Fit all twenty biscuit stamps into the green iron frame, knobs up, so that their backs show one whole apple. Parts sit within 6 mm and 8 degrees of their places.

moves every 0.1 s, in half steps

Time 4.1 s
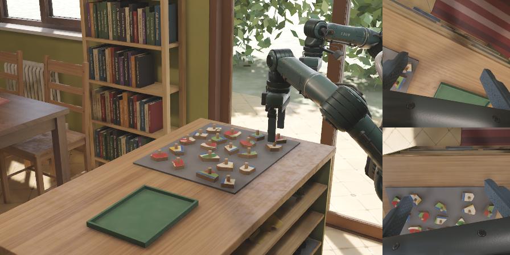C520 R600618654500600499462500407110e668581682 L561628584500600500462500407110e584586514

hold
R500496500 L500496500
R500484500e500484500 L500484500e500484500
R500470500e500468500 L500470500e500468500
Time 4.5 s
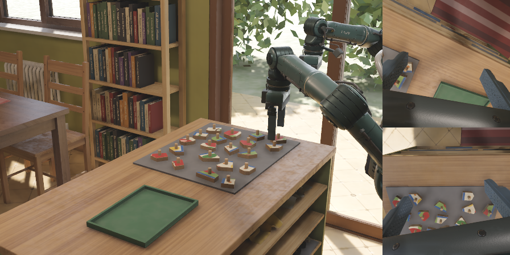C520 R600616654501600499462500407110e668579682 L561627584500600500462500407110e584585514

R500458500e500458500 L500458500e500458500
R500450500e499458498 L500450500e501458502
R500450500e499458498 L500450500e501458502
R500458500e500458500 L500458500e500458500
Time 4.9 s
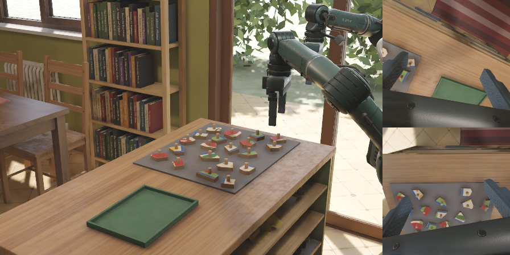C520 R600605654500600499462500407110e667570682 L561615584500600500462500407110e585575514

R500460500e500458500 L500460500e500458500
R500460500e500458500 L500460500e500458500
R500458500e500458500 L500460500e500458500
R500458500e500458500 L500458500e500458500
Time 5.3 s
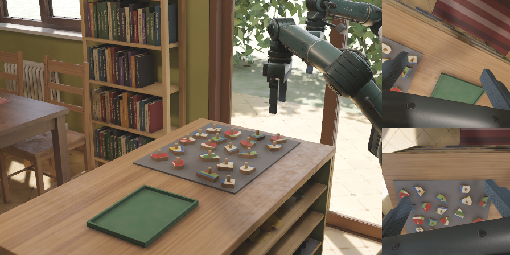C520 R600596654500600499462500407110e667561682 L561606584500600500462500407110e585566514

R500458500e500458500 L500458500e500458500
R500462500e501460502 L500460500e500460500
R500470500e502462503 L500470500e499462498
R500484500e502474503 L500484500e498474497
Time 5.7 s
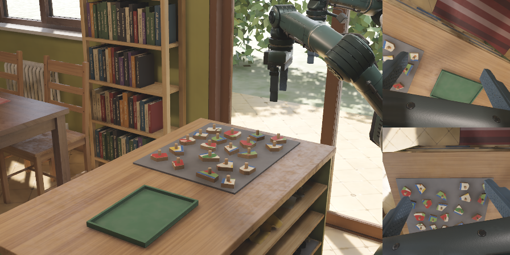C520 R600588653500600499462500407110e668552682 L561598584500600500462500407110e585557514

hold
hold
hold
hold
B500500501
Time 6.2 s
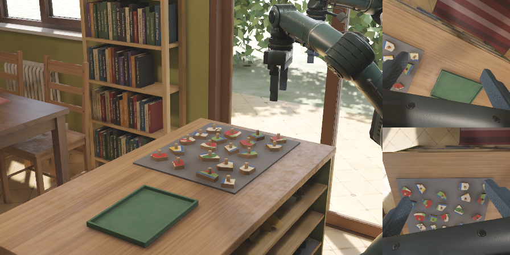C520 R600588653500600499462500407110e668551682 L561599584500600500462500407110e584556513

B503501507
B507503519
B512505532
B516507544
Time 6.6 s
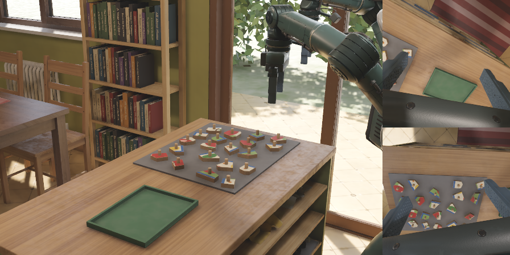C520 R591588648500600499469499405110e659551682 L557598577500600500469500405110e585556509

B519509553
B522511561
B524512568
B526513574
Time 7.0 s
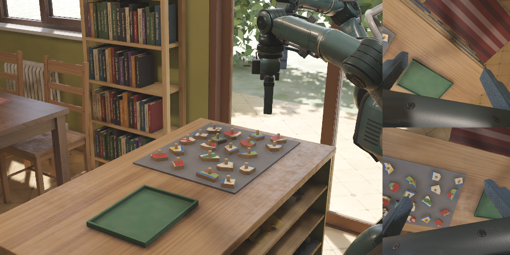C520 R568588630501600499488500401110e630551677 L548598553500600500488500401110e588556493

B527513576
B527513576
B525512572
B524512568
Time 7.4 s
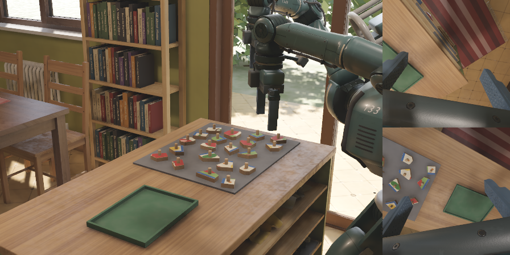C520 R545588604501600500510500401110e595551663 L543599525500600500510500401110e596556475

B522511563
R500500500 B519509554
B516507544
B512505532
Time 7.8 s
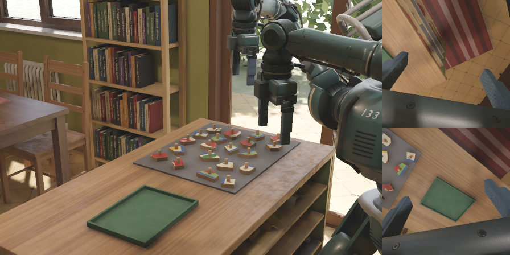C520 R534588584501600500526500403110e572551649 L544599505500600500526500403110e605556463

B507503520
B503501508
hold
hold
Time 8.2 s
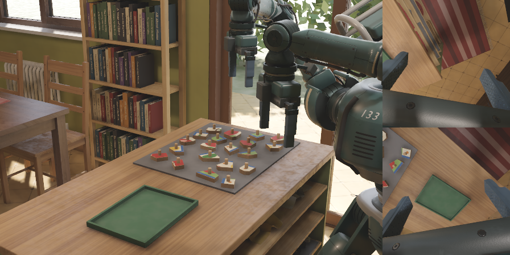C520 R532588581501600500528500404110e567551645 L544598502500600500528500404110e607556461

hold
hold
E498501
E481506
E453514
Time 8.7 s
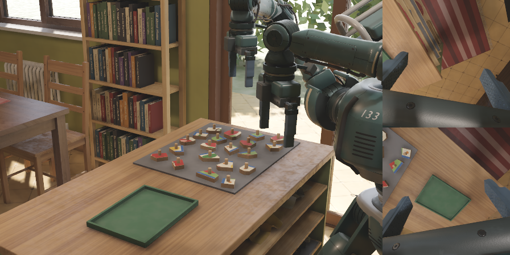C520 R532588581501600500528500404110e567551645 L544598502500600500528500404110e607556461

E424523
E408527
E414526
E440518
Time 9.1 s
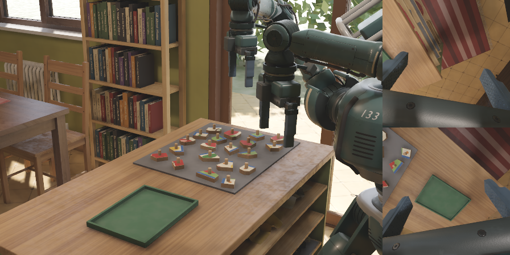C520 R532588581501600500528500404110e567551645 L544598502500600500528500404110e607556461

hold
hold
hold
hold
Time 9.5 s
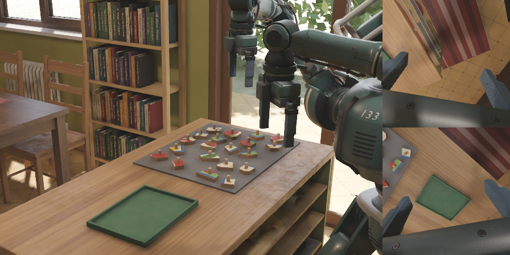C520 R532588581501600500528500404110e567551645 L544598502500600500528500404110e607556461

hold
hold
R492506512500508500500e491510510
R484512524500520500500e486520519
R471520543500534500500e490524528
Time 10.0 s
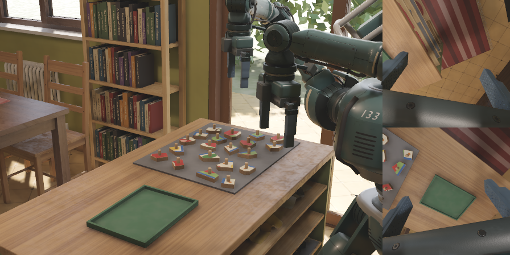C520 R530590584501600500518500402110e566553647 L544599502500600500528500404110e607556461

R459526557500546500500e490530537
R450532571500558500500e488538544
R445538580500566500500
R442540584500570500500e493544544
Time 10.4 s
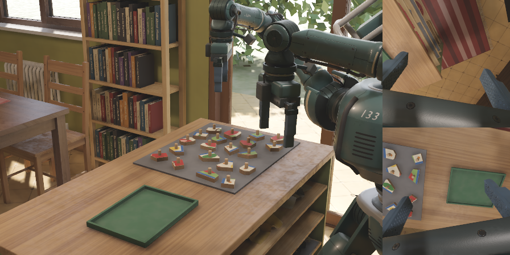C520 R519597600501600499473500404110e564560656 L544598502500600500528500404110e607556461

R442538584500570500500e493542540
R440540584501570502500e497536534
R442538584501568502500e494540531
R442538584500568500500
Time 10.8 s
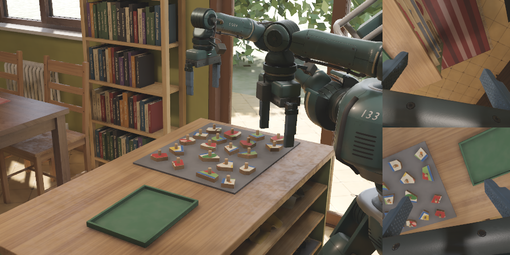C520 R506606619500600499428500431110e563569664 L544598502500600500528500404110e607556461

R440540584500568500500
R441540582501568502500
R441538582501568502500e487532510
R442538584503568501500
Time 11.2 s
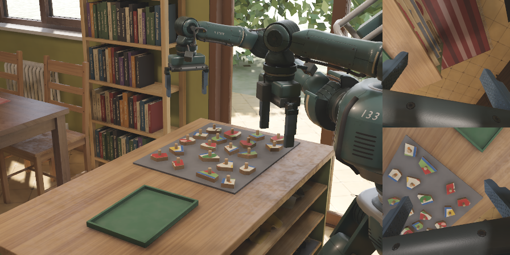C520 R493615637500600500403500476110e560576667 L544598502500600500528500404110e607556461

R442538584502568499500
R441536582501568502500e475524491
R443538579501568502500
R448534572501560502500
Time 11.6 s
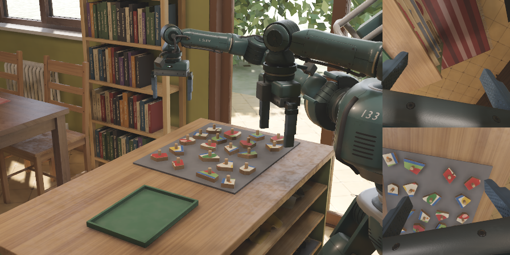C520 R482622653501600500402501522110e555582665 L544598502500600500528500404110e607556461

R455526558501548502500
R469518539501534502500
R480510524501522502500e481514486
R489504511
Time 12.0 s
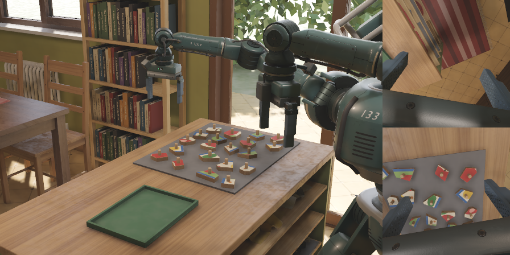C520 R475627663500600501413500549110e550585661 L544598502500600500528500404110e607556461

R497502503500502500500
hold
hold
R511504500
R526512504498498501500
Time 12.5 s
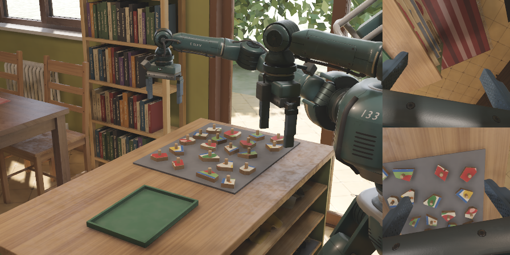C520 R476627663500600501413500549110e550585662 L544598502500600500528500404110e607556461

R546520511496496502500
R565528514496494502500
R582534513496492502500
R591538513496492502500
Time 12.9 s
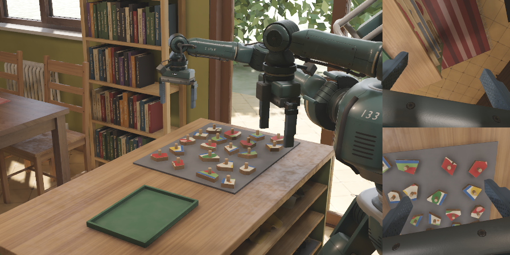C520 R487632666499600499411500546110e563591677 L544598502500600500528500404110e607556461

R595540514494492502500
R592542513494492501500
R584536512496492500500
R570528511496494500500
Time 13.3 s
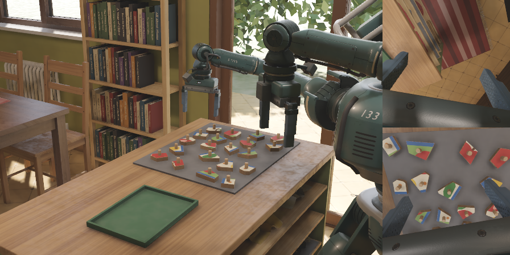C520 R507640669497600495409499541110e580609688 L544598502500600500528500404110e607556461

R550520509497496499500
R529514507
R514508503499498498500
R504502500
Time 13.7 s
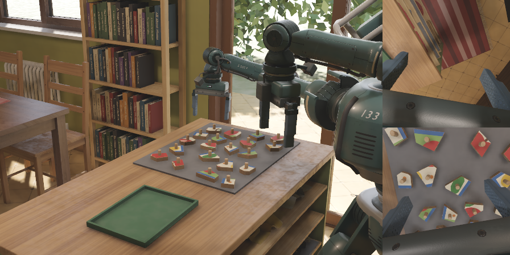C520 R516644670497600494408499539110e586616690 L544598502500600500528500404110e607556461

hold
hold
R506496513504496498500
R511492526509492496500
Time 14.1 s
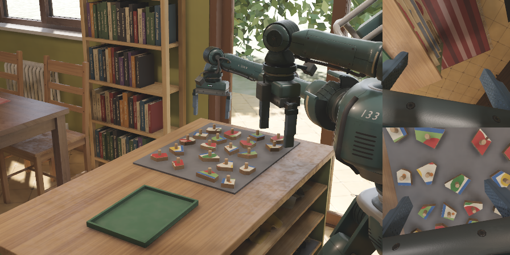C520 R517644672498600495407500537110e587616690 L544598502500600500528500404110e607556461

R517490539513488494500
R519486550515484496500
R521486554517484495500e513494505
R519488549517486495500e516482506
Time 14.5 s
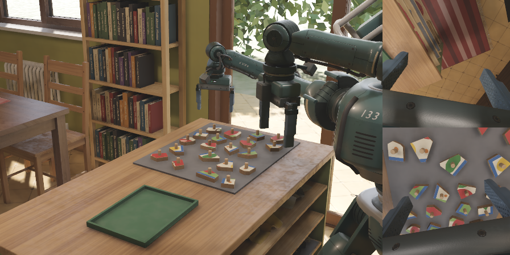C520 R522641683502600507404500526110e588616691 L544598502500600500528500404110e607556461

R516490543515486496500e516480506
R516490543514486496500e519482505 Le500498500
R517490545514486496500e519484505 Le501500502
R519486550518484497500e521488504 Le502500504
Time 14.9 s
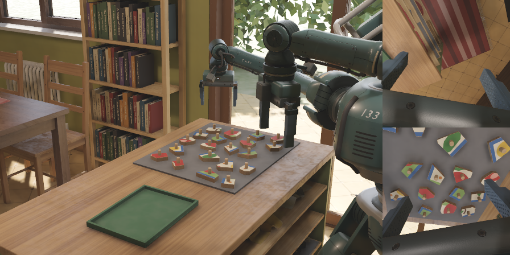C520 R525638693503598518401500516110e592612692 L544598502500600500528500404110e607555461

R523482560521482498500e525492507
R521484554519484498500e524498505
R513490536513490499500e517498504
R505496517506494499500e511498504
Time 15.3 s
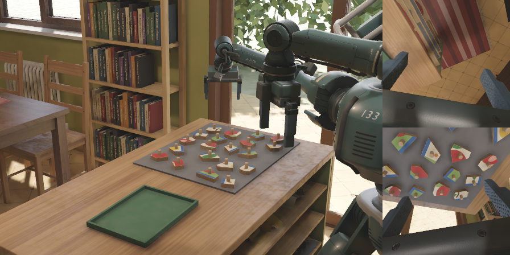C520 R529635702502596529400500505110e597611693 L544598502500600500528500404110e607556461

Re504498500
hold
hold
R499514509498496501460
R500530520494492501460e520492502 Le502500499
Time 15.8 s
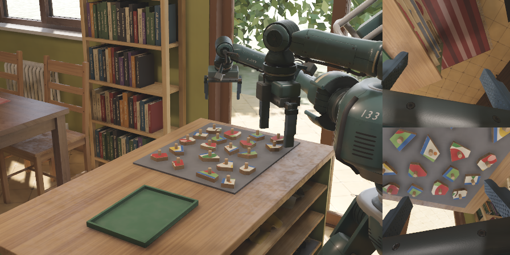C520 R529636703501596530400500503106e598611693 L544598502500600500528500404110e607555461

R497552534489484500460
R496572547487476499460
R495588559484472498460
R493598566482468499460
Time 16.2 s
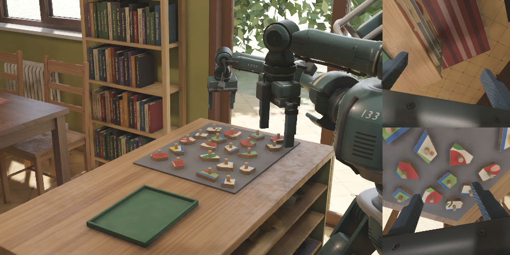C520 R528651713498598520401501487070e603610693 L544598502500600500528500404110e607555461

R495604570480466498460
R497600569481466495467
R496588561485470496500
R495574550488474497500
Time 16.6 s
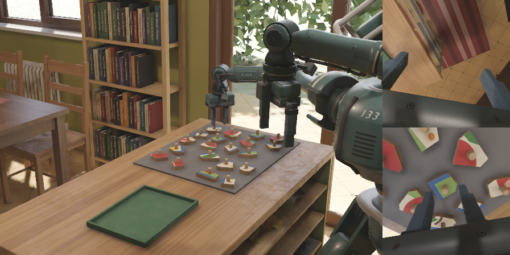C520 R528672728498600505407500463034e596610692 L544598502500600500528500404110e607555461

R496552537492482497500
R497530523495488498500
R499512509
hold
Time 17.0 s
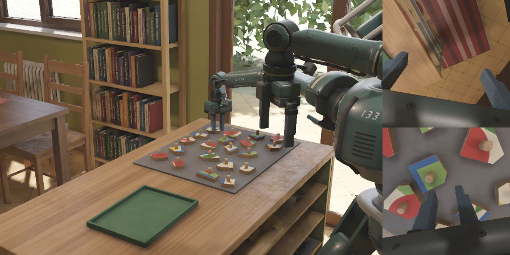C520 R527680733500600500411500454028e587611691 L544598502500600500528500404110e607555461

R500500500
hold
R502500499
R513500494
R524500490
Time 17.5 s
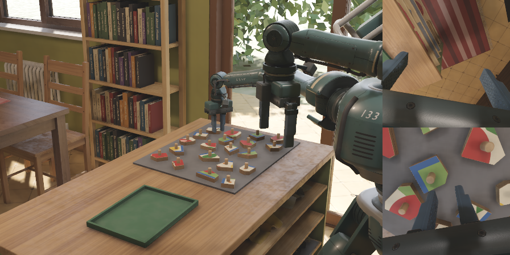C520 R528680733500600500411500454028e589611691 L544598502500600500528500404110e607555461

R533500486e549500512
R535502485e550502509
R522510491e528502505
R507522497e503500503
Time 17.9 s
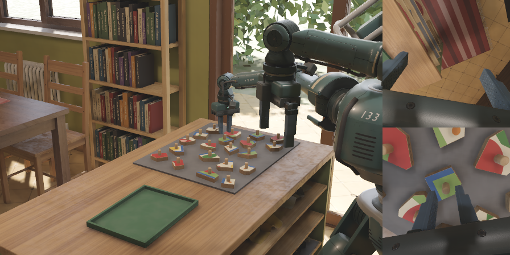C520 R535681730500600500411500454028e598611693 L544598502500600500528500404110e607556462

R500528500e491502499
R498526501e489502500
R500516500e491502499
R500510500500500500472e496500500
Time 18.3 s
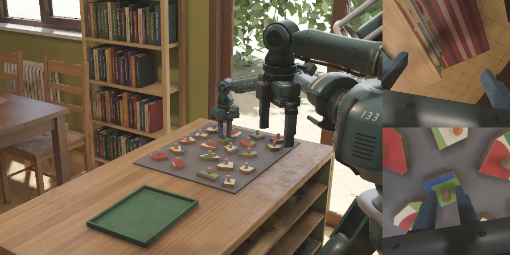C520 R535686730500600500411500454028e596611692 L544598502500600500528500404110e607556462

Re498500501
hold
hold
hold
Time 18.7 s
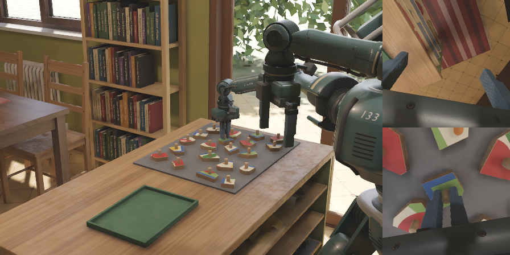C520 R535687730500600500411500454012e596611692 L544598502500600500528500404110e607556462

hold
R500498500
R500486500
R499472498
R500460496
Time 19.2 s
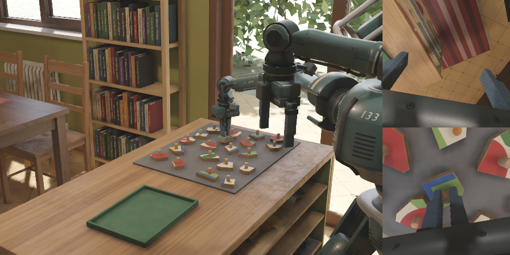C520 R535684730500600500411500454012e597611692 L544598502500600500528500404110e607556462

R498454490
R492458475500498500500
R485466454500496500500
R476478430500494500500e509504501 Le499500498
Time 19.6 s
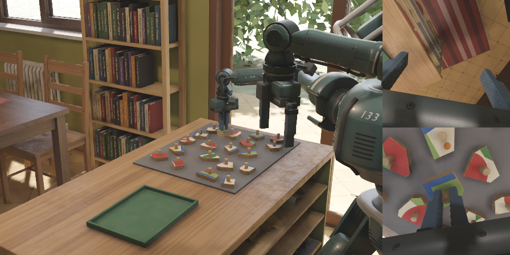C520 R532674723500600501412500453012e600610693 L544598502500600500528500404110e607556462

R470488410499492498500e504504500
R464492396499490498500e494502501
R463496388500490500500e484502498
R461496384498490501500
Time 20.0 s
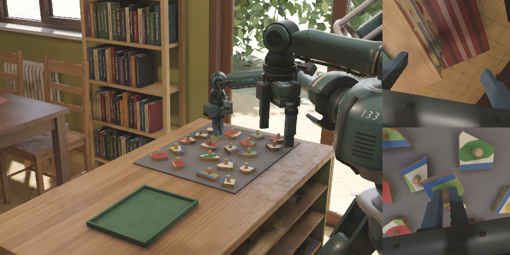C520 R524673700500600501415500447012e599610693 L544599502500600500528500404110e607556461

R461496384498490501500
R461496384500492500500
R461496384500492500500
R461496384499490498500
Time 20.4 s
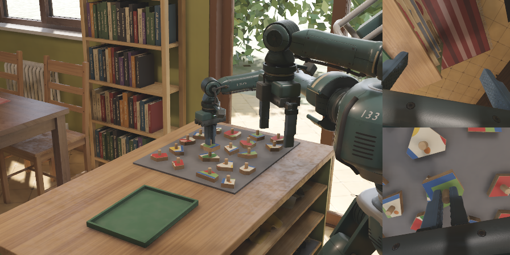C520 R517672677500600501419500442012e590610691 L544598502500600500528500404110e607556461

R461498384500490500500
R462500386498490501500
R460500387498490501500
R459500385500490500500
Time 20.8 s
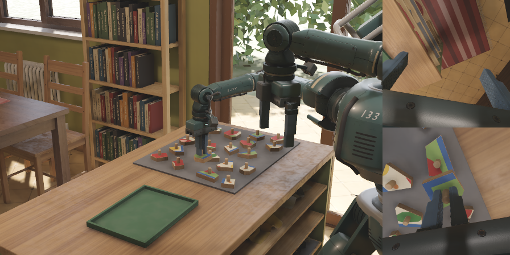C520 R507672649500600500424500435012e574612686 L544598502500600500528500404110e607556461

R462500386500490500500e418500457
R462502386500490500500e419496448
R460502387501492502500e420496441
R461502384500492500500
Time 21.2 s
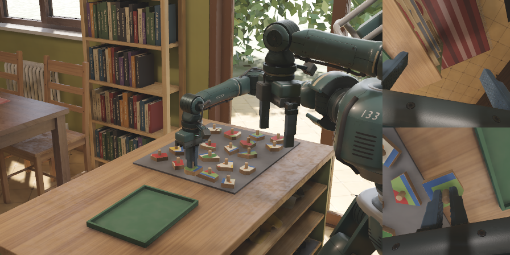C520 R499673623500600501429501430012e556612674 L544599502500600500528500404110e607556461

R462502386498490501500
R464504396498490501500
R469504407501492502500
R475502426501494502500
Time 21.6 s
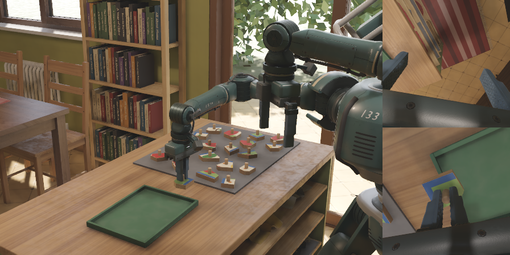C520 R492674603500600500433501426012e542613658 L544598502500600500528500404110e607556461

R480504443
R487514464498498501500
R493526479
R497532493500498500500
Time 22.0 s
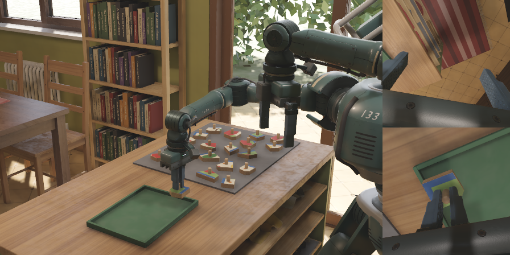C520 R489678594500600500435500424012e538614650 L544598502500600500528500404110e607556461

R499530498
R500516500
R500504500
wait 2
R500502500
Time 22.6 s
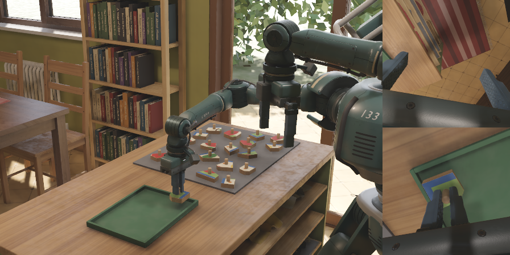C520 R489681594500600500435500424012e538616650 L544598502500600500528500404110e607556461

R500508500
R500512500500502500500
R500512500
R500510500
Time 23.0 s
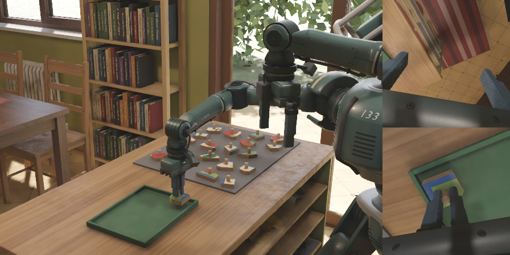C520 R489683594500600500434500425012e538617650 L544598502500600500528500404110e607556461

R500510500
R500510500
R500512500
R500510500
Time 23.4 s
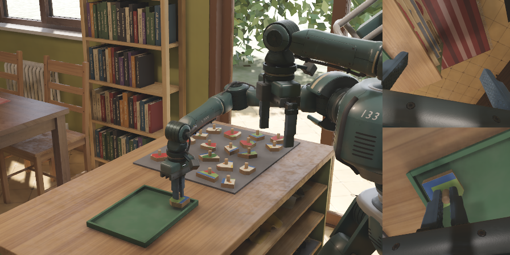C520 R489685594500600500434500425012e537618649 L544598502500600500528500404110e607556461

R500510500
R500508500
R500508500
R500506500
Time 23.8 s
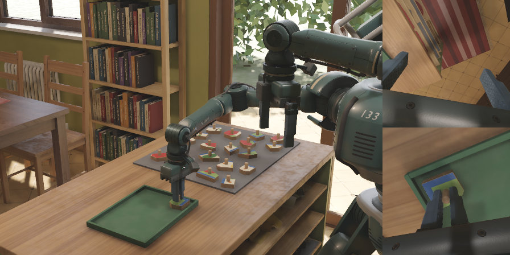C520 R489687594500600500434500425012e537619649 L544598502500600500528500404110e607556461

R500506500
R500508500
R500500500
hold
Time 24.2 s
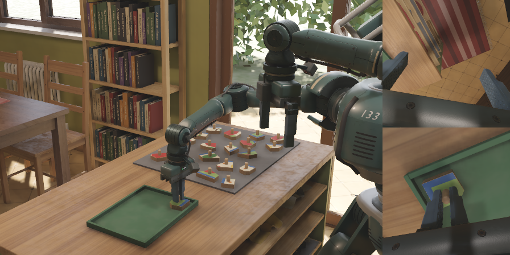C520 R489688594500600500434500425012e537619649 L544598502500600500528500404110e607556461

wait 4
R503500501
R511500504
R518500506
R519500505
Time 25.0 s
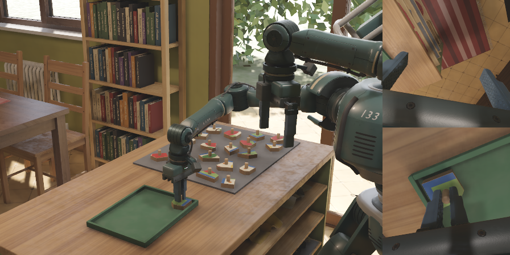C520 R490688594500600500434500425012e538619651 L544598502500600500528500404110e607556461

R517500504
R511500504
R503502503500500500516
hold
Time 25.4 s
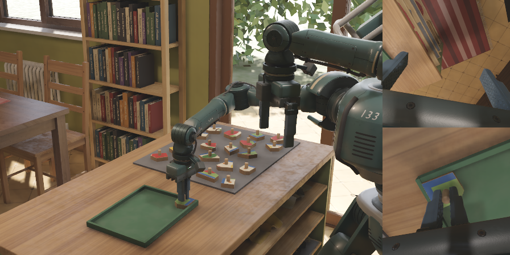C520 R493688595499600500434500425012e539618653 L544598502500600500528500404110e607556461

hold
hold
R499498498
R499488498
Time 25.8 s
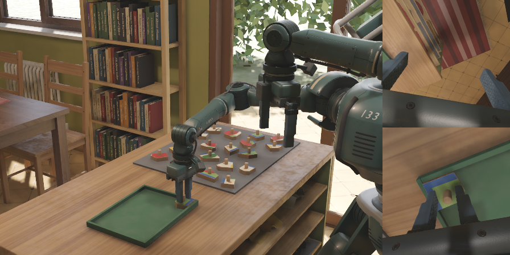C520 R493688595500600500434500425028e539619653 L544598502500600500528500404110e607556461

R500476500
R503468503500498500500
R509468507500494500500
R522474521500486500500
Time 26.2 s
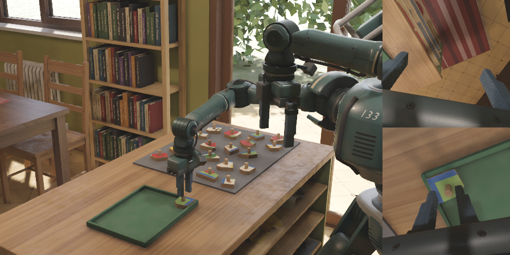C520 R494682596500600500436500423028e540616654 L544598502500600500528500404110e607556461

R537482536500476500500
R556488554499462498500
R573492569499450498500
R584498579502444499500
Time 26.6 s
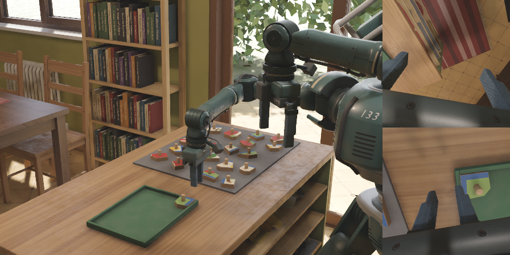C520 R505678607500600500459499409028e549614667 L544598502500600500528500404110e607556461

R591502585502440499500
R583506577499444498500
R573510569499450498500
R558512554501462497500
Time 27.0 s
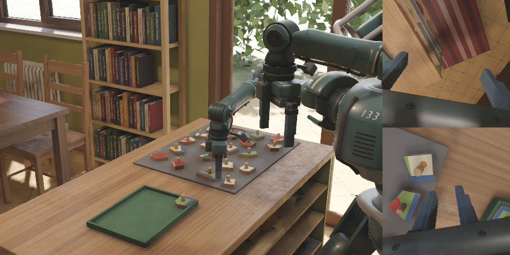C520 R523679624499600500500500400028e569613683 L544598502500600500528500404110e607556461

R543510538502472499500
R525506524500482500500
R515502515499490498500
hold
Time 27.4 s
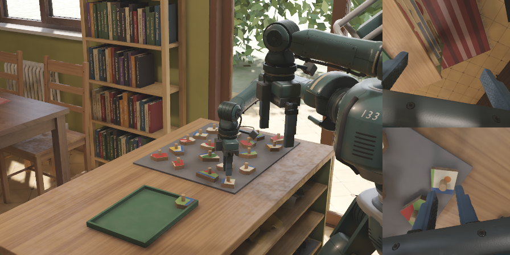C520 R530680630500600500515500401028e577612687 L544598502500600500528500404110e607556461

R503500501
hold
hold
R502512504
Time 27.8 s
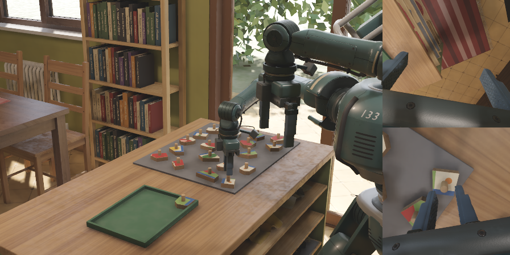C520 R530681630500600500515500401028e577612687 L544598502500600500528500404110e607556461

R504526505
R503530503
R501526502
R500518500
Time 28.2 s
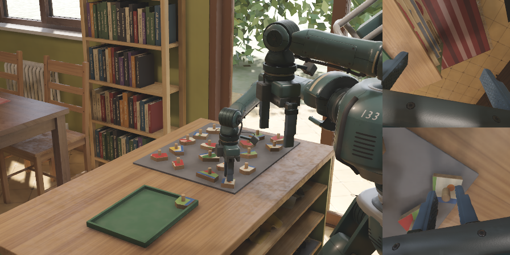C520 R531686631500600500515500401028e577613687 L544598502500600500528500404110e607556461

R500510500501500502472
hold
hold
hold
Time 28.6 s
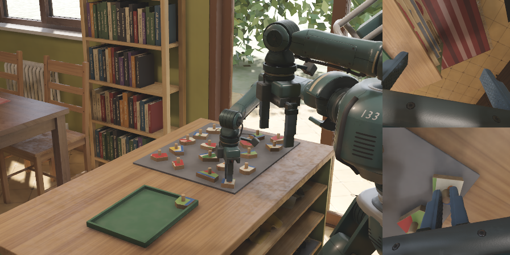C520 R531687631500600500515500401012e577613687 L544598502500600500528500404110e607556461

hold
hold
R500498500
R500486500
R500472500
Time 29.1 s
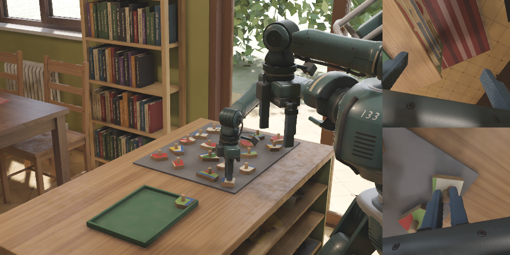C520 R531686631500600500515500401011e577613687 L544598502500600500528500404110e607556461

R497460499500502500500
R495452498499506498500
R488456492499514498500
R478466485500524500500
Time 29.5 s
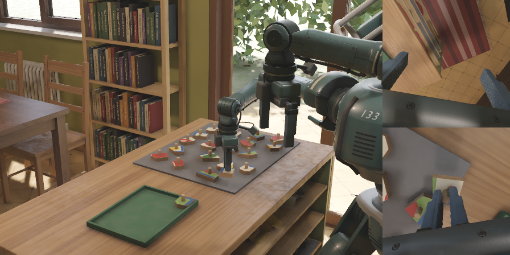C520 R529676630500600500507500400011e577612687 L544598502500600500528500404110e607556461

R465478478502538499500
R453486472500550500500
R447492468500558500500e447498473
R445492467501564502500e443492468
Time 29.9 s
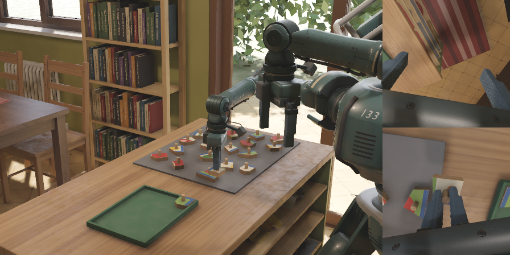C520 R520673624500600500475500403011e567612682 L544598502500600500528500404110e607555461

R441494464501566502500e444498461
R441496464500564500500e449504463
R442498466500564500500e450500460
R442500466501566502500
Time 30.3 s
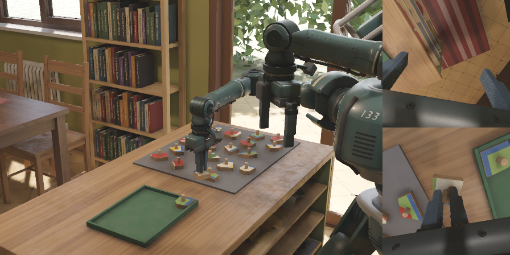C520 R506672616501600500427501431011e555612674 L544598502500600500528500404110e607556461

R441500464499566503500
R443502464498564501500
R444504465500564500500
R444504465501564502500
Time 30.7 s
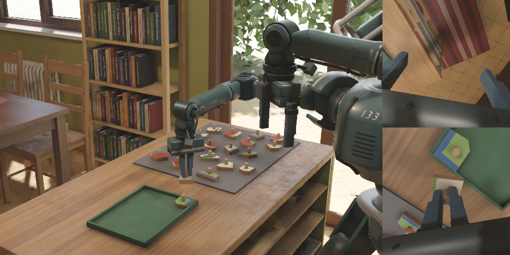C520 R493673608501600500403501474011e546613663 L544598502500600500528500404110e607556461

R445504467501560502500
R451504473501554502500
R463504479499542503500
R473506483499532503500
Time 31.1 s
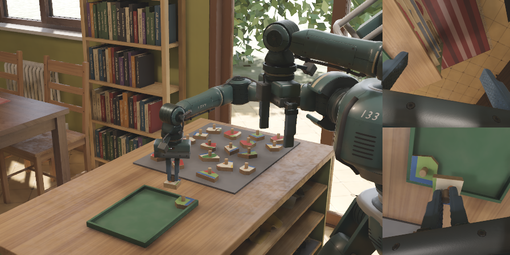C520 R484674602500600500401500511011e539614653 L544598502500600500528500404110e607556461

R482516488500520500500
R491526493500510500500
R495530498500504500500
R498528501
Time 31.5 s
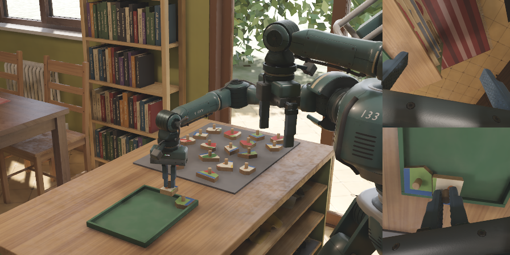C520 R482680601500600500402500519011e538616650 L544598502500600500528500404110e607556461

R500518500
hold
hold
hold
R499504503500502500500
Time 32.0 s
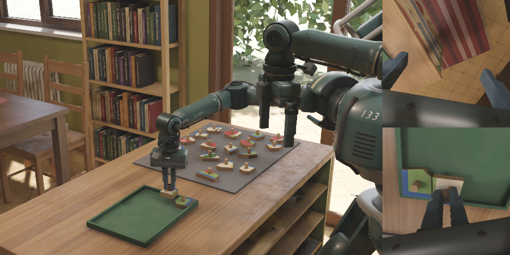C520 R482681601500600500402500518011e538617650 L544598502500600500528500404110e607556461

R499510503
R499516503
R500516500
R503516501
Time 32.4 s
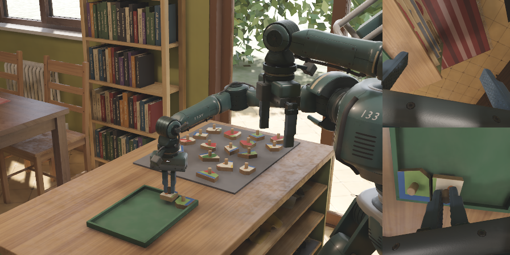C520 R482685602500600500402500519011e538618650 L544598502500600500528500404110e607556461

R508514503
R511512504
R511512504
R507510501
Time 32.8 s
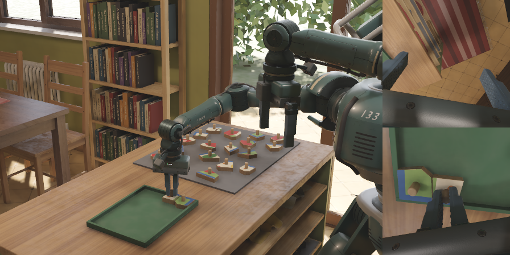C520 R484687602500600500402500519011e539619651 L544598502500600500528500404110e607556461

R503506501500500500516
R500502500
hold
hold
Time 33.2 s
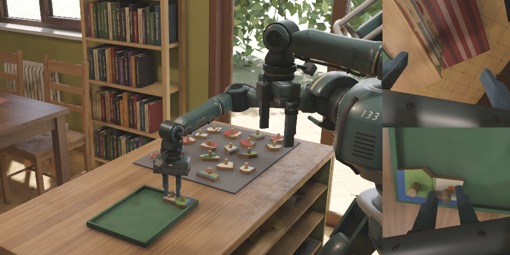C520 R484688602500600500402500519027e539620651 L544598502500600500528500404110e607556461

R500498500
R500488500
R500476500
R502468504
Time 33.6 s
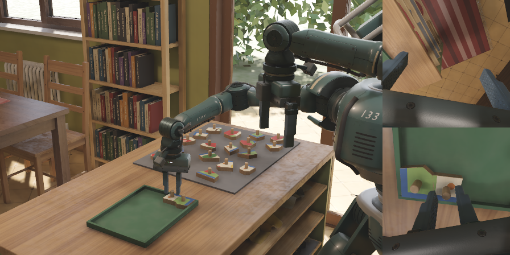C520 R484685602500600500402500519027e539619652 L544598502500600500528500404110e607556461

R506468508
R515476520
R525484533
R538488553
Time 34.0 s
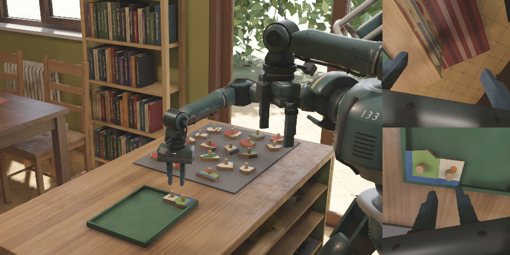C520 R488680608500600500402500519027e542616657 L544598502500600500528500404110e607556461

R548490566
R557494578
R559498581
R560502585
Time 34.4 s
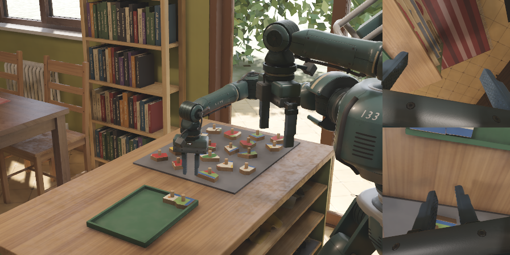C520 R500678625499600500402499519027e554615672 L544598502500600500528500404110e607556461

R561504582
R556506574
R547508565
R535508550
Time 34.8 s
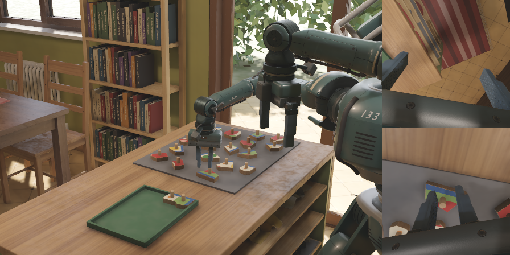C520 R512679641500600500402500519027e570613684 L544598502500600500528500404110e607556461

R527508536
R517504523
R510502513
R505502507
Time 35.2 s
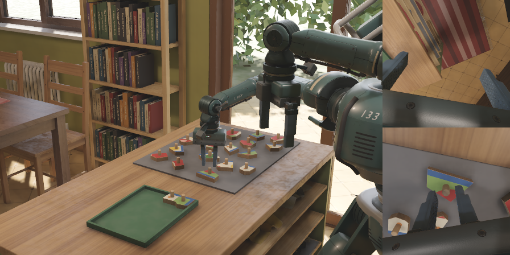C520 R515680645500600500402500519027e576612687 L544598502500600500528500404110e607556461

hold
R500500500
hold
R500502500
R498512501
R499524503
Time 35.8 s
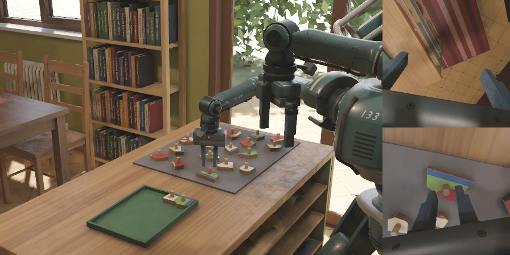C520 R515681645500600500402500519027e576613687 L544598502500600500528500404110e607556461

R499528503
R501526502
R501518502
R500510500498500501473
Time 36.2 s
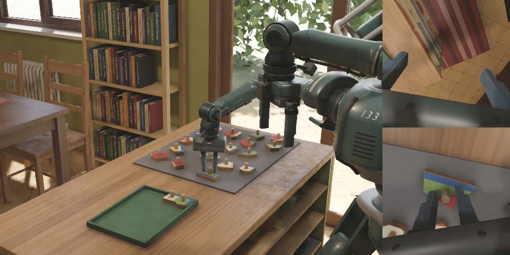C520 R515686646500600501402500519027e575613686 L544598502500600500528500404110e607556461

hold
hold
hold
R500498500
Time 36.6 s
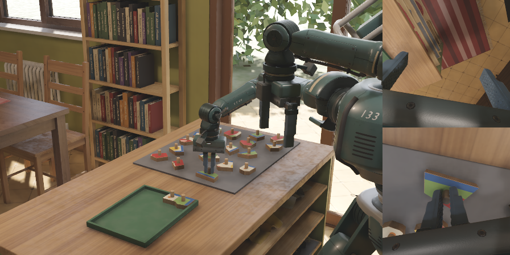C520 R515687646500600500402500519012e575613686 L544598502500600500528500404110e607556461

R500486500
R500472500
R498460496500498500500
R497454493502494499500
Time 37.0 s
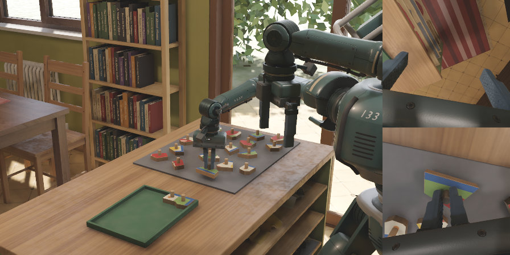C520 R515683646500600500402500519012e576613687 L544598502500600500528500404110e607556461

R491456480502486499500
R483464466500474500500
R473476448500460500500e454498478
R466484432500448500500e438496468
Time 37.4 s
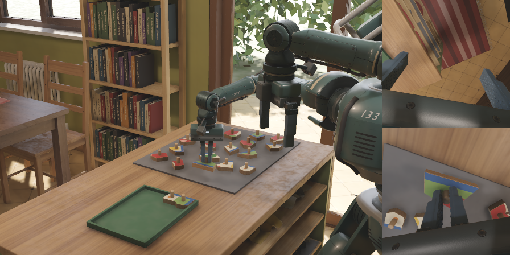C520 R511674638500600500400500499012e570612684 L544598502500600500528500404110e607556461

R459490420500438500500
R457494414500434500500
R458496412500432500500
R458498412501432502500
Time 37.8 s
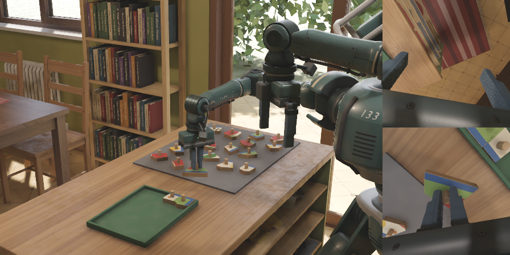C520 R503673622500600500409500458012e555613673 L544598502500600500528500404110e607556461

R456498412501434502500
R455500410500432500500
R455502410498432501500
R456504412498432501500e451500421
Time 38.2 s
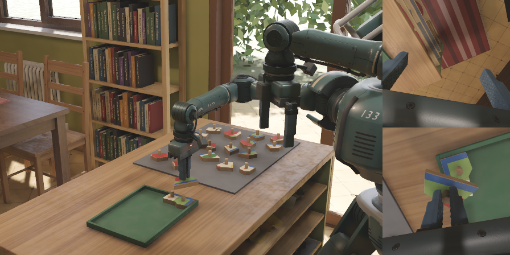C520 R493673600500600500447500415012e541614657 L544598502500600500528500404110e607556461

R459504420501438502500e458494422
R465504428501444502500
R473504442500456500500
R479506457498466501500
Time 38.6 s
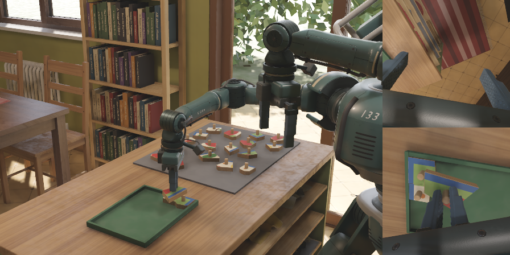C520 R486674586500600500482500402012e534614641 L544599502500600500528500404110e607556461

R486516473499478503500
R491526484501488502500
R495530493
R499530498
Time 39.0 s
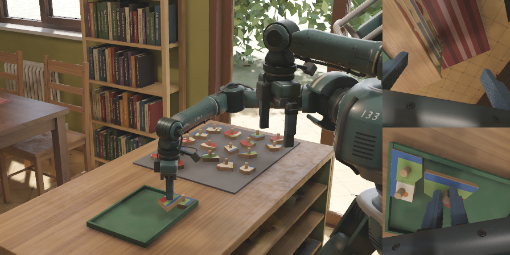C520 R483679580500600500497500400012e532616636 L544598502500600500528500404110e607556461

R501518502
R501506502
hold
hold
R503500501
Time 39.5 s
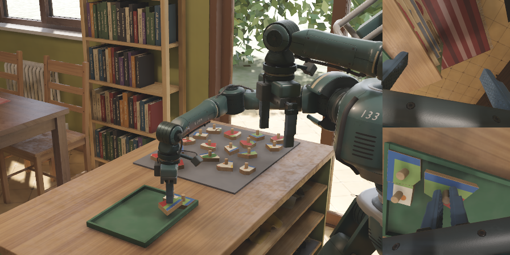C520 R483681581500600500497500400012e532617636 L544598502500600500528500404110e607556461

R503502503
R504506505
R503512503
R500514500
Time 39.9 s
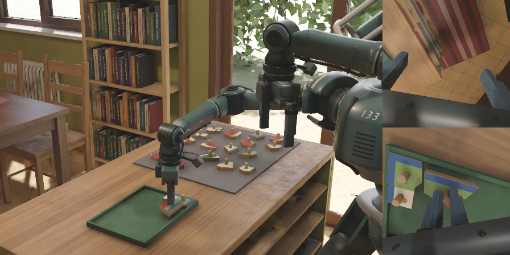C520 R484683581500600500497500400012e533618637 L544598502500600500528500404110e607556461

R500514500
R504514500500498500500
R509516501
R510514502
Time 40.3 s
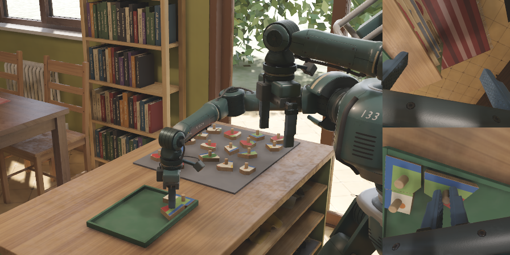C520 R484686581500600500497500400012e533619637 L544598502500600500528500404110e607556461

R512512502
R507508501
R503506501500500500516
hold
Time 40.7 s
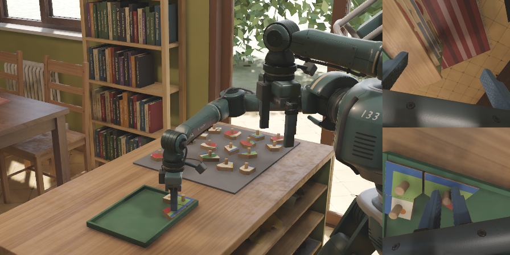C520 R486688582500600500497500400021e533620638 L544598502500600500528500404110e607556461

hold
hold
R500496500
R500488500
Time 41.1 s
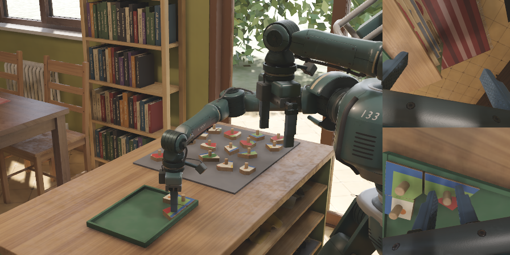C520 R486688582500600500498500400028e533620638 L544598502500600500528500404110e607556461

R500476500
R502470504
R506470508
R518478521
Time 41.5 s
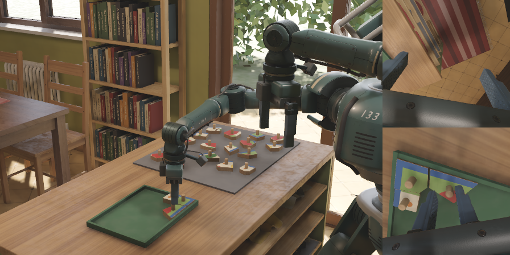C520 R487682583500600500498500400028e534617640 L544598502500600500528500404110e607556461

R531484537
R548490556
R559494571
R568496582
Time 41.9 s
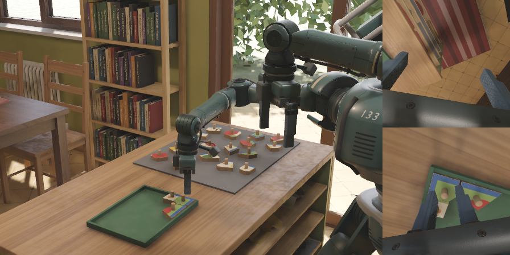C520 R496679594499600500498500400028e540616654 L544598502500600500528500404110e607556461

R575496588501500497500
R575496590
R575498590499500498500
R576500591
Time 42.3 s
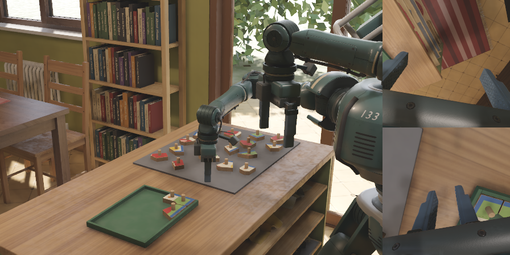C520 R514678616499600500497500400028e556614674 L544598502500600500528500404110e607556461

R576502591
R576504591
R575504590
R574506590
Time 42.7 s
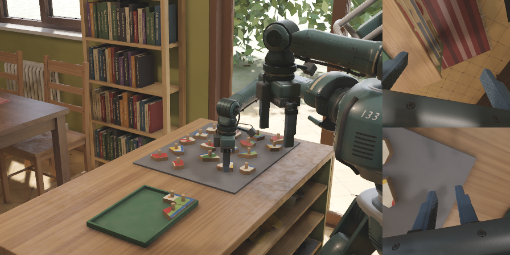C520 R529679633499600500498500400028e579612688 L544598502500600500528500404110e607556461

R573508588499500498500
R567506580e610486523
R558506569e593492510
R544506553
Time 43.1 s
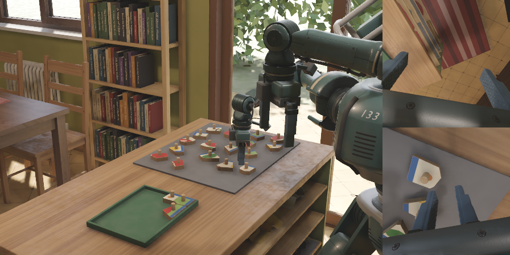C520 R544680652500600499498499400028e603609693 L544598502500600500528500404110e607556461

R534504540
R522502525
R513502514
R505502507
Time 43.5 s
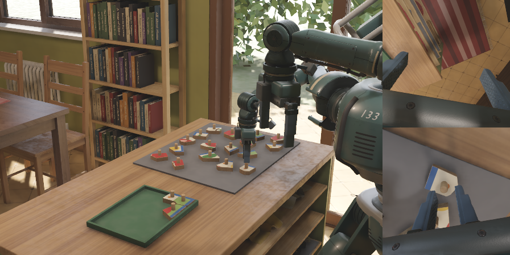C520 R549680657500600500498500400028e612607693 L544598502500600500528500404110e607556461

hold
hold
R501512502
R502524504
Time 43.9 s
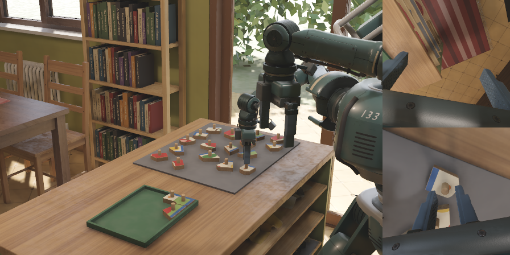C520 R549681657500600500498500400028e612607693 L544598502500600500528500404110e607556461

R503528503
R503524501
R500516500
R500510500500500500472
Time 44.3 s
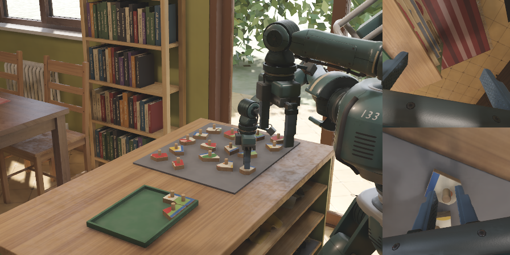C520 R549687657500600500498500400027e610606693 L544598502500600500528500404110e607556461

hold
hold
hold
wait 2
R500498500
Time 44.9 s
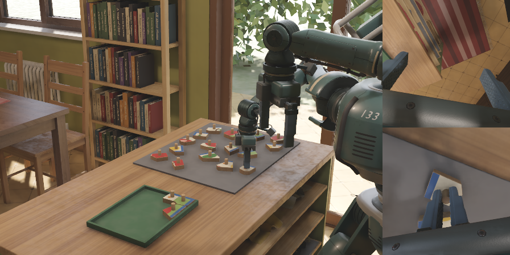C520 R549687658500600500498500400012e610606693 L544598502500600500528500404110e607556461

R500488500
R500472500
R497460497e511506500
R491452493e504512500
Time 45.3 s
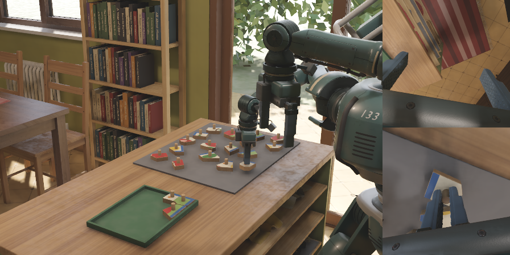C520 R549682657500600500498500400012e612607693 L544598502500600500528500404110e607556461

R476456484
R460464473
R437478460
R418486446500498500500
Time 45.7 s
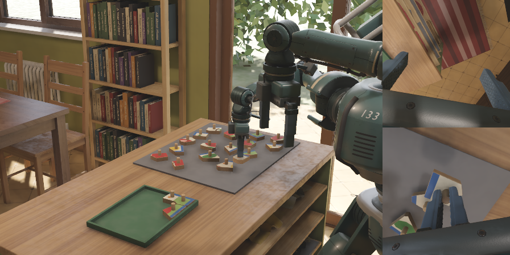C520 R543674653500600500498500400012e602609693 L544598502500600500528500404110e607556461

R403490437500496500500
R397492433500496500500
R396494429
R396496429501498502500
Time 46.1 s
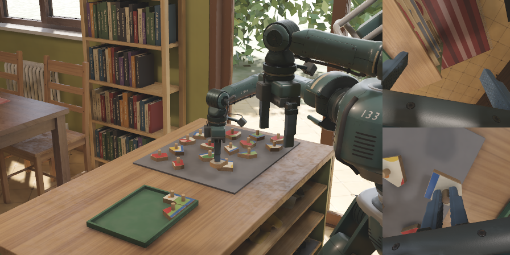C520 R521672639501600500500500400012e575612686 L544598502500600500528500404110e607556461

R394498430501496502500e390508436
R394500430501496502500e396506425
R394502430e407504420
R397504431501498502500e415502413
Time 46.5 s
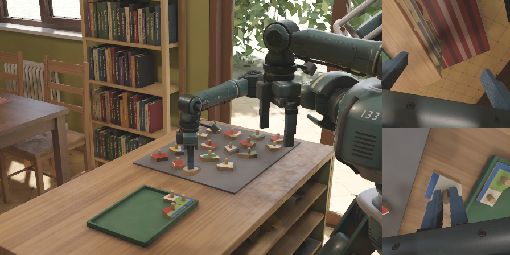C520 R496673622501600500502500400012e552613670 L544598502500600500528500404110e607556461

R403504437501496502500
R414504446
R429504456
R447506468499498503500
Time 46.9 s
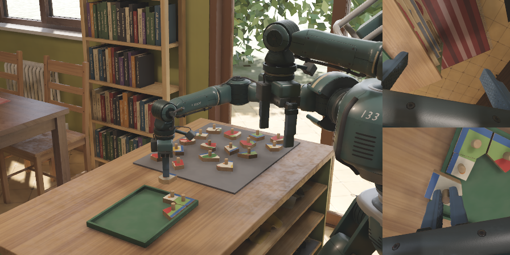C520 R477674609502600500504500400012e538614651 L544598502500600500528500404110e607556461

R463516481
R478528490
R489532496
R497530499
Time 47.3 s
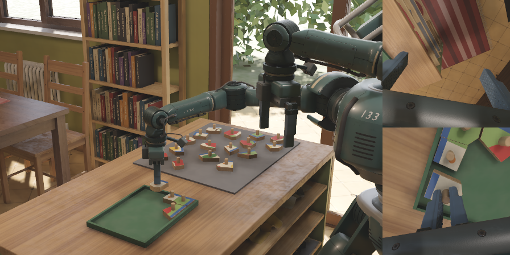C520 R472679606501600500505500400012e535617645 L544598502500600500528500404110e607556461

R501520502
hold
hold
hold
R502504504
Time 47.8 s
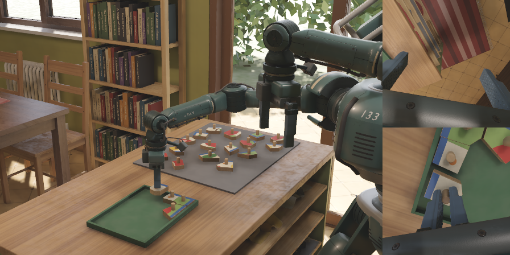C520 R472682606500600500505500400012e535618645 L544598502500600500528500404110e607556461

R504510505
R503514503
R500516500
R502516499500498500500
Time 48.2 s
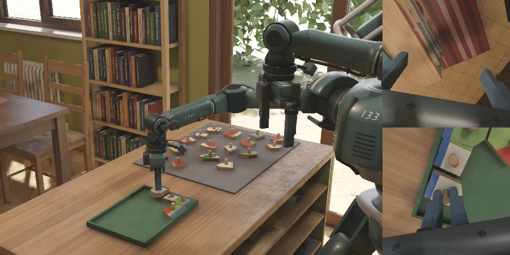C520 R472684607501600500505499400012e536619645 L544598502500600500528500404110e607556461

R504514500
R508512503
R510512502
R507510501
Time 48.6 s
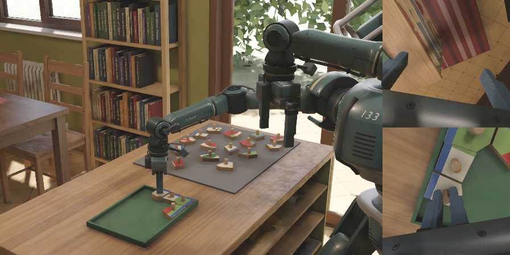C520 R474687607500600499505499400012e536620646 L544598502500600500528500404110e607556461

R503506501500500500516
hold
hold
hold
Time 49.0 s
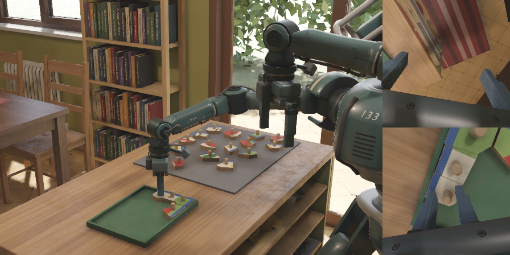C520 R474688607500600499505499400028e537620647 L544598502500600500528500404110e607556461

R499498498
R499488498
R500476500
R502468506500502500500
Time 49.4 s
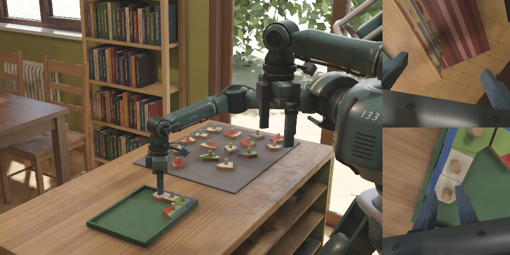C520 R474685607500600499505499400028e537619647 L544598502500600500528500404110e607556461

R505470511
R512476528502506499500
R523486544502512499500
R534494568500518500500
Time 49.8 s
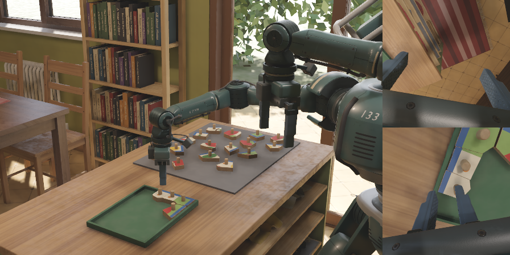C520 R477680613500600500500500400028e539617653 L544598502500600500528500404110e607556461

R544496588500522500500
R550496601500524500500
R554496605500526500500
R556498611499528498500
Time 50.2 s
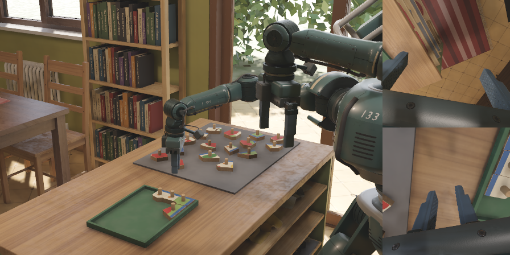C520 R487679634500600500482500402028e552616670 L544598502500600500528500404110e607556461

R556498611499528498500
R554498610499528498500
R554498610500528500500
R556498611500528500500
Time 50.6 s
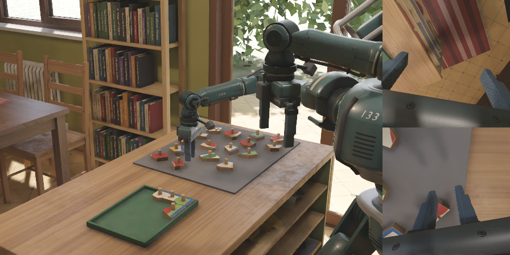C520 R499678658500600500462500408028e569614683 L544598502500600500528500404110e607556461

R555498609500526500500
R555500609499526498500
R554502610499528498500
R554502610500528500500
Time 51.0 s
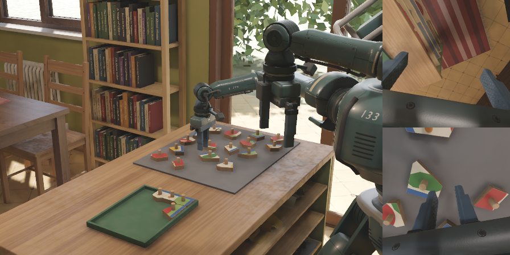C520 R511678682500600500443500418028e585611690 L544598502500600500528500404110e607556461

R556502611502528499500
R554502610502526499500
R554504610500526500500e539498509
R554504610500528500500
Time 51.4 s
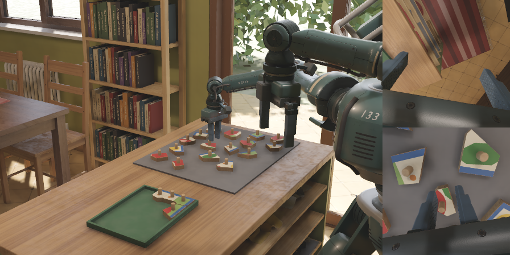C520 R524678707500600500428500431028e596609692 L544598502500600500528500404110e607556461

R555504609500528500500
R555506609500528500500
R553506608500526500500
R546504598502524499500
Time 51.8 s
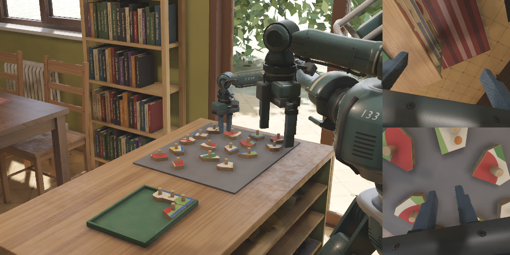C520 R536679731500600499415500447028e598608693 L544598502500600500528500404110e607556461

R542502587502522499500
R533502566502516499500
R523502549502512499500
R513502531500508500500
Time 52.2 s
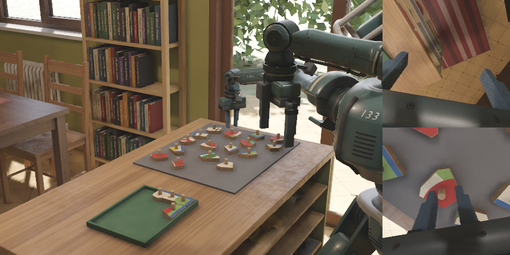C520 R543680746501600500409501459028e593610692 L544598502500600500528500404110e607556461

R508502518
R503500507
hold
hold
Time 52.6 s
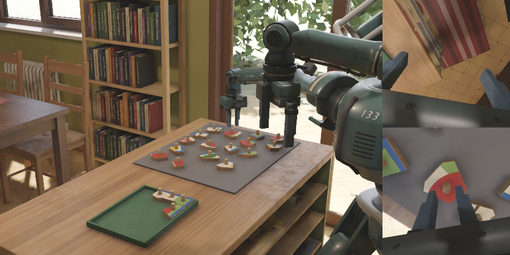C520 R544680748500600500408500460028e591610691 L544598502500600500528500404110e607556461

hold
R500514500
R498526501
R497528499
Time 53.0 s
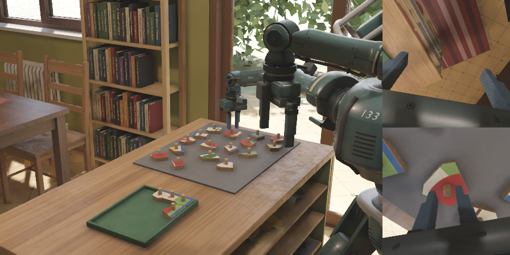C520 R544683748501600500408500461028e589611691 L544598502500600500528500404110e607556461

R497524499
R500518500
R500510500503502501473
R500504500
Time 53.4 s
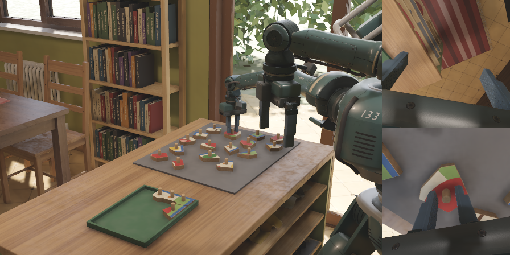C520 R544687748500600501408500461022e588611691 L544598502500600500528500404110e607556461

R500500500500500500500
hold
hold
hold
R500498500
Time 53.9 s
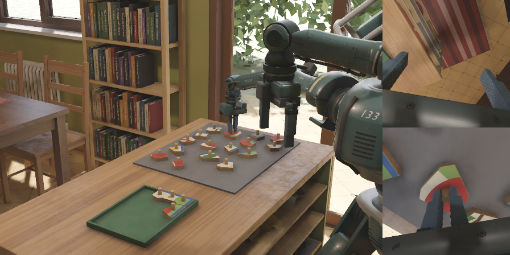C520 R544687748500600500408500461012e588611691 L544598502500600500528500404110e607556461

R500488500
R500474500
R500460496
R498454490500498500500
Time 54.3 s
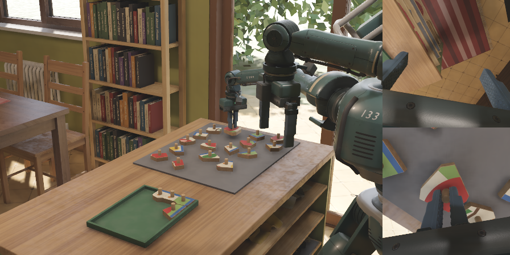C520 R544680747500600500408500461012e591610691 L544598502500600500528500404110e607556461

R489458474500492500500e532494508
R481466456500486500500e535496507
R471478432500480500500e535498507
R462488412497474499500e527496502
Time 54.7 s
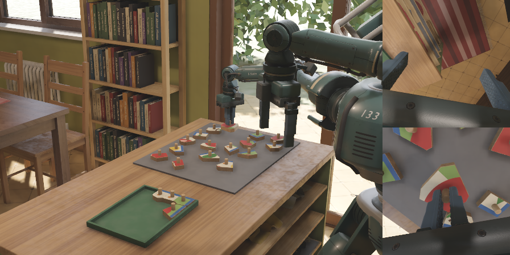C520 R540674738500600501412501452012e599609693 L544598502500600500528500404110e607556461

R456494397498470501500
R453496390500468500500
R452496388500468500500
R450496384497466499500
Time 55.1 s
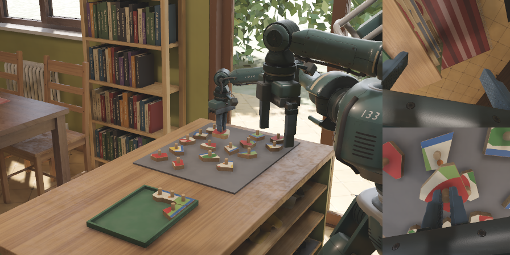C520 R528673712500600501428501431012e601608693 L544598502500600500528500404110e607556461

R451496386497466499500
R451498386500466500500
R451498386500466500500
R451498386500468500500
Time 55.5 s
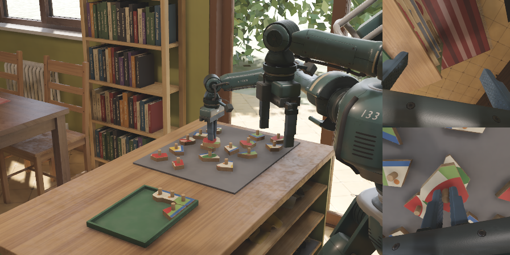C520 R518672687500600501448501414012e593608692 L544598502500600500528500404110e607556461

R449498387498468501500
R449498387498466501500
R450498389500466500500
R451500386500468500500
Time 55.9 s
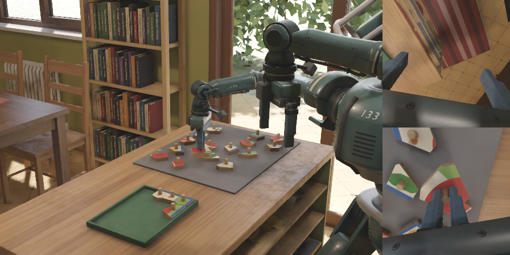C520 R507672662500600501471501404012e579611688 L544598502500600500528500404110e607556461

R451500386500468500500
R452500388500466500500e421508458
R449500387500466500500e419504448
R449500387501466502500
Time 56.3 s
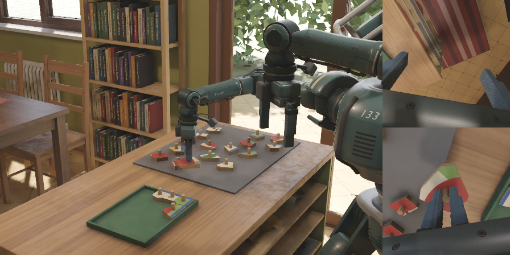C520 R496673637500600501496501400012e561613678 L544598502500600500528500404110e607556461

R452502388501466502500
R449502387498468501500
R449502387498468501500
R452502388501468502500
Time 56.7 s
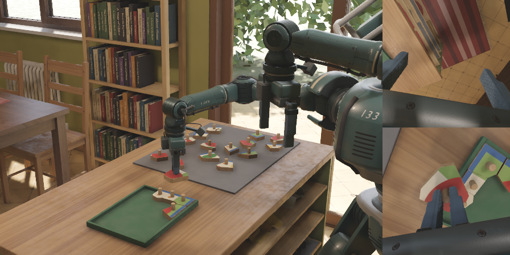C520 R485673612500600500521500402012e545616662 L544598502500600500528500404110e607556461

R456502397501470502500
R461502408500472500500
R467502429500478500500
R475502446499484503500
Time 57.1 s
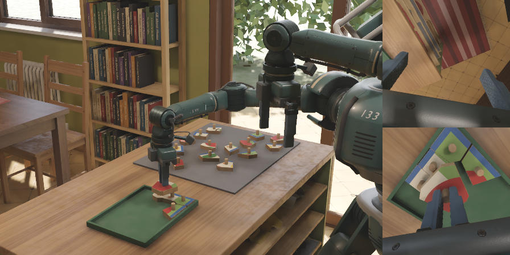C520 R477674594500600501539500408012e535617643 L544598502500600500528500404110e607556461

R483514466499490503500
R491528480
R496536491500498500500
R499532498
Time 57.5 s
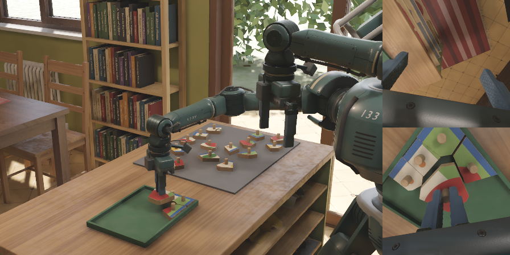C520 R475680590500600500543500410012e533619637 L544598502500600500528500404110e607556461

R500520500
hold
hold
hold
R501504502500498500500
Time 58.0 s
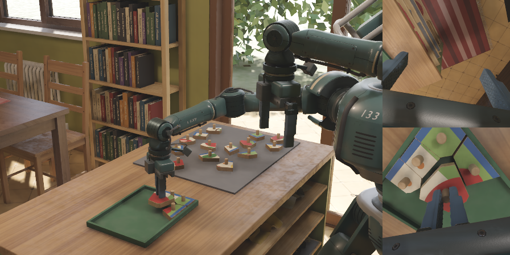C520 R475682590500600500543500410012e533620637 L544598502500600500528500404110e607556461

R500508504
R499512503
R500514500
R503516501
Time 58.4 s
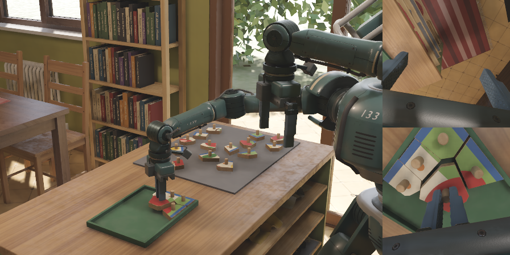C520 R475685590500600500543500410012e533621637 L544598502500600500528500404110e607556461

R505514502
R508512503
R508512503
R505510502
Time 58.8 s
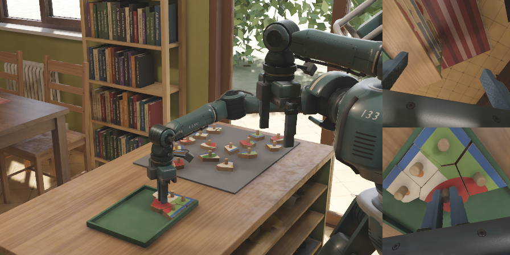C520 R477688591500600500544500410012e534622638 L544598502500600500528500404110e607556461

R503506501500500500516
hold
hold
hold
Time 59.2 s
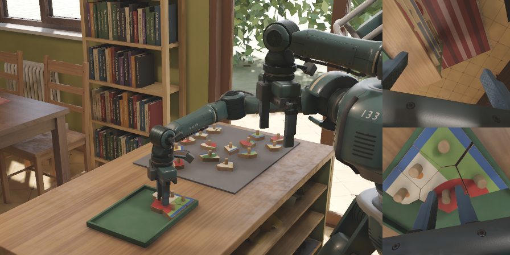C520 R477688591500600500544500410028e534623639 L544598502500600500528500404110e607556461

R500498500
R500488500
R500476500
R502468504500502500500
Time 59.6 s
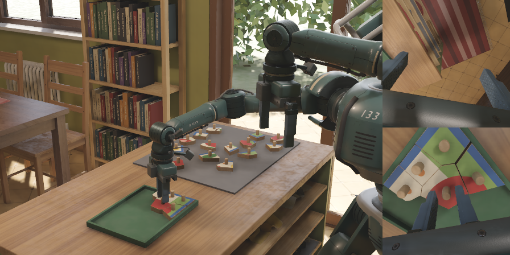C520 R477685591499600500543500410028e534622639 L544598502500600500528500404110e607556461

R502468510501506497500
R506478524501518497500
R509488542501532497500
R515494565500548496500
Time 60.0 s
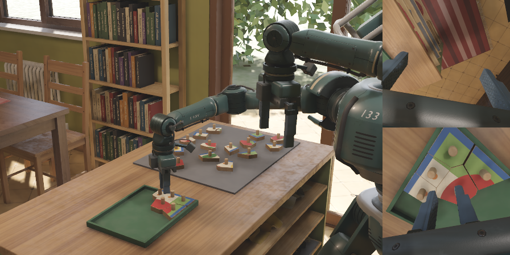C520 R479680598501600501526500404028e535619643 L544598502500600500528500404110e607556461

R519496581499560494500
R522496593499568492500
R523496599499574492500e534490564
R524496603499578492500
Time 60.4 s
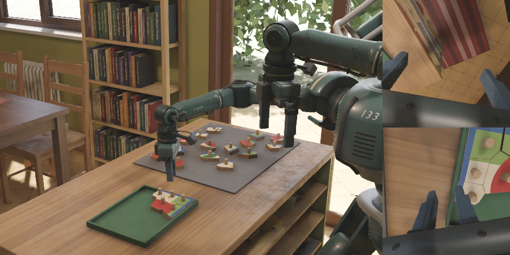C520 R483679619507600498474500403028e542618657 L544599502500600500528500404110e607556461

R524496603496578491500
R524496603494578492500
R524498601495576493500
R524498601495576493500
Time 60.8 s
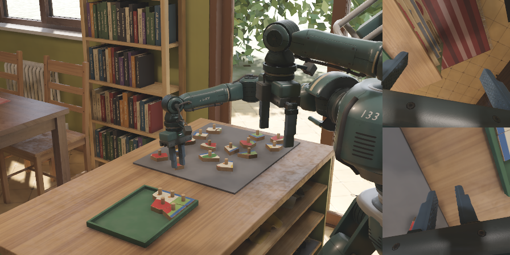C520 R488678638509599491430499429028e553617671 L544598502500600500528500404110e607556461

R524498603493578494500
R522498602492578497500
R522498602492576497500
R522500602492576497500
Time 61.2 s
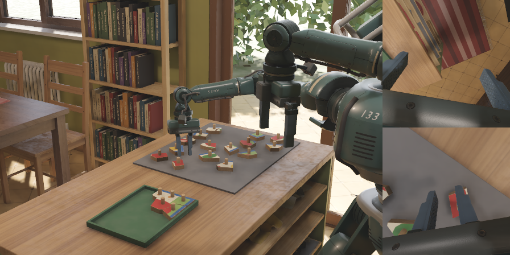C520 R493678661504598481402500481028e565616681 L544598502500600500528500404110e607556461

R522500602491576499500
R520500602492576501500
R522500602492576501500
R522502602493576503500
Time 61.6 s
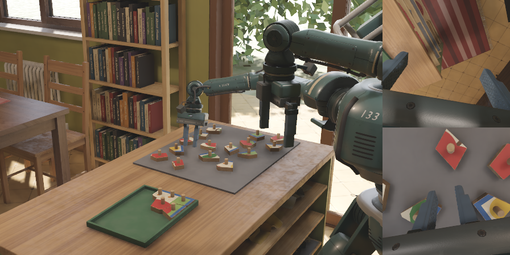C520 R498678683491597476407500538028e577613687 L544598502500600500528500404110e607556461

R521502604493576505500
R521502604493576505500
R521504604495578504500
R523504603496578506500
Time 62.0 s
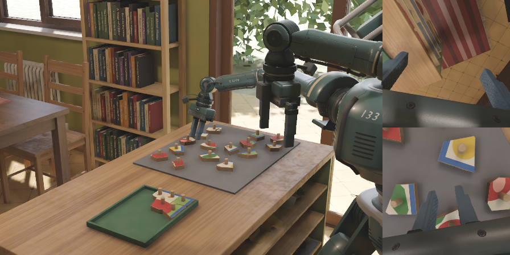C520 R503678709473595484450500587028e585610690 L544598502500600500528500404110e607556461

R523504605497578508500
R523504605499576507500
R523504603499576507500
R519504594501570506500
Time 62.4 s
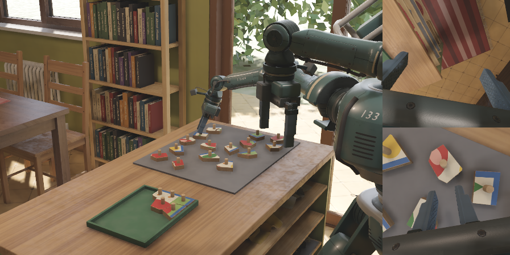C520 R508679732463593502506501600028e589608691 L544598502500600500528500404110e607556461

R518504582502560506500
R513504562502546504500
R509502546502534504500
R506500530501522502500
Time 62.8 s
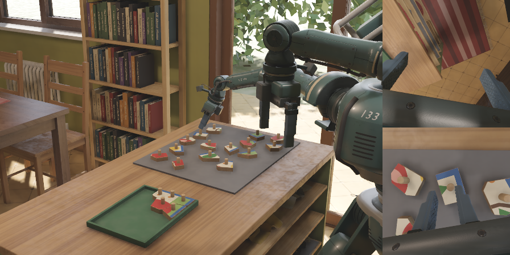C520 R511679744462592514535500594028e588609691 L544598502500600500528500404110e607556461

R505500517501512502500
hold
hold
R498500501
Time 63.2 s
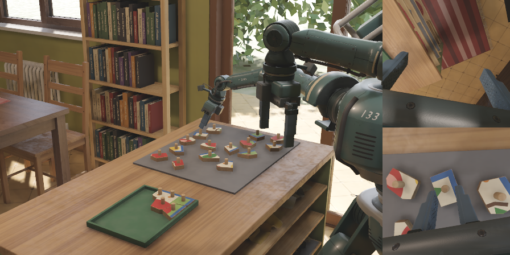C520 R511679746462591516540500591028e588609691 L544598502500600500528500404110e607556461

hold
hold
R495510498
R488522498
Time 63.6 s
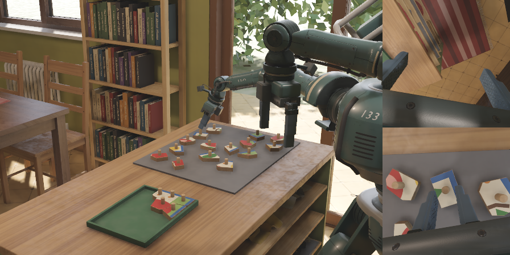C520 R511681746462591516540500592028e587609690 L544598502500600500528500404110e607556461

R487528501
R489524505
R493516503
R496510502502500499473
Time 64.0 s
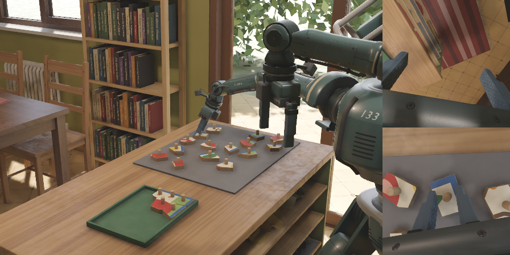C520 R508685746462591516540500592026e582613689 L544598502500600500528500404110e607556461

hold
R500502500
hold
R500498500
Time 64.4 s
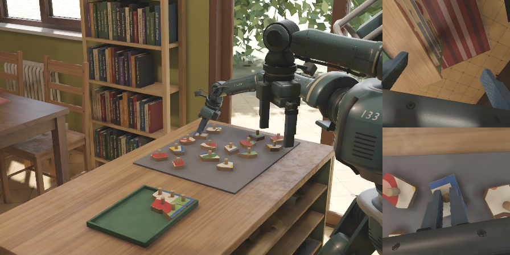C520 R508686746463591517540500592012e582613689 L544598502500600500528500404110e607556461

R500488500
R500472500
R498458496498502501500
R498452490
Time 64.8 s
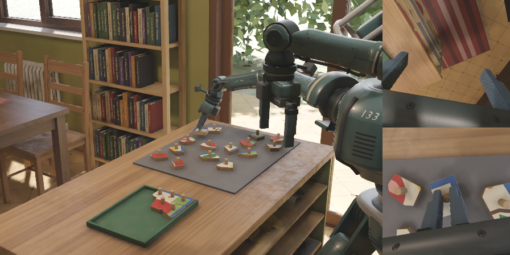C520 R508679746462591517541500591012e584611690 L544598502500600500528500404110e607556461

R492458475
R486466456500502500500
R478478433500504500500
R470488415499506498500
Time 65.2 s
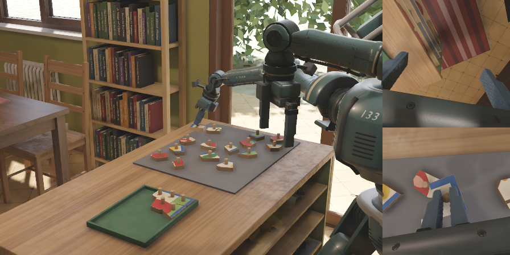C520 R504672734463591518543500590012e589607691 L544598502500600500528500404110e607556461

R464494400499506498500
R462496390500508500500
R461496388500508500500
R461496388498508501500
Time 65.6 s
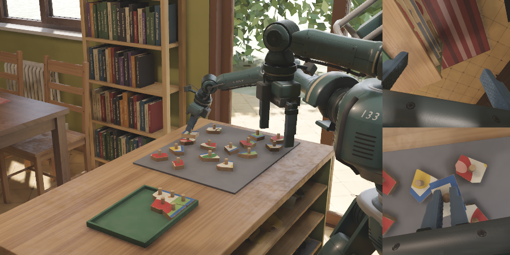C520 R497671714464591520547499588012e589606691 L544598502500600500528500404110e607556461

R461496388498508501500
R461498388500508500500
R461498388500506500500
R460498387500506500500
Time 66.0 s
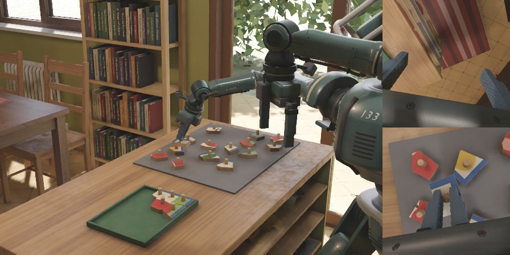C520 R488671689465591522552500586012e581611689 L544598502500600500528500404110e607556461

R462498390500508500500
R461500388500508500500e434532467
R459500389500506500500e431528460
R460500391500506500500e430526454
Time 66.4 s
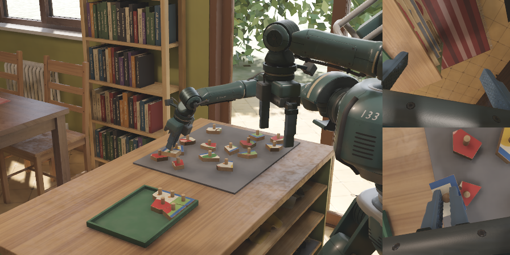C520 R479671662466591524557500582012e567618682 L544598502500600500528500404110e607556461

R462502390500508500500
R461504388500508500500
R461504388500506500500
R462502392500506500500
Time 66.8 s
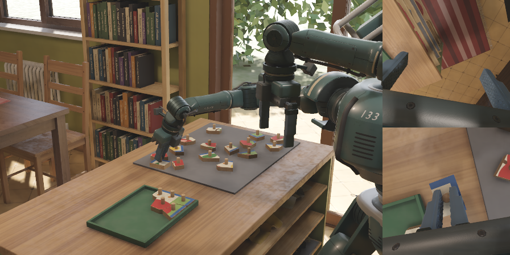C520 R470672638468591525562500579012e551624668 L544598502500600500528500404110e607556461

R466502399500506500500
R470502409500506500500
R476504428501504502500
R481504445499502503500
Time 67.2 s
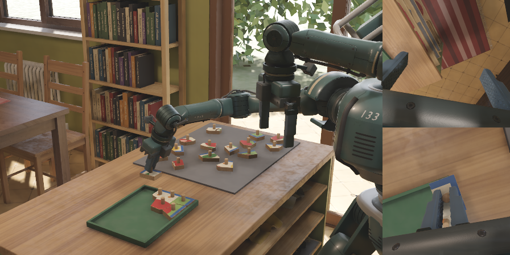C520 R464673619469591527565500576012e540626652 L544598502500600500528500404110e607556461

R488516466498502501500
R492530482
R497536493
R499532498
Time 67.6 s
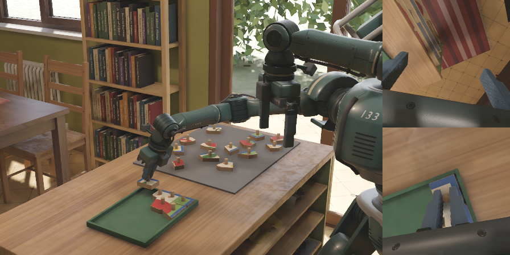C520 R462679616469591527565500576012e538629647 L544598502500600500528500404110e607556461

R500520500
hold
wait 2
R499500503
R497500503
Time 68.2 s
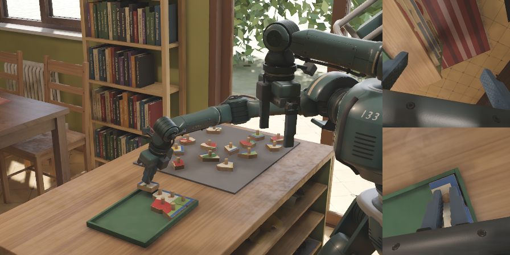C520 R462681616469591526565500576012e539630647 L544598502500600500528500404110e607556461

R497504503
R496506502
R498510501
R500512500
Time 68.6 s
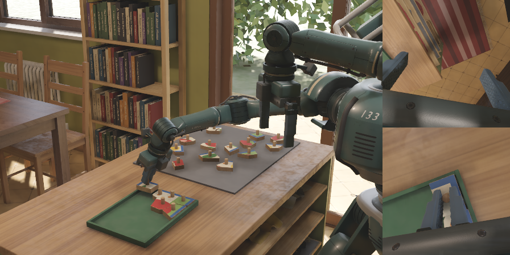C520 R462682616469591526565500576012e539630647 L544598502500600500528500404110e607556461

R502508499
R503504497
R503508497
R502514499
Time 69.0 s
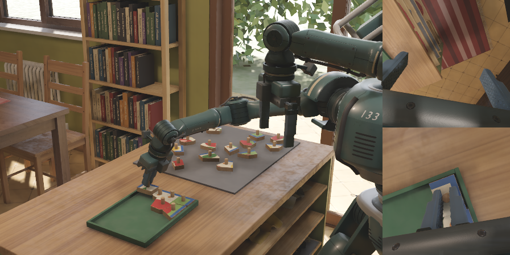C520 R462684616469591526565500576012e539631647 L544598502500600500528500404110e607556461

R500514504
R499512509
R499508507
R499506503500500500516
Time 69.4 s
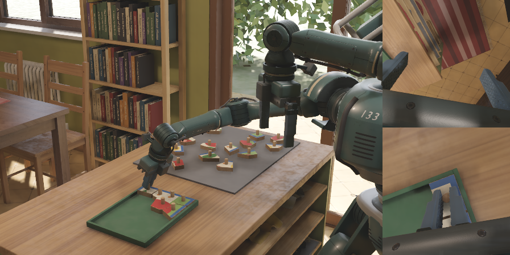C520 R462686617469591526565501576012e539632647 L544598502500600500528500404110e607556461

hold
hold
hold
R502496499
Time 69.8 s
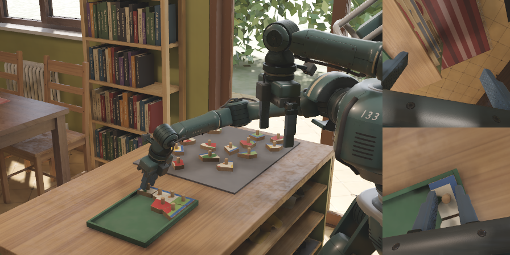C520 R462687617469591526565500576028e539632647 L544598502500600500528500404110e607556461

R502486499
R500476500
R502470504
R508470508
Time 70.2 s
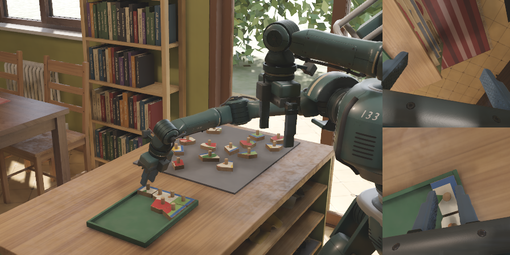C520 R462682617469591526565500576028e539630648 L544598502500600500528500404110e607556461

R520478522499500498500
R534486538498500494500
R550494557497500493500
R565498570495500493500
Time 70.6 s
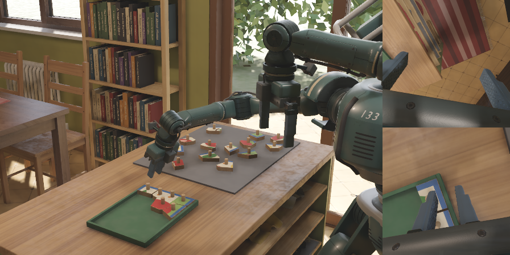C520 R469679625471592525565500576028e544628657 L544598502500600500528500404110e607556461

R576500581492500492500
R581498587492500491500
R582498591493500490500
R582498589494500492500
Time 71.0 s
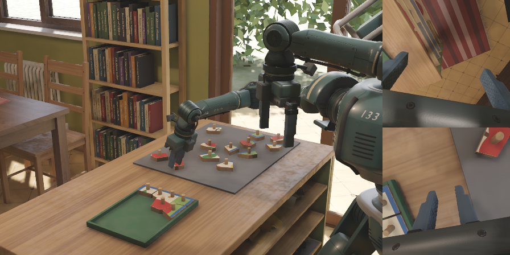C520 R484678641476595521565500576028e560624676 L544598502500600500528500404110e607556461

R582498589492500492500
R582500591492500491500
R582502589492500491500
R584502588494500492500
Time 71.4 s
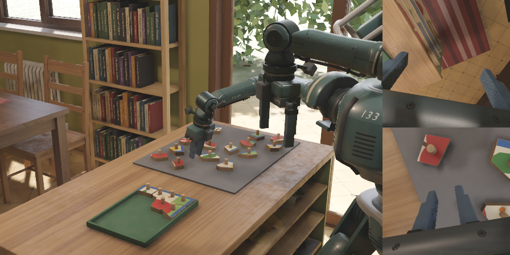C520 R505678663482597515565500576028e580612688 L544598502500600500528500404110e607556461

R584502588494500492500e586444524
R582502589492502491500
R582504589492502491500
R582504591494500492500
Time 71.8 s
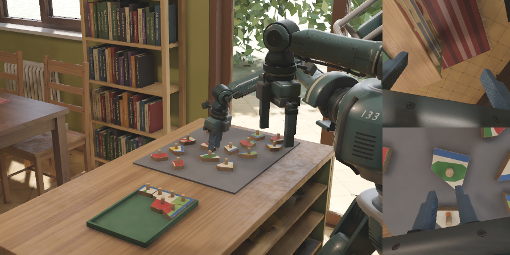C520 R523678682489599510565500576028e598600692 L544598502500600500528500404110e607556461

R582504591494500492500
R582506589492500492500
R582506589492500492500e552482495
R581506587494500492500e546492496
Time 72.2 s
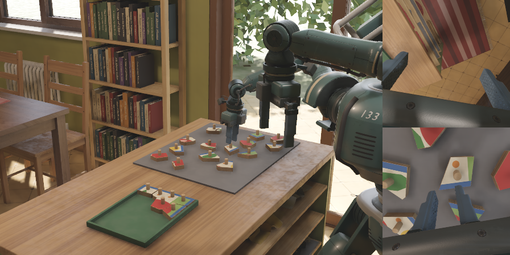C520 R541679702494600505565500576028e612593691 L544598502500600500528500404110e607556461

R573506578494500492500e535496496
R563506566495498493500
R549504553496498495500
R536504539498500496500
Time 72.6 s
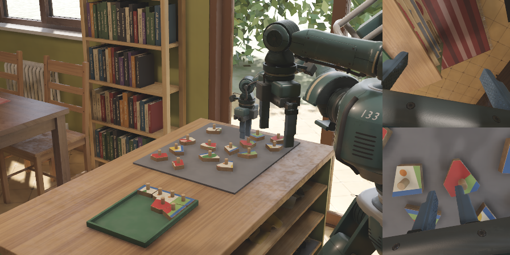C520 R554680716499600501565500576028e617592690 L544598502500600500528500404110e607556461

R523502527
R513500516499500498500
R505500507
hold
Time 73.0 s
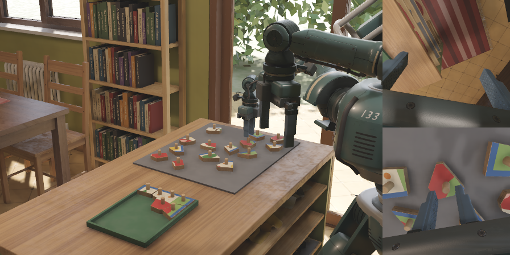C520 R558680721500600500565500576028e618593690 L544598502500600500528500404110e607556461

hold
hold
R500512500
R498522501
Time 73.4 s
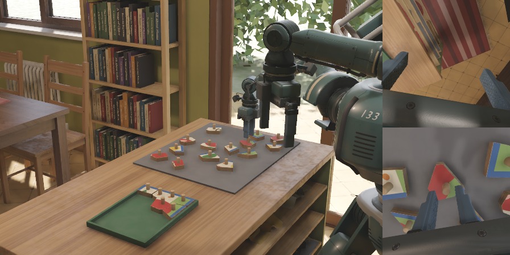C520 R558682721500600500565500576028e618593690 L544598502500600500528500404110e607556461

R498526501
R498522501
R497516499
R500510500500500500472
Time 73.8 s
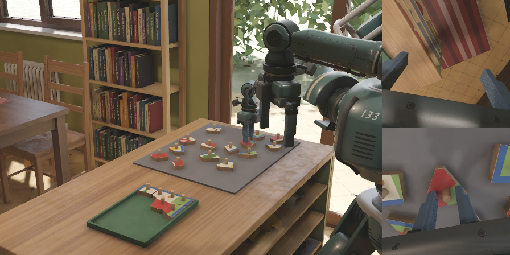C520 R558686721500600500565500576028e616594691 L544598502500600500528500404110e607556461

R500504500
hold
R500500500
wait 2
R500498500
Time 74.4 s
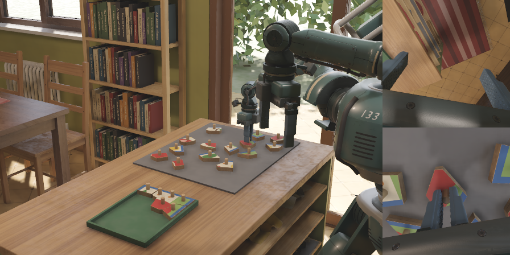C520 R558686721500600500565500576012e615595691 L544598502500600500528500404110e607556461

R500486500
R500472500
R498460496e517490495
R496454491500502500500e517490495
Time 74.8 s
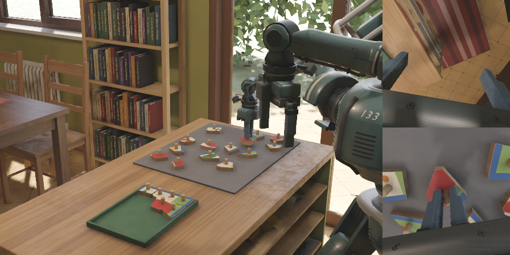C520 R558681721500600500565500576012e617593690 L544598502500600500528500404110e607556461

R488456477500504500500e513486494
R478466459500508500500e503486497
R463478435500510500500e493490499
R454488418500512500500
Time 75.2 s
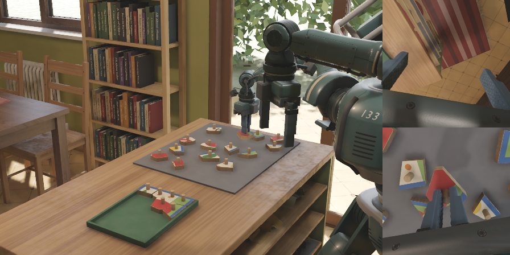C520 R553673712500600501569500573012e619590690 L544598502500600500528500404110e607556461

R446494404499516498500
R442496394499518498500
R440496391500516500500
R441496393498516501500
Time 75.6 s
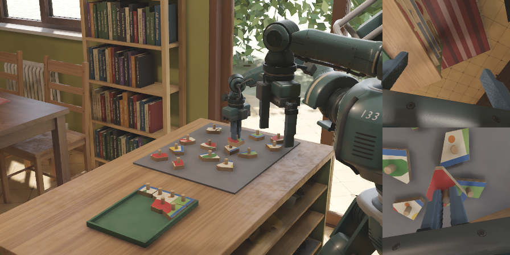C520 R540672690501600501577499564012e610590690 L544598502500600500528500404110e607556461

R442496394498518501500e442536507
R441496393500518500500
R441496393500518500500
R441498393500518500500
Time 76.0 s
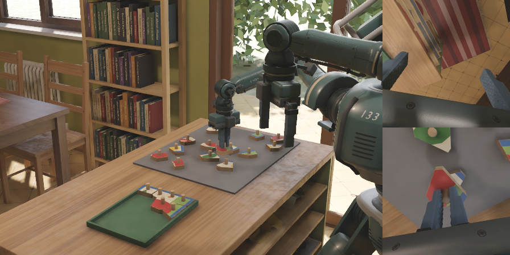C520 R528672666501600501585499553012e595599691 L544598502500600500528500404110e607556461

R441500393500516500500
R441500393500516500500
R440498395500518500500
R441498393500518500500
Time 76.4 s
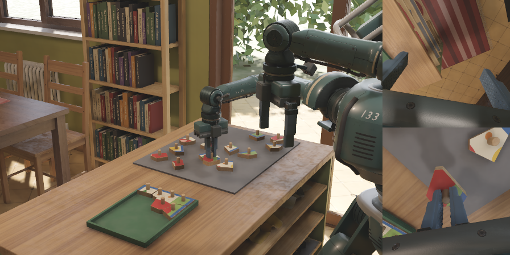C520 R515672643501600500591499542012e575616686 L544598502500600500528500404110e607556461

R440500391500516500500e403558437
R440500391501516502500
R441500393501516502500
R441502393500516500500
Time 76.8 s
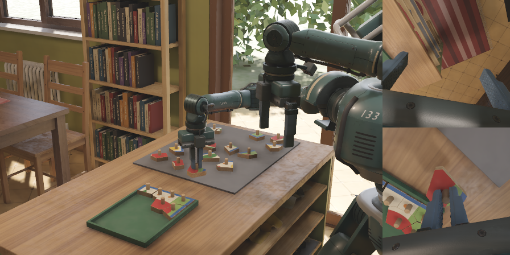C520 R501672619501600501595499530012e554627670 L544598502500600500528500404110e607556461

R441502393498516501500
R443502392499516503500
R443502392501516502500
R442504394501516502500
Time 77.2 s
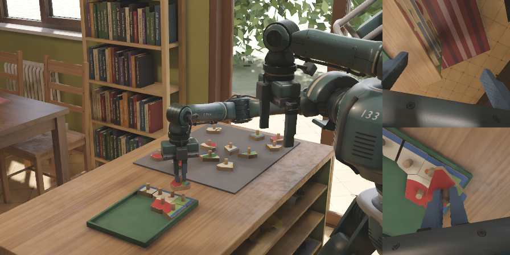C520 R489673595501600500598499517012e539631648 L544598502500600500528500404110e607556461

R445504402499516503500
R451502412499514503500
R462502431499510503500
R471504447498508501500
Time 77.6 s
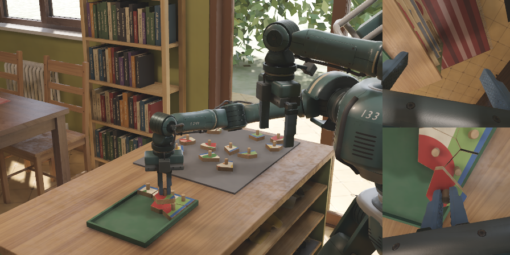C520 R478673576501600500600499507012e532629626 L544598502500600500528500404110e607556461

R480516467500506500500
R488530481
R494538492
R497534499
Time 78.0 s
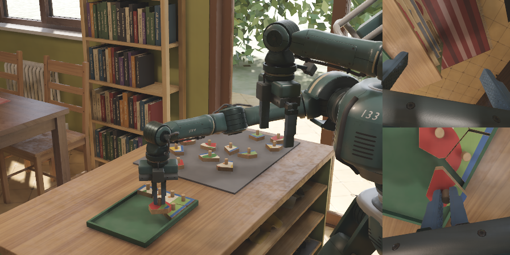C520 R475678571501600500600499504012e532629619 L544598502500600500528500404110e607556461

R500520500
R500506500
hold
hold
R498500505500502500500
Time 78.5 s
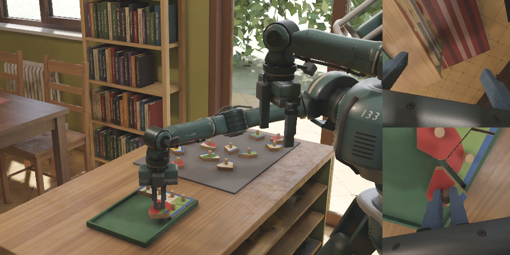C520 R475682571501600500600499504012e532630619 L544598502500600500528500404110e607556461

R499502507
R498506505
R499510503
R498512501
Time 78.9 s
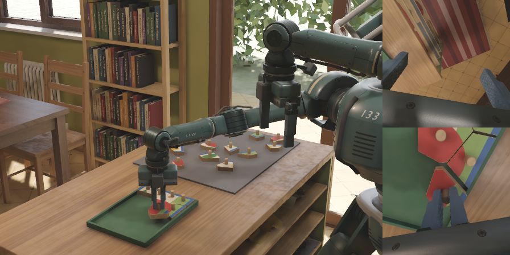C520 R475683572501600500600499504012e532631619 L544598502500600500528500404110e607556461

R500514500
R503516501
R505516502
R508512503
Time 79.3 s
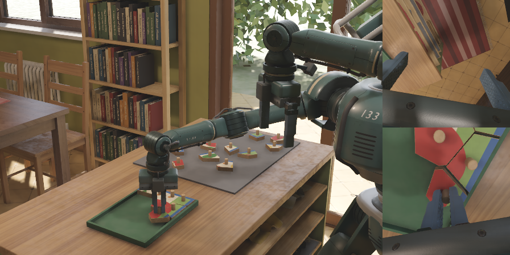C520 R475686572501600500600499504012e533632620 L544598502500600500528500404110e607556461

R509510505
R506508504
R503506501500500500516
R500504500
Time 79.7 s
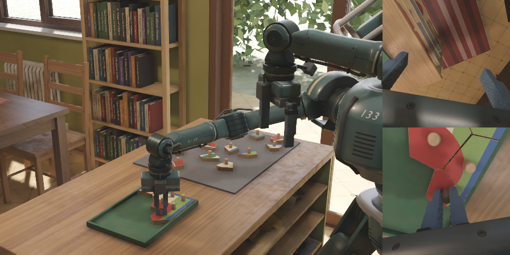C520 R477688573501600500600499504013e533634621 L544598502500600500528500404110e607556461

hold
hold
R500498500
R500486500
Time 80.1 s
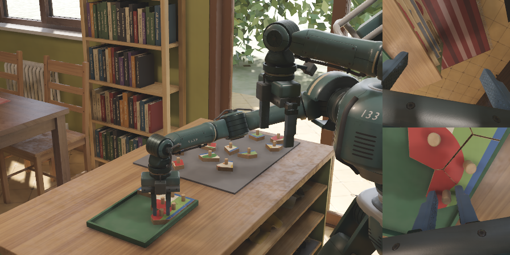C520 R477688573501600500600499504028e533634621 L544598502500600500528500404110e607556461

R500474500
R503468503
R506472508500496500500
R515478524500488500500
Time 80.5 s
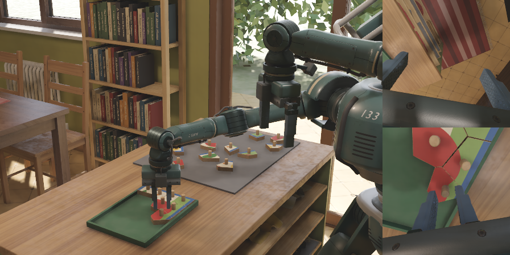C520 R477683574500600500600499504028e533632623 L544598502500600500528500404110e607556461

R527486543498480501500
R543494564500472500500
R554496581500464500500
R561496591500458500500
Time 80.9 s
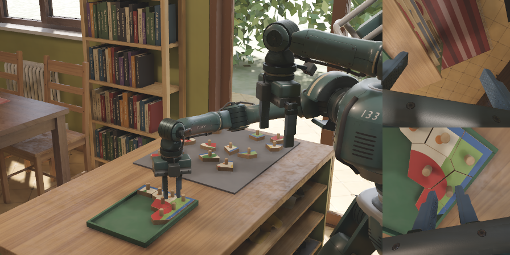C520 R486680587499600500597501525028e537633641 L544598502500600500528500404110e607556461

R567498600499454498500
R568498603499452498500
R568498602499452498500
R568498603501452497500
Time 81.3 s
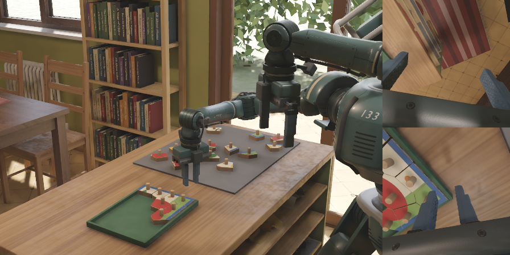C520 R500679609499600499582501557028e550630665 L544598502500600500528500404110e607556461

R568498603499452498500
R568500603500452500500
R568500603500454500500
R568500603499454498500
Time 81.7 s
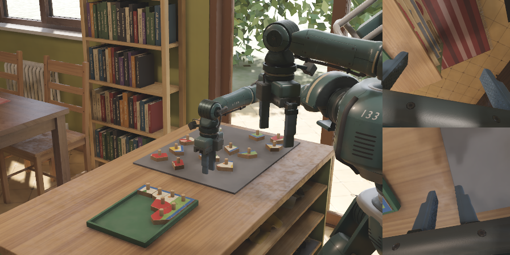C520 R513678629499600500560501580028e570620683 L544598502500600500528500404110e607556461

R566502602499454498500
R566502602500452500500
R568502602500452500500e596420520
R568504603500452500500e593430510
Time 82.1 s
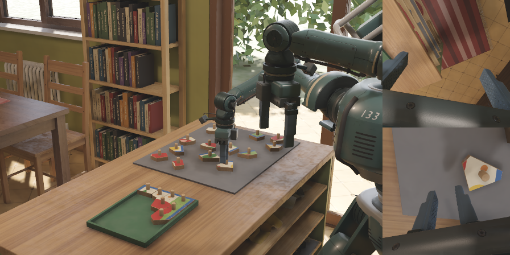C520 R530679654500600499524501597028e592602691 L544599502500600500528500404110e607556461

R568504602500452500500
R568504602500452500500
R568506602502454499500
R562506593502458499500
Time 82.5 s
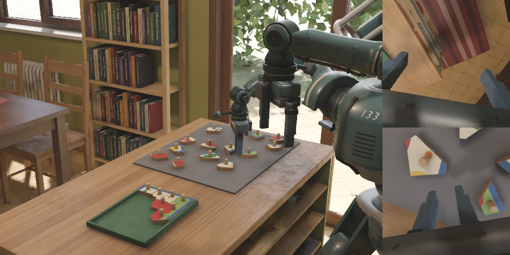C520 R545679676500600500489500599028e609589690 L544598502500600500528500404110e607556461

R551506578500462500500
R539504561500470500500e539494494
R530502546500478500500
R519502529500486500500
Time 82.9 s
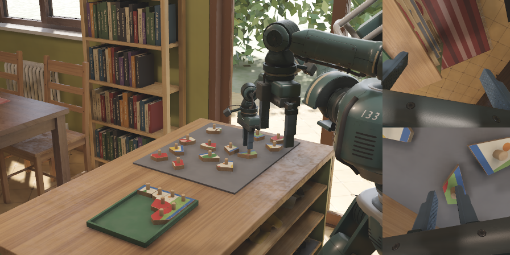C520 R554680690500600499466501594028e618586688 L544598502500600500528500404110e607556461

R510502518500492500500
R505500507502496499500
hold
R500500500500500500500
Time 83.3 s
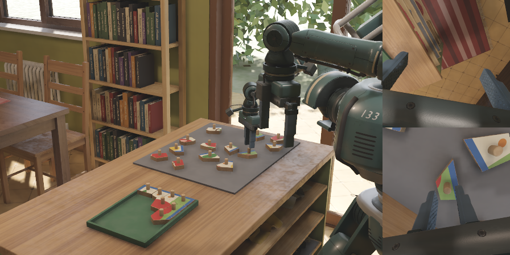C520 R556680692500600500463500593028e619586688 L544598502500600500528500404110e607556461

hold
hold
R498510501
R499522503
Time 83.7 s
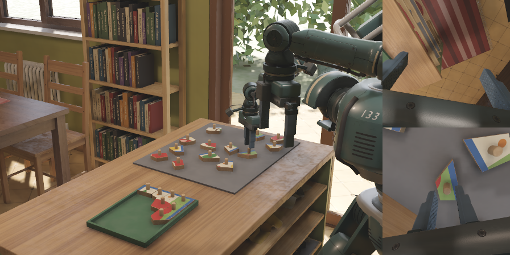C520 R556681692500600500463500593028e619586688 L544598502500600500528500404110e607556461

R499526503
R498524501
R500518500
R500510500500500500473
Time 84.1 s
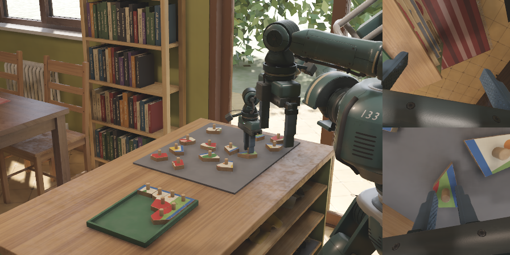C520 R555686693500600500463501593028e616588689 L544598502500600500528500404110e607556461

hold
hold
hold
hold
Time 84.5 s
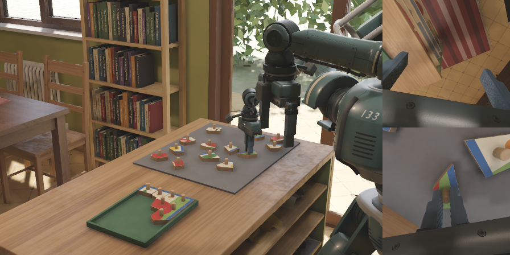C520 R555687693500600500463501593012e616588689 L544598502500600500528500404110e607556461

hold
R500498500
R500486500
R499472498
R498460496500502500500
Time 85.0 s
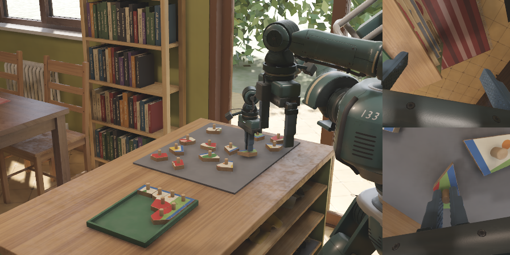C520 R555684693500600500463500593012e617587689 L544598502500600500528500404110e607556461

R496454491500504500500
R486456478500512500500
R475464461500522500500
R461478439499534498500e475508507
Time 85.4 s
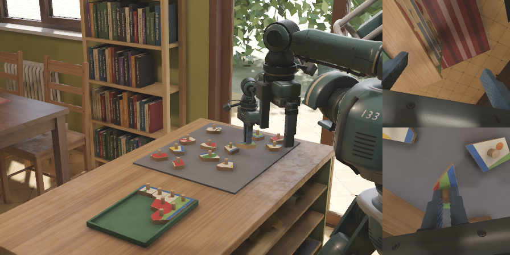C520 R552674688500600500472500596012e618584688 L544598502500600500528500404110e607556461

R447490418499544498500
R439494404500552500500
R438494400500554500500
R435496399500556500500
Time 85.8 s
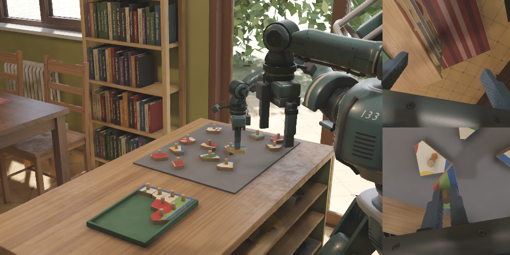C520 R540673668500600500508500600012e606589690 L544598502500600500528500404110e607556461

R434496398500558500500
R435496395500558500500
R435496395500558500500
R434498396500558500500
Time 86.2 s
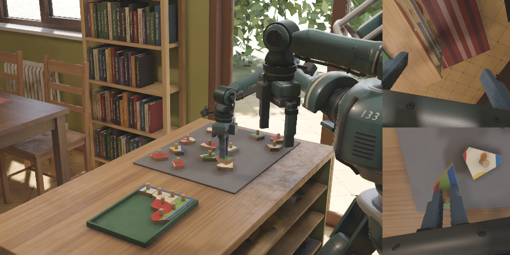C520 R526672645500600500549500587012e585606690 L544598502500600500528500404110e607556461

R434498396500558500500
R434498396500558500500e395588438
R434500396501556502500
R435500395501556502500
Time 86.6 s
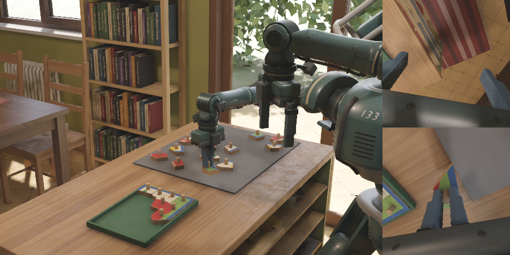C520 R511672623500600500581500558012e562626677 L544598502500600500528500404110e607556461

R437500394500556500500
R435500395500556500500
R435502395501556502500
R435502395499556503500
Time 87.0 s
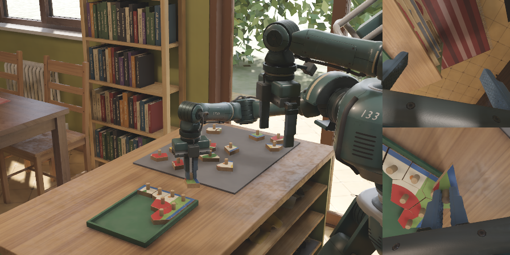C520 R497672600500600500598499519012e544634654 L544598502500600500528500404110e607556461

R436502397499556503500
R434502396499558503500
R436504397501556502500
R440504406499552503500
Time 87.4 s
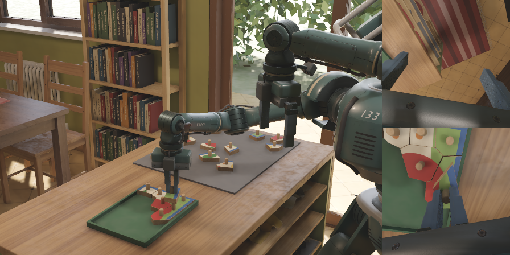C520 R483673577501600501597500477012e534633629 L544598502500600500528500404110e607556461

R446502414499546503500
R456502432499538503500
R465506448499528503500
R476518469499518503500
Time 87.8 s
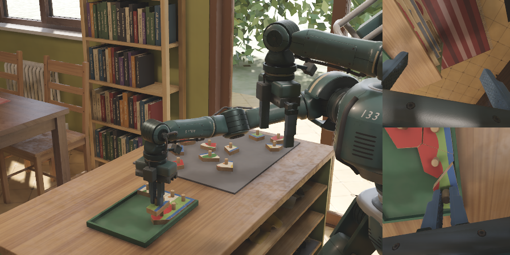C520 R474674563500600501588500452012e532627607 L544598502500600500528500404110e607556461

R487530484498510501500
R493536494
R497534497
R500520500
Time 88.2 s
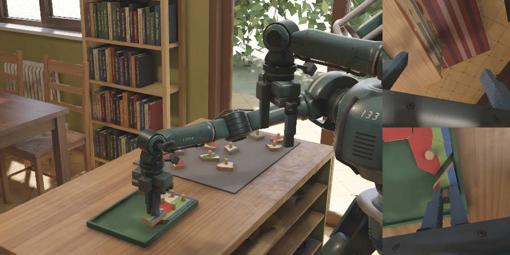C520 R471681560500600500584500446012e533628603 L544598502500600500528500404110e607556461

R500508500501500502500
hold
R500500500
hold
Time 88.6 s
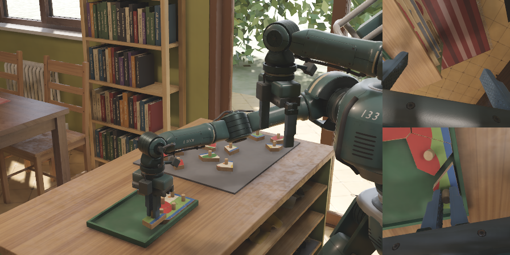C520 R472682559499600500584501446012e533629603 L544598502500600500528500404110e607556461

R500506504500502500500
R500512504
R499516503500502500500
R501516502
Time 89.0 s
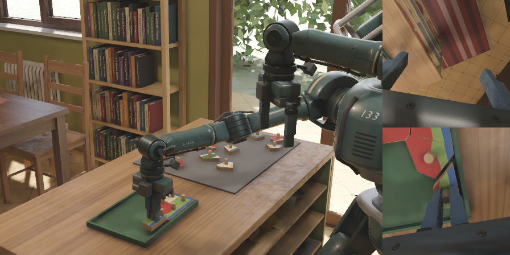C520 R471685560499600500583501445012e533630603 L544598502500600500528500404110e607556461

R503516501
R505514502
R508512503
R509512505
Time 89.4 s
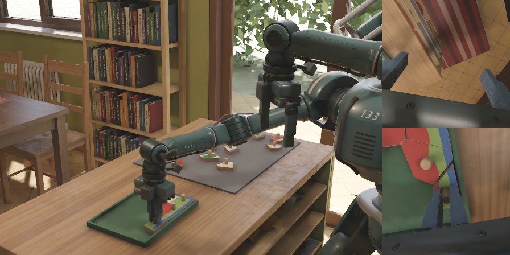C520 R473688561499600500583501445012e533632605 L544598502500600500528500404110e607556461

R505510502
R500506500499500498516
R500504500
R500504500500500500500
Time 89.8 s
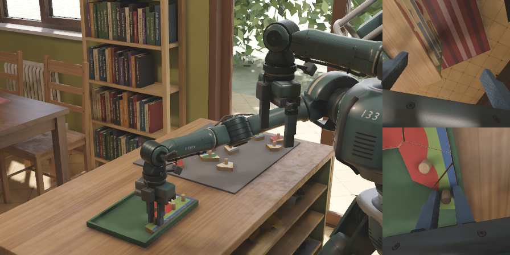C520 R473689561500600500583500445026e533633605 L544598502500600500528500404110e607556461

hold
R500496500
R500488500
R500476500
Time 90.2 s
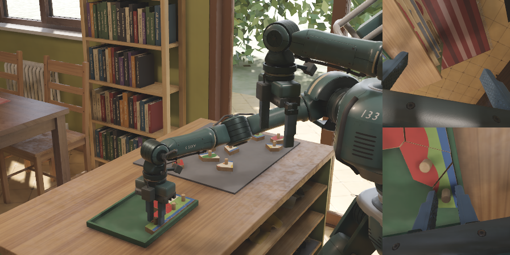C520 R473687561500600500583500445028e533633606 L544598502500600500528500404110e607556461

R502468504500498500500
R503468512500496500500
R510478528501490497500
R516488548501480497500
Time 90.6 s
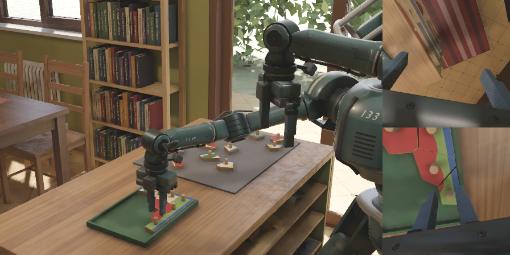C520 R475681565500600500587500450028e532632610 L544598502500600500528500404110e607556461

R523494575501470497500
R528496595501464497500
R532496610504458498500
R535496618504454498500
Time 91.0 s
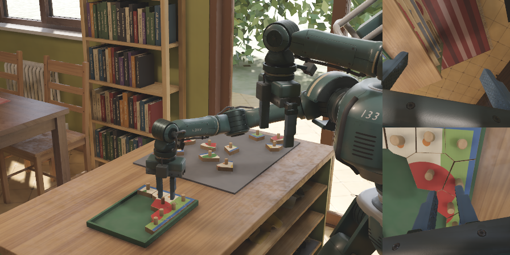C520 R481680587500600502597500477028e535635632 L544598502500600500528500404110e607556461

R536496619504454498500
R536496619504452498500
R536498619504452498500
R536498619504454498500
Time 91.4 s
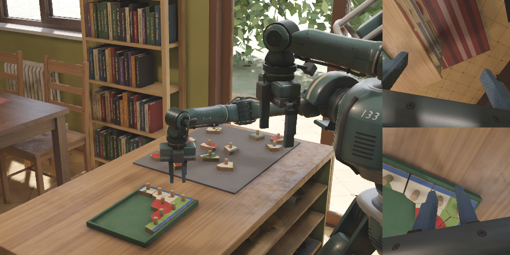C520 R489679613499600505599500513028e544634655 L544598502500600500528500404110e607556461

R534498620502454499500
R533498618502454499500
R535500622504452500500
R536502619503452501500
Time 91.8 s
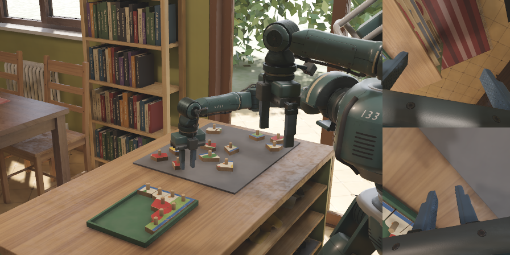C520 R497678640497600507588500547028e559627674 L544598502500600500528500404110e607556461

R536502619503452501500
R536500619503454501500
R536502619503454501500
R534502620501452502500
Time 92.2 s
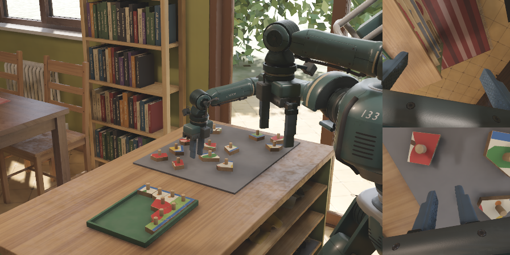C520 R504679666493600506566500575028e576615687 L544598502500600500528500404110e607556461

R534504620502452504500
R536504619502454504500
R536504619502452504500
R533504618502452504500
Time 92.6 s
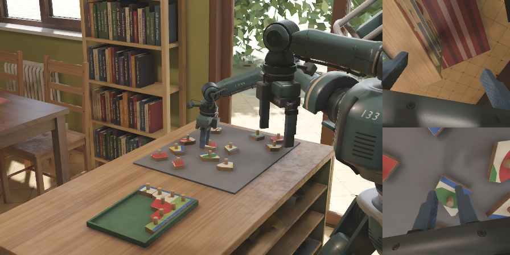C520 R512679692489599504536500593028e589603691 L544598502500600500528500404110e607556461

R530504607502456504500e528480503
R527504593502462504500e519492503
R522502571503470501500e512498502
R516502552503478501500e507502501
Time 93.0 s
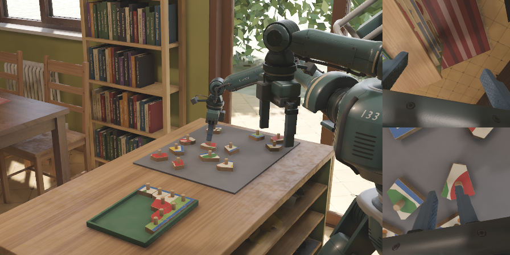C520 R518680710486599502511500599028e593600691 L544598502500600500528500404110e607556461

R510502533500486500500
R506500519500492500500
R503500507
hold
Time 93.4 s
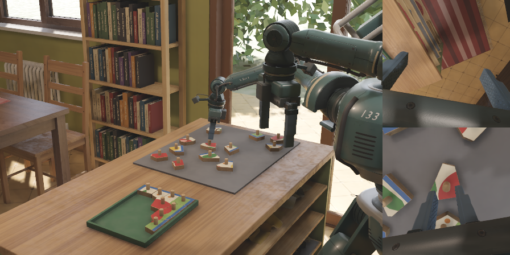C520 R519680714486599501506500600028e593600691 L544598502500600500528500404110e607556461

R498500501
hold
R500502500
R496512500
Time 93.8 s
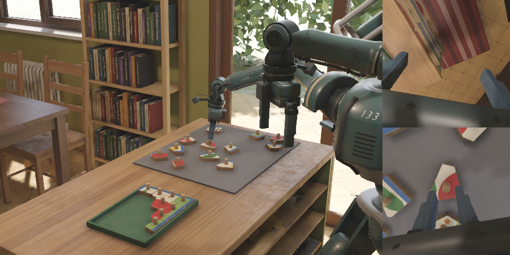C520 R519680714486599501506500600028e593601691 L544598502500600500528500404110e607556461

R494522501
R494528501
R496526500
R496518502
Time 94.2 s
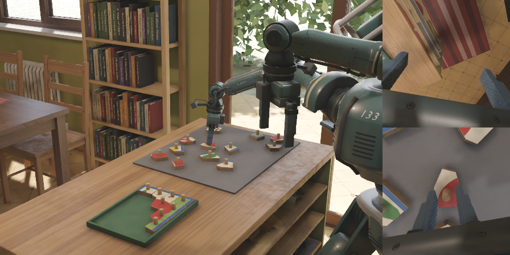C520 R517686714486599501506500600028e591603691 L544598502500600500528500404110e607556461

R498510501500500500473
hold
hold
hold
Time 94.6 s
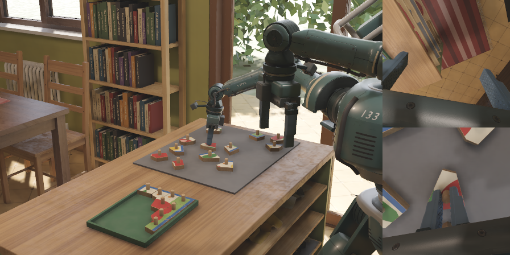C520 R517687714486599501506500600012e590604691 L544598502500600500528500404110e607556461

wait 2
R500498500
R500486500
R500472500
R498460496500502500500
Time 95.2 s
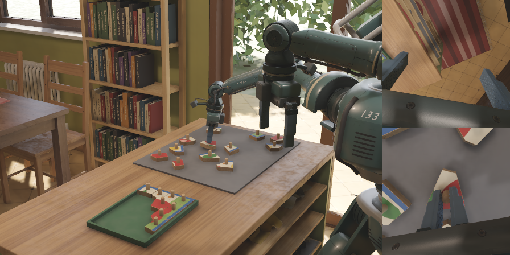C520 R517684715486599501506500600012e591602691 L544598502500600500528500404110e607556461

R496454491500504500500
R490456476500510500500
R481464456500520500500
R469478433500530500500
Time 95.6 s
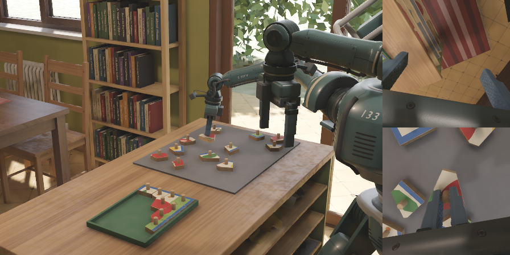C520 R515674709486599503515499599012e593600691 L544598502500600500528500404110e607556461

R459488415500540500500
R453494400499546498500
R449494391499550498500
R447496388500552500500
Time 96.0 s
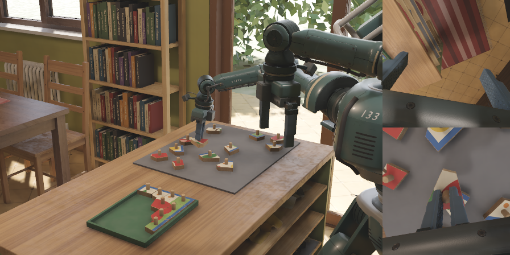C520 R505672688488599507546499589012e585606690 L544598502500600500528500404110e607556461

R447496388500552500500
R450496389500552500500
R450496389500552500500
R448498389500550500500e416556442
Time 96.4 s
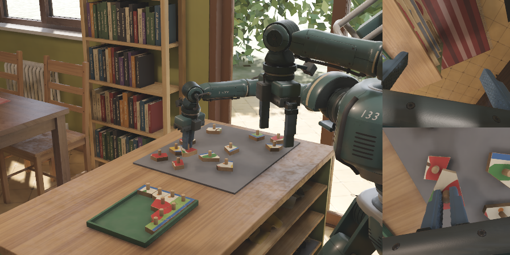C520 R494672664491599511576499564012e569621682 L544598502500600500528500404110e607556461

R448498389500550500500e414540432
R450498389500552500500e417534423
R450500389500552500500
R450502389501550502500
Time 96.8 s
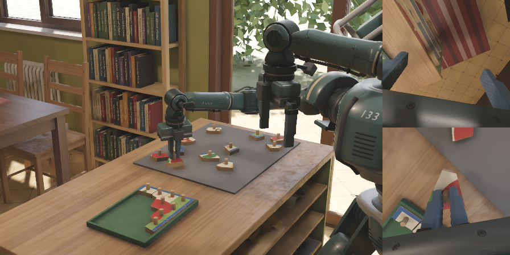C520 R483672640497599513595499531012e550629665 L544598502500600500528500404110e607556461

R448502389501550502500
R448502389500550500500
R450504389500550500500
R456504397501548502500
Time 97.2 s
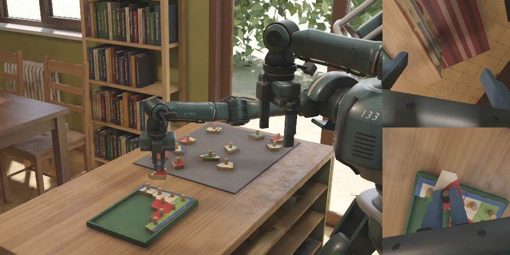C520 R473673618502599514600499497012e536630641 L544598502500600500528500404110e607556461

R460502411499542503500
R465502428499532503500
R475506446501524502500
R485516465501516502500
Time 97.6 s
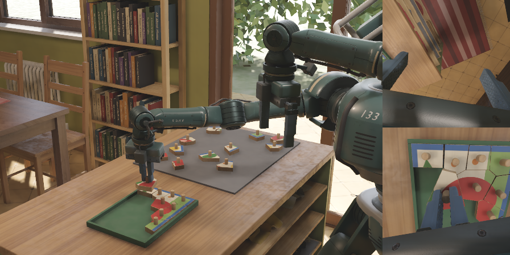C520 R464674599505599513595499467012e531624619 L544598502500600500528500404110e607556461

R489528481500510500500
R495536493
R499534498
R500520500
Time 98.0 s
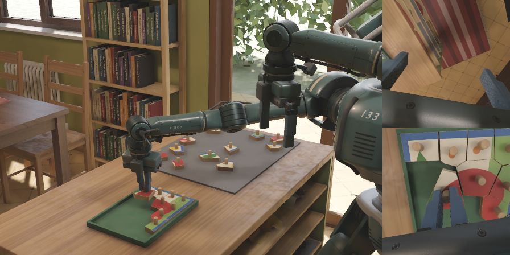C520 R463681596506599513593499463012e531625613 L544598502500600500528500404110e607556461

R498506501
hold
R500500500
hold
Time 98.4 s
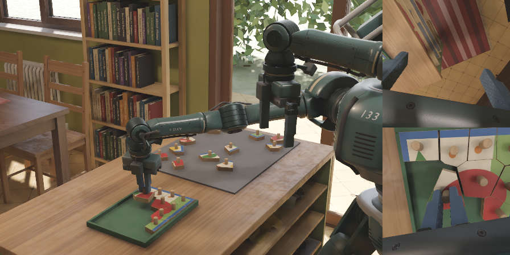C520 R463682596506599513593499463012e531625612 L544598502500600500528500404110e607556461

R499506503
R499512507500502500500
R498514505
R499514503
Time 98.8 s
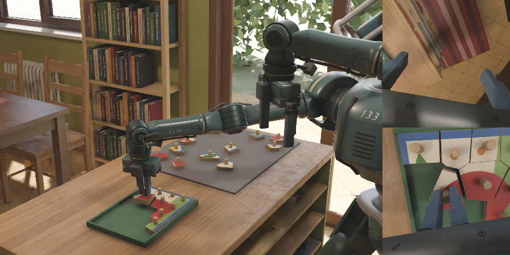C520 R463684597506599513593499462012e531625612 L544598502500600500528500404110e607556461

R502514499
R506516499
R506514499
R507512501
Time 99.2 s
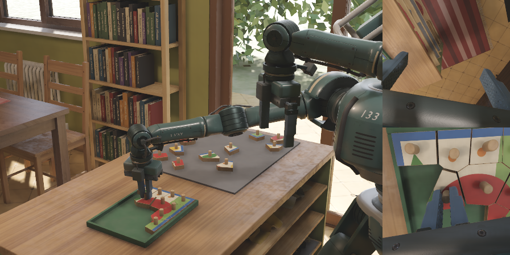C520 R464687597506599513593499462012e531628613 L544598502500600500528500404110e607556461

R506508499
R502506499500500500516
hold
R500502500
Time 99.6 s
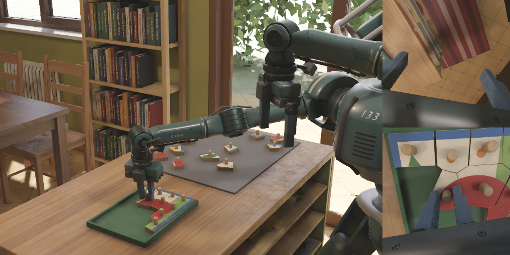C520 R464688597506599513593500462026e532629614 L544598502500600500528500404110e607556461

hold
hold
R500488500
R501476502
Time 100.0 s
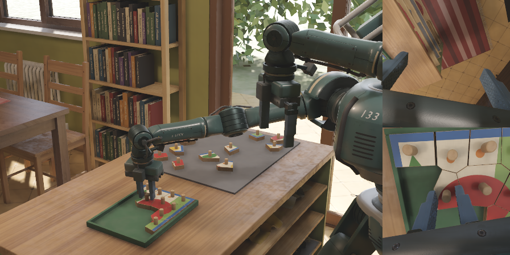C520 R464686597506599513593500462028e531629615 L544598502500600500528500404110e607556461

R502468504498498501500
R500470511500498500500
R502476530502494499500
R502484551503488501500
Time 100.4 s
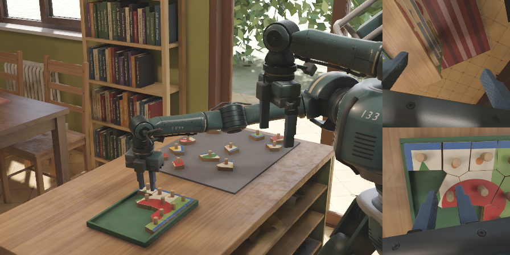C520 R464681602505599514594500466028e531627619 L544598502500600500528500404110e607556461

R504490576503482501500
R506492595504478498500
R506494611506476498500
R507494619506474498500
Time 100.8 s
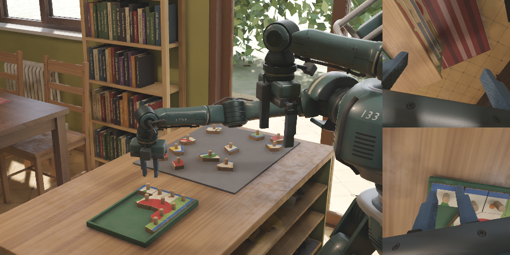C520 R465679620503598517598501480028e534629635 L544598502500600500528500404110e607556461

R508496621506474498500
R506496621504472500500
R506498619504472500500
R506502621506474499500
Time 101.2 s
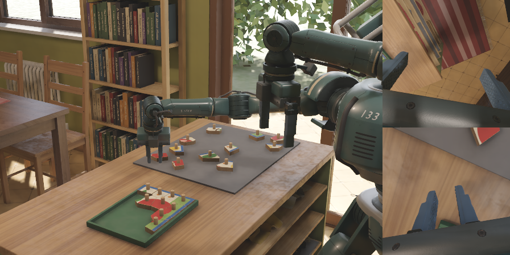C520 R467678647499598521600500501028e540627651 L544598502500600500528500404110e607556461

R506504619504474500500
R506506619505472502500
R505506609505474502500
R506506595504478500500
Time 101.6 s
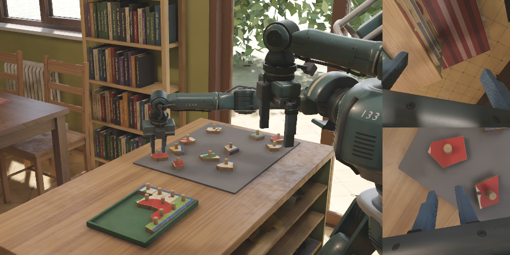C520 R468679675494597524597500523028e546626661 L544598502500600500528500404110e607556461

R504504575504484500500
R503504553503488501500
R502502534503492501500
R500500520
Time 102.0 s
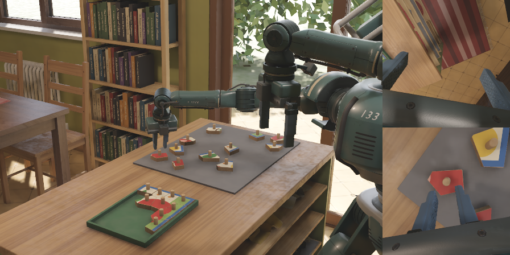C520 R469680685492596526595500530028e548625664 L544598502500600500528500404110e607556461

R499500507
hold
hold
R499514507
R498526516
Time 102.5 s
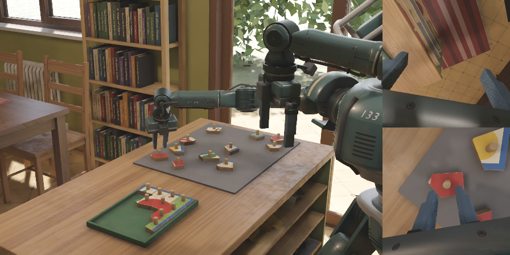C520 R469681687491596526595500531028e548625664 L544598502500600500528500404110e607556461

R496530515
R496526511
R498518505
R500512504500498500472
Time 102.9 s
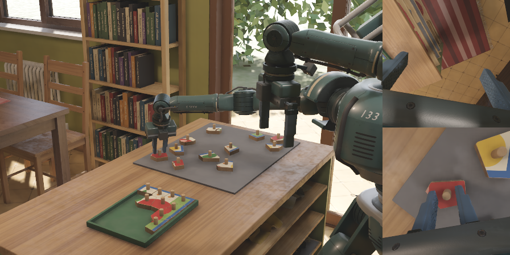C520 R468686689492596526595500531028e546627661 L544598502500600500528500404110e607556461

hold
hold
hold
R500500500
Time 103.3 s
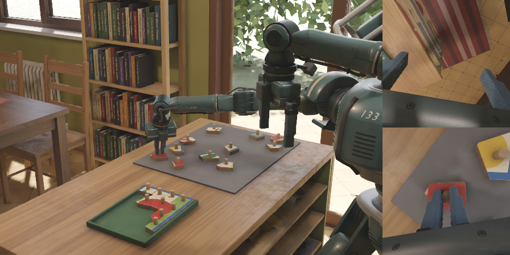C520 R468687690491596526595500531011e546627661 L544598502500600500528500404110e607556461

hold
R500498500
R500486500
R500472500
R500458496
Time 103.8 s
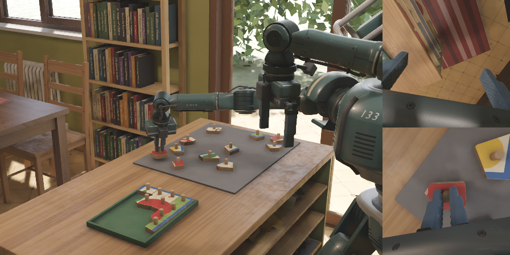C520 R468683690491596526595500531011e547626662 L544598502500600500528500404110e607556461

R501452487500498500500
R500456470500494500500
R498466451500492500500
R497478421500488500500
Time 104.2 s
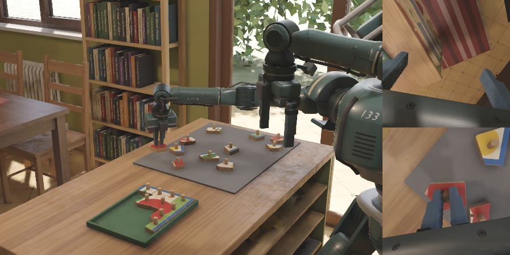C520 R468675683490596526594500535011e548623665 L544598502500600500528500404110e607556461

R496488399500482500500
R495492382500478500500
R494494374499478498500
R494496370499478498500
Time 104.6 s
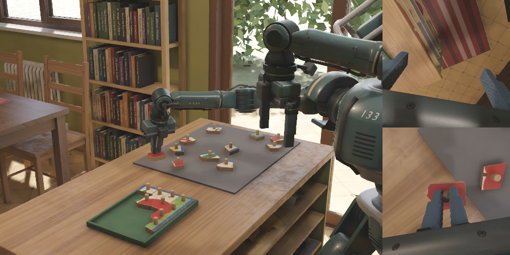C520 R467673655486596524586500550011e547625663 L544598502500600500528500404110e607556461

R494496370500476500500
R494498370500476500500
R494500370498476501500
R494500370500478500500
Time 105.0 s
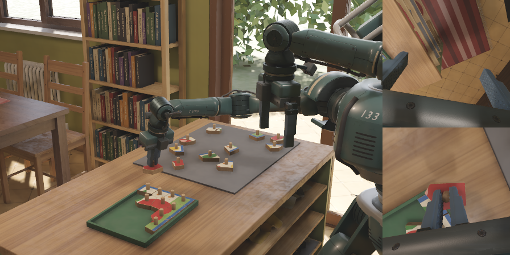C520 R466672627482596521576500565011e541627653 L544598502500600500528500404110e607556461

R495500372500478500500
R496502369500476500500
R495504372500476500500
R494504381500480500500
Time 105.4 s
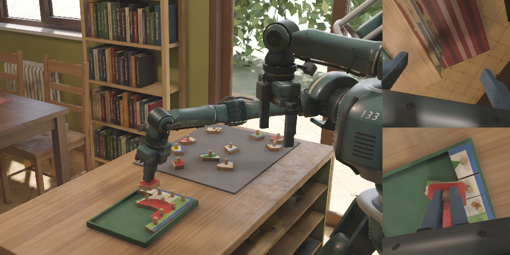C520 R465673598479596518564500577011e535628637 L544598502500600500528500404110e607556461

R494506396498482501500
R497504416498484501500
R497506438500488500500
R498516460500492500500
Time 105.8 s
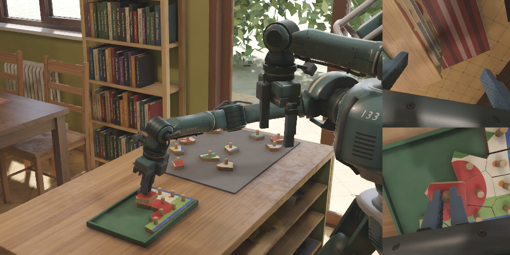C520 R464675581478596515555500583011e532628624 L544598502500600500528500404110e607556461

R499526477
R499532492
R499530498
R500518500
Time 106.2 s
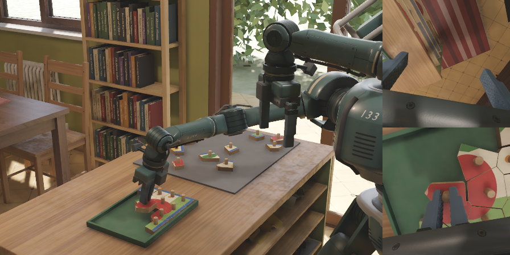C520 R464681579477596515555500584011e532630621 L544598502500600500528500404110e607556461

hold
hold
R499504498
R497510499500498500500
R497514499
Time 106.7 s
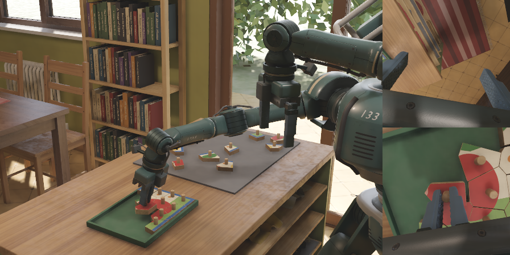C520 R463682579477596514554500584011e532631620 L544598502500600500528500404110e607556461

R498516501
R502516504
R506514504
R506514504
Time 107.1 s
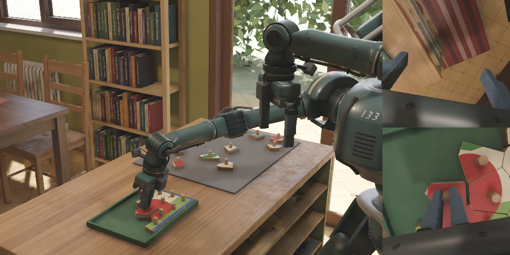C520 R464686580477596514554500584011e533632621 L544598502500600500528500404110e607556461

R506512504e507518506
R505508502e504512505
R503506501500500500516
hold
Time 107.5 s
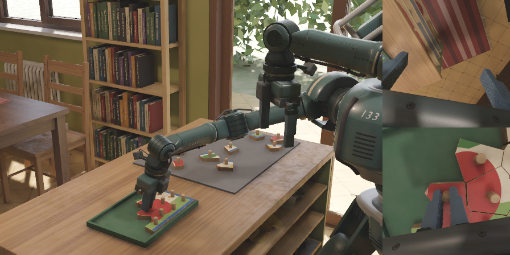C520 R465687580477596514554500584011e533634622 L544598502500600500528500404110e607556461

hold
hold
R500498500
R500488500
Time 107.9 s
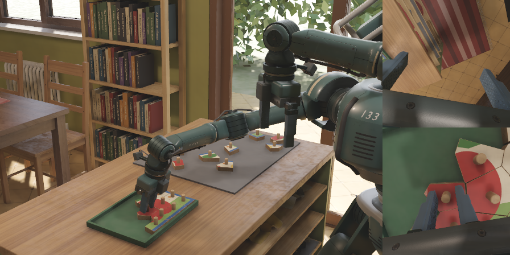C520 R465688580477596514554500584027e533634622 L544598502500600500528500404110e607556461

R500476500
R502468504500498500500
R507468510500494500500
R514476527499486498500
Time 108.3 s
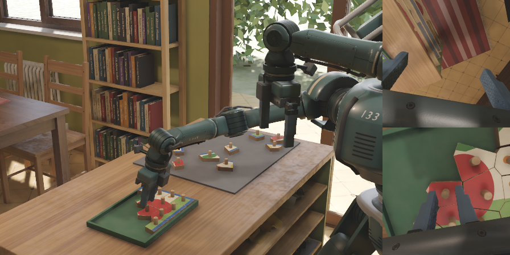C520 R465683581477596514553500585027e533632624 L544598502500600500528500404110e607556461

R522486545498474494500
R534494568496462491500
R543496586497450488500
R552496600497442488500
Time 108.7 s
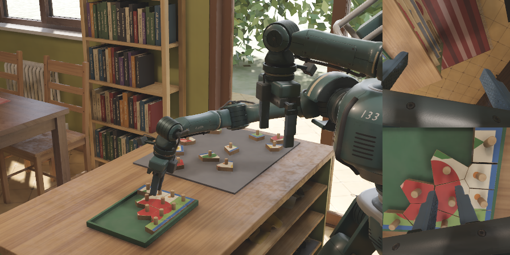C520 R471679592478597507532500595027e538632643 L544598502500600500528500404110e607556461

R555496607499438487500
R555496609499436487500
R556498611501436487500
R556498611503436486500
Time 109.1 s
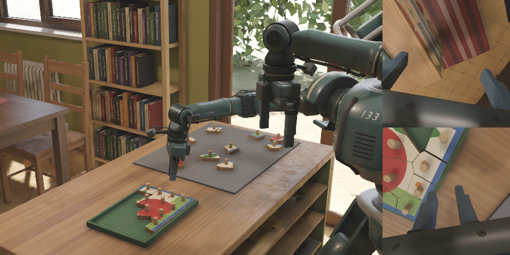C520 R483678616486599498486500599027e550629665 L544598502500600500528500404110e607556461

R554500612504436485500
R554500610505436487500
R555502613506436489500
R556504611509436490500
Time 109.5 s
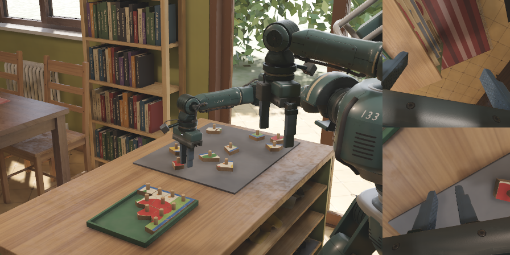C520 R496678643498600498437500577027e564622679 L544598502500600500528500404110e607556461

R556504611509436492500
R554506612510436493500
R553506608510438493500
R549506599511442495500
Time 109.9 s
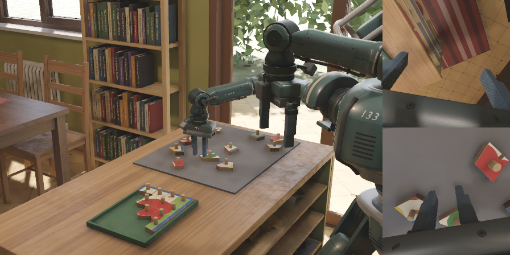C520 R507679665502600505411500545027e578614687 L544598502500600500528500404110e607556461

R542504587510450498500
R532504569507460497500
R523504549506472498500
R515502530504482500500
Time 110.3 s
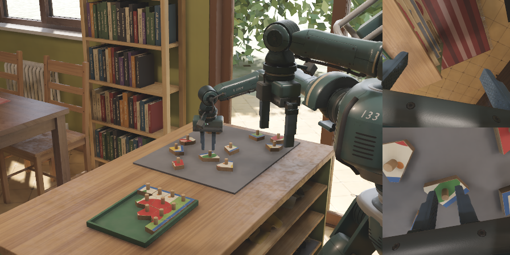C520 R516680683502599512400500510027e586607690 L544598502500600500528500404110e607556461

R510500518503490501500
R503500507502496499500
hold
hold
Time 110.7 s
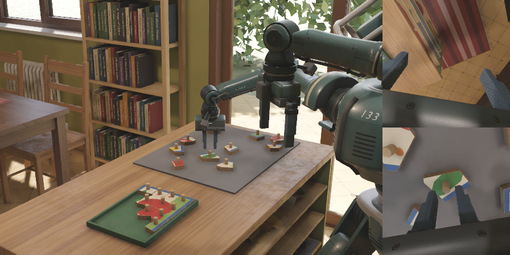C520 R517680685501599514400500505027e588606690 L544598502500600500528500404110e607556461

R500500500
R500502500
R501514502
R499524503
R500528504
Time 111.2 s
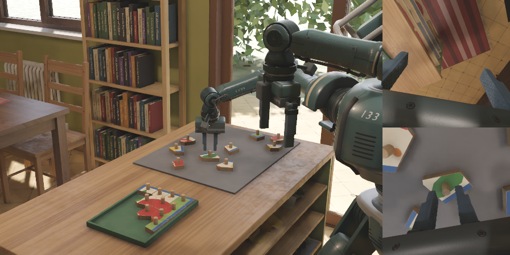C520 R517682686501599514400501505027e587606690 L544598502500600500528500404110e607556461

R502526504
R501518502
R498510501500500500473
hold
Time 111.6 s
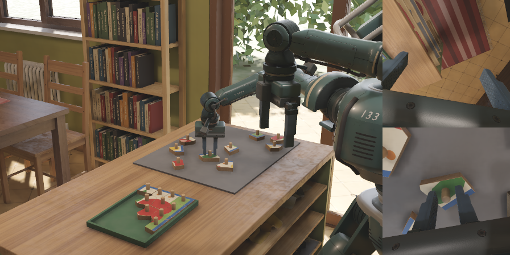C520 R517686686501599514400501505027e586607690 L544598502500600500528500404110e607556461

R501502502
hold
hold
hold
R500498500
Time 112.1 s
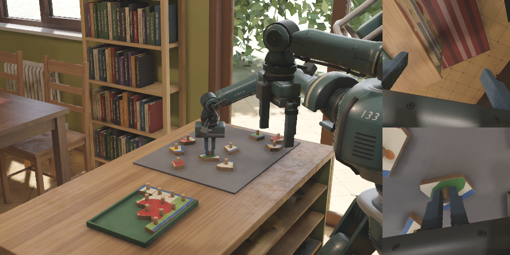C520 R517687686501599514400501505012e586607690 L544598502500600500528500404110e607556461

R500486500
R499472498
R498460496
R494452492500498500500
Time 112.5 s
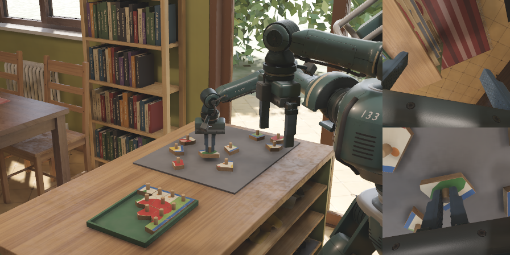C520 R517681686501599514400501505012e587606690 L544598502500600500528500404110e607556461

R484456478498494501500
R471466462500492500500
R455476441500488500500
R444484424500484500500
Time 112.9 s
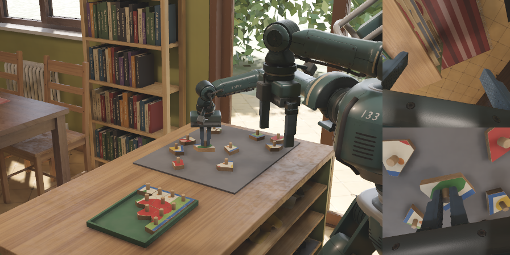C520 R511673678500599514400500499012e583610689 L544598502500600500528500404110e607556461

R434492413500480500500
R429494406500480500500e419550459
R427494405501480502500
R426494403501480502500
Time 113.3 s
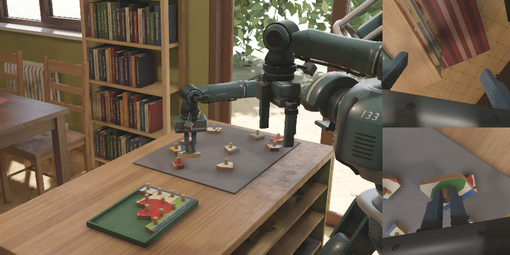C520 R496672658498599513401500484012e565620680 L544598502500600500528500404110e607556462

R429498404500480500500
R429498404500478500500
R429500404501478502500
R429502404501480502500
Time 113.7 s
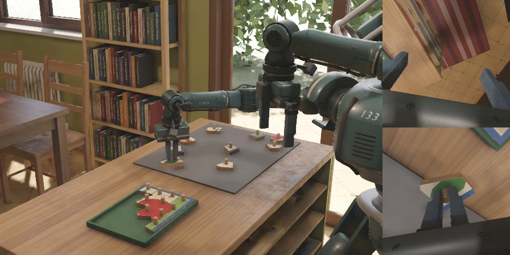C520 R480672637497599513405501469012e548626664 L544598502500600500528500404110e607556462

R429502404501480502500
R429502406501480502500
R434504413501482502500
R442504425501482502500
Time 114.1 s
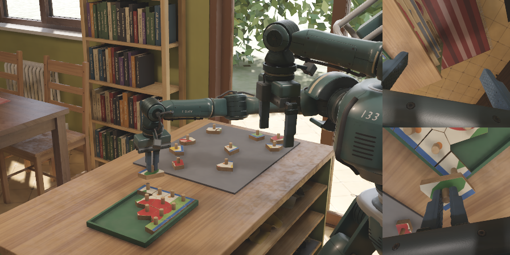C520 R465673617495599513411501455012e535625641 L544598502500600500528500404110e607556461

R452504440499486503500
R463506455499490503500
R477518471
R487528484500496500500
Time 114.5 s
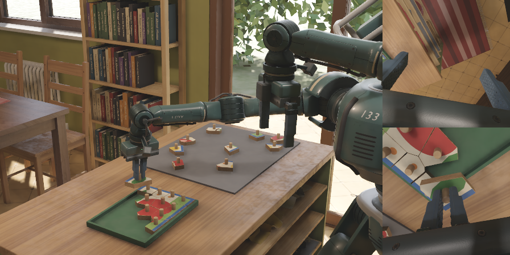C520 R457675606493599512414500448012e531622625 L544598502500600500528500404110e607556461

R493534494
R497534499
R500520500
hold
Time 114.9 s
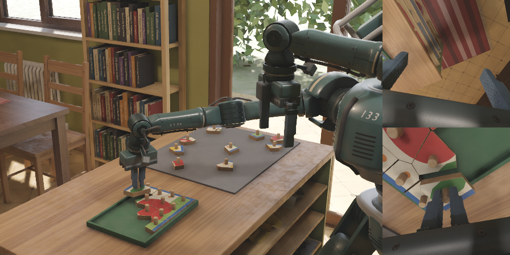C520 R456682605494599512415501447012e531624622 L544598502500600500528500404110e607556461

hold
hold
R500506500
R502512499
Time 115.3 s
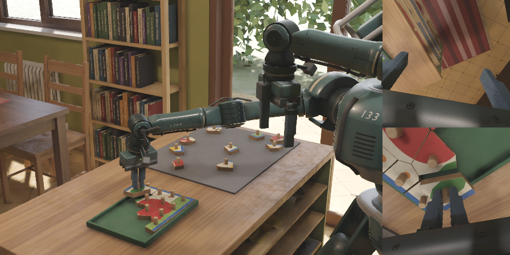C520 R456682605493599512415501447012e531624622 L544598502500600500528500404110e607556461

R502514499
R500512500
R506508498
R509504496
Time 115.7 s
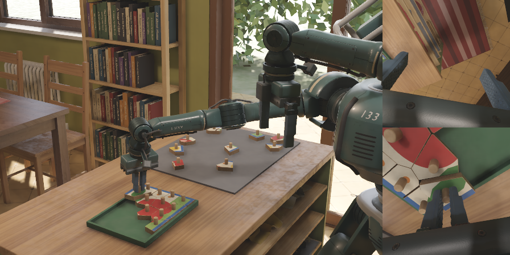C520 R457685605493599512415501447012e531626622 L544598502500600500528500404110e607556461

R507508497
R504512498
R498514501
R494512502
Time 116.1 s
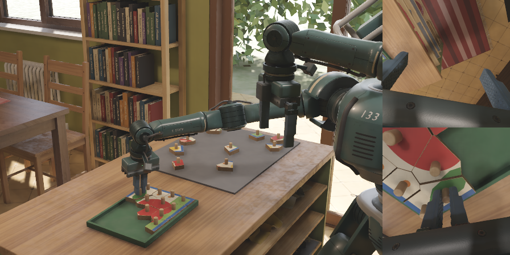C520 R458687605493599512415501447012e532627623 L544598502500600500528500404110e607556461

R496508502
R498504501501500502516
hold
hold
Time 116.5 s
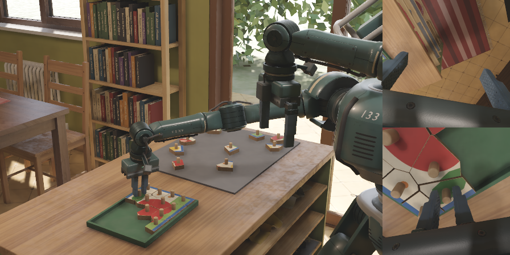C520 R457688605493599512415500447025e532628622 L544598502500600500528500404110e607556461

hold
hold
R500488500
R501476502
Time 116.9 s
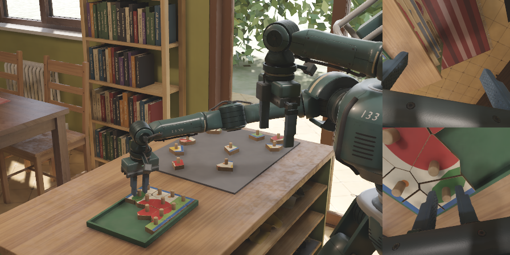C520 R457687605493599512415500447028e531627623 L544598502500600500528500404110e607556461

R503468503
R509470507499500498500
R522480521497500499500
R540488537
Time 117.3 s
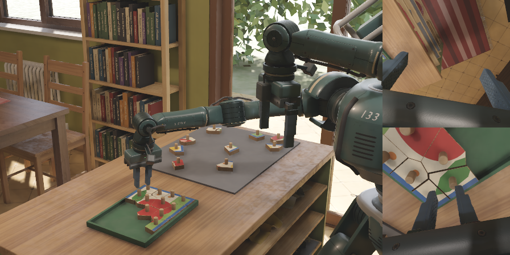C520 R460681608493599511415500447028e532626630 L544599502500600500528500404110e607556461

R560496559497500497500
R577496574494500496500
R588498584494500496500
R596498592494500496500
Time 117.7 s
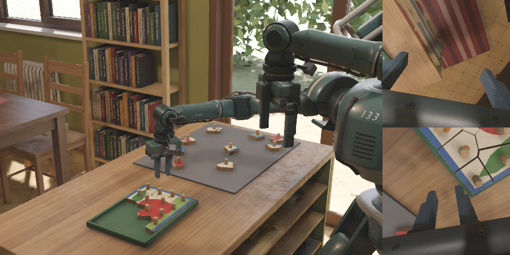C520 R475680622494599508415499447028e543629655 L544598502500600500528500404110e607556461

R599498595494500496500
R597498595496500495500
R597500593495502493500
R599500593493502494500
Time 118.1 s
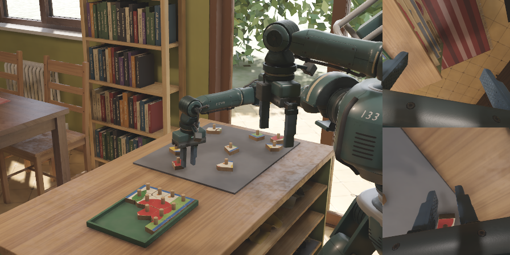C520 R499679645497600505415500448028e562624678 L544598502500600500528500404110e607556461

R597498593494500496500
R597498595494500496500
R597500593494500496500
R597500593494500496500
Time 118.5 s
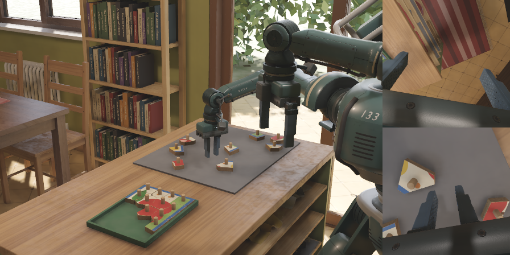C520 R520678665499600501415499447028e586607690 L544598502500600500528500404110e607556461

R597500593494500496500
R597502593
R597502593497502497500e577444493
R597502593494502496500e577460491
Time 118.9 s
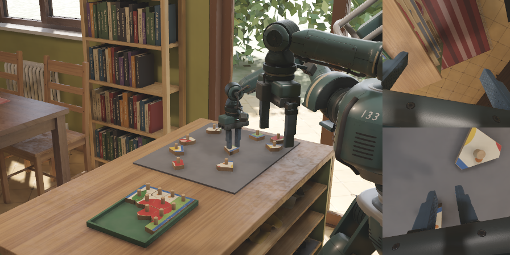C520 R541678686501600497415499448028e605590690 L544598502500600500528500404110e607556461

R594502592494500496500e567470489
R596504592496498495500e560478487
R597504593496500495500e554490490
R596504592495500498500
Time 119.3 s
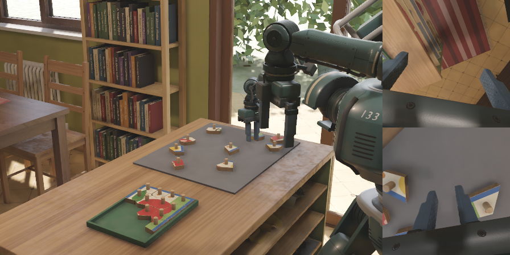C520 R563679706504600493415499448028e619586688 L544598502500600500528500404110e607556461

R596506592495500498500
R596506592496498495500
R586504583
R575504572497500497500
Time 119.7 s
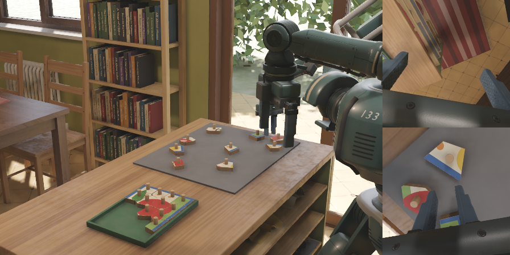C520 R582680725506599490415499448028e627588687 L544598502500600500528500404110e607556461

R557502556
R542502541499500498500
R526502526
R515502515499498498500
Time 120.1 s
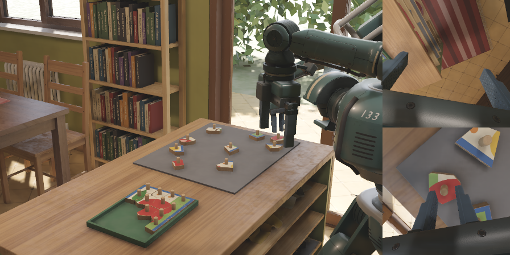C520 R591680733507599488415499448028e628591687 L544598502500600500528500404110e607556461

hold
hold
hold
R501510497
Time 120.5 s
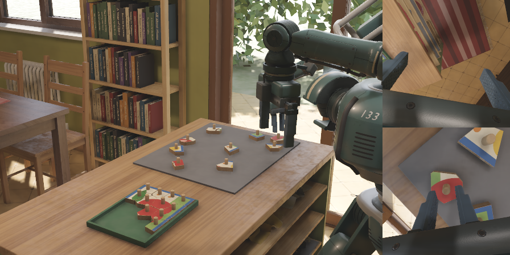C520 R591680733507599488415500447028e628591688 L544598502500600500528500404110e607556461

R501520497
R501522497
R501520497
R501514497
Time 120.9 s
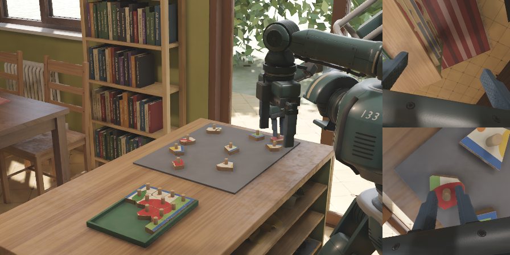C520 R592685733507599488415500447028e627593688 L544598502500600500528500404110e607556461

R499508498500500500472
R500504500
hold
hold
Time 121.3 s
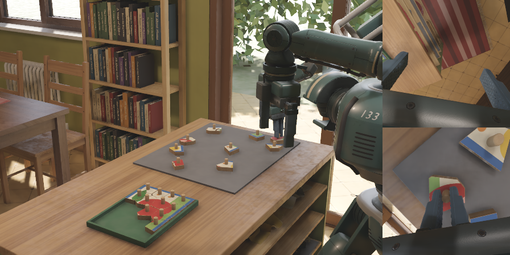C520 R592686733507599488415500447012e627593688 L544598502500600500528500404110e607556461

hold
hold
R500498500
R500488500
R500474500
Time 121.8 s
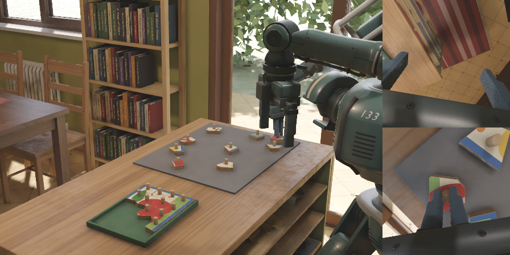C520 R592684733507599488415500447012e627593688 L544598502500600500528500404110e607556461

R497460497500502500500
R493452490e515478489
R483456477500504500500
R470464461500506500500
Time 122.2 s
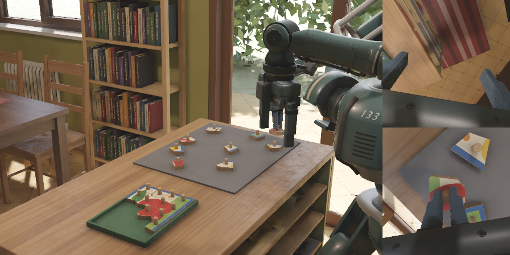C520 R589675729507599488414500449012e630588686 L544598502500600500528500404110e607556461

R452478440500510500500
R437488420500512500500
R427494407498514501500
R422496399498516501500
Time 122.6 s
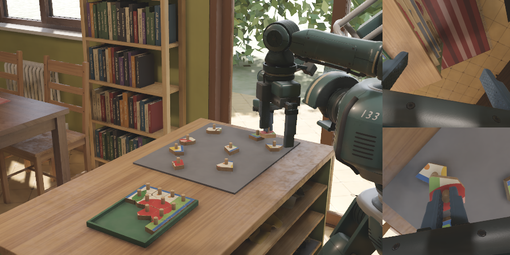C520 R577672714506599488410500456012e628582684 L544598502500600500528500404110e607556461

R419496398500516500500
R418496396500516500500
R419496398498516501500e458500509
R419496398498516501500e453510512
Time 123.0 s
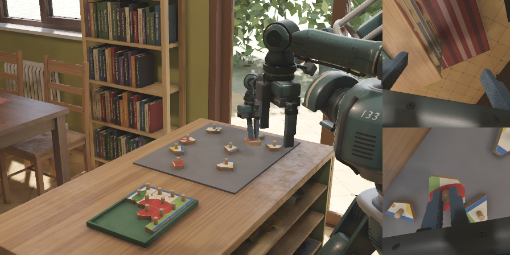C520 R557671688504599487405500468012e620579685 L544598502500600500528500404110e607556461

R419496398500516500500
R420496395500518500500
R421498397498518501500
R419498398498516501500
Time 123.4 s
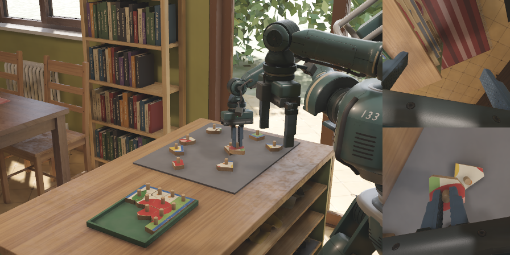C520 R541671668503599487402500479012e606583688 L544598502500600500528500404110e607556461

R419498398500516500500
R419498398500516500500
R418500396500516500500
R419500398500516500500
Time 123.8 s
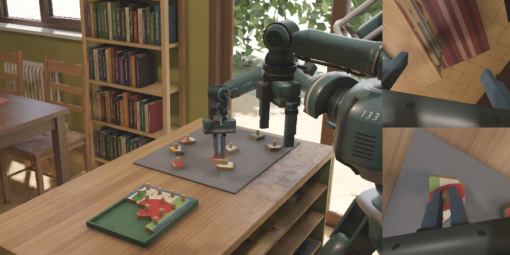C520 R524671646502599487400501490012e586602690 L544598502500600500528500404110e607556461

R418500396499516503500e398650461
R418500396499516503500e394628435
R419500391500516500500e392598416
R419500393500516500500e401572406
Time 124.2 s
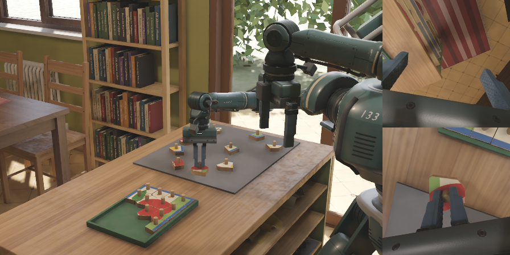C520 R506671623500599486400500504012e563630677 L544598502500600500528500404110e607556461

R419500393501516502500
R422502394501514502500
R422502394501514502500
R420504395501516502500
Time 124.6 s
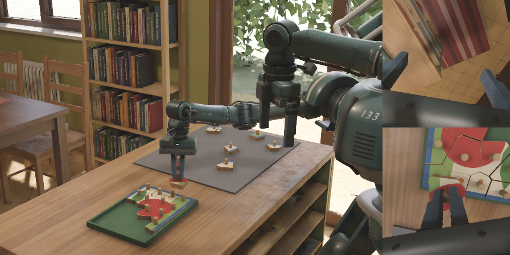C520 R486672598498599487401500517012e545637653 L544598502500600500528500404110e607556461

R418504396499516503500
R418502396499514503500
R427502405499514503500
R433504415499512503500
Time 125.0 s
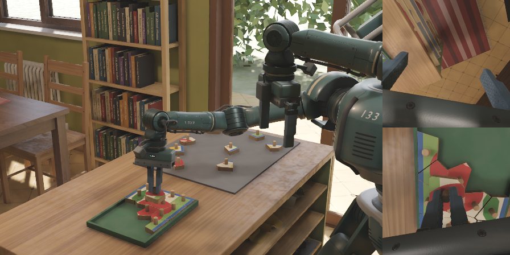C520 R470672576497599487404501528012e533632627 L544598502500600500528500404110e607556461

R446504434499510503500
R457504451499508503500
R471518469
R484534483499502503500
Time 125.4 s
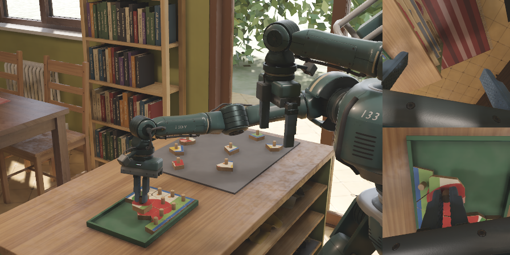C520 R462675566496599487406500533012e531624607 L544598502500600500528500404110e607556461

R491540493
R497538499
R498522501500500500500
hold
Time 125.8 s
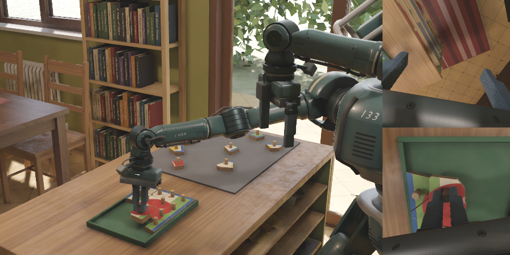C520 R461681566495599487406500533012e532626605 L544598502500600500528500404110e607556461

R500500500
hold
hold
R500504500
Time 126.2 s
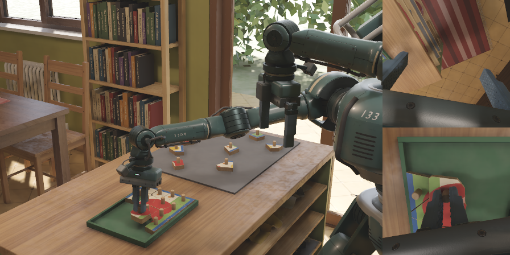C520 R461682566495599487406500533012e532626605 L544598502500600500528500404110e607556461

R499510498500498500500
R499514498
R499516498
R503516501
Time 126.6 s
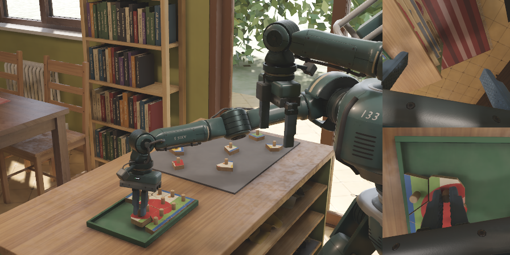C520 R461685565495599487405500532012e532626603 L544598502500600500528500404110e607556461

R505514502
R509514505
R509512505
R506508504
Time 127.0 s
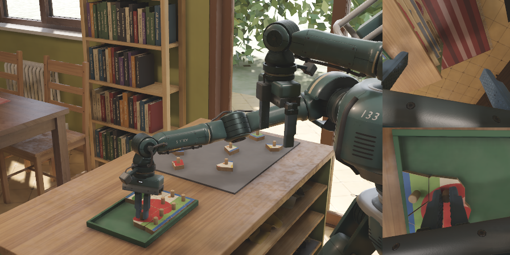C520 R463688566495599487405499532012e532630607 L544598502500600500528500404110e607556461

R500504500500500500516
R499502498
hold
hold
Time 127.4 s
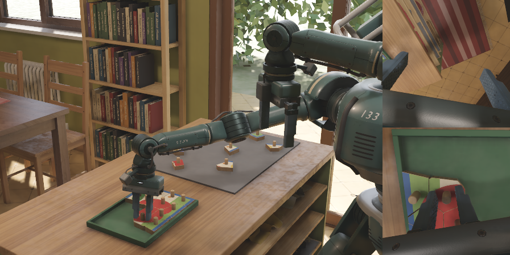C520 R463688566495599487405499532028e532630607 L544598502500600500528500404110e607556461

R501498502
R500488500
R500478500
R500470504
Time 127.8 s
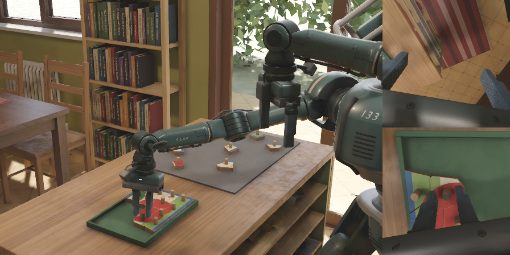C520 R463685566495599487405499532028e532630607 L544598502500600500528500404110e607556461

R503468512500496500500
R506476530499490498500
R512486549497486499500
R517494575496478500500
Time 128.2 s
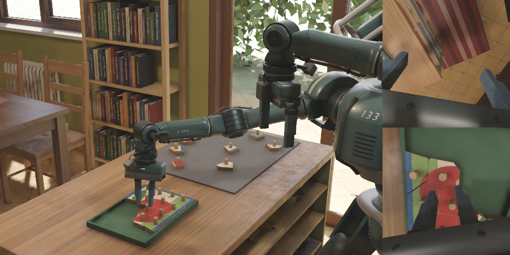C520 R465680574496599486403500524028e532630616 L544598502500600500528500404110e607556461

R523494599496472500500e515528596
R527494613496468500500
R527494619496464500500
R527496623495464498500
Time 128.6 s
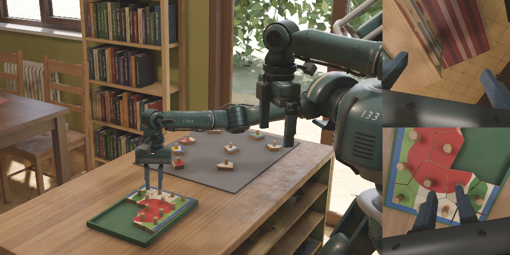C520 R470678600500598482400500499028e537635638 L544598502500600500528500404110e607556461

R528498625495464498500
R528498621495464498500
R526498622495464498500
R527502623495464498500
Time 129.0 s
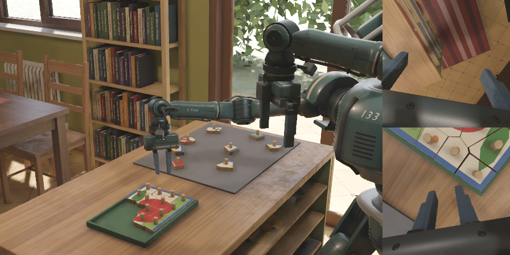C520 R476678627506597479404500472028e544633655 L544598502500600500528500404110e607556461

R528504625496464500500
R529504623497464499500
R528506621497464497500
R523506610497468497500
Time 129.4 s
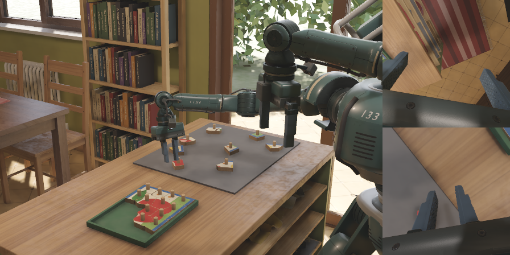C520 R482679650512597478413500451028e550629664 L544598502500600500528500404110e607556461

R521506595497472499500
R516504574499478498500
R513502555499482498500
R506502534500488500500
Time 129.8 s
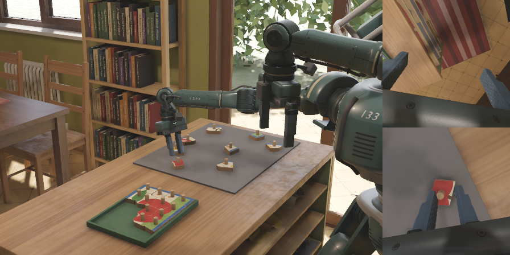C520 R486679668518596479424500435028e550627665 L544598502500600500528500404110e607556461

R502502521500494500500
R502500510
R501500502
hold
hold
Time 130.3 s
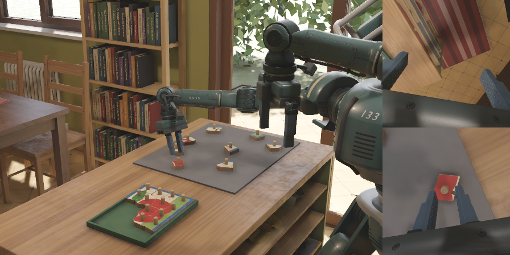C520 R486680670518596479425500434028e549626665 L544598502500600500528500404110e607556461

R502514499
R504526500
R506530499
R506526498
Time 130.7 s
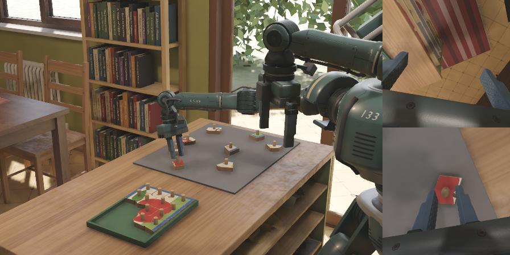C520 R487684670518596479425500434028e550628665 L544598502500600500528500404110e607556461

R503520497
R501512497500500500472
hold
hold
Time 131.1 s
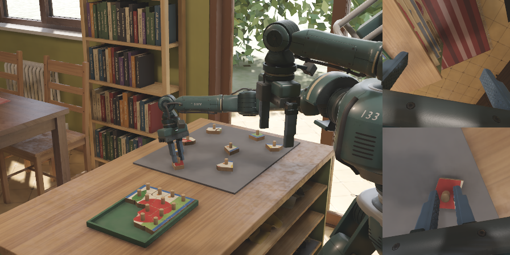C520 R488687670518596479425500434018e551629666 L544598502500600500528500404110e607556461

hold
hold
hold
R500498500
R500486500
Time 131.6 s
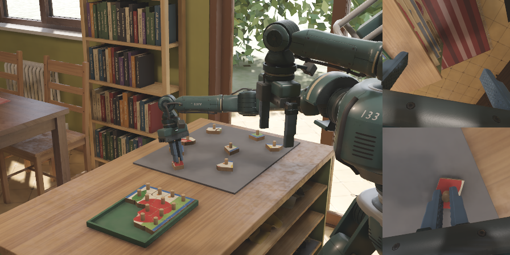C520 R488687669518596479425500434012e551629666 L544598502500600500528500404110e607556461

R500472500
R501460497500502500500
R498452490
R491456473500508500500
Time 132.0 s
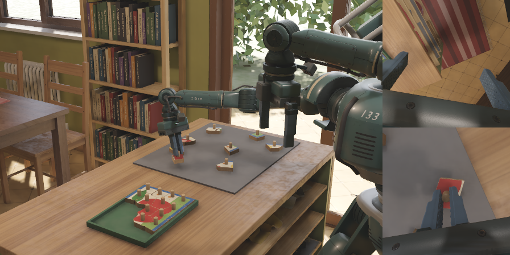C520 R488680669518596479424500435012e551626667 L544598502500600500528500404110e607556461

R483464455500514500500
R474476430500520500500
R468486409500526500500
R461492393500532500500
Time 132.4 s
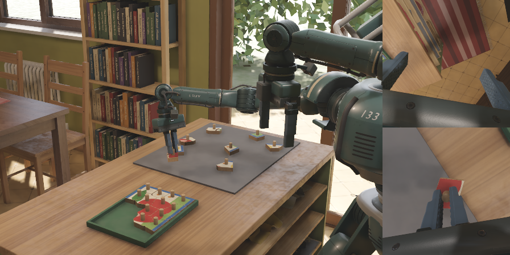C520 R482673654515596477415500447012e549626664 L544598502500600500528500404110e607556461

R457494386500534500500
R457494384500534500500e466516445
R457496384500534500500
R459500385500534500500
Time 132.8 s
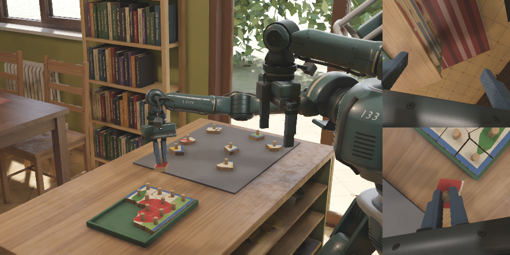C520 R473672629508596474405500470012e541629653 L544598502500600500528500404110e607556461

R458500387500536500500
R458502387498536501500
R457504386498534501500
R460504395501532502500
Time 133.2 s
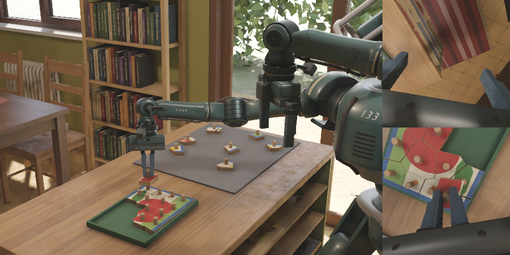C520 R463673604502596472400501496012e535629637 L544598502500600500528500404110e607556461

R464504407501528502500
R472504425500522500500
R479506446500518500500
R485516465501512502500
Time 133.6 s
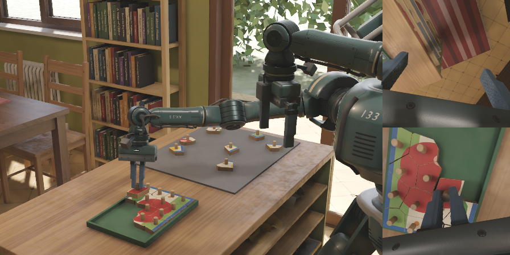C520 R457674587497596473401501514012e531625621 L544598502500600500528500404110e607556461

R491528480501506502500
R497532493
R499530498
R500520500
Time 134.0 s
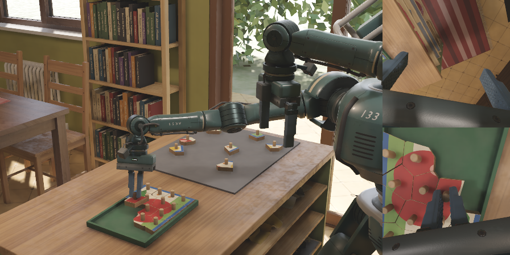C520 R456680584495596473401500517012e531626617 L544598502500600500528500404110e607556461

hold
hold
hold
R501502502
R501506502
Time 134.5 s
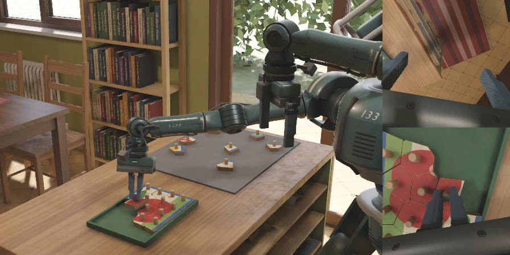C520 R456682584495596473401500517012e531627617 L544598502500600500528500404110e607556461

R499510503500502500500
R499512503
R500512500
R500512500
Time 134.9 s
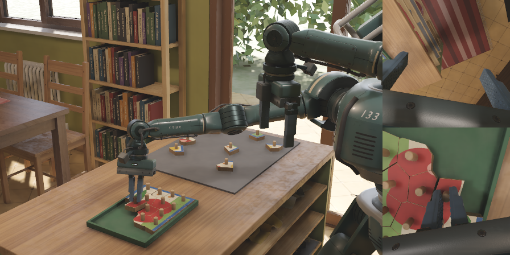C520 R456684585495596473402500518012e531628617 L544598502500600500528500404110e607556461

R500510500
R500510500
R500512500
R500512500
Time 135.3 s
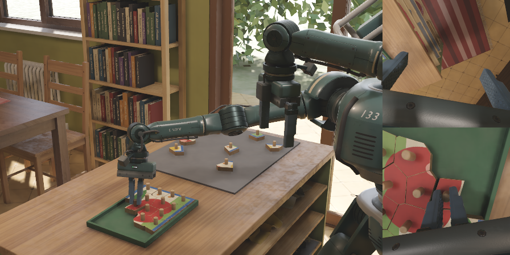C520 R456686585495596473402500518012e531628616 L544598502500600500528500404110e607556461

R500510500
R500508500
R500508500
R500510500
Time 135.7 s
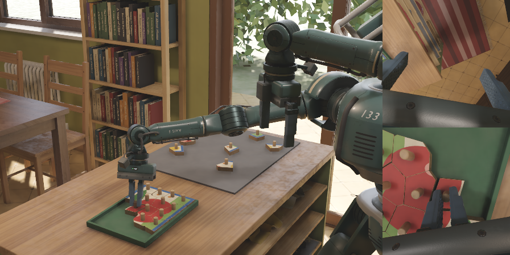C520 R456688585495596473402500518012e531628615 L545598502500600500528500404110e607556461

R500500500
hold
hold
hold
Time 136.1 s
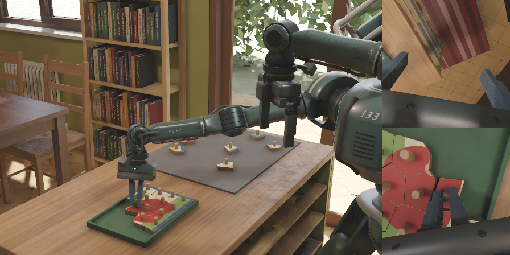C520 R456688584495596473402500518012e531628616 L544598502500600500528500404110e607556461

hold
hold
R503500501
R507500501500498500500
R510500502
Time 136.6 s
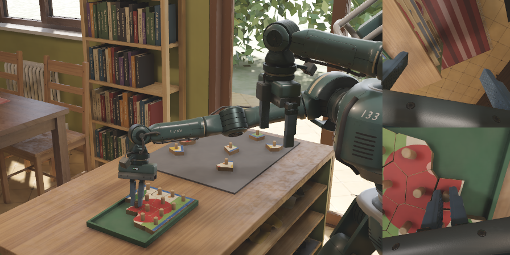C520 R457687585495596473401500517012e532630618 L544598502500600500528500404110e607556461

R509500501
R504502500
R502502499500500500516
hold
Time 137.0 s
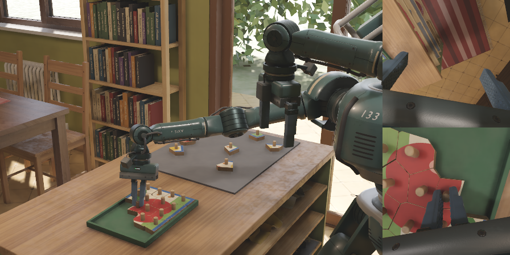C520 R458688585495596473401500517016e532631620 L544598502500600500528500404110e607556461

hold
hold
R500498500
R500488500
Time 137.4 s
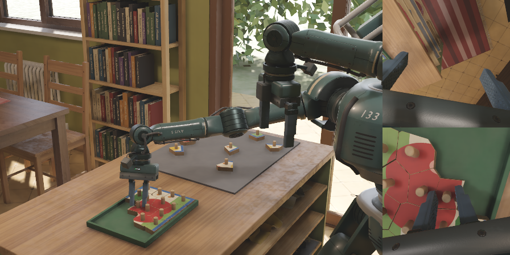C520 R458687585495596473401500517028e532631620 L544598502500600500528500404110e607556461

R501476502
R502468504500498500500
R506470508
R517478523502496499500
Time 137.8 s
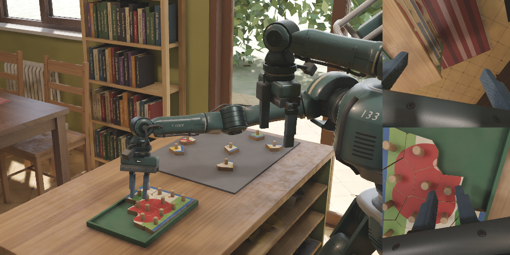C520 R459681586495596474401500516028e532630623 L544598502500600500528500404110e607556461

R530488539504494498500
R545496559507490497500
R557498578510488498500
R565498592510486498500
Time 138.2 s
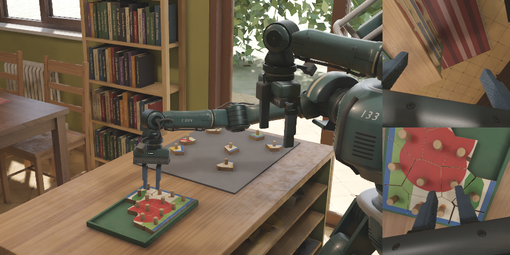C520 R469679601498598479400500508028e537634639 L544598502500600500528500404110e607556461

R571498596512484497500
R572498597513484499500
R572498597513484499500
R574498601513484499500
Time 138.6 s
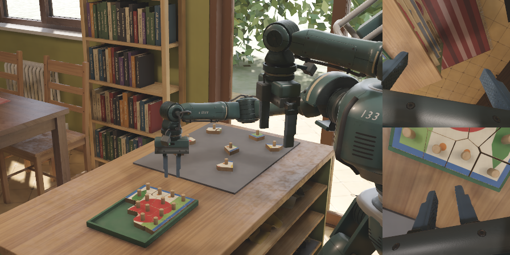C520 R485679622500599489400500496028e548634661 L544598502500600500528500404110e607556461

R572498602511484500500
R571498600511484500500
R571500600513484499500
R570500598513486501500
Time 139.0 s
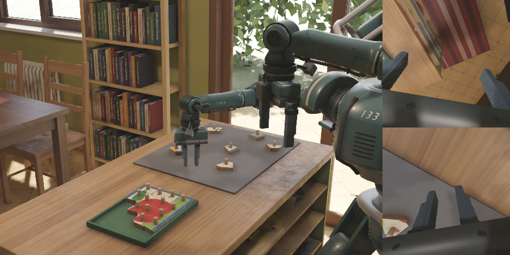C520 R501678644500600498401500484028e564627678 L544598502500600500528500404110e607556461

R572500597512486502500
R572500597512484502500
R570500598512484502500
R570500598512486502500
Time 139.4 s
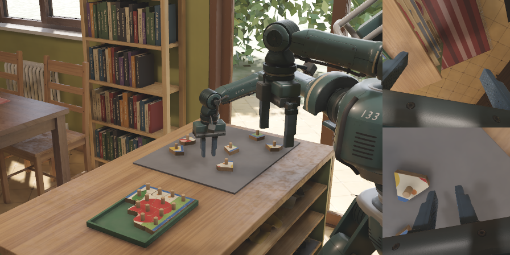C520 R516678665498600507404500472028e583609689 L544598502500600500528500404110e607556461

R571500600512486503500
R571500600511486504500
R572500597511486504500
R572502597512484503500
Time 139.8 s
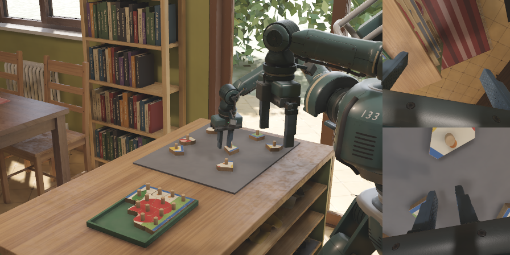C520 R532678686493599515408500462028e598589689 L544598502500600500528500404110e607556461

R571502600513484505500
R570502598511484506500e559460486
R570502596511486506500e555472487
R570504598511486506500e552480489
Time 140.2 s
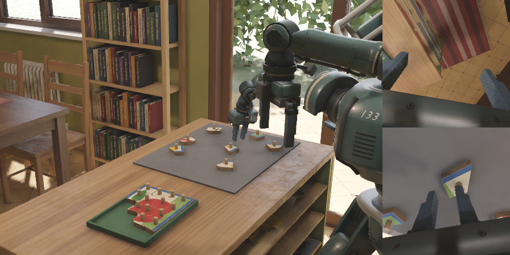C520 R548678708487596523413500451028e611579686 L544598502500600500528500404110e607556461

R572504597511484506500e550488489
R572504597511484506500e549500492
R570504596511484506500e550512496
R561504587509486505500
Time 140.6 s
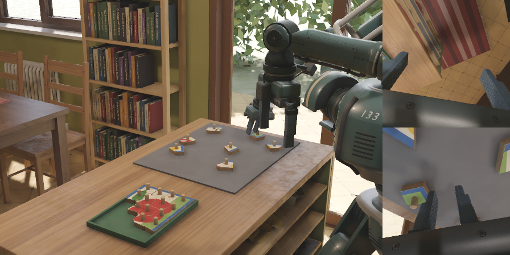C520 R563679729479594528419500441028e623579685 L544598502500600500528500404110e607556461

R553504573509488505500
R542504558506490504500
R532502543505492502500
R520500526503496501500
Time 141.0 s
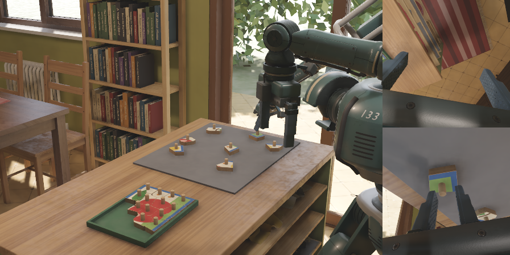C520 R572680741474592530423500436028e631585685 L544598502500600500528500404110e607556461

R511500515503498501500
R503500507
R501500502
hold
hold
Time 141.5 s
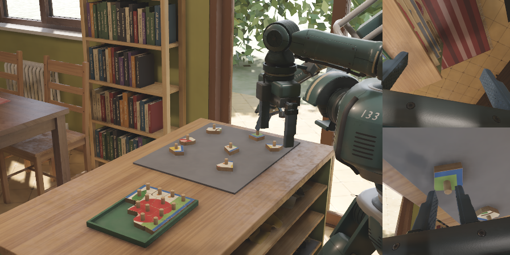C520 R572680742474591531424500435028e632586685 L544598502500600500528500404110e607556461

R495510504
R489518509
R486522508
R492520506
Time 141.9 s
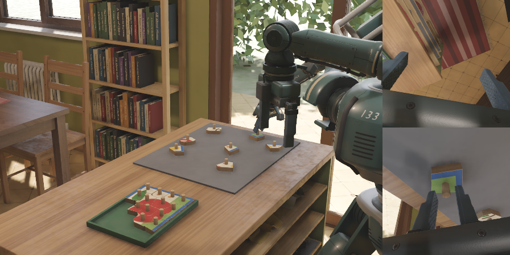C520 R571683743474591531424500435028e630588686 L544598502500600500528500404110e607556461

R495516504
R497508503500500500472
R499504503
hold
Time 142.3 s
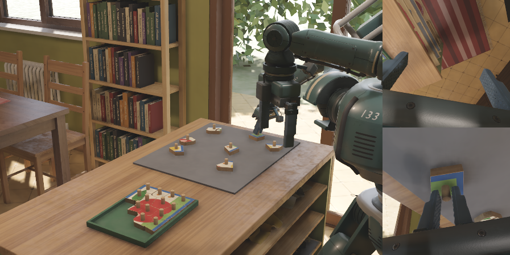C520 R570685744474591531424500435014e629590687 L544598502500600500528500404110e607556461

hold
hold
hold
R500498500
R500486500
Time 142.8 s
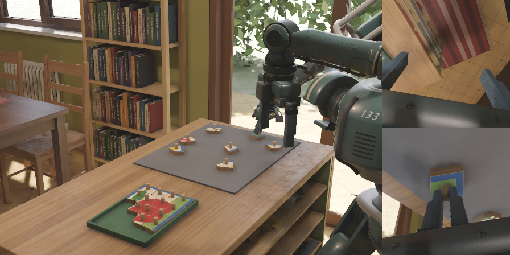C520 R570685744474591531424500435012e629590687 L544598502500600500528500404110e607556461

R499472498
R499460494
R495452489
R487456475500498500500
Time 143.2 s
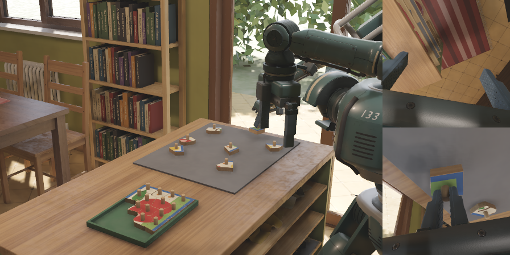C520 R569676742474591531424500435012e631585685 L544598502500600500528500404110e607556461

R475466456
R461478430500496500500e490462487
R447488407500494500500
R439494393500494500500
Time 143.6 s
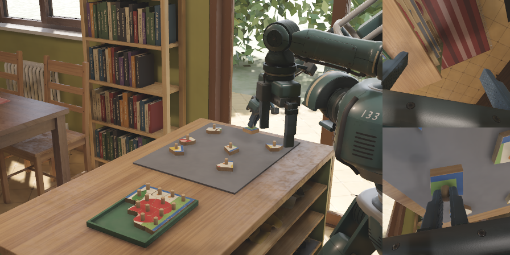C520 R560671725473591531426501432012e628577682 L544598502500600500528500404110e607556461

R435496384498494501500
R434496381498494501500e465484500
R435496380498494501500e471504508
R434496381498492501500e465518515
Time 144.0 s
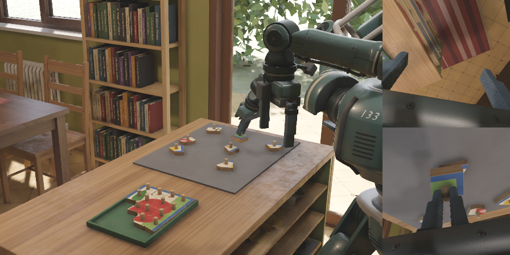C520 R547671702472592529429500429012e620572682 L544598502500600500528500404110e607556461

R434498382500492500500e455528522
R434498381500494500500e444540526
R434496381500494500500
R434498381500494500500
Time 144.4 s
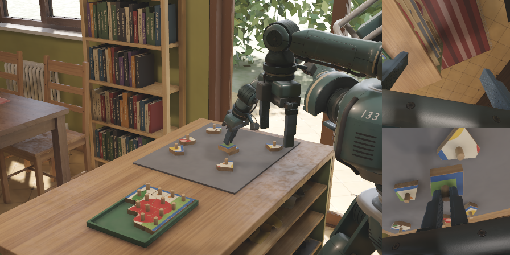C520 R531670673470592527434501425012e607580687 L544598502500600500528500404110e607556461

R431498379498492501500
R434500381498492501500
R434500381501492502500
R434500381501492502500
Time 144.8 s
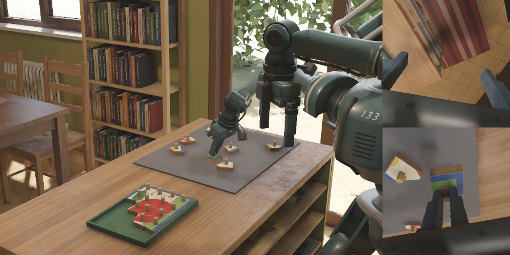C520 R516670647468591525438500422012e585604690 L544598502500600500528500404110e607556461

R433500379500492500500e383658446
R434500376502492499500e381636416
R434498376502492499500
R435500378500492500500
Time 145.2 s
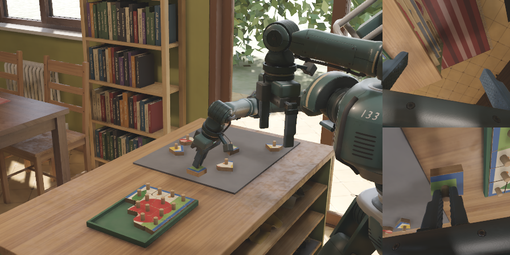C520 R502670621468592524442500419012e560633673 L544598502500600500528500404110e607556461

R435502378501492502500e408518398
R436502377501492502500e414482402
R435500378499492503500e426478399
R435502380498492501500e440488391
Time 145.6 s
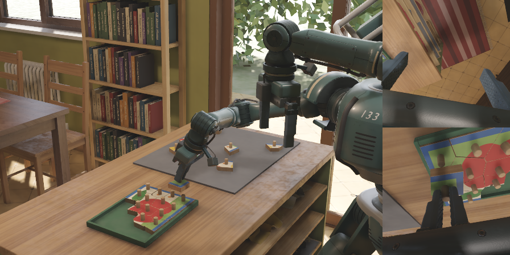C520 R487671594466591522446501416012e541634650 L544598502500600500528500404110e607556461

R434504381498492501500
R434504381498492501500
R436504382498492501500
R439502389499494503500
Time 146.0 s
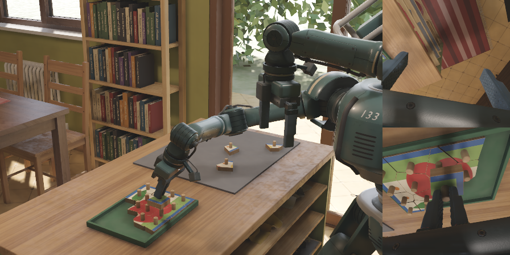C520 R475671572466592521450501413012e532631623 L544598502500600500528500404110e607556461

R445504402499494503500
R455504421498494501500
R466506441
R477520462
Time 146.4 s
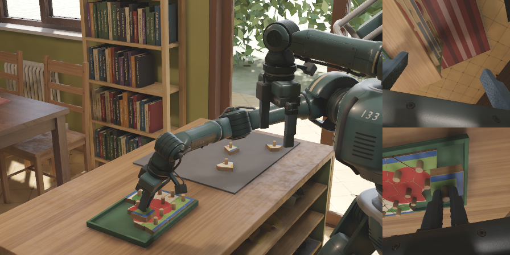C520 R464672553465592520453501412012e532625600 L544598502500600500528500404110e607556461

R487534480498498501500
R492542492
R497540497
R500526500
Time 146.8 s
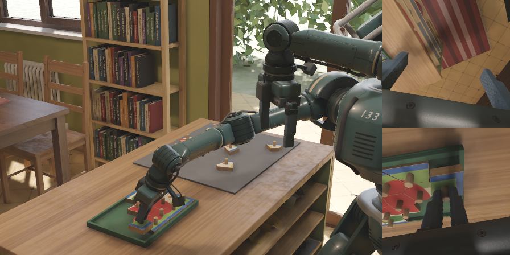C520 R463681551465592519454500411012e534627595 L544598502500600500528500404110e607556461

hold
hold
hold
R500502500
R500508500
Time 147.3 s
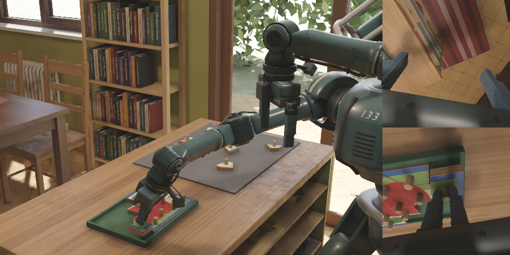C520 R463681551464592519454500411012e534628595 L544598502500600500528500404110e607556461

R500512500
R500512500
R499510498
R500508500
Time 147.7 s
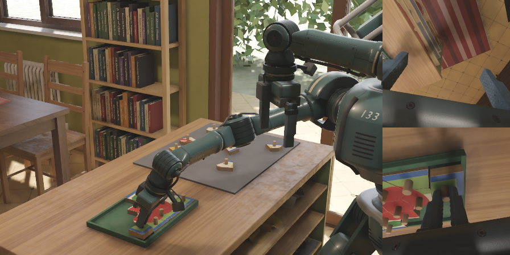C520 R463684551465592519454500411012e535629594 L544598502500600500528500404110e607556461

R502504504
R501504506
R500508504
R501510502
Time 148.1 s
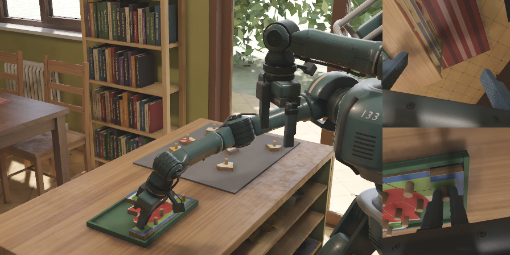C520 R463685552465592519454500411012e535630595 L544598502500600500528500404110e607556461

R500510500
R500510500
R500508500
R500508500
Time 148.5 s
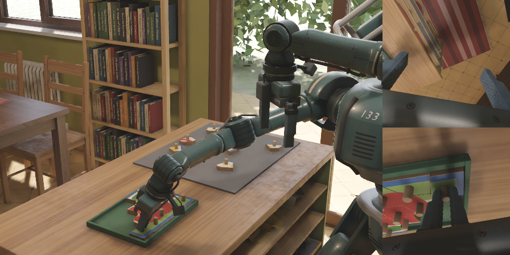C520 R463687552464592519454500411012e535631595 L544598502500600500528500404110e607556461

R500508500
R500508500
R500512500
R500500500
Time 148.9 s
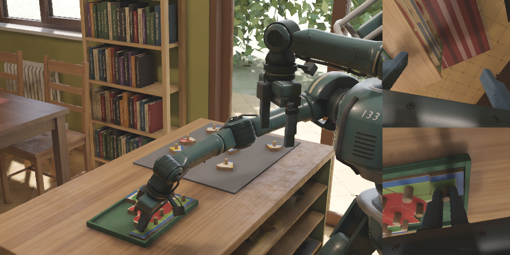C520 R463687552464591519454500411012e535631595 L545598502500600500528500404110e607556461

hold
hold
hold
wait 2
R502500495
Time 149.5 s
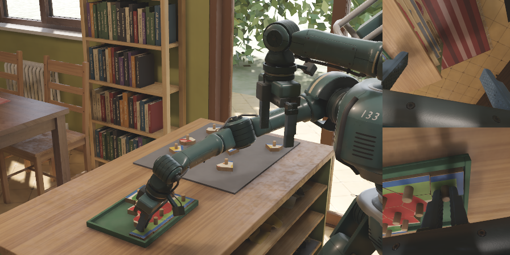C520 R463687552464592519454500411012e535631595 L544598502500600500528500404110e607556461

R505500491
hold
R502502499500498500516
hold
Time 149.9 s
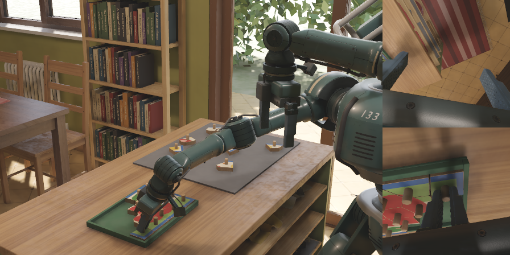C520 R464687551464592519454500411016e535631594 L544598502500600500528500404110e607556461

R500500500500500500500
hold
hold
R500488500
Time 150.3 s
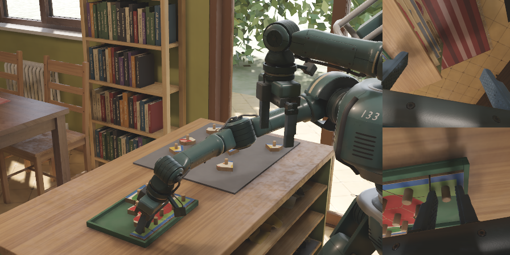C520 R464687551464592519454500411028e535631594 L544598502500600500528500404110e607556461

R500476500
R502470504
R503470512500502500500
R509476531500504500500
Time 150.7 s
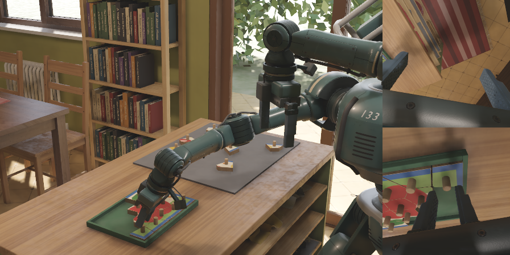C520 R464682552464591519454500411028e534629597 L544598502500600500528500404110e607556461

R515488550500504500500
R522496577500506500500
R528498597500510500500
R533498612499512498500
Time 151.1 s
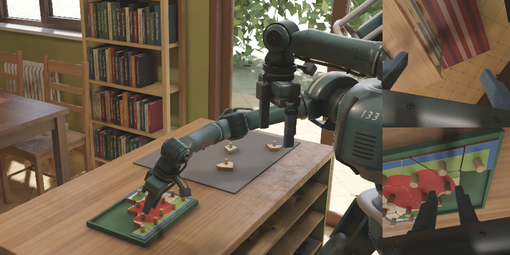C520 R469679567464591521449500414028e532631616 L544598502500600500528500404110e607556461

R534498620499512498500e518516618
R536498624500512500500e527514614
R536498624500512500500
R536498624501512497500
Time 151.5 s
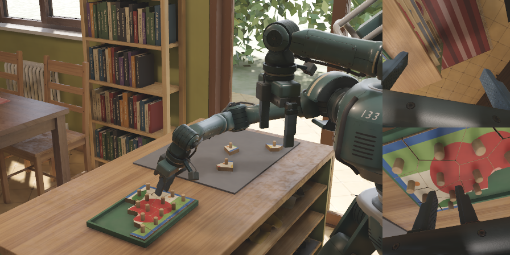C520 R477678594466591523442499418028e538633642 L544598502500600500528500404110e607556461

R536500624501512497500
R536500624499512498500
R536498624500512500500
R535498622500512500500
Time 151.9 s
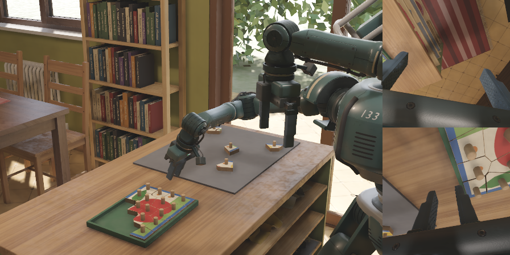C520 R485678621469591526435499424028e549630664 L544598502500600500528500404110e607556461

R537500621499514498500
R537500621499514498500
R536500624500512500500
R535500622500512500500
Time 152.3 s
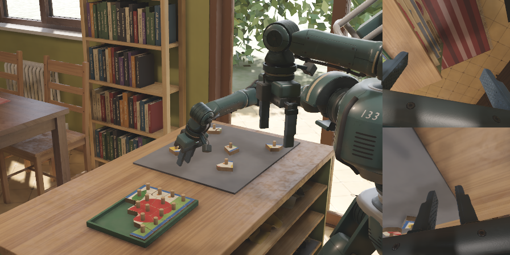C520 R493677647471591529428499430028e565622680 L544598502500600500528500404110e607556461

R536500624502512499500
R535500622500512500500
R536502624500512500500
R537502621500512500500
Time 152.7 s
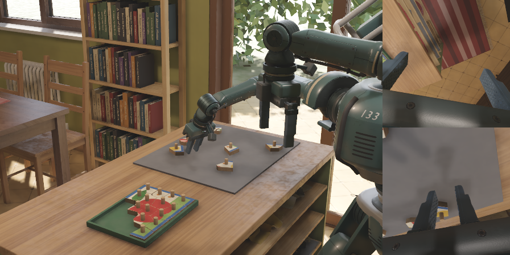C520 R500677675474591531422499437028e581611689 L544598502500600500528500404110e607556461

R537502621500512500500
R536502624500512500500
R536502624500512500500
R537502621500512500500
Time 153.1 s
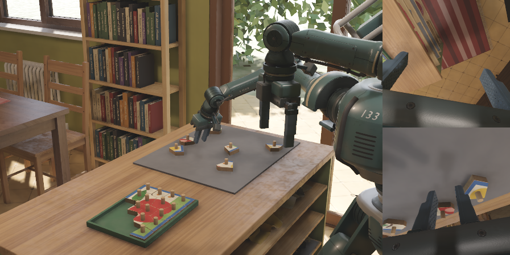C520 R508678701477591534417499444028e591602691 L544598502500600500528500404110e607556461

R537502621500512500500e523488503
R535502622500512500500e514498503
R535504622502512499500e507502501
R537504621502512499500
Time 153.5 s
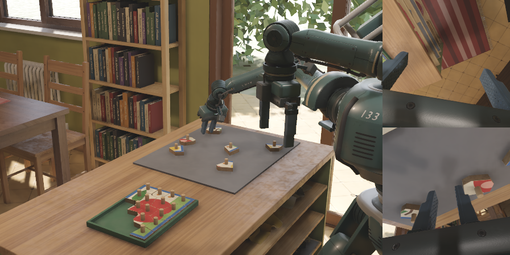C520 R516678728480591536412500452028e595601692 L544598502500600500528500404110e607556461

R536504619500512500500
R531502608500510500500
R527502593500508500500
R520502572503506501500
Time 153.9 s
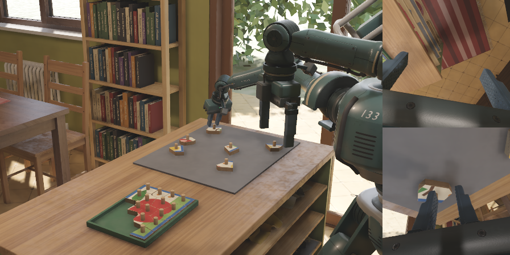C520 R523679752483592537409500459028e591604691 L544598502500600500528500404110e607556461

R515502555503506501500
R508500534
R506500519
R504500509
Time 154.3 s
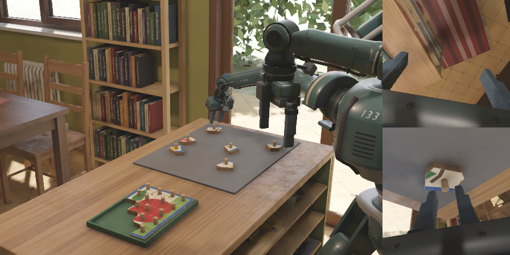C520 R526679761484591538408499461028e587608690 L544598502500600500528500404110e607556461

R502500504
hold
hold
R496512502
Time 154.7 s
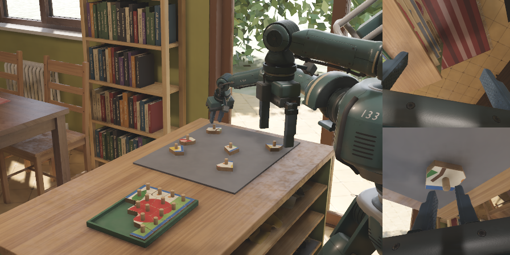C520 R526679761484591538408500461028e587608690 L544598502500600500528500404110e607556461

R493524505
R492528508
R495524509
R498518505
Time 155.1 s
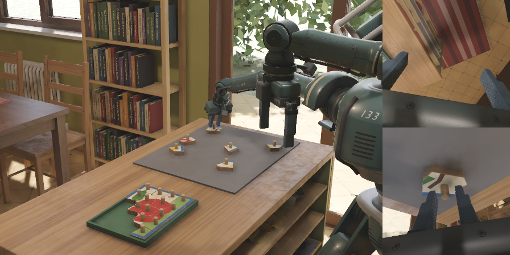C520 R525685763484591538408500461028e582612689 L544598502500600500528500404110e607556461

R500510504500500500472
hold
hold
hold
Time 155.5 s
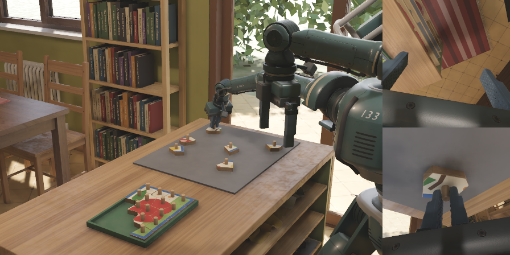C520 R525686763484591538408500461012e581613689 L544598502500600500528500404110e607556461

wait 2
R498498501
R498488501
R499474498
R500460496
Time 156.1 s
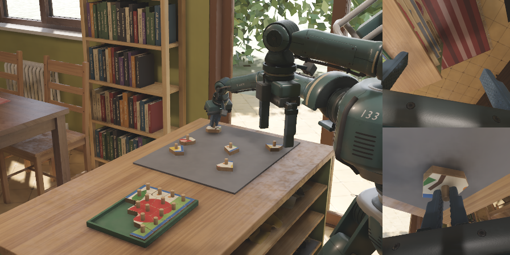C520 R524684763484591538408500461012e582612689 L544598502500600500528500404110e607556461

R498452490
R489456474500496500500
R479464457500492500500
R469478433500488500500
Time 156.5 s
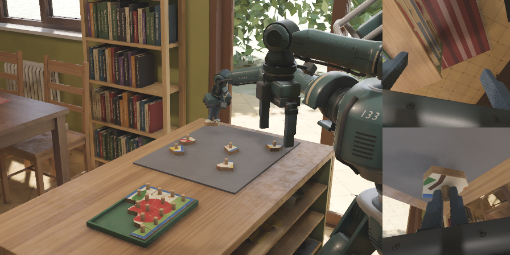C520 R522674759483591538409500460012e588607691 L544598502500600500528500404110e607556461

R460490413500484500500
R453496396499482498500
R450496389497480499500e507496501
R447498386498480501500e503508501
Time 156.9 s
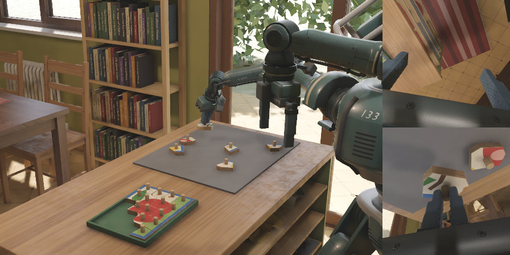C520 R512672736478591535415500447012e592603691 L544599502500600500528500404110e607556461

R447496386500480500500e493510499
R447496386500480500500
R448498385500480500500
R448498385500480500500
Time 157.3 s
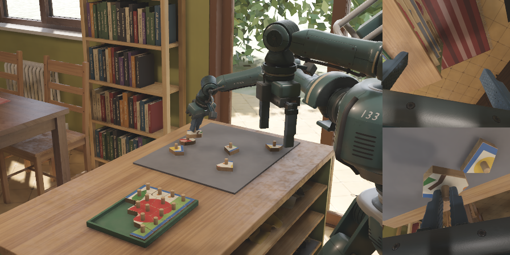C520 R500671710473591532424500435012e588606691 L544598502500600500528500404110e607556461

R447498388500480500500
R447498388498480501500
R447498386498480501500
R447498386500480500500
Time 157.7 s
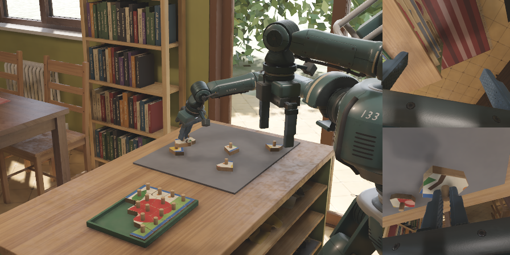C520 R489671686469591527435500424012e579612688 L544598502500600500528500404110e607556461

R448498383500478500500
R448500385500480500500
R447500388500480500500
R447500386500480500500e433526450
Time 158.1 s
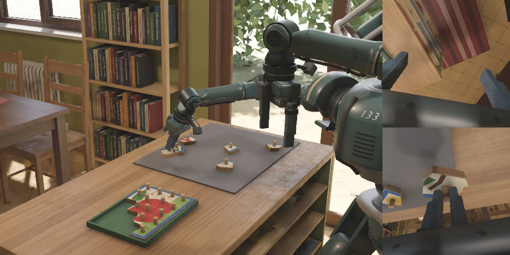C520 R479671663466591522446500416012e565621680 L544598502500600500528500404110e607556461

R448500385501480502500
R448500385501480502500
R449502387500480500500
R447502386500480500500
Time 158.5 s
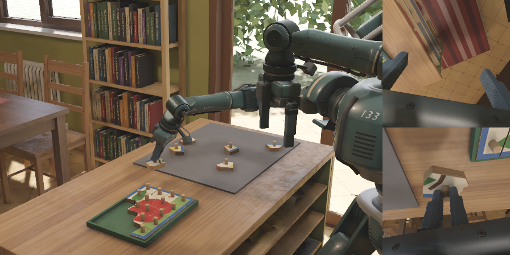C520 R466672635462591516461500408012e550626666 L544598502500600500528500404110e607556461

R449502387500480500500
R449502387501478502500
R449500387499480503500
R453500396498482501500
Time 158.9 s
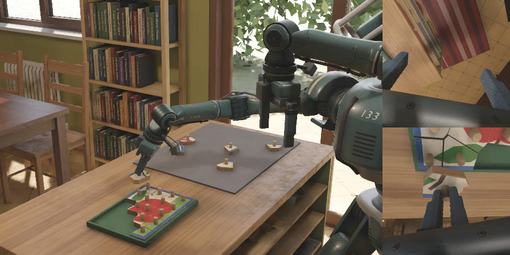C520 R455672610460591510475500403012e538627647 L544598502500600500528500404110e607556461

R458502407500484500500
R466502425501486502500
R476502445501490502500
R485514465501494502500
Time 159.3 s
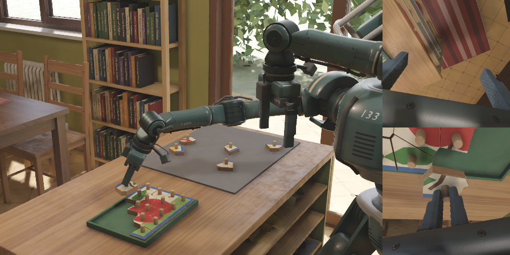C520 R447673593459591506485500401012e532626630 L544598502500600500528500404110e607556461

R491530480500496500500
R495538493
R497534499
R500520500
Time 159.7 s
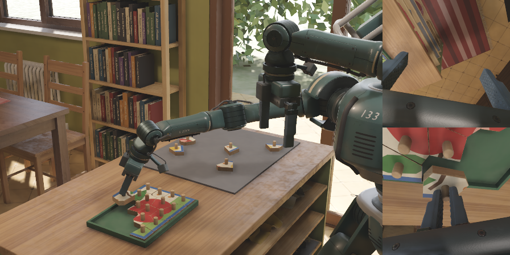C520 R446679591460591505487500401012e532628626 L544598502500600500528500404110e607556461

R502508499
hold
hold
R500504500500498500500
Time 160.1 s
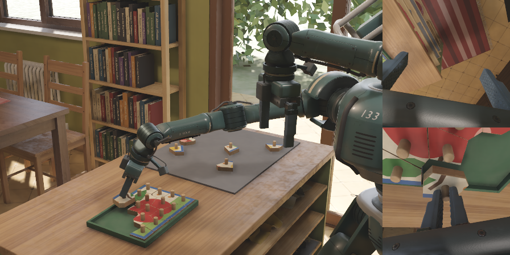C520 R446681591459591505487500401012e532629626 L544598502500600500528500404110e607556461

R502508499
R503512501
R501512502
R504508500
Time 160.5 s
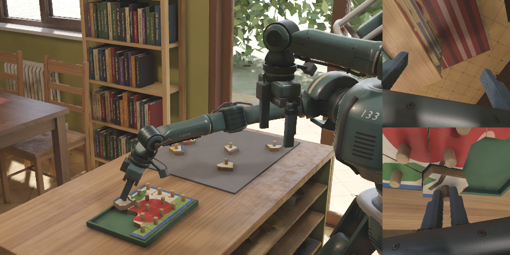C520 R446683591459591505488500401012e533630626 L544598502500600500528500404110e607556461

R509504501
R507506501
R503512501
R498514501
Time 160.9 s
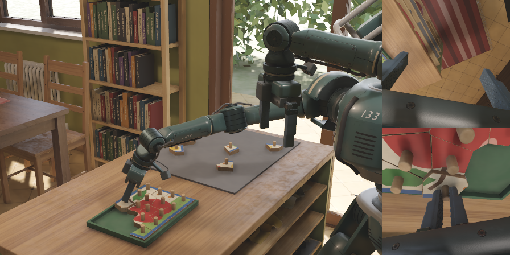C520 R447686591459591505488500401012e533631628 L544598502500600500528500404110e607556461

R497512503
R497508503
R498506501
hold
hold
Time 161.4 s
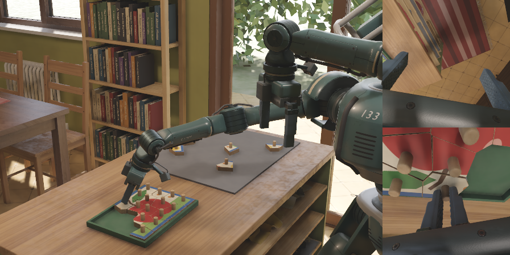C520 R447687591459591505488500401012e533631627 L544598502500600500528500404110e607556461

R500504500500500500516
hold
hold
hold
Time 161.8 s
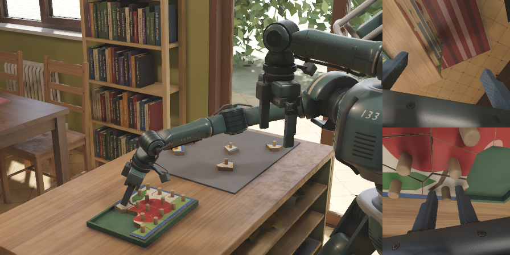C520 R447688591459591505488500401028e533632627 L544598502500600500528500404110e607556461

R500492500
R500480500
R501472502
R502468504500502500500
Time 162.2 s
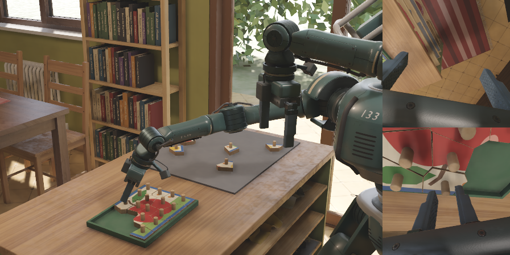C520 R447684591459591505488500401028e533630628 L544598502500600500528500404110e607556461

R505474511499510498500
R507482521498522496500
R511492536499534494500
R517496549499546492500
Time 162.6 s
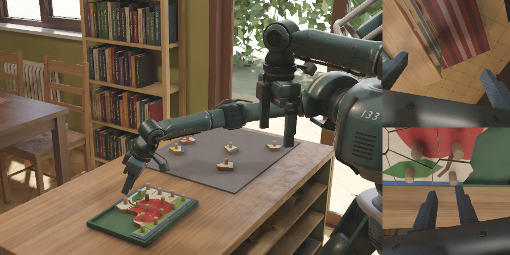C520 R449680596463592510473500404028e533628630 L544598502500600500528500404110e607556461

R521498559496556491500
R523496564493564490500
R526496565492566491500
R526496565492566491500
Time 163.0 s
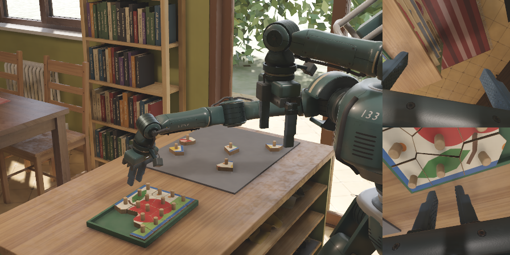C520 R453679608475595520437499422028e533627632 L544598502500600500528500404110e607556461

R525498568490566491500
R524498566491566493500e507504517
R525498568489566496500
R526500565489566496500
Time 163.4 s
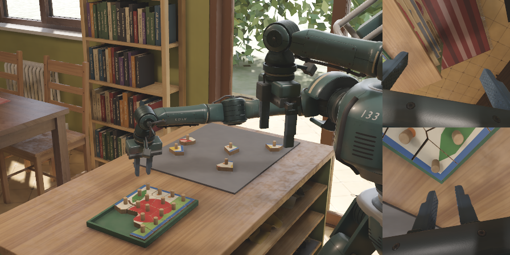C520 R459678624492598521405499468028e534627637 L544599502500600500528500404110e607556461

R524498566488566497500
R523498564487566499500
R524498566487566501500
R523500564490564502500
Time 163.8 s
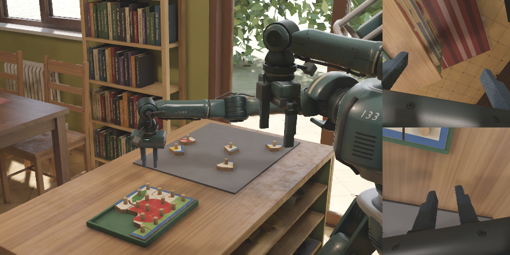C520 R464678639502599513402500518028e537627645 L544598502500600500528500404110e607556461

R523500564490564502500
R523500564489566505500
R524500566490566507500
R522500567491566508500
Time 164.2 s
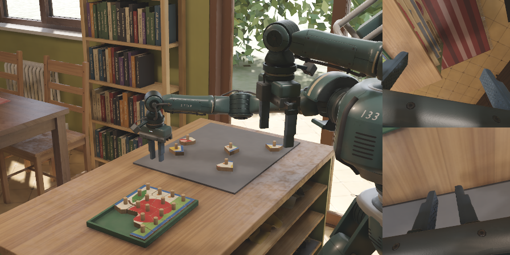C520 R470677653502600504422500563028e543628655 L544598502500600500528500404110e607556461

R521500565491566508500
R523500564493566509500
R524502566495566509500
R522502567496566511500
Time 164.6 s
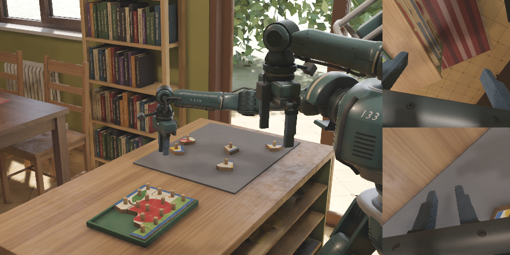C520 R474677668496600499462500593028e551629666 L544598502500600500528500404110e607556461

R522502567497568512500
R522502567498566512500
R523502569498566512500e542498536
R523502569500566511500
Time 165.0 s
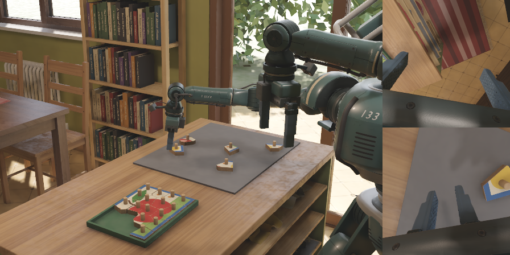C520 R479677682486599502512500599028e561628676 L544598502500600500528500404110e607556461

R523504569502568510500
R522502567505568511500
R523504569507568510500
R523502569508566508500
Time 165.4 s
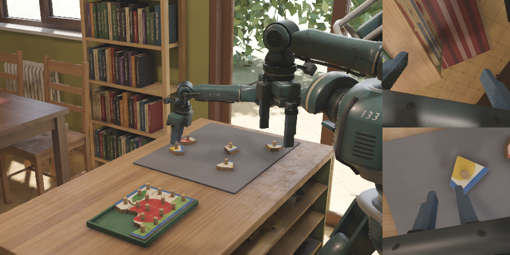C520 R484678697481597513559500581028e569625681 L544598502500600500528500404110e607556461

R524502570508566508500
R525504568509566507500
R525504568511566506500
R525502568511568504500
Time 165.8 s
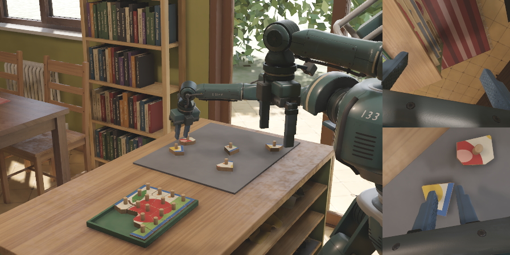C520 R490678712487595529590500543028e570624683 L544598502500600500528500404110e607556461

R522502562510562502500
R522504556511556500500
R517502545509546501500
R512500534507534501500
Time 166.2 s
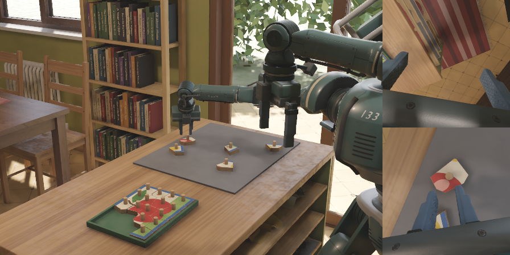C520 R494679725500593538600500501028e565626679 L544598502500600500528500404110e607556461

R508500525506524499500
R504500515504514498500
R501500506502506499500
R501500502
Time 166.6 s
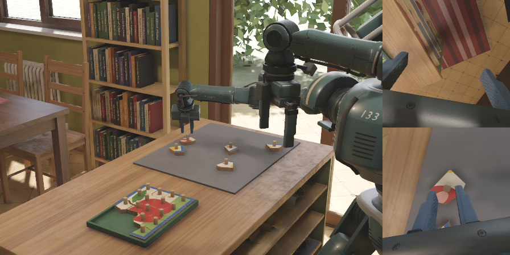C520 R495679728505591540599500489028e561627676 L544598502500600500528500404110e607556461

hold
R500500500500500500500
hold
R500500500
R501506502
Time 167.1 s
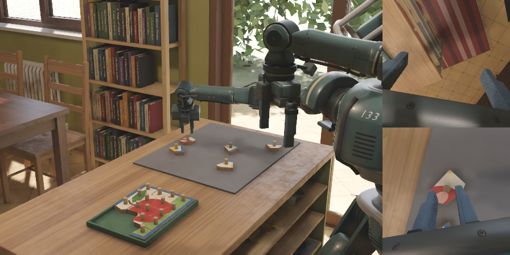C520 R495679728505591540599500489028e561627676 L544598502500600500528500404110e607556461

R501518506
R499526509
R500528511
R501522508
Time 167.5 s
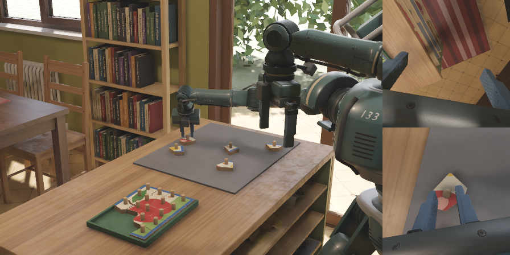C520 R496685731505591540599500489028e560628675 L544598502500600500528500404110e607556461

R501514506
R499506503500500500472
R500502500
hold
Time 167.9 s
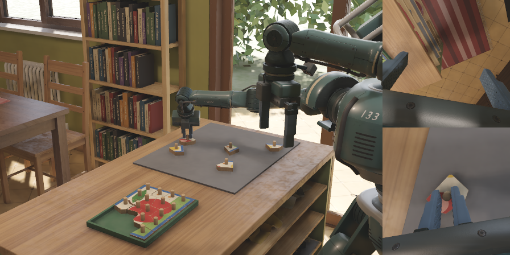C520 R496686731505591540599500489016e559629674 L544598502500600500528500404110e607556461

R501500502
hold
hold
R500492500
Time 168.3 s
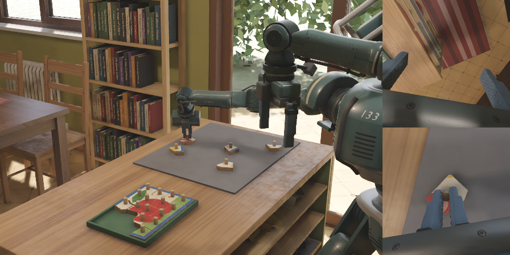C520 R496686731505591540599500489011e559629674 L544598502500600500528500404110e607556461

R500480500
R499466498
R499456494500498500500
R495454483500492500500
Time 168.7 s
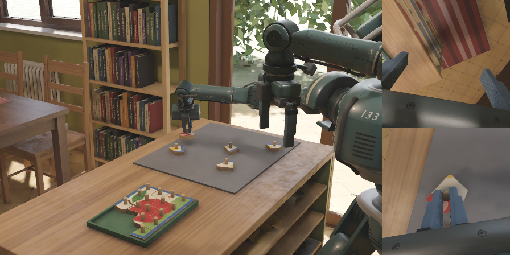C520 R495678730504591541599500490011e561626676 L544598502500600500528500404110e607556461

R489460465500484500500
R481472441500476500500
R475484417500464500500
R469492398500456500500
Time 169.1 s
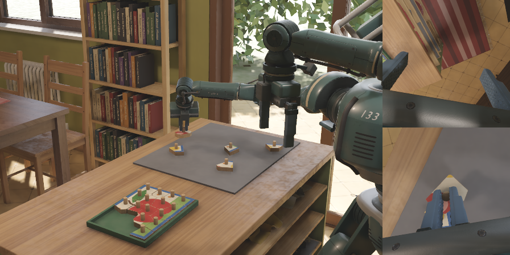C520 R491672715495591541599500512011e567625680 L544598502500600500528500404110e607556461

R466496384498452501500
R463498379497448499500
R462496377499446498500
R461496378500448500500
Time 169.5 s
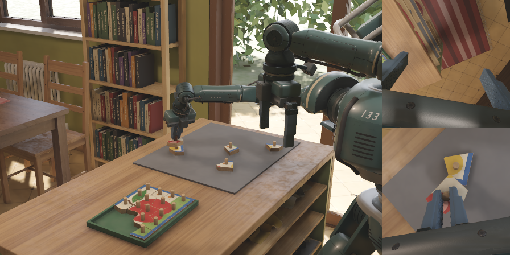C520 R484672692482591537589499545011e568625681 L544598502500600500528500404110e607556461

R461496379498448501500
R461498379498448501500
R462498377500448500500
R462498377500448500500
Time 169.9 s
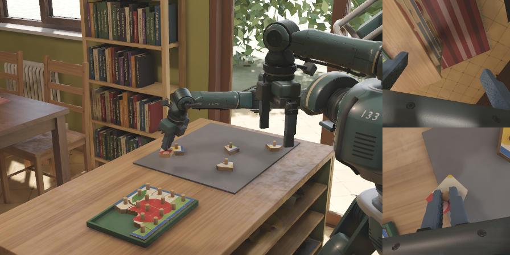C520 R474671662468591525561499579011e562630676 L544598502500600500528500404110e607556461

R463498379500448500500
R463500379501448502500
R463500379499448503500
R463500379498448501500
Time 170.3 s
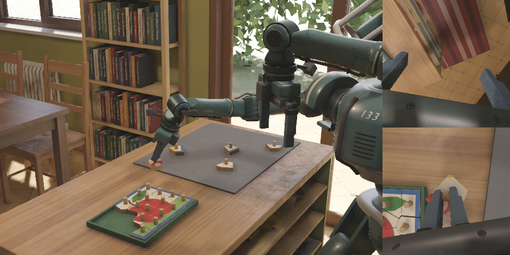C520 R467671639461591513531500595011e553634666 L544598502500600500528500404110e607556461

R463500379500448500500
R462500377500448500500
R464502376500448500500
R465502378500448500500
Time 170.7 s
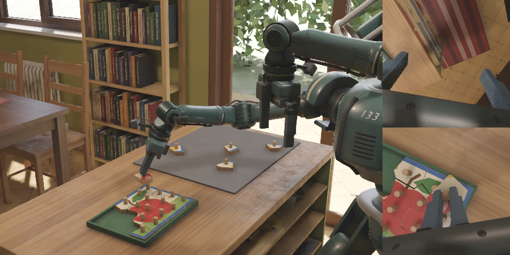C520 R458672608460592495487500599011e543636652 L544598502500600500528500404110e607556461

R466502380499448503500
R467502383499450503500
R469502393500454500500
R473500412500462500500
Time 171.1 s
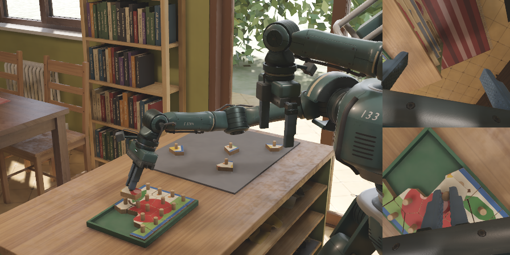C520 R452673587464592482456500590011e535634634 L544598502500600500528500404110e607556461

R481502430501470502500
R486510452501480502500
R492522471498488501500
R496534486500494500500
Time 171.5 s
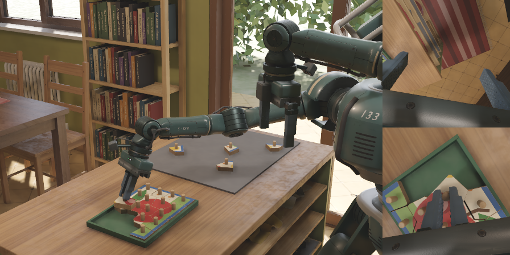C520 R449676575467591476441500581011e533632622 L544598502500600500528500404110e607556461

R498538496
R500530500
hold
hold
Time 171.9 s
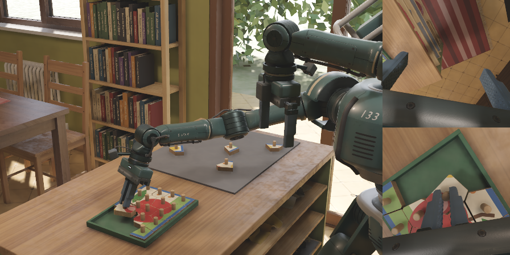C520 R449681574467592476440500580011e533634621 L544598502500600500528500404110e607556461

hold
hold
R499504503
R497508503498498501500
R499512503
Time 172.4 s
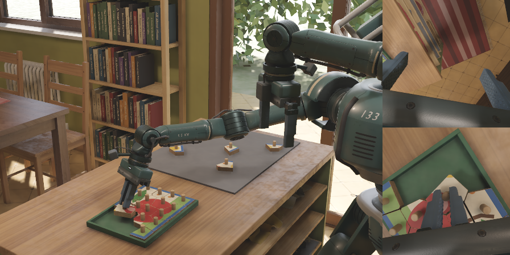C520 R448682575467591475440500580011e533634621 L544598502500600500528500404110e607556461

R501514502500500500500
R503516501
R505516502
R506514504
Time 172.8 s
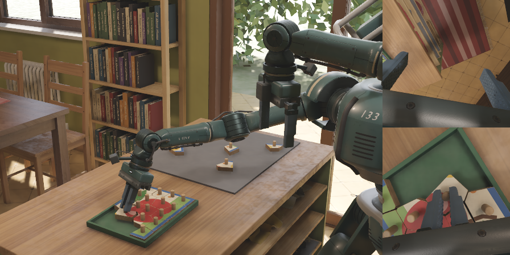C520 R449686575467591476440500580011e534636622 L544598502500600500528500404110e607556461

R507510506
R505508502
R503506501500500500516
hold
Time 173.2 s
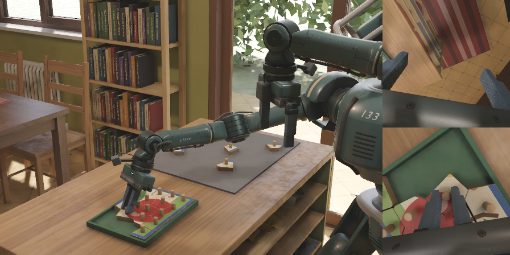C520 R450687576467591476440500580021e534637623 L544598502500600500528500404110e607556461

hold
hold
R500498500
R500488500
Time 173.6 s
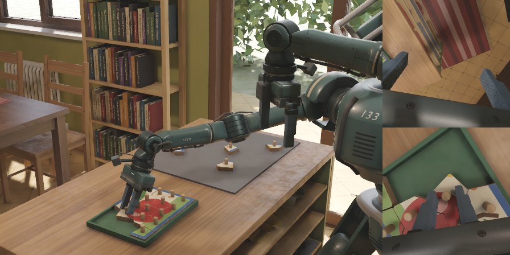C520 R450687576467591476440500580027e534637623 L544598502500600500528500404110e607556461

R500476500
R502468504500498500500
R507470510502496499500
R517478525501492497500
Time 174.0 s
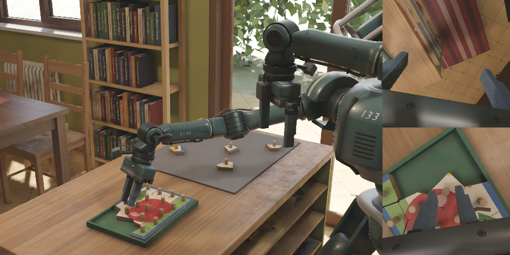C520 R451681577468592476438499579027e534635625 L544598502500600500528500404110e607556461

R532488543502486495500
R548494566504480494500
R560498585506474493500e533516588
R569498599506470493500
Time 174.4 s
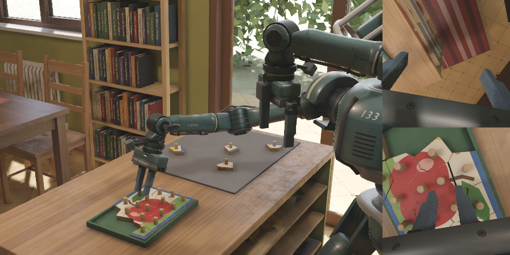C520 R462679593476594474426500568027e539637641 L544598502500600500528500404110e607556461

R574498607508466492500
R575498609508466492500
R575498609508466492500
R575500609509466492500
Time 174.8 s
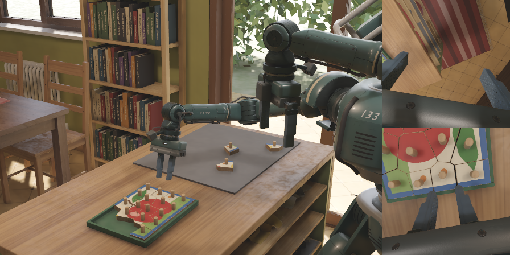C520 R476678614485596475413499550027e550636662 L544598502500600500528500404110e607556461

R577500613510466493500
R577500613508466494500
R576498611509466496500
R575500609511466495500
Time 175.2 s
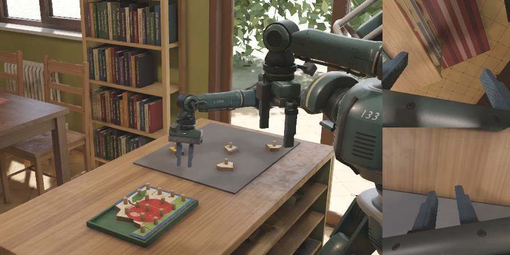C520 R495678641495598481403500523027e565627678 L544598502500600500528500404110e607556461

R576500611512466497500
R576500611510468498500
R576500611510468498500
R573502610511466500500
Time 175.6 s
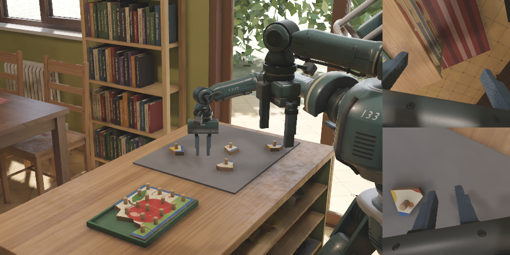C520 R512677665500599489400500498027e581611689 L544598502500600500528500404110e607556461

R573502610511466500500
R575502609509466501500
R576502611510466502500e554432499
R573504610511468504500e553448497
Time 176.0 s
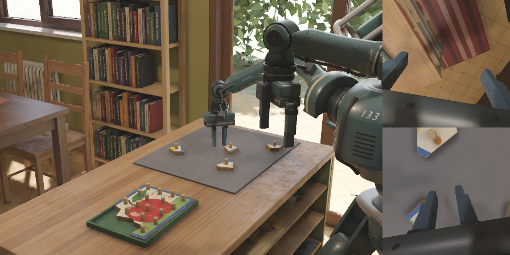C520 R526678686501600495403500475027e594593690 L544598502500600500528500404110e607556461

R573504610511468504500e550460496
R573504610511466504500
R574504607511466504500
R573504610511466504500
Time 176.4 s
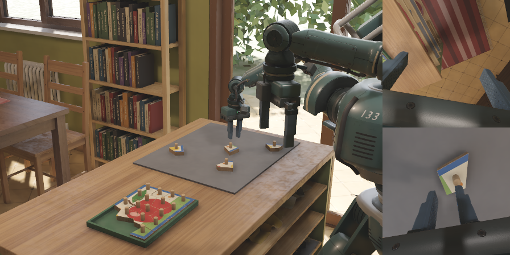C520 R544679713497600504414500450027e605585689 L544598502500600500528500404110e607556461

R572504606511466504500
R565504596509468505500
R556504585507472506500
R544504566506478504500
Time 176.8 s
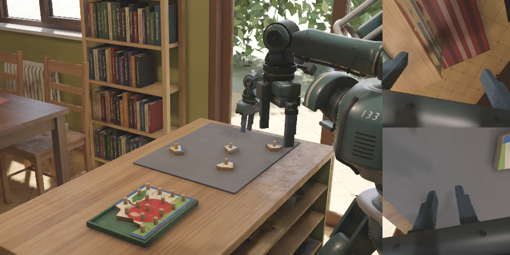C520 R558679734492599508427500432027e613587689 L544598502500600500528500404110e607556461

R531502548505484502500e526524504
R520500531503490501500e531536506
R512500519503494501500e530534504
Re517522504
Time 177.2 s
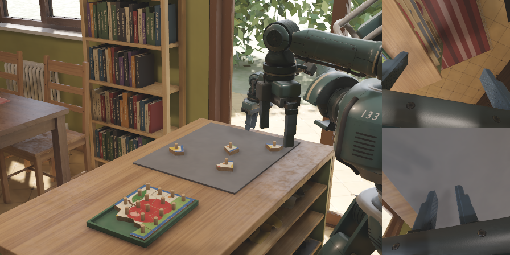C520 R562679740490599510432500427027e619593690 L544598502500600500528500404110e607556461

R500502500500500500500
R499500498
hold
hold
B505504500
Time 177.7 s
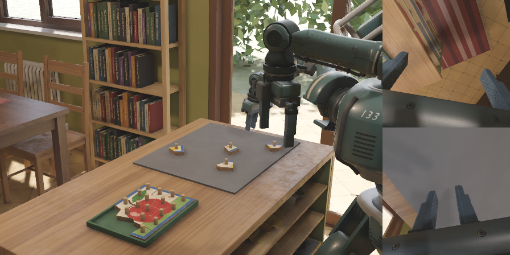C520 R562679740490599509432500427027e620594690 L544598502500600500528500404110e607556461

B514511500
B524519500
R497498497 B532526500
B537530500
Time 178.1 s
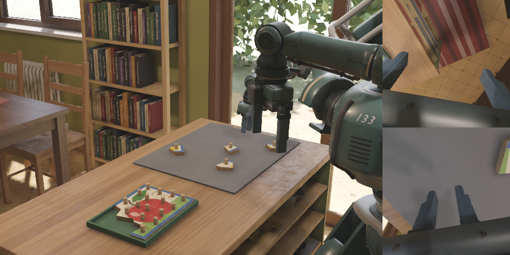C520 R555680730490599509432500427027e613594681 L538598492500600500528500404110e600556452

B539531501
B537530501
B533527500
B527522500
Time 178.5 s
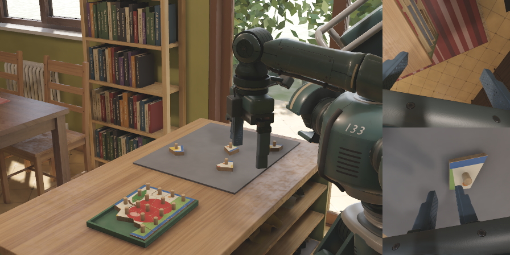C520 R543679712490599510432500427027e601594663 L526599475500600500528500404110e589556434

B519515500
B509507500
hold
hold
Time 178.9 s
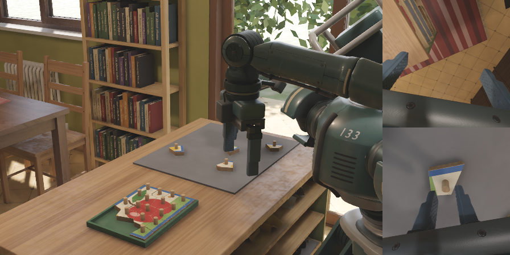C520 R539679707490599510432500427027e597594658 L522599469500600500528500404110e585556429

hold
hold
hold
hold
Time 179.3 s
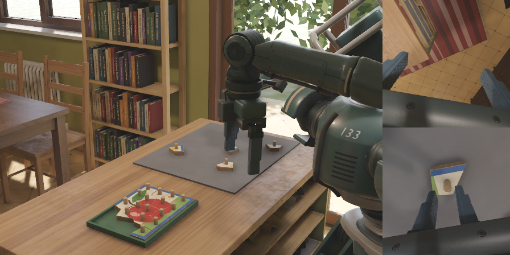C520 R539679707490599510432500427027e597594658 L522598470500600500528500404110e585556429

R499512498
R498522494
R496526495
R497524499
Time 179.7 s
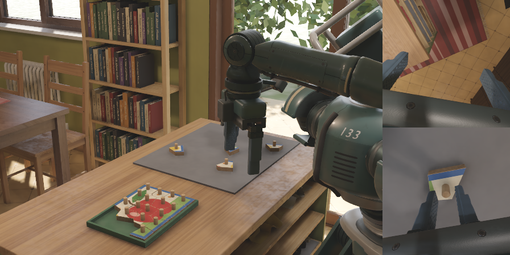C520 R539683707490599509432500427027e596596659 L522598470500600500528500404110e585556429

R498518501
R499510503500500500473
hold
R500500500
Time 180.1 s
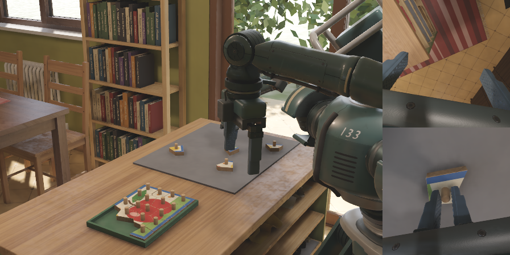C520 R538686707490599509432500427013e594597659 L522598470500600500528500404110e585556429

hold
R500498500
R501486502
R502472499
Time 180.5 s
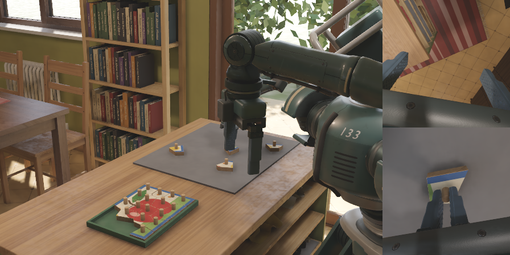C520 R538685707490599509432500427011e595596659 L522598470500600500528500404110e585556429

R500460496
R495454489500502500500
R486456478500506500500
R476464460500512500500
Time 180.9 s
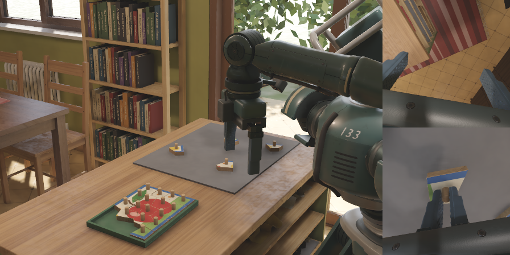C520 R537675704490599510430500428011e597591657 L522598470500600500528500404110e585556429

R464478437499516498500
R453490416499522498500e490480496
R445496402500526500500
R441496397498526501500
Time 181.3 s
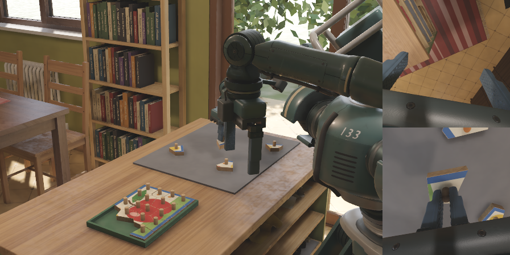C520 R527672687492599512420501440011e595586656 L522598470500600500528500404110e585556429

R440496395498528501500
R439496393500528500500
R438496391500528500500
R439496393498530501500
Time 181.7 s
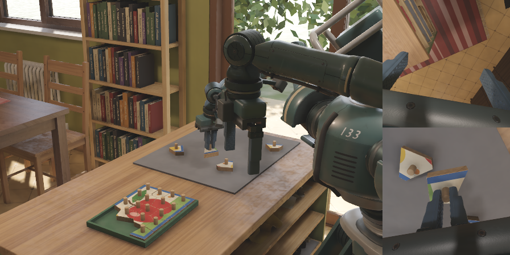C520 R514672663495599513409501458011e585586657 L522598470500600500528500404110e585556429

R439496393498530501500
R439498393500528500500e432560509
R439500393500528500500
R437498394500528500500
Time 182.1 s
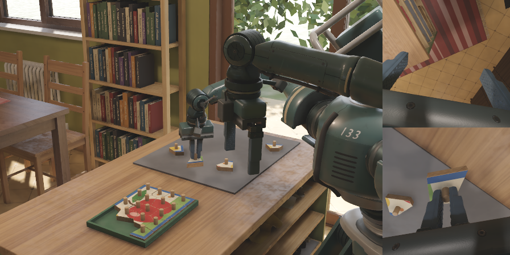C520 R501671640497599514402500478011e570598658 L522598470500600500528500404110e585556429

R439498393500528500500
R439500393500528500500
R439500393500528500500
R439500393500526500500
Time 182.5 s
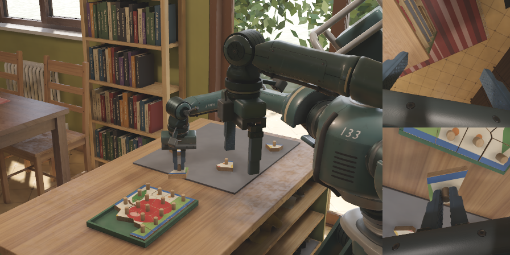C520 R489671620500599514400500497011e549620651 L522598470500600500528500404110e585556429

R440502391500526500500
R440502391500526500500e410540417
R440502391501528502500e414506415
R438502391501528502500e420484415
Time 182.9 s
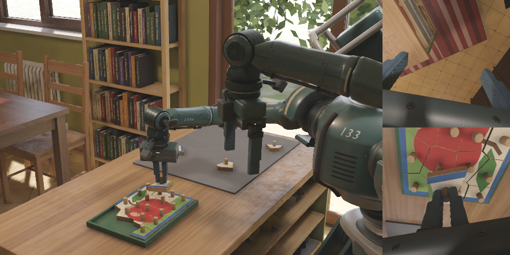C520 R474672593504599513402501520011e528630633 L522598470500600500528500404110e585556429

R438502391501528502500e428482409
R440502395499526503500e434480402
R445502402499524503500
R450502413499522503500
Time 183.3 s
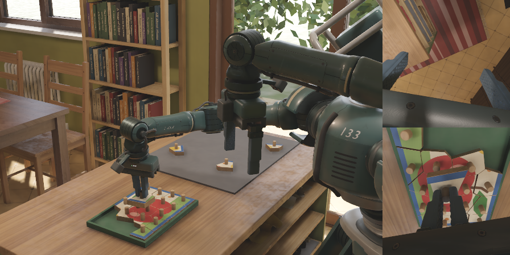C520 R461672571506599513408500540011e514626612 L522598469500600500528500404110e585556429

R459504430498518501500
R471506447500514500500
R481520467500508500500
R488534481498504501500
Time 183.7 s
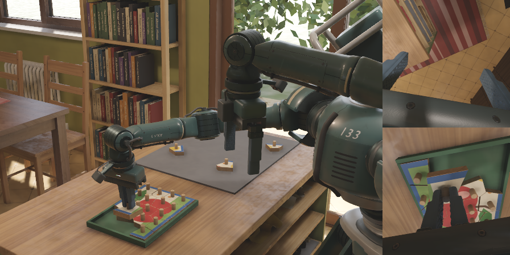C520 R454674558507599512413500549011e510625597 L522598469500600500528500404110e585556429

R495540493498502501500
R499538498
R500524500
hold
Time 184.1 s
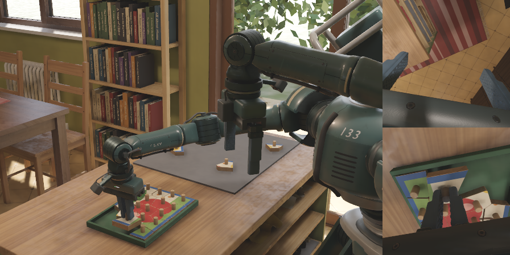C520 R454682557507599512414500550011e510628595 L522598470500600500528500404110e585556429

hold
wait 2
R502504499
R502506499
R502510499
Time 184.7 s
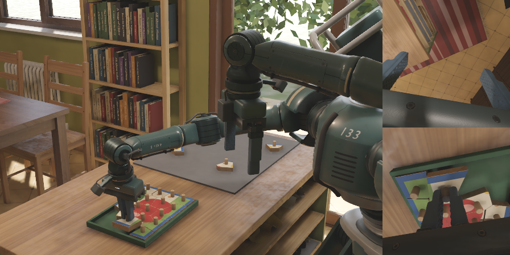C520 R454682557507599512414500550011e510628595 L522598470500600500528500404110e585556429

R500512500
R503508501
R503504501
R503508501
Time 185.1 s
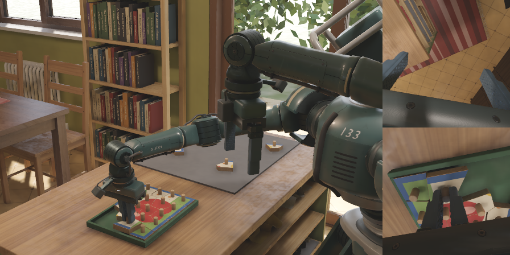C520 R454684557507599512414500550011e510629596 L522598470500600500528500404110e585556429

R500512500
R498512496
R499512494
R500510496
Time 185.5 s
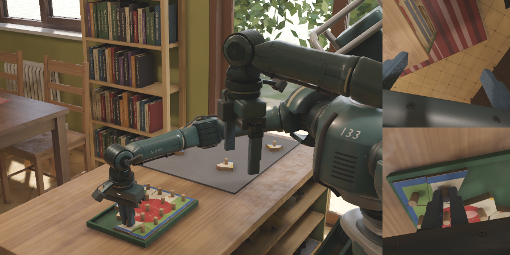C520 R454687557507599512414501550011e510630595 L522598470500600500528500404110e585556429

R499506498500500500516
hold
hold
hold
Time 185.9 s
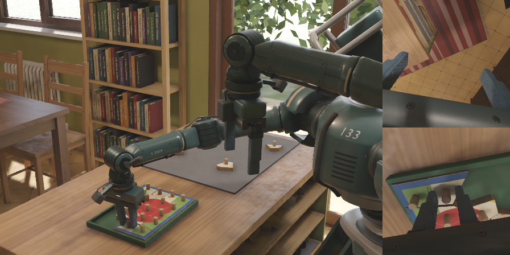C520 R454688556507599512413501550027e510631594 L522598469500600500528500404110e585556429

R501498502
R501488502
R500476500
R502468504
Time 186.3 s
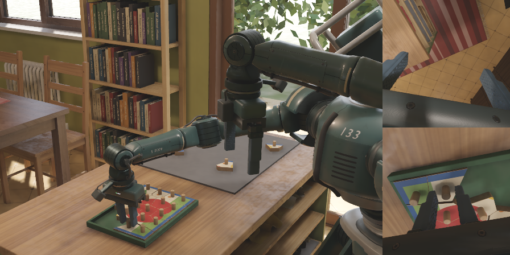C520 R454685557507599511413500550027e510630595 L522598470500600500528500404110e585556429

R507470510500502500500
R517478525500506500500
R531486541498508501500
R545494564498512501500
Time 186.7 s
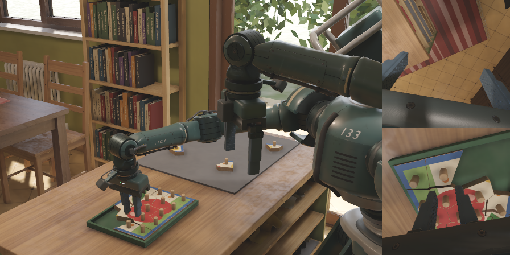C520 R458680562507599511415500553027e512629603 L522598469500600500528500404110e585556429

R556496580498514501500
R567498595496518502500
R572496602496518502500
R575498605496518502500
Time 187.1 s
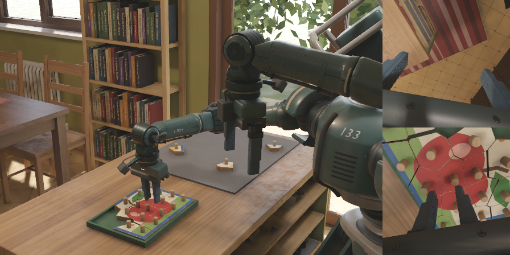C520 R472679582506599508423499563027e523629627 L522598470500600500528500404110e585556429

R574498603496520502500
R572498602498520501500
R573500604497520499500
R573500604496520500500
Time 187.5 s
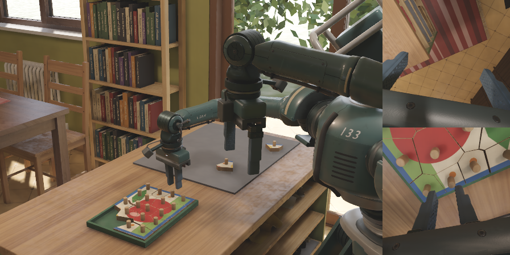C520 R486678601505600506431499573027e543622648 L522598470500600500528500404110e585556429

R573502604496520502500
R573502606497518503500
R573502606499518503500
R573504604499520503500
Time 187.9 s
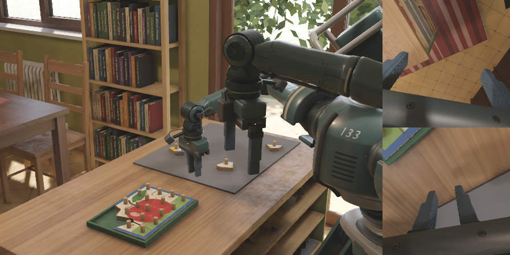C520 R504678627504600503444500583027e566604658 L522598470500600500528500404110e585556429

R573506604496520502500e591428505
R573504604497518503500e588440497
R572504602499518503500e577454493
R566506594499518503500
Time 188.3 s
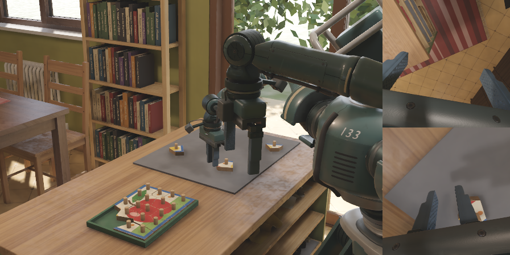C520 R520679650502600501456500590027e585590658 L522598470500600500528500404110e585556429

R556506580499516503500
R544504562501512502500
R532504545500508500500
R521504528500504500500
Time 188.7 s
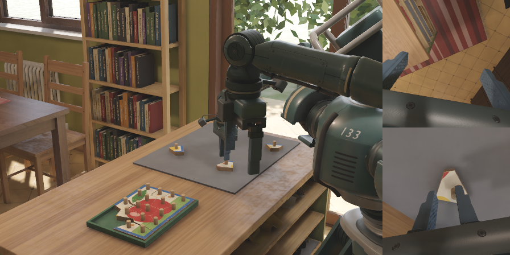C520 R530680664500600500465500594027e593586656 L522598470500600500528500404110e585556429

R512502517500502500500
R505500507500502500500
hold
R498500501
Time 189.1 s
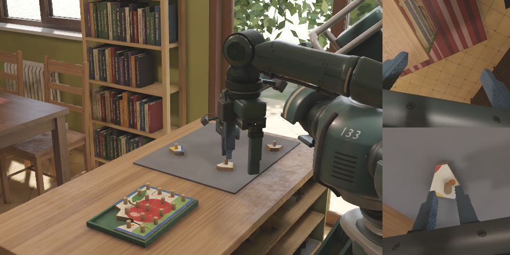C520 R532680666500600500466500594027e595586656 L522598470500600500528500404110e585556429

hold
R500502500
R499510503
R497520503
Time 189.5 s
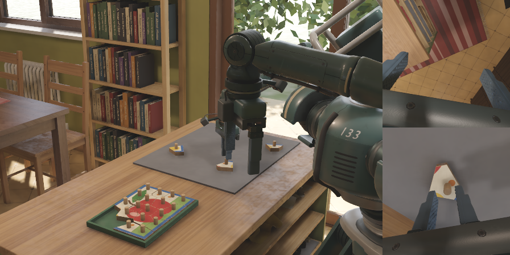C520 R531681666500600500466500594027e594586656 L522598469500600500528500404110e585556429

R499524503
R500524500
R500516500
R500508500500500500473
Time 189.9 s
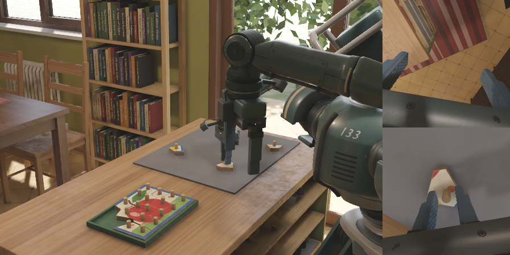C520 R531686667500600500466500594027e592588657 L522598470500600500528500404110e585556429

R500504500
hold
hold
R500498500
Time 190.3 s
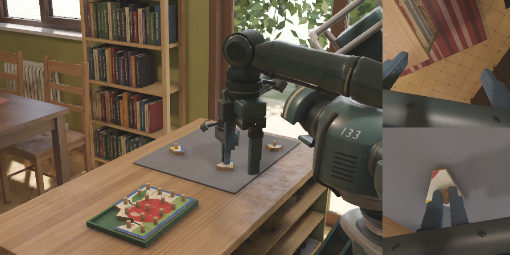C520 R531686667500600500466500594012e591588657 L522598469500600500528500404110e585556429

R500486500
R500472500
R499460498500498500500e517490495
R495454493500494500500e515494496
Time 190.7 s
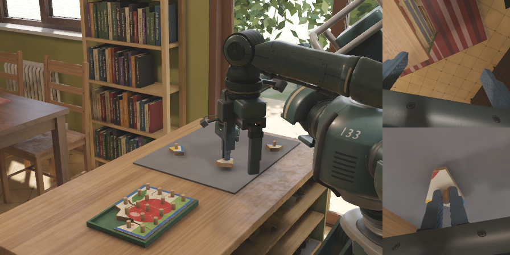C520 R531681666500600500466500594012e594586656 L522598470500600500528500404110e585556429

R486456482500484500500e512496497
R474464470500474500500
R460478452500460500500
R447490438500448500500
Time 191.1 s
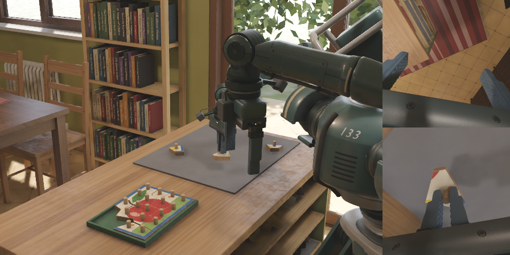C520 R525673660500600500448500585012e593587656 L522598470500600500528500404110e585556429

R439494428500440500500
R436494421500436500500
R435496419500434500500
R436496421500434500500
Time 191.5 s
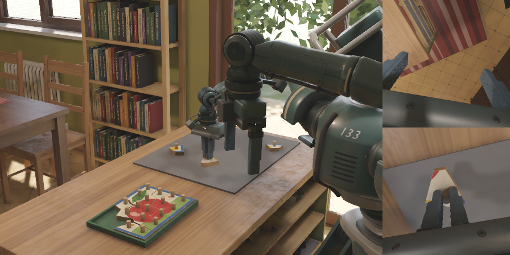C520 R512672643500600500414500552012e581593659 L522598470500600500528500404110e585556429

R434496422499434503500
R433496420499434503500
R433498420500432500500
R433498420500432500500
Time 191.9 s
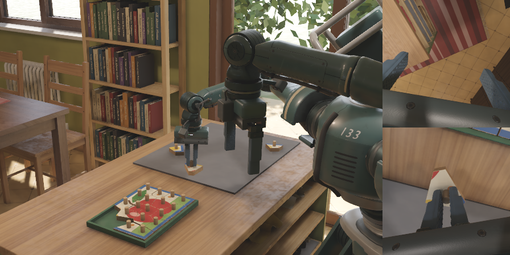C520 R497672626500600500400500503012e564606658 L522598470500600500528500404110e585556429

R435498419501434502500
R435498419501434502500
R435500419500434500500e413554450
R433500420500434500500
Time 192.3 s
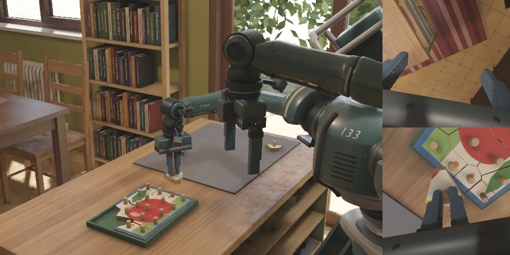C520 R483672608500600500411500454012e545620649 L522598470500600500528500404110e585556429

R433500420501434502500
R435502419501432502500
R436502421501432502500
R435502419501432502500
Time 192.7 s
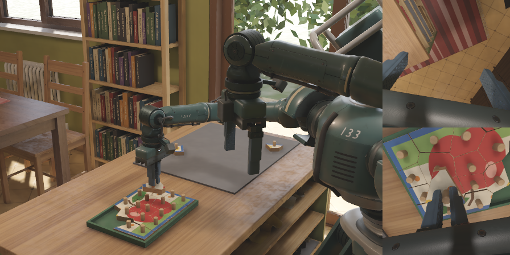C520 R468672590500600500445500417012e528627634 L522598470500600500528500404110e585556429

R436502421501434502500
R436502421500434500500
R439502428500438500500
R447502436499446503500
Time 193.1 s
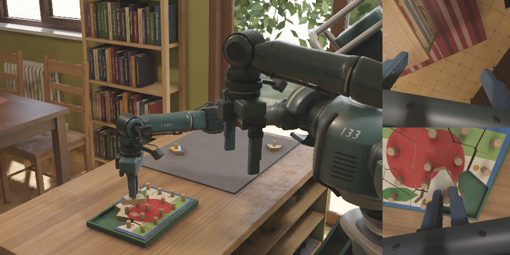C520 R455673573501600500491500400012e516627615 L522598469500600500528500404110e585556429

R456504449499456503500
R468506461501466502500
R479516476501478502500
R487530486498488501500
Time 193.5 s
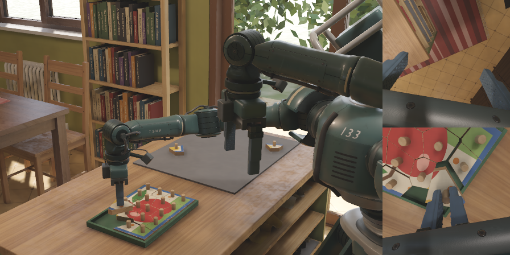C520 R447675564500600500517500402012e511625603 L522598469500600500528500404110e585556429

R493538494
R497536499500500500500
R500522500
hold
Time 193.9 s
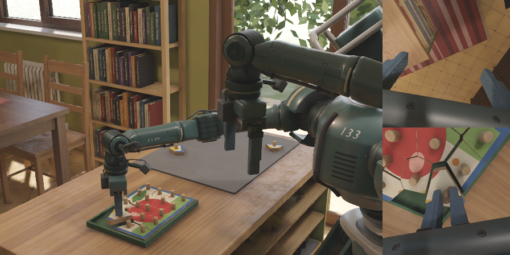C520 R446682564500600500519500402012e511628601 L522598470500600500528500404110e585556429

hold
hold
R503502501
R505506502
R503510501
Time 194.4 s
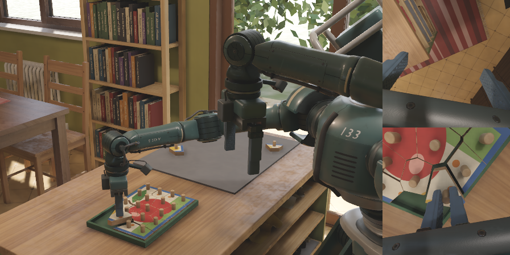C520 R447682564500600500519500402012e511628602 L522598469500600500528500404110e585556429

R502512499
R504510500
R507504501
R505506502
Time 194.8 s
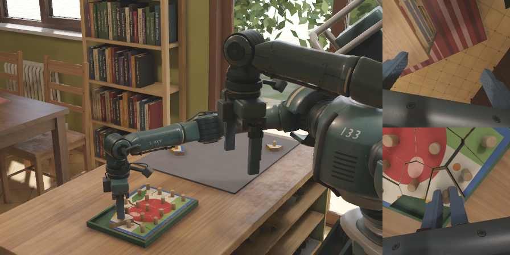C520 R448685564500600500519500402012e512629603 L522598469500600500528500404110e585556429

R502512499
R501514497
R500512496
R499510498
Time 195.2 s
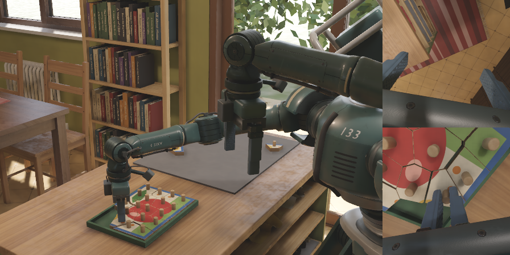C520 R448687563500600500519500402012e512631602 L522598470500600500528500404110e585556429

R499506498500500500516
hold
R500502500
hold
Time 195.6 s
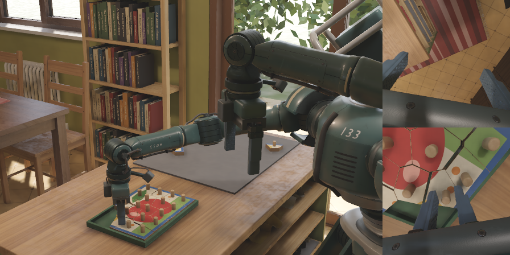C520 R448688563500600500519500402026e512631602 L522598470500600500528500404110e585556429

R500498500
R500488500
R501476502
R502468506
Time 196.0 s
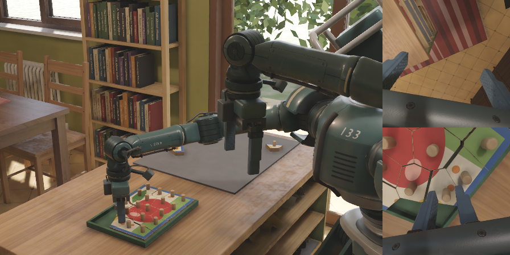C520 R448686563500600500519500402028e512630602 L522598469500600500528500404110e585556429

R508468509500502500500
R523478523500508500500
R540488544500514500500
R561496567500520500500
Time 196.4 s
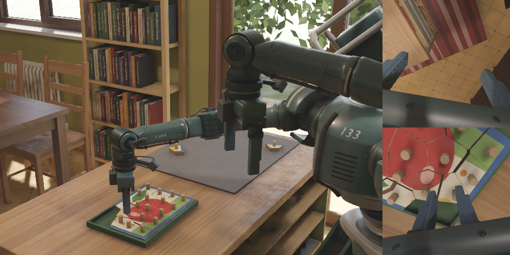C520 R452681567500600500515500401028e515629611 L522598469500600500528500404110e585556429

R577496583499524498500
R589498597499530498500
R595498605499532498500
R598498608499532498500
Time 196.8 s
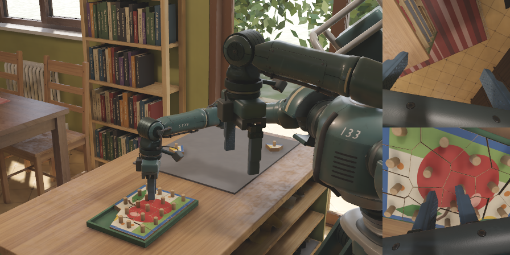C520 R469680586499600500495500400028e530628636 L522598470500600500528500404110e585556429

R598498608499534498500
R598498606499534498500
R598498608499534498500
R600500607499534498500
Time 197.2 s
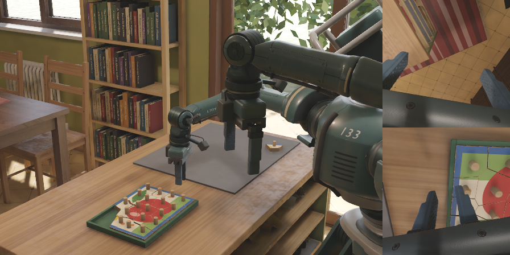C520 R493678612499600500468500405028e554614655 L522598470500600500528500404110e585556429

R598500606499532498500
R598498608499532498500e616404516
R598500606500532500500e609418501
R598500608500534500500e605428490
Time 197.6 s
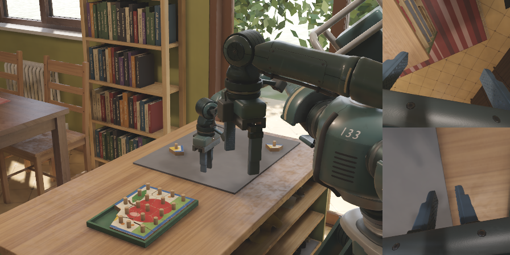C520 R514678635500600500446500416028e579594659 L522598469500600500528500404110e585556429

R598500608499534498500e592440482
R598502606499532498500e586452478
R598502606500532500500e577464476
R596504607500532500500e569478477
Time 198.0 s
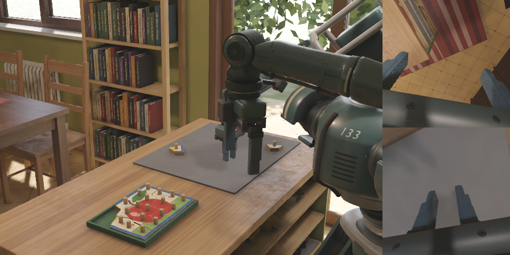C520 R536678659500600500427499432028e599583654 L522598470500600500528500404110e585556429

R598504608502532499500e561490480
R598504606502532499500e554500484
R597504604499532498500e545508487
R597506604499532498500e536518493
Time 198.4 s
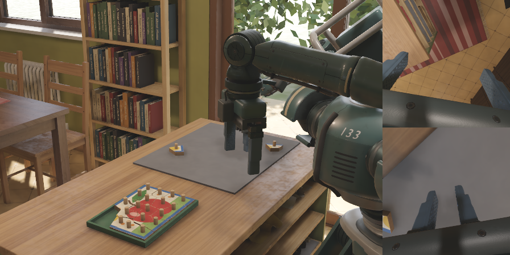C520 R557679682500600500412500452028e611583651 L522598469500600500528500404110e585556429

R595506605502532499500e530526498
R586506594502530499500
R574504581500526500500
R558502564499520498500
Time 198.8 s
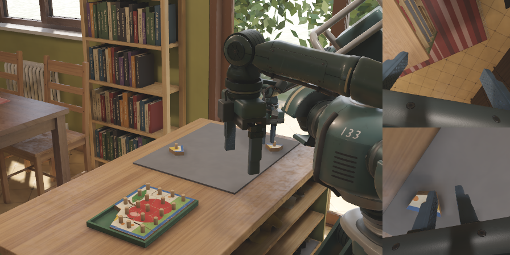C520 R575680701500600500404500471028e616589651 L522598470500600500528500404110e585556429

R542502547501514497500
R526502530502508499500
R515502515502504499500
R505500507
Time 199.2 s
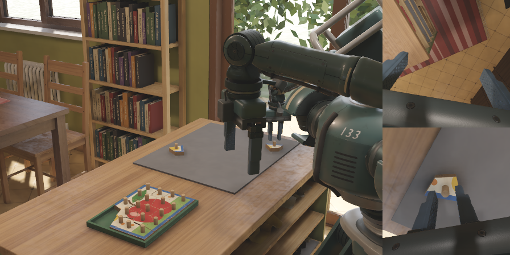C520 R583680710500600500402500480028e616592652 L522598470500600500528500404110e585556429

hold
hold
R500500500
hold
R501510502
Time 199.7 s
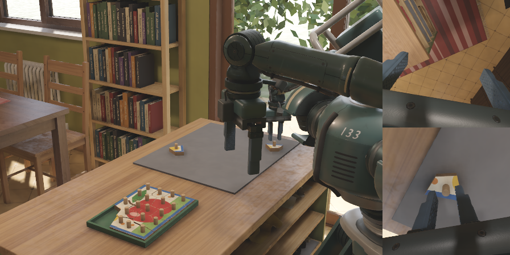C520 R583680711500600500402500480028e616592652 L522598470500600500528500404110e585556429

R502518504
R501522502
R500520500
R500516500
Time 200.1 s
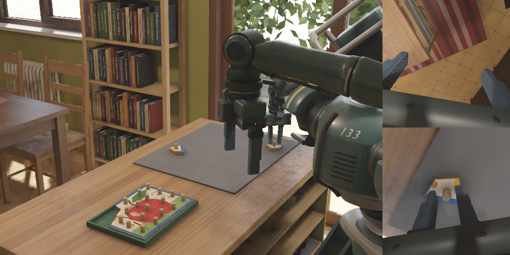C520 R584685711500600500402500480028e615595653 L522598470500600500528500404110e585556429

R498510501500500500472
hold
hold
hold
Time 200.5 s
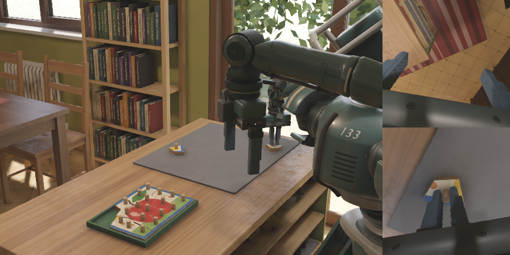C520 R583686711500600500402500480012e615595653 L522598470500600500528500404110e585556429

R502498499
R502486499
R500472500
R497460497
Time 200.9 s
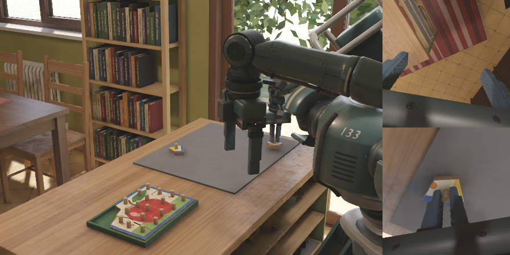C520 R583682711500600500402500480012e615594653 L522598470500600500528500404110e585556429

R492454492500498500500
R481456482500496500500
R465464469498492501500
R447478453498486501500
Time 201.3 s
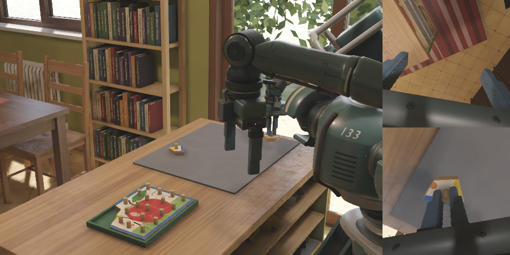C520 R578673706500600500403500476012e616587650 L522598470500600500528500404110e585556429

R432490438500482500500
R418494426500480500500
R412496420500480500500e478480501
R409496419500478500500
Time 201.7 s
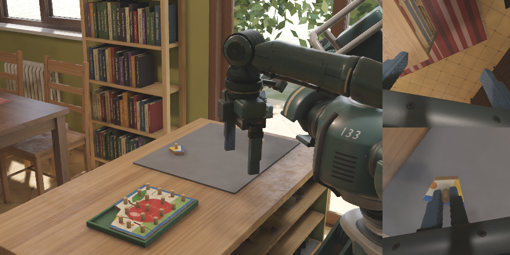C520 R559672689501600501408501461012e612581650 L522598469500600500528500404110e585556429

R412496420498478501500
R411496418498478501500
R412496420501478502500
R412496420501478502500
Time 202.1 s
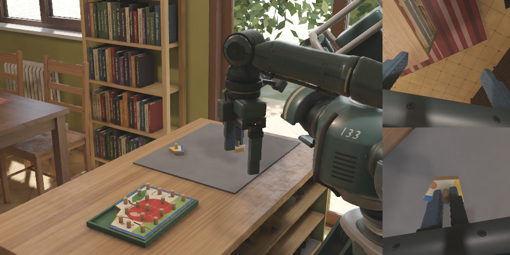C520 R540671672500600501416501446012e603579652 L522598470500600500528500404110e585556429

R409496419498478501500
R409498419498478501500e441524521
R412498420500478500500e437532520
R411498418500478500500e430538519
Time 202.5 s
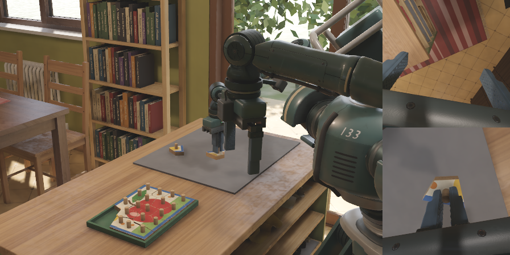C520 R520671654500600500426501433012e590583656 L522598470500600500528500404110e585556429

R411500418500478500500e425548517
R409500419500478500500
R409500419500478500500
R411500418499476503500
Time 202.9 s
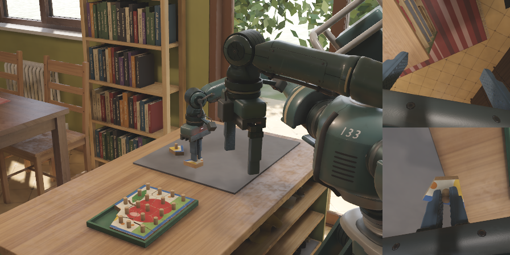C520 R500671636501600500439501421012e572596658 L522598470500600500528500404110e585556429

R411500418499476503500
R411500418500478500500
R408500417500478500500
R408502417501478502500
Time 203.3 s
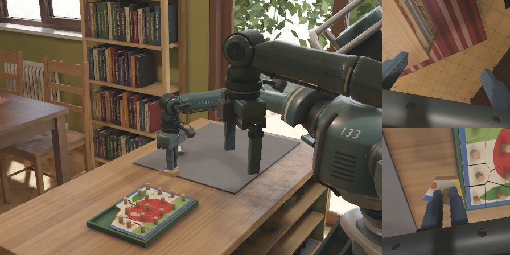C520 R481671618500600500453500412012e550618652 L522598470500600500528500404110e585556429

R410502417501478502500
R410502417501476502500
R410502417501476502500
R410502417501478502500
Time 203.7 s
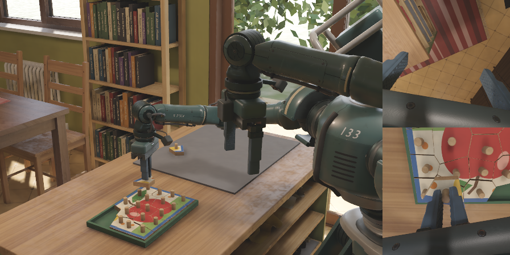C520 R461672600501600500468500405012e530630634 L522598470500600500528500404110e585556429

R413502420501478502500
R418502424501478502500
R424502435501482502500
R439502448501486502500
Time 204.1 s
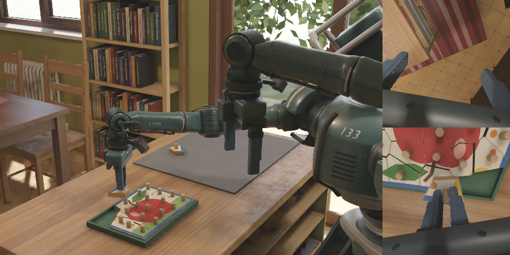C520 R444673585501600500482500402012e515628612 L522598469500600500528500404110e585556429

R453504461502488504500
R470518476502492504500
R482534488499496503500
R491542495498498501500
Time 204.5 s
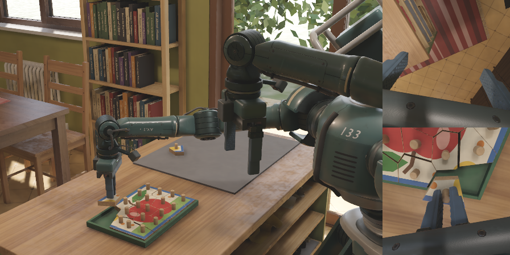C520 R439678580500600500487500401012e511626600 L522598470500600500528500404110e585556429

R497538499
R500522500
R500508500
hold
hold
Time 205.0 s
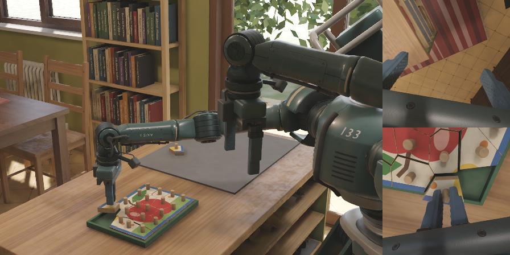C520 R438682580500600500487500401012e511628599 L522598470500600500528500404110e585556429

R498504501
R498508501
R498512501
R500512500
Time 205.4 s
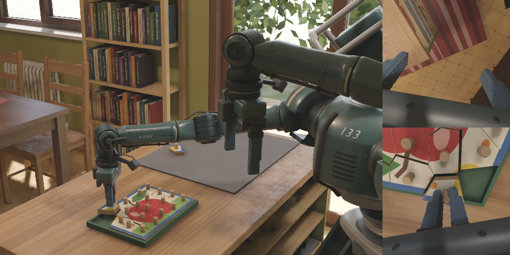C520 R438684580500600500487500401012e511628598 L522598470500600500528500404110e585556429

R504508498
R507506497
R506508499
R503512501
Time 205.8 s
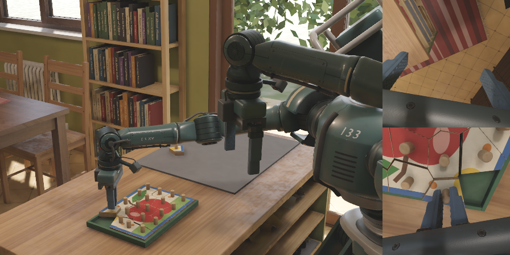C520 R439686580500600500487500401012e511630600 L522598470500600500528500404110e585556429

R497514503
R496512506
R497508503
R498504501500500500516
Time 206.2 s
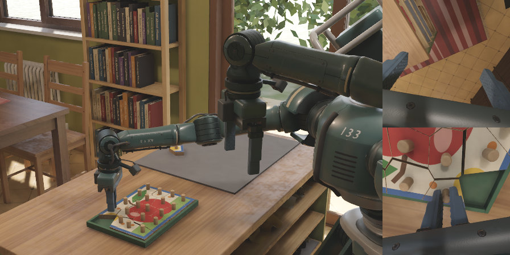C520 R439688580500600500487500401012e511630599 L522598470500600500528500404110e585556429

R500504500
hold
hold
R500496500
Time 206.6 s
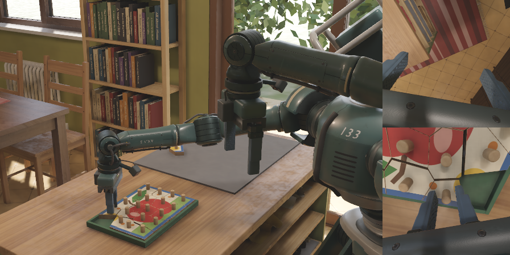C520 R439688580500600500487500401028e511630599 L522598470500600500528500404110e585556429

R500486500
R500476500
R502470504500502500500
R505470511501504502500
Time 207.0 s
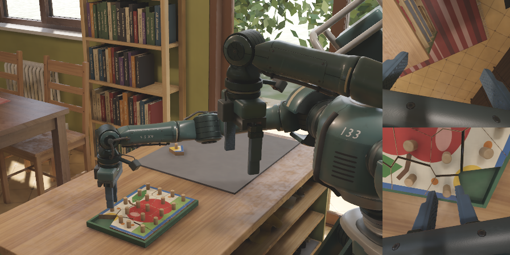C520 R439684580500600500487500401028e511629600 L522598469500600500528500404110e585556429

R510478528501510502500
R518488547501518502500
R526492571500526504500
R532494591501532506500
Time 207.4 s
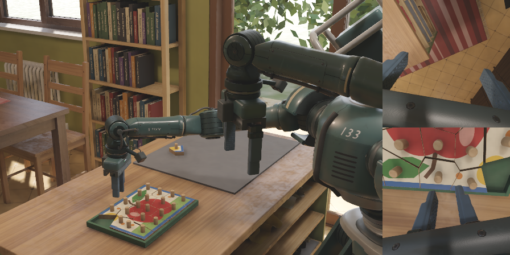C520 R443680593497600501471500404028e515630612 L522598469500600500528500404110e585556429

R538496605502538506500
R541496611502542506500
R542496613502542506500
R542496615502542506500
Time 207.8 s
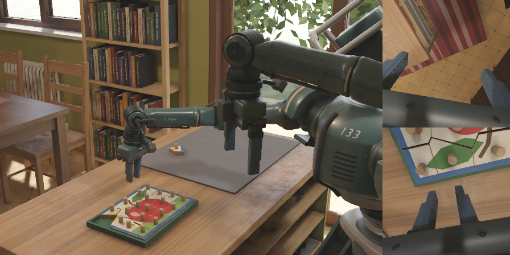C520 R452679618493600505443500418028e527630631 L522598470500600500528500404110e585556429

R543498616504544505500
R542498615504544505500
R542500613506542504500
R542500615506542504500
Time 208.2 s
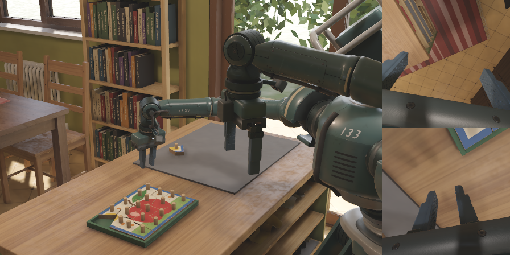C520 R462678643492599512420500441028e539626644 L522598470500600500528500404110e585556429

R542502615506542504500
R543502616506542504500
R543504616507542501500
R542504615507544501500
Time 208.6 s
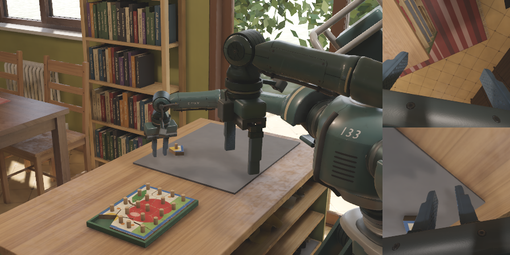C520 R471678668494598519405500469028e548620651 L522598470500600500528500404110e585556429

R544504614507542501500
R544504614507542501500
R540504603507538501500
R533504588506532499500
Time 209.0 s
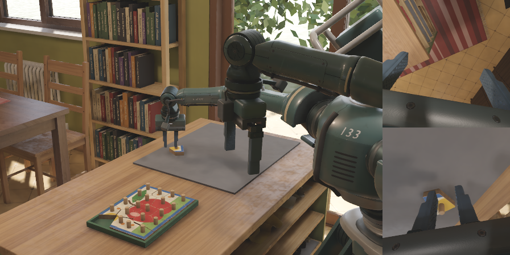C520 R479679689499597524400500496028e551618653 L522598470500600500528500404110e585556429

R525504568506526499500
R517502549506518499500
R512502532504512498500
R508500518502506499500
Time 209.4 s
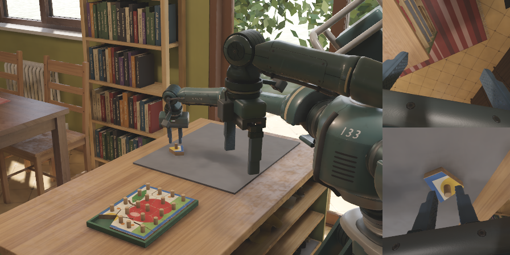C520 R484680701504596527401500512028e548620651 L522598470500600500528500404110e585556429

R501500508
hold
hold
R500500500500502500500
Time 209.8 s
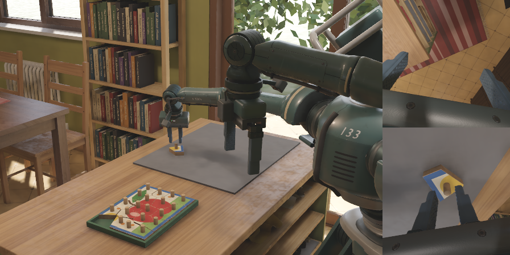C520 R484680702503596528401500512028e547620651 L522598470500600500528500404110e585556429

hold
R500500500500500500500
R500502500
R501512506
R501522513
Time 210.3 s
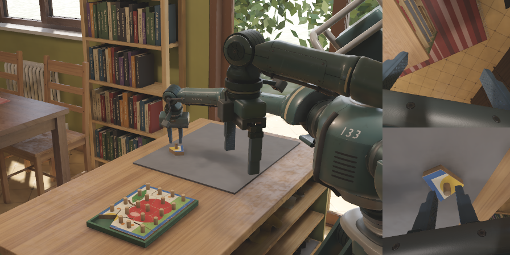C520 R484680702504596528401500513028e547621650 L522598470500600500528500404110e585556429

R499526513
R500524511
R501516506
R499510503500500500472
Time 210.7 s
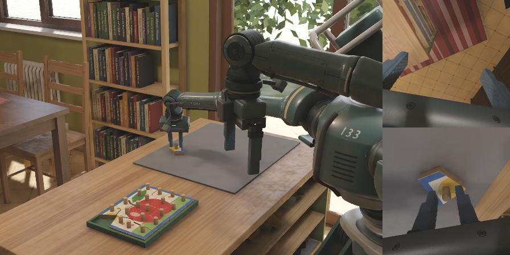C520 R484686705504596527401500513028e544623648 L522598470500600500528500404110e585556429

hold
hold
hold
hold
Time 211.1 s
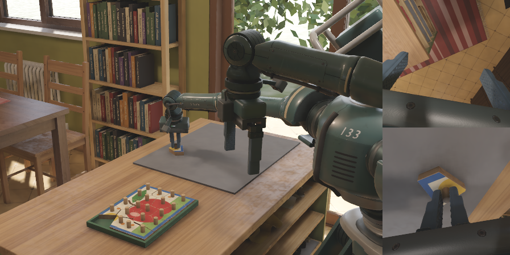C520 R484686705504596527401500513012e543624647 L522598470500600500528500404110e585556429

hold
R501498502
R501486502
R500474500
R500460496500502500500
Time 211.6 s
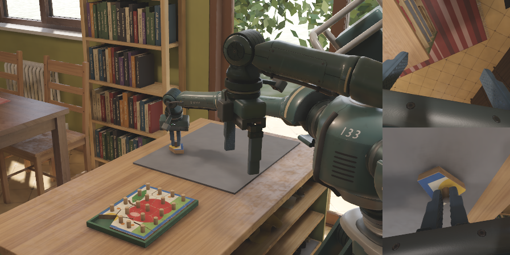C520 R484683705504596527401500513012e544623648 L522598470500600500528500404110e585556429

R498452490500506500500
R493456475500516500500
R487464455500526500500
R481476430500538500500
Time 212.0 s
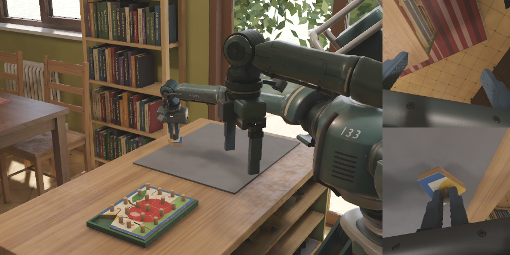C520 R483674700507596527403500524012e545620649 L522598470500600500528500404110e585556429

R475486406500552500500
R471494391499560498500
R468494385499566498500
R467494382500568500500
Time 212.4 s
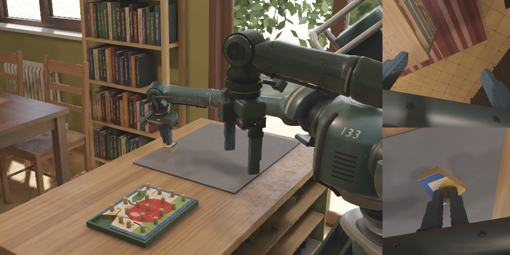C520 R477672677518596522422500563012e539622645 L522598470500600500528500404110e585556429

R467494382500568500500
R467496382500568500500
R467498382499568498500
R467500382500566500500e456520447
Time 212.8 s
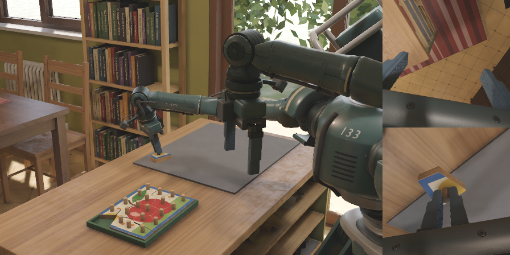C520 R469671651526596510463500593012e529625635 L522598470500600500528500404110e585556429

R467500382500566500500
R469502381500568500500
R467502382500568500500e470504454
R464504380500568500500e471494458
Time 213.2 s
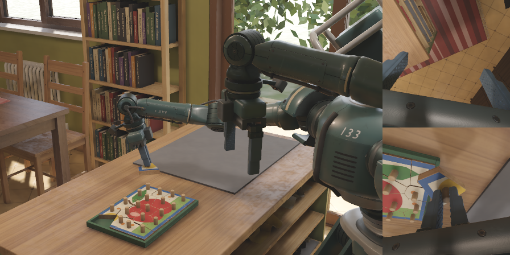C520 R462672625528596497512500599012e521628624 L522598470500600500528500404110e585556429

R466504384500566500500e475492463
R470504393498562501500e481504465
R474504409498554501500
R478504429500542500500
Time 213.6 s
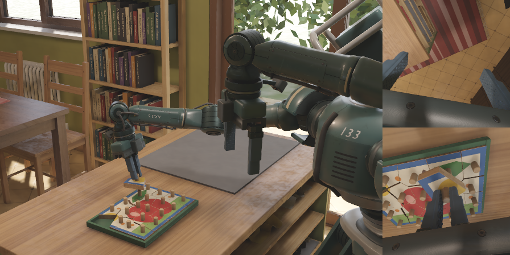C520 R455673602523596485555500584012e516628616 L522598470500600500528500404110e585556429

R484502448500530500500
R490500467500520500500
R497500482500512500500
R499502492
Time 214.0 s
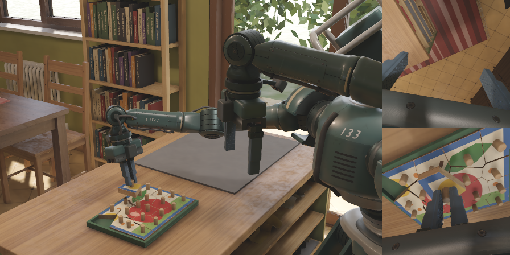C520 R453673593520596481568500573012e515629613 L522598470500600500528500404110e585556429

hold
hold
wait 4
R499498503
hold
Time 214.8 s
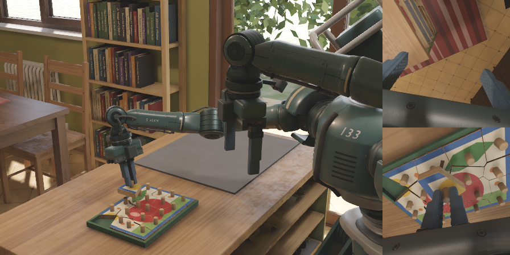C520 R453674593520596481568500573012e515629613 L522598470500600500528500404110e585556429

R500500500
hold
hold
B506504500
B515512500
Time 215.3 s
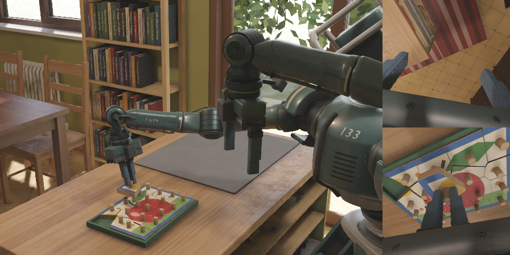C520 R452673592520596481568500573012e515629612 L521598469500600499528499404110e584556428

B525521500
B533527501
B536529501
B535528501
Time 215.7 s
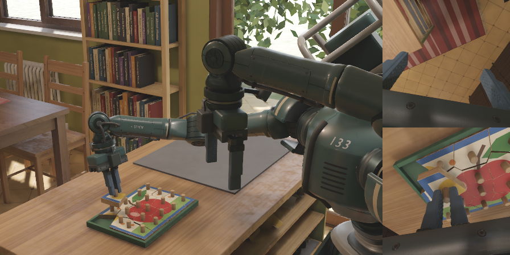C520 R441674576520596481568500573012e505629598 L511599452500600500528500404110e575556414

B530523500
B521516500
B510508500
hold
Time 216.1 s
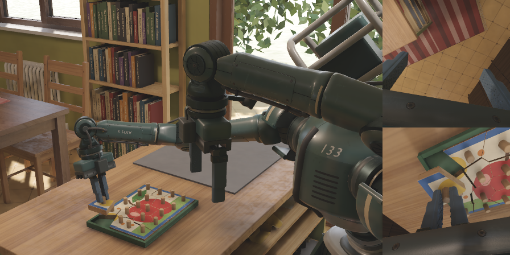C520 R435674568520596481568500573012e498629587 L505599444500600500528500404110e568556404

hold
hold
hold
hold
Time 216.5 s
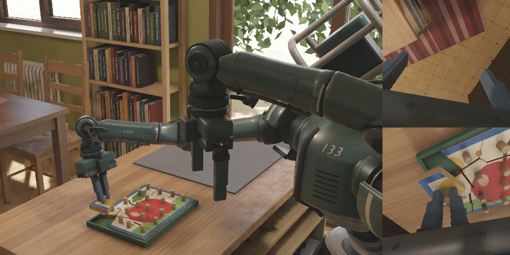C520 R436673569520596481568500573012e498629588 L505598445500600500528500404110e568556405

hold
R500514500
R500530500
R502538499500502500500
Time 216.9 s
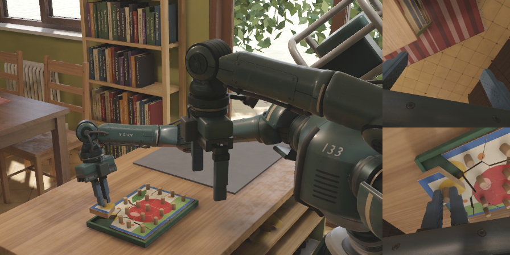C520 R436677569520596481568500573012e498630588 L505598445500600500528500404110e568556405

R500534500
R500520500
hold
hold
hold
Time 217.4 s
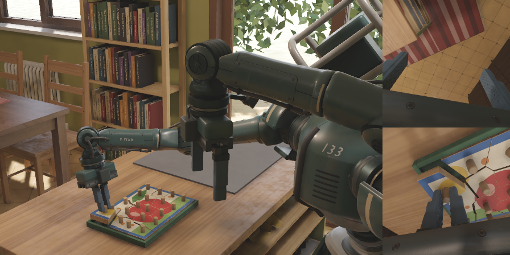C520 R436681568520596481569500573012e499632587 L505598445500600500528500404110e568556404

R499502503
R498504505
R498508505
R499510503
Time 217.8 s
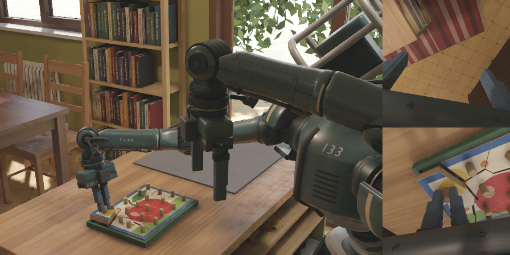C520 R435682569520596481569500572012e499632587 L505598445500600500528500404110e568556404

R503508501
R507506501
R505508502
R503512501
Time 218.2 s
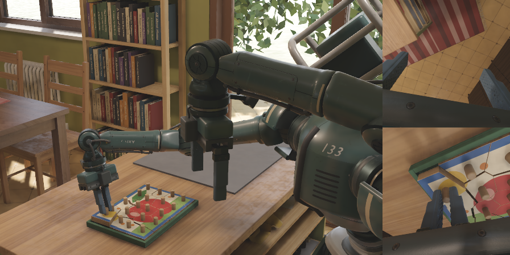C520 R436684570520596481569500573012e500634588 L505598445500600500528500404110e568556404

R497514497
R493512499
R495508498
R497506499500500500516
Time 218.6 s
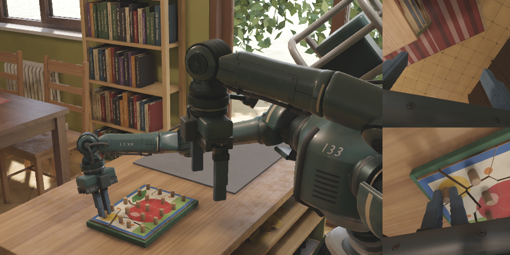C520 R435686569520596481569500573012e499634587 L505598445500600500528500404110e568556404

hold
R500500500
hold
R500498500
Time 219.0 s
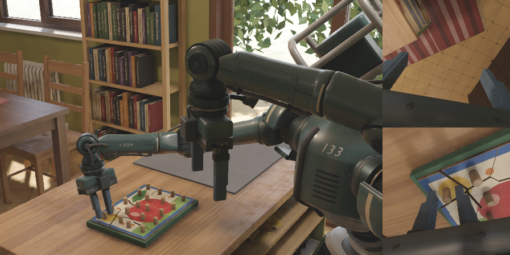C520 R435687569520596481569500573028e499634586 L505598445500600500528500404110e568556404

R500488500
R500474500
R501462502
R502454504500500500516
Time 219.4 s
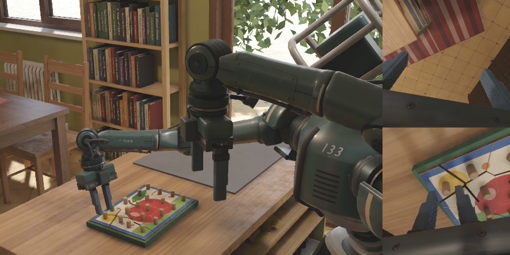C520 R435682569520596481569500573028e499632587 L505598445500600500528500404110e568556404

R502448521503500503500
R505442542507500506524
R506428560508500509500
R507418569509500511519e517462551
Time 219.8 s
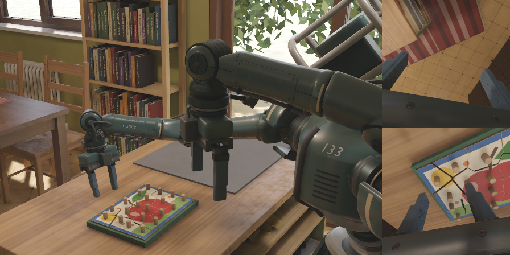C520 R436671575517597484569500573056e501627594 L505598445500600500528500404110e568556404

R507414573511500511500e522448552
R507416573511500511517e519446544
R507416573511500511500e521446539
R507416573511502511518e518448532
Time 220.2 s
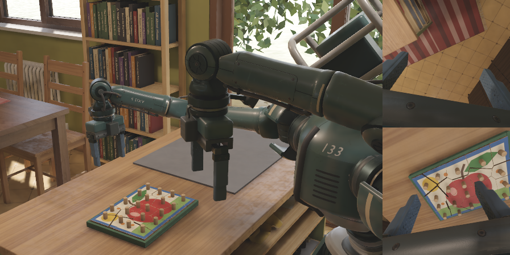C520 R438650593507600493569500573083e505616604 L505598445500600500528500404110e568556404

R506424565508500509500
R505438552508500508518
R505458537507500506500
R501474523
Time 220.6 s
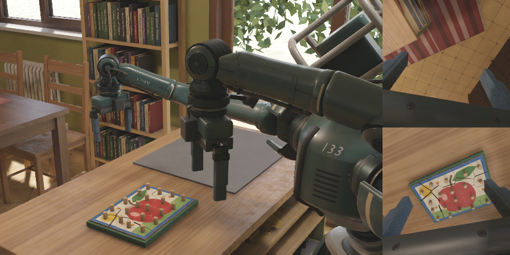C520 R439636605501600499569500572110e507609608 L505598445500600500528500404110e568555404

R500488511501500502500
hold
hold
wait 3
R499500498
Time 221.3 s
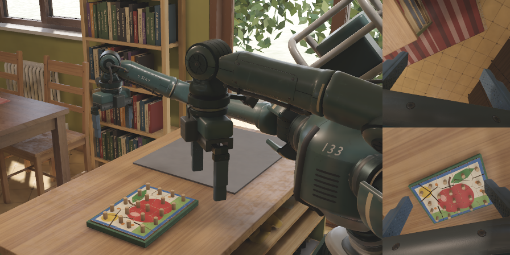C520 R439635606500600500569500572110e508608608 L505598445500600500528500404110e568555404

hold
R499500498
hold
hold
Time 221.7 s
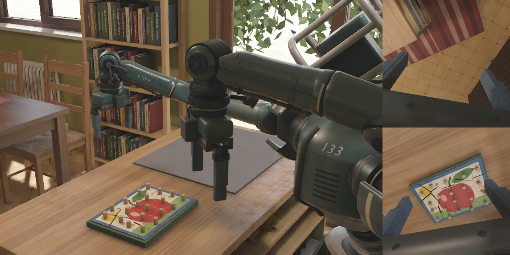C520 R439635606500600500569500572110e507608608 L505598445500600500528500404110e568555404

hold
hold
hold
hold
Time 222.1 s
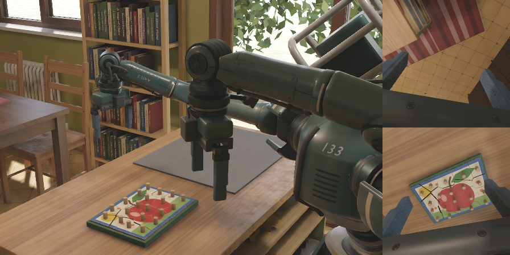C520 R439635606500600500569500572110e507608608 L505598445500600500528500404110e568555404

done
